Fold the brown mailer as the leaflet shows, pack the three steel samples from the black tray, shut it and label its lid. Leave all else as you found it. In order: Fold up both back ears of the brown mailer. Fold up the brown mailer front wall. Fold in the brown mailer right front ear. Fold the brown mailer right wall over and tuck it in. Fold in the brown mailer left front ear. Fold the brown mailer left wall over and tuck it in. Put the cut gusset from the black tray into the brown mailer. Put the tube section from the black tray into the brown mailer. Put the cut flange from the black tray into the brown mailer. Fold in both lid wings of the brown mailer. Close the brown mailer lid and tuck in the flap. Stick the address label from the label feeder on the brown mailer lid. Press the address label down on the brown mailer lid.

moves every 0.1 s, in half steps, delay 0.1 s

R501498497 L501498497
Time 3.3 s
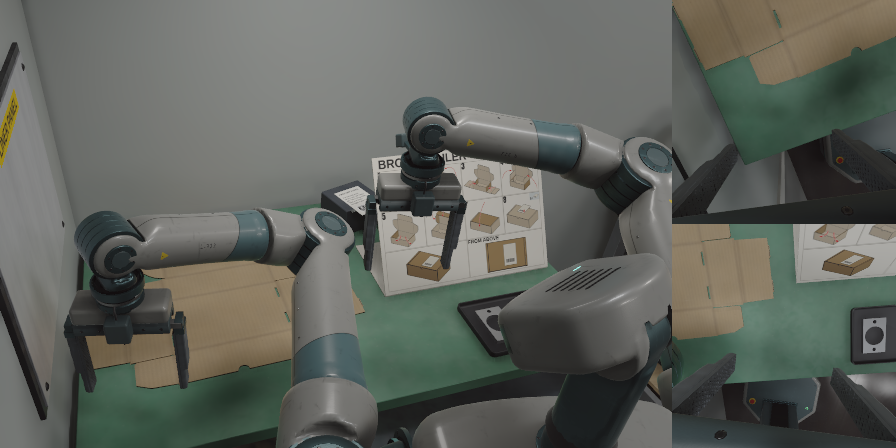C534 R541654453500600500599500510128e624601447 L435679401500600500599500510128e502639443

B501497505
B504489516
B508479533
B511469549
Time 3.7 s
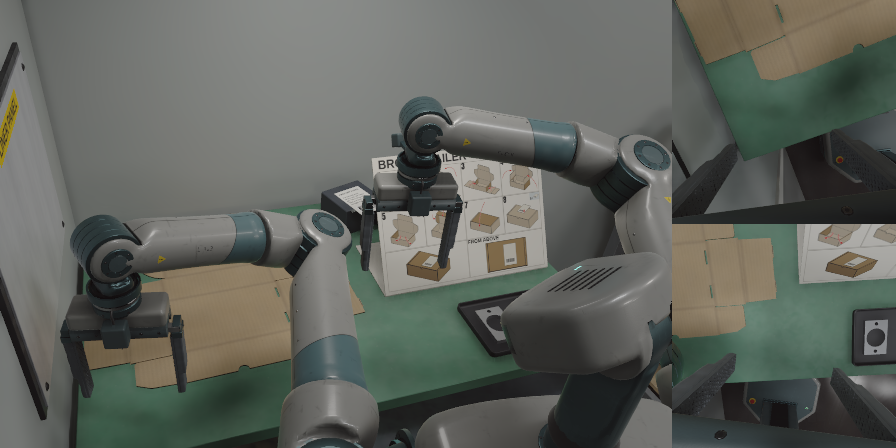C534 R538654453500600500599500515128e623601452 L435679397500600500599500515128e500639442

L507496502 B515461561
B517456569
R504498499 B519454574
B518454573
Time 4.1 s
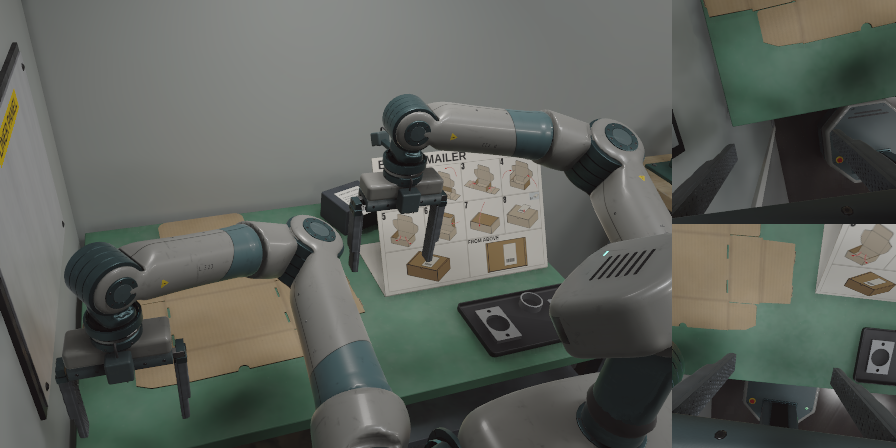C534 R532654454500600500594500533128e614601468 L441678380500600500594500533128e496639436

B517457568
B515463559
B512471547
B507481531
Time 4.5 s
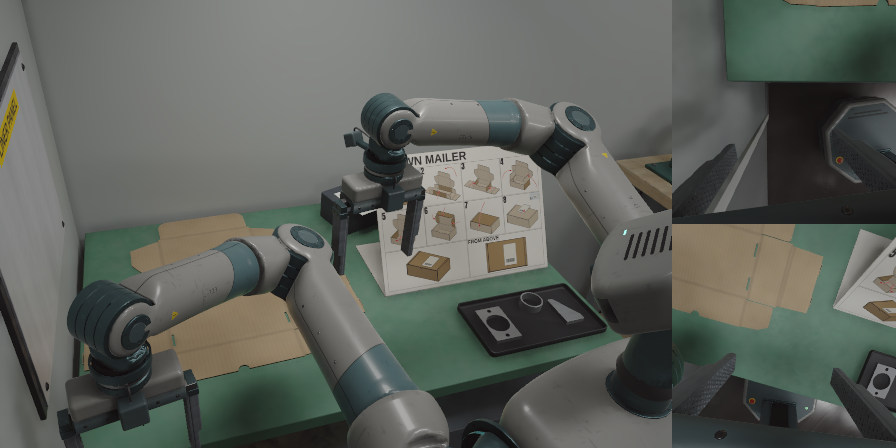C534 R525654455500600500587500549128e603601482 L448678365500600500587500549128e492639430

B502492514
hold
hold
hold
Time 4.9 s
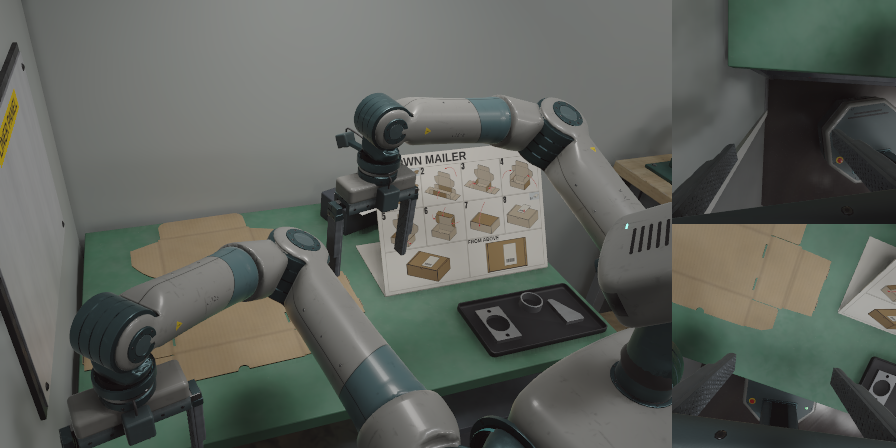C534 R524654453500600500586500551128e602601484 L449678362500600500586500551128e492638429

hold
hold
hold
hold
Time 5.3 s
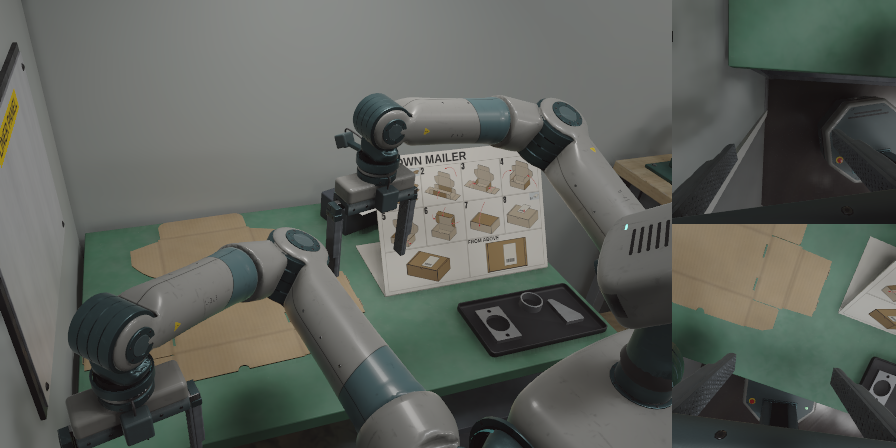C534 R524654454500600500586500551128e602601484 L449679363500600500586500551128e492639429

hold
R501504542 L499498520e523490511
R498510588500500500468 L492498548500500500482e548470521
R493520622 L474500592503504501500e582436532
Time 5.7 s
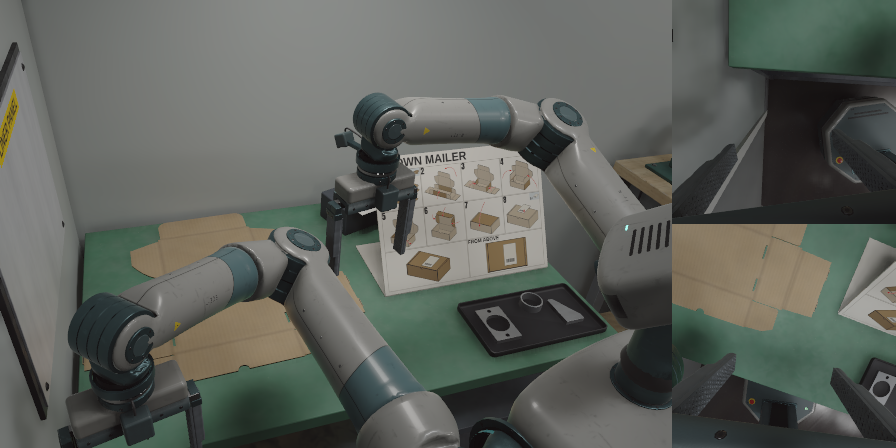C534 R523655458500600500586500551126e603602485 L448679365500600500586500551109e494637430

R490524629503502501460 L459502632508508504484e593428532
R483532617505504502472 L443504659511512507500e585450529
R476536603508506504466 L435506671514514508488e566482523
R466542583510506505500 L432506676514514508500e547502517
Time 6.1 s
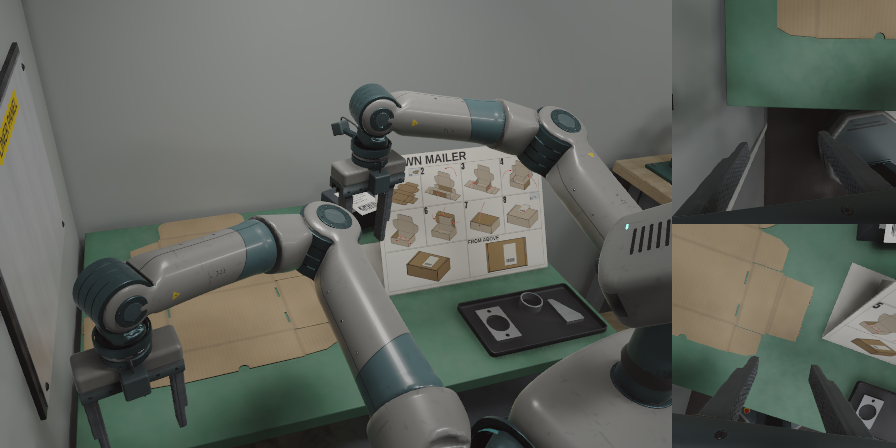C534 R521659477500600501587500550052e604607487 L441679386499600504588499547082e507628434

R461548569513508506492 L430508677514514508483
R456552561515508507500 L431508678514514508500
R454552555515510507492 L430510677515514507488
R455554553515510507500 L428510677515512507500
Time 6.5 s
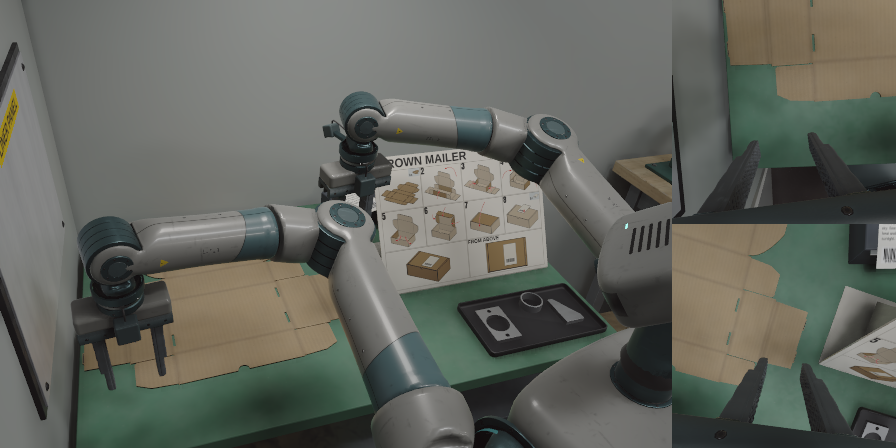C534 R514667488497600507589499546036e601611488 L430681413496599510592500540053e510630436

R453554551514510508492 L425514674515512507487e474510493
R455554551514510508500 L422518671515508507500e462512488
R453554551514510508488 L417522669513506506484e448508481
R453554551515510507500 L414524666513502506500
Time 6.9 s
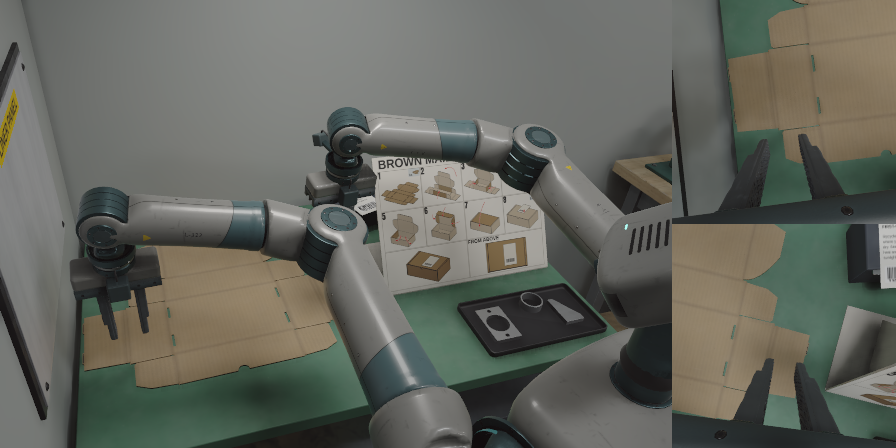C534 R507676496494599514591499541016e596616487 L418684440494599516594500535024e506631434

R455554551515508507484 L412526662513502506476
R458550547514508508500 L417526647513500506500
R464544541511508507500 L425524632512500504500
R468536535511506507500 L434520611510500505500
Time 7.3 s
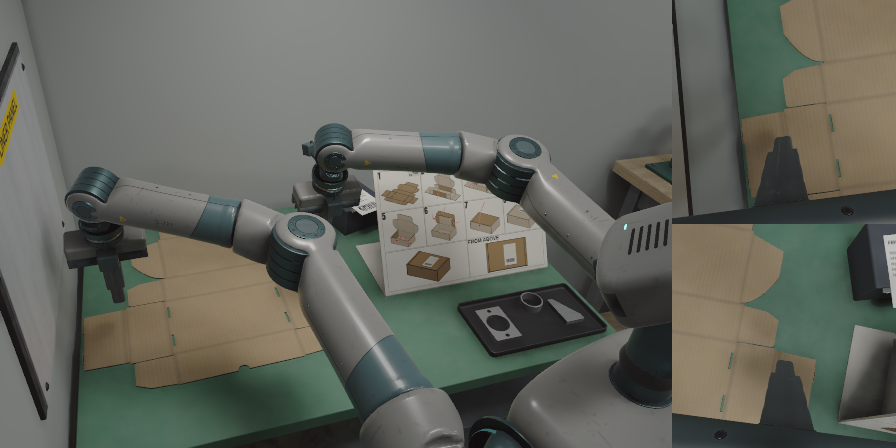C534 R500684503492597521593500537000e591621485 L405688464492598521594500535000e492633429

R479524525 L455514576
R490512512505502502500
L492502514505500502500
hold
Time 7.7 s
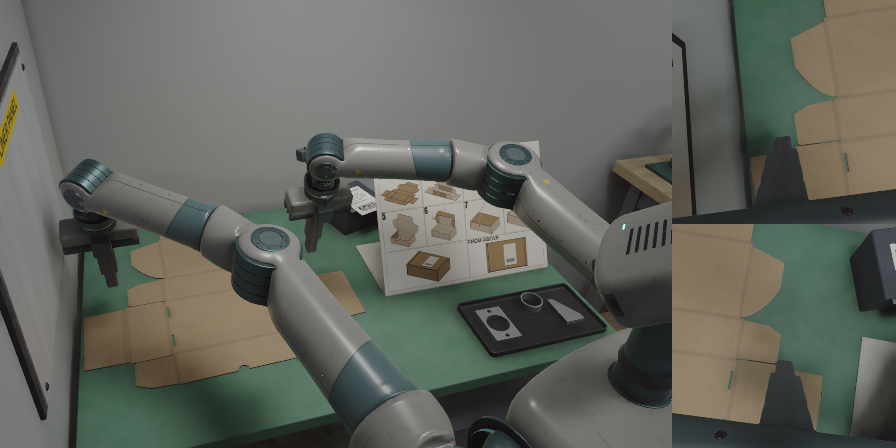C534 R497687506491597524594500535000e589623484 L399690474492597523594500535000e483634424

hold
hold
hold
hold
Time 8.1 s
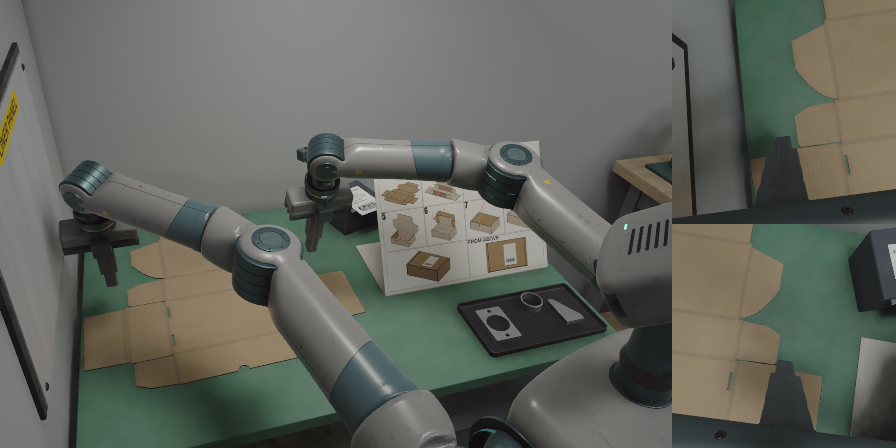C534 R497687507491597525594500535000e589623484 L399690474491597524594500535000e484634424

L505494496
R505496496
hold
hold
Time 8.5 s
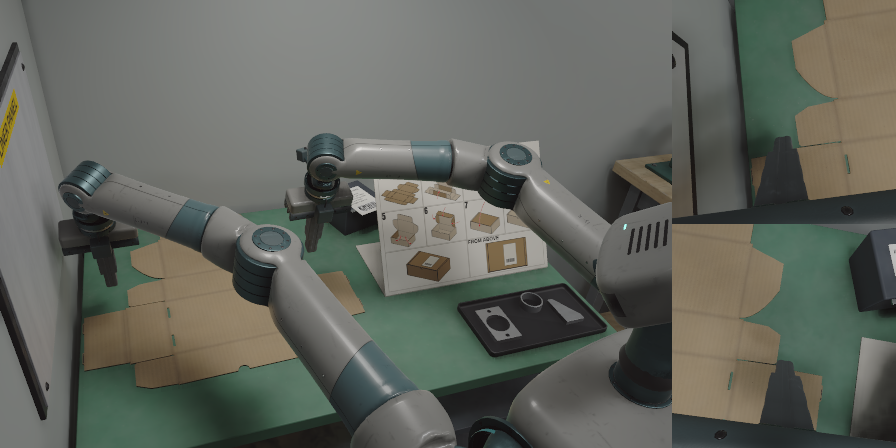C534 R497687506491597525594500535000e589623484 L399690474491597524594500535000e484634424

hold
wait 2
L503496497e487518494
Le485536493
Le482546492
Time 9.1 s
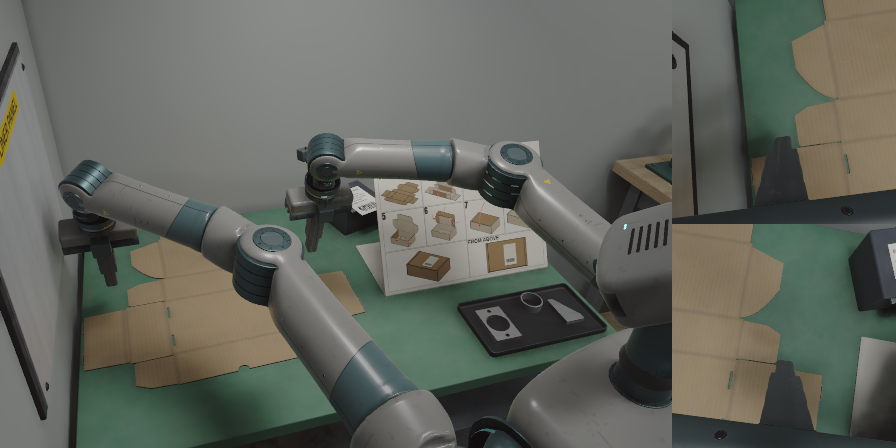C534 R497687506491597525594500535000e589623484 L399689473491597524594500535000e484636424

Le481548490
Le481548488
Re495504498 Le477546485
Re495506498 Le474548482
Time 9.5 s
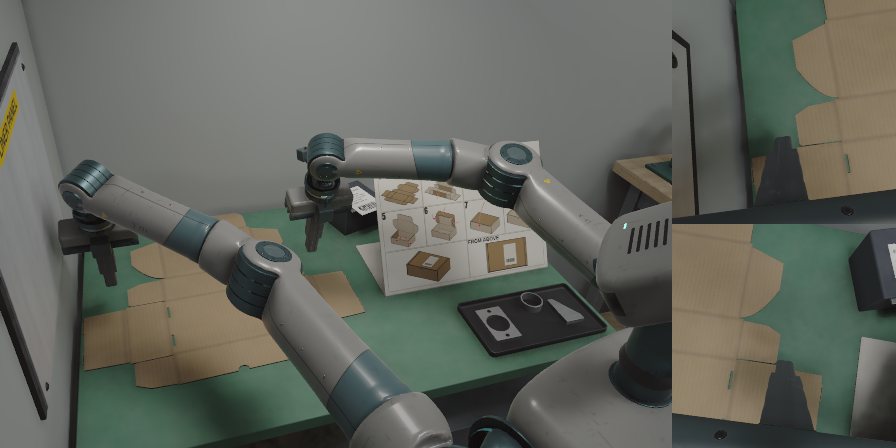C534 R497687506491597524594500535000e589623484 L399689473491597524594500535000e482642423

Le468548477
Le470544475
Le470538475
Le469534473
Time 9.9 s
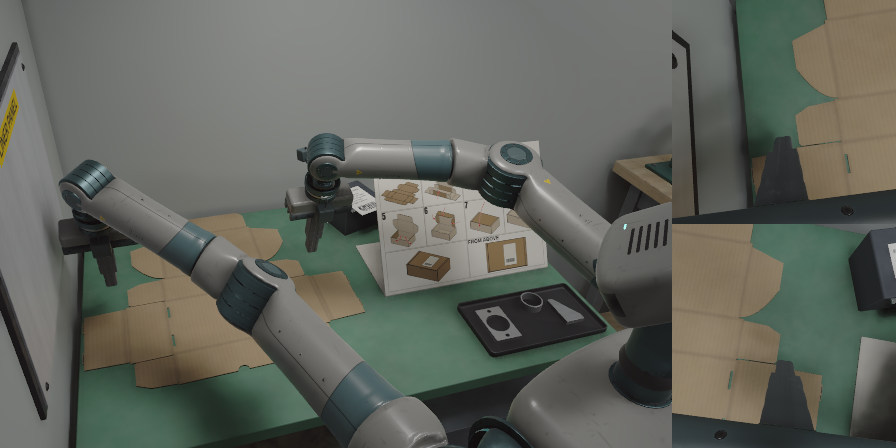C534 R497687506491597524594500535000e589623484 L399689473491597524594500535000e478650421

Le469530473
Le468526471
Le467524469
Le467522467
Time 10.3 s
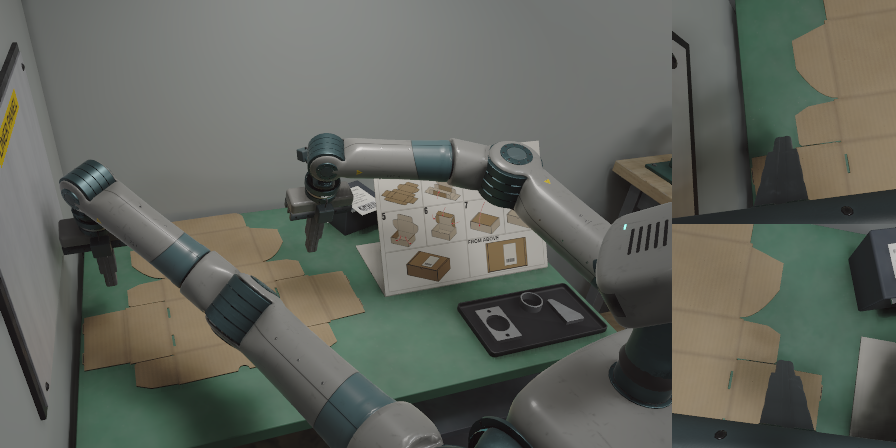C534 R497687506491597524594500535000e589623484 L399689473491597524594500535000e474655417

Le464518466
Le467514467
hold
hold
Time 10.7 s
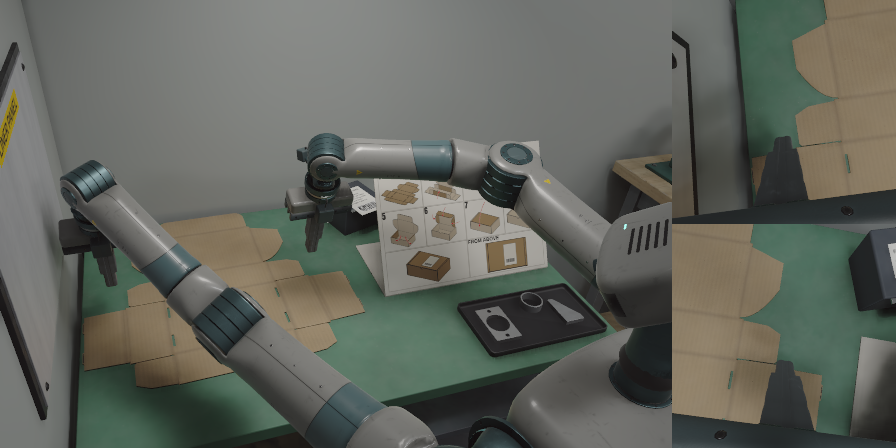C534 R497687506491597524594500535000e589623484 L399689473491597524594501535000e470658413

hold
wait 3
L504496499
L503492501501500502500
L501486502501500504500e492492495
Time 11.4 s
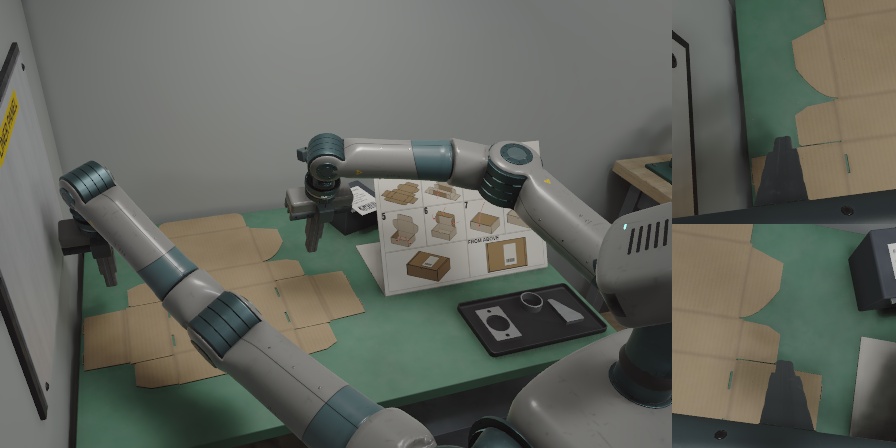C534 R497687506491597524594500535000e589623484 L399689473491597524594500535000e469659412

L498478505504500505500e487488494
L493470509505500507500e483484487
L491464512507502508500e479484484
L491458516506502511500e479480482
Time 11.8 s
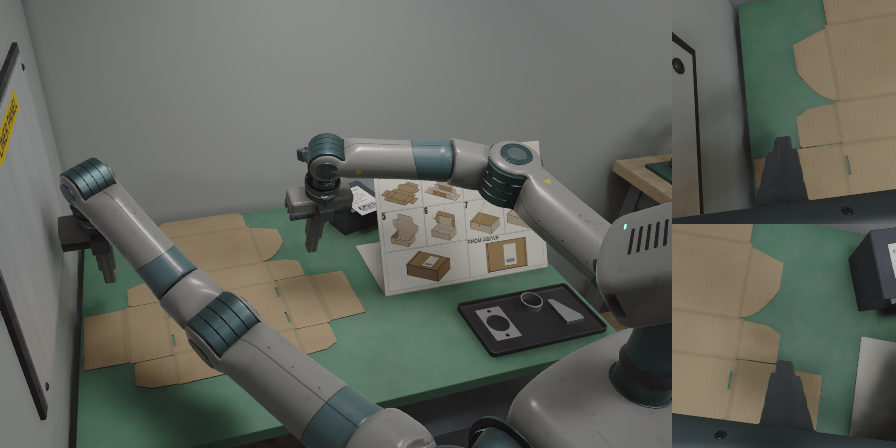C534 R497687506491597524594500535000e589623484 L398687475489596526594502535000e468658411

L491456516508502510500e476478481
L494456519508502510500e475478479
L494456519508504510500e473478474
L498462518507504508500e469478469
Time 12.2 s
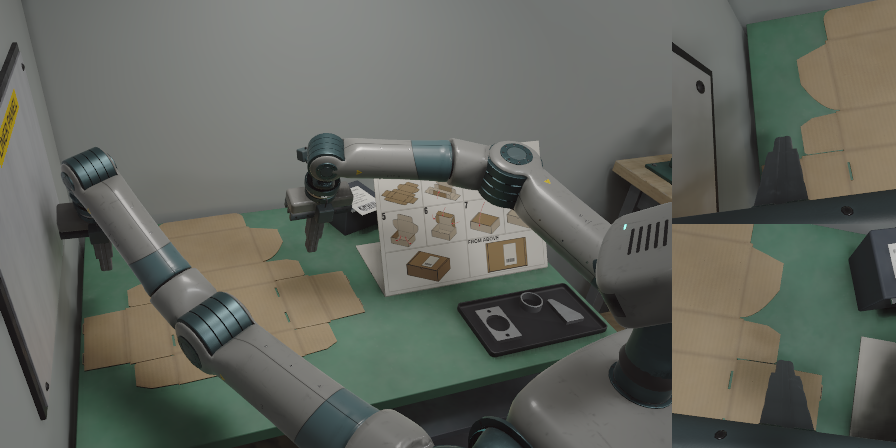C534 R497687506491597524594500535000e589623484 L396680477484594529594506534000e464656408

L501468515505504507500e470474470
L505478513504504505500e469476469
L508486510e471478466
L510496505502504499500e471478466
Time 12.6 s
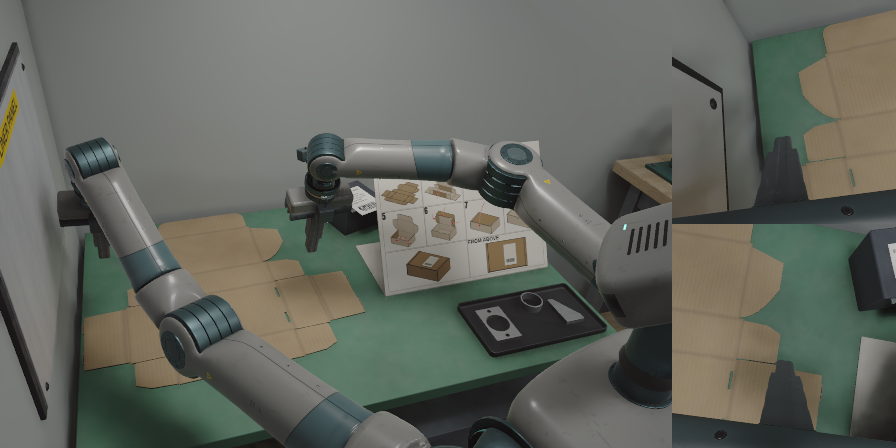C534 R497687506491597524594500535000e589623484 L396676480481593531594509532000e459653402

L513506500499504498500e471478468
L512518493498502494500e474480469
L513526489497500492500e476484468
L513532483497498491500e476486470
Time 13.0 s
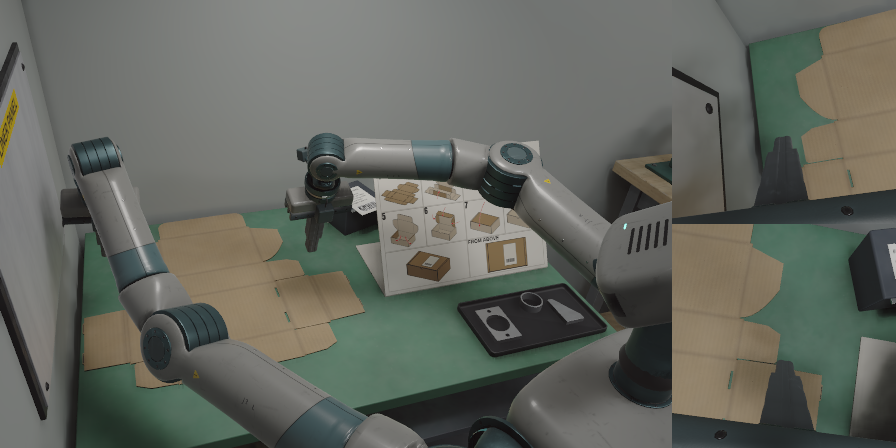C534 R497687506491597524594500535000e589623484 L397677481482593531595508531000e455651397

L511534479494498489500e479486471
Re495504498 L510536475494496489500e482486473
L510538475494496489500e485488478
L510534475494496489500e489488483
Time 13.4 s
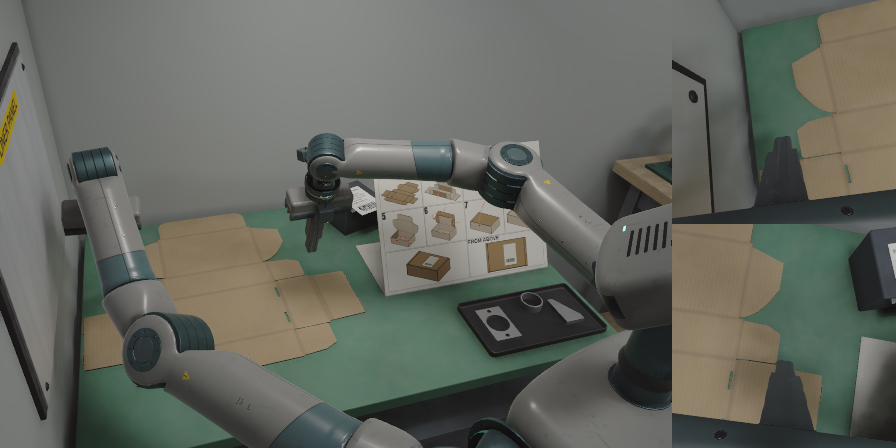C534 R497687506491597524594500535000e589623484 L398683478486595528595505532000e451649391

L508532476495496491500e491490486
L507526478495496491500e494494489
Re495504498 L506518483e494496496
L506510487e499496503
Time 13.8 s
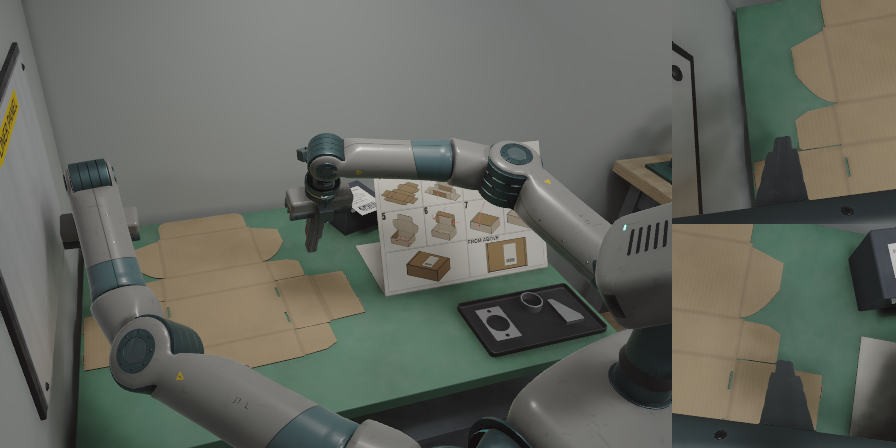C534 R497687506491597525594500535000e589623484 L399688474490596525594501534000e449649388

hold
hold
hold
hold
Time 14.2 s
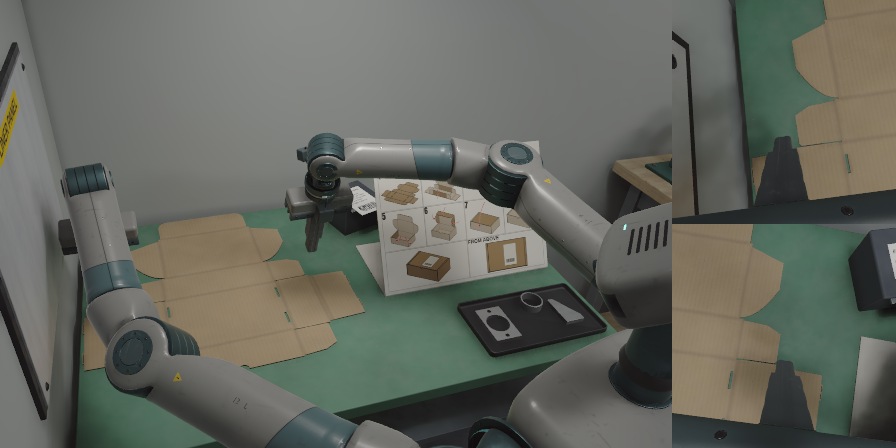C534 R497687506491597525594500535000e589622484 L399690473491597524594500534000e449649387

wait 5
L506496500
hold
hold
hold
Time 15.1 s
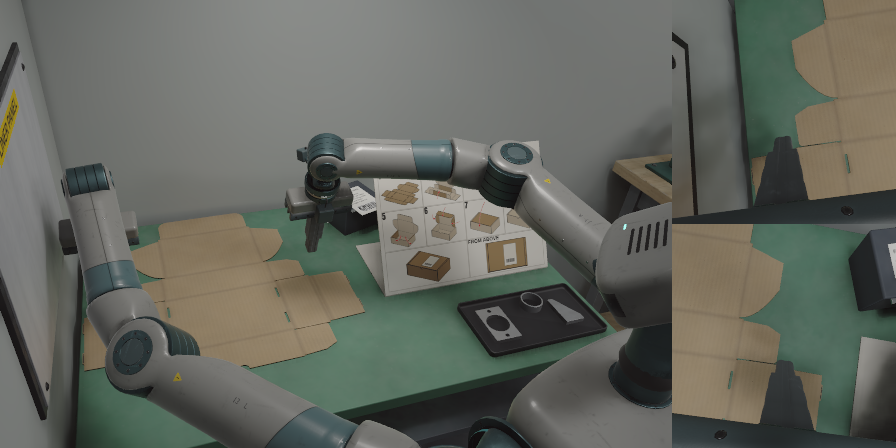C534 R497687506491597524594500535000e589622484 L399689474491597524594500534000e449649387

R503502501 L504502499
R503528509 L504524501
R502558516 L506550504
R504578522 L509568507
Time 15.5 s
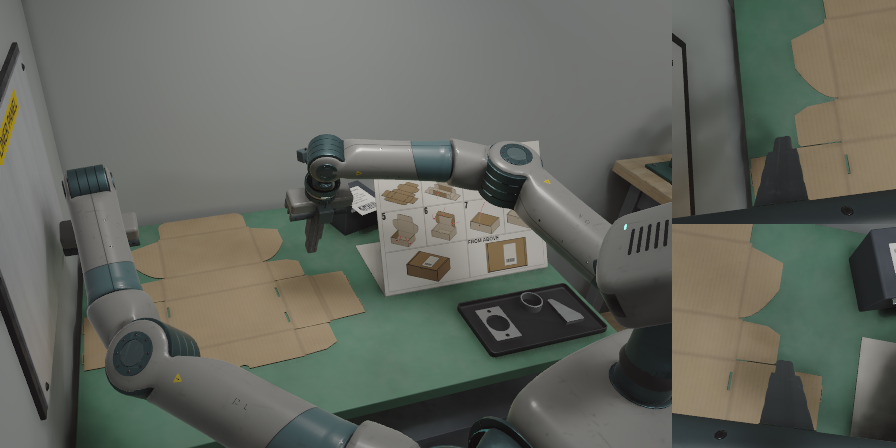C534 R497690507491597525594500535000e589624485 L399692474491597524594500534000e449651387

R501584521 L509572507
R502576516 L511562507502500499500
R499562509 L512552504
R494540500 L516534503
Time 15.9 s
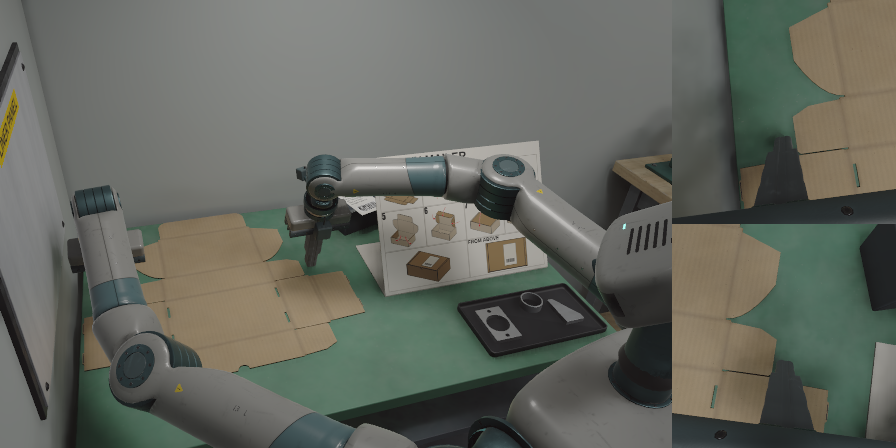C534 R497703510491597524594500535000e588631486 L400703475491597524594500535000e449657387

R488520496 L518516504
R488498496 L518494504
R490480495 L518480504
R490462495 L517462505
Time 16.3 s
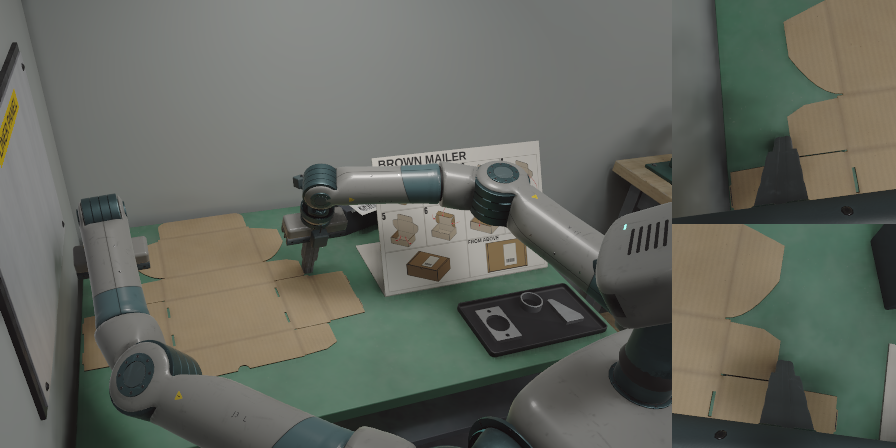C534 R495705510492597525594499535000e586633485 L402705475491597525594500535000e449659386

R488450491 L519450506499500498500
R497460492 L510458503
R510482498499500503500 L497482497
R518518502 L490516495
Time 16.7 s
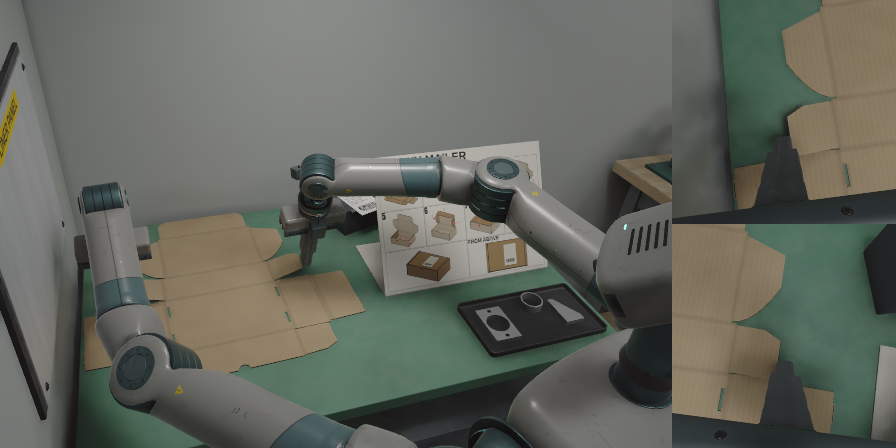C534 R495699510492597525594499535000e585630484 L403699476491597524594500535000e449656387

R517540506 L489540493
R506540500 L501538497
R496524495 L510524498
R491502493 L514502503
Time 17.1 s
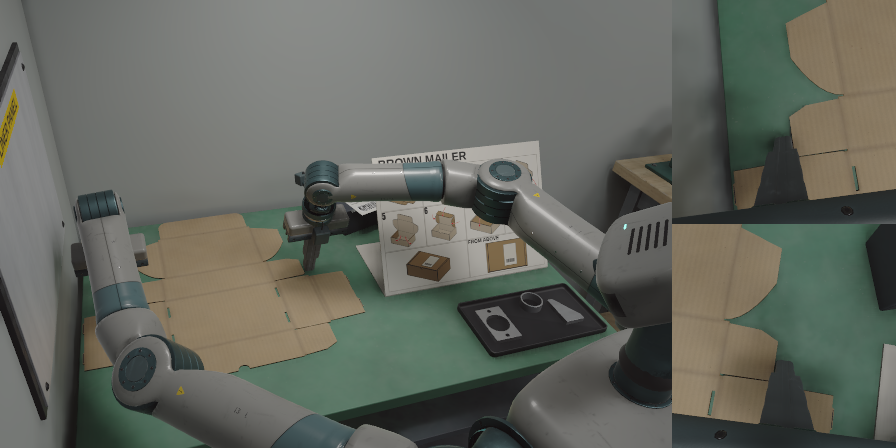C534 R496705510491597524594500534000e587633485 L402705476492597524594499535000e449658387

R491486493 L516486503
R491470493 L517470505
R486458490 L522458507
R474446488498498505500 L532446512502502495500
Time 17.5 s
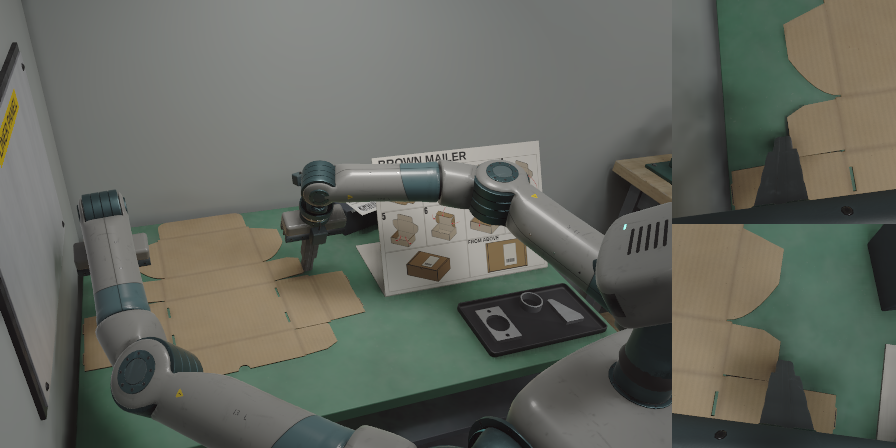C534 R495702510492597525594499534000e585632484 L403702476491597524594500535000e449657387

R462440482497498510500 L546440515504504492500e505472515
R442444474495496515500 L565442525506504487500e508476516
R424454466494494519500 L584454531506506483500e509486520
R407476461492494520500 L598476536508506480500e509504520
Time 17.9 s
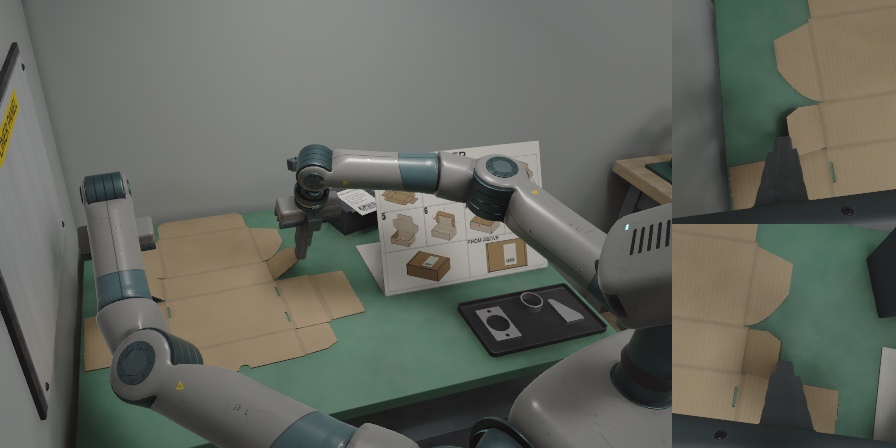C534 R489692508487596523593504535000e582628481 L409692478495596526594496534000e449653388

R400500460492494520500 L604502541505506479500
R407514466494496517500 L594514536506506481500
R419524466495496517500 L588524530505504485500
R438538471 L574538522
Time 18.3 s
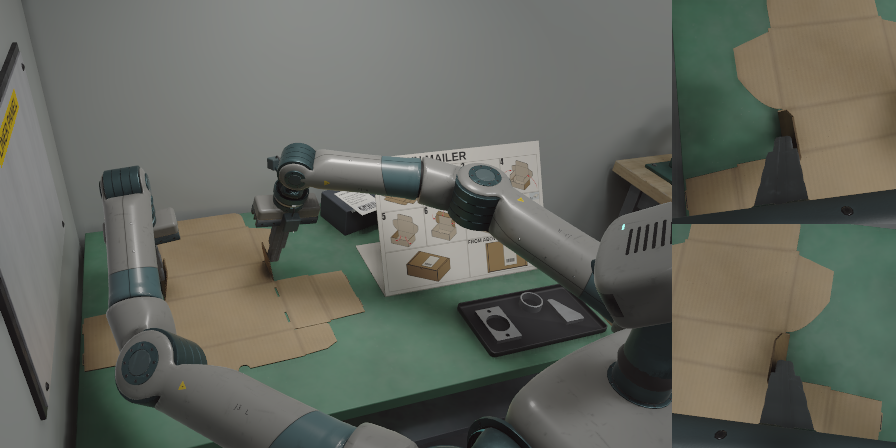C534 R473694502478596519592514537000e573631474 L423694484505596529594486531000e451658389

R454546479499498504500 L556544518501500497500
R470544488503500497500 L538542512499500503500
R482536492504502492500 L524534508498498507500
R492522495 L514522503
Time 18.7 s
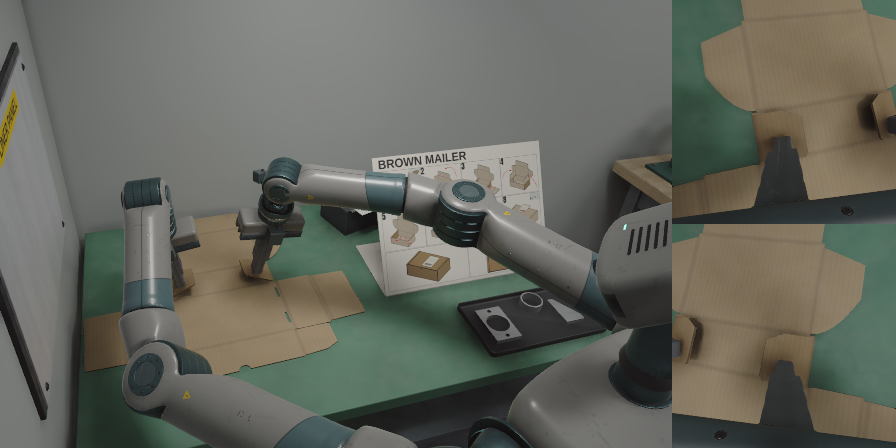C534 R467701500478596519592514538000e565636467 L430701486505596529594486531000e452663390

R499502496 L509504501
R496456495 L511458502
R493414488501500504500 L519414499499502498500
R499398462 L532398476
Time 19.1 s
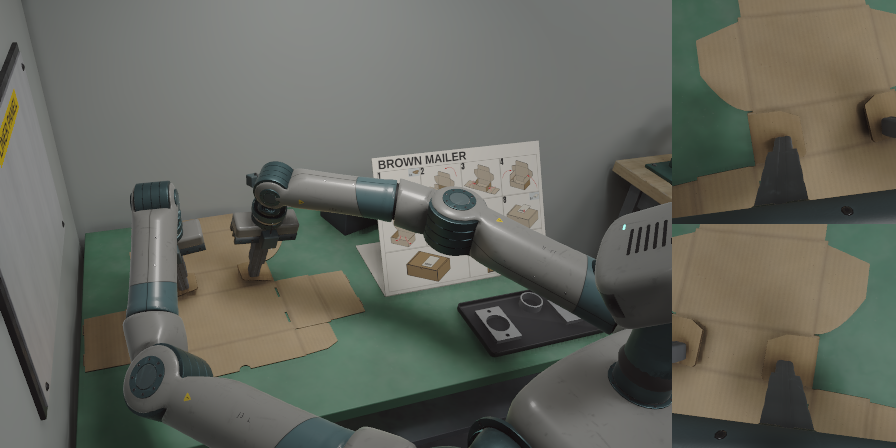C534 R465698500479596519592512537000e562635463 L432698487503596529594487531000e452662390

R511412432497504503500 L539410450
R525450399489532504500 L535452445494500500500
R533484375476564504500 L525488457487498500516
R537508361468592505500 L518514474481498501500e505490509
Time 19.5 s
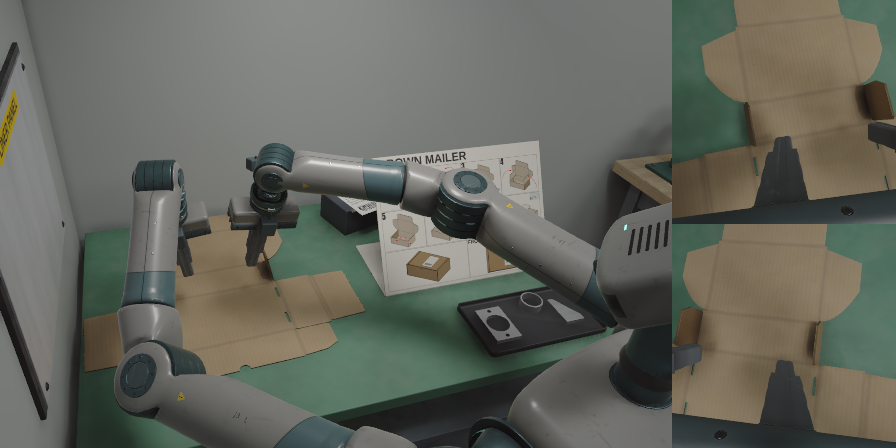C534 R467687487479596518595516526000e566627467 L436687480504596527594488532006e450660387

R540518353462608506500 L515526484479500501526e507480519
R541522349457614505500 L513526484477500502500e509478520
R542522346457616505500 L513528483478498504516e509480520
R542522346457616505500 L513526483478498504500e513484523
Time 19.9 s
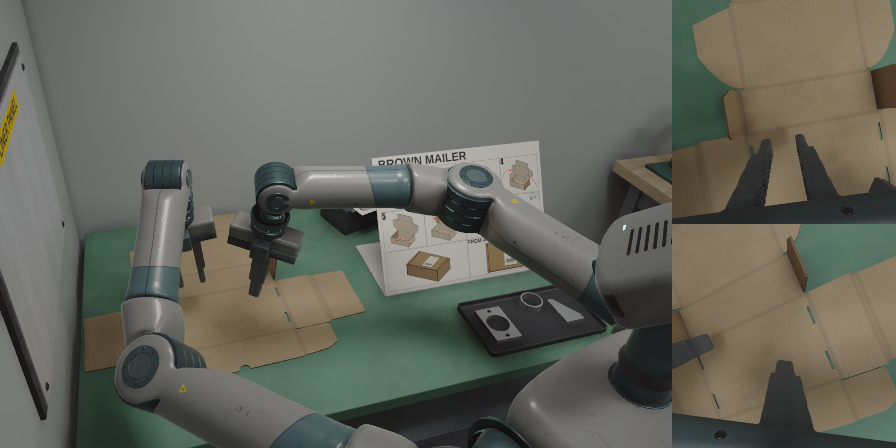C534 R472690465484598509592518466000e568627469 L438692478503599516594492533048e450657389

R542522346457616505500 L512528485478498504532e513480525
R540522347457616505500 L512530485477500502500e517484528
R539522351457612505500 L512528485480500503500e515486529
R531518387467586503500 L510520488484500502500e515492522
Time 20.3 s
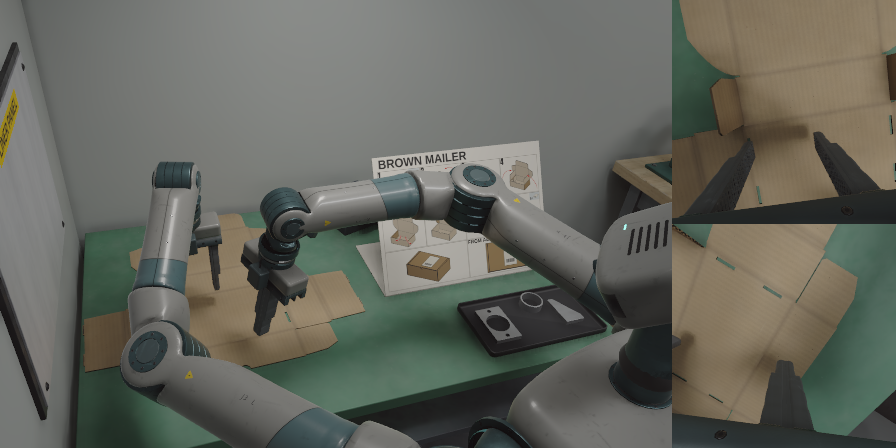C534 R478694442482598498555508417000e570628471 L439696476501600504594497534080e452654392

R521510429477554502500 Le509494514
R511504466
hold
hold
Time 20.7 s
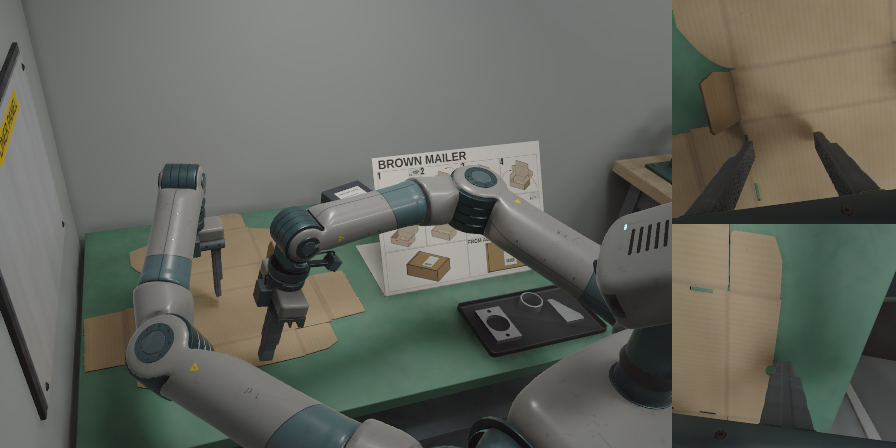C534 R480695433480598493534500406000e571630472 L440698475501600500594499534080e453654393

hold
R499522498 L506518498e499502498
R495546498 L509538497e496506495
R492560501 L509548495
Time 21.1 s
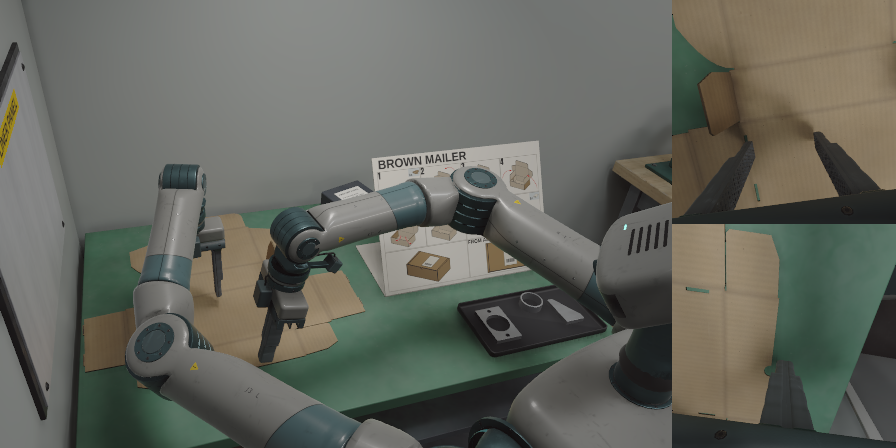C534 R480698433480598493534500406000e571631472 L440700475500600500594500534080e452654393

R492556503 L507544495
R497536503 L504536499
R501518502 L506530498
R500506506 L504526499
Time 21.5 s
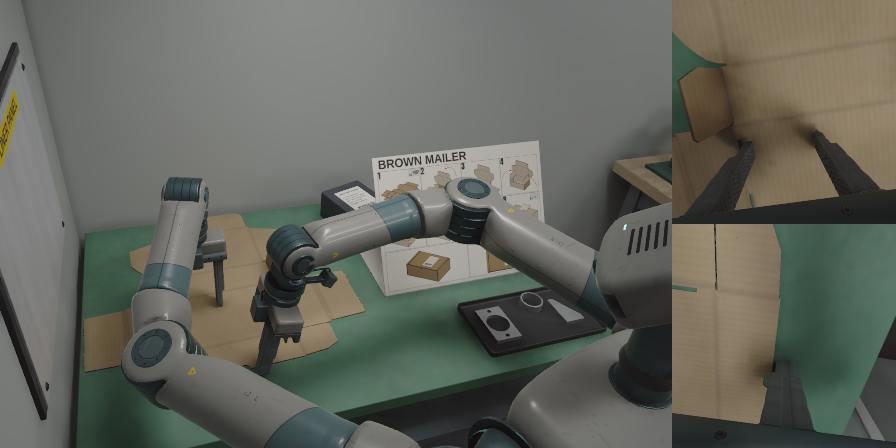C534 R479705433480598492534500406000e570636472 L441705474500600500594500535080e452656391

R497500514
R494492517
R495482515
R494468513
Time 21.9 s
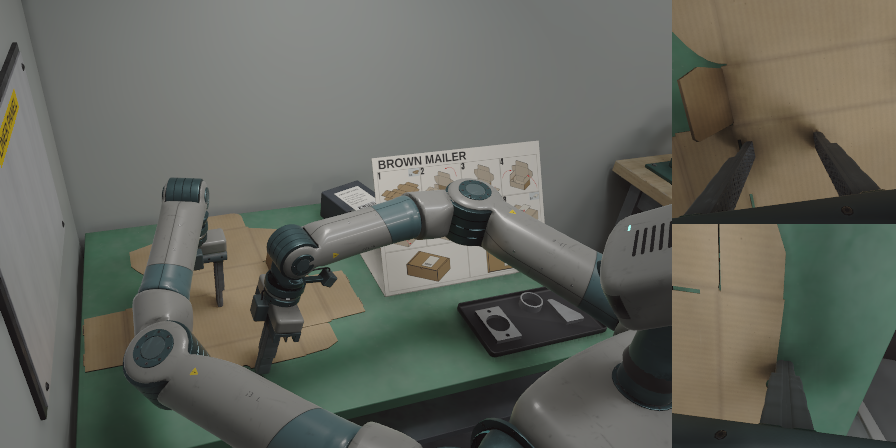C534 R478704435481598492534499406000e570636472 L441705474500600501594500535080e452656392

R495456515
R491448522
R491446527
R496460512503500501500 L506526498
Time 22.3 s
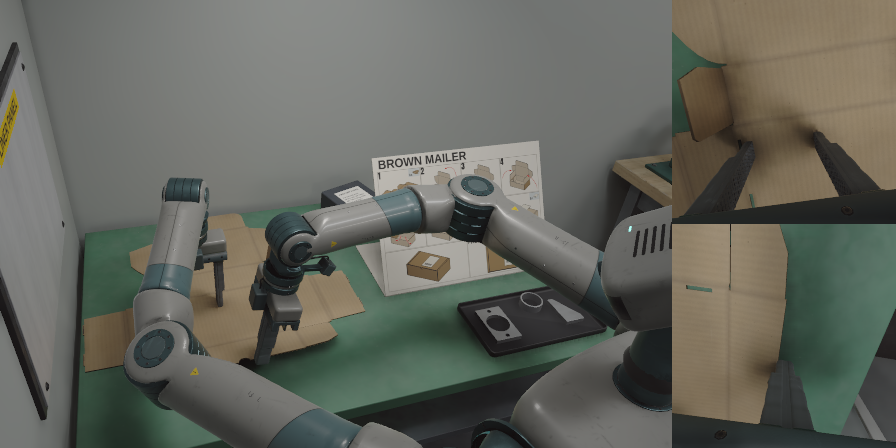C534 R478698436481598492534499406000e570633471 L441705474500600501594500535080e452656392

R502484493
R507526478
R511560472
R508560486
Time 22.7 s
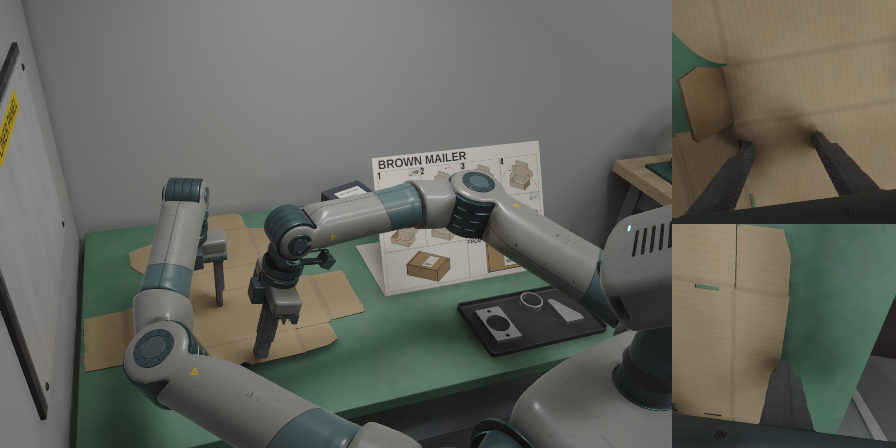C534 R478699434481598493534500406000e570633471 L441705474500600501594500535080e452656392

R501538504
R498510513
R497494514501500502500
R497480514510500505500
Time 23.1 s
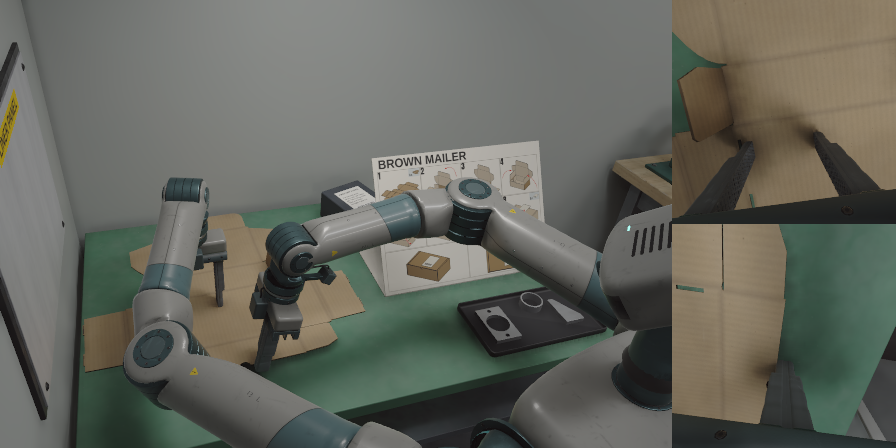C534 R478704435481598493535500406000e570635472 L441705474500600501594500535080e452656392

R494470519522500509500
R489460528532500512500
R487454539535498513500
R481448554532482507500
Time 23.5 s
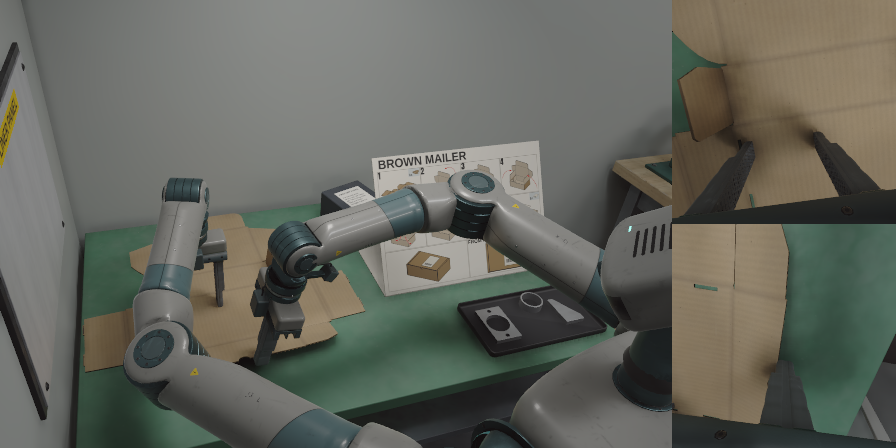C534 R477699436477597504535513407000e569629470 L441705474500600501594500535080e452656392

R475448566528462500500
R471458577529432492500 L506526498497500499500
R467474584531408485500
R467496584532392478500
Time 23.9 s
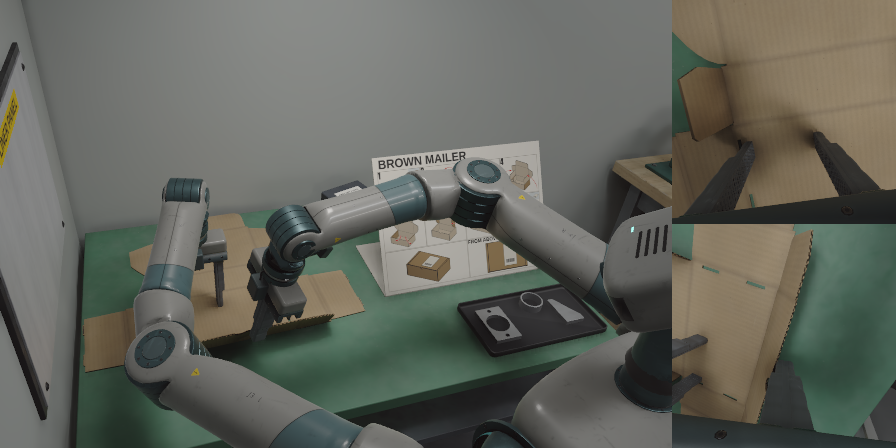C534 R474691446477596512559524423000e569624468 L441705474500600501594500535080e452656392

R471508579533384473500
R473518572532380471500
R475528566530376470500
R476536558530374470500
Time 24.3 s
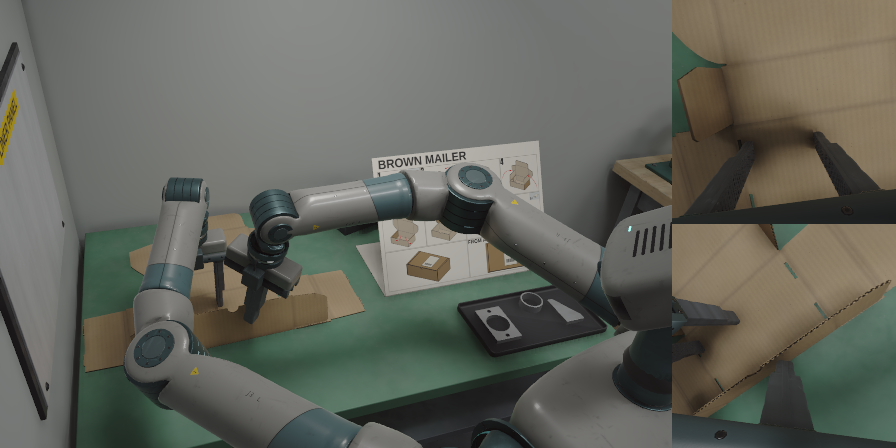C534 R470693457483597515595520476000e564626464 L441705474500600501594500535080e452656392

R482536549524386472500
R484536538520406478500
R488532530512438485500
R489534528
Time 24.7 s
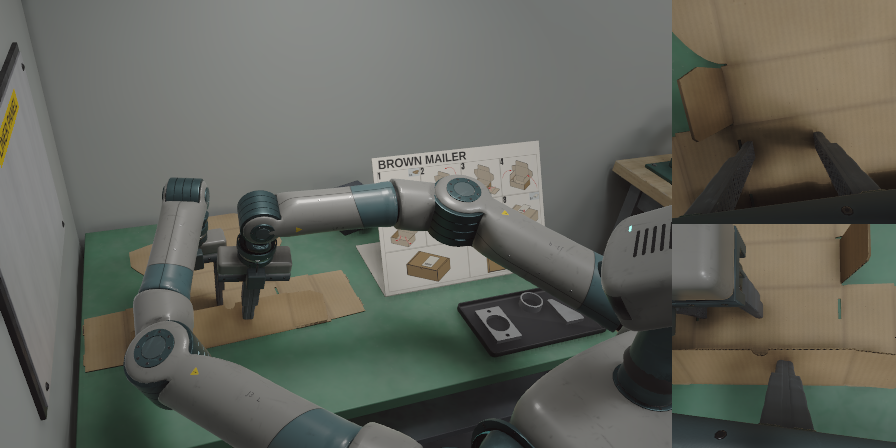C534 R468697462488598517595506530000e561629460 L441705474500600501594500535080e452656392

R487532524
hold
hold
hold
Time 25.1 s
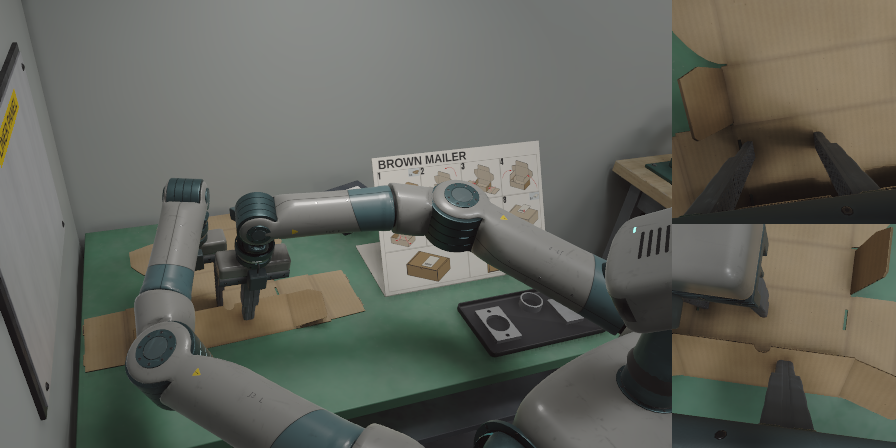C534 R468698463489598517594504535000e560631459 L441705474499600501594500535080e452656392

hold
hold
R490518514
hold
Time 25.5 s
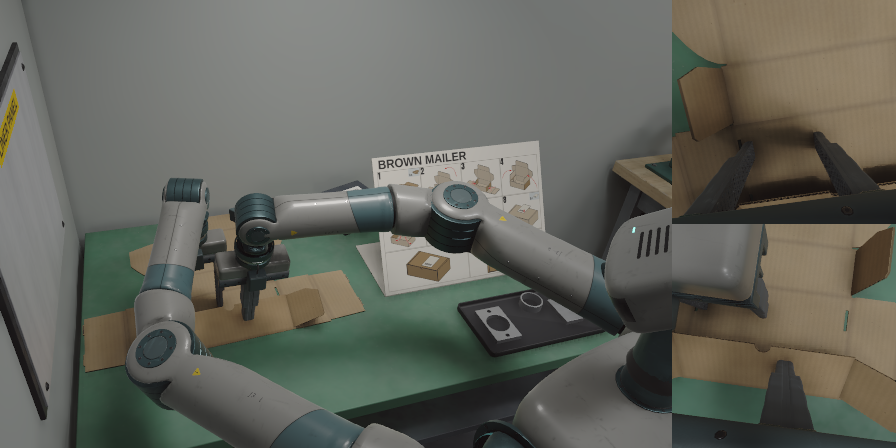C534 R468699464489598517594504535000e559631459 L441705474500600501594500535080e452656392

hold
hold
hold
hold
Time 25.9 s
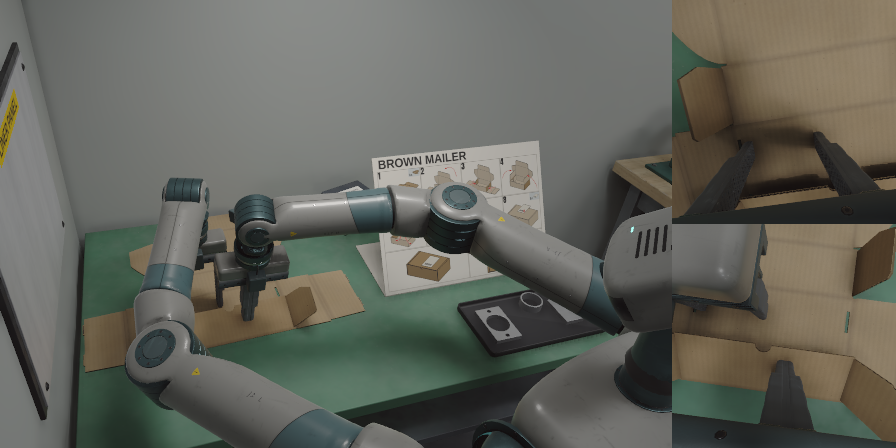C534 R467700464489598517594504535000e559632459 L441705474500600501594500535080e452656392

hold
hold
hold
hold
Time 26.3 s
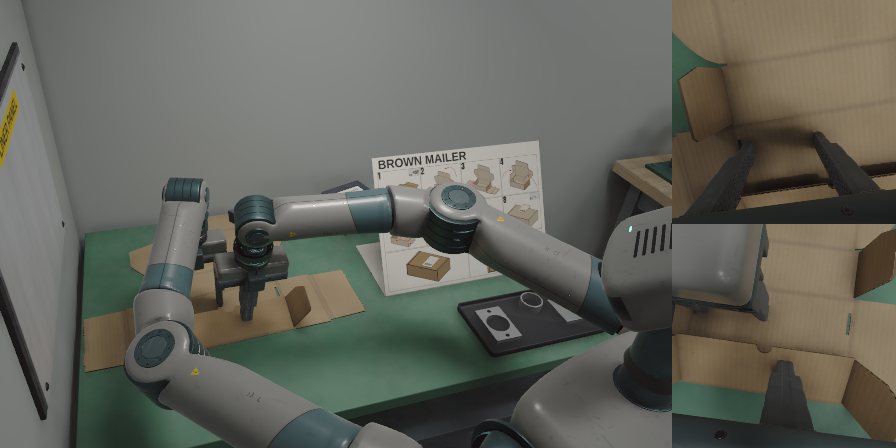C534 R467700464488598517593505535000e559632459 L441705474500600501594500535080e452656392

hold
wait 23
R501500502
R519472489
R543444472
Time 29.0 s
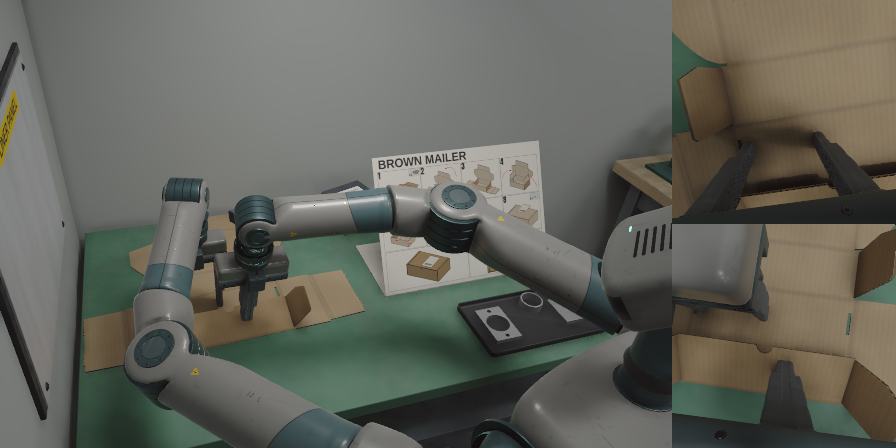C534 R467700464488598518593505535000e560631460 L441705474500600501594500535080e452656392

R576436451
R601446438
R616474434501500502500
R625500435501500504500
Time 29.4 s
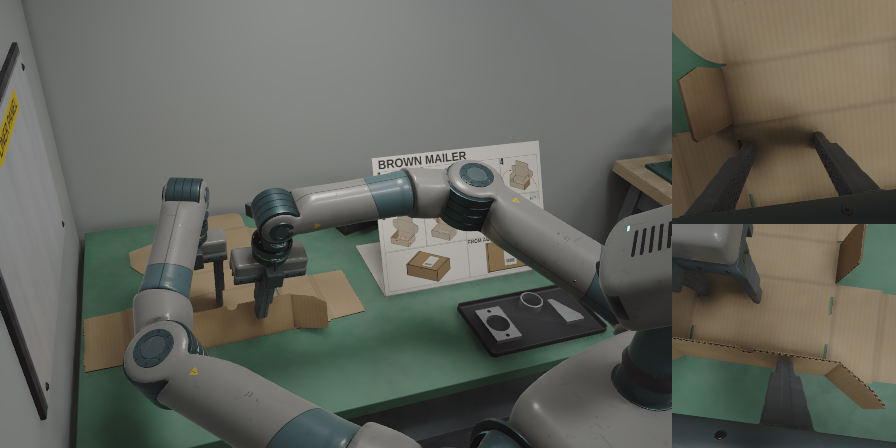C534 R479692456487597518593506536000e570622469 L441705474500600501594500535080e452656392

R627522445503498508500
R621536458503498509500
R589532476503498508500
R555520486
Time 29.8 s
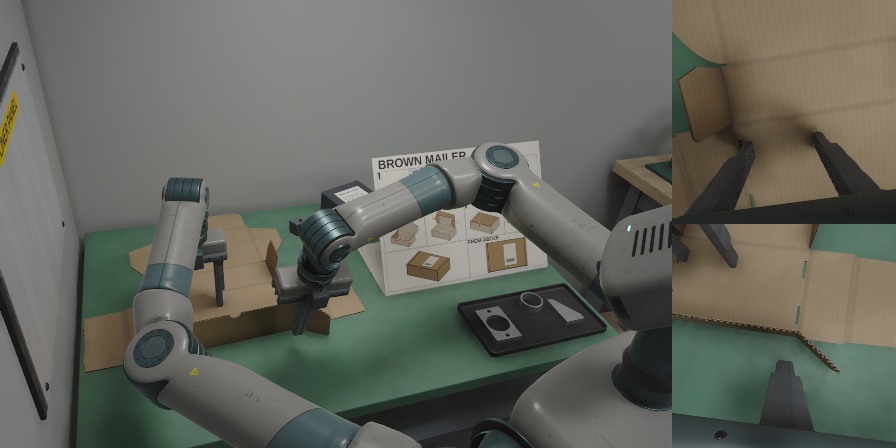C534 R497695449481596521592510537000e581620479 L441705474500600501594500535080e452656392

hold
hold
hold
R503500501
hold
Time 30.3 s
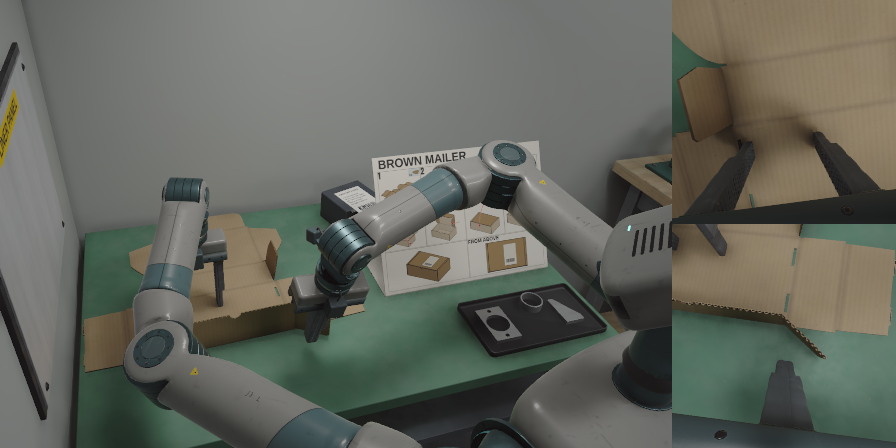C534 R500696448481596521592510537000e583621480 L441705474500600501594500535080e452656392

hold
R501500502
R499502504
hold
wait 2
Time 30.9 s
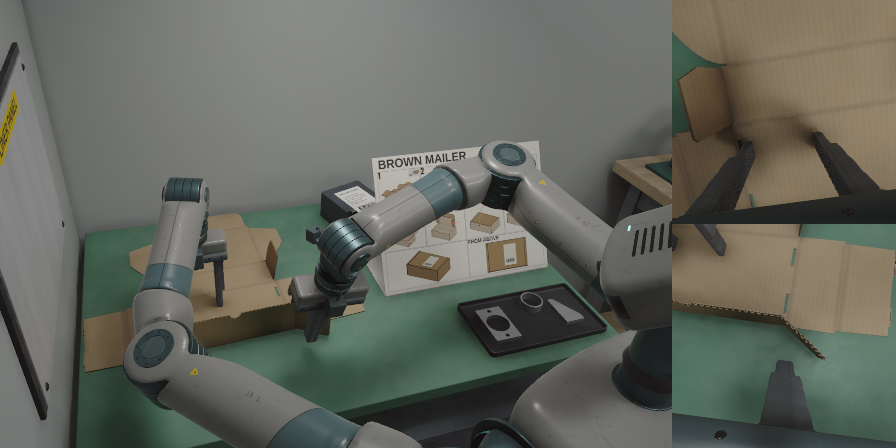C534 R500697449481596520592510537000e583621480 L441705474500600501594500535080e452656392

hold
R512524515500498500500
R522544532
R532546559
R533530578498498501500
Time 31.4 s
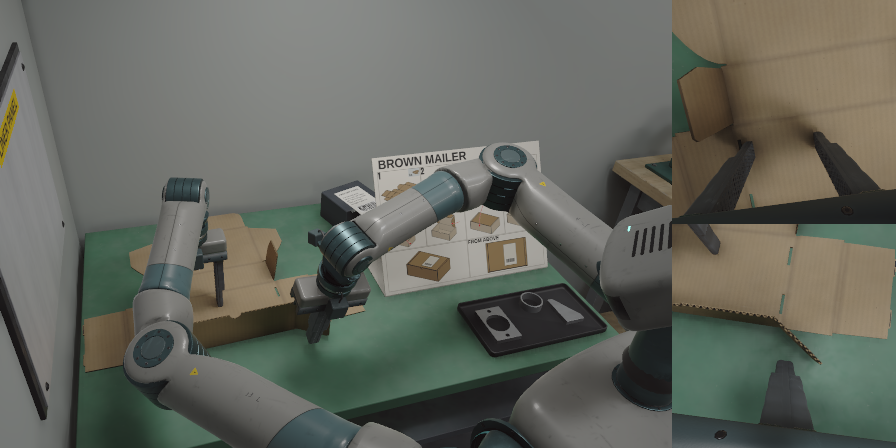C534 R502701452481596520592510538000e586624483 L441705474500600501594500535080e452656392

R522512594496498501500
R504504599493498505500
R477502596486498507500
R452500584476496511500
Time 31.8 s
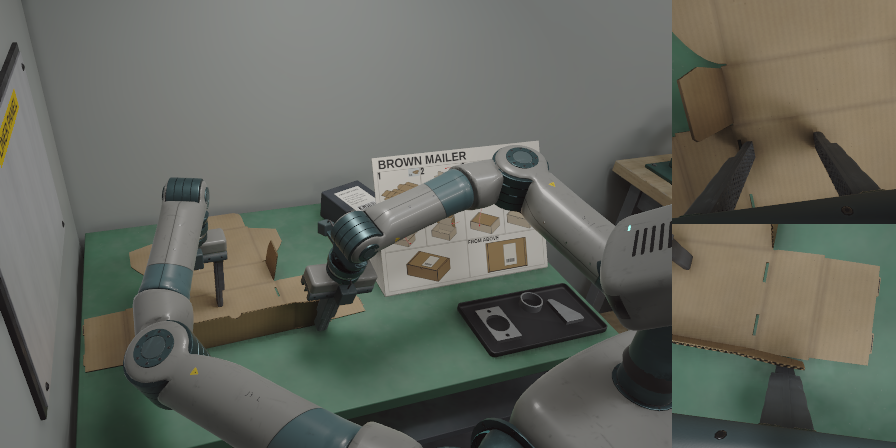C534 R504703466479596517591513538000e595627489 L441705474500600501594500535080e452656392

R428498567467496510500
R413500542460498506500
R403500514460500500500
R403500484459500494500
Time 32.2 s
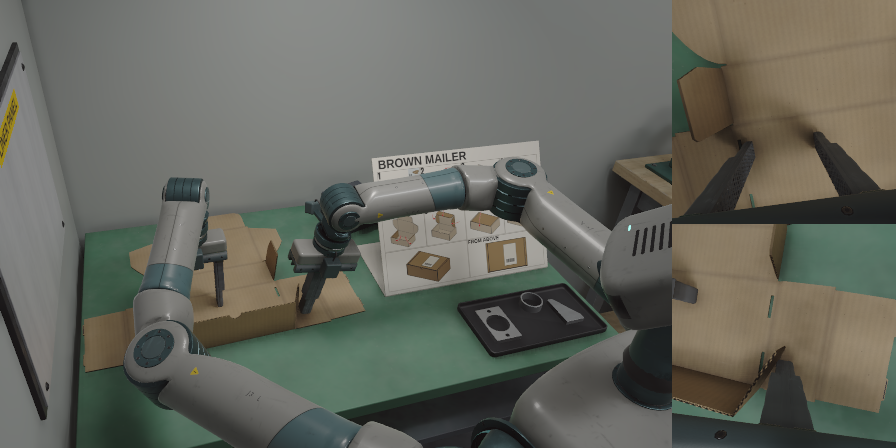C534 R492703475476597498590523536000e592635488 L441705474500600501594500535080e452656391

R414500457465500485500
R427498439472500482500
R450500438483500483500
R469498450493498486500 L501520497
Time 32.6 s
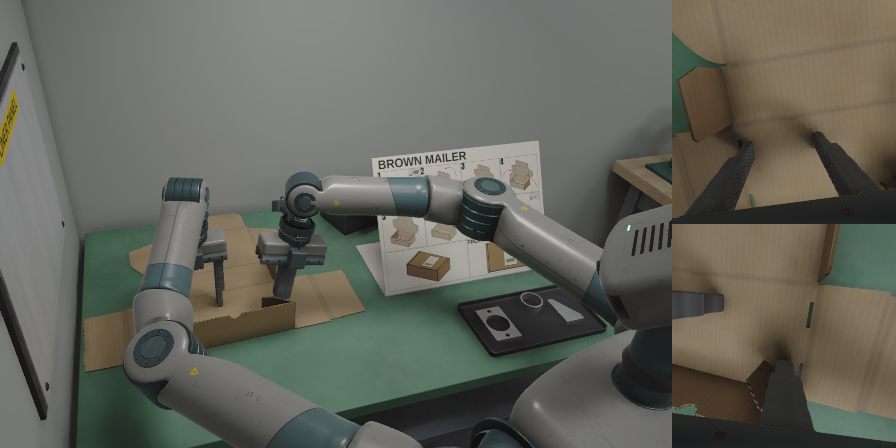C534 R480703468485597481592521532000e575639477 L441705474500600500594500535080e452656392

R477496477508500493500 L483494489
R476492504521500499500 L460464483500500500497
R472488523531500504500 L428442477507498502500
R470484528536500504500 L409430484517498505497
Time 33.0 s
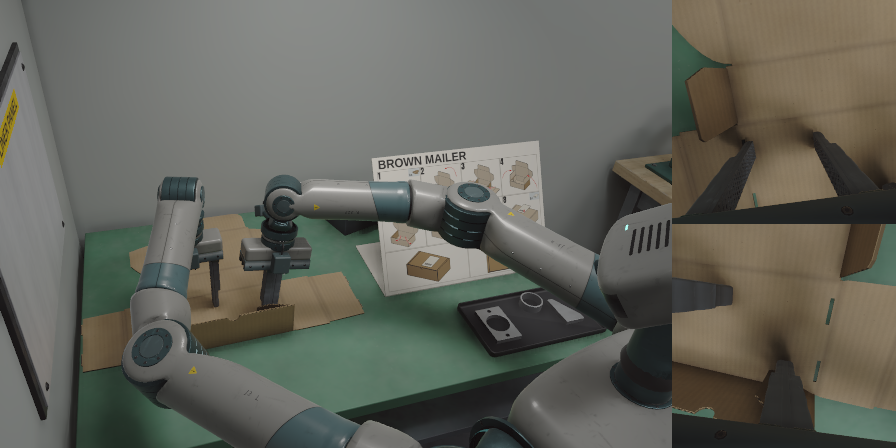C534 R475703466488599488593516534000e569637471 L436702473500600500594500535077e451654390

R470482530538500505500 L410442511522498507500
R473484531538500505500 L419464547522498509497
R479490525527500505500 L436484581519500510500
L448494602516500509497
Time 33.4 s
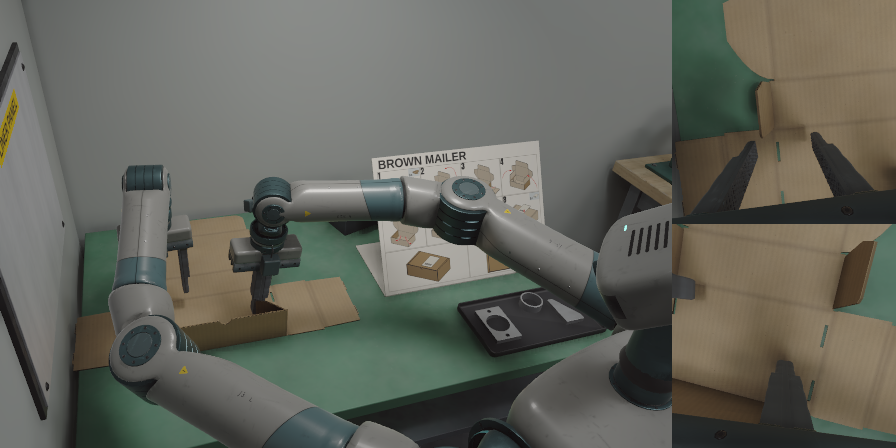C534 R471700471486599506592511537000e566632467 L422695477497599511593498536072e451649391

L470498586
L488498555507500506497
R503498497 L503498525
L505496507503500503497
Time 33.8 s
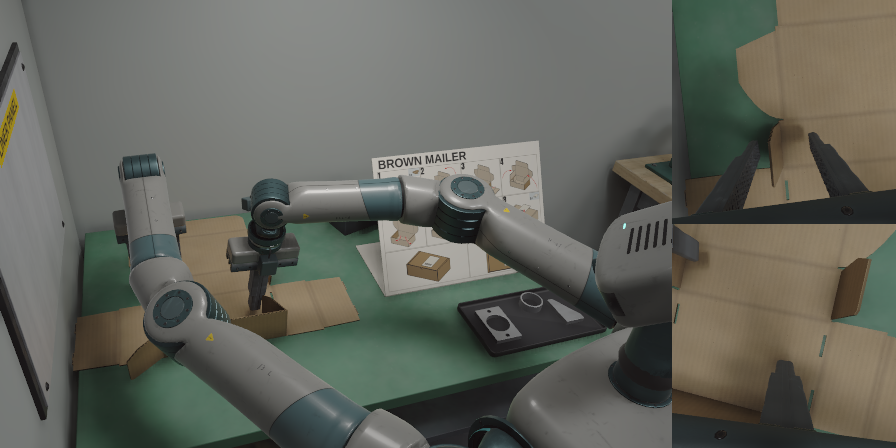C534 R470700472485598509592511537000e566632467 L418695488495599516593499536066e458645402

hold
L504498501501500502497
hold
L506498500500500500497
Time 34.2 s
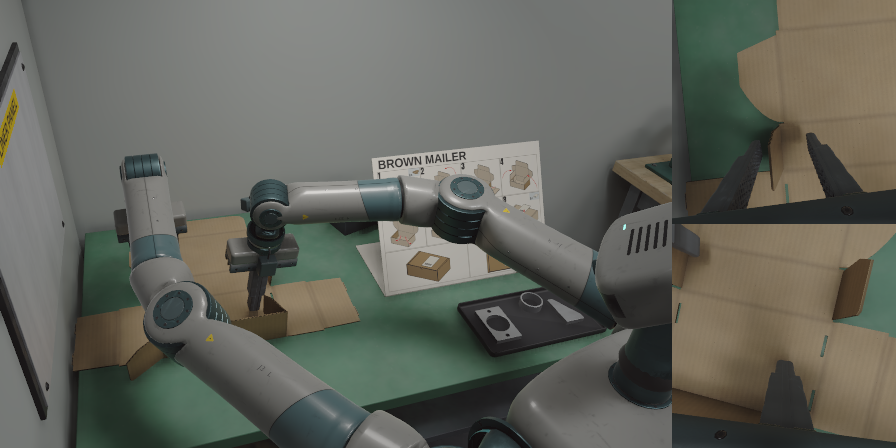C534 R470700472485598509592511537000e566632467 L418695489494598516593500536060e458645401

hold
L503498497500500500497
hold
L503498497500500500497
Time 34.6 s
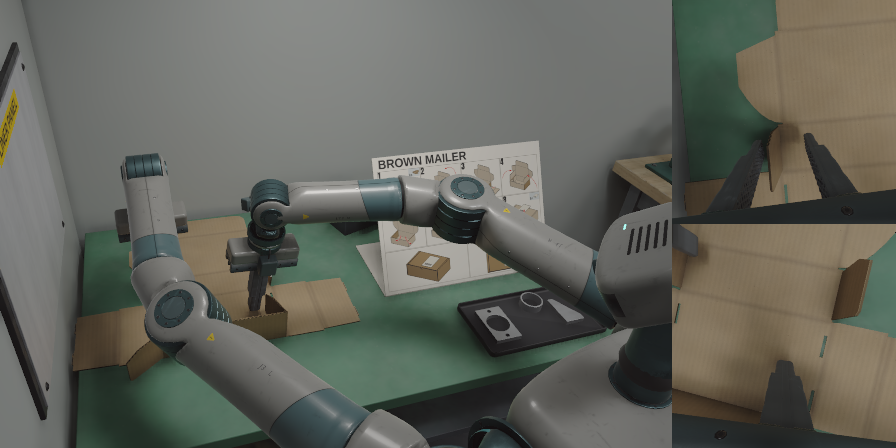C534 R470700472485598509592511537000e566632467 L418695489494599516593500536054e458645402

hold
L506498498500500500497
hold
L504498499500500500497
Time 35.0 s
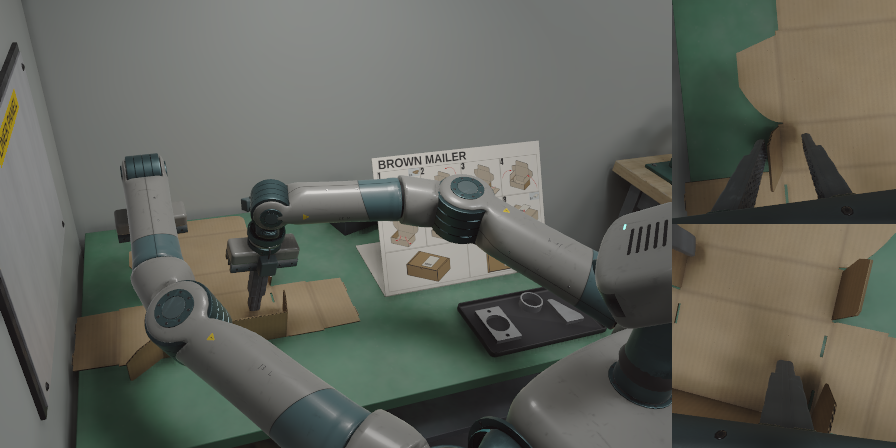C534 R470700472485598509592511537000e566632467 L418695489494599516593499536048e458645402

hold
L503496497500500500497
hold
L505496496501500502497
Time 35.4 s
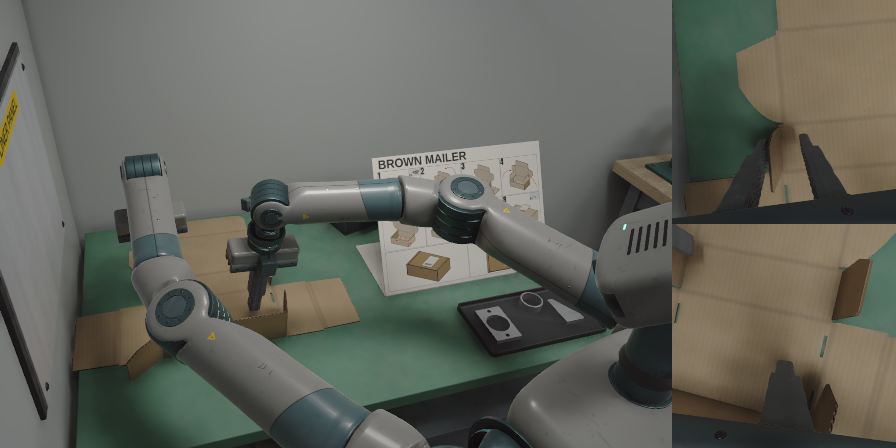C534 R470700472485598509592511537000e566632467 L418695489495599516593499536042e458645402

hold
L504498499500500500497
L504498499
L504498499500500500497
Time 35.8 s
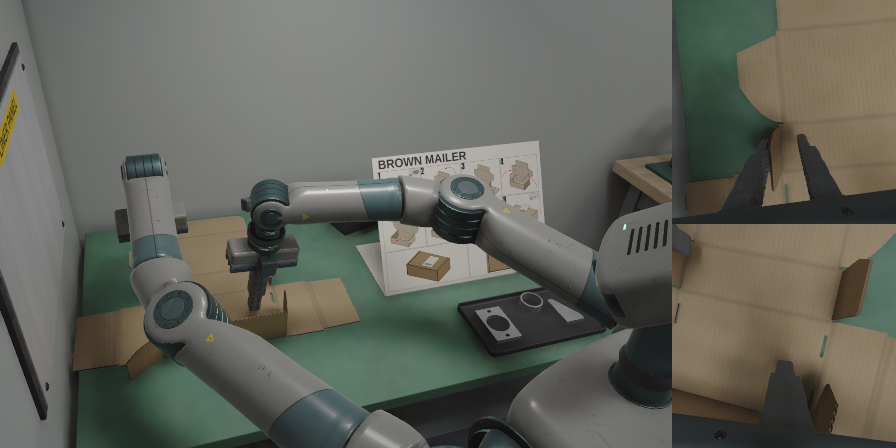C534 R470700472485598509592511537000e566632467 L418695489494599516593500536036e458645402

hold
L505498496500500500497
hold
L506498498500498500497
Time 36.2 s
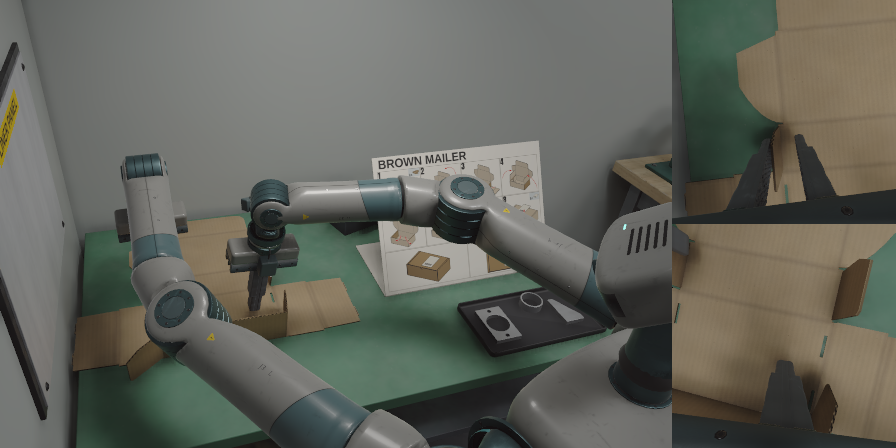C534 R470700472485598509592511537000e566632467 L418695489494599516593499536030e458645402

hold
L504496499501500502497
hold
L503496497500500500497
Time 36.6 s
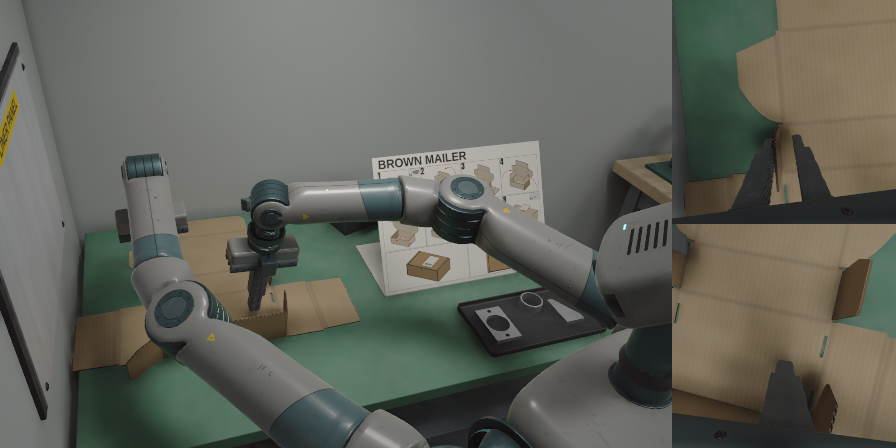C534 R470700472485598509592511537000e566632467 L418695489494598516593500536024e458645401

hold
L504498499500500500497
hold
L504498499500500500497
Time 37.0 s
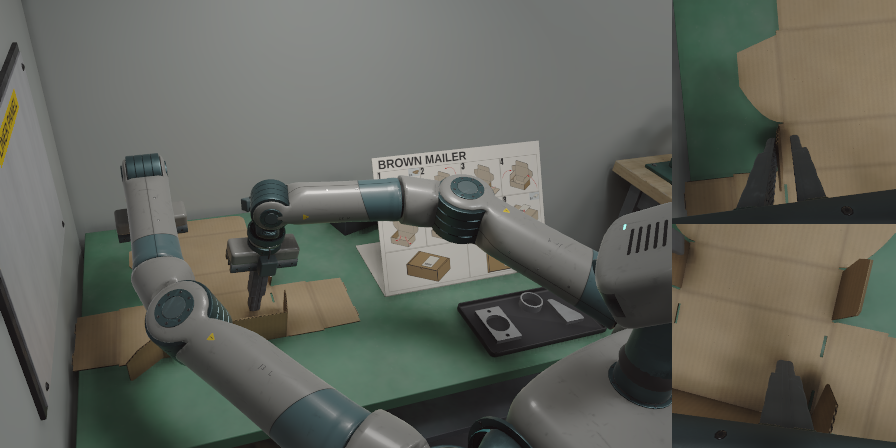C534 R470700472485598509592511537000e566632467 L418695489494599516593500536018e458645402

hold
L505496496500500500497
hold
L505496496500500500497
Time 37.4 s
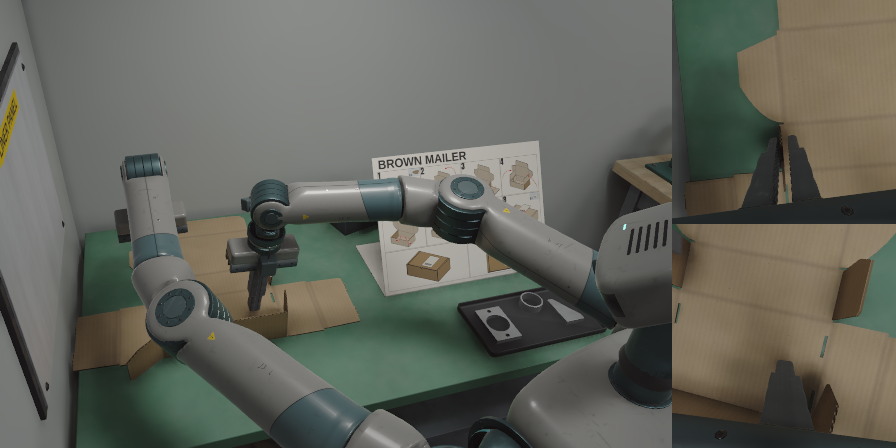C534 R470700472485598509592511537000e566632467 L418695489494599516593500536012e458645402

hold
L504498499500500500497
hold
L504498499501500502497
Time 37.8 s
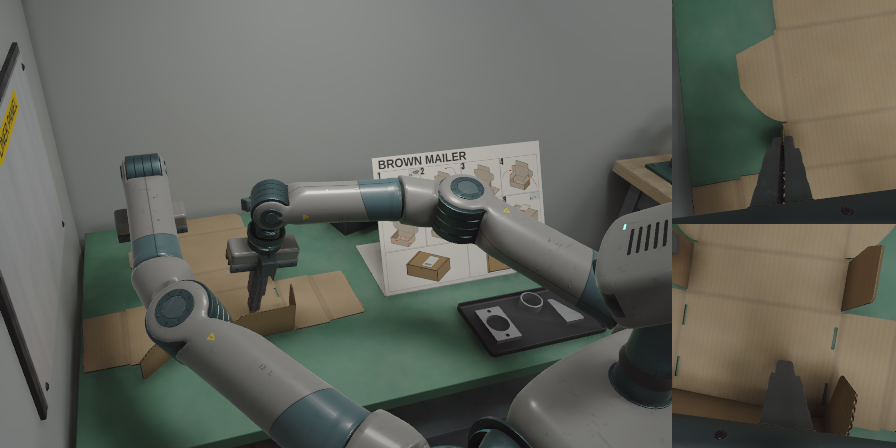C534 R470700472485598509592511537000e566632467 L418695489495599516593499536003e458645402

hold
hold
L503498497500500500507
hold
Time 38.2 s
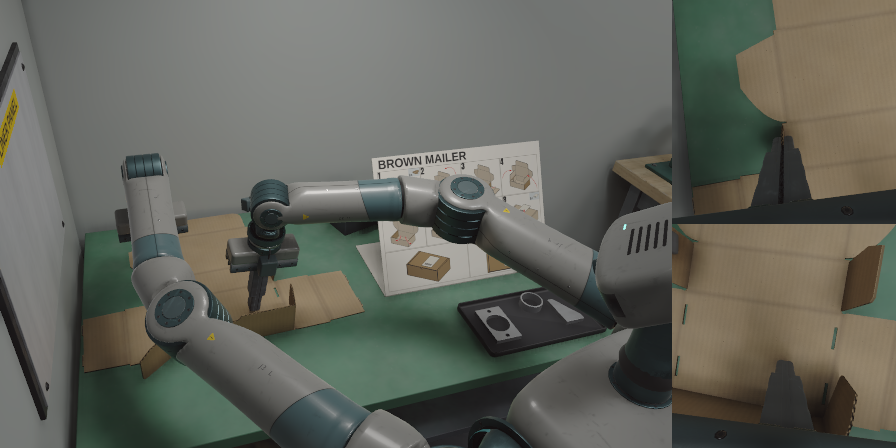C534 R470700472485598509592511537000e566632467 L418695489494599516593500536002e458645402

hold
hold
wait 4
R505498496
hold
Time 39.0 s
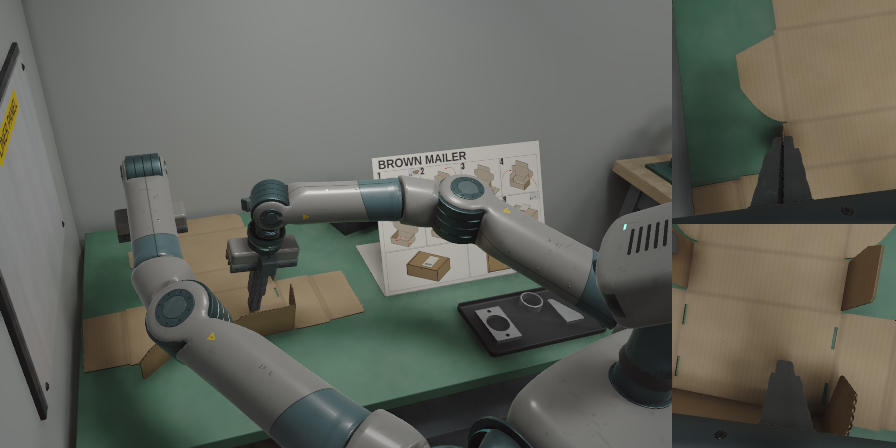C534 R470700471485598509592511537000e566632467 L418695489494599516593499536002e458645402

R505496496
hold
hold
R504498499
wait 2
B494500500
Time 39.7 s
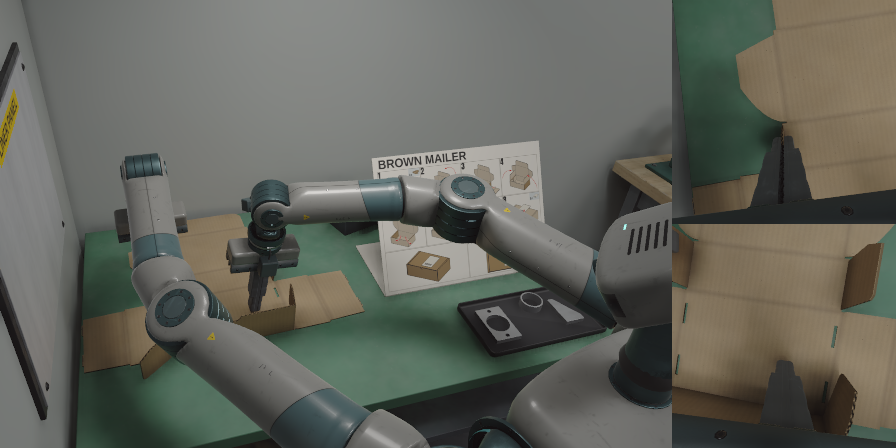C534 R470700471485598509592511537000e566631467 L418695489494599516593499536002e458645402

B481500500
B464501500
B451501500
B444501500
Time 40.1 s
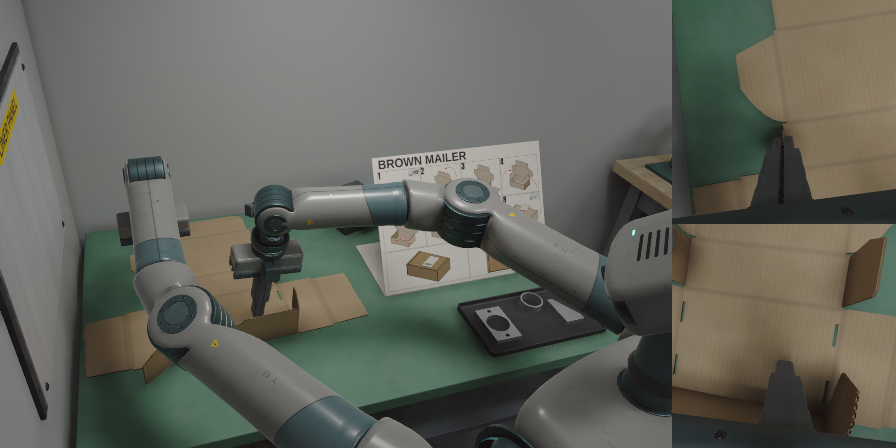C534 R475701463485599509592511537000e572631456 L423695481494599516593500536002e464645390

B445501500
B454501500
B468501500
B485500500
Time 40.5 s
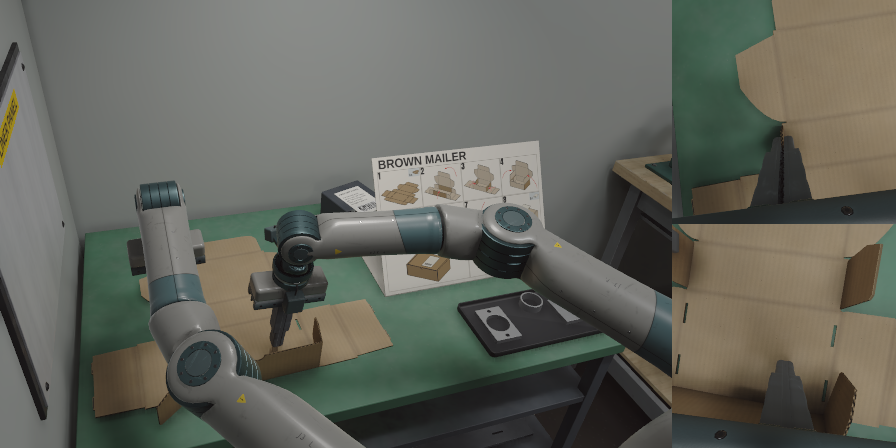C534 R486699444485598510592511537000e581632439 L434695461494598516593500536002e474645375

hold
hold
L504498499500500500507
hold
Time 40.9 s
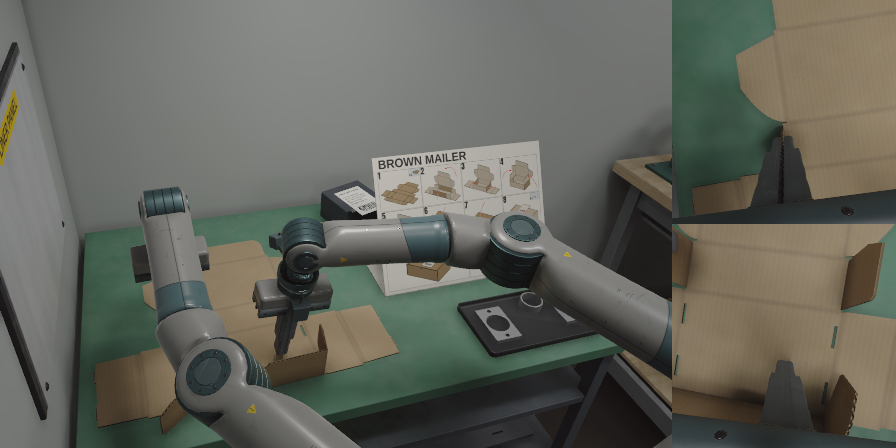C534 R486701444485599509592511537000e582632439 L434695461494599516593500536002e475645374

hold
hold
hold
hold
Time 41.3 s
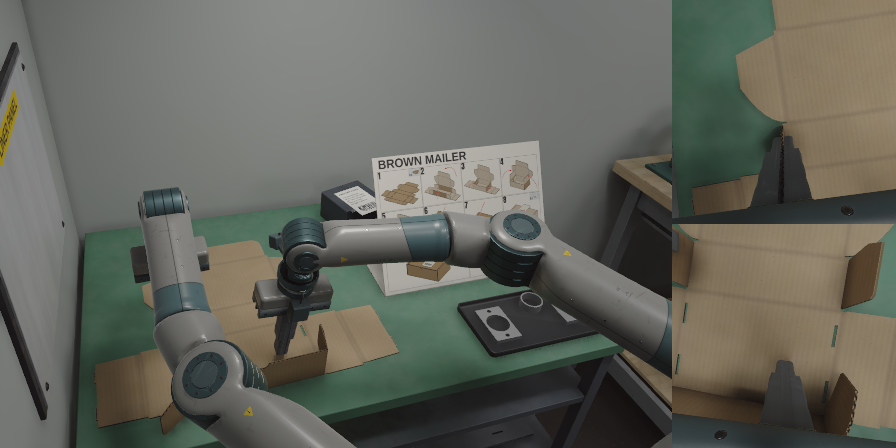C534 R486700443485598509592511537000e582631439 L434695460494599516593499536002e474645373

hold
hold
R525498521504500499500 L543496506
R546498543509502497532 L582498515
R564498564513502495500 L617498523
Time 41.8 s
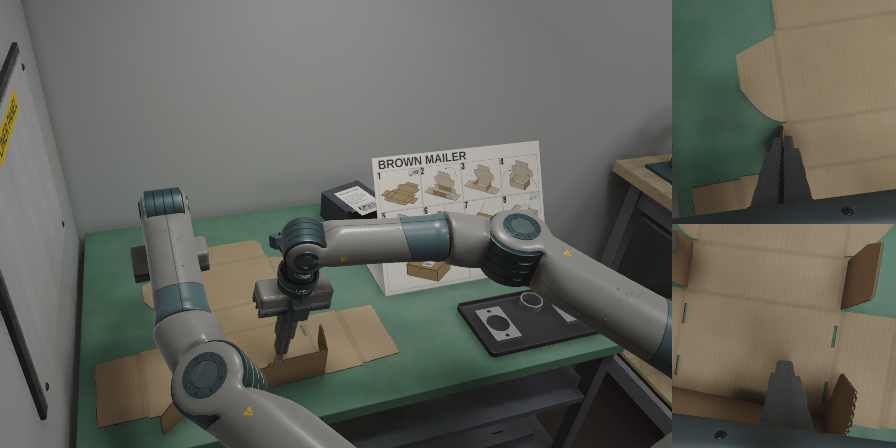C534 R487700444486598510592510537003e584631441 L436695461494599516593500536002e474647373

R574498573515502495540 L631498527500500500500
R574498575514502493528 L634498528
R573502571514502493533 L624498525500500500500
R562510560512502493500 L592498518
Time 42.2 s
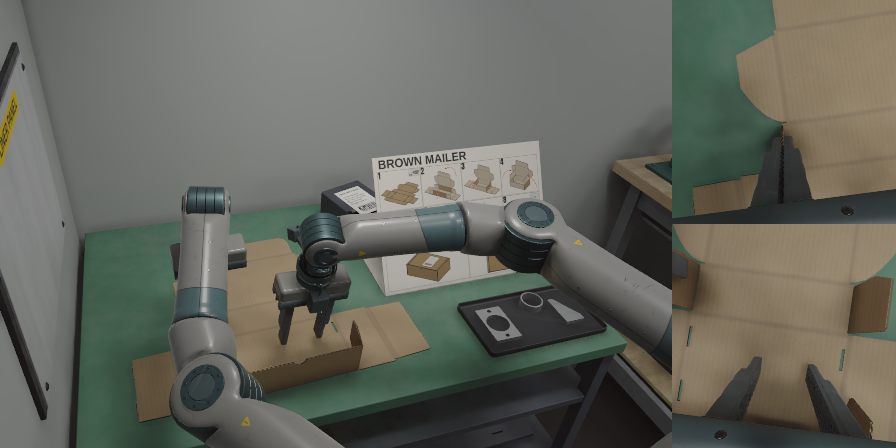C534 R498700455489598517593504536075e592629448 L455695465493598516593500536002e474651373

R549520546509500495514 L555498510
R532528529
R516530515
R508532505502500499500
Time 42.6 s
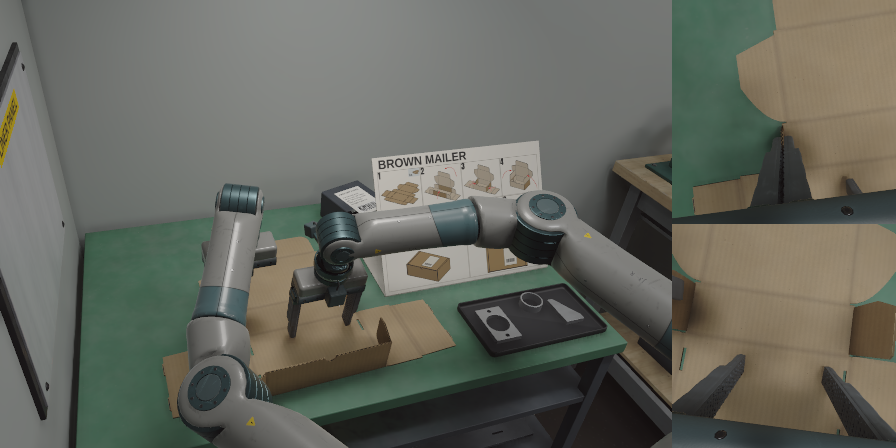C534 R504704462491597522593500536104e596630451 L464695467493598516593500536002e475653374

R504528501 L506496498
R504530501 L507492491504500501500e490498491
L512484481507500502500
L517478464511500502500
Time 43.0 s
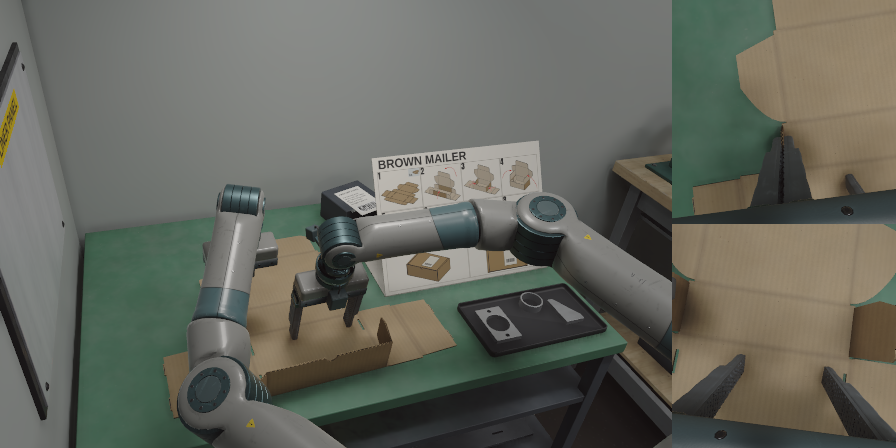C534 R505704462491597523593500536104e595630451 L464695466492598518593501536002e473653372

L523474447514500503500
L529480434517500505500
L535488426519502506500
L536502423519502506507
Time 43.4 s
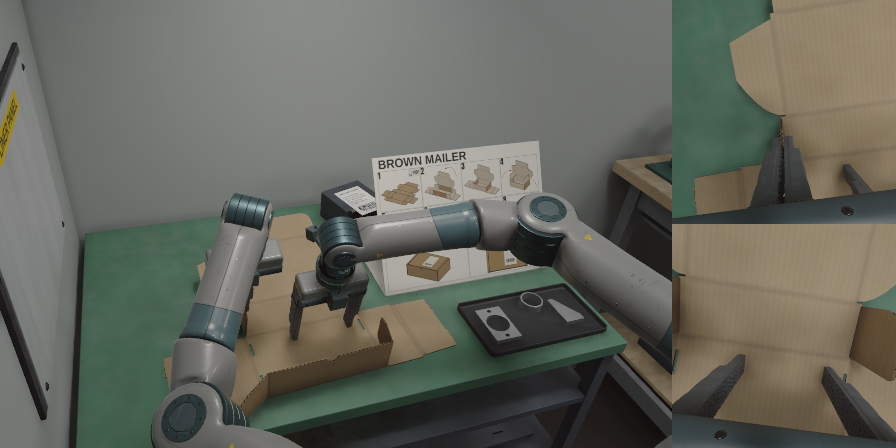C534 R505704462491597523593500537104e596630451 L466692460488595528593501537003e466657360

L536518423519504506500
L532532429519504506500
L529544438517504505500
L524550449512502504500
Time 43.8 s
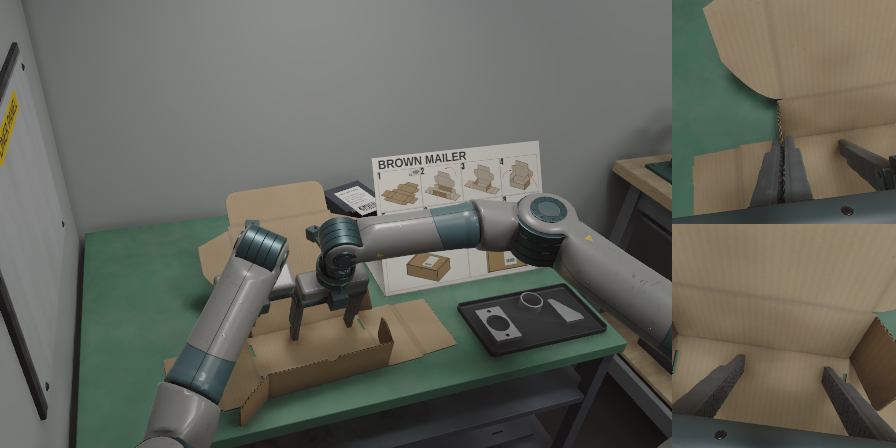C534 R505705462491597523593500538104e596630451 L470693449483590541593500537003e460665344

L519550463510502503500
L514540476
hold
L507520495497502499500
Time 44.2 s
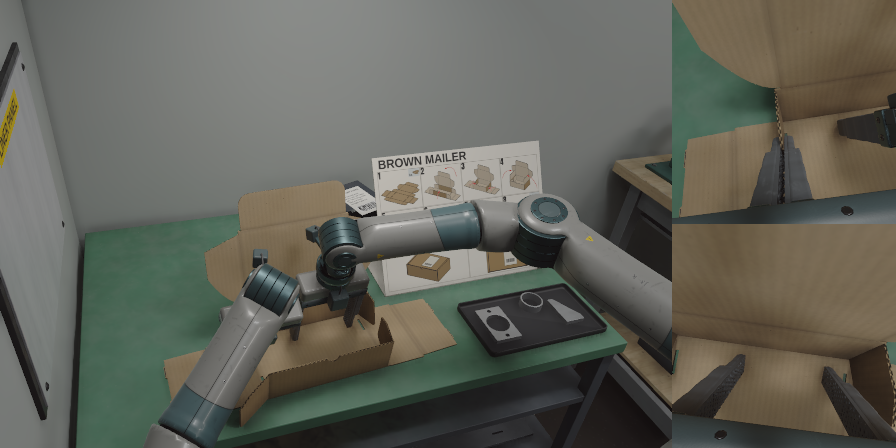C534 R505705462491597523593500538104e596630451 L473698443481586547593500537003e458669337

hold
hold
hold
hold
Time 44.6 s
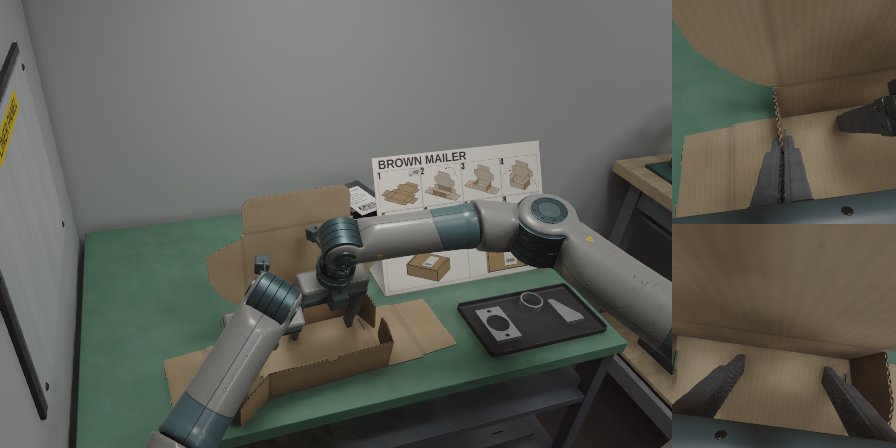C534 R505705462491597523593500538104e595630451 L473698443481586548593500537003e458669336

Le510528509
Le519548517
Le527566522
Le533572526
Le536572527
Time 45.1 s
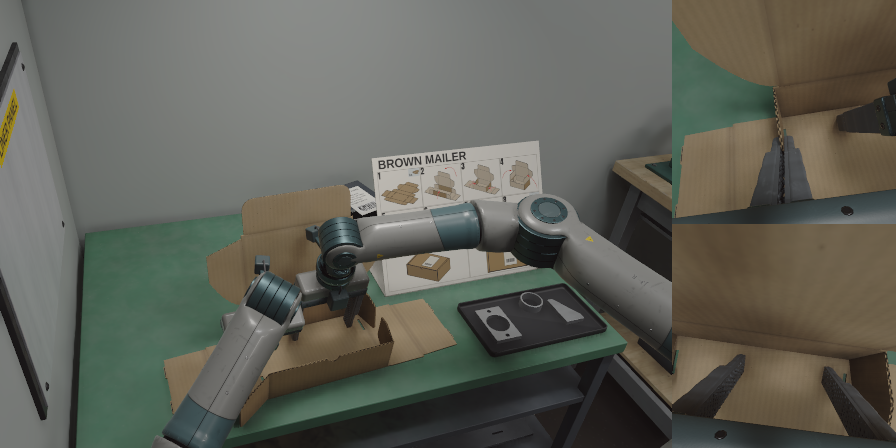C534 R505705462491597523593500538104e596630451 L473698443481586547593500537003e461677339

Le529558521
hold
hold
hold
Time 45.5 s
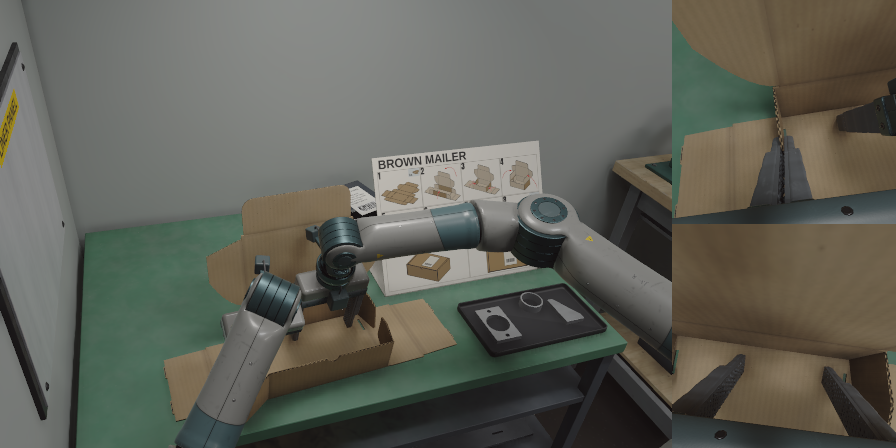C534 R505705462491597523593500538104e595630451 L473699443481586547593500537003e464683341

L501510502
hold
hold
R512478498 L503512497513502506490
R521426492500502500476 L506512493526502512500
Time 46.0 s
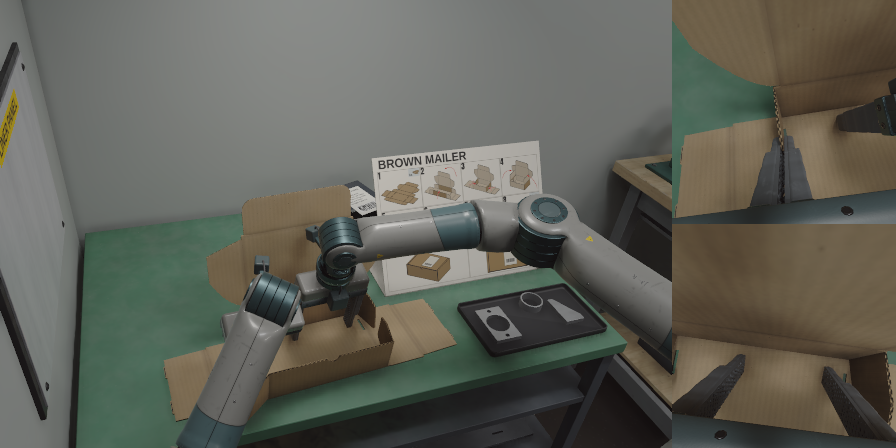C534 R505705462491597523593500538104e596630451 L473699443481586548593500537003e464684341

R529374485 L505512492528502511500
R534336481503500503460 L507506491
R551346488503498503476 L506500493508500499500
R570376506501498504474 L503498497504500494500
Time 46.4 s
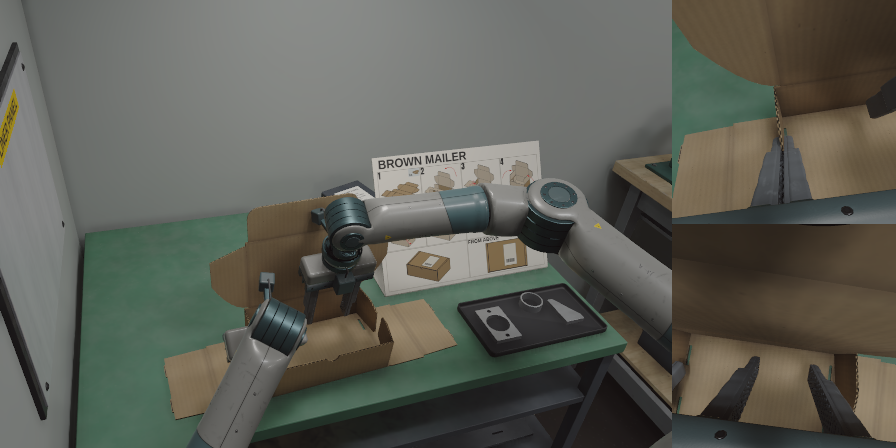C534 R508688460490597523593500537055e601618453 L473700442478578558593500536002e464688333

R601418531499498503500 L500498500505500492500
R627454550498498505488 L500498500507500489500
R649480563498498505500
R658494570496498506488e665502567 L502498499
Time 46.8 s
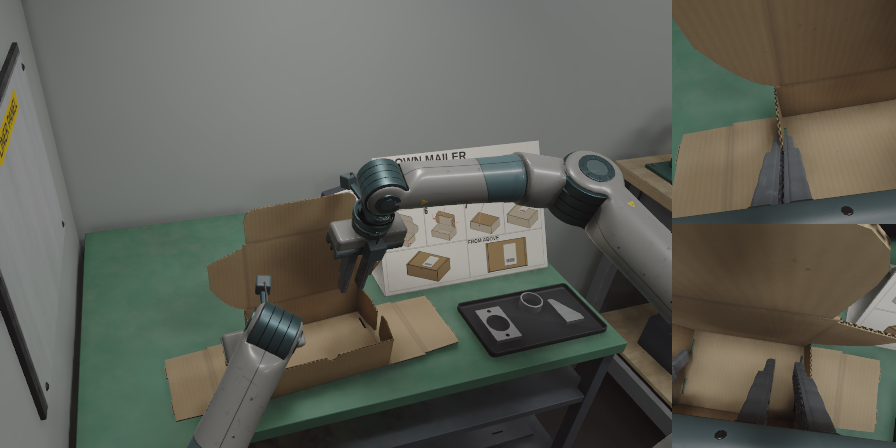C534 R523675465488596524592502538024e619612461 L473700442481578559593495536002e463689331

R660508571496498506500
R656522571496498506488
R648546567496498506500
R638570563496498506500
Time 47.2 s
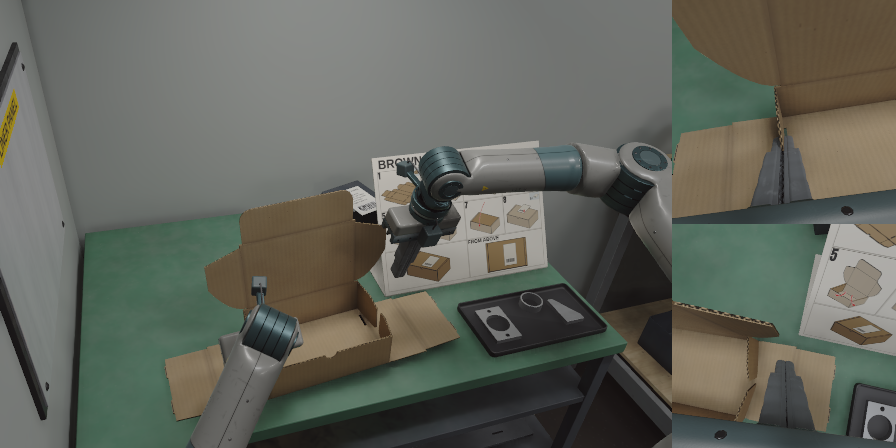C534 R547676476484596522592507539000e646614469 L473700442482578560593494536002e463689330

R620592554
R599606545497498503500
R563618526e562568513
R529618511
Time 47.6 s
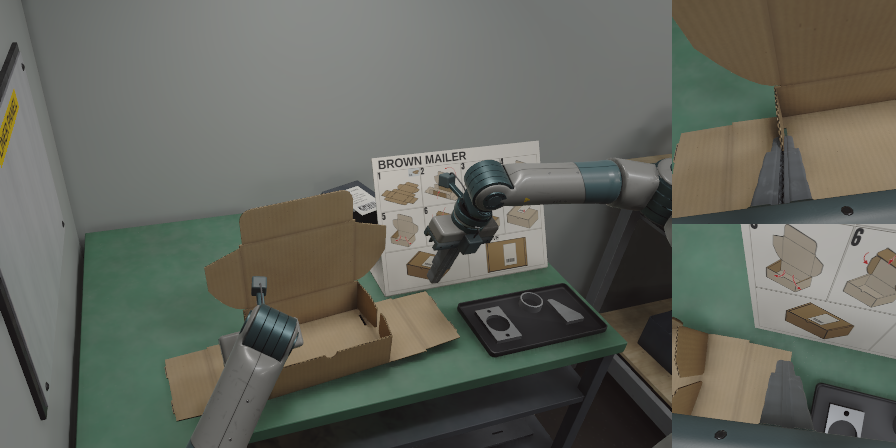C534 R565690484481596520591510540000e664625473 L473700442482578560593494536002e463689330

R499592496500500500500
R481556490
R479516489 L502498499499500503500
R481490490503502497500 L504498499498500507500
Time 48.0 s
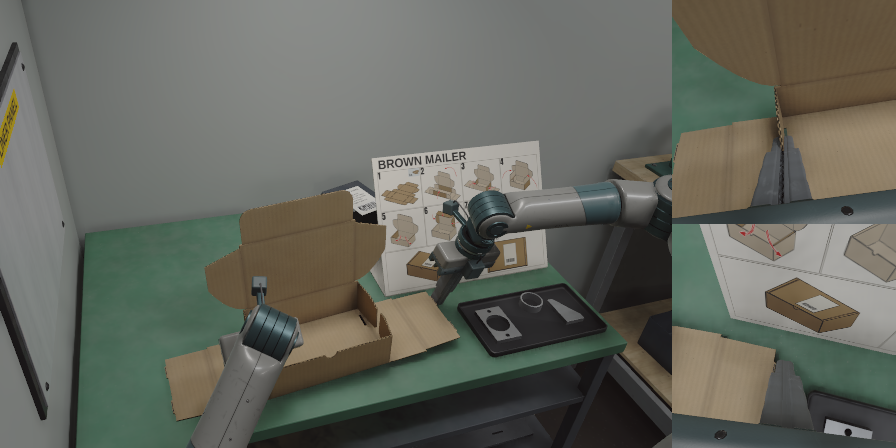C534 R565703485481596520591510540000e663630474 L473700442482578560593494536002e463689331

R483474489504502492500 L507498502497502510500
R481464490506504487500 L509498501497502510500
R476456487508506480500 L510498503
R471452485512508474500
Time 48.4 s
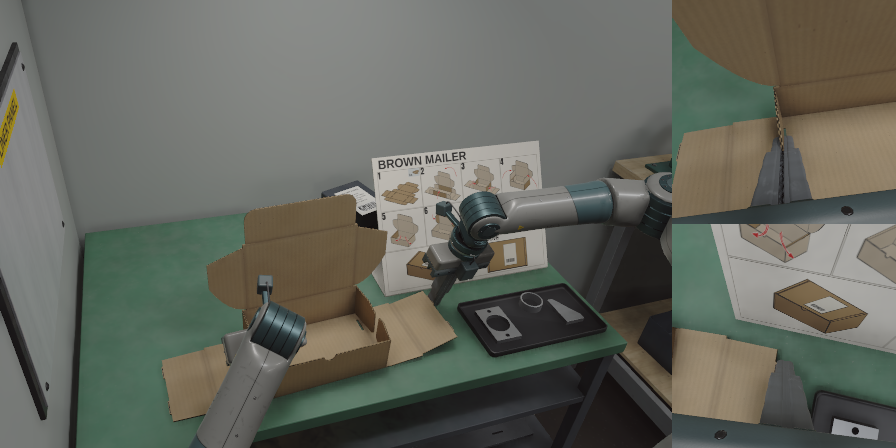C534 R563700484486597522592505539000e656626473 L473700441476578557592501538002e464688333

R463450480516510467500
R453448477518510462500
R443452472517512460500
R433460467516510462500
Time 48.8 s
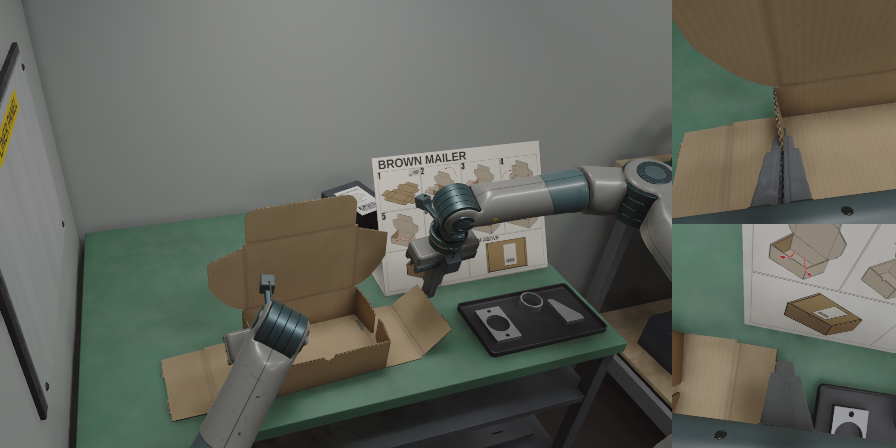C534 R558693481505596529593485534000e636618468 L473700441475578557592501539002e464688333

R421476465513508472500
R416496463508506482500 L510500503502506499500
R421516465502500499500
R431532468495496517500 L509498501
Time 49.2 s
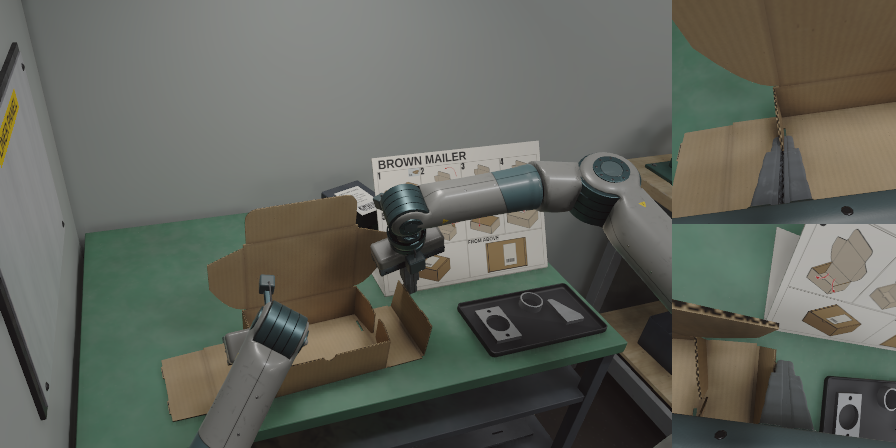C534 R546689477521592534591469528000e615617460 L473700442476578558593501538002e464689333

R444546474487490535500
R457552482482488545500
R474540488484490538500
R486524492490492525500
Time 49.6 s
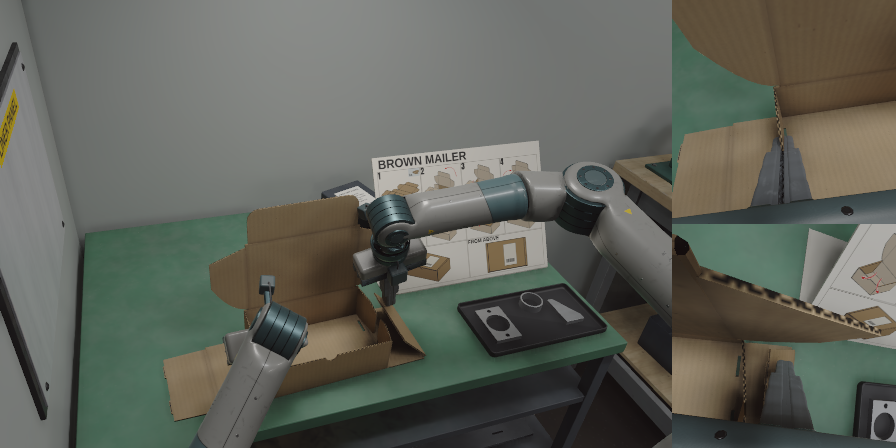C534 R537696473505596529593485534000e620623464 L473700442477578558593500536002e464689333

hold
hold
hold
R502498499
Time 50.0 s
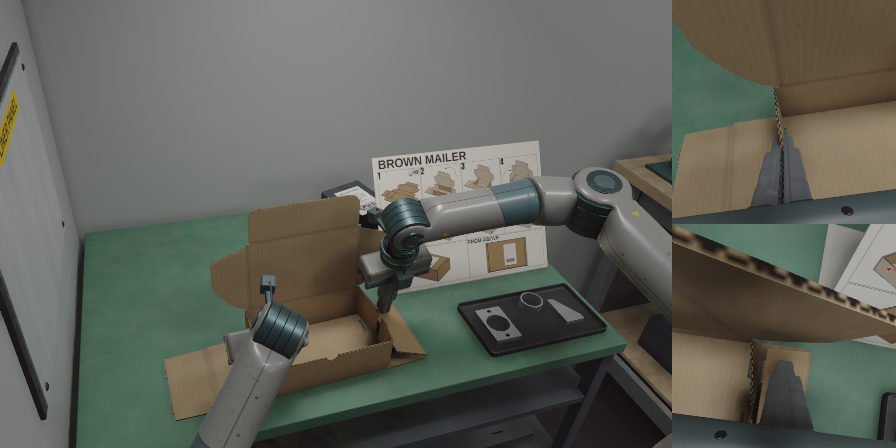C534 R536698472497596527593493536000e622624465 L474700442477578558593500536002e464689333

hold
R503492501499500503500
R497466510495498510500
R493434515491494522520e547480513
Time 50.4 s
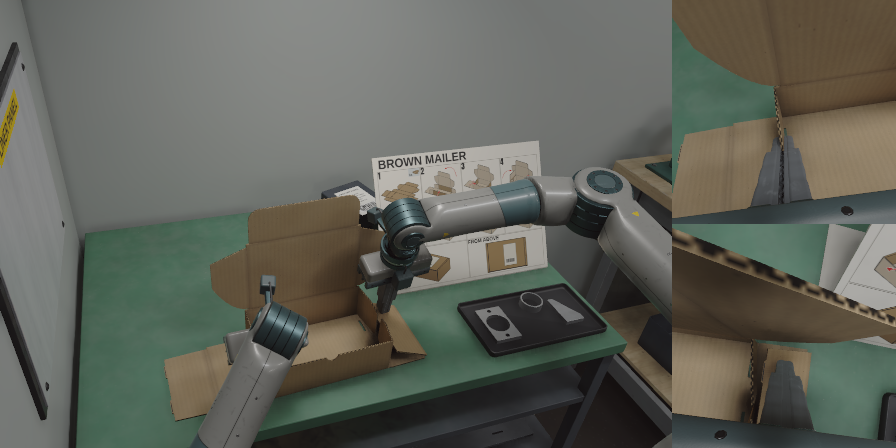C534 R536698472496596526593494536000e623624466 L473700442477578558593500536002e464689333

R495408515486492533500
R503402509483488540540
R527422509482488543534 L504498501501500497500
R540452511483488542540 L502498499504500494500
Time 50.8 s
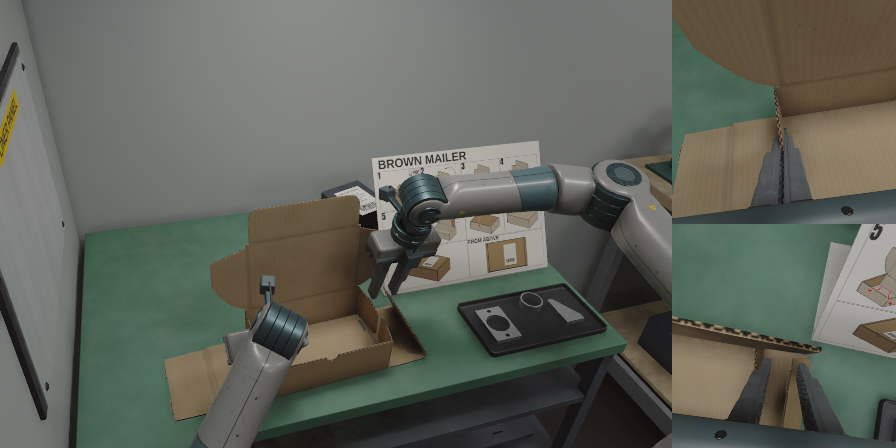C534 R535685474480596519591511540054e636621469 L474700442477578558593500536002e464689333

R527500503485490535534 L502498499505500490500
R498544490489492528539 L499498498507500489500
R469578479
R451594475497498510510 L497498499502500495500
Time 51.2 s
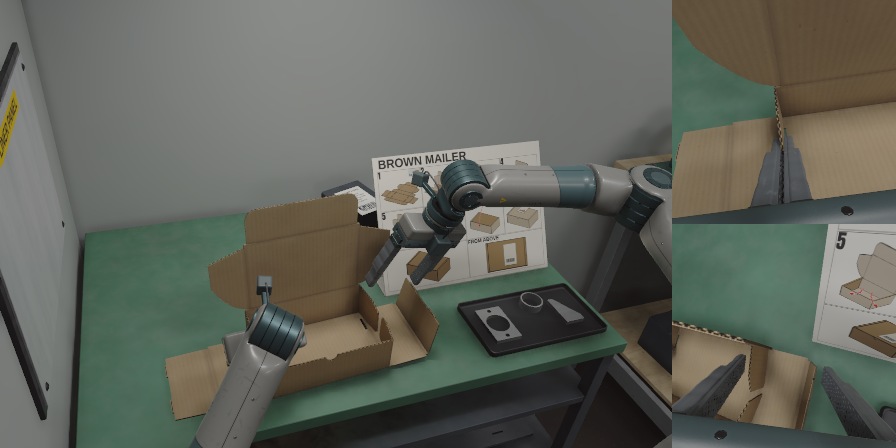C534 R538685475461592511585531544122e649629473 L474700442481578560593496536002e463689331

R445580473
R451556475
R463524480 L502498499501500502500
R471496485 L506498500499502504500
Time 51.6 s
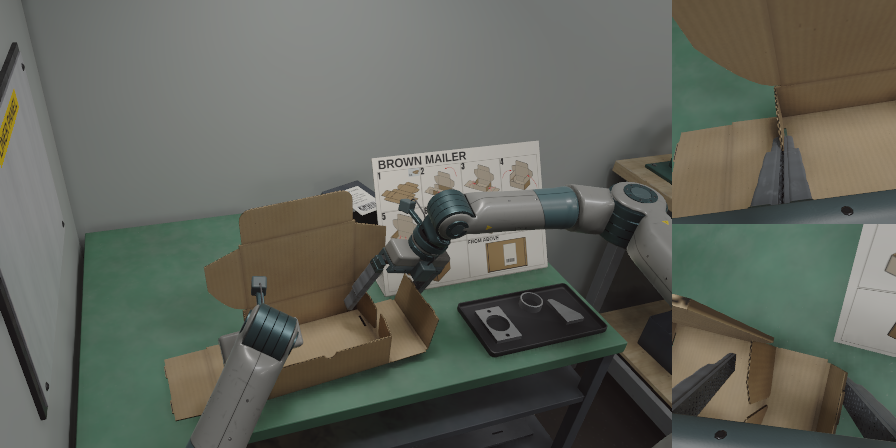C534 R531697472460591510584532543128e642635472 L472700441480578559593495537002e463689331

R472468482496496508500 L514498503498504507500
R468440482494494517500 L517498505498506507500
R461416476485488535500 L519498506499508504500
R457402469476482558500e562538513
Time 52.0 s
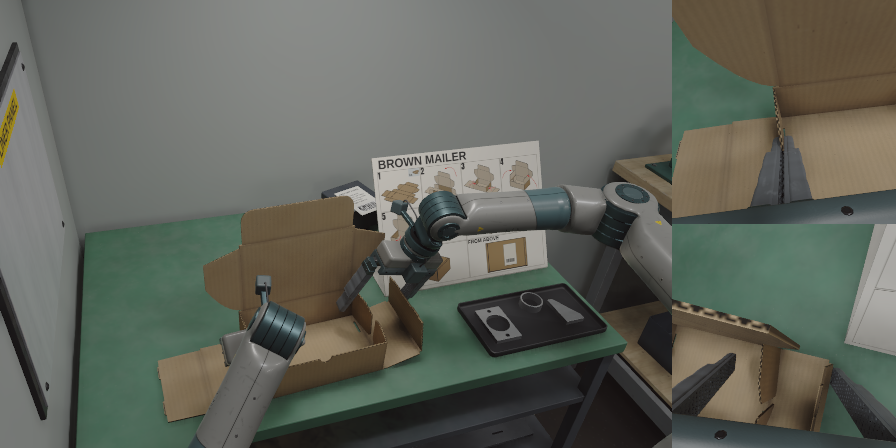C534 R527693470458590509583534543128e641633472 L472700441475578557592501540002e464688333

R456408467467476578500e596584518
R465430474463474586478e605618515
R488458496472480568500e588610508
R505488509484488544460e565586502
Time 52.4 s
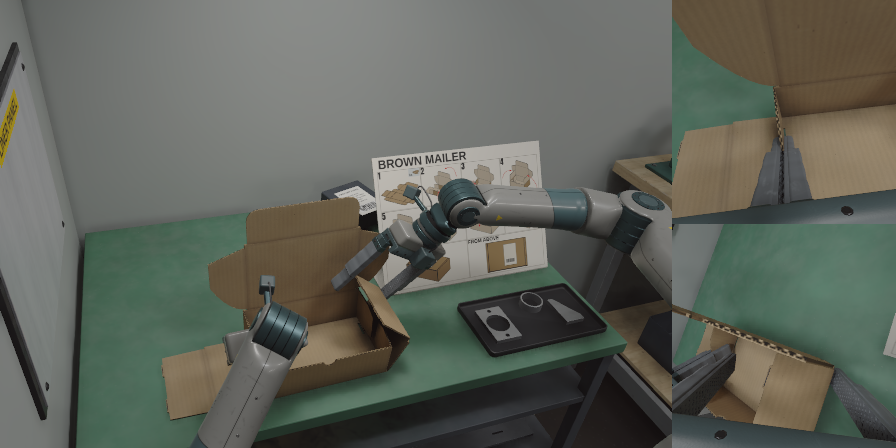C534 R521681466429570490560567544114e655646474 L473700442477578558593500537002e464689333

R516510515493496522472
R520522514497498510462
R517520511
R508510505501500502500
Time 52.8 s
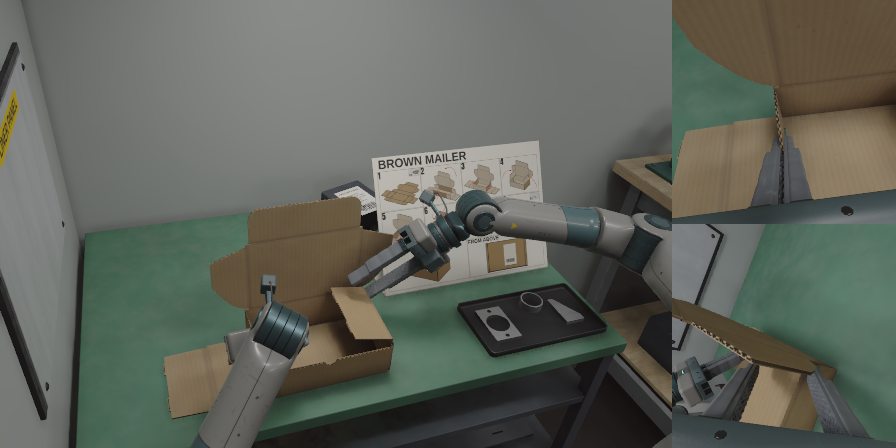C534 R523682468421560485549576542050e661653474 L474700442477578558593500536002e464689333

R505504502
R502502499502502495500
R499508496514508469500
R497514497529518440500
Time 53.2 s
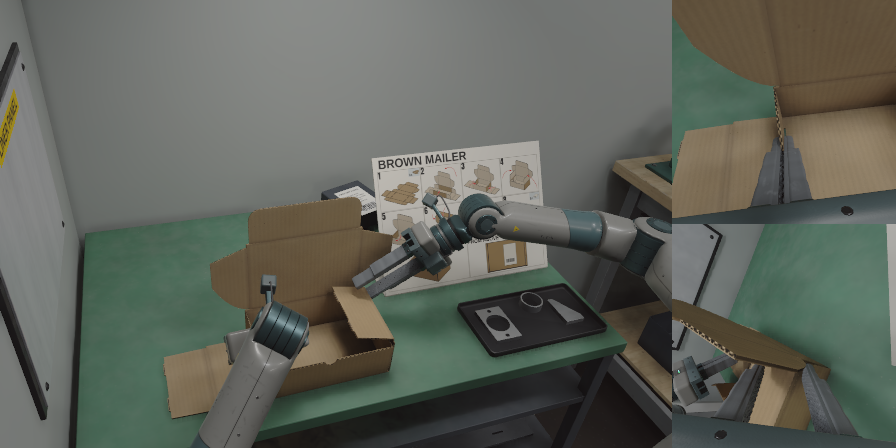C534 R524683469422560486550575542050e660651474 L474700442477578558593501536002e464689333

R496520499546528417500
R498524505558536409500
R500526511571540414500
R501528515578542427500
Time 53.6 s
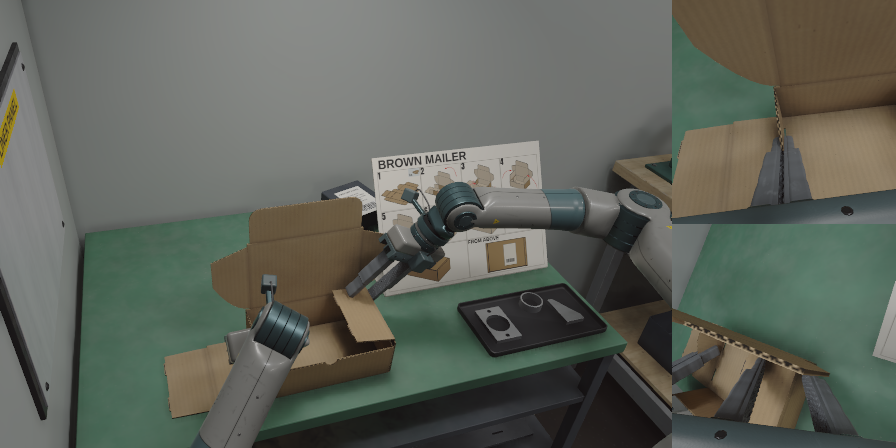C534 R523687468451587509579540546050e636629471 L474700442477578558593500536002e464689333

R501528515578534457500
R500530513573524484500
R502534510568514505500
R503538508561506516492
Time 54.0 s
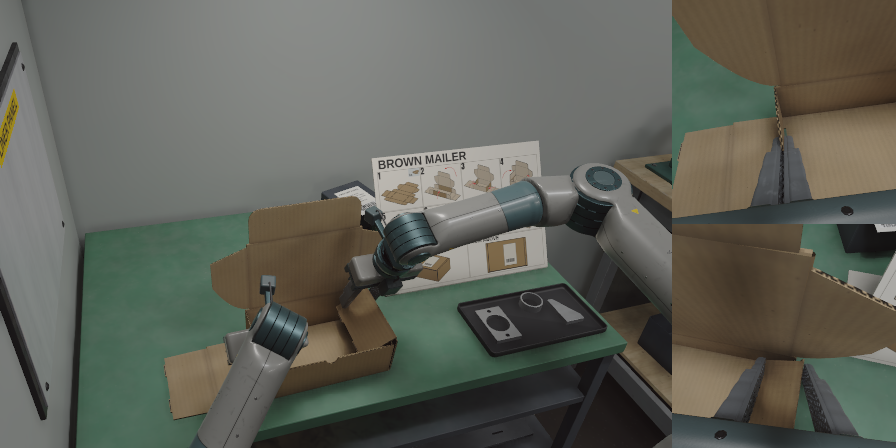C534 R522692470477584550592502539051e617621462 L474700442477578558593500536002e464689333

R505538507552502519500
R504534505543500518491
R510524503528498513500
R517518505515500507467
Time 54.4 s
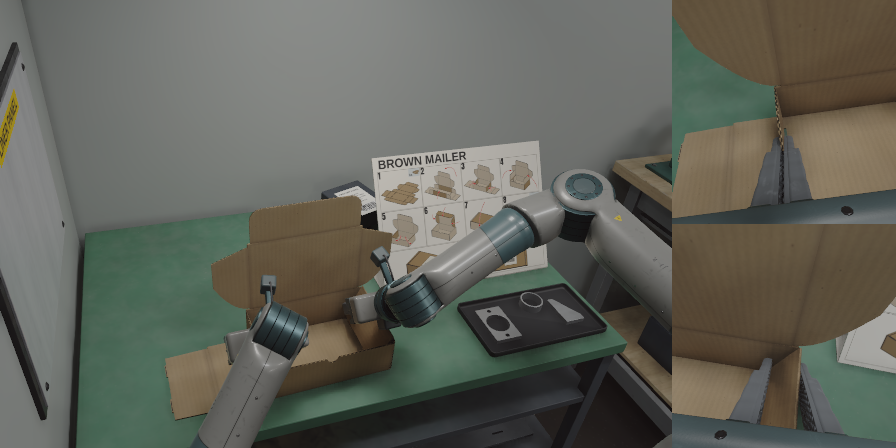C534 R522698472471564571593500538033e612625461 L474700442478578558593500536002e464689333

R517510505507500502500
R508508499
hold
hold
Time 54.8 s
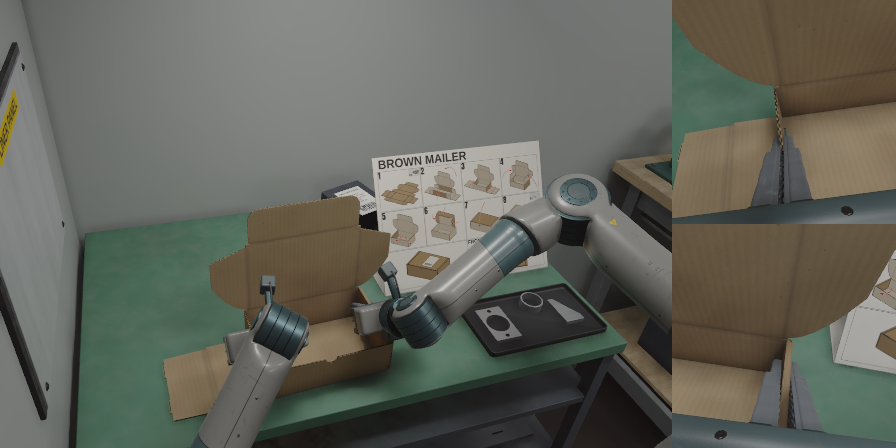C534 R524698472471560575593500536009e612625461 L473700441477578558593501537002e464689333

hold
hold
hold
hold
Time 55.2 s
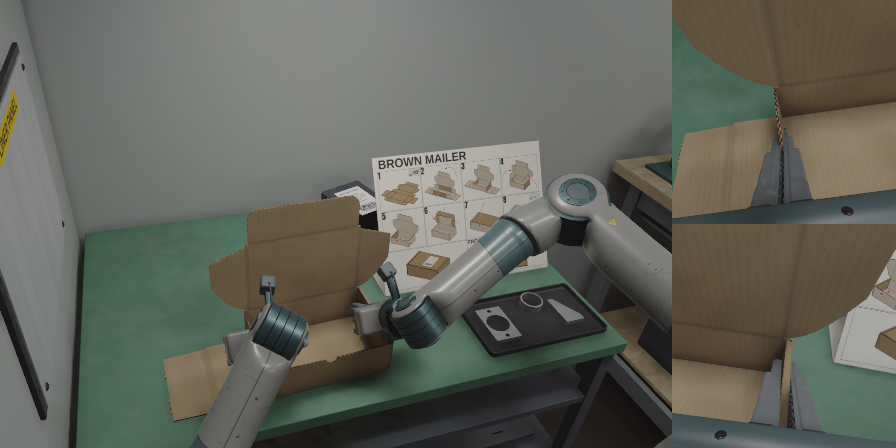C534 R524698472471560575593500536008e612625461 L473700441477578558593500537002e464689333

hold
hold
R504512499501496502507
R504518499504496501500
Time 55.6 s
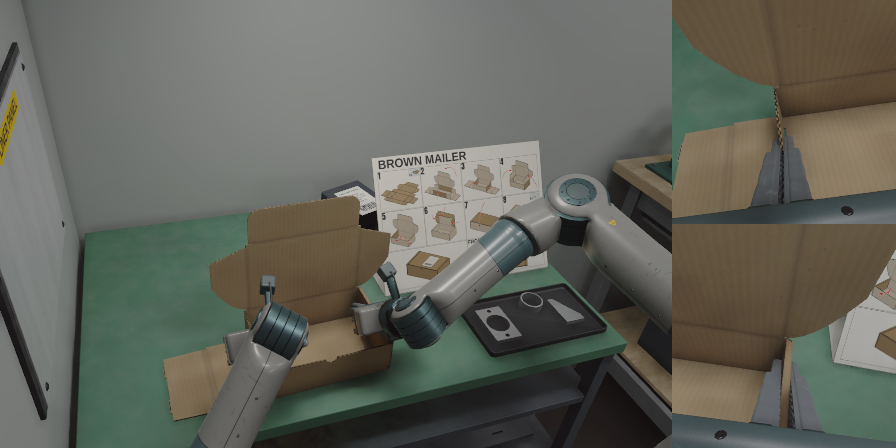C534 R524698472471560575593499536008e612625461 L473700441477578558593501537002e464689333

R504526499507496502500
R504532499508496499500
R506538500510496498507
R504540501509496495500
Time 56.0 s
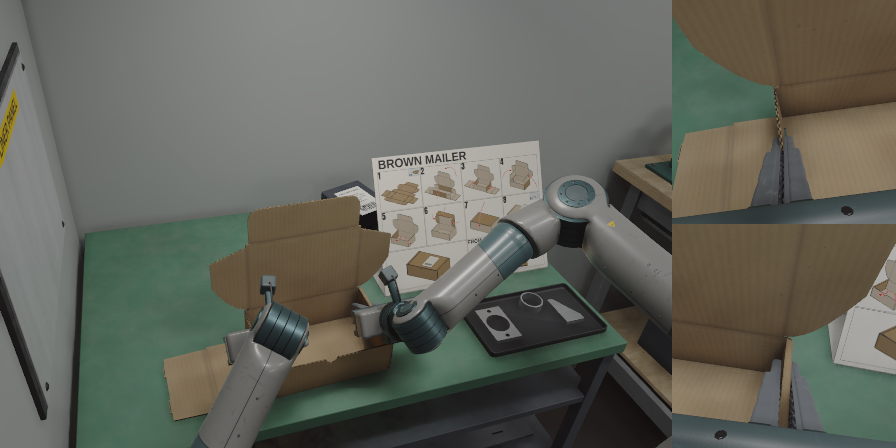C534 R524699472470557577593499536009e611627461 L473700441476578558593501537002e464689333

R506542500512496493500
R507546502514496493500
R507544502515496495500
R505540502516498496507
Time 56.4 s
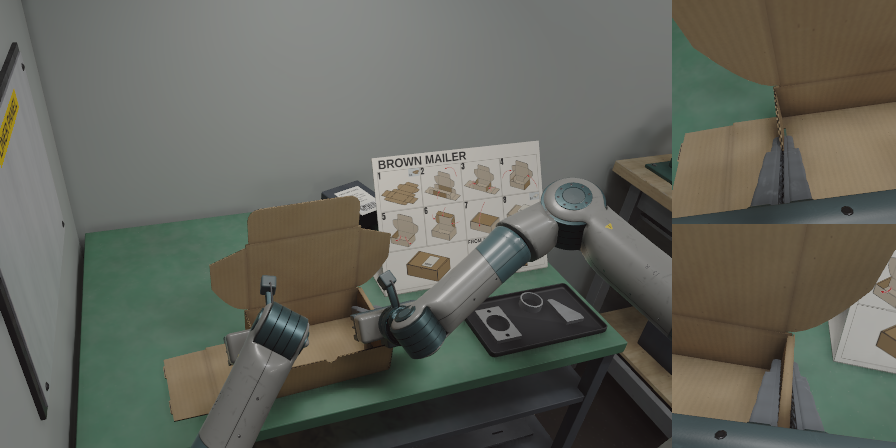C534 R524701472471558577593497537010e610627460 L474700441477578558593501537002e464689333

hold
R506536504
hold
hold
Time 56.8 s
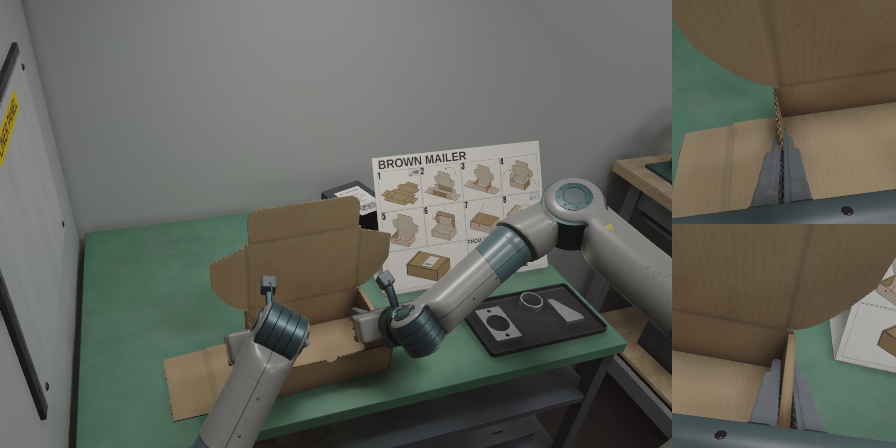C534 R524701472472559576593496538010e610627460 L474700441477578558593501537002e464689333

R503518503506500504490 L503498503500502500520
R503504501493500505510 L503496503
R507498491476500498508 L503486497495502498500
R512492481462500490500 L505472490488500496500
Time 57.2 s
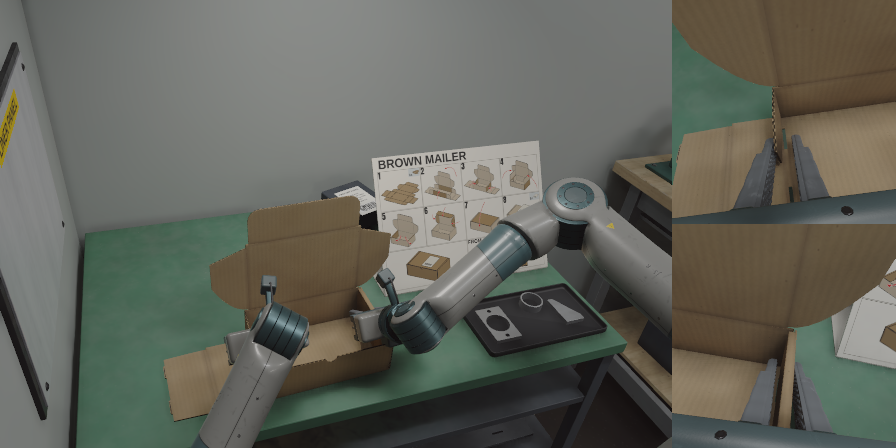C534 R525703471472564571593499538019e612627461 L474700442477578558593500536022e464689333

R515486471451500482500 L508458482485500493500
R517484460441500477500 L509454478482498492500
R517486458436500476500 L509454478480498492500e491448533
R515488458436500476500 L507456478480498492500e485434529
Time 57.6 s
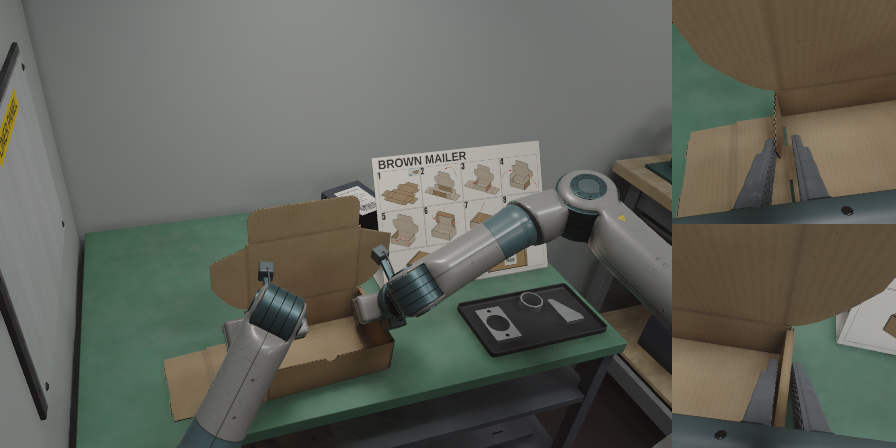C534 R527701467481584551593499537018e617624463 L474694439480584551593500537022e463683338

R512490468451498484500 L508458480478498493500e480424522
L507456478480498492500e481418518
L507454478480500492500e482418515
R502498495496500499482 L507454478480500492500e487420516
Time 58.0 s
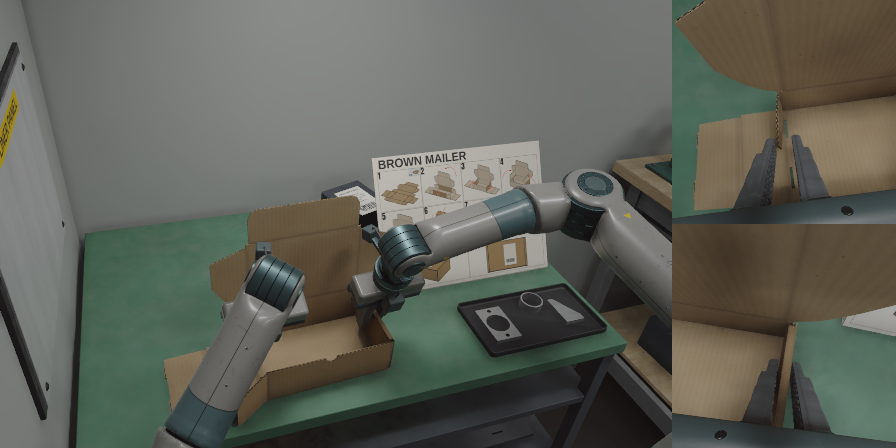C534 R528700463487594532593500538018e618624464 L475688436483589541593500537022e460671341

L508458480482500492500e488426513
R509500501 L514462480482500492500e492434514
R544500510500504500500 L549472465485504493500e490436502
R586498520500510500500 L590482450487508494491e488432491
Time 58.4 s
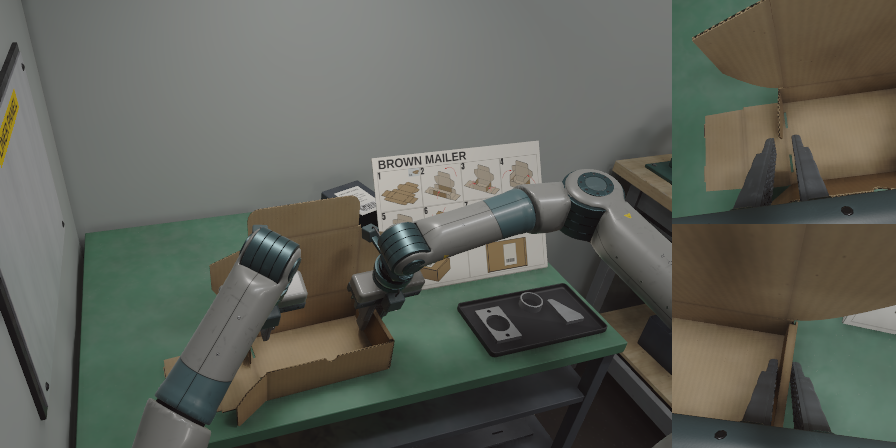C534 R529700463487594531593500538018e619624464 L477682433487594533593500537022e458660342

R623498528500514500500 L628490436489514493500e484420480
R639498530500514500500 L646496428491516493489e487420481
R643498531500514500500 L652500426490516491500e495438498
R636498529500514500500 L643508426490516491491e502466512
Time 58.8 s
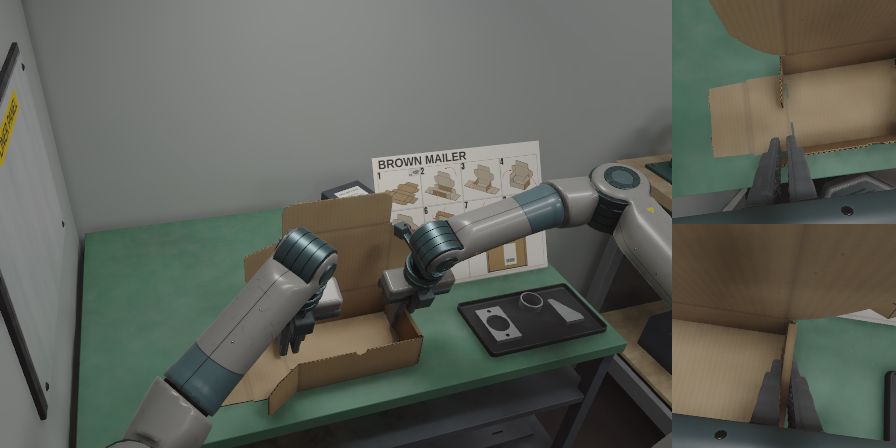C534 R548700468489594533595500531009e636623469 L497681423492595529595499530009e456648340

R601498521499512498500 L607538444493512488500e501508504
L564570466495510487500
L520594486499506485500
L492596501500506487500
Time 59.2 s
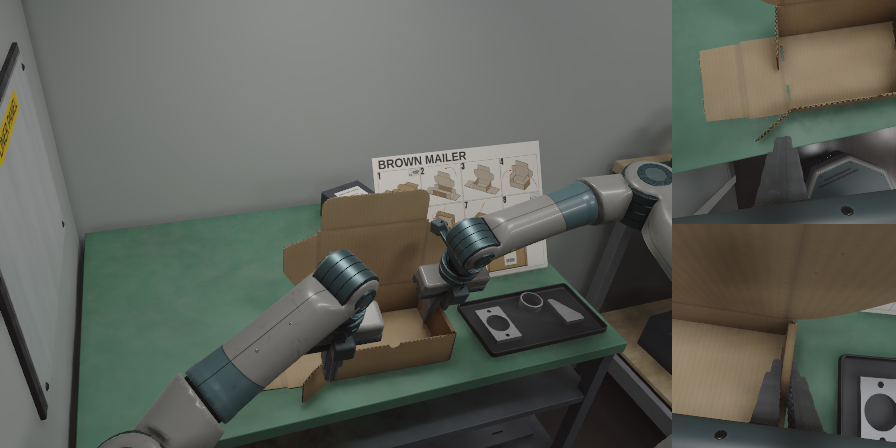C534 R560700471491594533596500526009e647622471 L509689416499596526597495525000e456650339

R502498499500500500500 L464570517500504489500
L443538538
L437514559501500496500
L443504576500502494500
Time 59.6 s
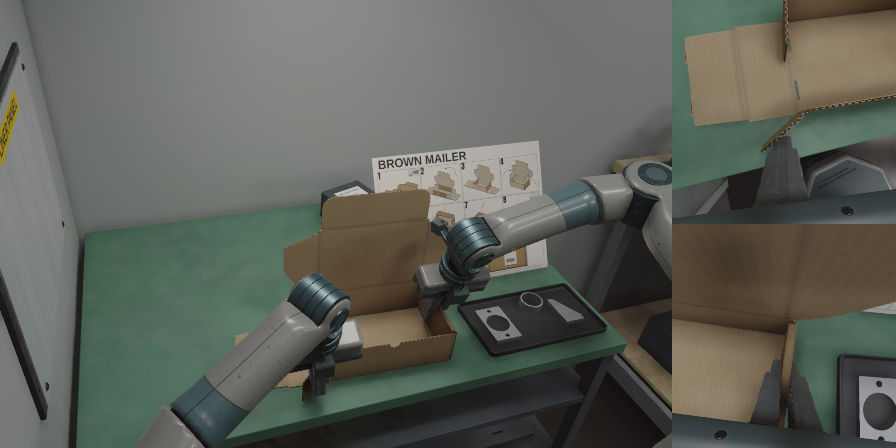C534 R560700471491594533597500526009e647622471 L502698421504596526597490523000e455656335

L463500590495502485500
L488500596488504479500
L520498595480502473500
L547498587473502474500
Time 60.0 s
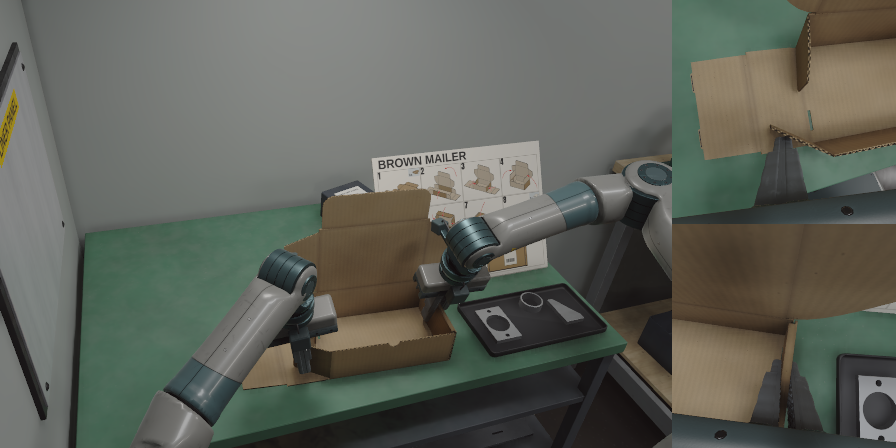C534 R560700471492594533597500525009e647622471 L498698435514597520596481523000e459657345

L572496568468500477500
L589498546464500483500e567486625
L600498517463500492500e562480607
L599496496467500502500e552468585
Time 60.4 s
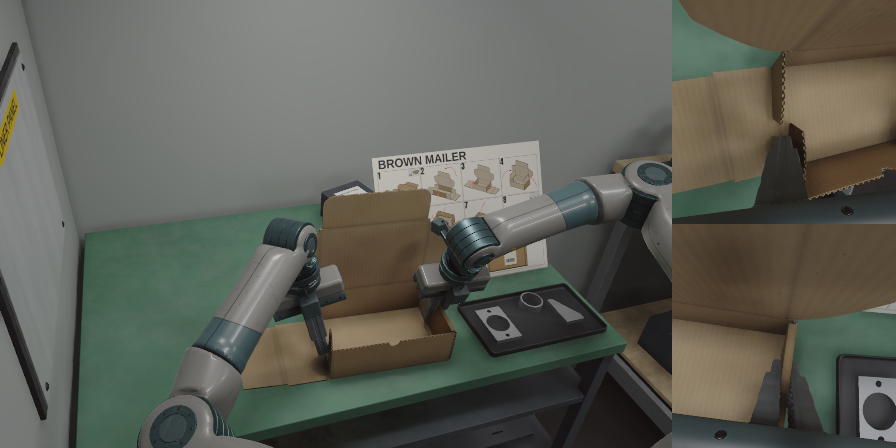C534 R560700471491594533597500526009e647622471 L510698444524597502593476526000e468655364

R501498497 L580496481475502507500e539466560
L555496476484502508500e521466533
L531498480
hold
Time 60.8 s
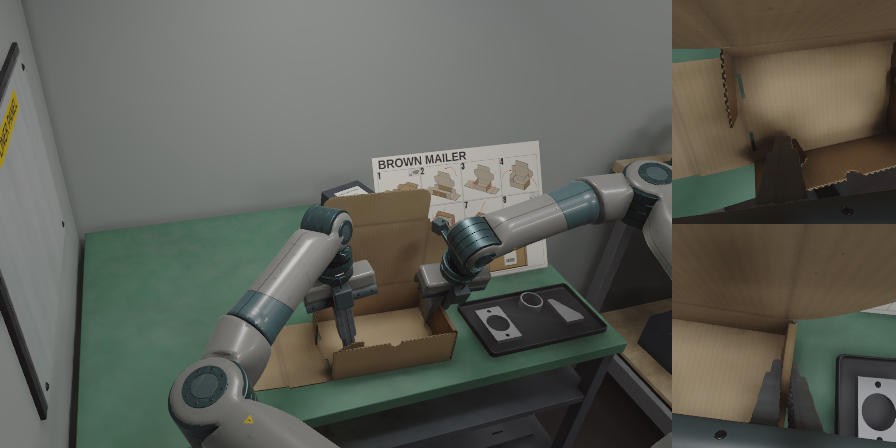C534 R561700471491594533596500527009e647623471 L520698441521597491594483528000e472650371

hold
L503498497
hold
hold
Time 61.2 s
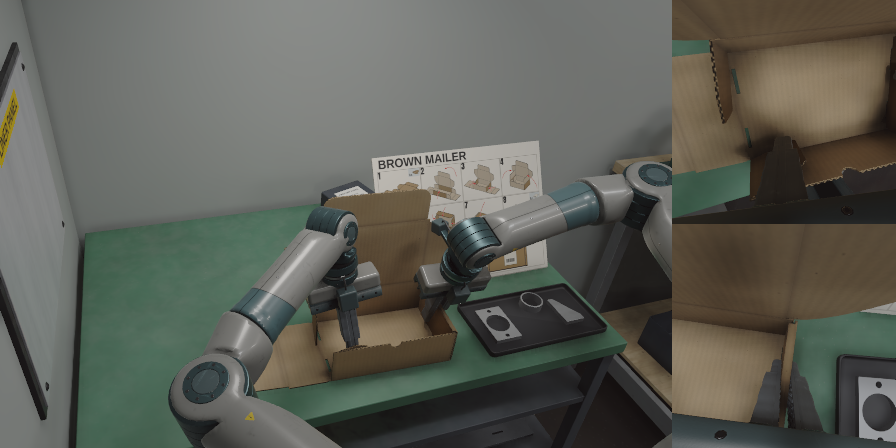C534 R560700471491594533596500527009e647623471 L521698440521597490594483528000e472650371

hold
hold
R499498498
L500498500
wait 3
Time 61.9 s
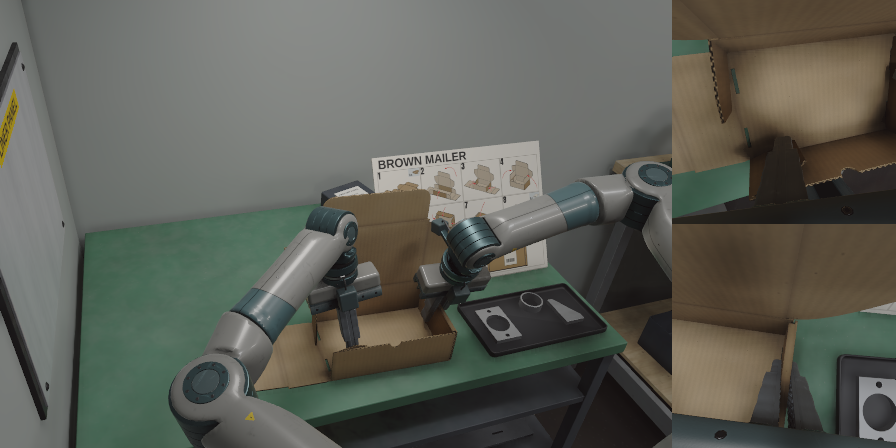C534 R560700471491594533596500527009e647623471 L521698441521597490594483528000e472650371

L501498497
hold
L496494499
L472474510503500503500
L440450522508498505500
L408428527522498513500
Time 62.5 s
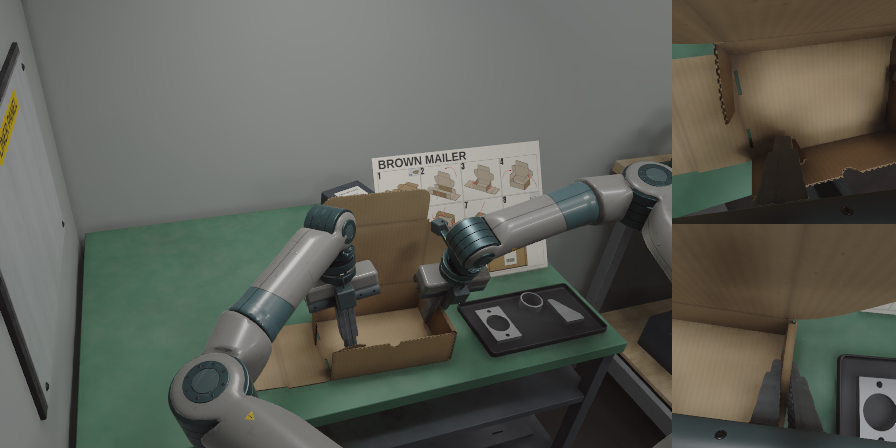C534 R560700471491594533596500527009e647623471 L518696442520598492595483528000e472648371

L388418526533498520500
R502498499499502504500 L373424521541500524500
R504498499498500507500 L362442514540500522500
R504498499498500511500 L352472509534500517500
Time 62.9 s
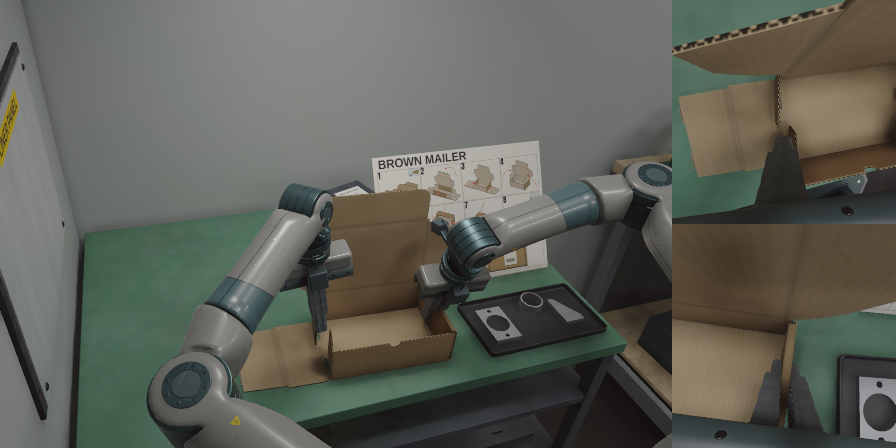C534 R560700471490594533597501526009e648623471 L499685446510599510596488526000e466642362

R504498499496500512500 L344500504528500511500e457510424
L341522501521500510500e464520430
L340534499517500506500e471522438
L358548496515498505500e478526451
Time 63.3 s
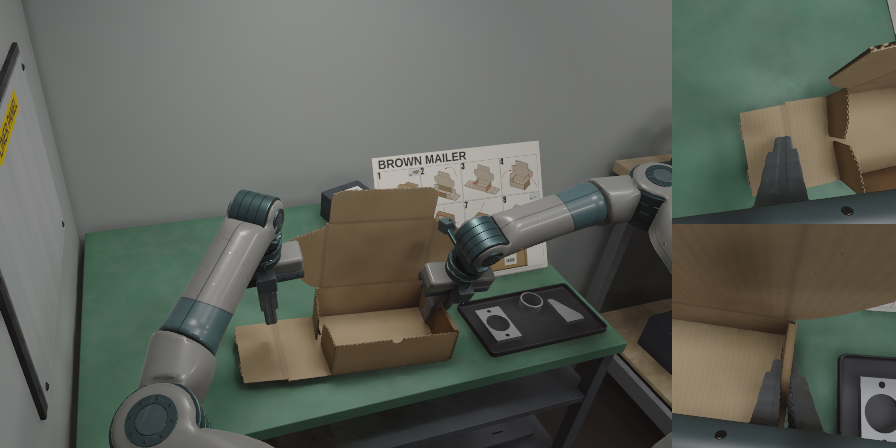C534 R561700471485594531596506526009e651624472 L475686447505597522596489524000e460644351

L382562498512498504500e484534463
L427582499
L467594502
L501580504
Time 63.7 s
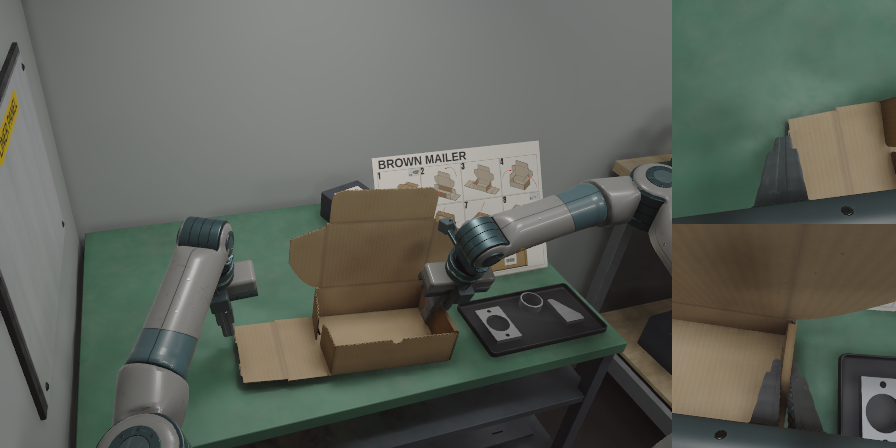C534 R561700471485594531596506526009e652624472 L460697447504596527596489524000e458649345

L521548505
R502498499501500497500 L525512506501500504500
R502498499502500495500 L525490506500500506500
R499498498503500490500 L523474504497498510500
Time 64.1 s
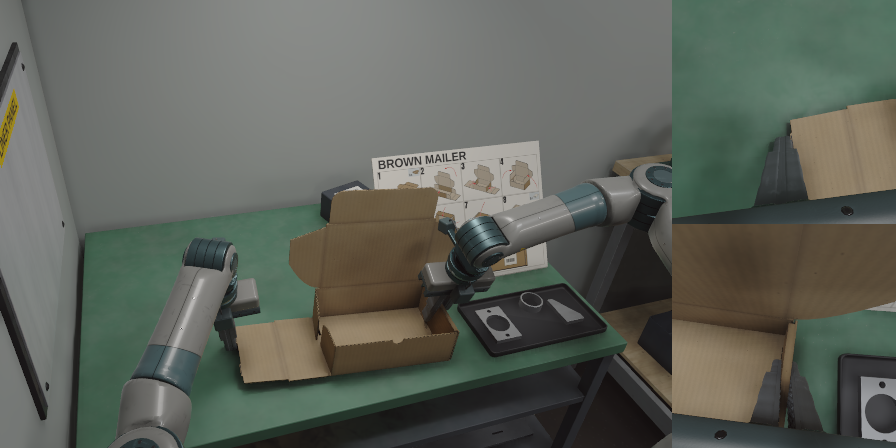C534 R561700471487594532596504526009e651624472 L463703448502596527597491525000e458652345

R495498498503500490500 L525464506497496514500
L530458506494494519500
L535454509491494529500
R497498497 L544450510490492536500
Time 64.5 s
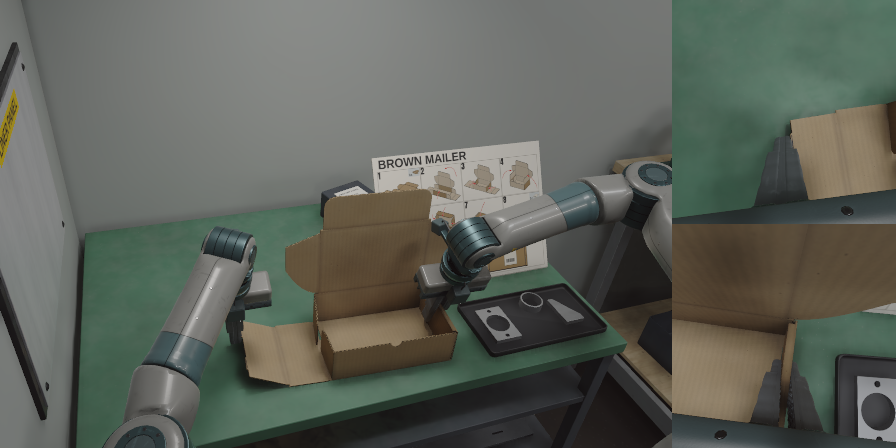C534 R561700471492594533596499526009e647623471 L465698448492597525596501528000e459648349

L553450512487490541500
L566454517487490541500
L575462519488490538500
L585478522490492531500e553470587
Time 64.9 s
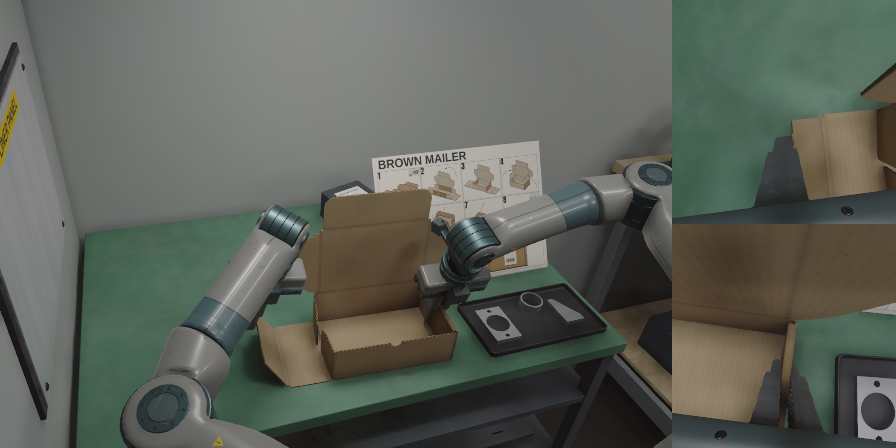C534 R561700471492594533597499526009e647623471 L473690450470594518592523532000e465642360

L590496525e553480581
Re497498499 L585514524499498503500e535502555
L578530521505504483500e516526526
L563544515510510464500e493548492
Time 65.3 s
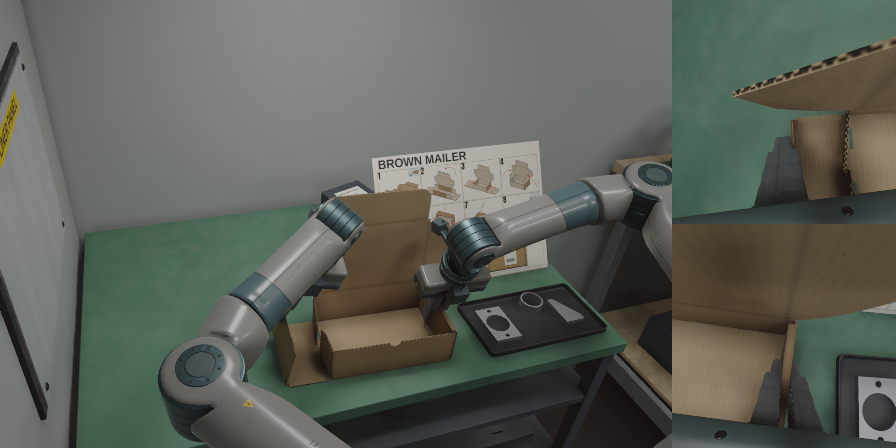C534 R561700471491594533597500526009e647622471 L486691454464592516590529533000e471640369

L549552512513512455500e477556466
L530542506512510462500e480550469
Le486530480
hold
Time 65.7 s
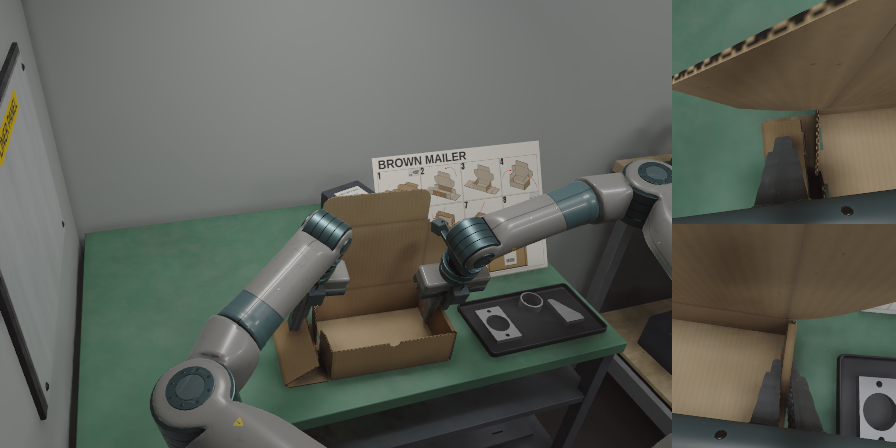C534 R560700471491594533597500526009e647621471 L492697456484596522595509529000e468647365

hold
hold
hold
hold
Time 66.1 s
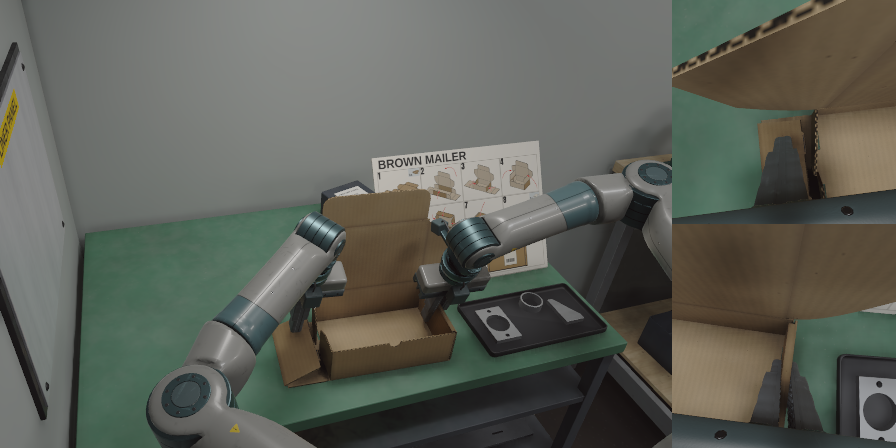C534 R560700471491594533597500526009e647622471 L492698456486596523595508529000e467648364

L501466508504504488500
L500434517506506476520
L497406516510510464500
L494400507512512457540
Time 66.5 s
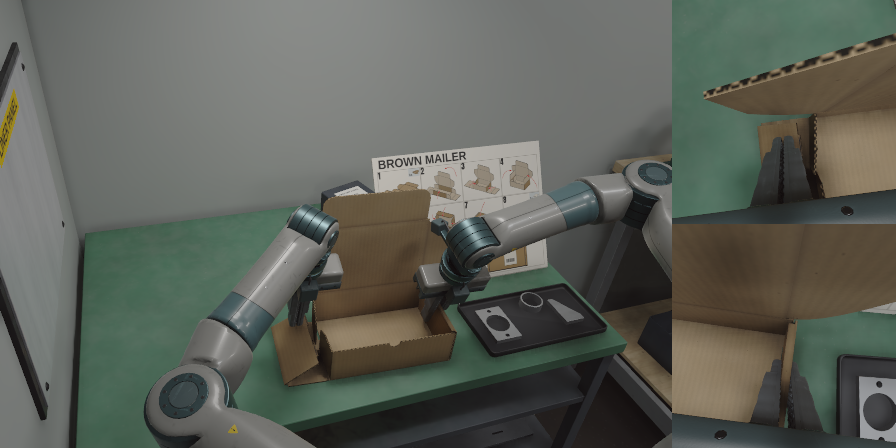C534 R560700471491594533597500526009e647622471 L492691458495597525596498526020e467646363

R501498497499500504500 L478420493513512455534
R501498497498500507500 L464452483514512457540
R504498499497500510500 L480500486512510464534
R504498499496500512500 L509542495509508473539
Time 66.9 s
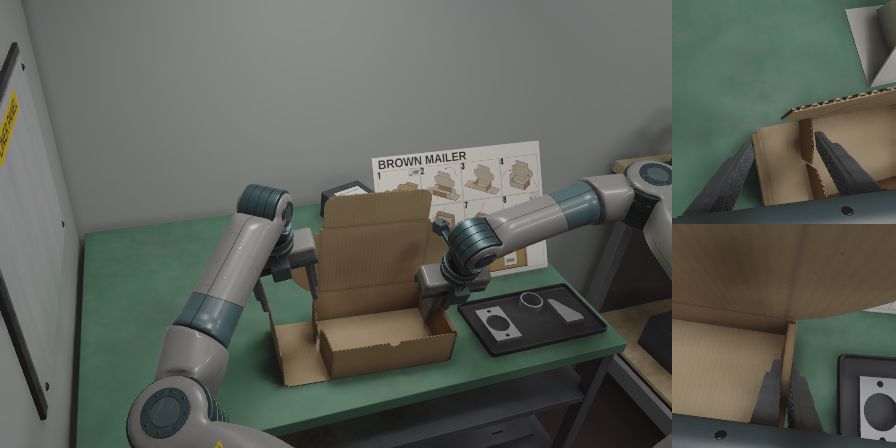C534 R560700471489594532596502526009e649623471 L488682457519593531595475519088e463647356

L540578505
R504498501 L557592511504502492510e506560500
L561580514e511544513
L558556513
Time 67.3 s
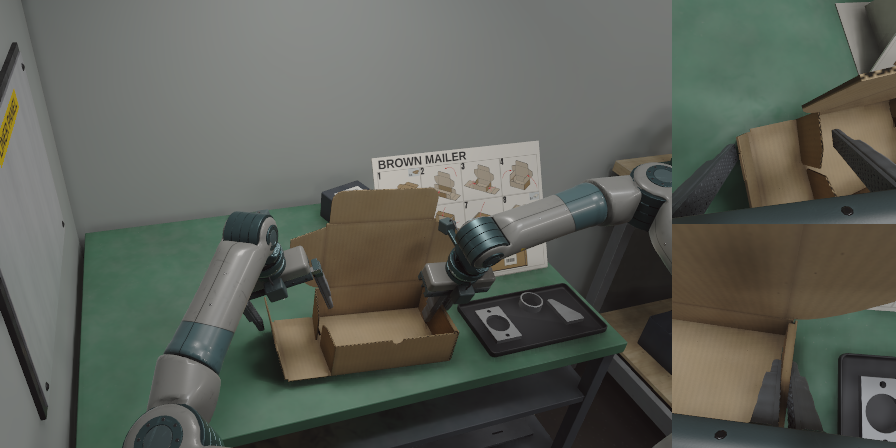C534 R561700471485594531596506526009e651623472 L495694458526591532593468517128e463656355

R499498498501500497500 L544524510
R499498498502500495500 L534498507499500498500
R492498496502500493500 L536468506501504491500
R490498495501500496500 L541442506504506482500
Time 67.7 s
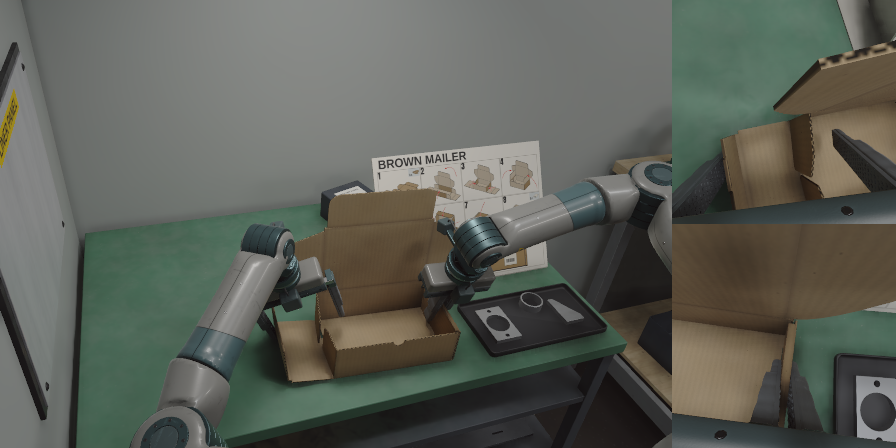C534 R562700471491594533597501526009e649622472 L499696459524591533593469518128e464657357

R488498496500500500500 L551418507510512462500
L562404505517518441500
L564414506522526420500
L555436505525528410478
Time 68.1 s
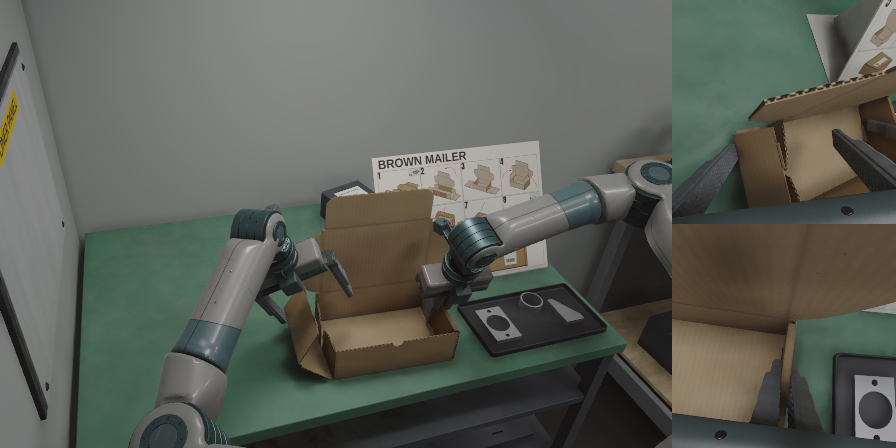C534 R561700471491594533597500526009e647622471 L506684460546581535585448509128e464658357

L518462504521520429500
L498488501513512455471
L483512500
L478522499504502492472
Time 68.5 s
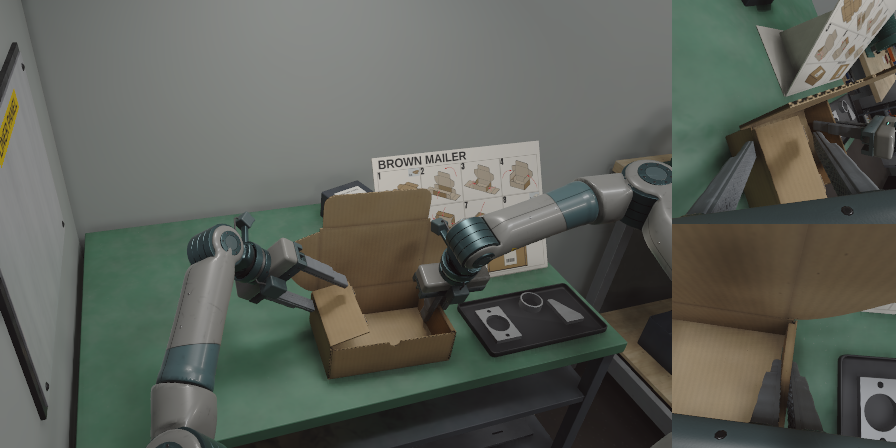C534 R560700471491594533597501526009e647622471 L507680461571560536566425497078e465667356

L483520500501500497500
hold
R501498497
R501498497500498500500 L500502500498498507500
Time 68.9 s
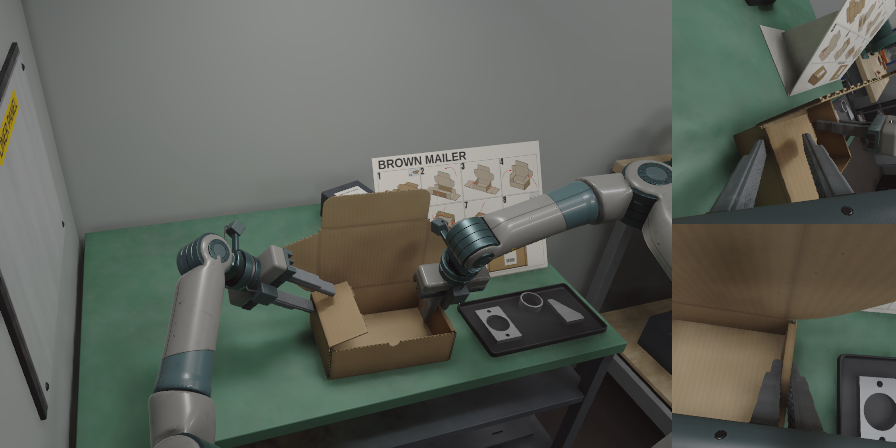C534 R560700471491594533597500526009e647622471 L504683461572559536565424497050e465668355

L503506501493490534500
L505512502486482567500e490428508
L505520502485472593500e492404518
L501524504490466606500
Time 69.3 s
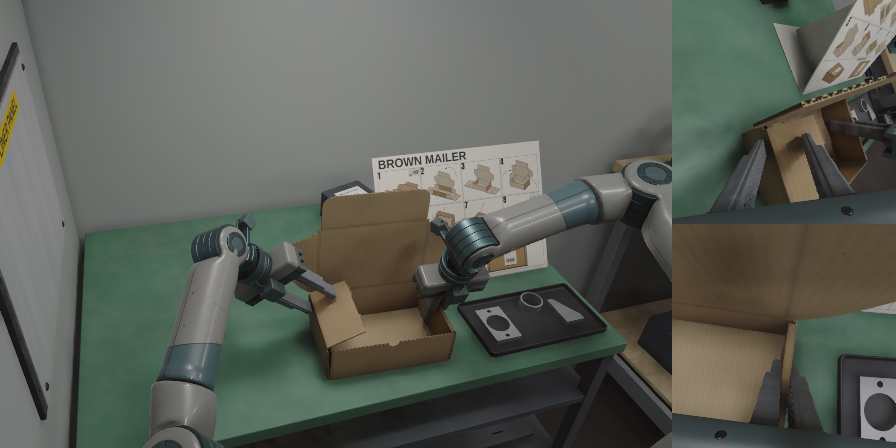C534 R560700471491594533597500526009e647622471 L505685461551578537582443506050e464661356

L498528505501462608500
L495530508514460601500
L497530510533468579500
L500532511548478555500
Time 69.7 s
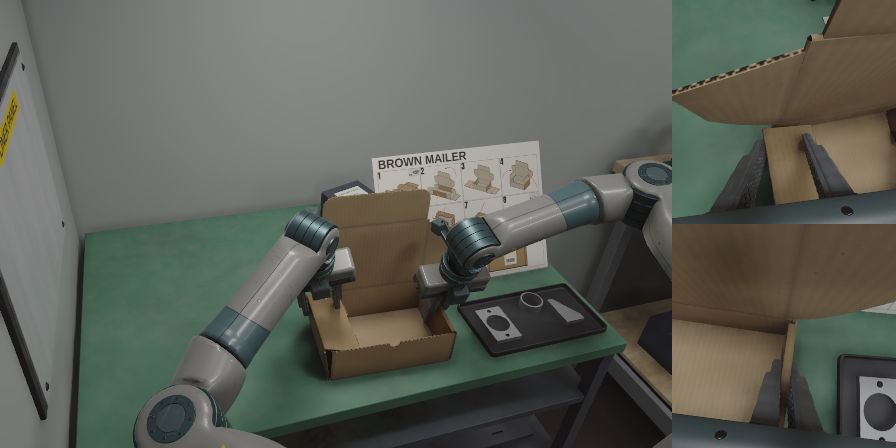C534 R560700471491594533597500526009e647622471 L504689462496589545597492523050e465650360

L499542509555490533500
L494558507555496522492
L492568507547498517500
L487562505539498513487
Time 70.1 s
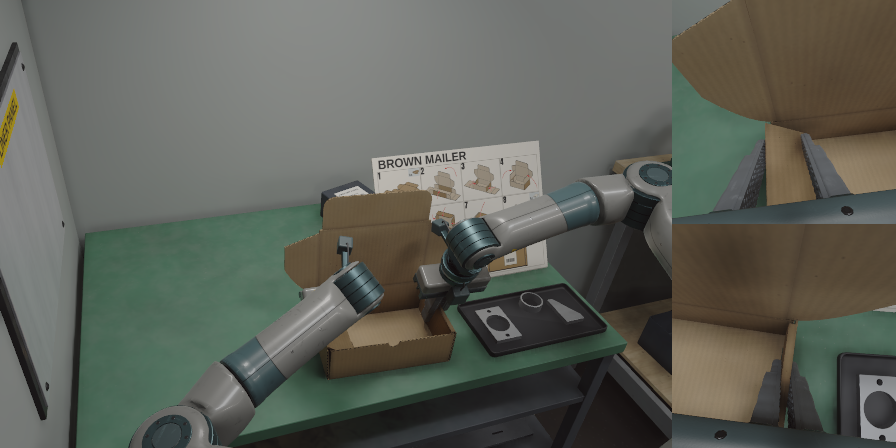C534 R560700471491594533597500526009e647622471 L504696463481570568596500527043e463661353

L491526499529500511500
L486516490517500506467
hold
hold
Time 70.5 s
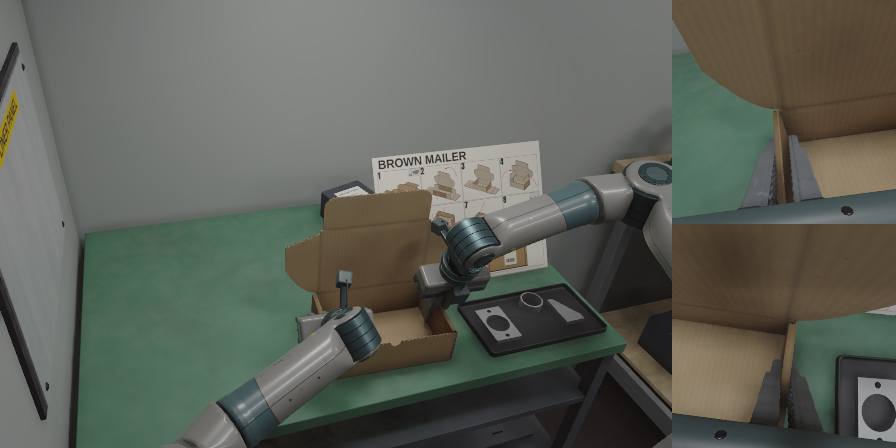C534 R561700471491594533596500526009e647622471 L502698463479560577597500526009e461667347

L497510499
hold
L497510499500498500500
hold
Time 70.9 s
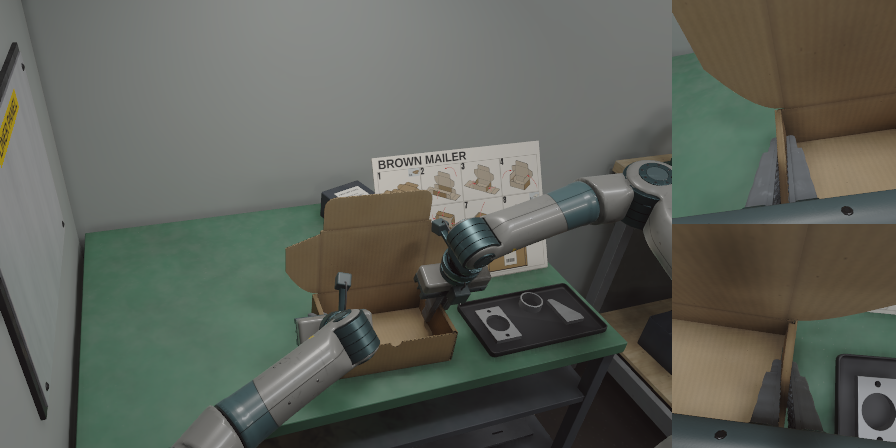C534 R561700471491594533596500526009e647622471 L502698463479560577597500526008e461667347

hold
hold
hold
L498516501503498501507
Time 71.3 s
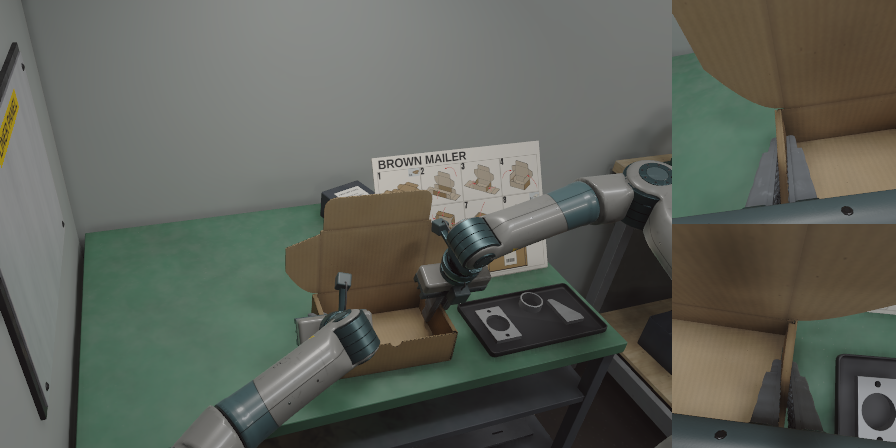C534 R561700471491594533596500526009e647622471 L502698463479560577596500526008e461667347

L498522501503498503500
L497528499506498504500
L497534499507498506500
L496540499505498509507e505528496
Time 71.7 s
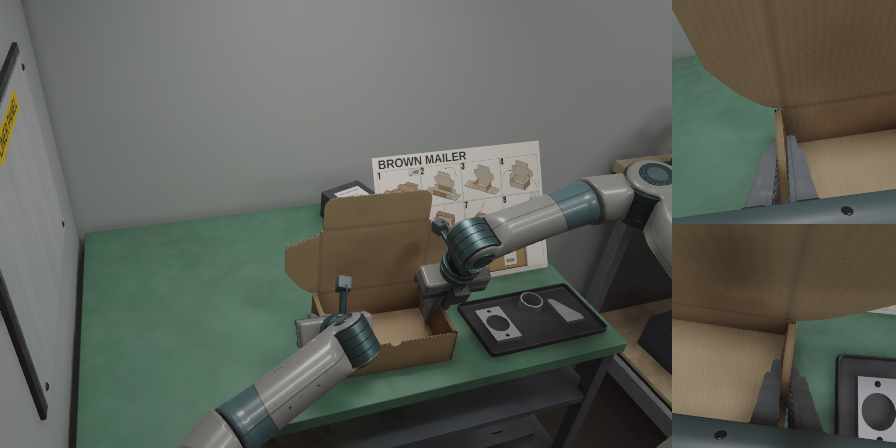C534 R561700471491594533596500526009e647622471 L502699463478557579597501526009e461669346

L496542499504498511500
L496544499505498513500
L494548500507498514500
L494548500507498514500
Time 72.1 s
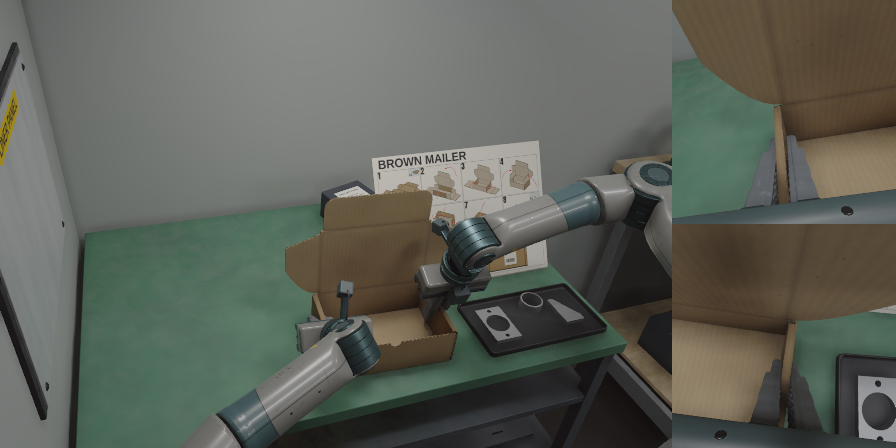C534 R561700471491594533597500526009e647622471 L502700463478557579597503525010e461669346

L494544500509498514507
hold
hold
hold
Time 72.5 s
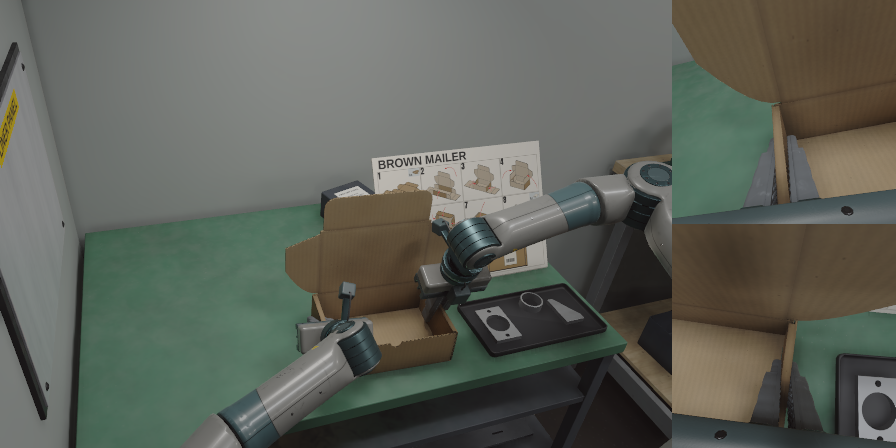C534 R561700471491594533597500526009e647623471 L502700463477556579597506524011e461669346

hold
R497498499500500500517 L496526501503494497490
R497488499 L499506498493494488515
R497442499 L502476487480494486500
R503390501 L502442476468498488500e497424527
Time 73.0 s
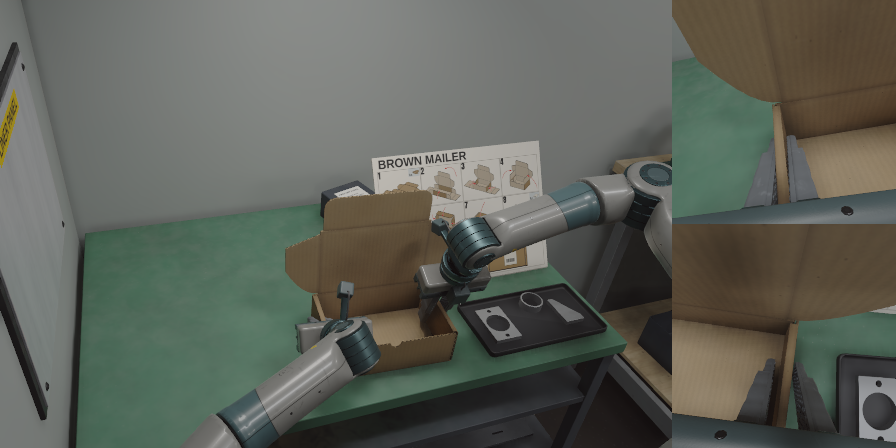C534 R560700470491594533596500526026e647622471 L502701463479560577597501526025e461668347

R522360501498500501500 L505404466464500490500e496396529
R549360499496500499504 L507390455459504492500
R593402504488498496500 L501396455457512494500
R632446511481498494505 L491406463454522497504
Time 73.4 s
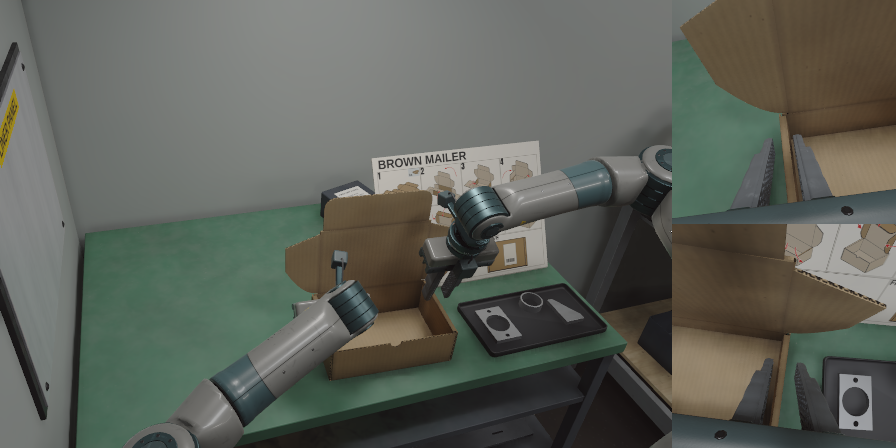C534 R564680471491594532596500526030e654611469 L502689458482574564597501526026e461652351

R664482517476498494500e658512500 L477418472454536502500
R681498517476498492508 L468426476455550504504
R689504516476498492500 L460432478456560508500
R690508514476496492504 L454438479458566509508
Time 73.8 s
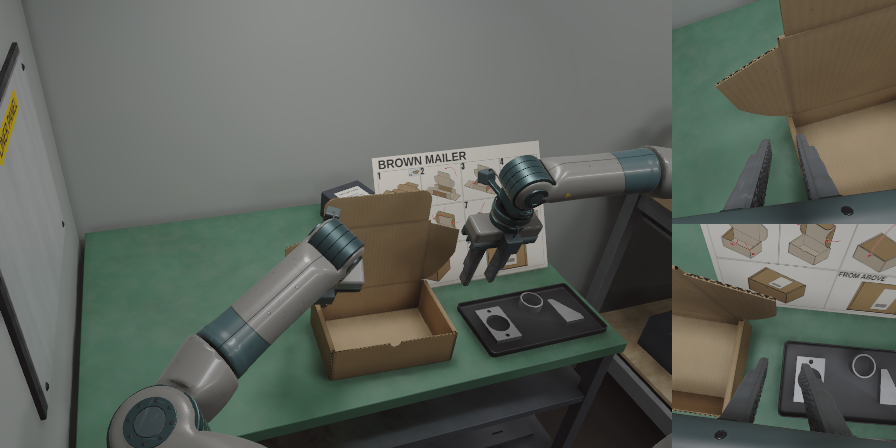C534 R587676474494598521596500528043e680613468 L498677454492588547600506506034e461639352

R688508514474496493500e666546465 L451442482458568509500
R685514516474496493509e654544456 L449444482458570509504
R672524516478498491500 L449444482457570509500
R654542514480498492504 L449444482457570511512
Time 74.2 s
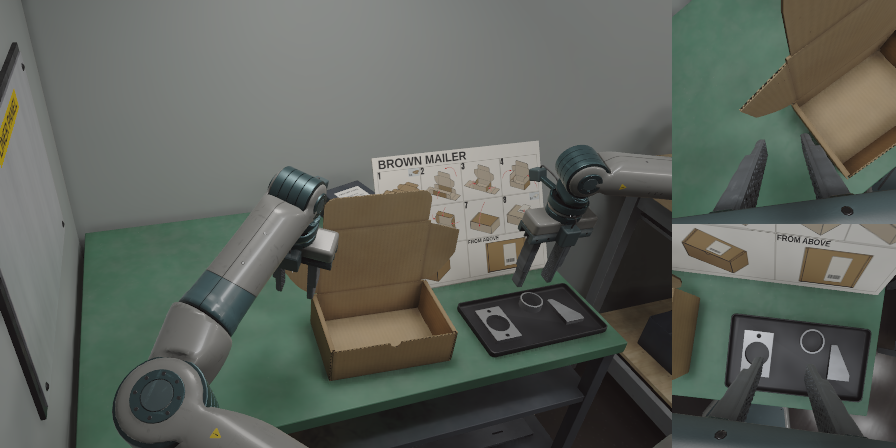C534 R616678476497600508595501530056e705620462 L490668451501596527595508469046e465631358

R629566515 L449446482457570511500e557416562
R600582512492500495500 L451448482459566511500e561406556
R565568510 L463460486471548508500e549420542
R536542504 L477472489
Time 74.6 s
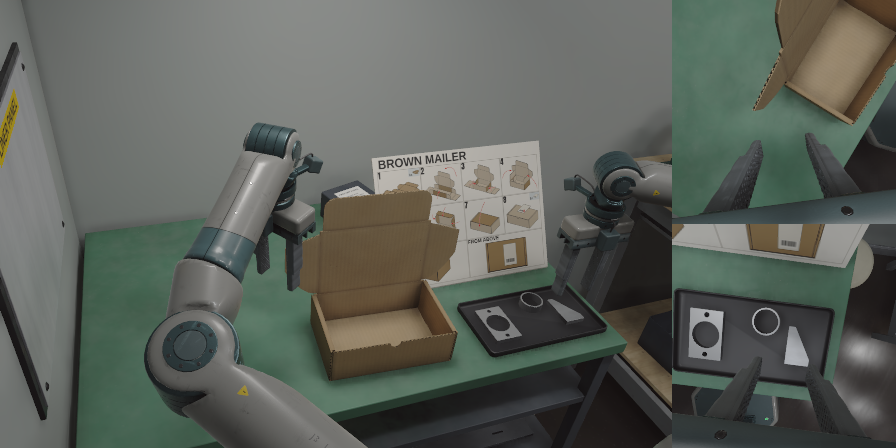C534 R635687478499600500595501530060e719628456 L483660449502600504577501436058e473618366

R513516500499500498500
R503504497 L493496494499504503500
hold
hold
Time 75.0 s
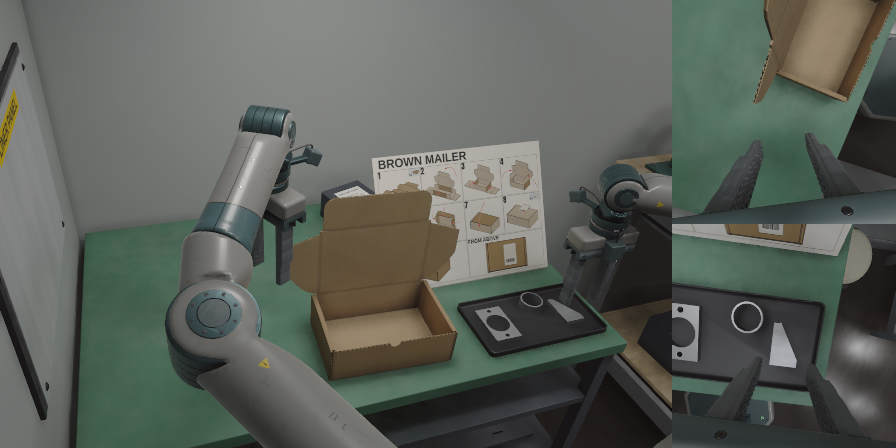C534 R638691479500600500595500530060e720630456 L481658448500600500572500430058e474615367

R500532500500498500500
R499564503500496500500 L499498498
R496580501
R498572501
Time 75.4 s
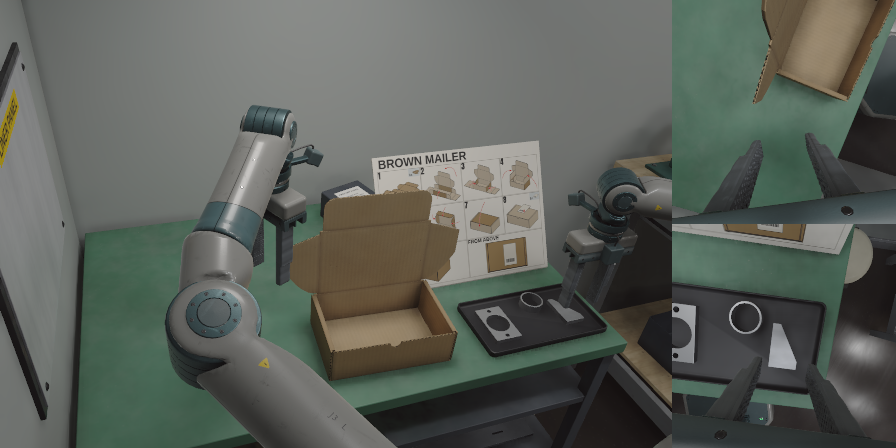C534 R638697479500600500595500531060e720632456 L481658448500600500571500430058e474615367

R499546498
hold
hold
hold
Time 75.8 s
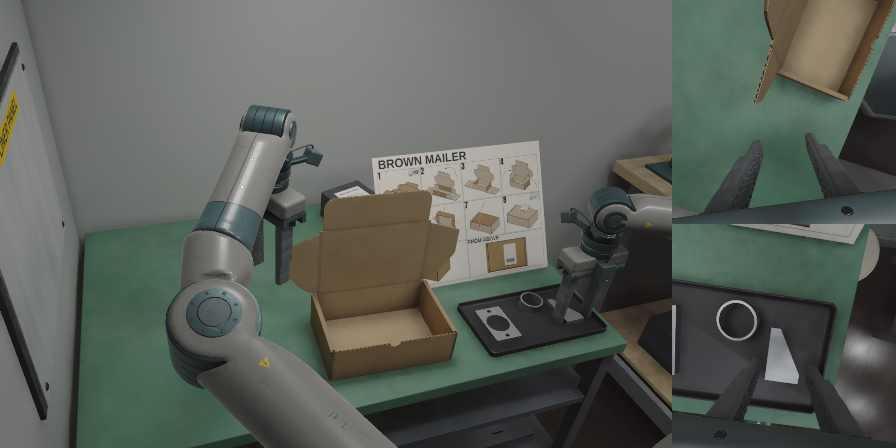C534 R638704480500600499595500532060e720635456 L481658449500600500571500430058e474615367

hold
R499498498501500502460
R499498498500500500460
R499498498500500500460
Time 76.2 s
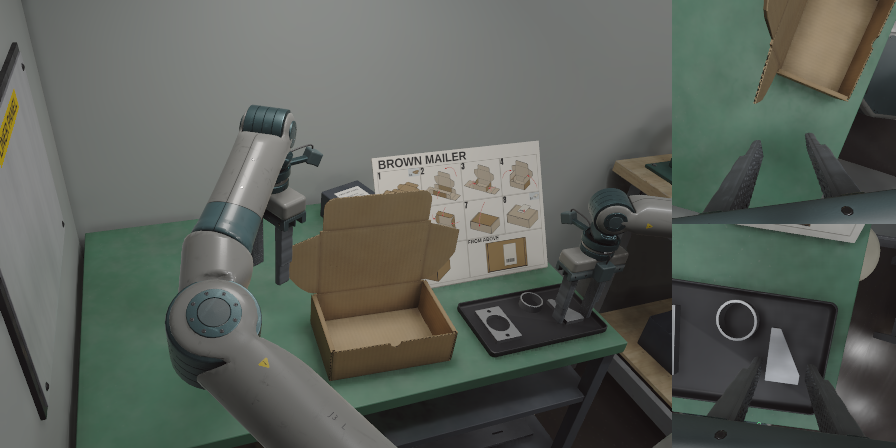C534 R638704480500600500595500532043e720635456 L481658449500600500571500430058e474615367

R499498498500500500490
R499498498500500500490
R499498498500500500490
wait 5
R499498496
hold
hold
R492460496
R483422494e481464507
R456390490
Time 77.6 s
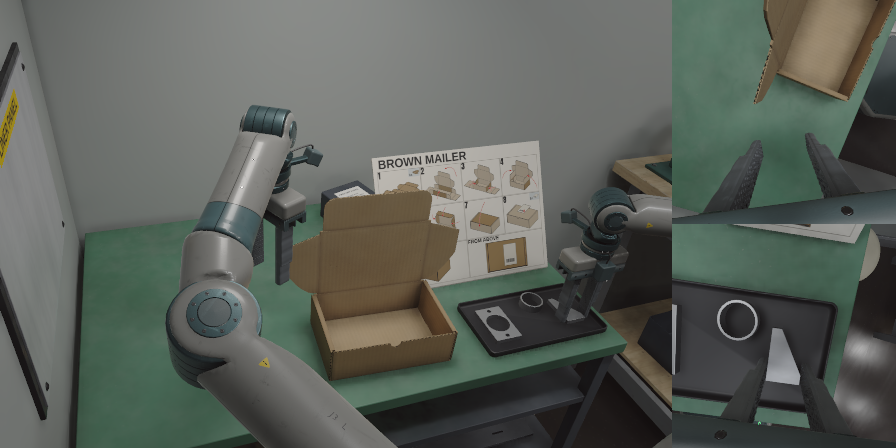C534 R637701480500600499595500532043e719633457 L481658449500600500571500430058e474615367

R425382482
R391388476
R364400473
R347422471e354436549
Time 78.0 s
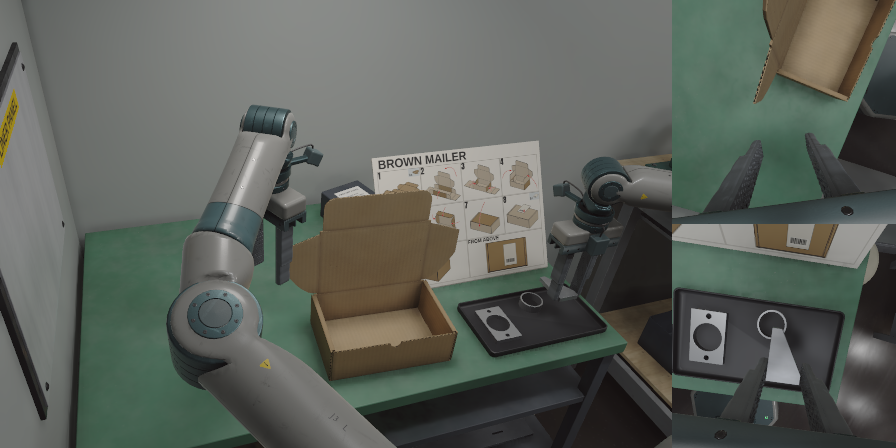C534 R624684477500600499595500532043e707624462 L481658449500600500571500430058e475615367

R335442467e342444545
R327462463e333452538
R321478463e326462530
R318488462
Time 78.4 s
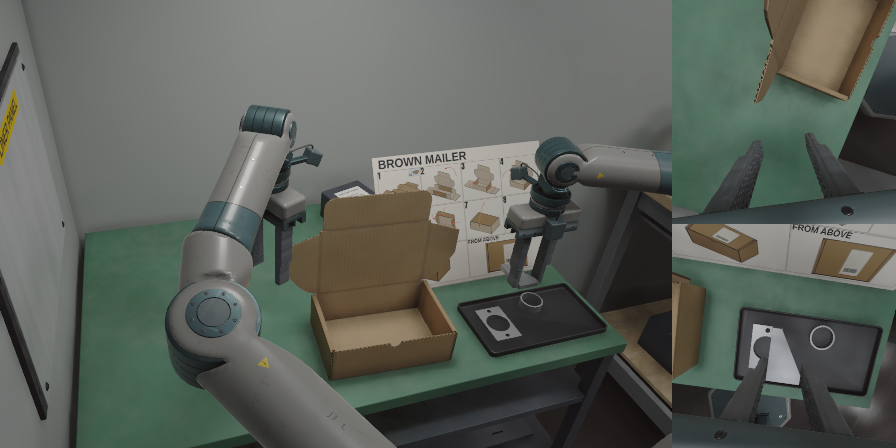C534 R598677473501600499595500532043e682615468 L481658449500600500571500430058e474615367

R317494465
R316494463
R319496464e319490489
R325502464
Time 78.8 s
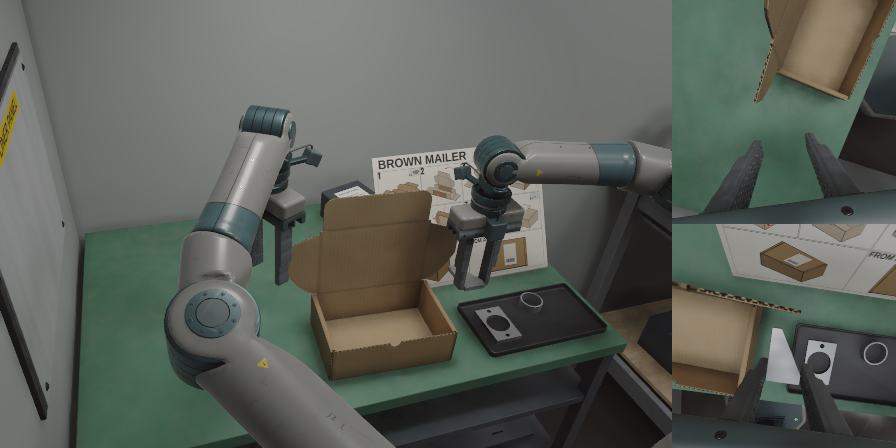C534 R570676468501600499595499532043e654612469 L481658449500600500571500430058e474615367

R341516467
R378550476
R422586484
R462616495 L504498499
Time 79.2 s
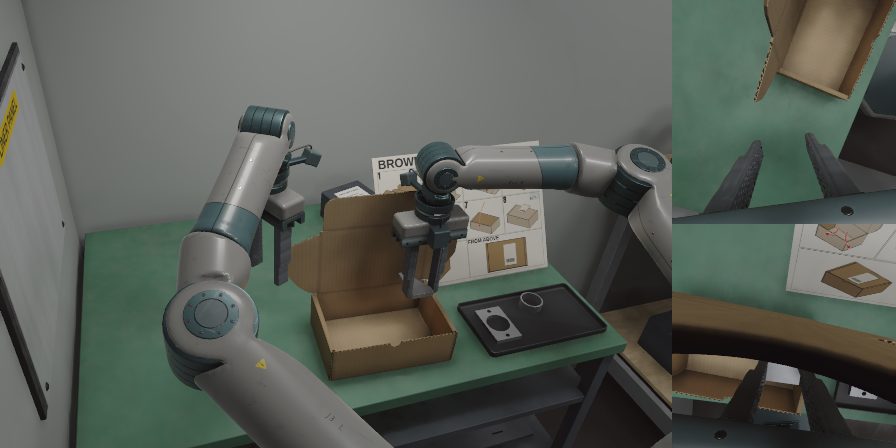C534 R548682463501600499595499532043e633615467 L480658448500600500571500430058e474615367

R487628498e481570511
R500618500
R502596499
R503560497
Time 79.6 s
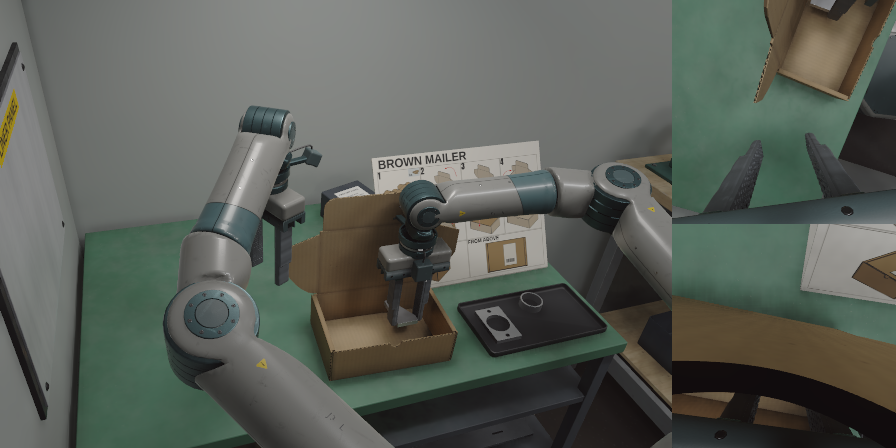C534 R546700463500600499595500532043e631625468 L481658449500600500571500430058e474615367

R502532499501500502510
R502510499501500502509
hold
R504500499
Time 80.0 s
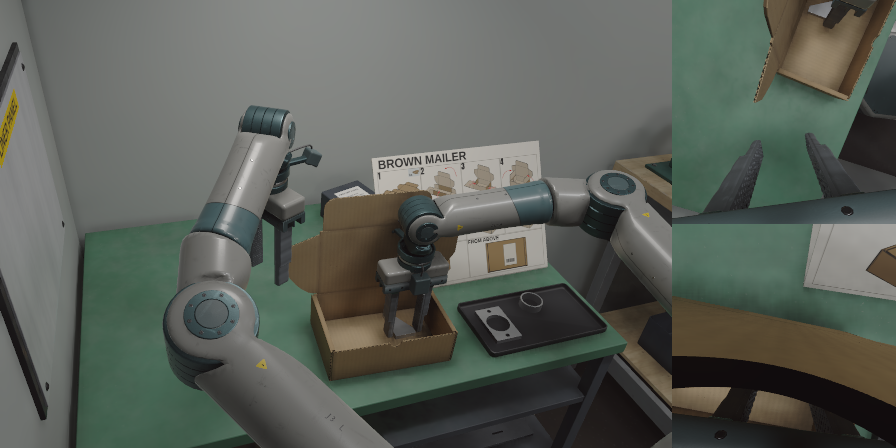C534 R546704463500600500595501532052e631627469 L481658448500600500571500430058e474615367

R504490499
R502442499
R504386501
R510348503
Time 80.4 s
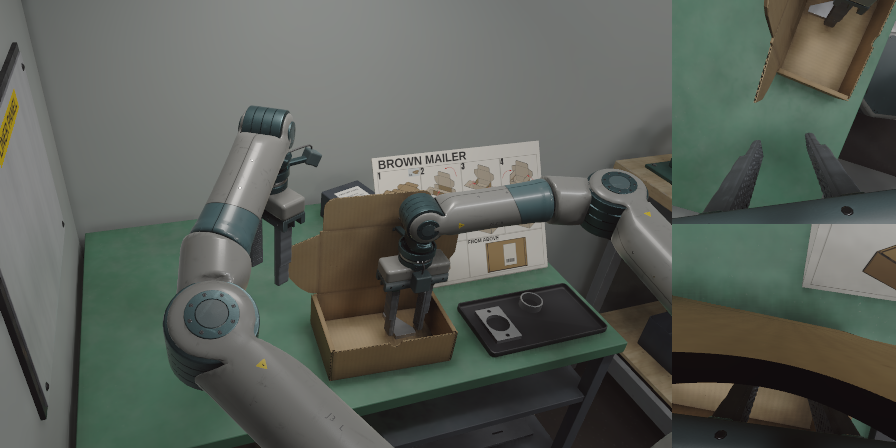C534 R546698464499600500595501532052e632624468 L480658449500600500571500430058e474615367

R525342506
R566378518499502498500e559438498
R608422533e595460510
R646464549499504498500e635484519
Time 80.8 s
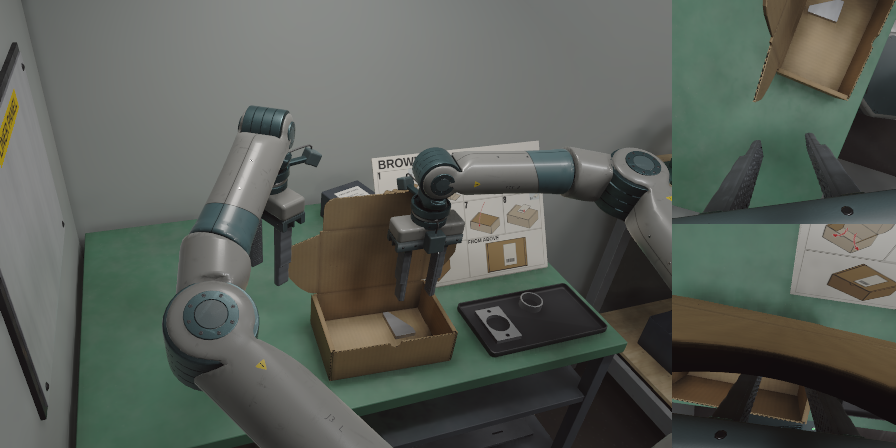C534 R553678466500600500595500531052e639613468 L480658448500600500571500430058e474615367

R667488556500504500506
R679498560500504500500
R683504559500504500500
R683506559499504498500e667526497
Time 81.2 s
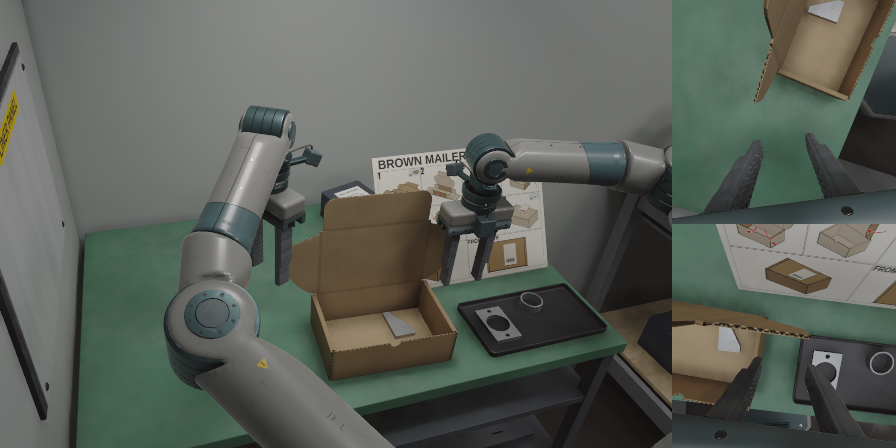C534 R579677475499600500596501529058e665614470 L481658449500600500571500430058e474615367

R678510556499504498506e659528487
R666522552499504498500e644532481
R649540548499504498500e627540479
R624564538
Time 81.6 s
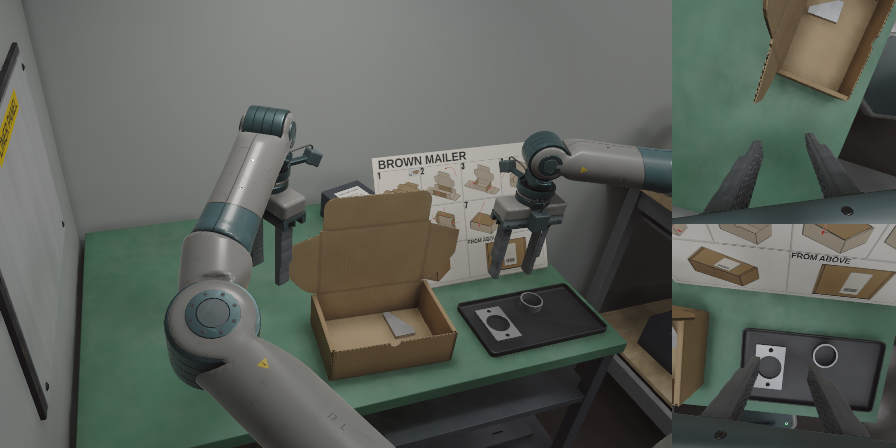C534 R605680483499600500596501527064e689619467 L481658448500600500571500430058e474615367

R599582528
R564568517
R535542509
hold
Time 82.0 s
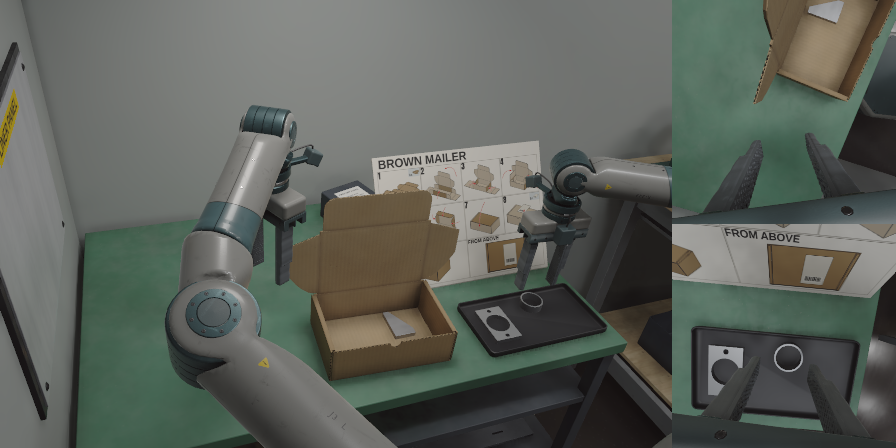C534 R618691487500600499596501527064e701626465 L481658449500600500571500430058e474615367

hold
hold
hold
R500532500
R498564501
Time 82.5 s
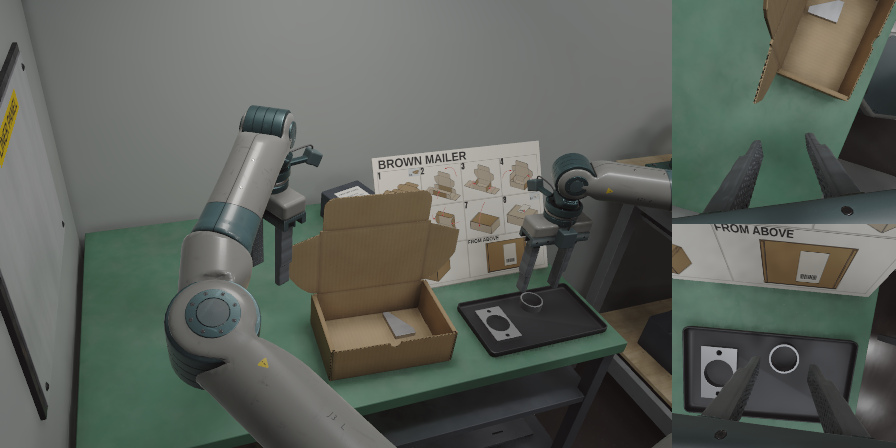C534 R619691488500600500596500527064e701626465 L481658449500600500571500430058e474615367

R498580501
R498572501
R499546498
hold
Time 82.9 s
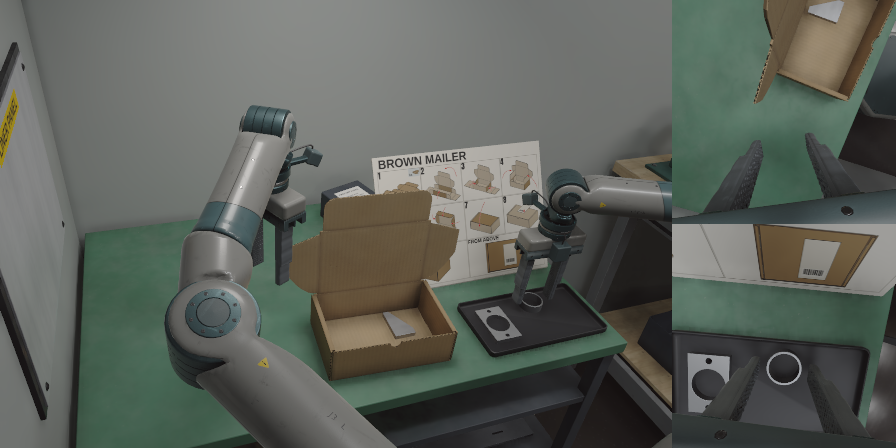C534 R618702488500600499596500527064e701631466 L481658449500600500571500430058e474615367

hold
hold
hold
R499498498500500500460
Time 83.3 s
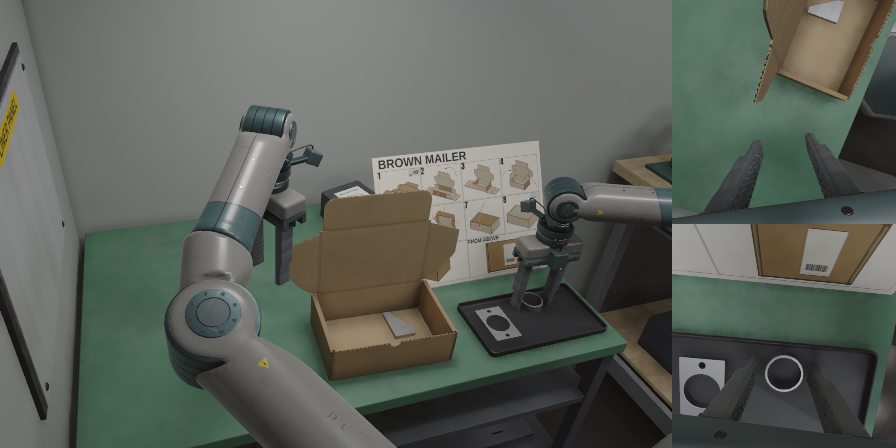C534 R618704488500600500596500527064e701632466 L481658449500600500571500430058e474615367

R499498498500500500460
R499498498500500500460
R499498498500500500490
R499498498500500500490
R499498498500500500490
hold
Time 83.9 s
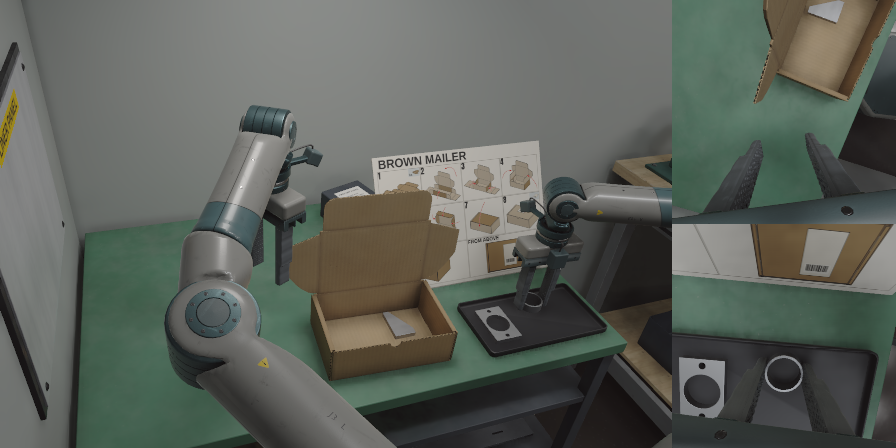C534 R618704488500600500596500527046e701632466 L481658449500600500571500430058e474615367

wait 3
R497462497e496480499
R488426491e485460499
R465394481
R438386465
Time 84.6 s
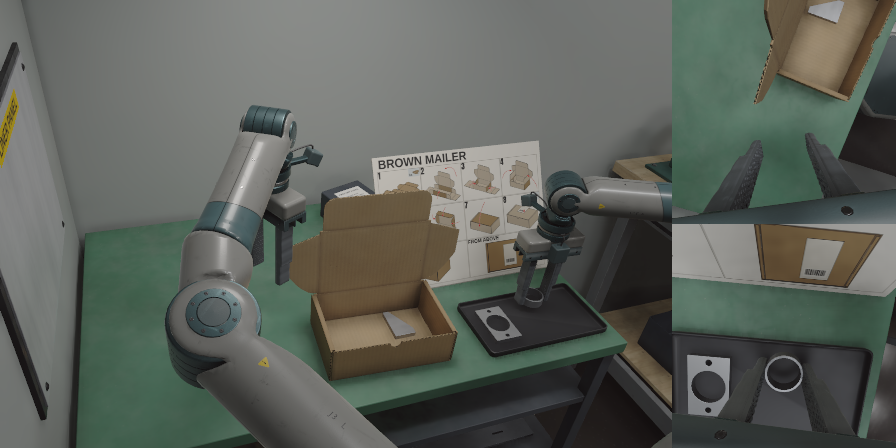C534 R617697487500600500596501527046e700628466 L481658449500600500571500430058e474615367

R408392453
R385402442
R367420434
R356438427e361448515
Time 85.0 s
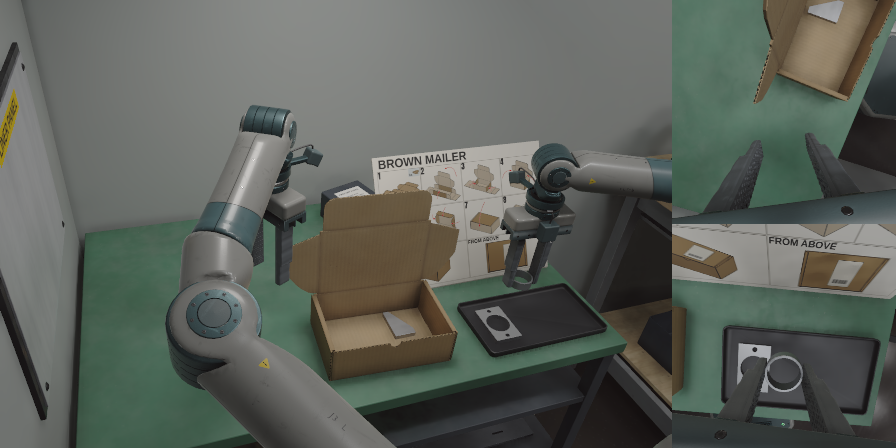C534 R601681480500600500596500527046e685619468 L481658449500600500571500430058e474615367

R350460423e352456509
R345478420e344464504
R343488419
R341492420
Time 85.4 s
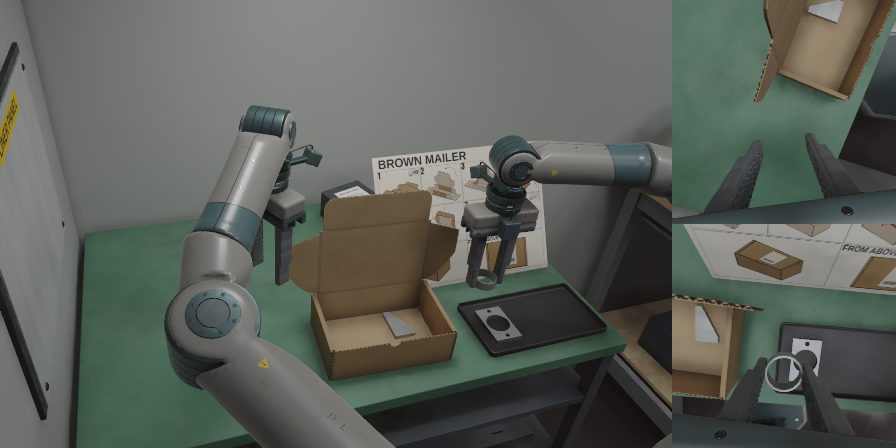C534 R578677469501600500596500527046e662612470 L481658449500600500571500430058e474615367

R340494418
R343496419e337490472
R350506423e347496466
R368522431
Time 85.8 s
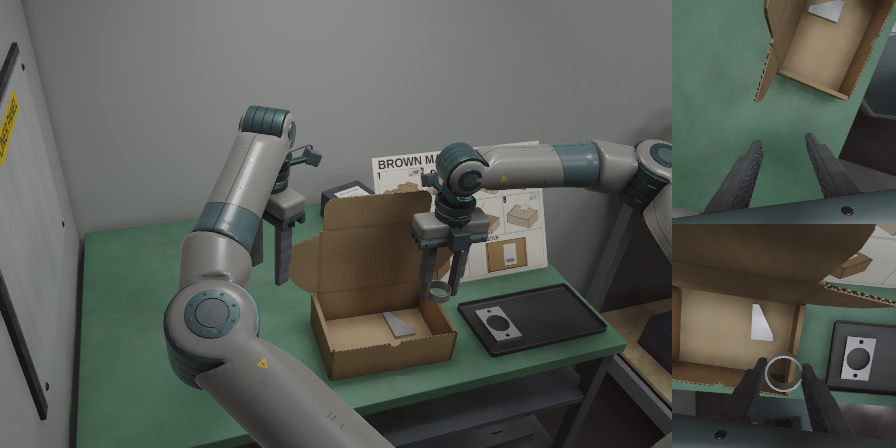C534 R553676457501600499596499527046e638610466 L481658449500600500571500430058e474615367

R405558450
R442592470
R474616486
R492624495501500502500
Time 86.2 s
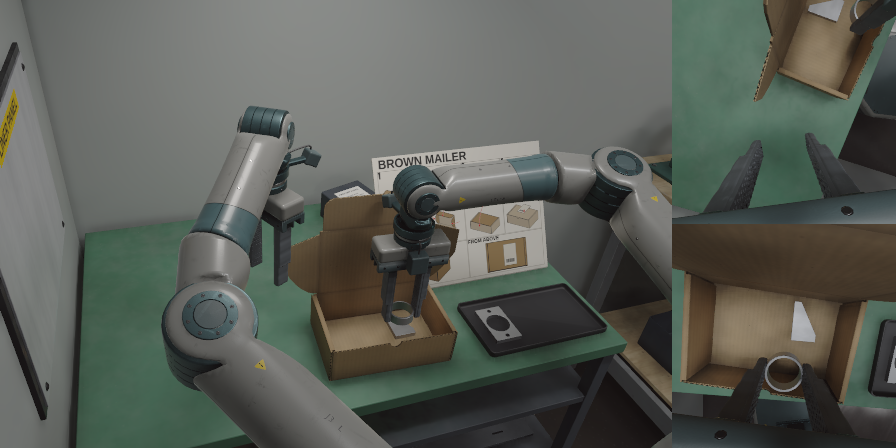C534 R541687451501600500596500527046e625616464 L480658448500600500571500430058e474615367

R501610496
R501590497
R503556497
R502530499501500502510
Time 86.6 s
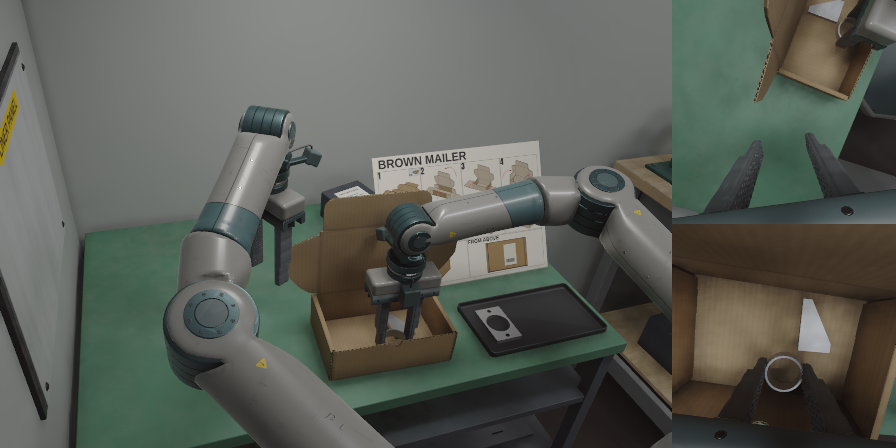C534 R540703451500600500596500527046e623625466 L480658448500600500571500430058e474615367

hold
hold
R504500499500500500500
R502490499
R502442499e497468492
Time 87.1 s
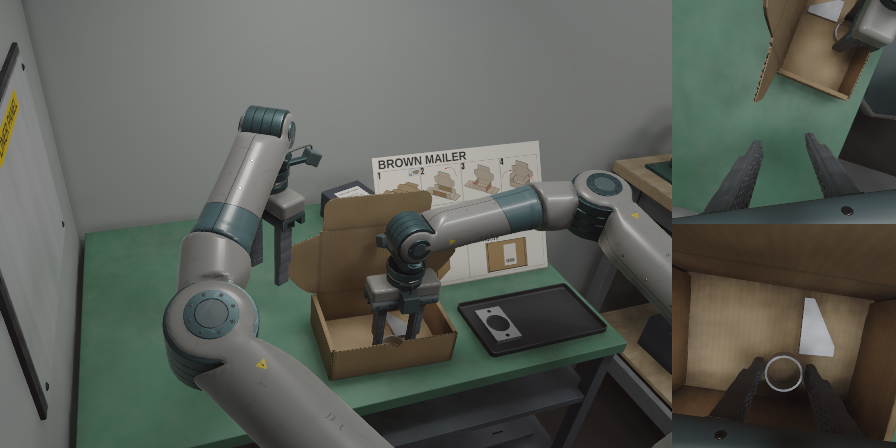C534 R540704451500600500596500527056e624626466 L480658448500600500571500430058e474615367

R502388499e503434486
R511348500
R525342506
R563378520500498500500
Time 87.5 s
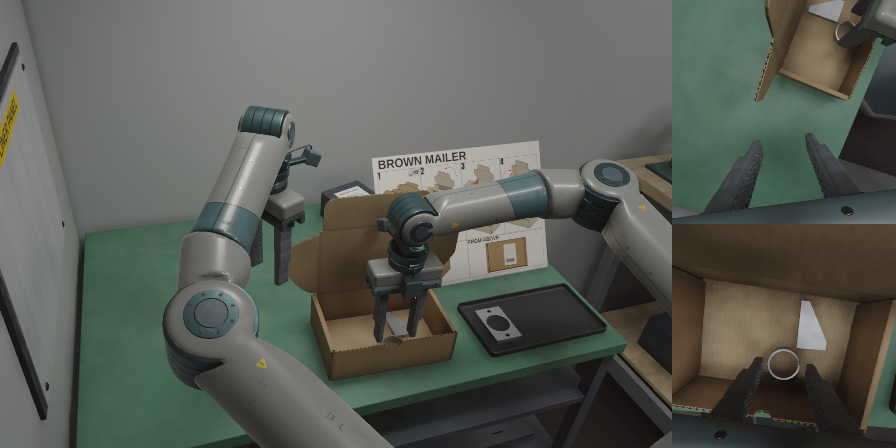C534 R541689451500600500596500527056e626615464 L480658448500600500571500430058e474615367

R603422537500498500504
R640464551500496500500
R662488560500494500504e657504532
R674502562499494498500e665514527
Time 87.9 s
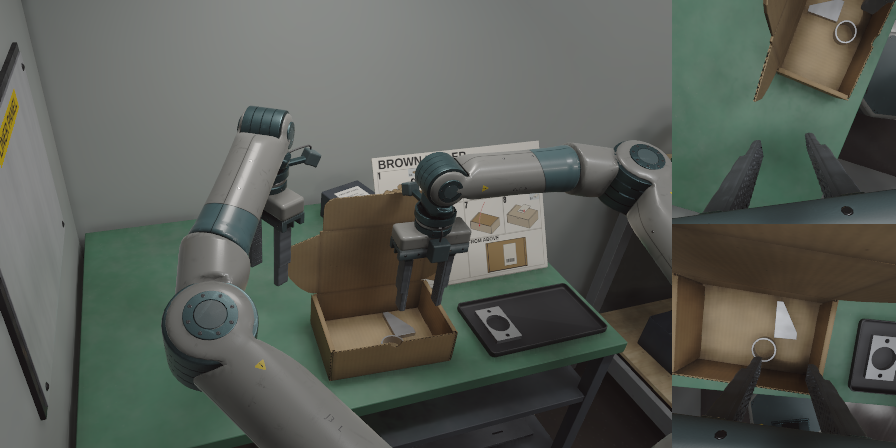C534 R555677456499600500596501528065e644611468 L480658448500600500571500430058e474615367

R674510562499494498500e666520518
R663524556
R646542549499496498504
R623568538
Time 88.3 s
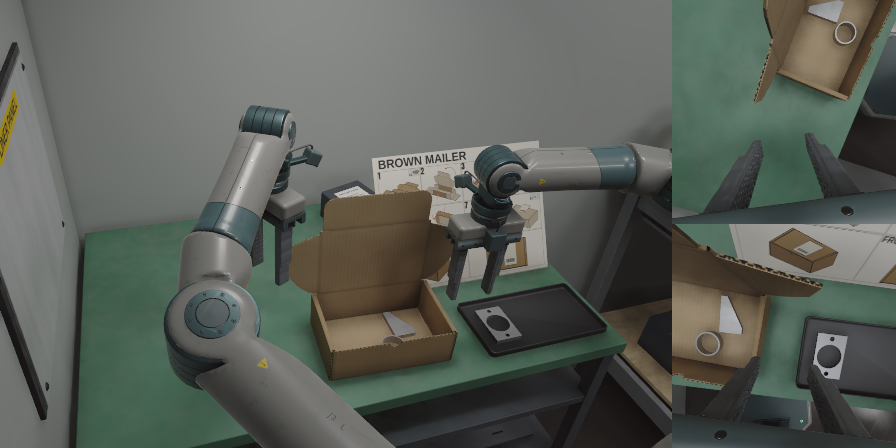C534 R581679466499600500595501531069e669615470 L481658448500600500571500430058e474615367

R598584528
R564570517
hold
hold
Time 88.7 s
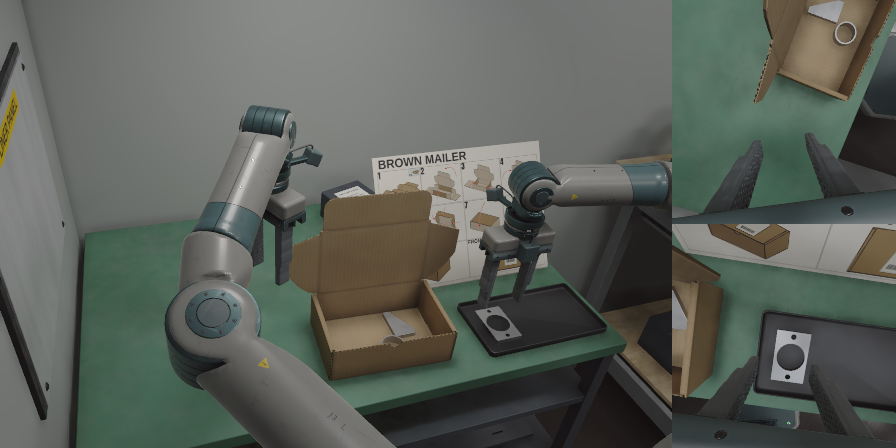C534 R596690470500600500595500532069e681622470 L481658449500600500571500430058e474615367

hold
hold
hold
R501532497e495514504
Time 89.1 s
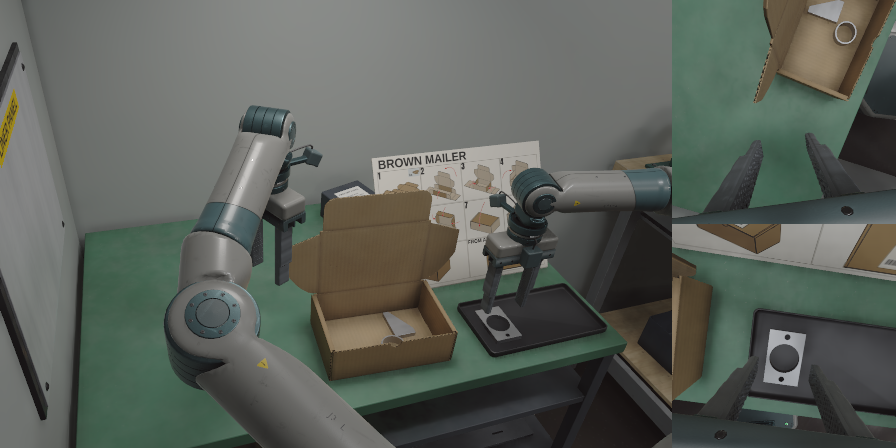C534 R596691471500600500595500532069e682623470 L481658449500600500571500430058e474615367

R499564498e494528507
R501580497
R499572498
R501546497
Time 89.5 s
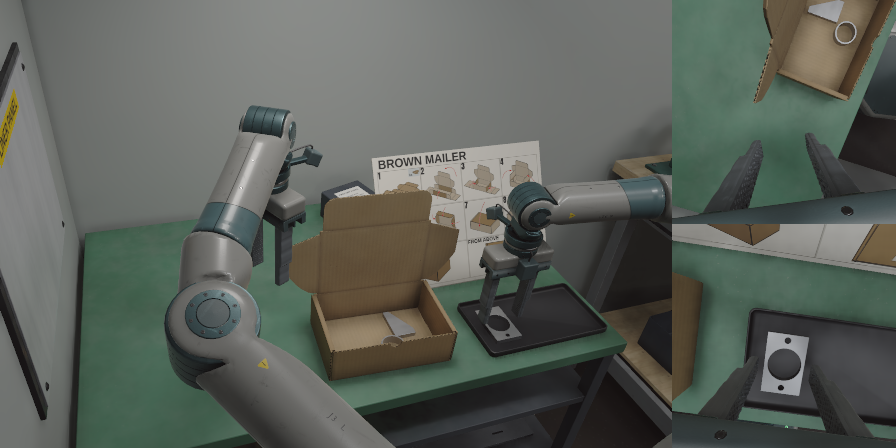C534 R596701471500600500595500532069e681627471 L481658449500600500571500430058e474615367

hold
hold
hold
hold
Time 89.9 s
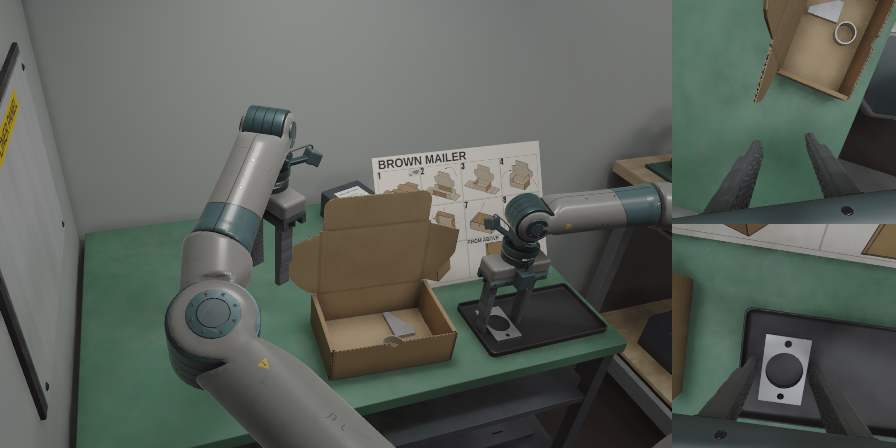C534 R596704470500600500595500532069e681628471 L481658449500600500571500430058e474615367

R500498500500500500460
R500498500500500500460
R499498498500500500460
R499498498500500500490
R499498498500500500490
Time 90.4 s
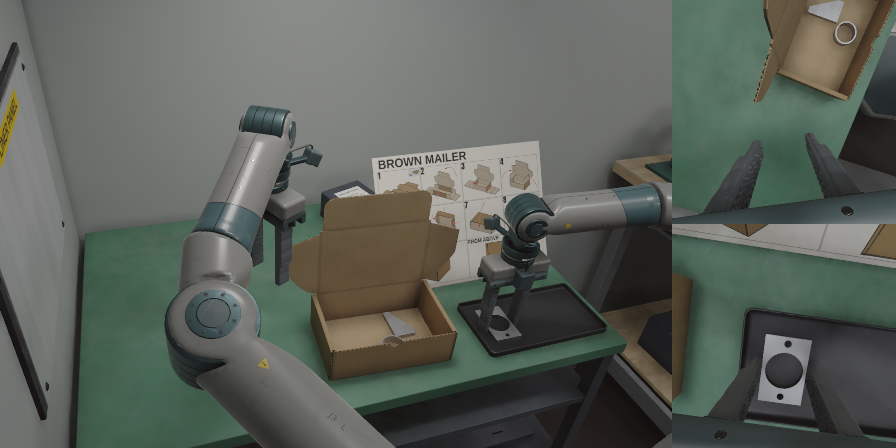C534 R596704471500600500595500532057e681628471 L481658449500600500571500430058e474615367

R499498498500500500490
hold
R501498497
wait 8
R499460496
R490422495
R468384493e468440495
R439368486e438430495
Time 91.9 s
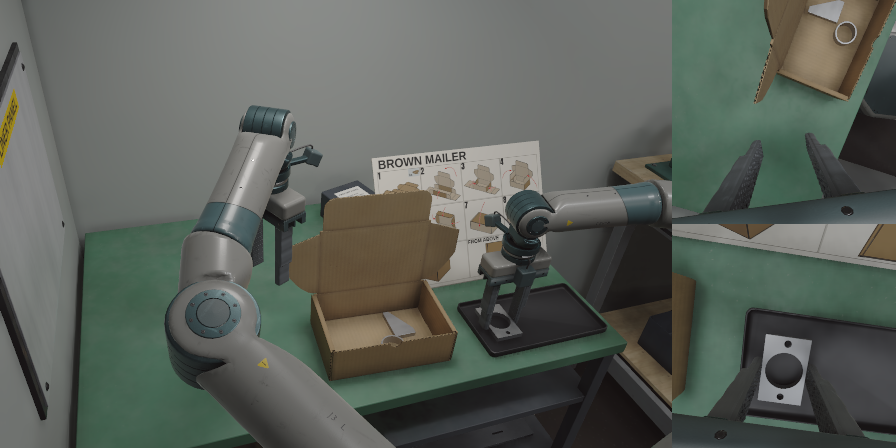C534 R596699471500600500595500532057e680625471 L481658449500600500571500430058e474615367

R407374479e402428495
R382392473e375438495
R357424469e350452493
R340452465e336468488
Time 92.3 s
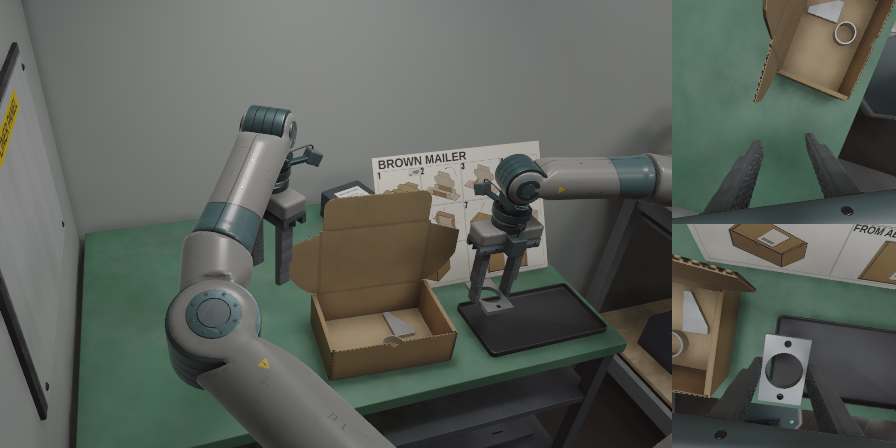C534 R582680468500600500595500532057e664614470 L481658449500600500571500430058e474615367

R327474463e327482480
R322486461e321490470
R319490460
R321494459
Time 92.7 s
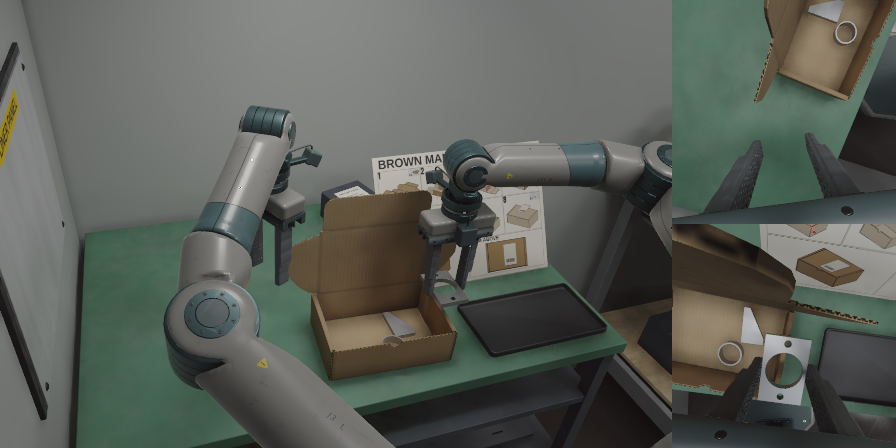C534 R556676463501600499595499532057e637611466 L481658449500600500571500430058e474615367

R329502462
R345516465
R384552474
R425588482
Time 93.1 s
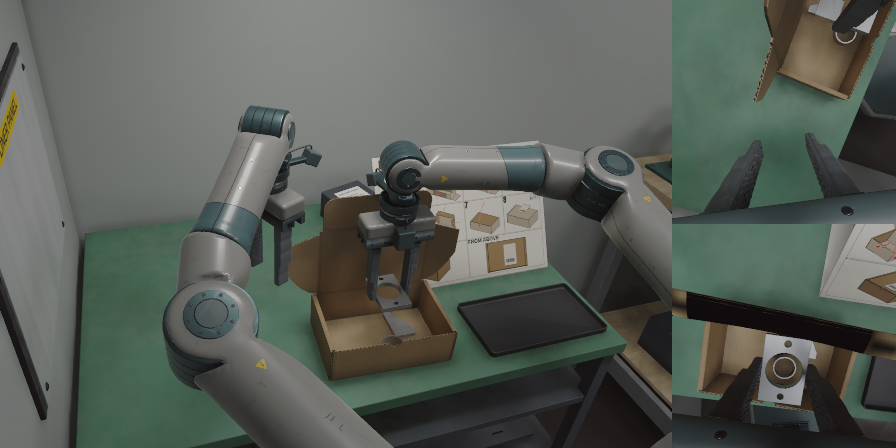C534 R530677458501600499595499532057e612614458 L480658448500600500571500430058e474615367

R466616493
R489628498e482572509
R500616500
R502594499
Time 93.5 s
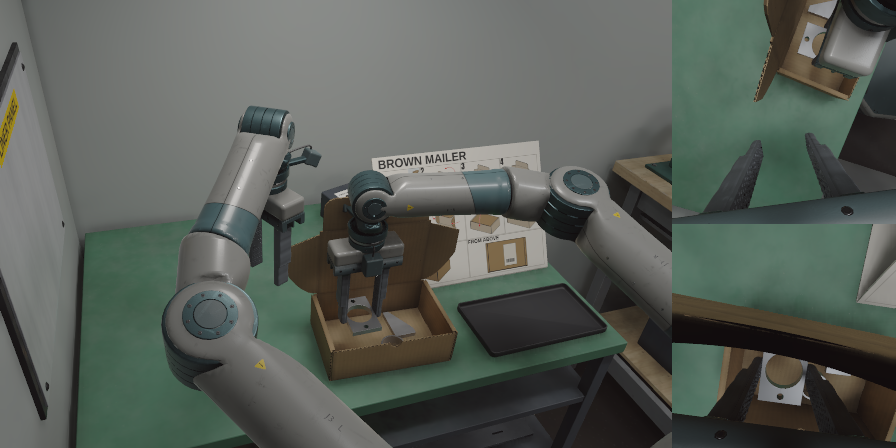C534 R523694456500600500595500532057e608624458 L480658449500600500571500430058e474615367

R502558499
R504532499500500500510
R504510499501500502509
R504502499
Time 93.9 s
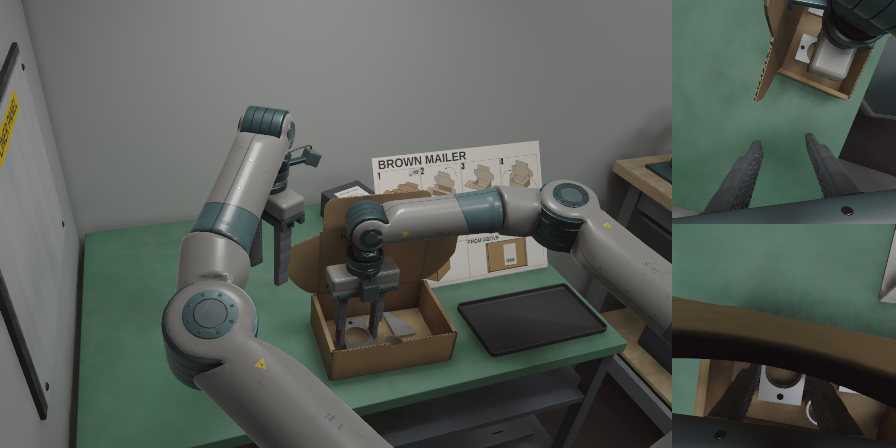C534 R522704456500600500595500532068e607628459 L480658448500600500571500430058e474615367

hold
R502490499
R502444499
R502390499
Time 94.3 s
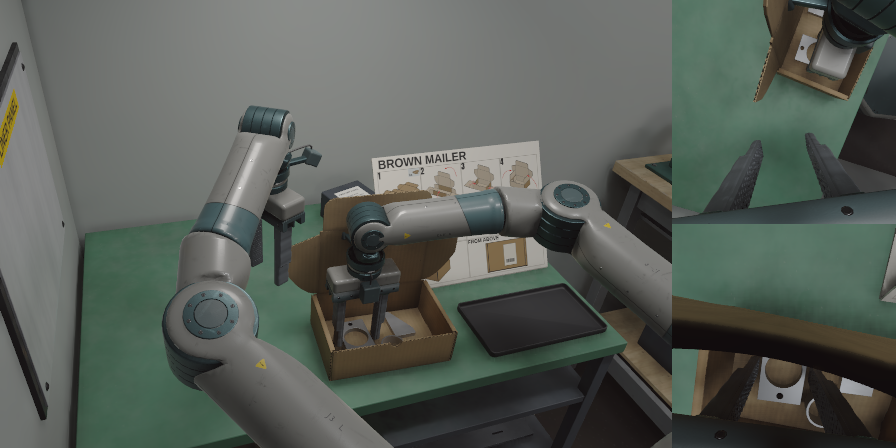C534 R523704456500600500595500532066e608627459 L480658448500600500571500430058e474615367

R506348500500504500500
R515340501498512501500
R535370509495532504500
R556410518492556507500e564452519 L506500504
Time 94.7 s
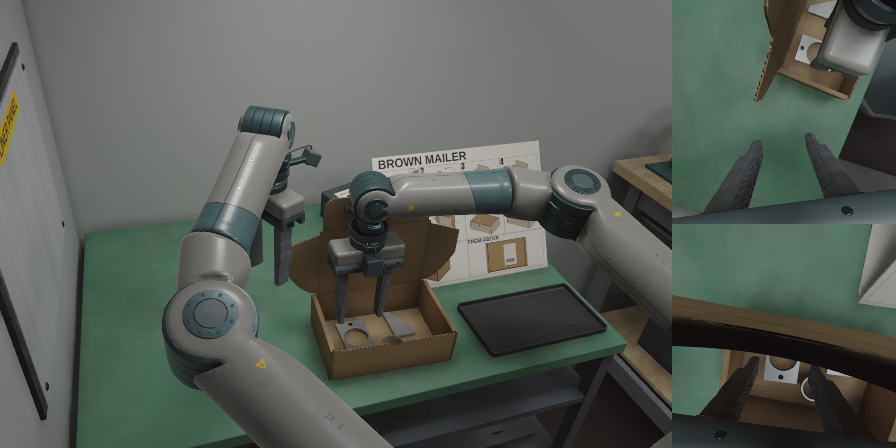C534 R523683456499600500596501529066e610616457 L480658448500600500571500430058e474615367

R575448526488578509500e593468534 L519510529498500501500e529492532
R588470530485592512495e611480542 L534518558e552490560
R594480530483598512500e622488543 L535520579e570490581
R596486531483600512500e630492540 L533516586498500501500
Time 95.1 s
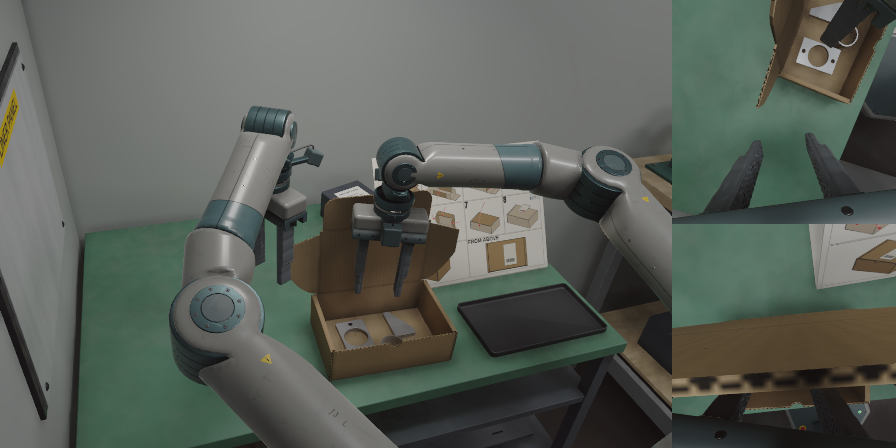C534 R534674460493600496599506489062e626611463 L483660453500600499571499430058e480614373

R595486532483600512500e631492533 L545510575
R594486530483602512500e633492526 L557506556
R593488528483602512500e633494520 L552502532
R593486528483602512500e632492511 L535500515
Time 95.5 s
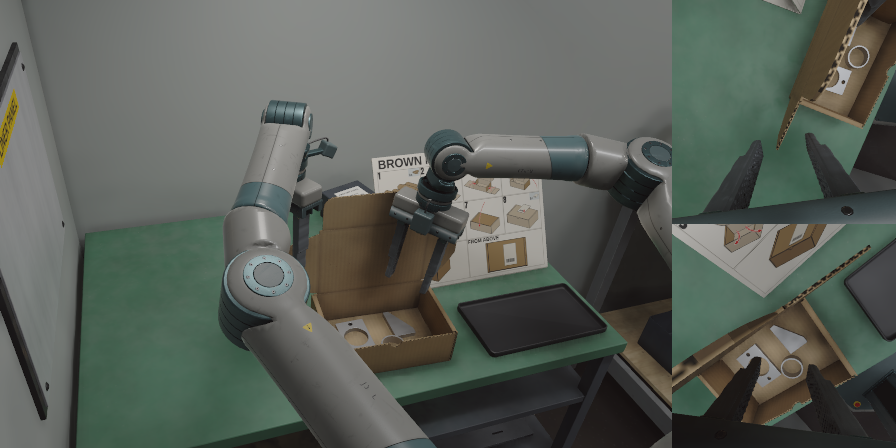C534 R548673465483598494579510440062e647609468 L490662465500600498571498430058e489614383

R593486528483602512500
R594488530483602512497
R592488530483602512500
R593488532485600512500
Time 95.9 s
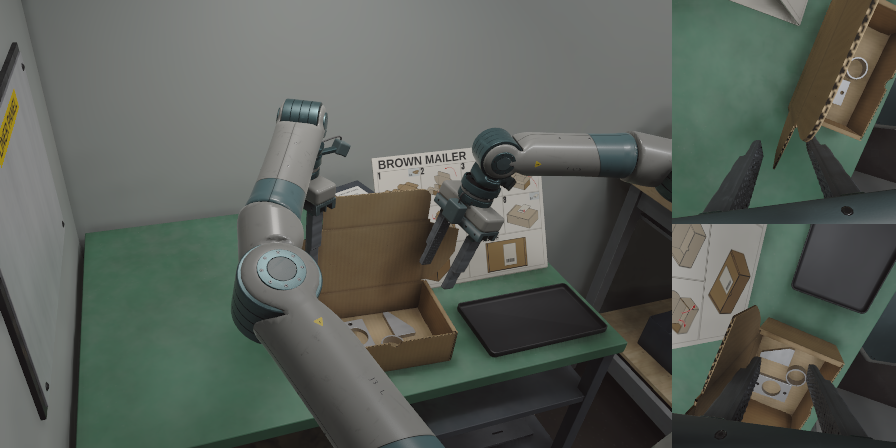C534 R562671470474596498536507407059e668607468 L493662466500600498571499430058e490614384

R583488536485594512500e601494485
R571492542487584511500e582496485
R542498563490562508500
R509504578493540505500
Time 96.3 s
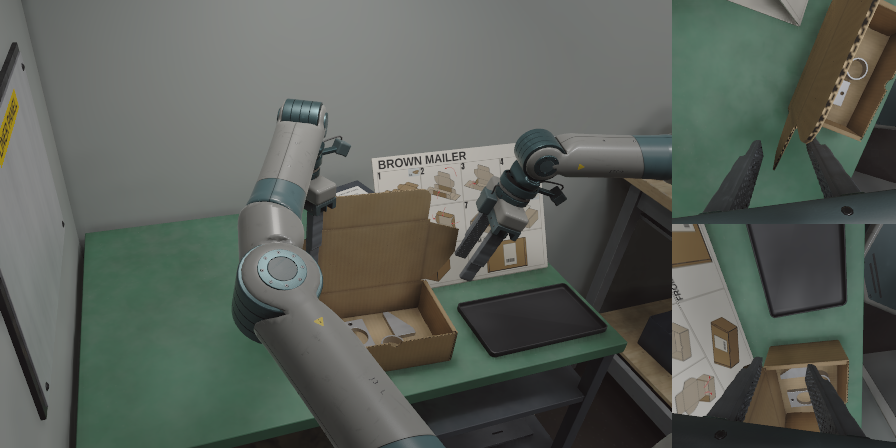C534 R575670476468594505487501401059e682606465 L493662466500600498571499430058e490614384

R473508572
R450508550500508500500
R453504523
R469500507
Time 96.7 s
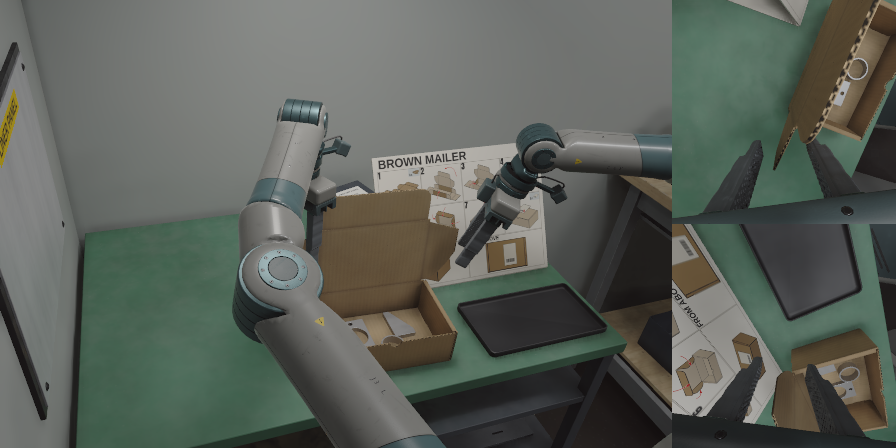C534 R572671487467594506475498403059e677608467 L493662466500600498571499430058e490614384

hold
hold
L501498497
hold
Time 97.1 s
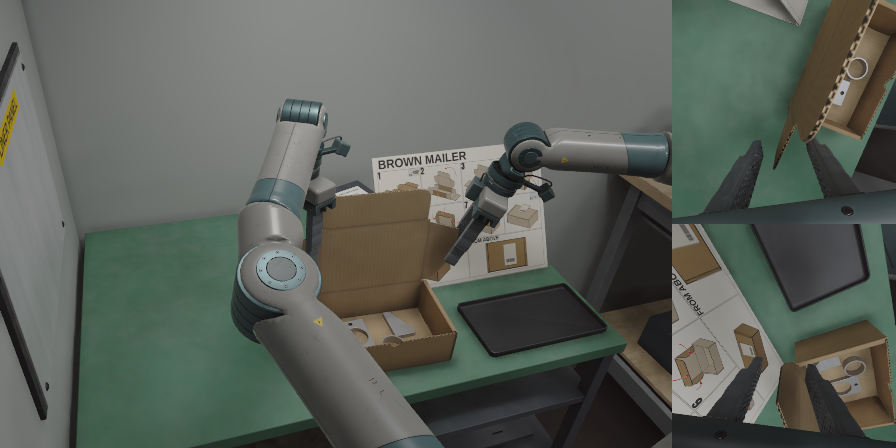C534 R569671487467594507475499403059e675608467 L493662466500600498571499430058e490614384

hold
hold
L499498496
R499496496 L498498494
hold
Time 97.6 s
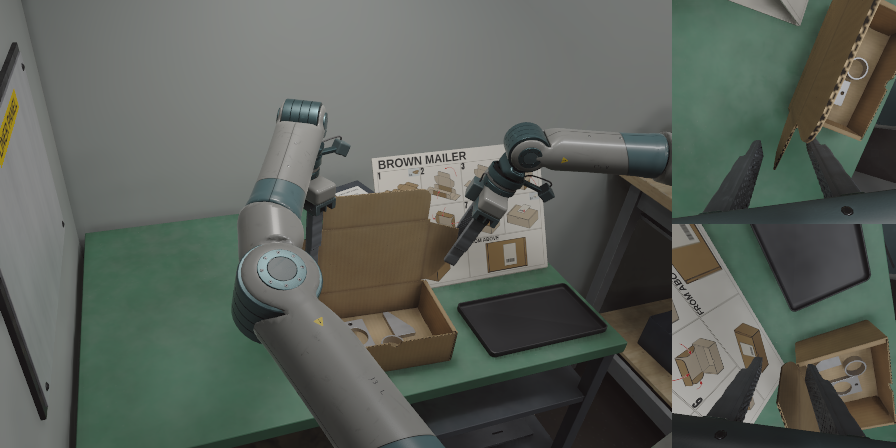C534 R569671487467594507475499403059e675608467 L493662466500600498571499430058e490614384

R499498496
hold
hold
R502498493 L502498495
R502498487497502499471 L505496492499500498471
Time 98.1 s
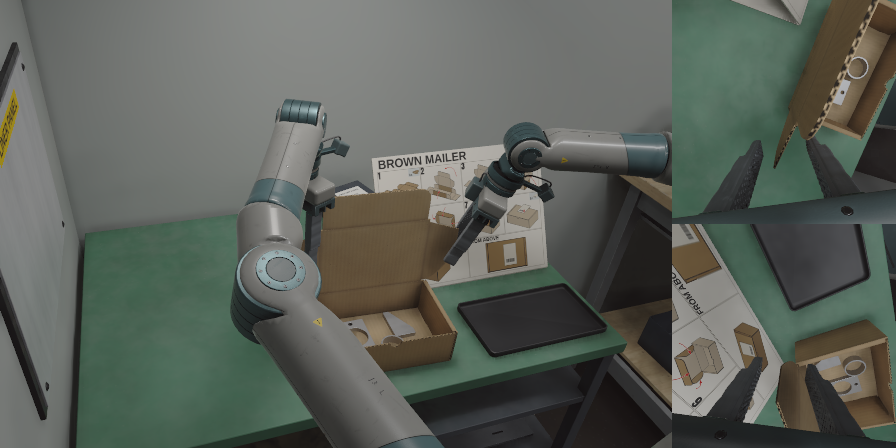C534 R569671487467594507475499403059e675608467 L492662466500600498571499430058e490614383

R501496468497504499500 L512496481499498498500
R498496448498512501460e495476491 L521496469500490500460
R492496437500536500471e483450483 L527498464501464502500
R484496433502564499500e461430476 L529498464501434502500
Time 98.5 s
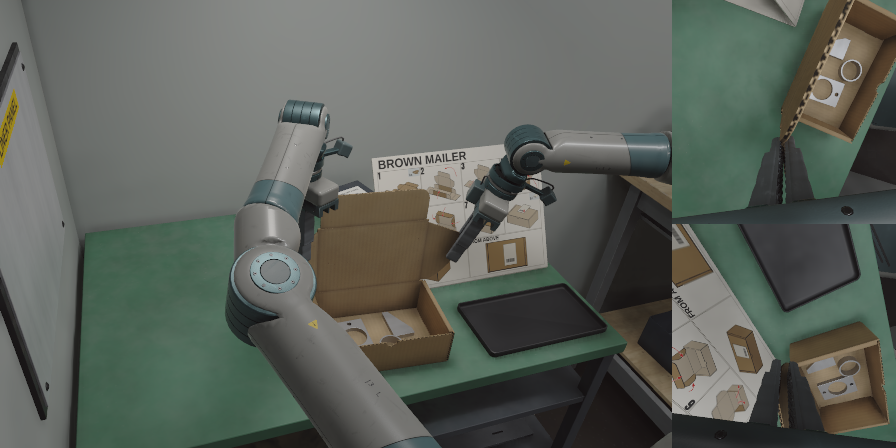C534 R569671481467594508469497405003e675605466 L495662463501600499575498433002e487613381

R479498442503588497500e436420470 L531498469499412503500
R471498444503600497500 L536498476499400503500
R466500453504606499500 L539498484501394504500
R459500457504612499500 L542498487501390504500
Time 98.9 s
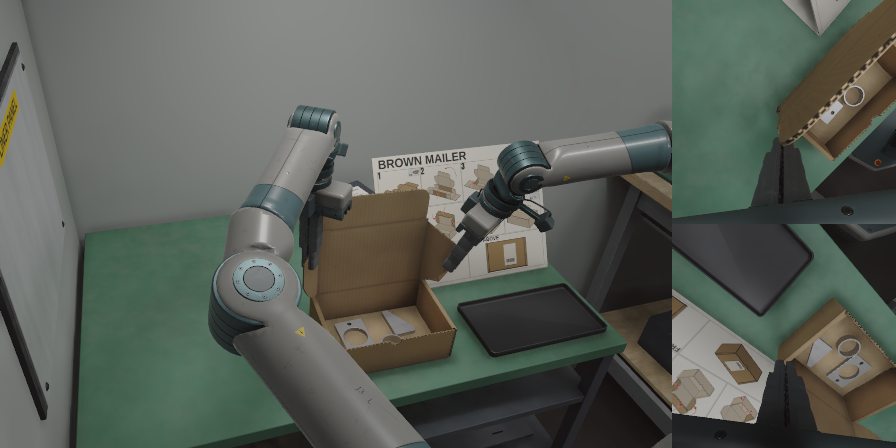C534 R565671473476594523428499430002e665592461 L500662459500600499597499476002e484612377

R453500466502612499500e356440455 L542498493501388502500e510486505
R452500473502610499500 L540498500501390502500e516486509
R462504478510586505500 L534504494511414502500e493486488
R479514478525554510500 L525510482525446506500
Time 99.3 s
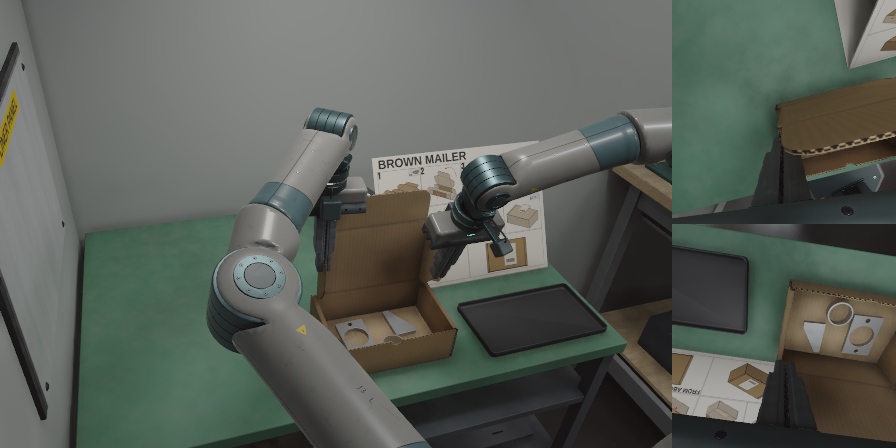C534 R558671469493594534402500480002e644583454 L505662459499600501595500533002e485610377

R497522474542522515500 L520518467542478510500
R509530471554502514500 L515526454552496513500
R515536471560494512500 L511534449557508517500
R516542475568486511500e409502467 L508542446563514522500
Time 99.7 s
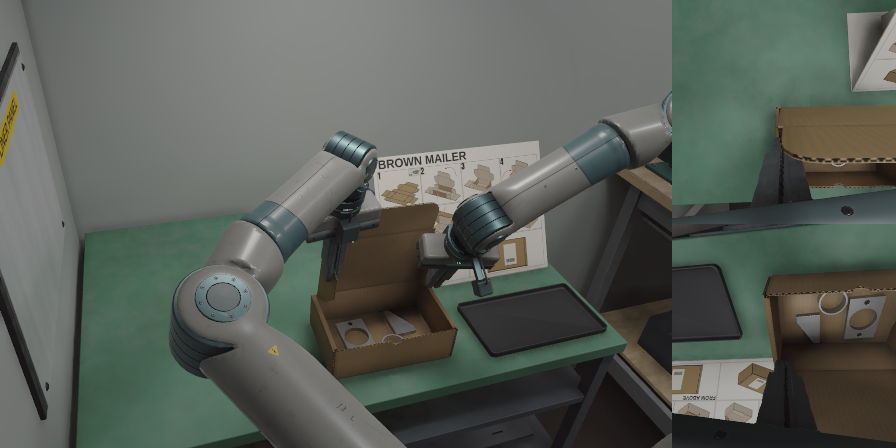C534 R558675465489582556401495488002e636578448 L508665453492596526591497540002e473610362

R516540479565486508500e404532488 L507542450559518521522
R512528485544490505500e428538501 L506532464540514515500
R505514492524496502500
hold
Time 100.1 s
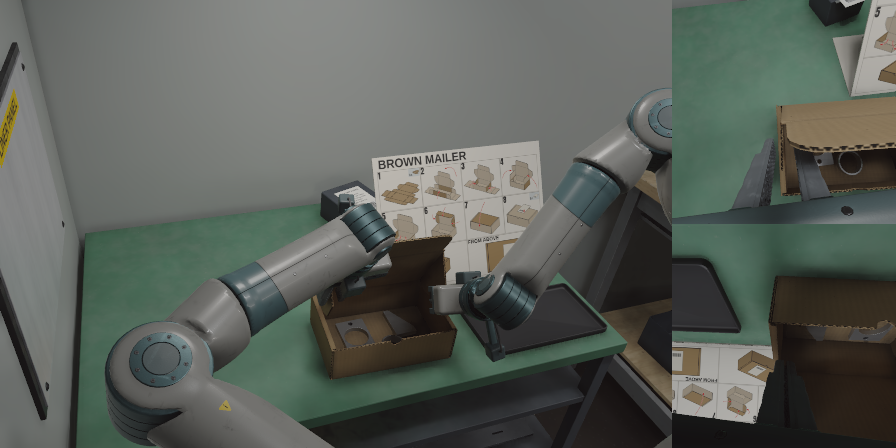C534 R559681463482563575402496480002e625581447 L508671447486585550595496532024e463616349

L508482486501502502500
L510436462499504503500e500464472
L511394443495512504500e505440460
L512370447487530511500
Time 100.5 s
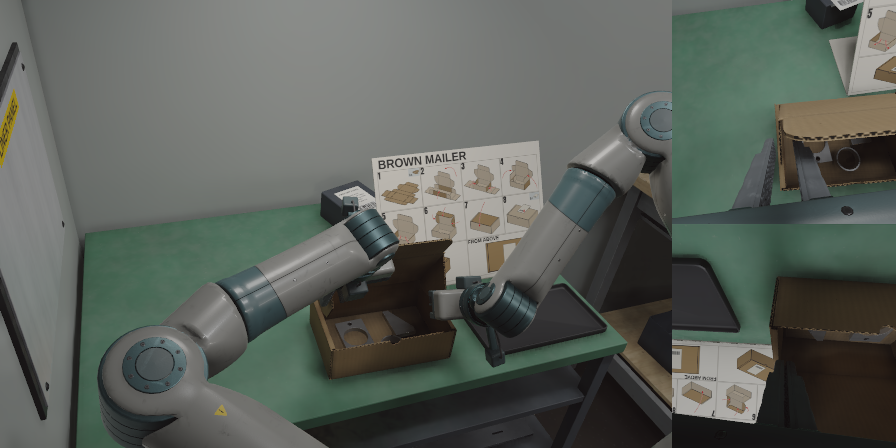C534 R559681463481562576402496479002e624582447 L509665444486585551595497530024e463612345

L514372463475550518504
L516380486464570524500
L519392506459584528508
L523404523458596530500
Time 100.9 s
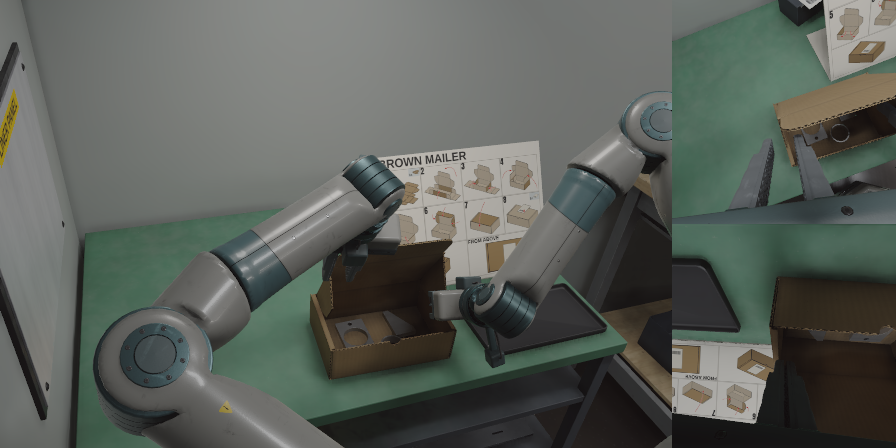C534 R559681462481563576402496479002e624582447 L511646440491591541599510500036e467602345

L530424542460606530508
L539448565462616529500e580476615
L545472582465624526513e590494631
L551490592466628523500e603500637
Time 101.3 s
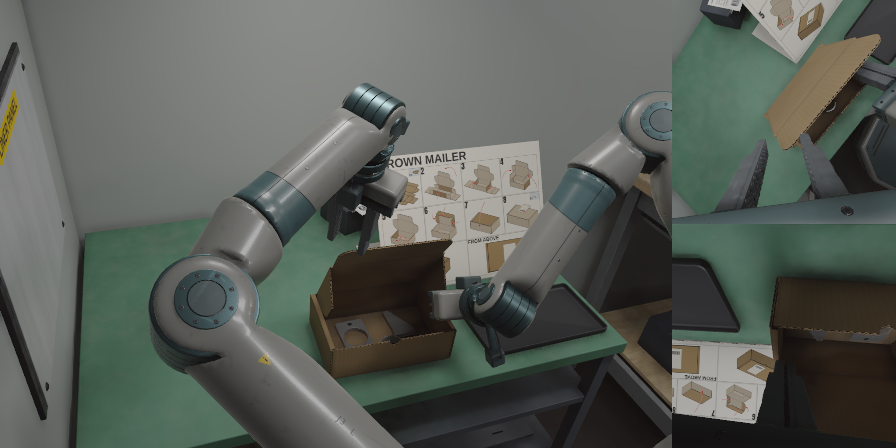C534 R559681462481563576402496479002e624582447 L515636448496597524580518442057e479597361

L553500593469622520513e613508633
L557520579476598515500
L555538557485570512504
L545548513492540507500
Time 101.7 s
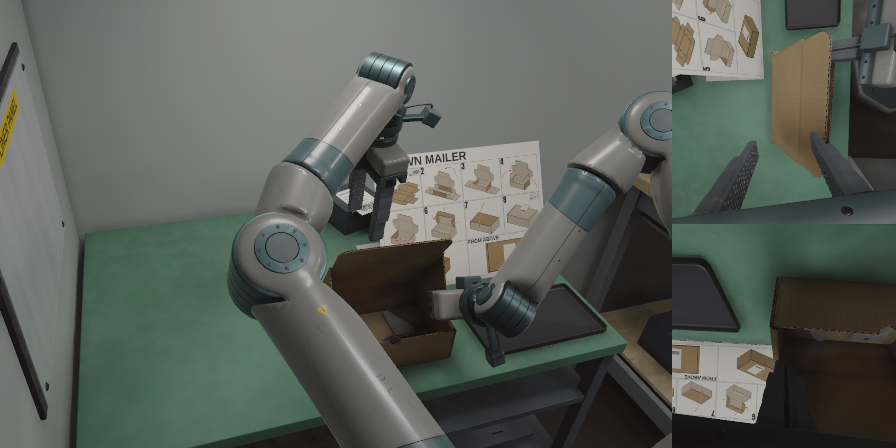C534 R559681463481563576402496479002e624582446 L524638461498599511534511407074e494598379

L534546477
L522544456
L516546451
L513552461
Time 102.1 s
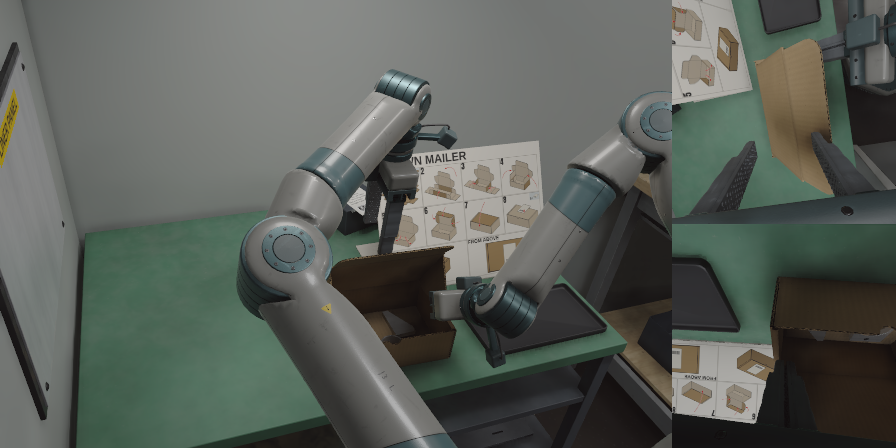C534 R559681463481561577402496479002e623582446 L528645457497599510526511404074e491602379

L511558471e470528488
L508558482
L506556487
L504552492
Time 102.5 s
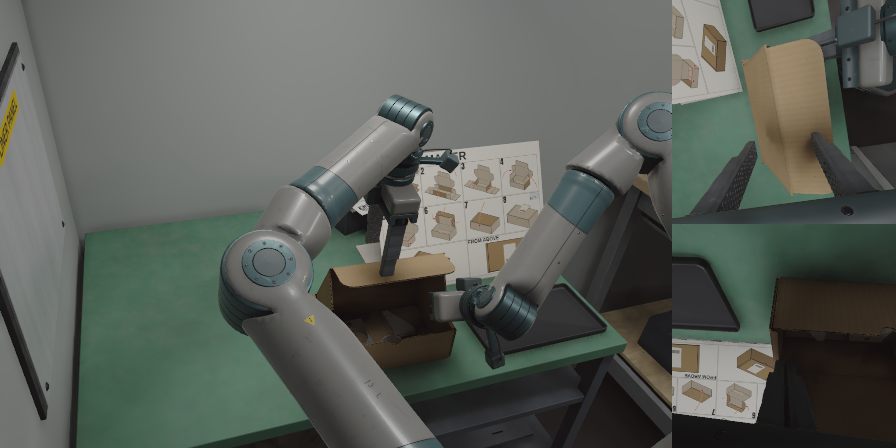C534 R559681463481561577402496479002e623582446 L529653454497599510526511404074e487605377

L503548497500500500494
L501544502
L499540509500500500491
L497534510
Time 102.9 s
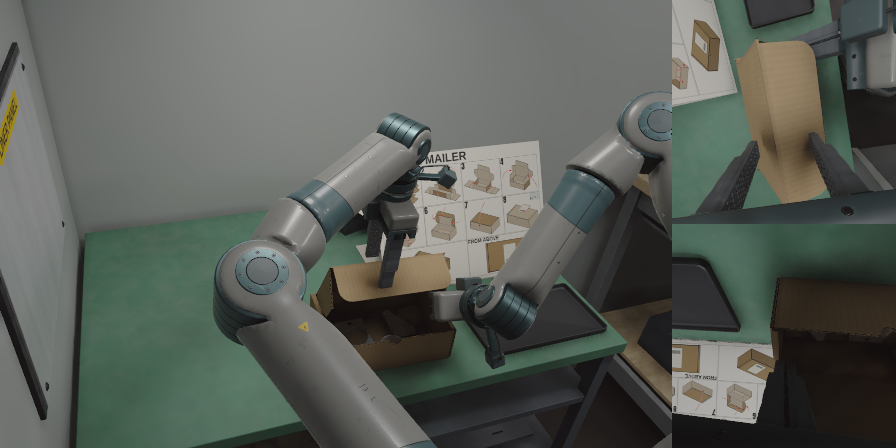C534 R559681463482562576402496480002e623582446 L529660454497599510526510404060e486609377

L498528511500500500487
L498520507
L499516504
hold
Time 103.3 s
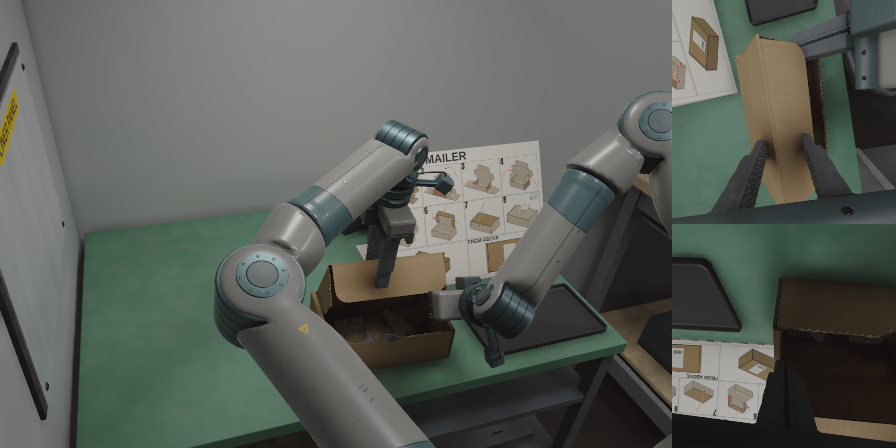C534 R560681463482562577402497480002e623582446 L528662456497599510525511404048e486610378

hold
hold
hold
L499508498500498500497
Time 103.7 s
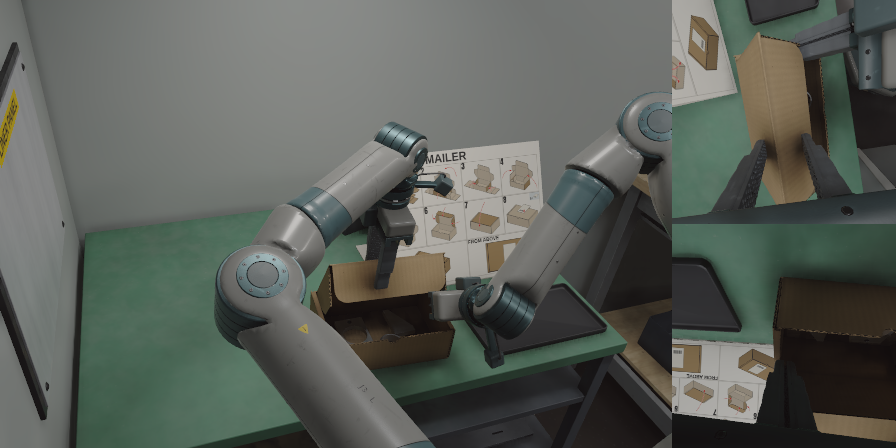C534 R560681463482562577402497480002e623582446 L528663456497599510525510404048e486611378

L499506498500498500496
L501506497
hold
hold
R501494496501498502518
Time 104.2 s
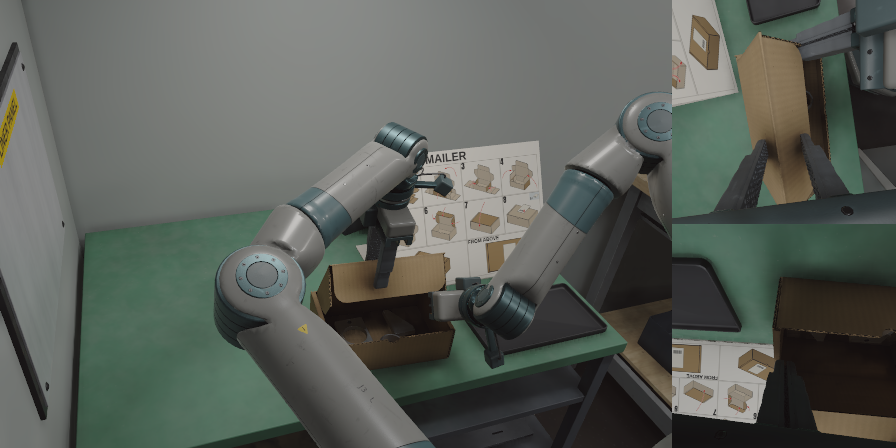C534 R559681463482562577402497480002e623582446 L528663456497599510526511404045e486611378

L501506497499500498503
hold
R502500499
R505502485 L500504500500498500497
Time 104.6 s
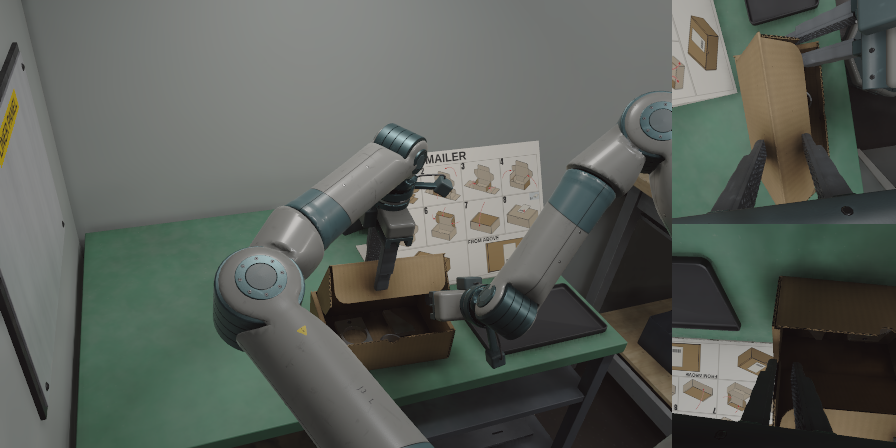C534 R559680462481561577402496479020e623582446 L528663456497599510525511404049e485611378

R512504457
R536500442497500499500e491492486
R571494449497498497500e526486501 L500504500500500500496
R593486470490492491500e588494532 L501508496504500501509
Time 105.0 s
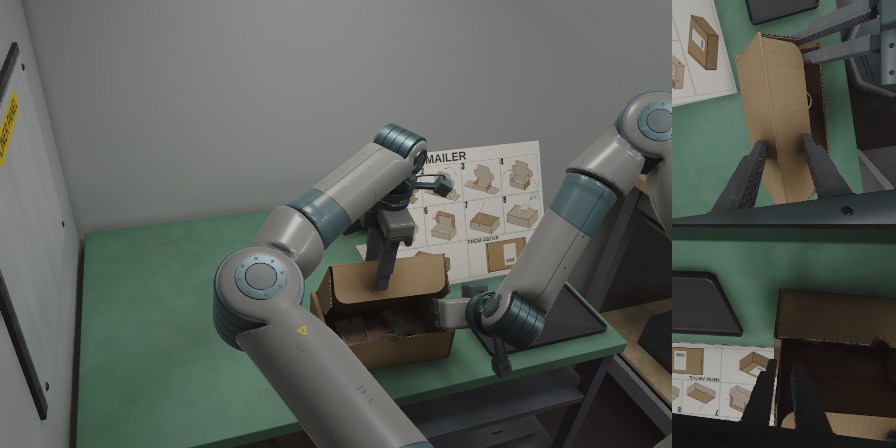C534 R563681456481562576402496479020e623581445 L528663456497599510526511404045e485611378

R602480493480484482500e644496550 L504514488510502503500
R591476509468476471500 L506524481520502508495
R573470520460466461500 L507536474529502509500e453512453
R555468522454458457500 L509548467538502510492
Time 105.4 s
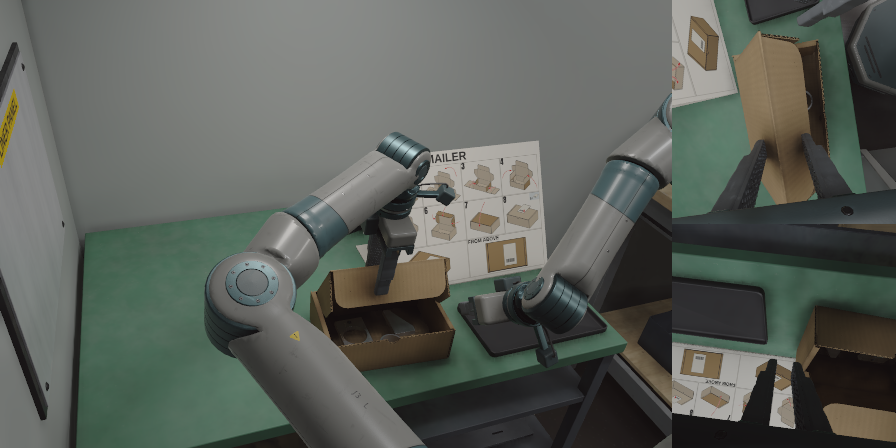C534 R578678456482574565405505469020e646579451 L529666454494598518524519405044e481612374

R541466519454450457500 L509558461545502511500
R530470512457444458504 L511566460546502511500
R522474507463440462500 L509570465545500511500
R513478500469434469508 L508564469530500506500
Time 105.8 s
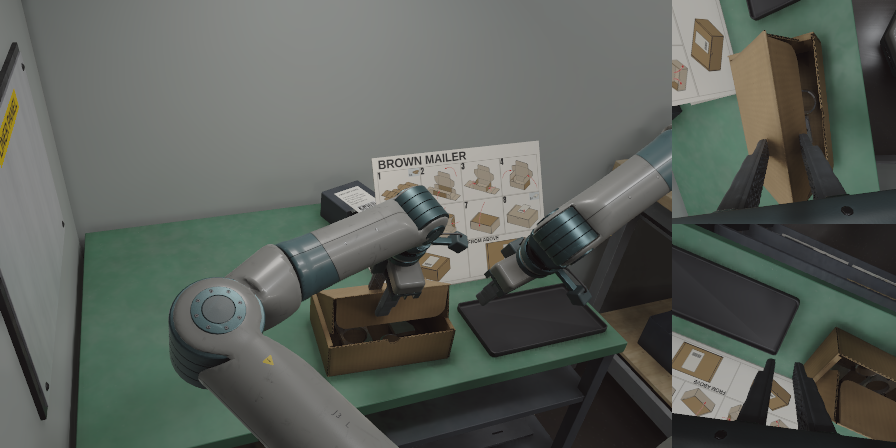C534 R584673459487590542420515442024e667580453 L530675448489590542522544413041e473616366

R505482492475430473500 L506550475504500499500
R503484486478428476508 L505532479476500494503
R500484483481428477500e518524515 L505520479458500490500
R501484480482428479508 L507512478451500488506
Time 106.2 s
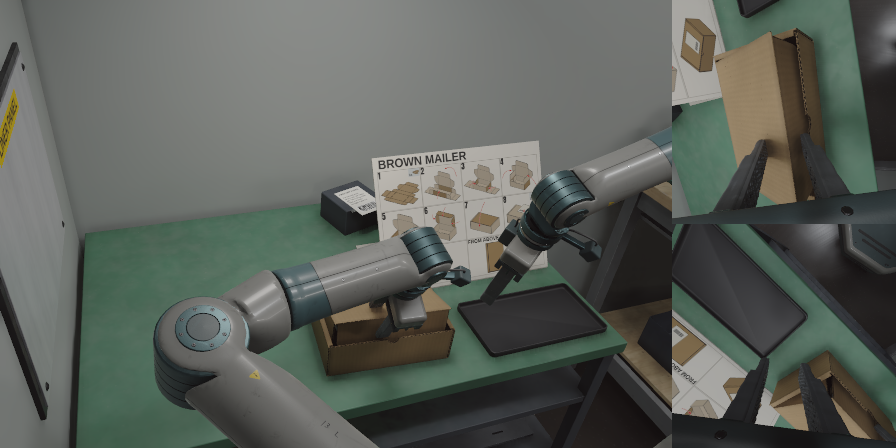C534 R584671457487596525448515416040e674584455 L531681445490591539522541411045e472619365

R499486481482426479500 L508508476448500487500
R499486481482426479508 L507506474448500485514e532498541
R499486481482426479500 L507510474448500485500e533504543
R499486481482426479508 L505516479455500489505
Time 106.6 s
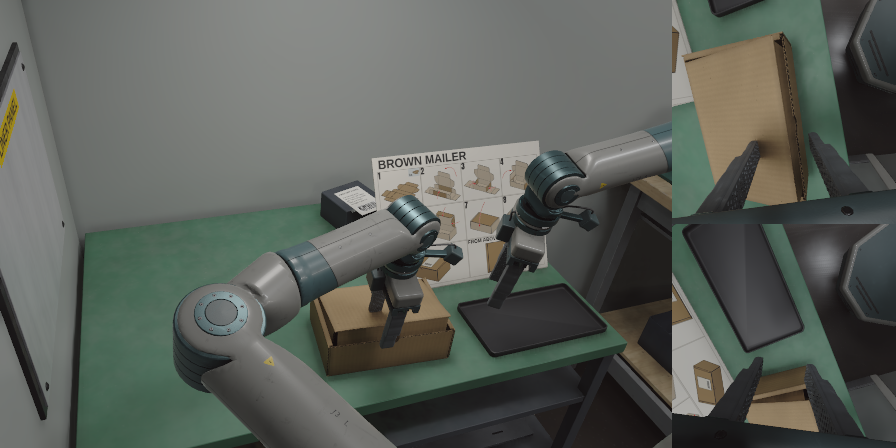C534 R584669455491599511486510402056e673588458 L532682442496599513524514404067e476619371

R499484479482428479500 L505528485469500492500
R498486482485436482507 L503530490
R499490485489458487500
L499496498500500500500
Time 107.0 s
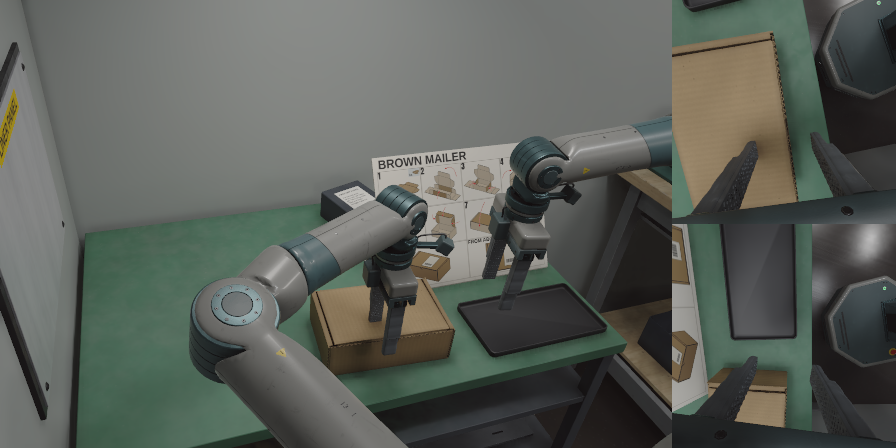C534 R584667453499600501521501402071e669591460 L532686440500600500524500403072e478621375

R501496496 L495456504506502498500
L485426518516504492500
L471412543534506483500
L454418568552508474500e441512426
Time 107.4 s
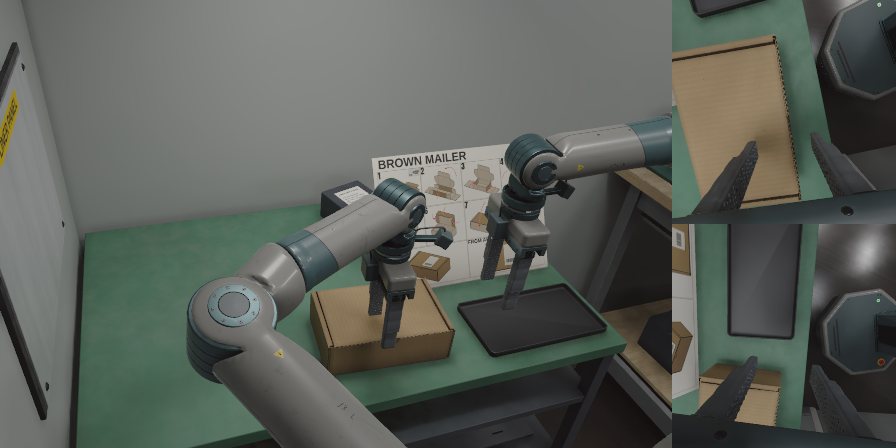C534 R584667452500600500524500403071e668592460 L531679443503600507523506403071e477619371

L439430590571512468500e423546405
L430440604584514461500e417576396
L425444615589516459500
L426452618590514461500
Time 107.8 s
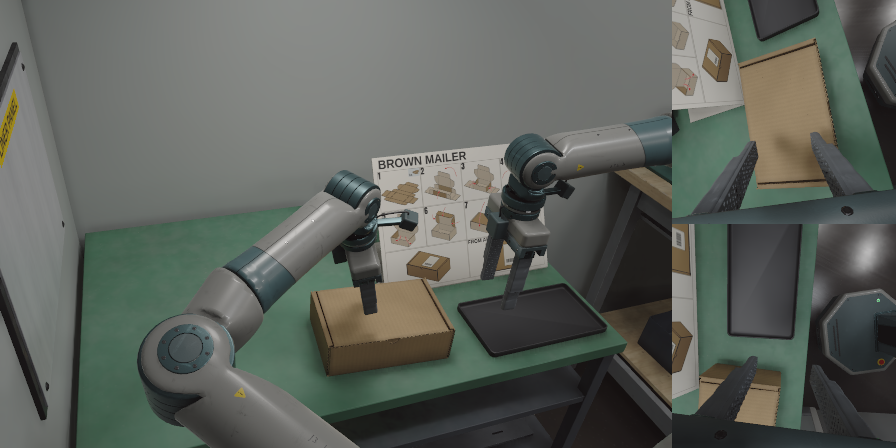C534 R584667452500600500524500403071e668591460 L522669458523588542520538410071e465627357

L429460622582514464500
L437476625574510469496
L445492629563508473500e505612513
L452506632554506478488
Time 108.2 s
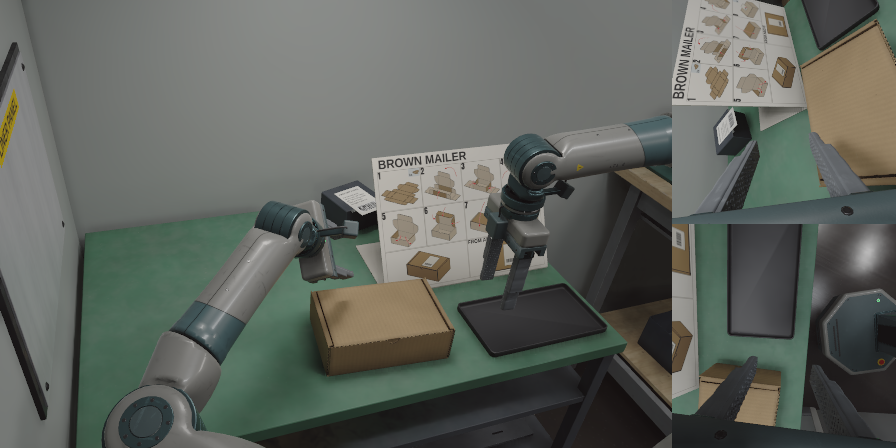C534 R584667452500600500524500403071e668591460 L512664477541560569524566429067e460645351

L459514634548506480500
L464518635544506482479
L465522636542504480500
L470522617536504483500
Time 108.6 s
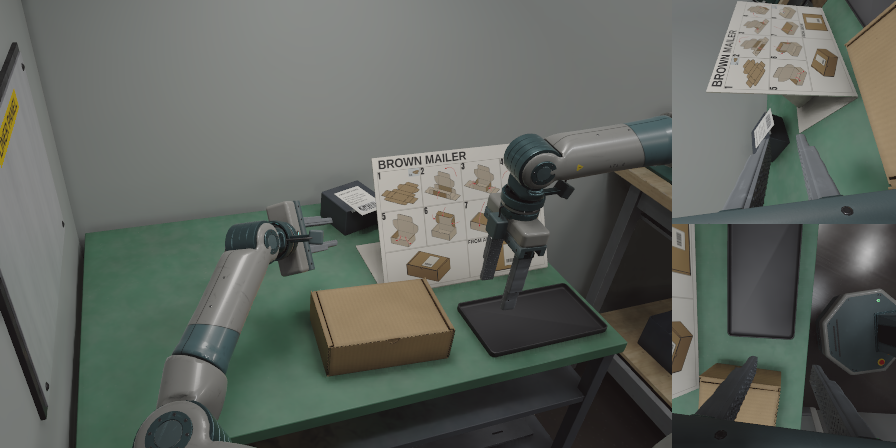C534 R584667452500600500524500403071e668591460 L506666497549538578529578444035e467661361

L482518579
L494510541
hold
hold
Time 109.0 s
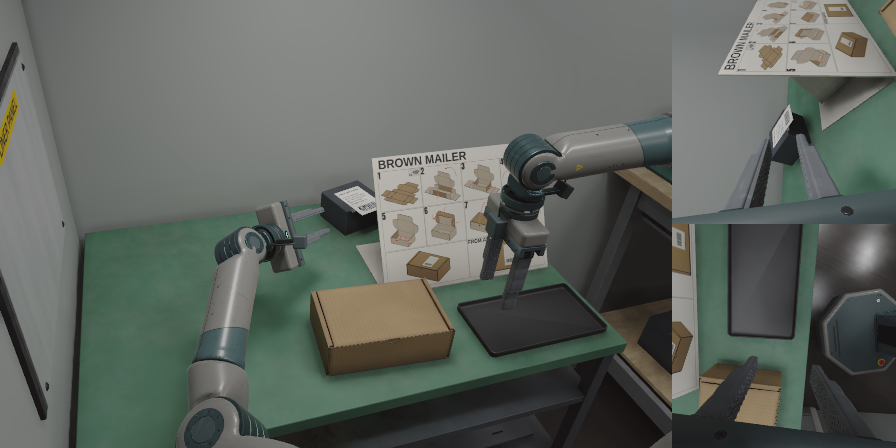C534 R584667452500600500524500403071e668591460 L503669507552527581533582452035e474668369

hold
hold
hold
hold
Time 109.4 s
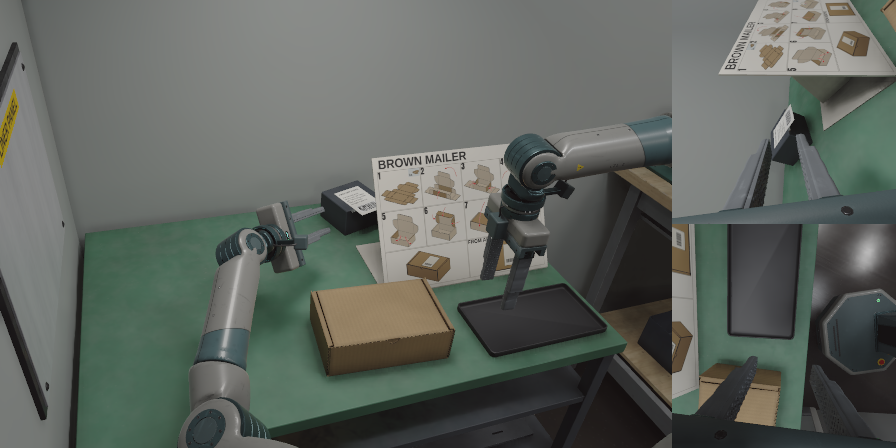C534 R584667452500600500524500403071e668591460 L503669508552526581533582453035e474669369

R502500499 L504498499
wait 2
R502500499 B502497500
L502496499 B507486500
B514471500
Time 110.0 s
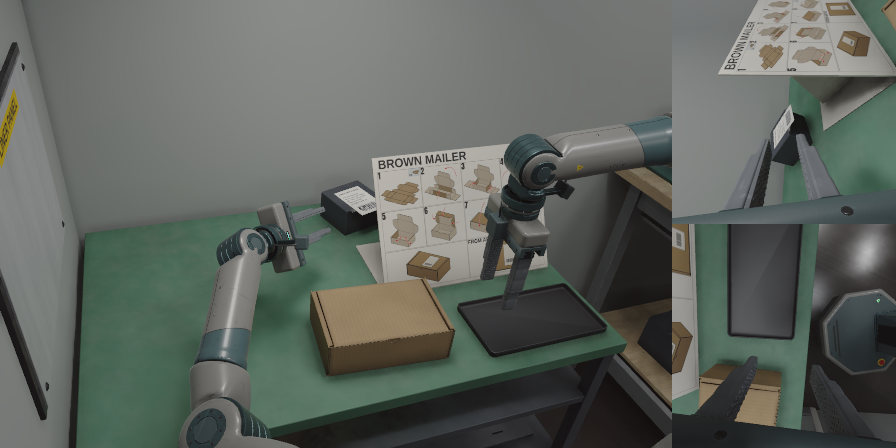C534 R584667453500600500524500403071e669592462 L504669508552526582533582453035e476669371

B519459500
B521455500
B520459500
B515470500
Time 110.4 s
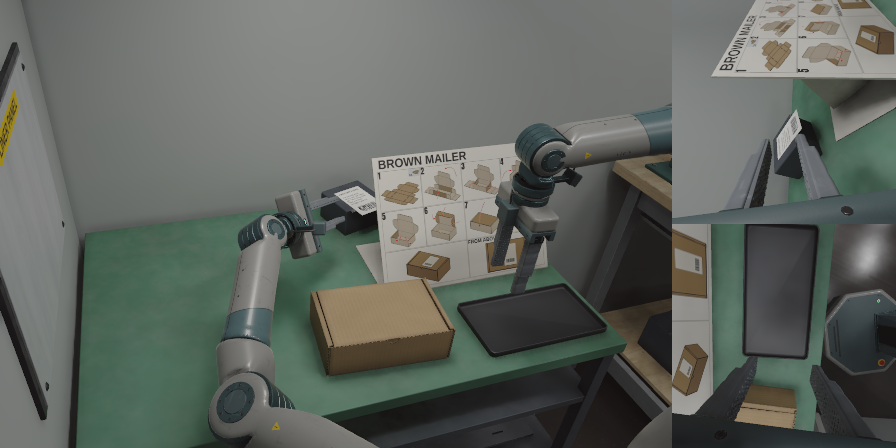C534 R595668469500600499524499403071e680592478 L515669525552527581533582452035e487669387

B507486500
hold
R496494489
hold
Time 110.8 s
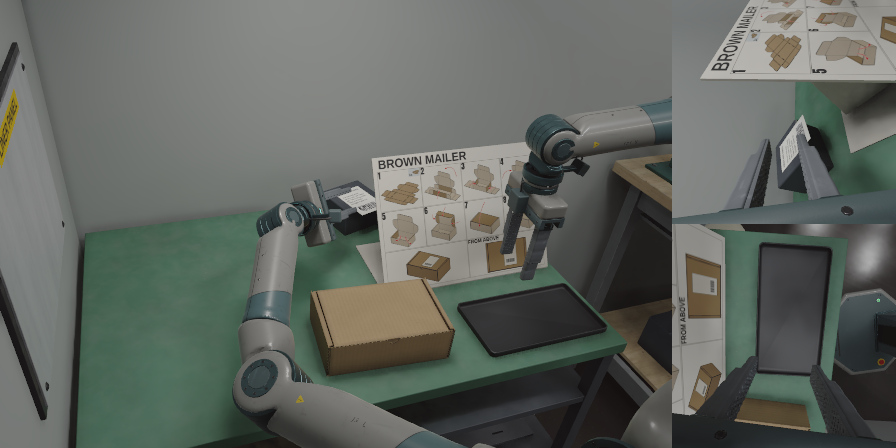C534 R598667473500600500524500403071e682591481 L517669528551526582533582453035e488669390

hold
hold
hold
hold
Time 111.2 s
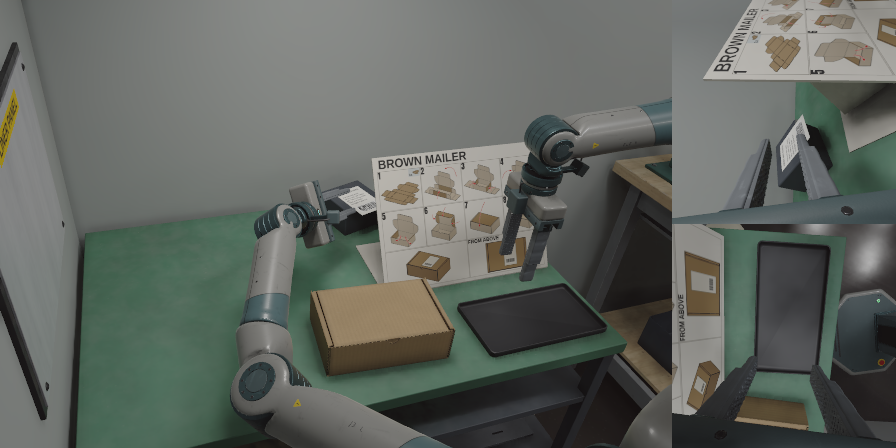C534 R598667474500600500524499403071e682592481 L518669529552527581533582452035e489669390

hold
L501498496
hold
hold
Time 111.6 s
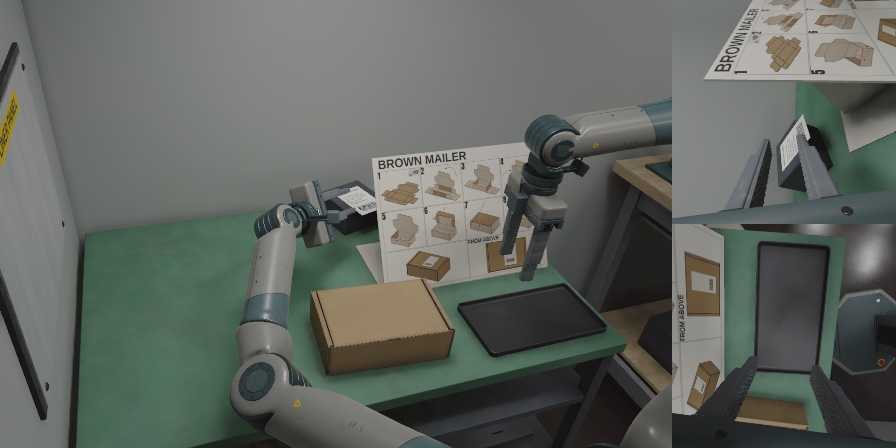C534 R598667473500600500524500403071e682592481 L517669529552526581533582453035e488669390

L512530517500498500500
L524562536501496502500
L536582553501494502500
L539582560
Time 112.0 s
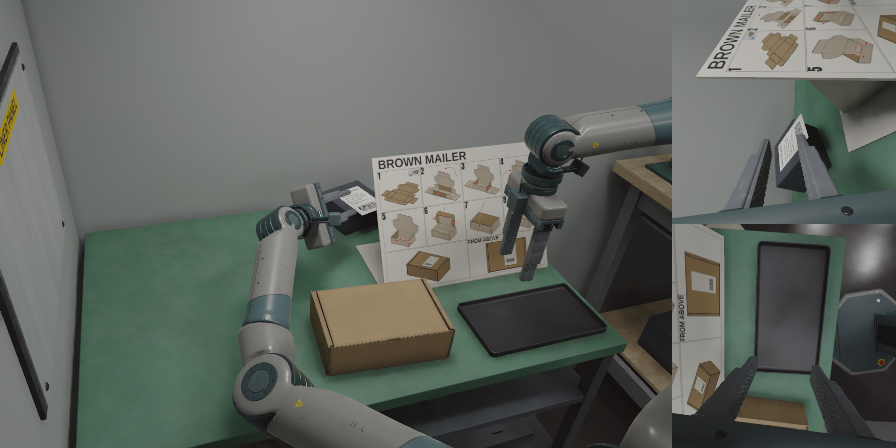C534 R598667473500600500524500403071e682592481 L519674532551527582533582453035e492672393

L540560562
L540542564
L540528564
L540520562
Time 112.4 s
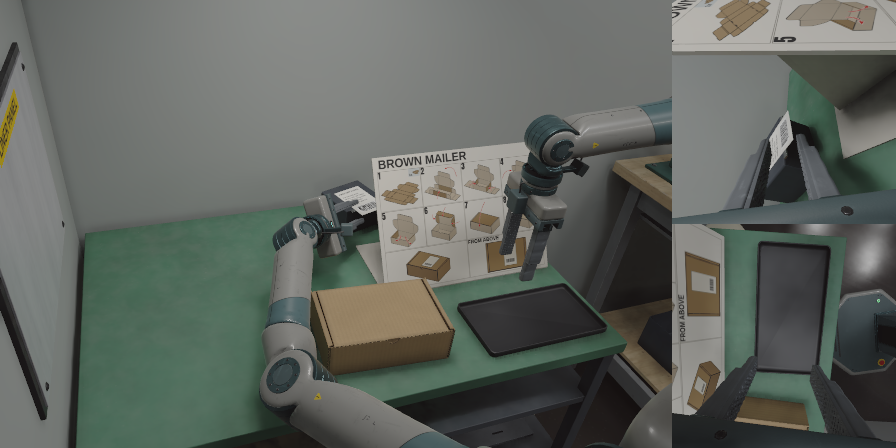C534 R598667473500600500524500403071e682592481 L525684542550526583533582454035e502675402

L531506544
L518488525e529476532
L507474508
L502466499
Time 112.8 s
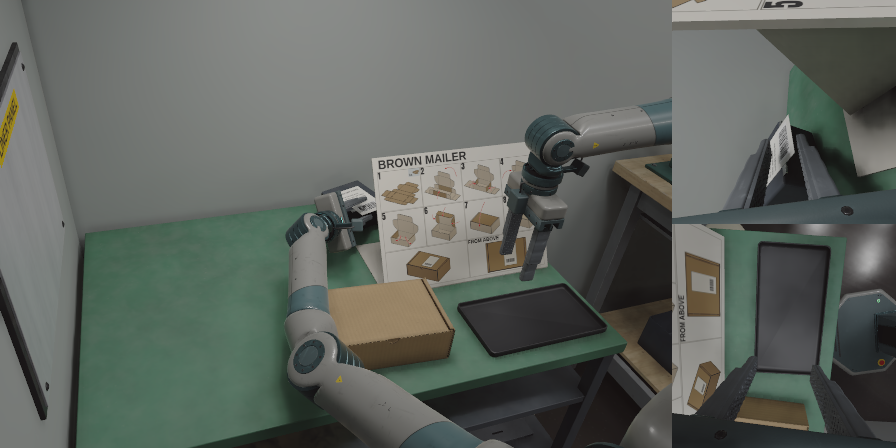C534 R598667474500600500524500403071e682592481 L530685549549527583533582454035e508673408

L501474496
L501484496
hold
L501494496500500500487
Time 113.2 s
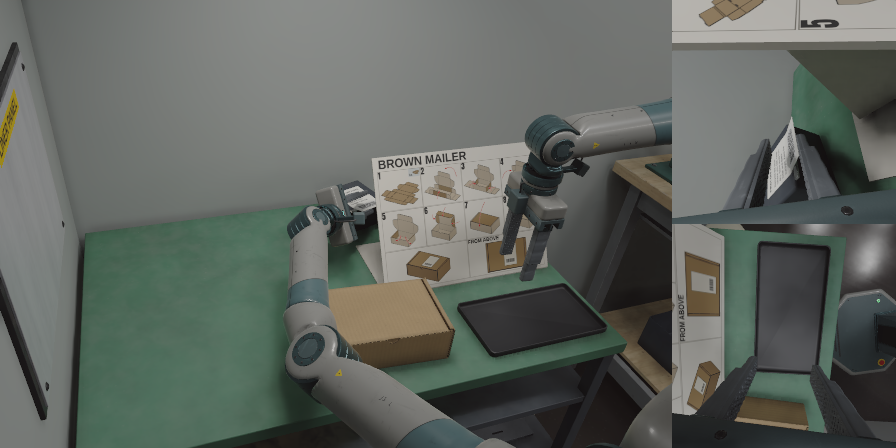C534 R598667473500600500524500403071e682592481 L529682549549527583534582454035e507671408

hold
hold
hold
L501496497500500500478
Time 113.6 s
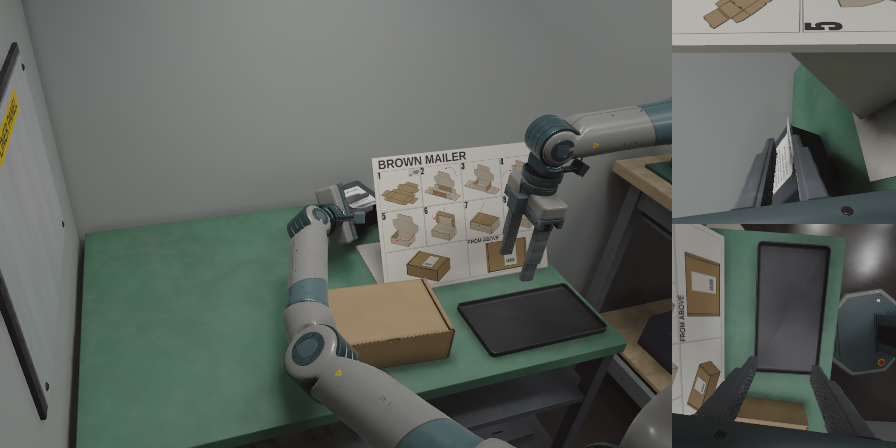C534 R598667473500600500524500403071e682592481 L529681549549527583534582454022e507671408

hold
L499492498
L497474499
L499450496
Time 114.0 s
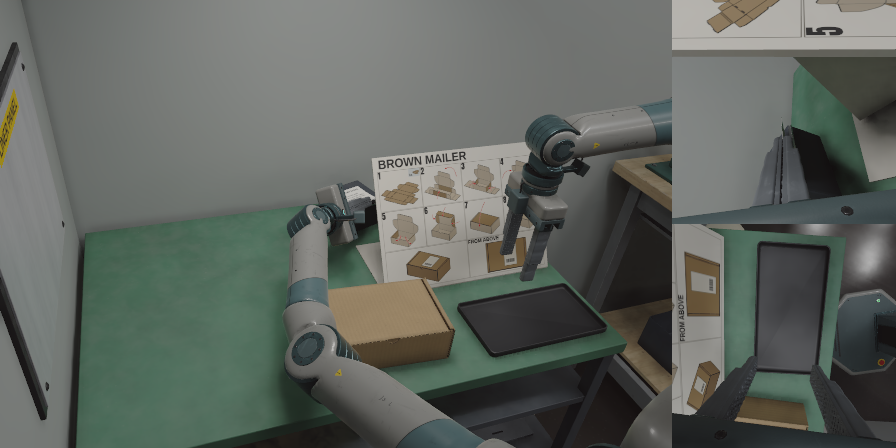C534 R598667473500600500524500403071e682592481 L529681549549527583534582453000e507670408

L495426491
L489414487
L483410483
L479410482
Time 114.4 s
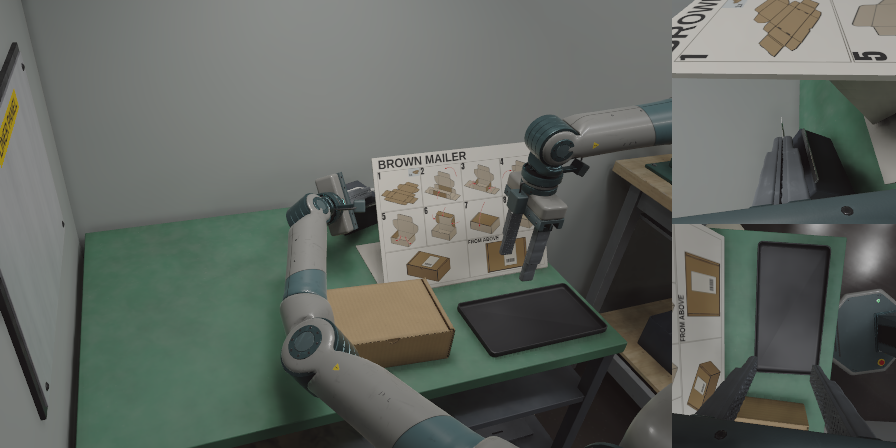C534 R598667473500600500524500403071e682592481 L528671548549527583534582454000e504664408

L486432484
hold
hold
L499492496
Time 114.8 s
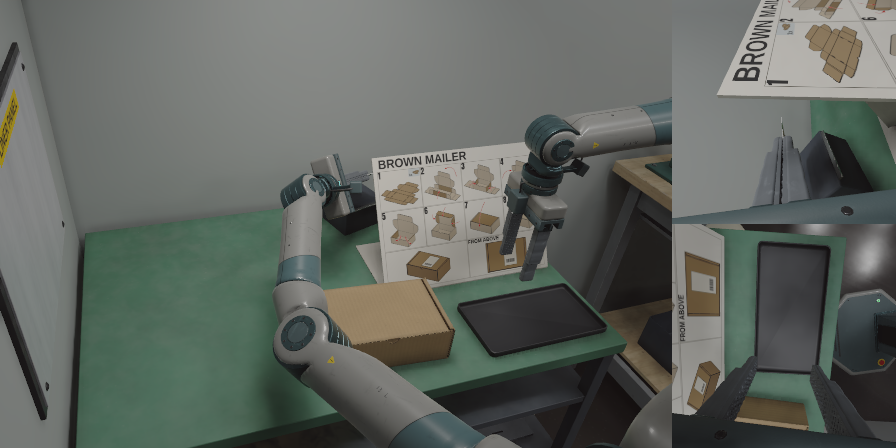C534 R598667473500600500524500403071e682592481 L526661546549527583534582453000e502660407

hold
hold
hold
hold
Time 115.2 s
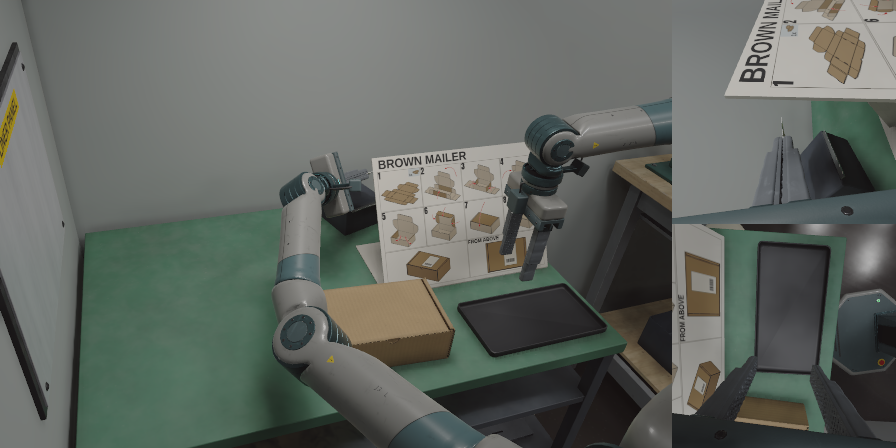C534 R598667473500600500524500403071e682592481 L526661546549527583534582454000e502660407

L501496496
L500496494
hold
hold
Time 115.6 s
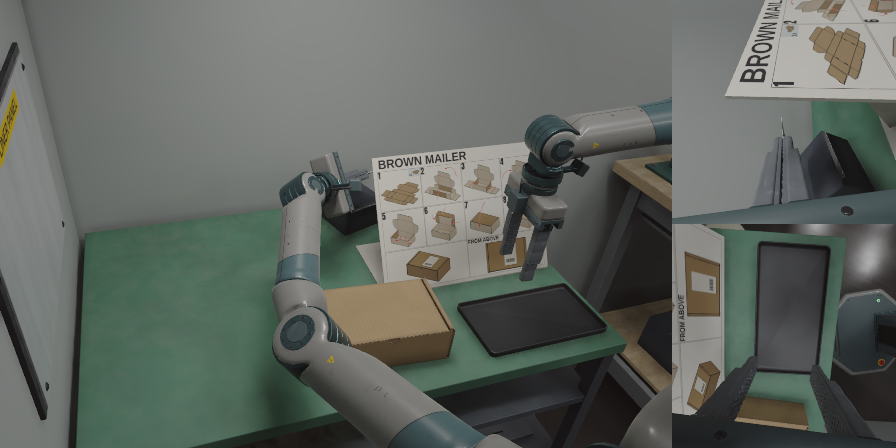C534 R598667473500600500524500403071e682592481 L526661546549527583534582454000e502660407

hold
hold
L470490460e467500469
L438482423e434500435
L409474386
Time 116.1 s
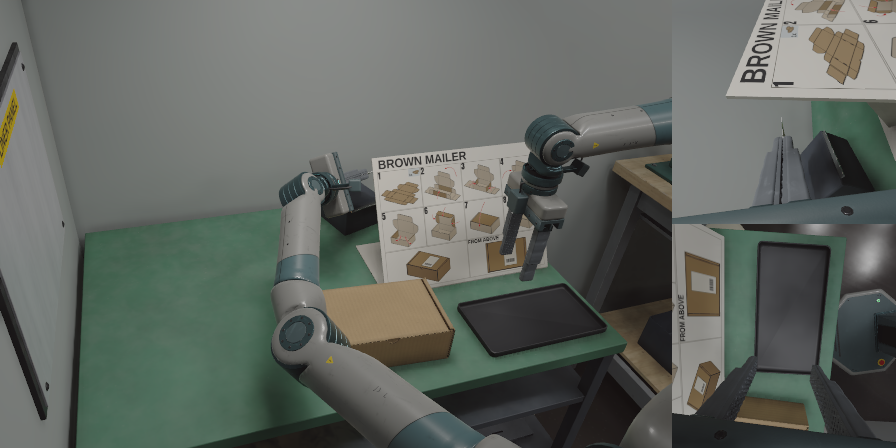C534 R598667474500600500524500403071e682592481 L524660544549527583534582454000e498660403

L403472369500502500500
L421478359500506500500
L448486353500512500500
L485498342500520500500e433530382
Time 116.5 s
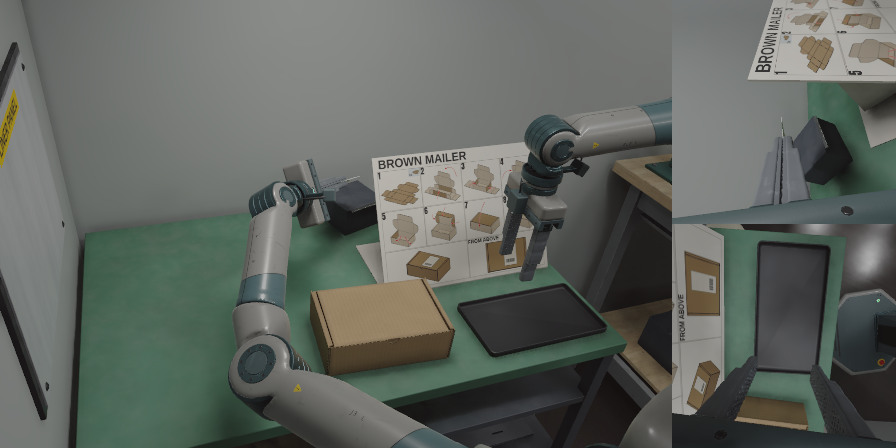C534 R598667473500600500524500403071e682592481 L510657525549527583533582454000e483662385

L516506333500526500500e442532381
L541512325500532500500e450534380
L555514324500534500500
L568514330500532500500
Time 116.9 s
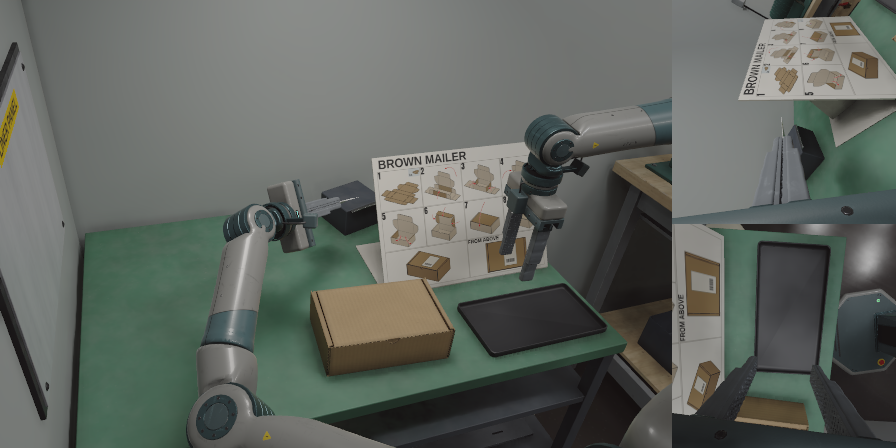C534 R598667473500600500524500403071e682592481 L511658501559527576527582450000e474667366

L577516338497530499500e474532394
L587514347499526498500e478524399
L593516351499524498500e481516402
L596514354500524500500
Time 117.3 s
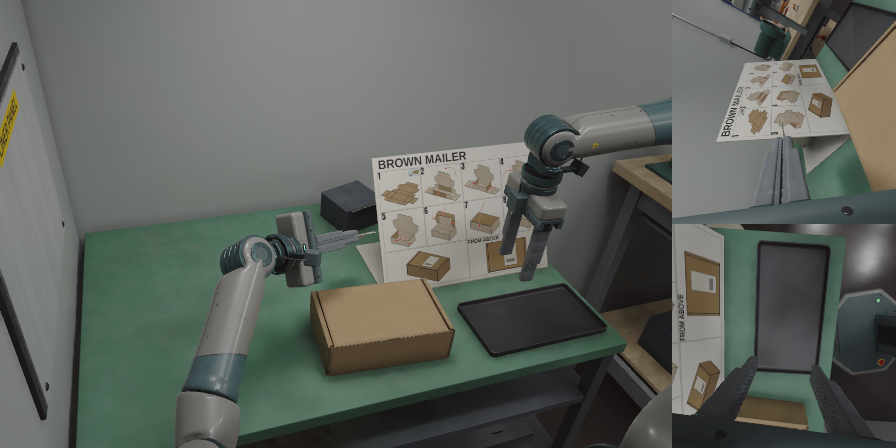C534 R598667473500600500524500403071e682592481 L522661476569527567520582447000e470671349

L592512362500522500500
L571510397
L544506439
hold
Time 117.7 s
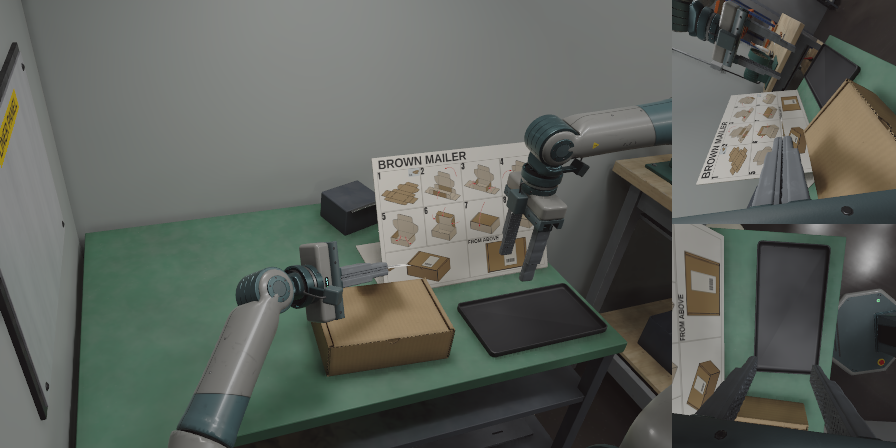C534 R598667473500600500524500403071e682592481 L534663457575527561515582445000e468672337

hold
L505498496
L503498497500502500500
hold
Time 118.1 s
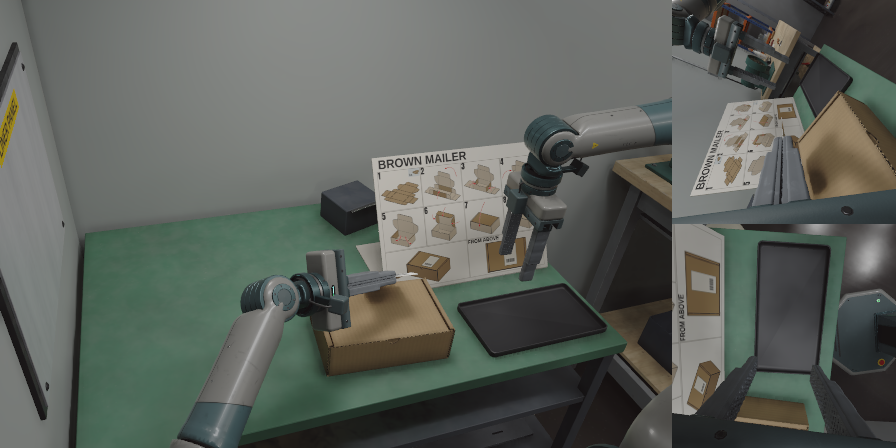C534 R598667473500600500524500403071e682592481 L536663456576527560514582445000e468673337

L501498497500502500500
hold
hold
L504516499
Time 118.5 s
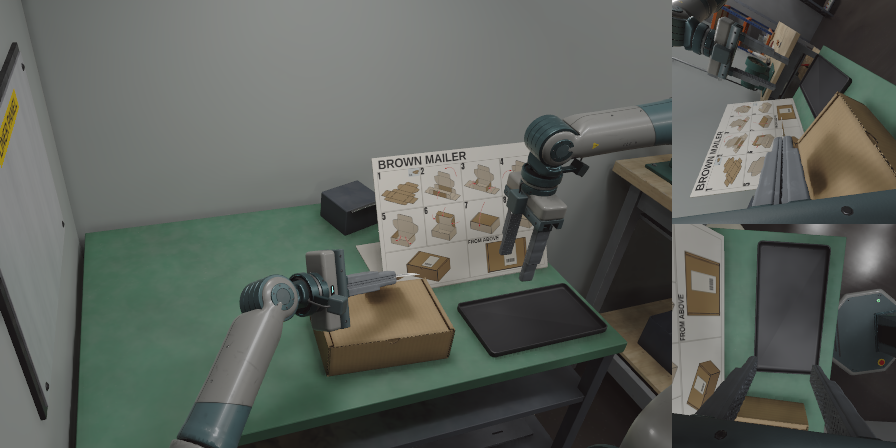C534 R598667473500600500524500403071e682592481 L535663455576527559514582445000e468673337

L503532497
L507544489
L508548480e504518475
L509546473
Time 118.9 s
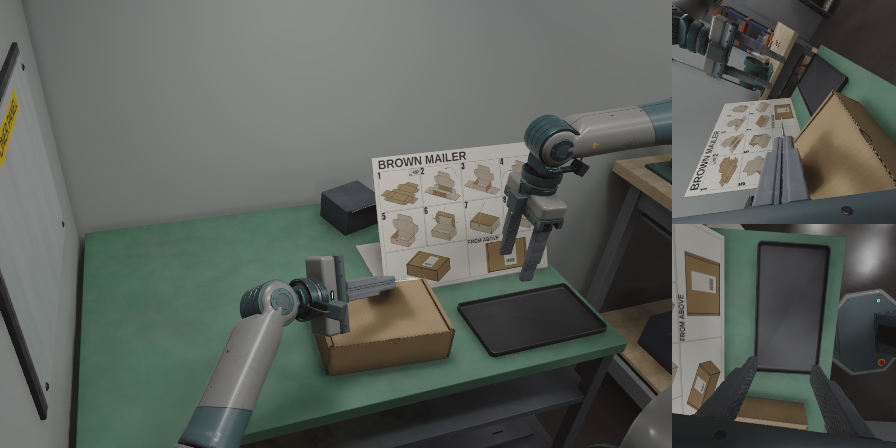C534 R598667473500600500524500403071e682592481 L536667455576527559514582445000e469676335

L509544471
L507542474
L507544478
L506544483
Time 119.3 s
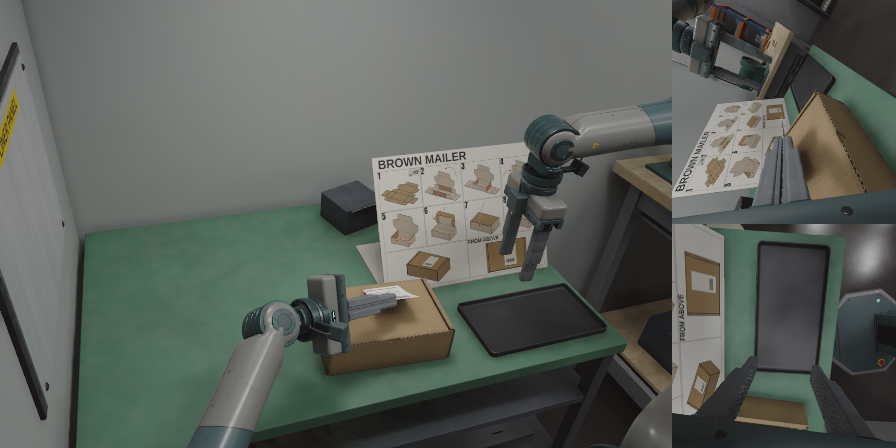C534 R598667473500600500524500403071e682592481 L537675451576527559514582445000e470678330

R495500498 L505542485500500500510
R460504489 L505530490
R420510480503500501500 L505514492
R385516472 L508496480
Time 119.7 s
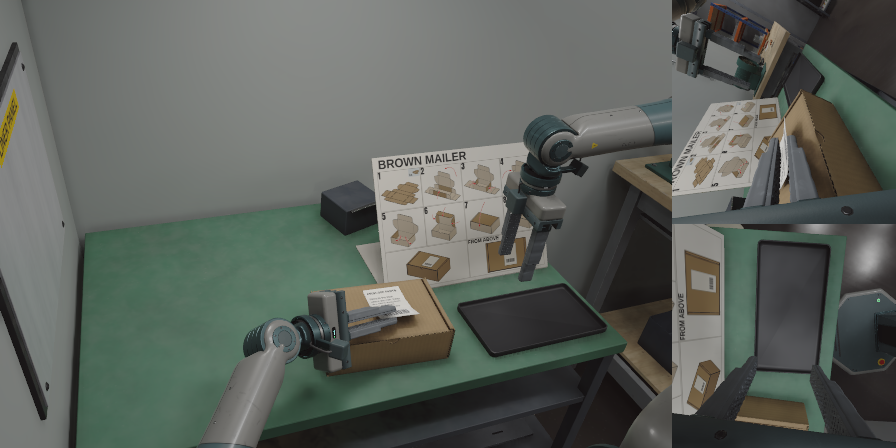C534 R595667473500600500524500403071e677592481 L537681449576527559514582445010e470680327

R367518468e362498489 L506480464
R362520467503500501500e355500483 L488466451
R362518465 L464460447500500500512
R364518466503500503500 L428458450e492462450
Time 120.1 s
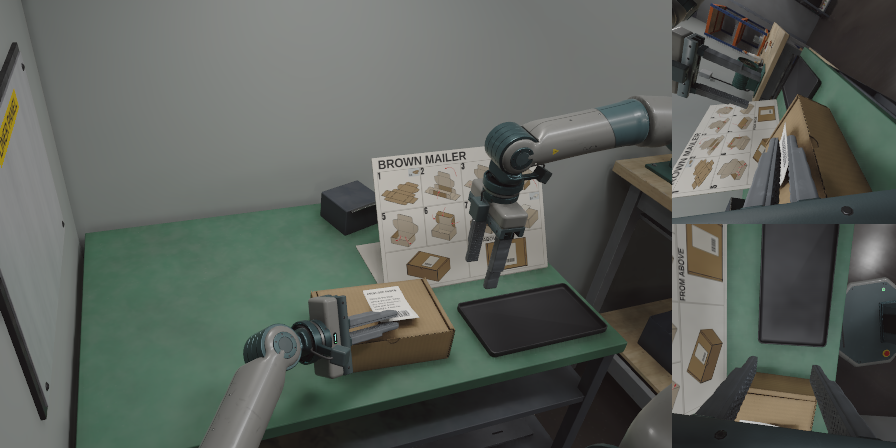C534 R575670468501600501524501403071e656591479 L537678444576527559514582445010e470677321

R362520467503498503500 L400460453498500501517
R361520468 L380458457
R365520468503498503500 L378458457500500500522
R381528471503500503500 L409468467
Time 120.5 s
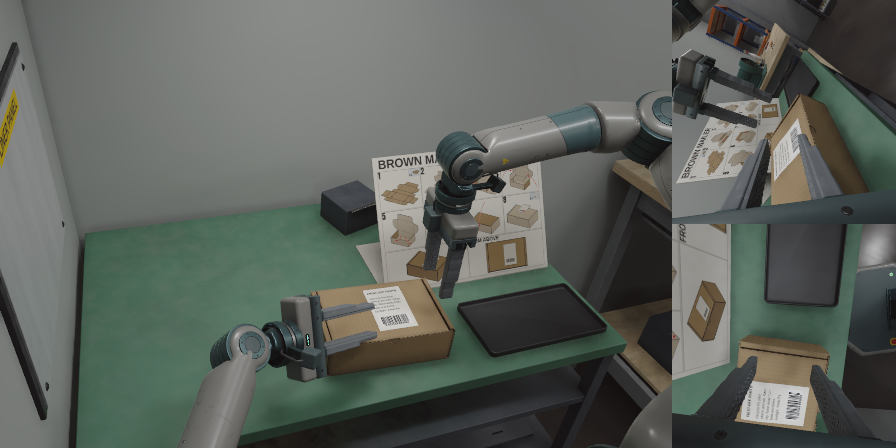C534 R554674464500600502524502403071e634595474 L522672437576527559514582444053e469672313

R404540476503500503500 L448480481
R439554484503500503500e433534480
R469562492
R490558497
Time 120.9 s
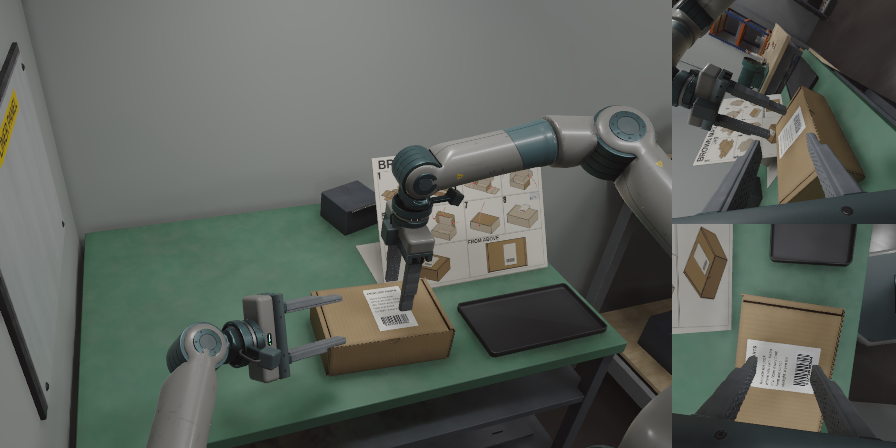C534 R539680460500600503524503403071e622599470 L512669434576527559514582444060e469670311

R499546498
R502530499
hold
hold
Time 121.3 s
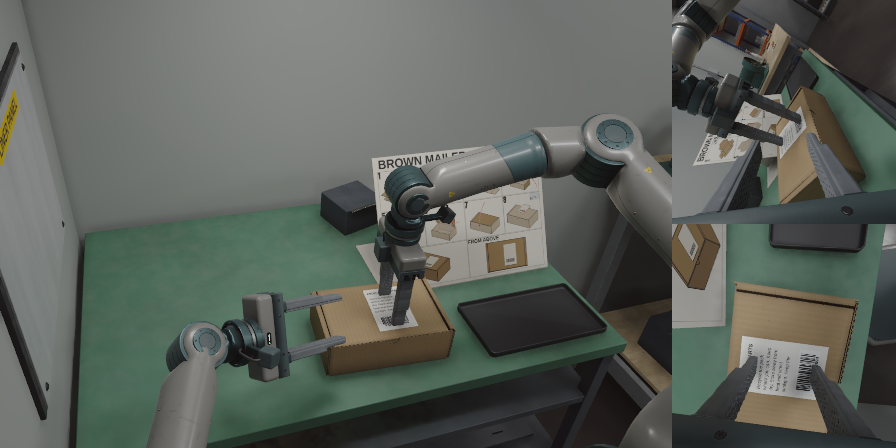C534 R538687460499600504525504403071e621602471 L512669434576527559514582444060e469670311

hold
hold
hold
hold
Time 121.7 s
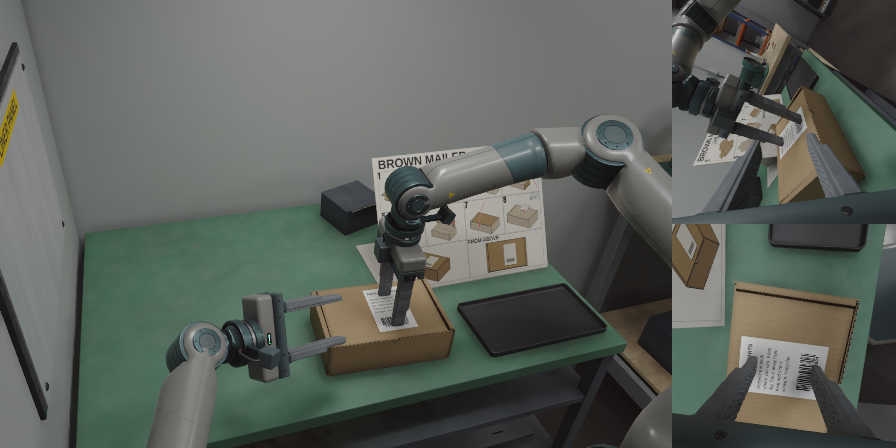C534 R538687460499600503525503403071e621602471 L512669434576527559514582444060e469670311

L503498503
hold
hold
hold
hold
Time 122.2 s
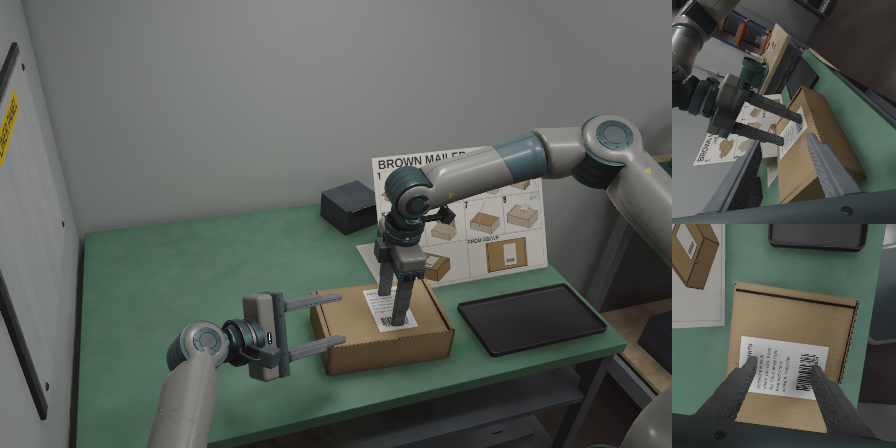C534 R538687460499600503525503403071e621602471 L512669434576527559514582444060e469671312

R502488499
R502474499
R502472499
L504498499
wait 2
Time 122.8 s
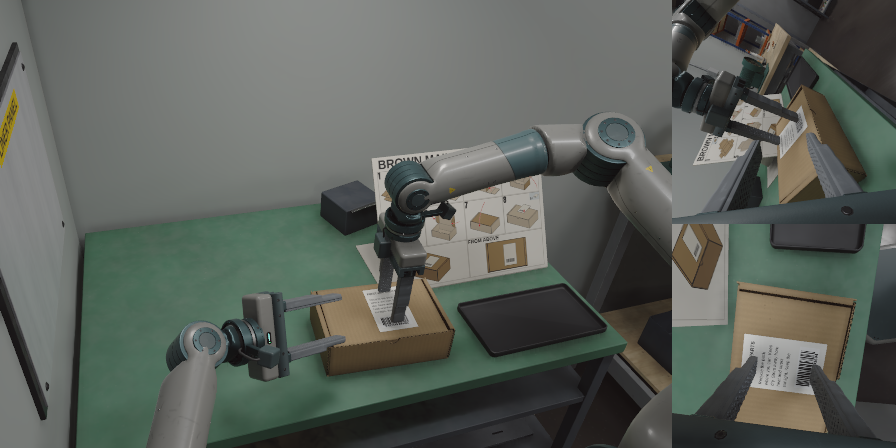C534 R538684460499600504525504403071e622601471 L512669434576527559514582444060e469671312

R503498501500500500460
R502498499500500500460
R504498499500500500460
R504498499500500500485
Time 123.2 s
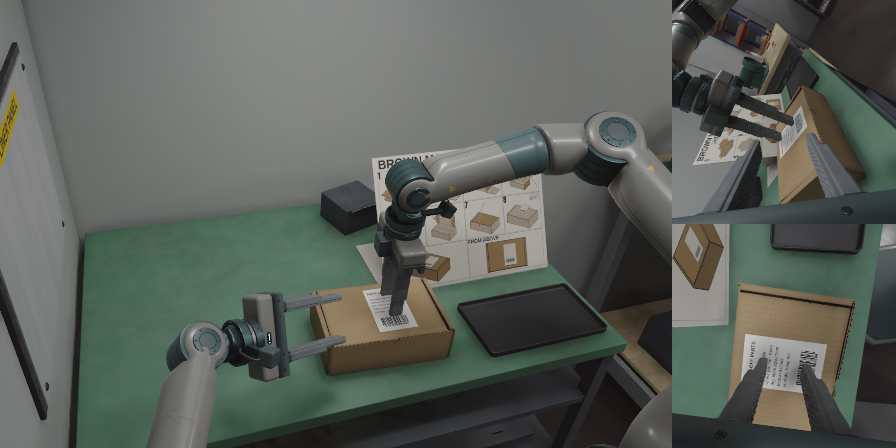C534 R538684460499600504525504403020e622601470 L512670434576527559514582444060e469671312

hold
R502506499
R502514499
R502522499
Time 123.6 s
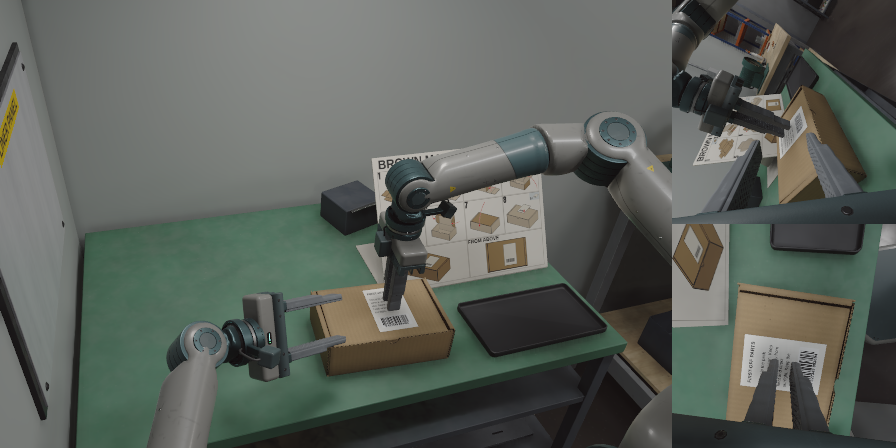C534 R538684460499600504525504403016e621601471 L512669434576527559514582444060e469671312

R504524499
hold
hold
hold
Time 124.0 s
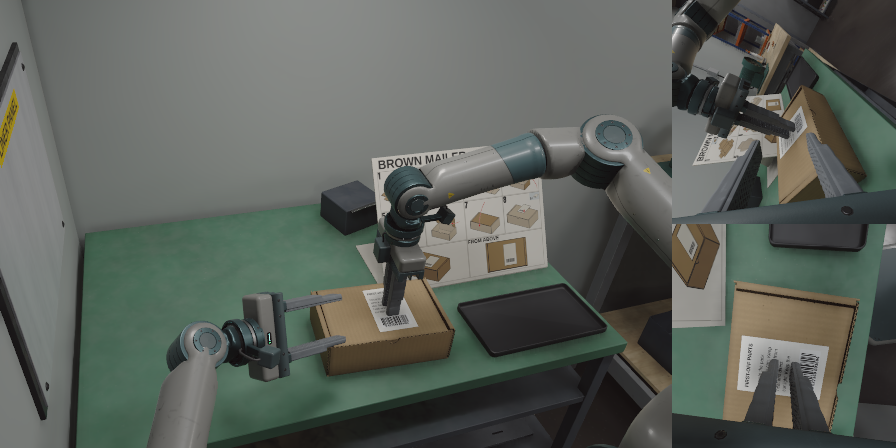C534 R538687460499600504525504403016e621602471 L512669434576527559514582444060e469671312

hold
R504470501 L494490502
R508438499500500500504 L489480504500500500512
R517408500 L481470505
R532398499500500500516 L481468505500500500516
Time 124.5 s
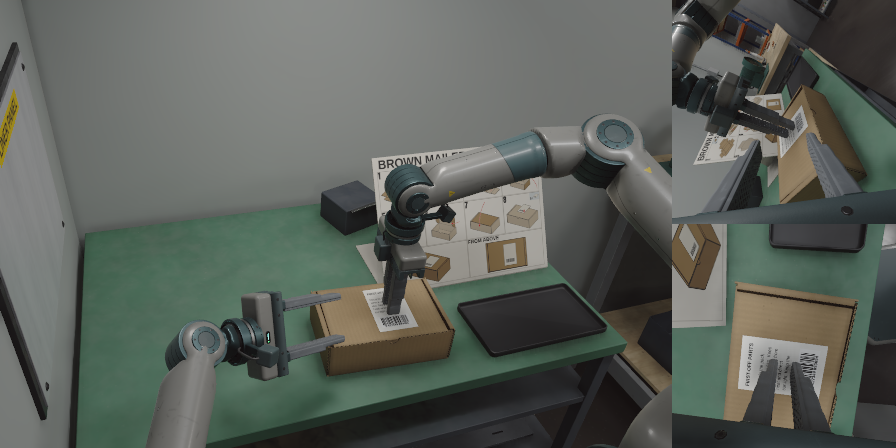C534 R538682460499600504525504403020e623599470 L511668435576527559514582444072e468670313

R546404498e542446493 L478468504
R557414498500500500528 L479468506501500502512e494488519
R566420499 L477468506
R571424497500500500540 L477468506501500502528
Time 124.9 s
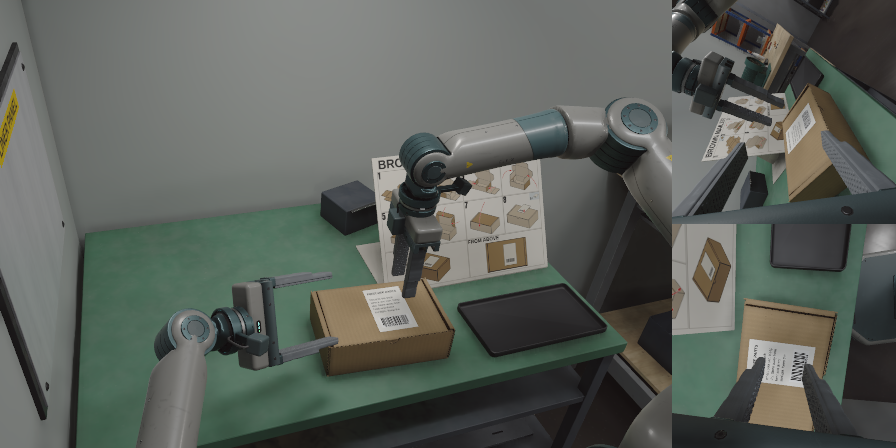C534 R544668460499600504525504403064e631591470 L507664436576527559514582444100e468669315

R574424499500500500540 L477468506500500500500
R571428497500500500535 L479470506
R555448499 L487476505
R533468498
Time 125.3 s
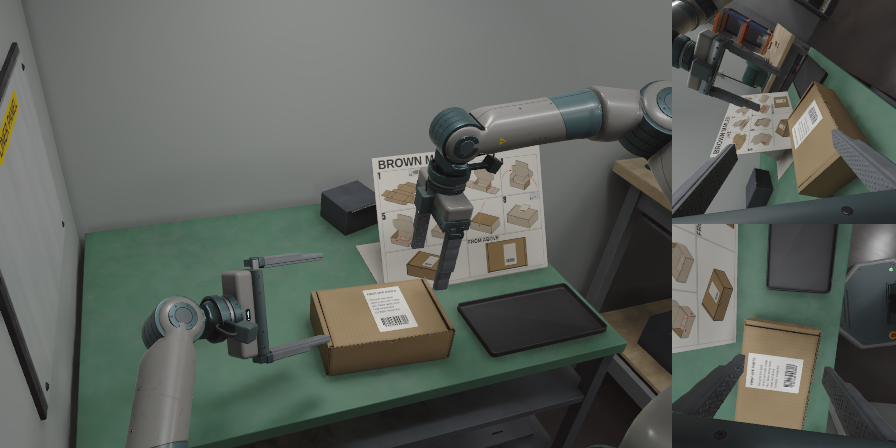C534 R555657460498600504524504403128e641584471 L503659437576527559514582444128e467667318

hold
L500498500
hold
hold
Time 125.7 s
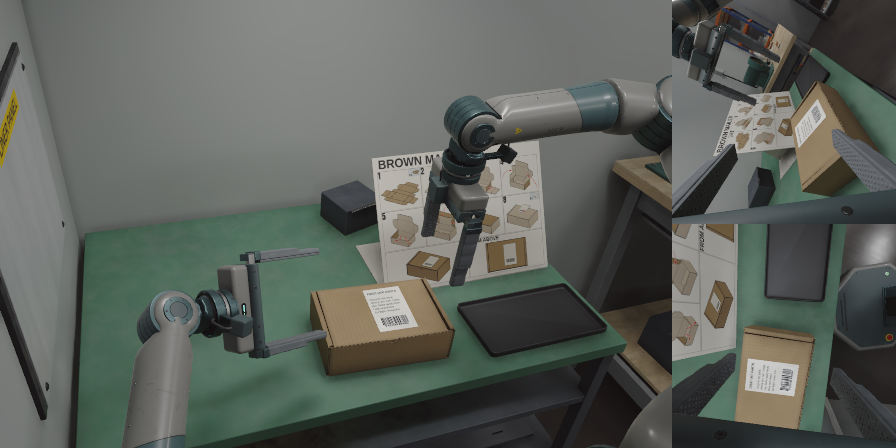C534 R557654460499600504524504403128e643584471 L503658437576527559514582444128e467667318

hold
hold
hold
hold
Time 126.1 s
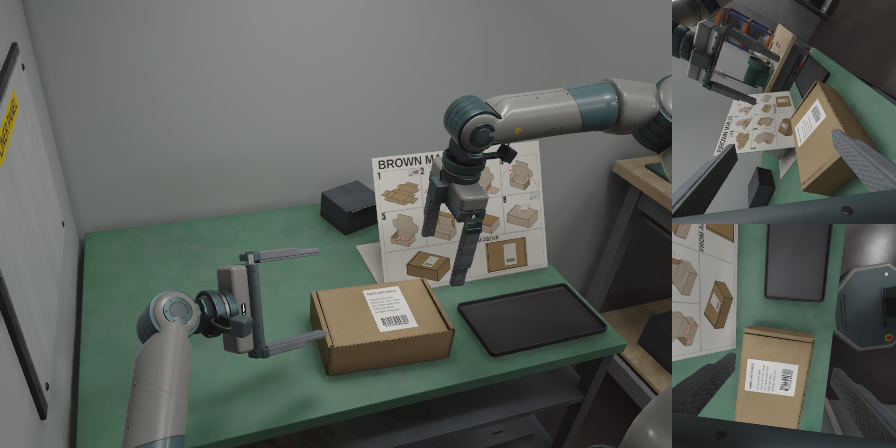C534 R557654460499600504524504403128e643584471 L503658437576527559514582444128e467667318

hold
hold
hold
hold
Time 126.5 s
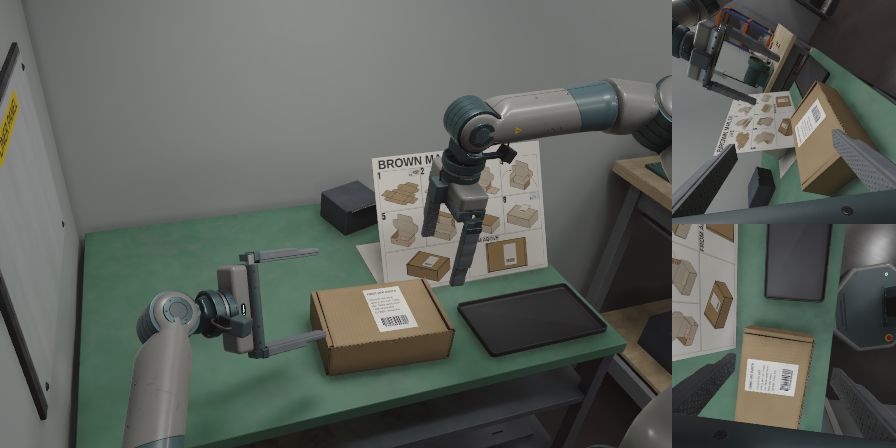C534 R557654460499600504524504403128e643584470 L503658437576527559514582444128e467667318

done
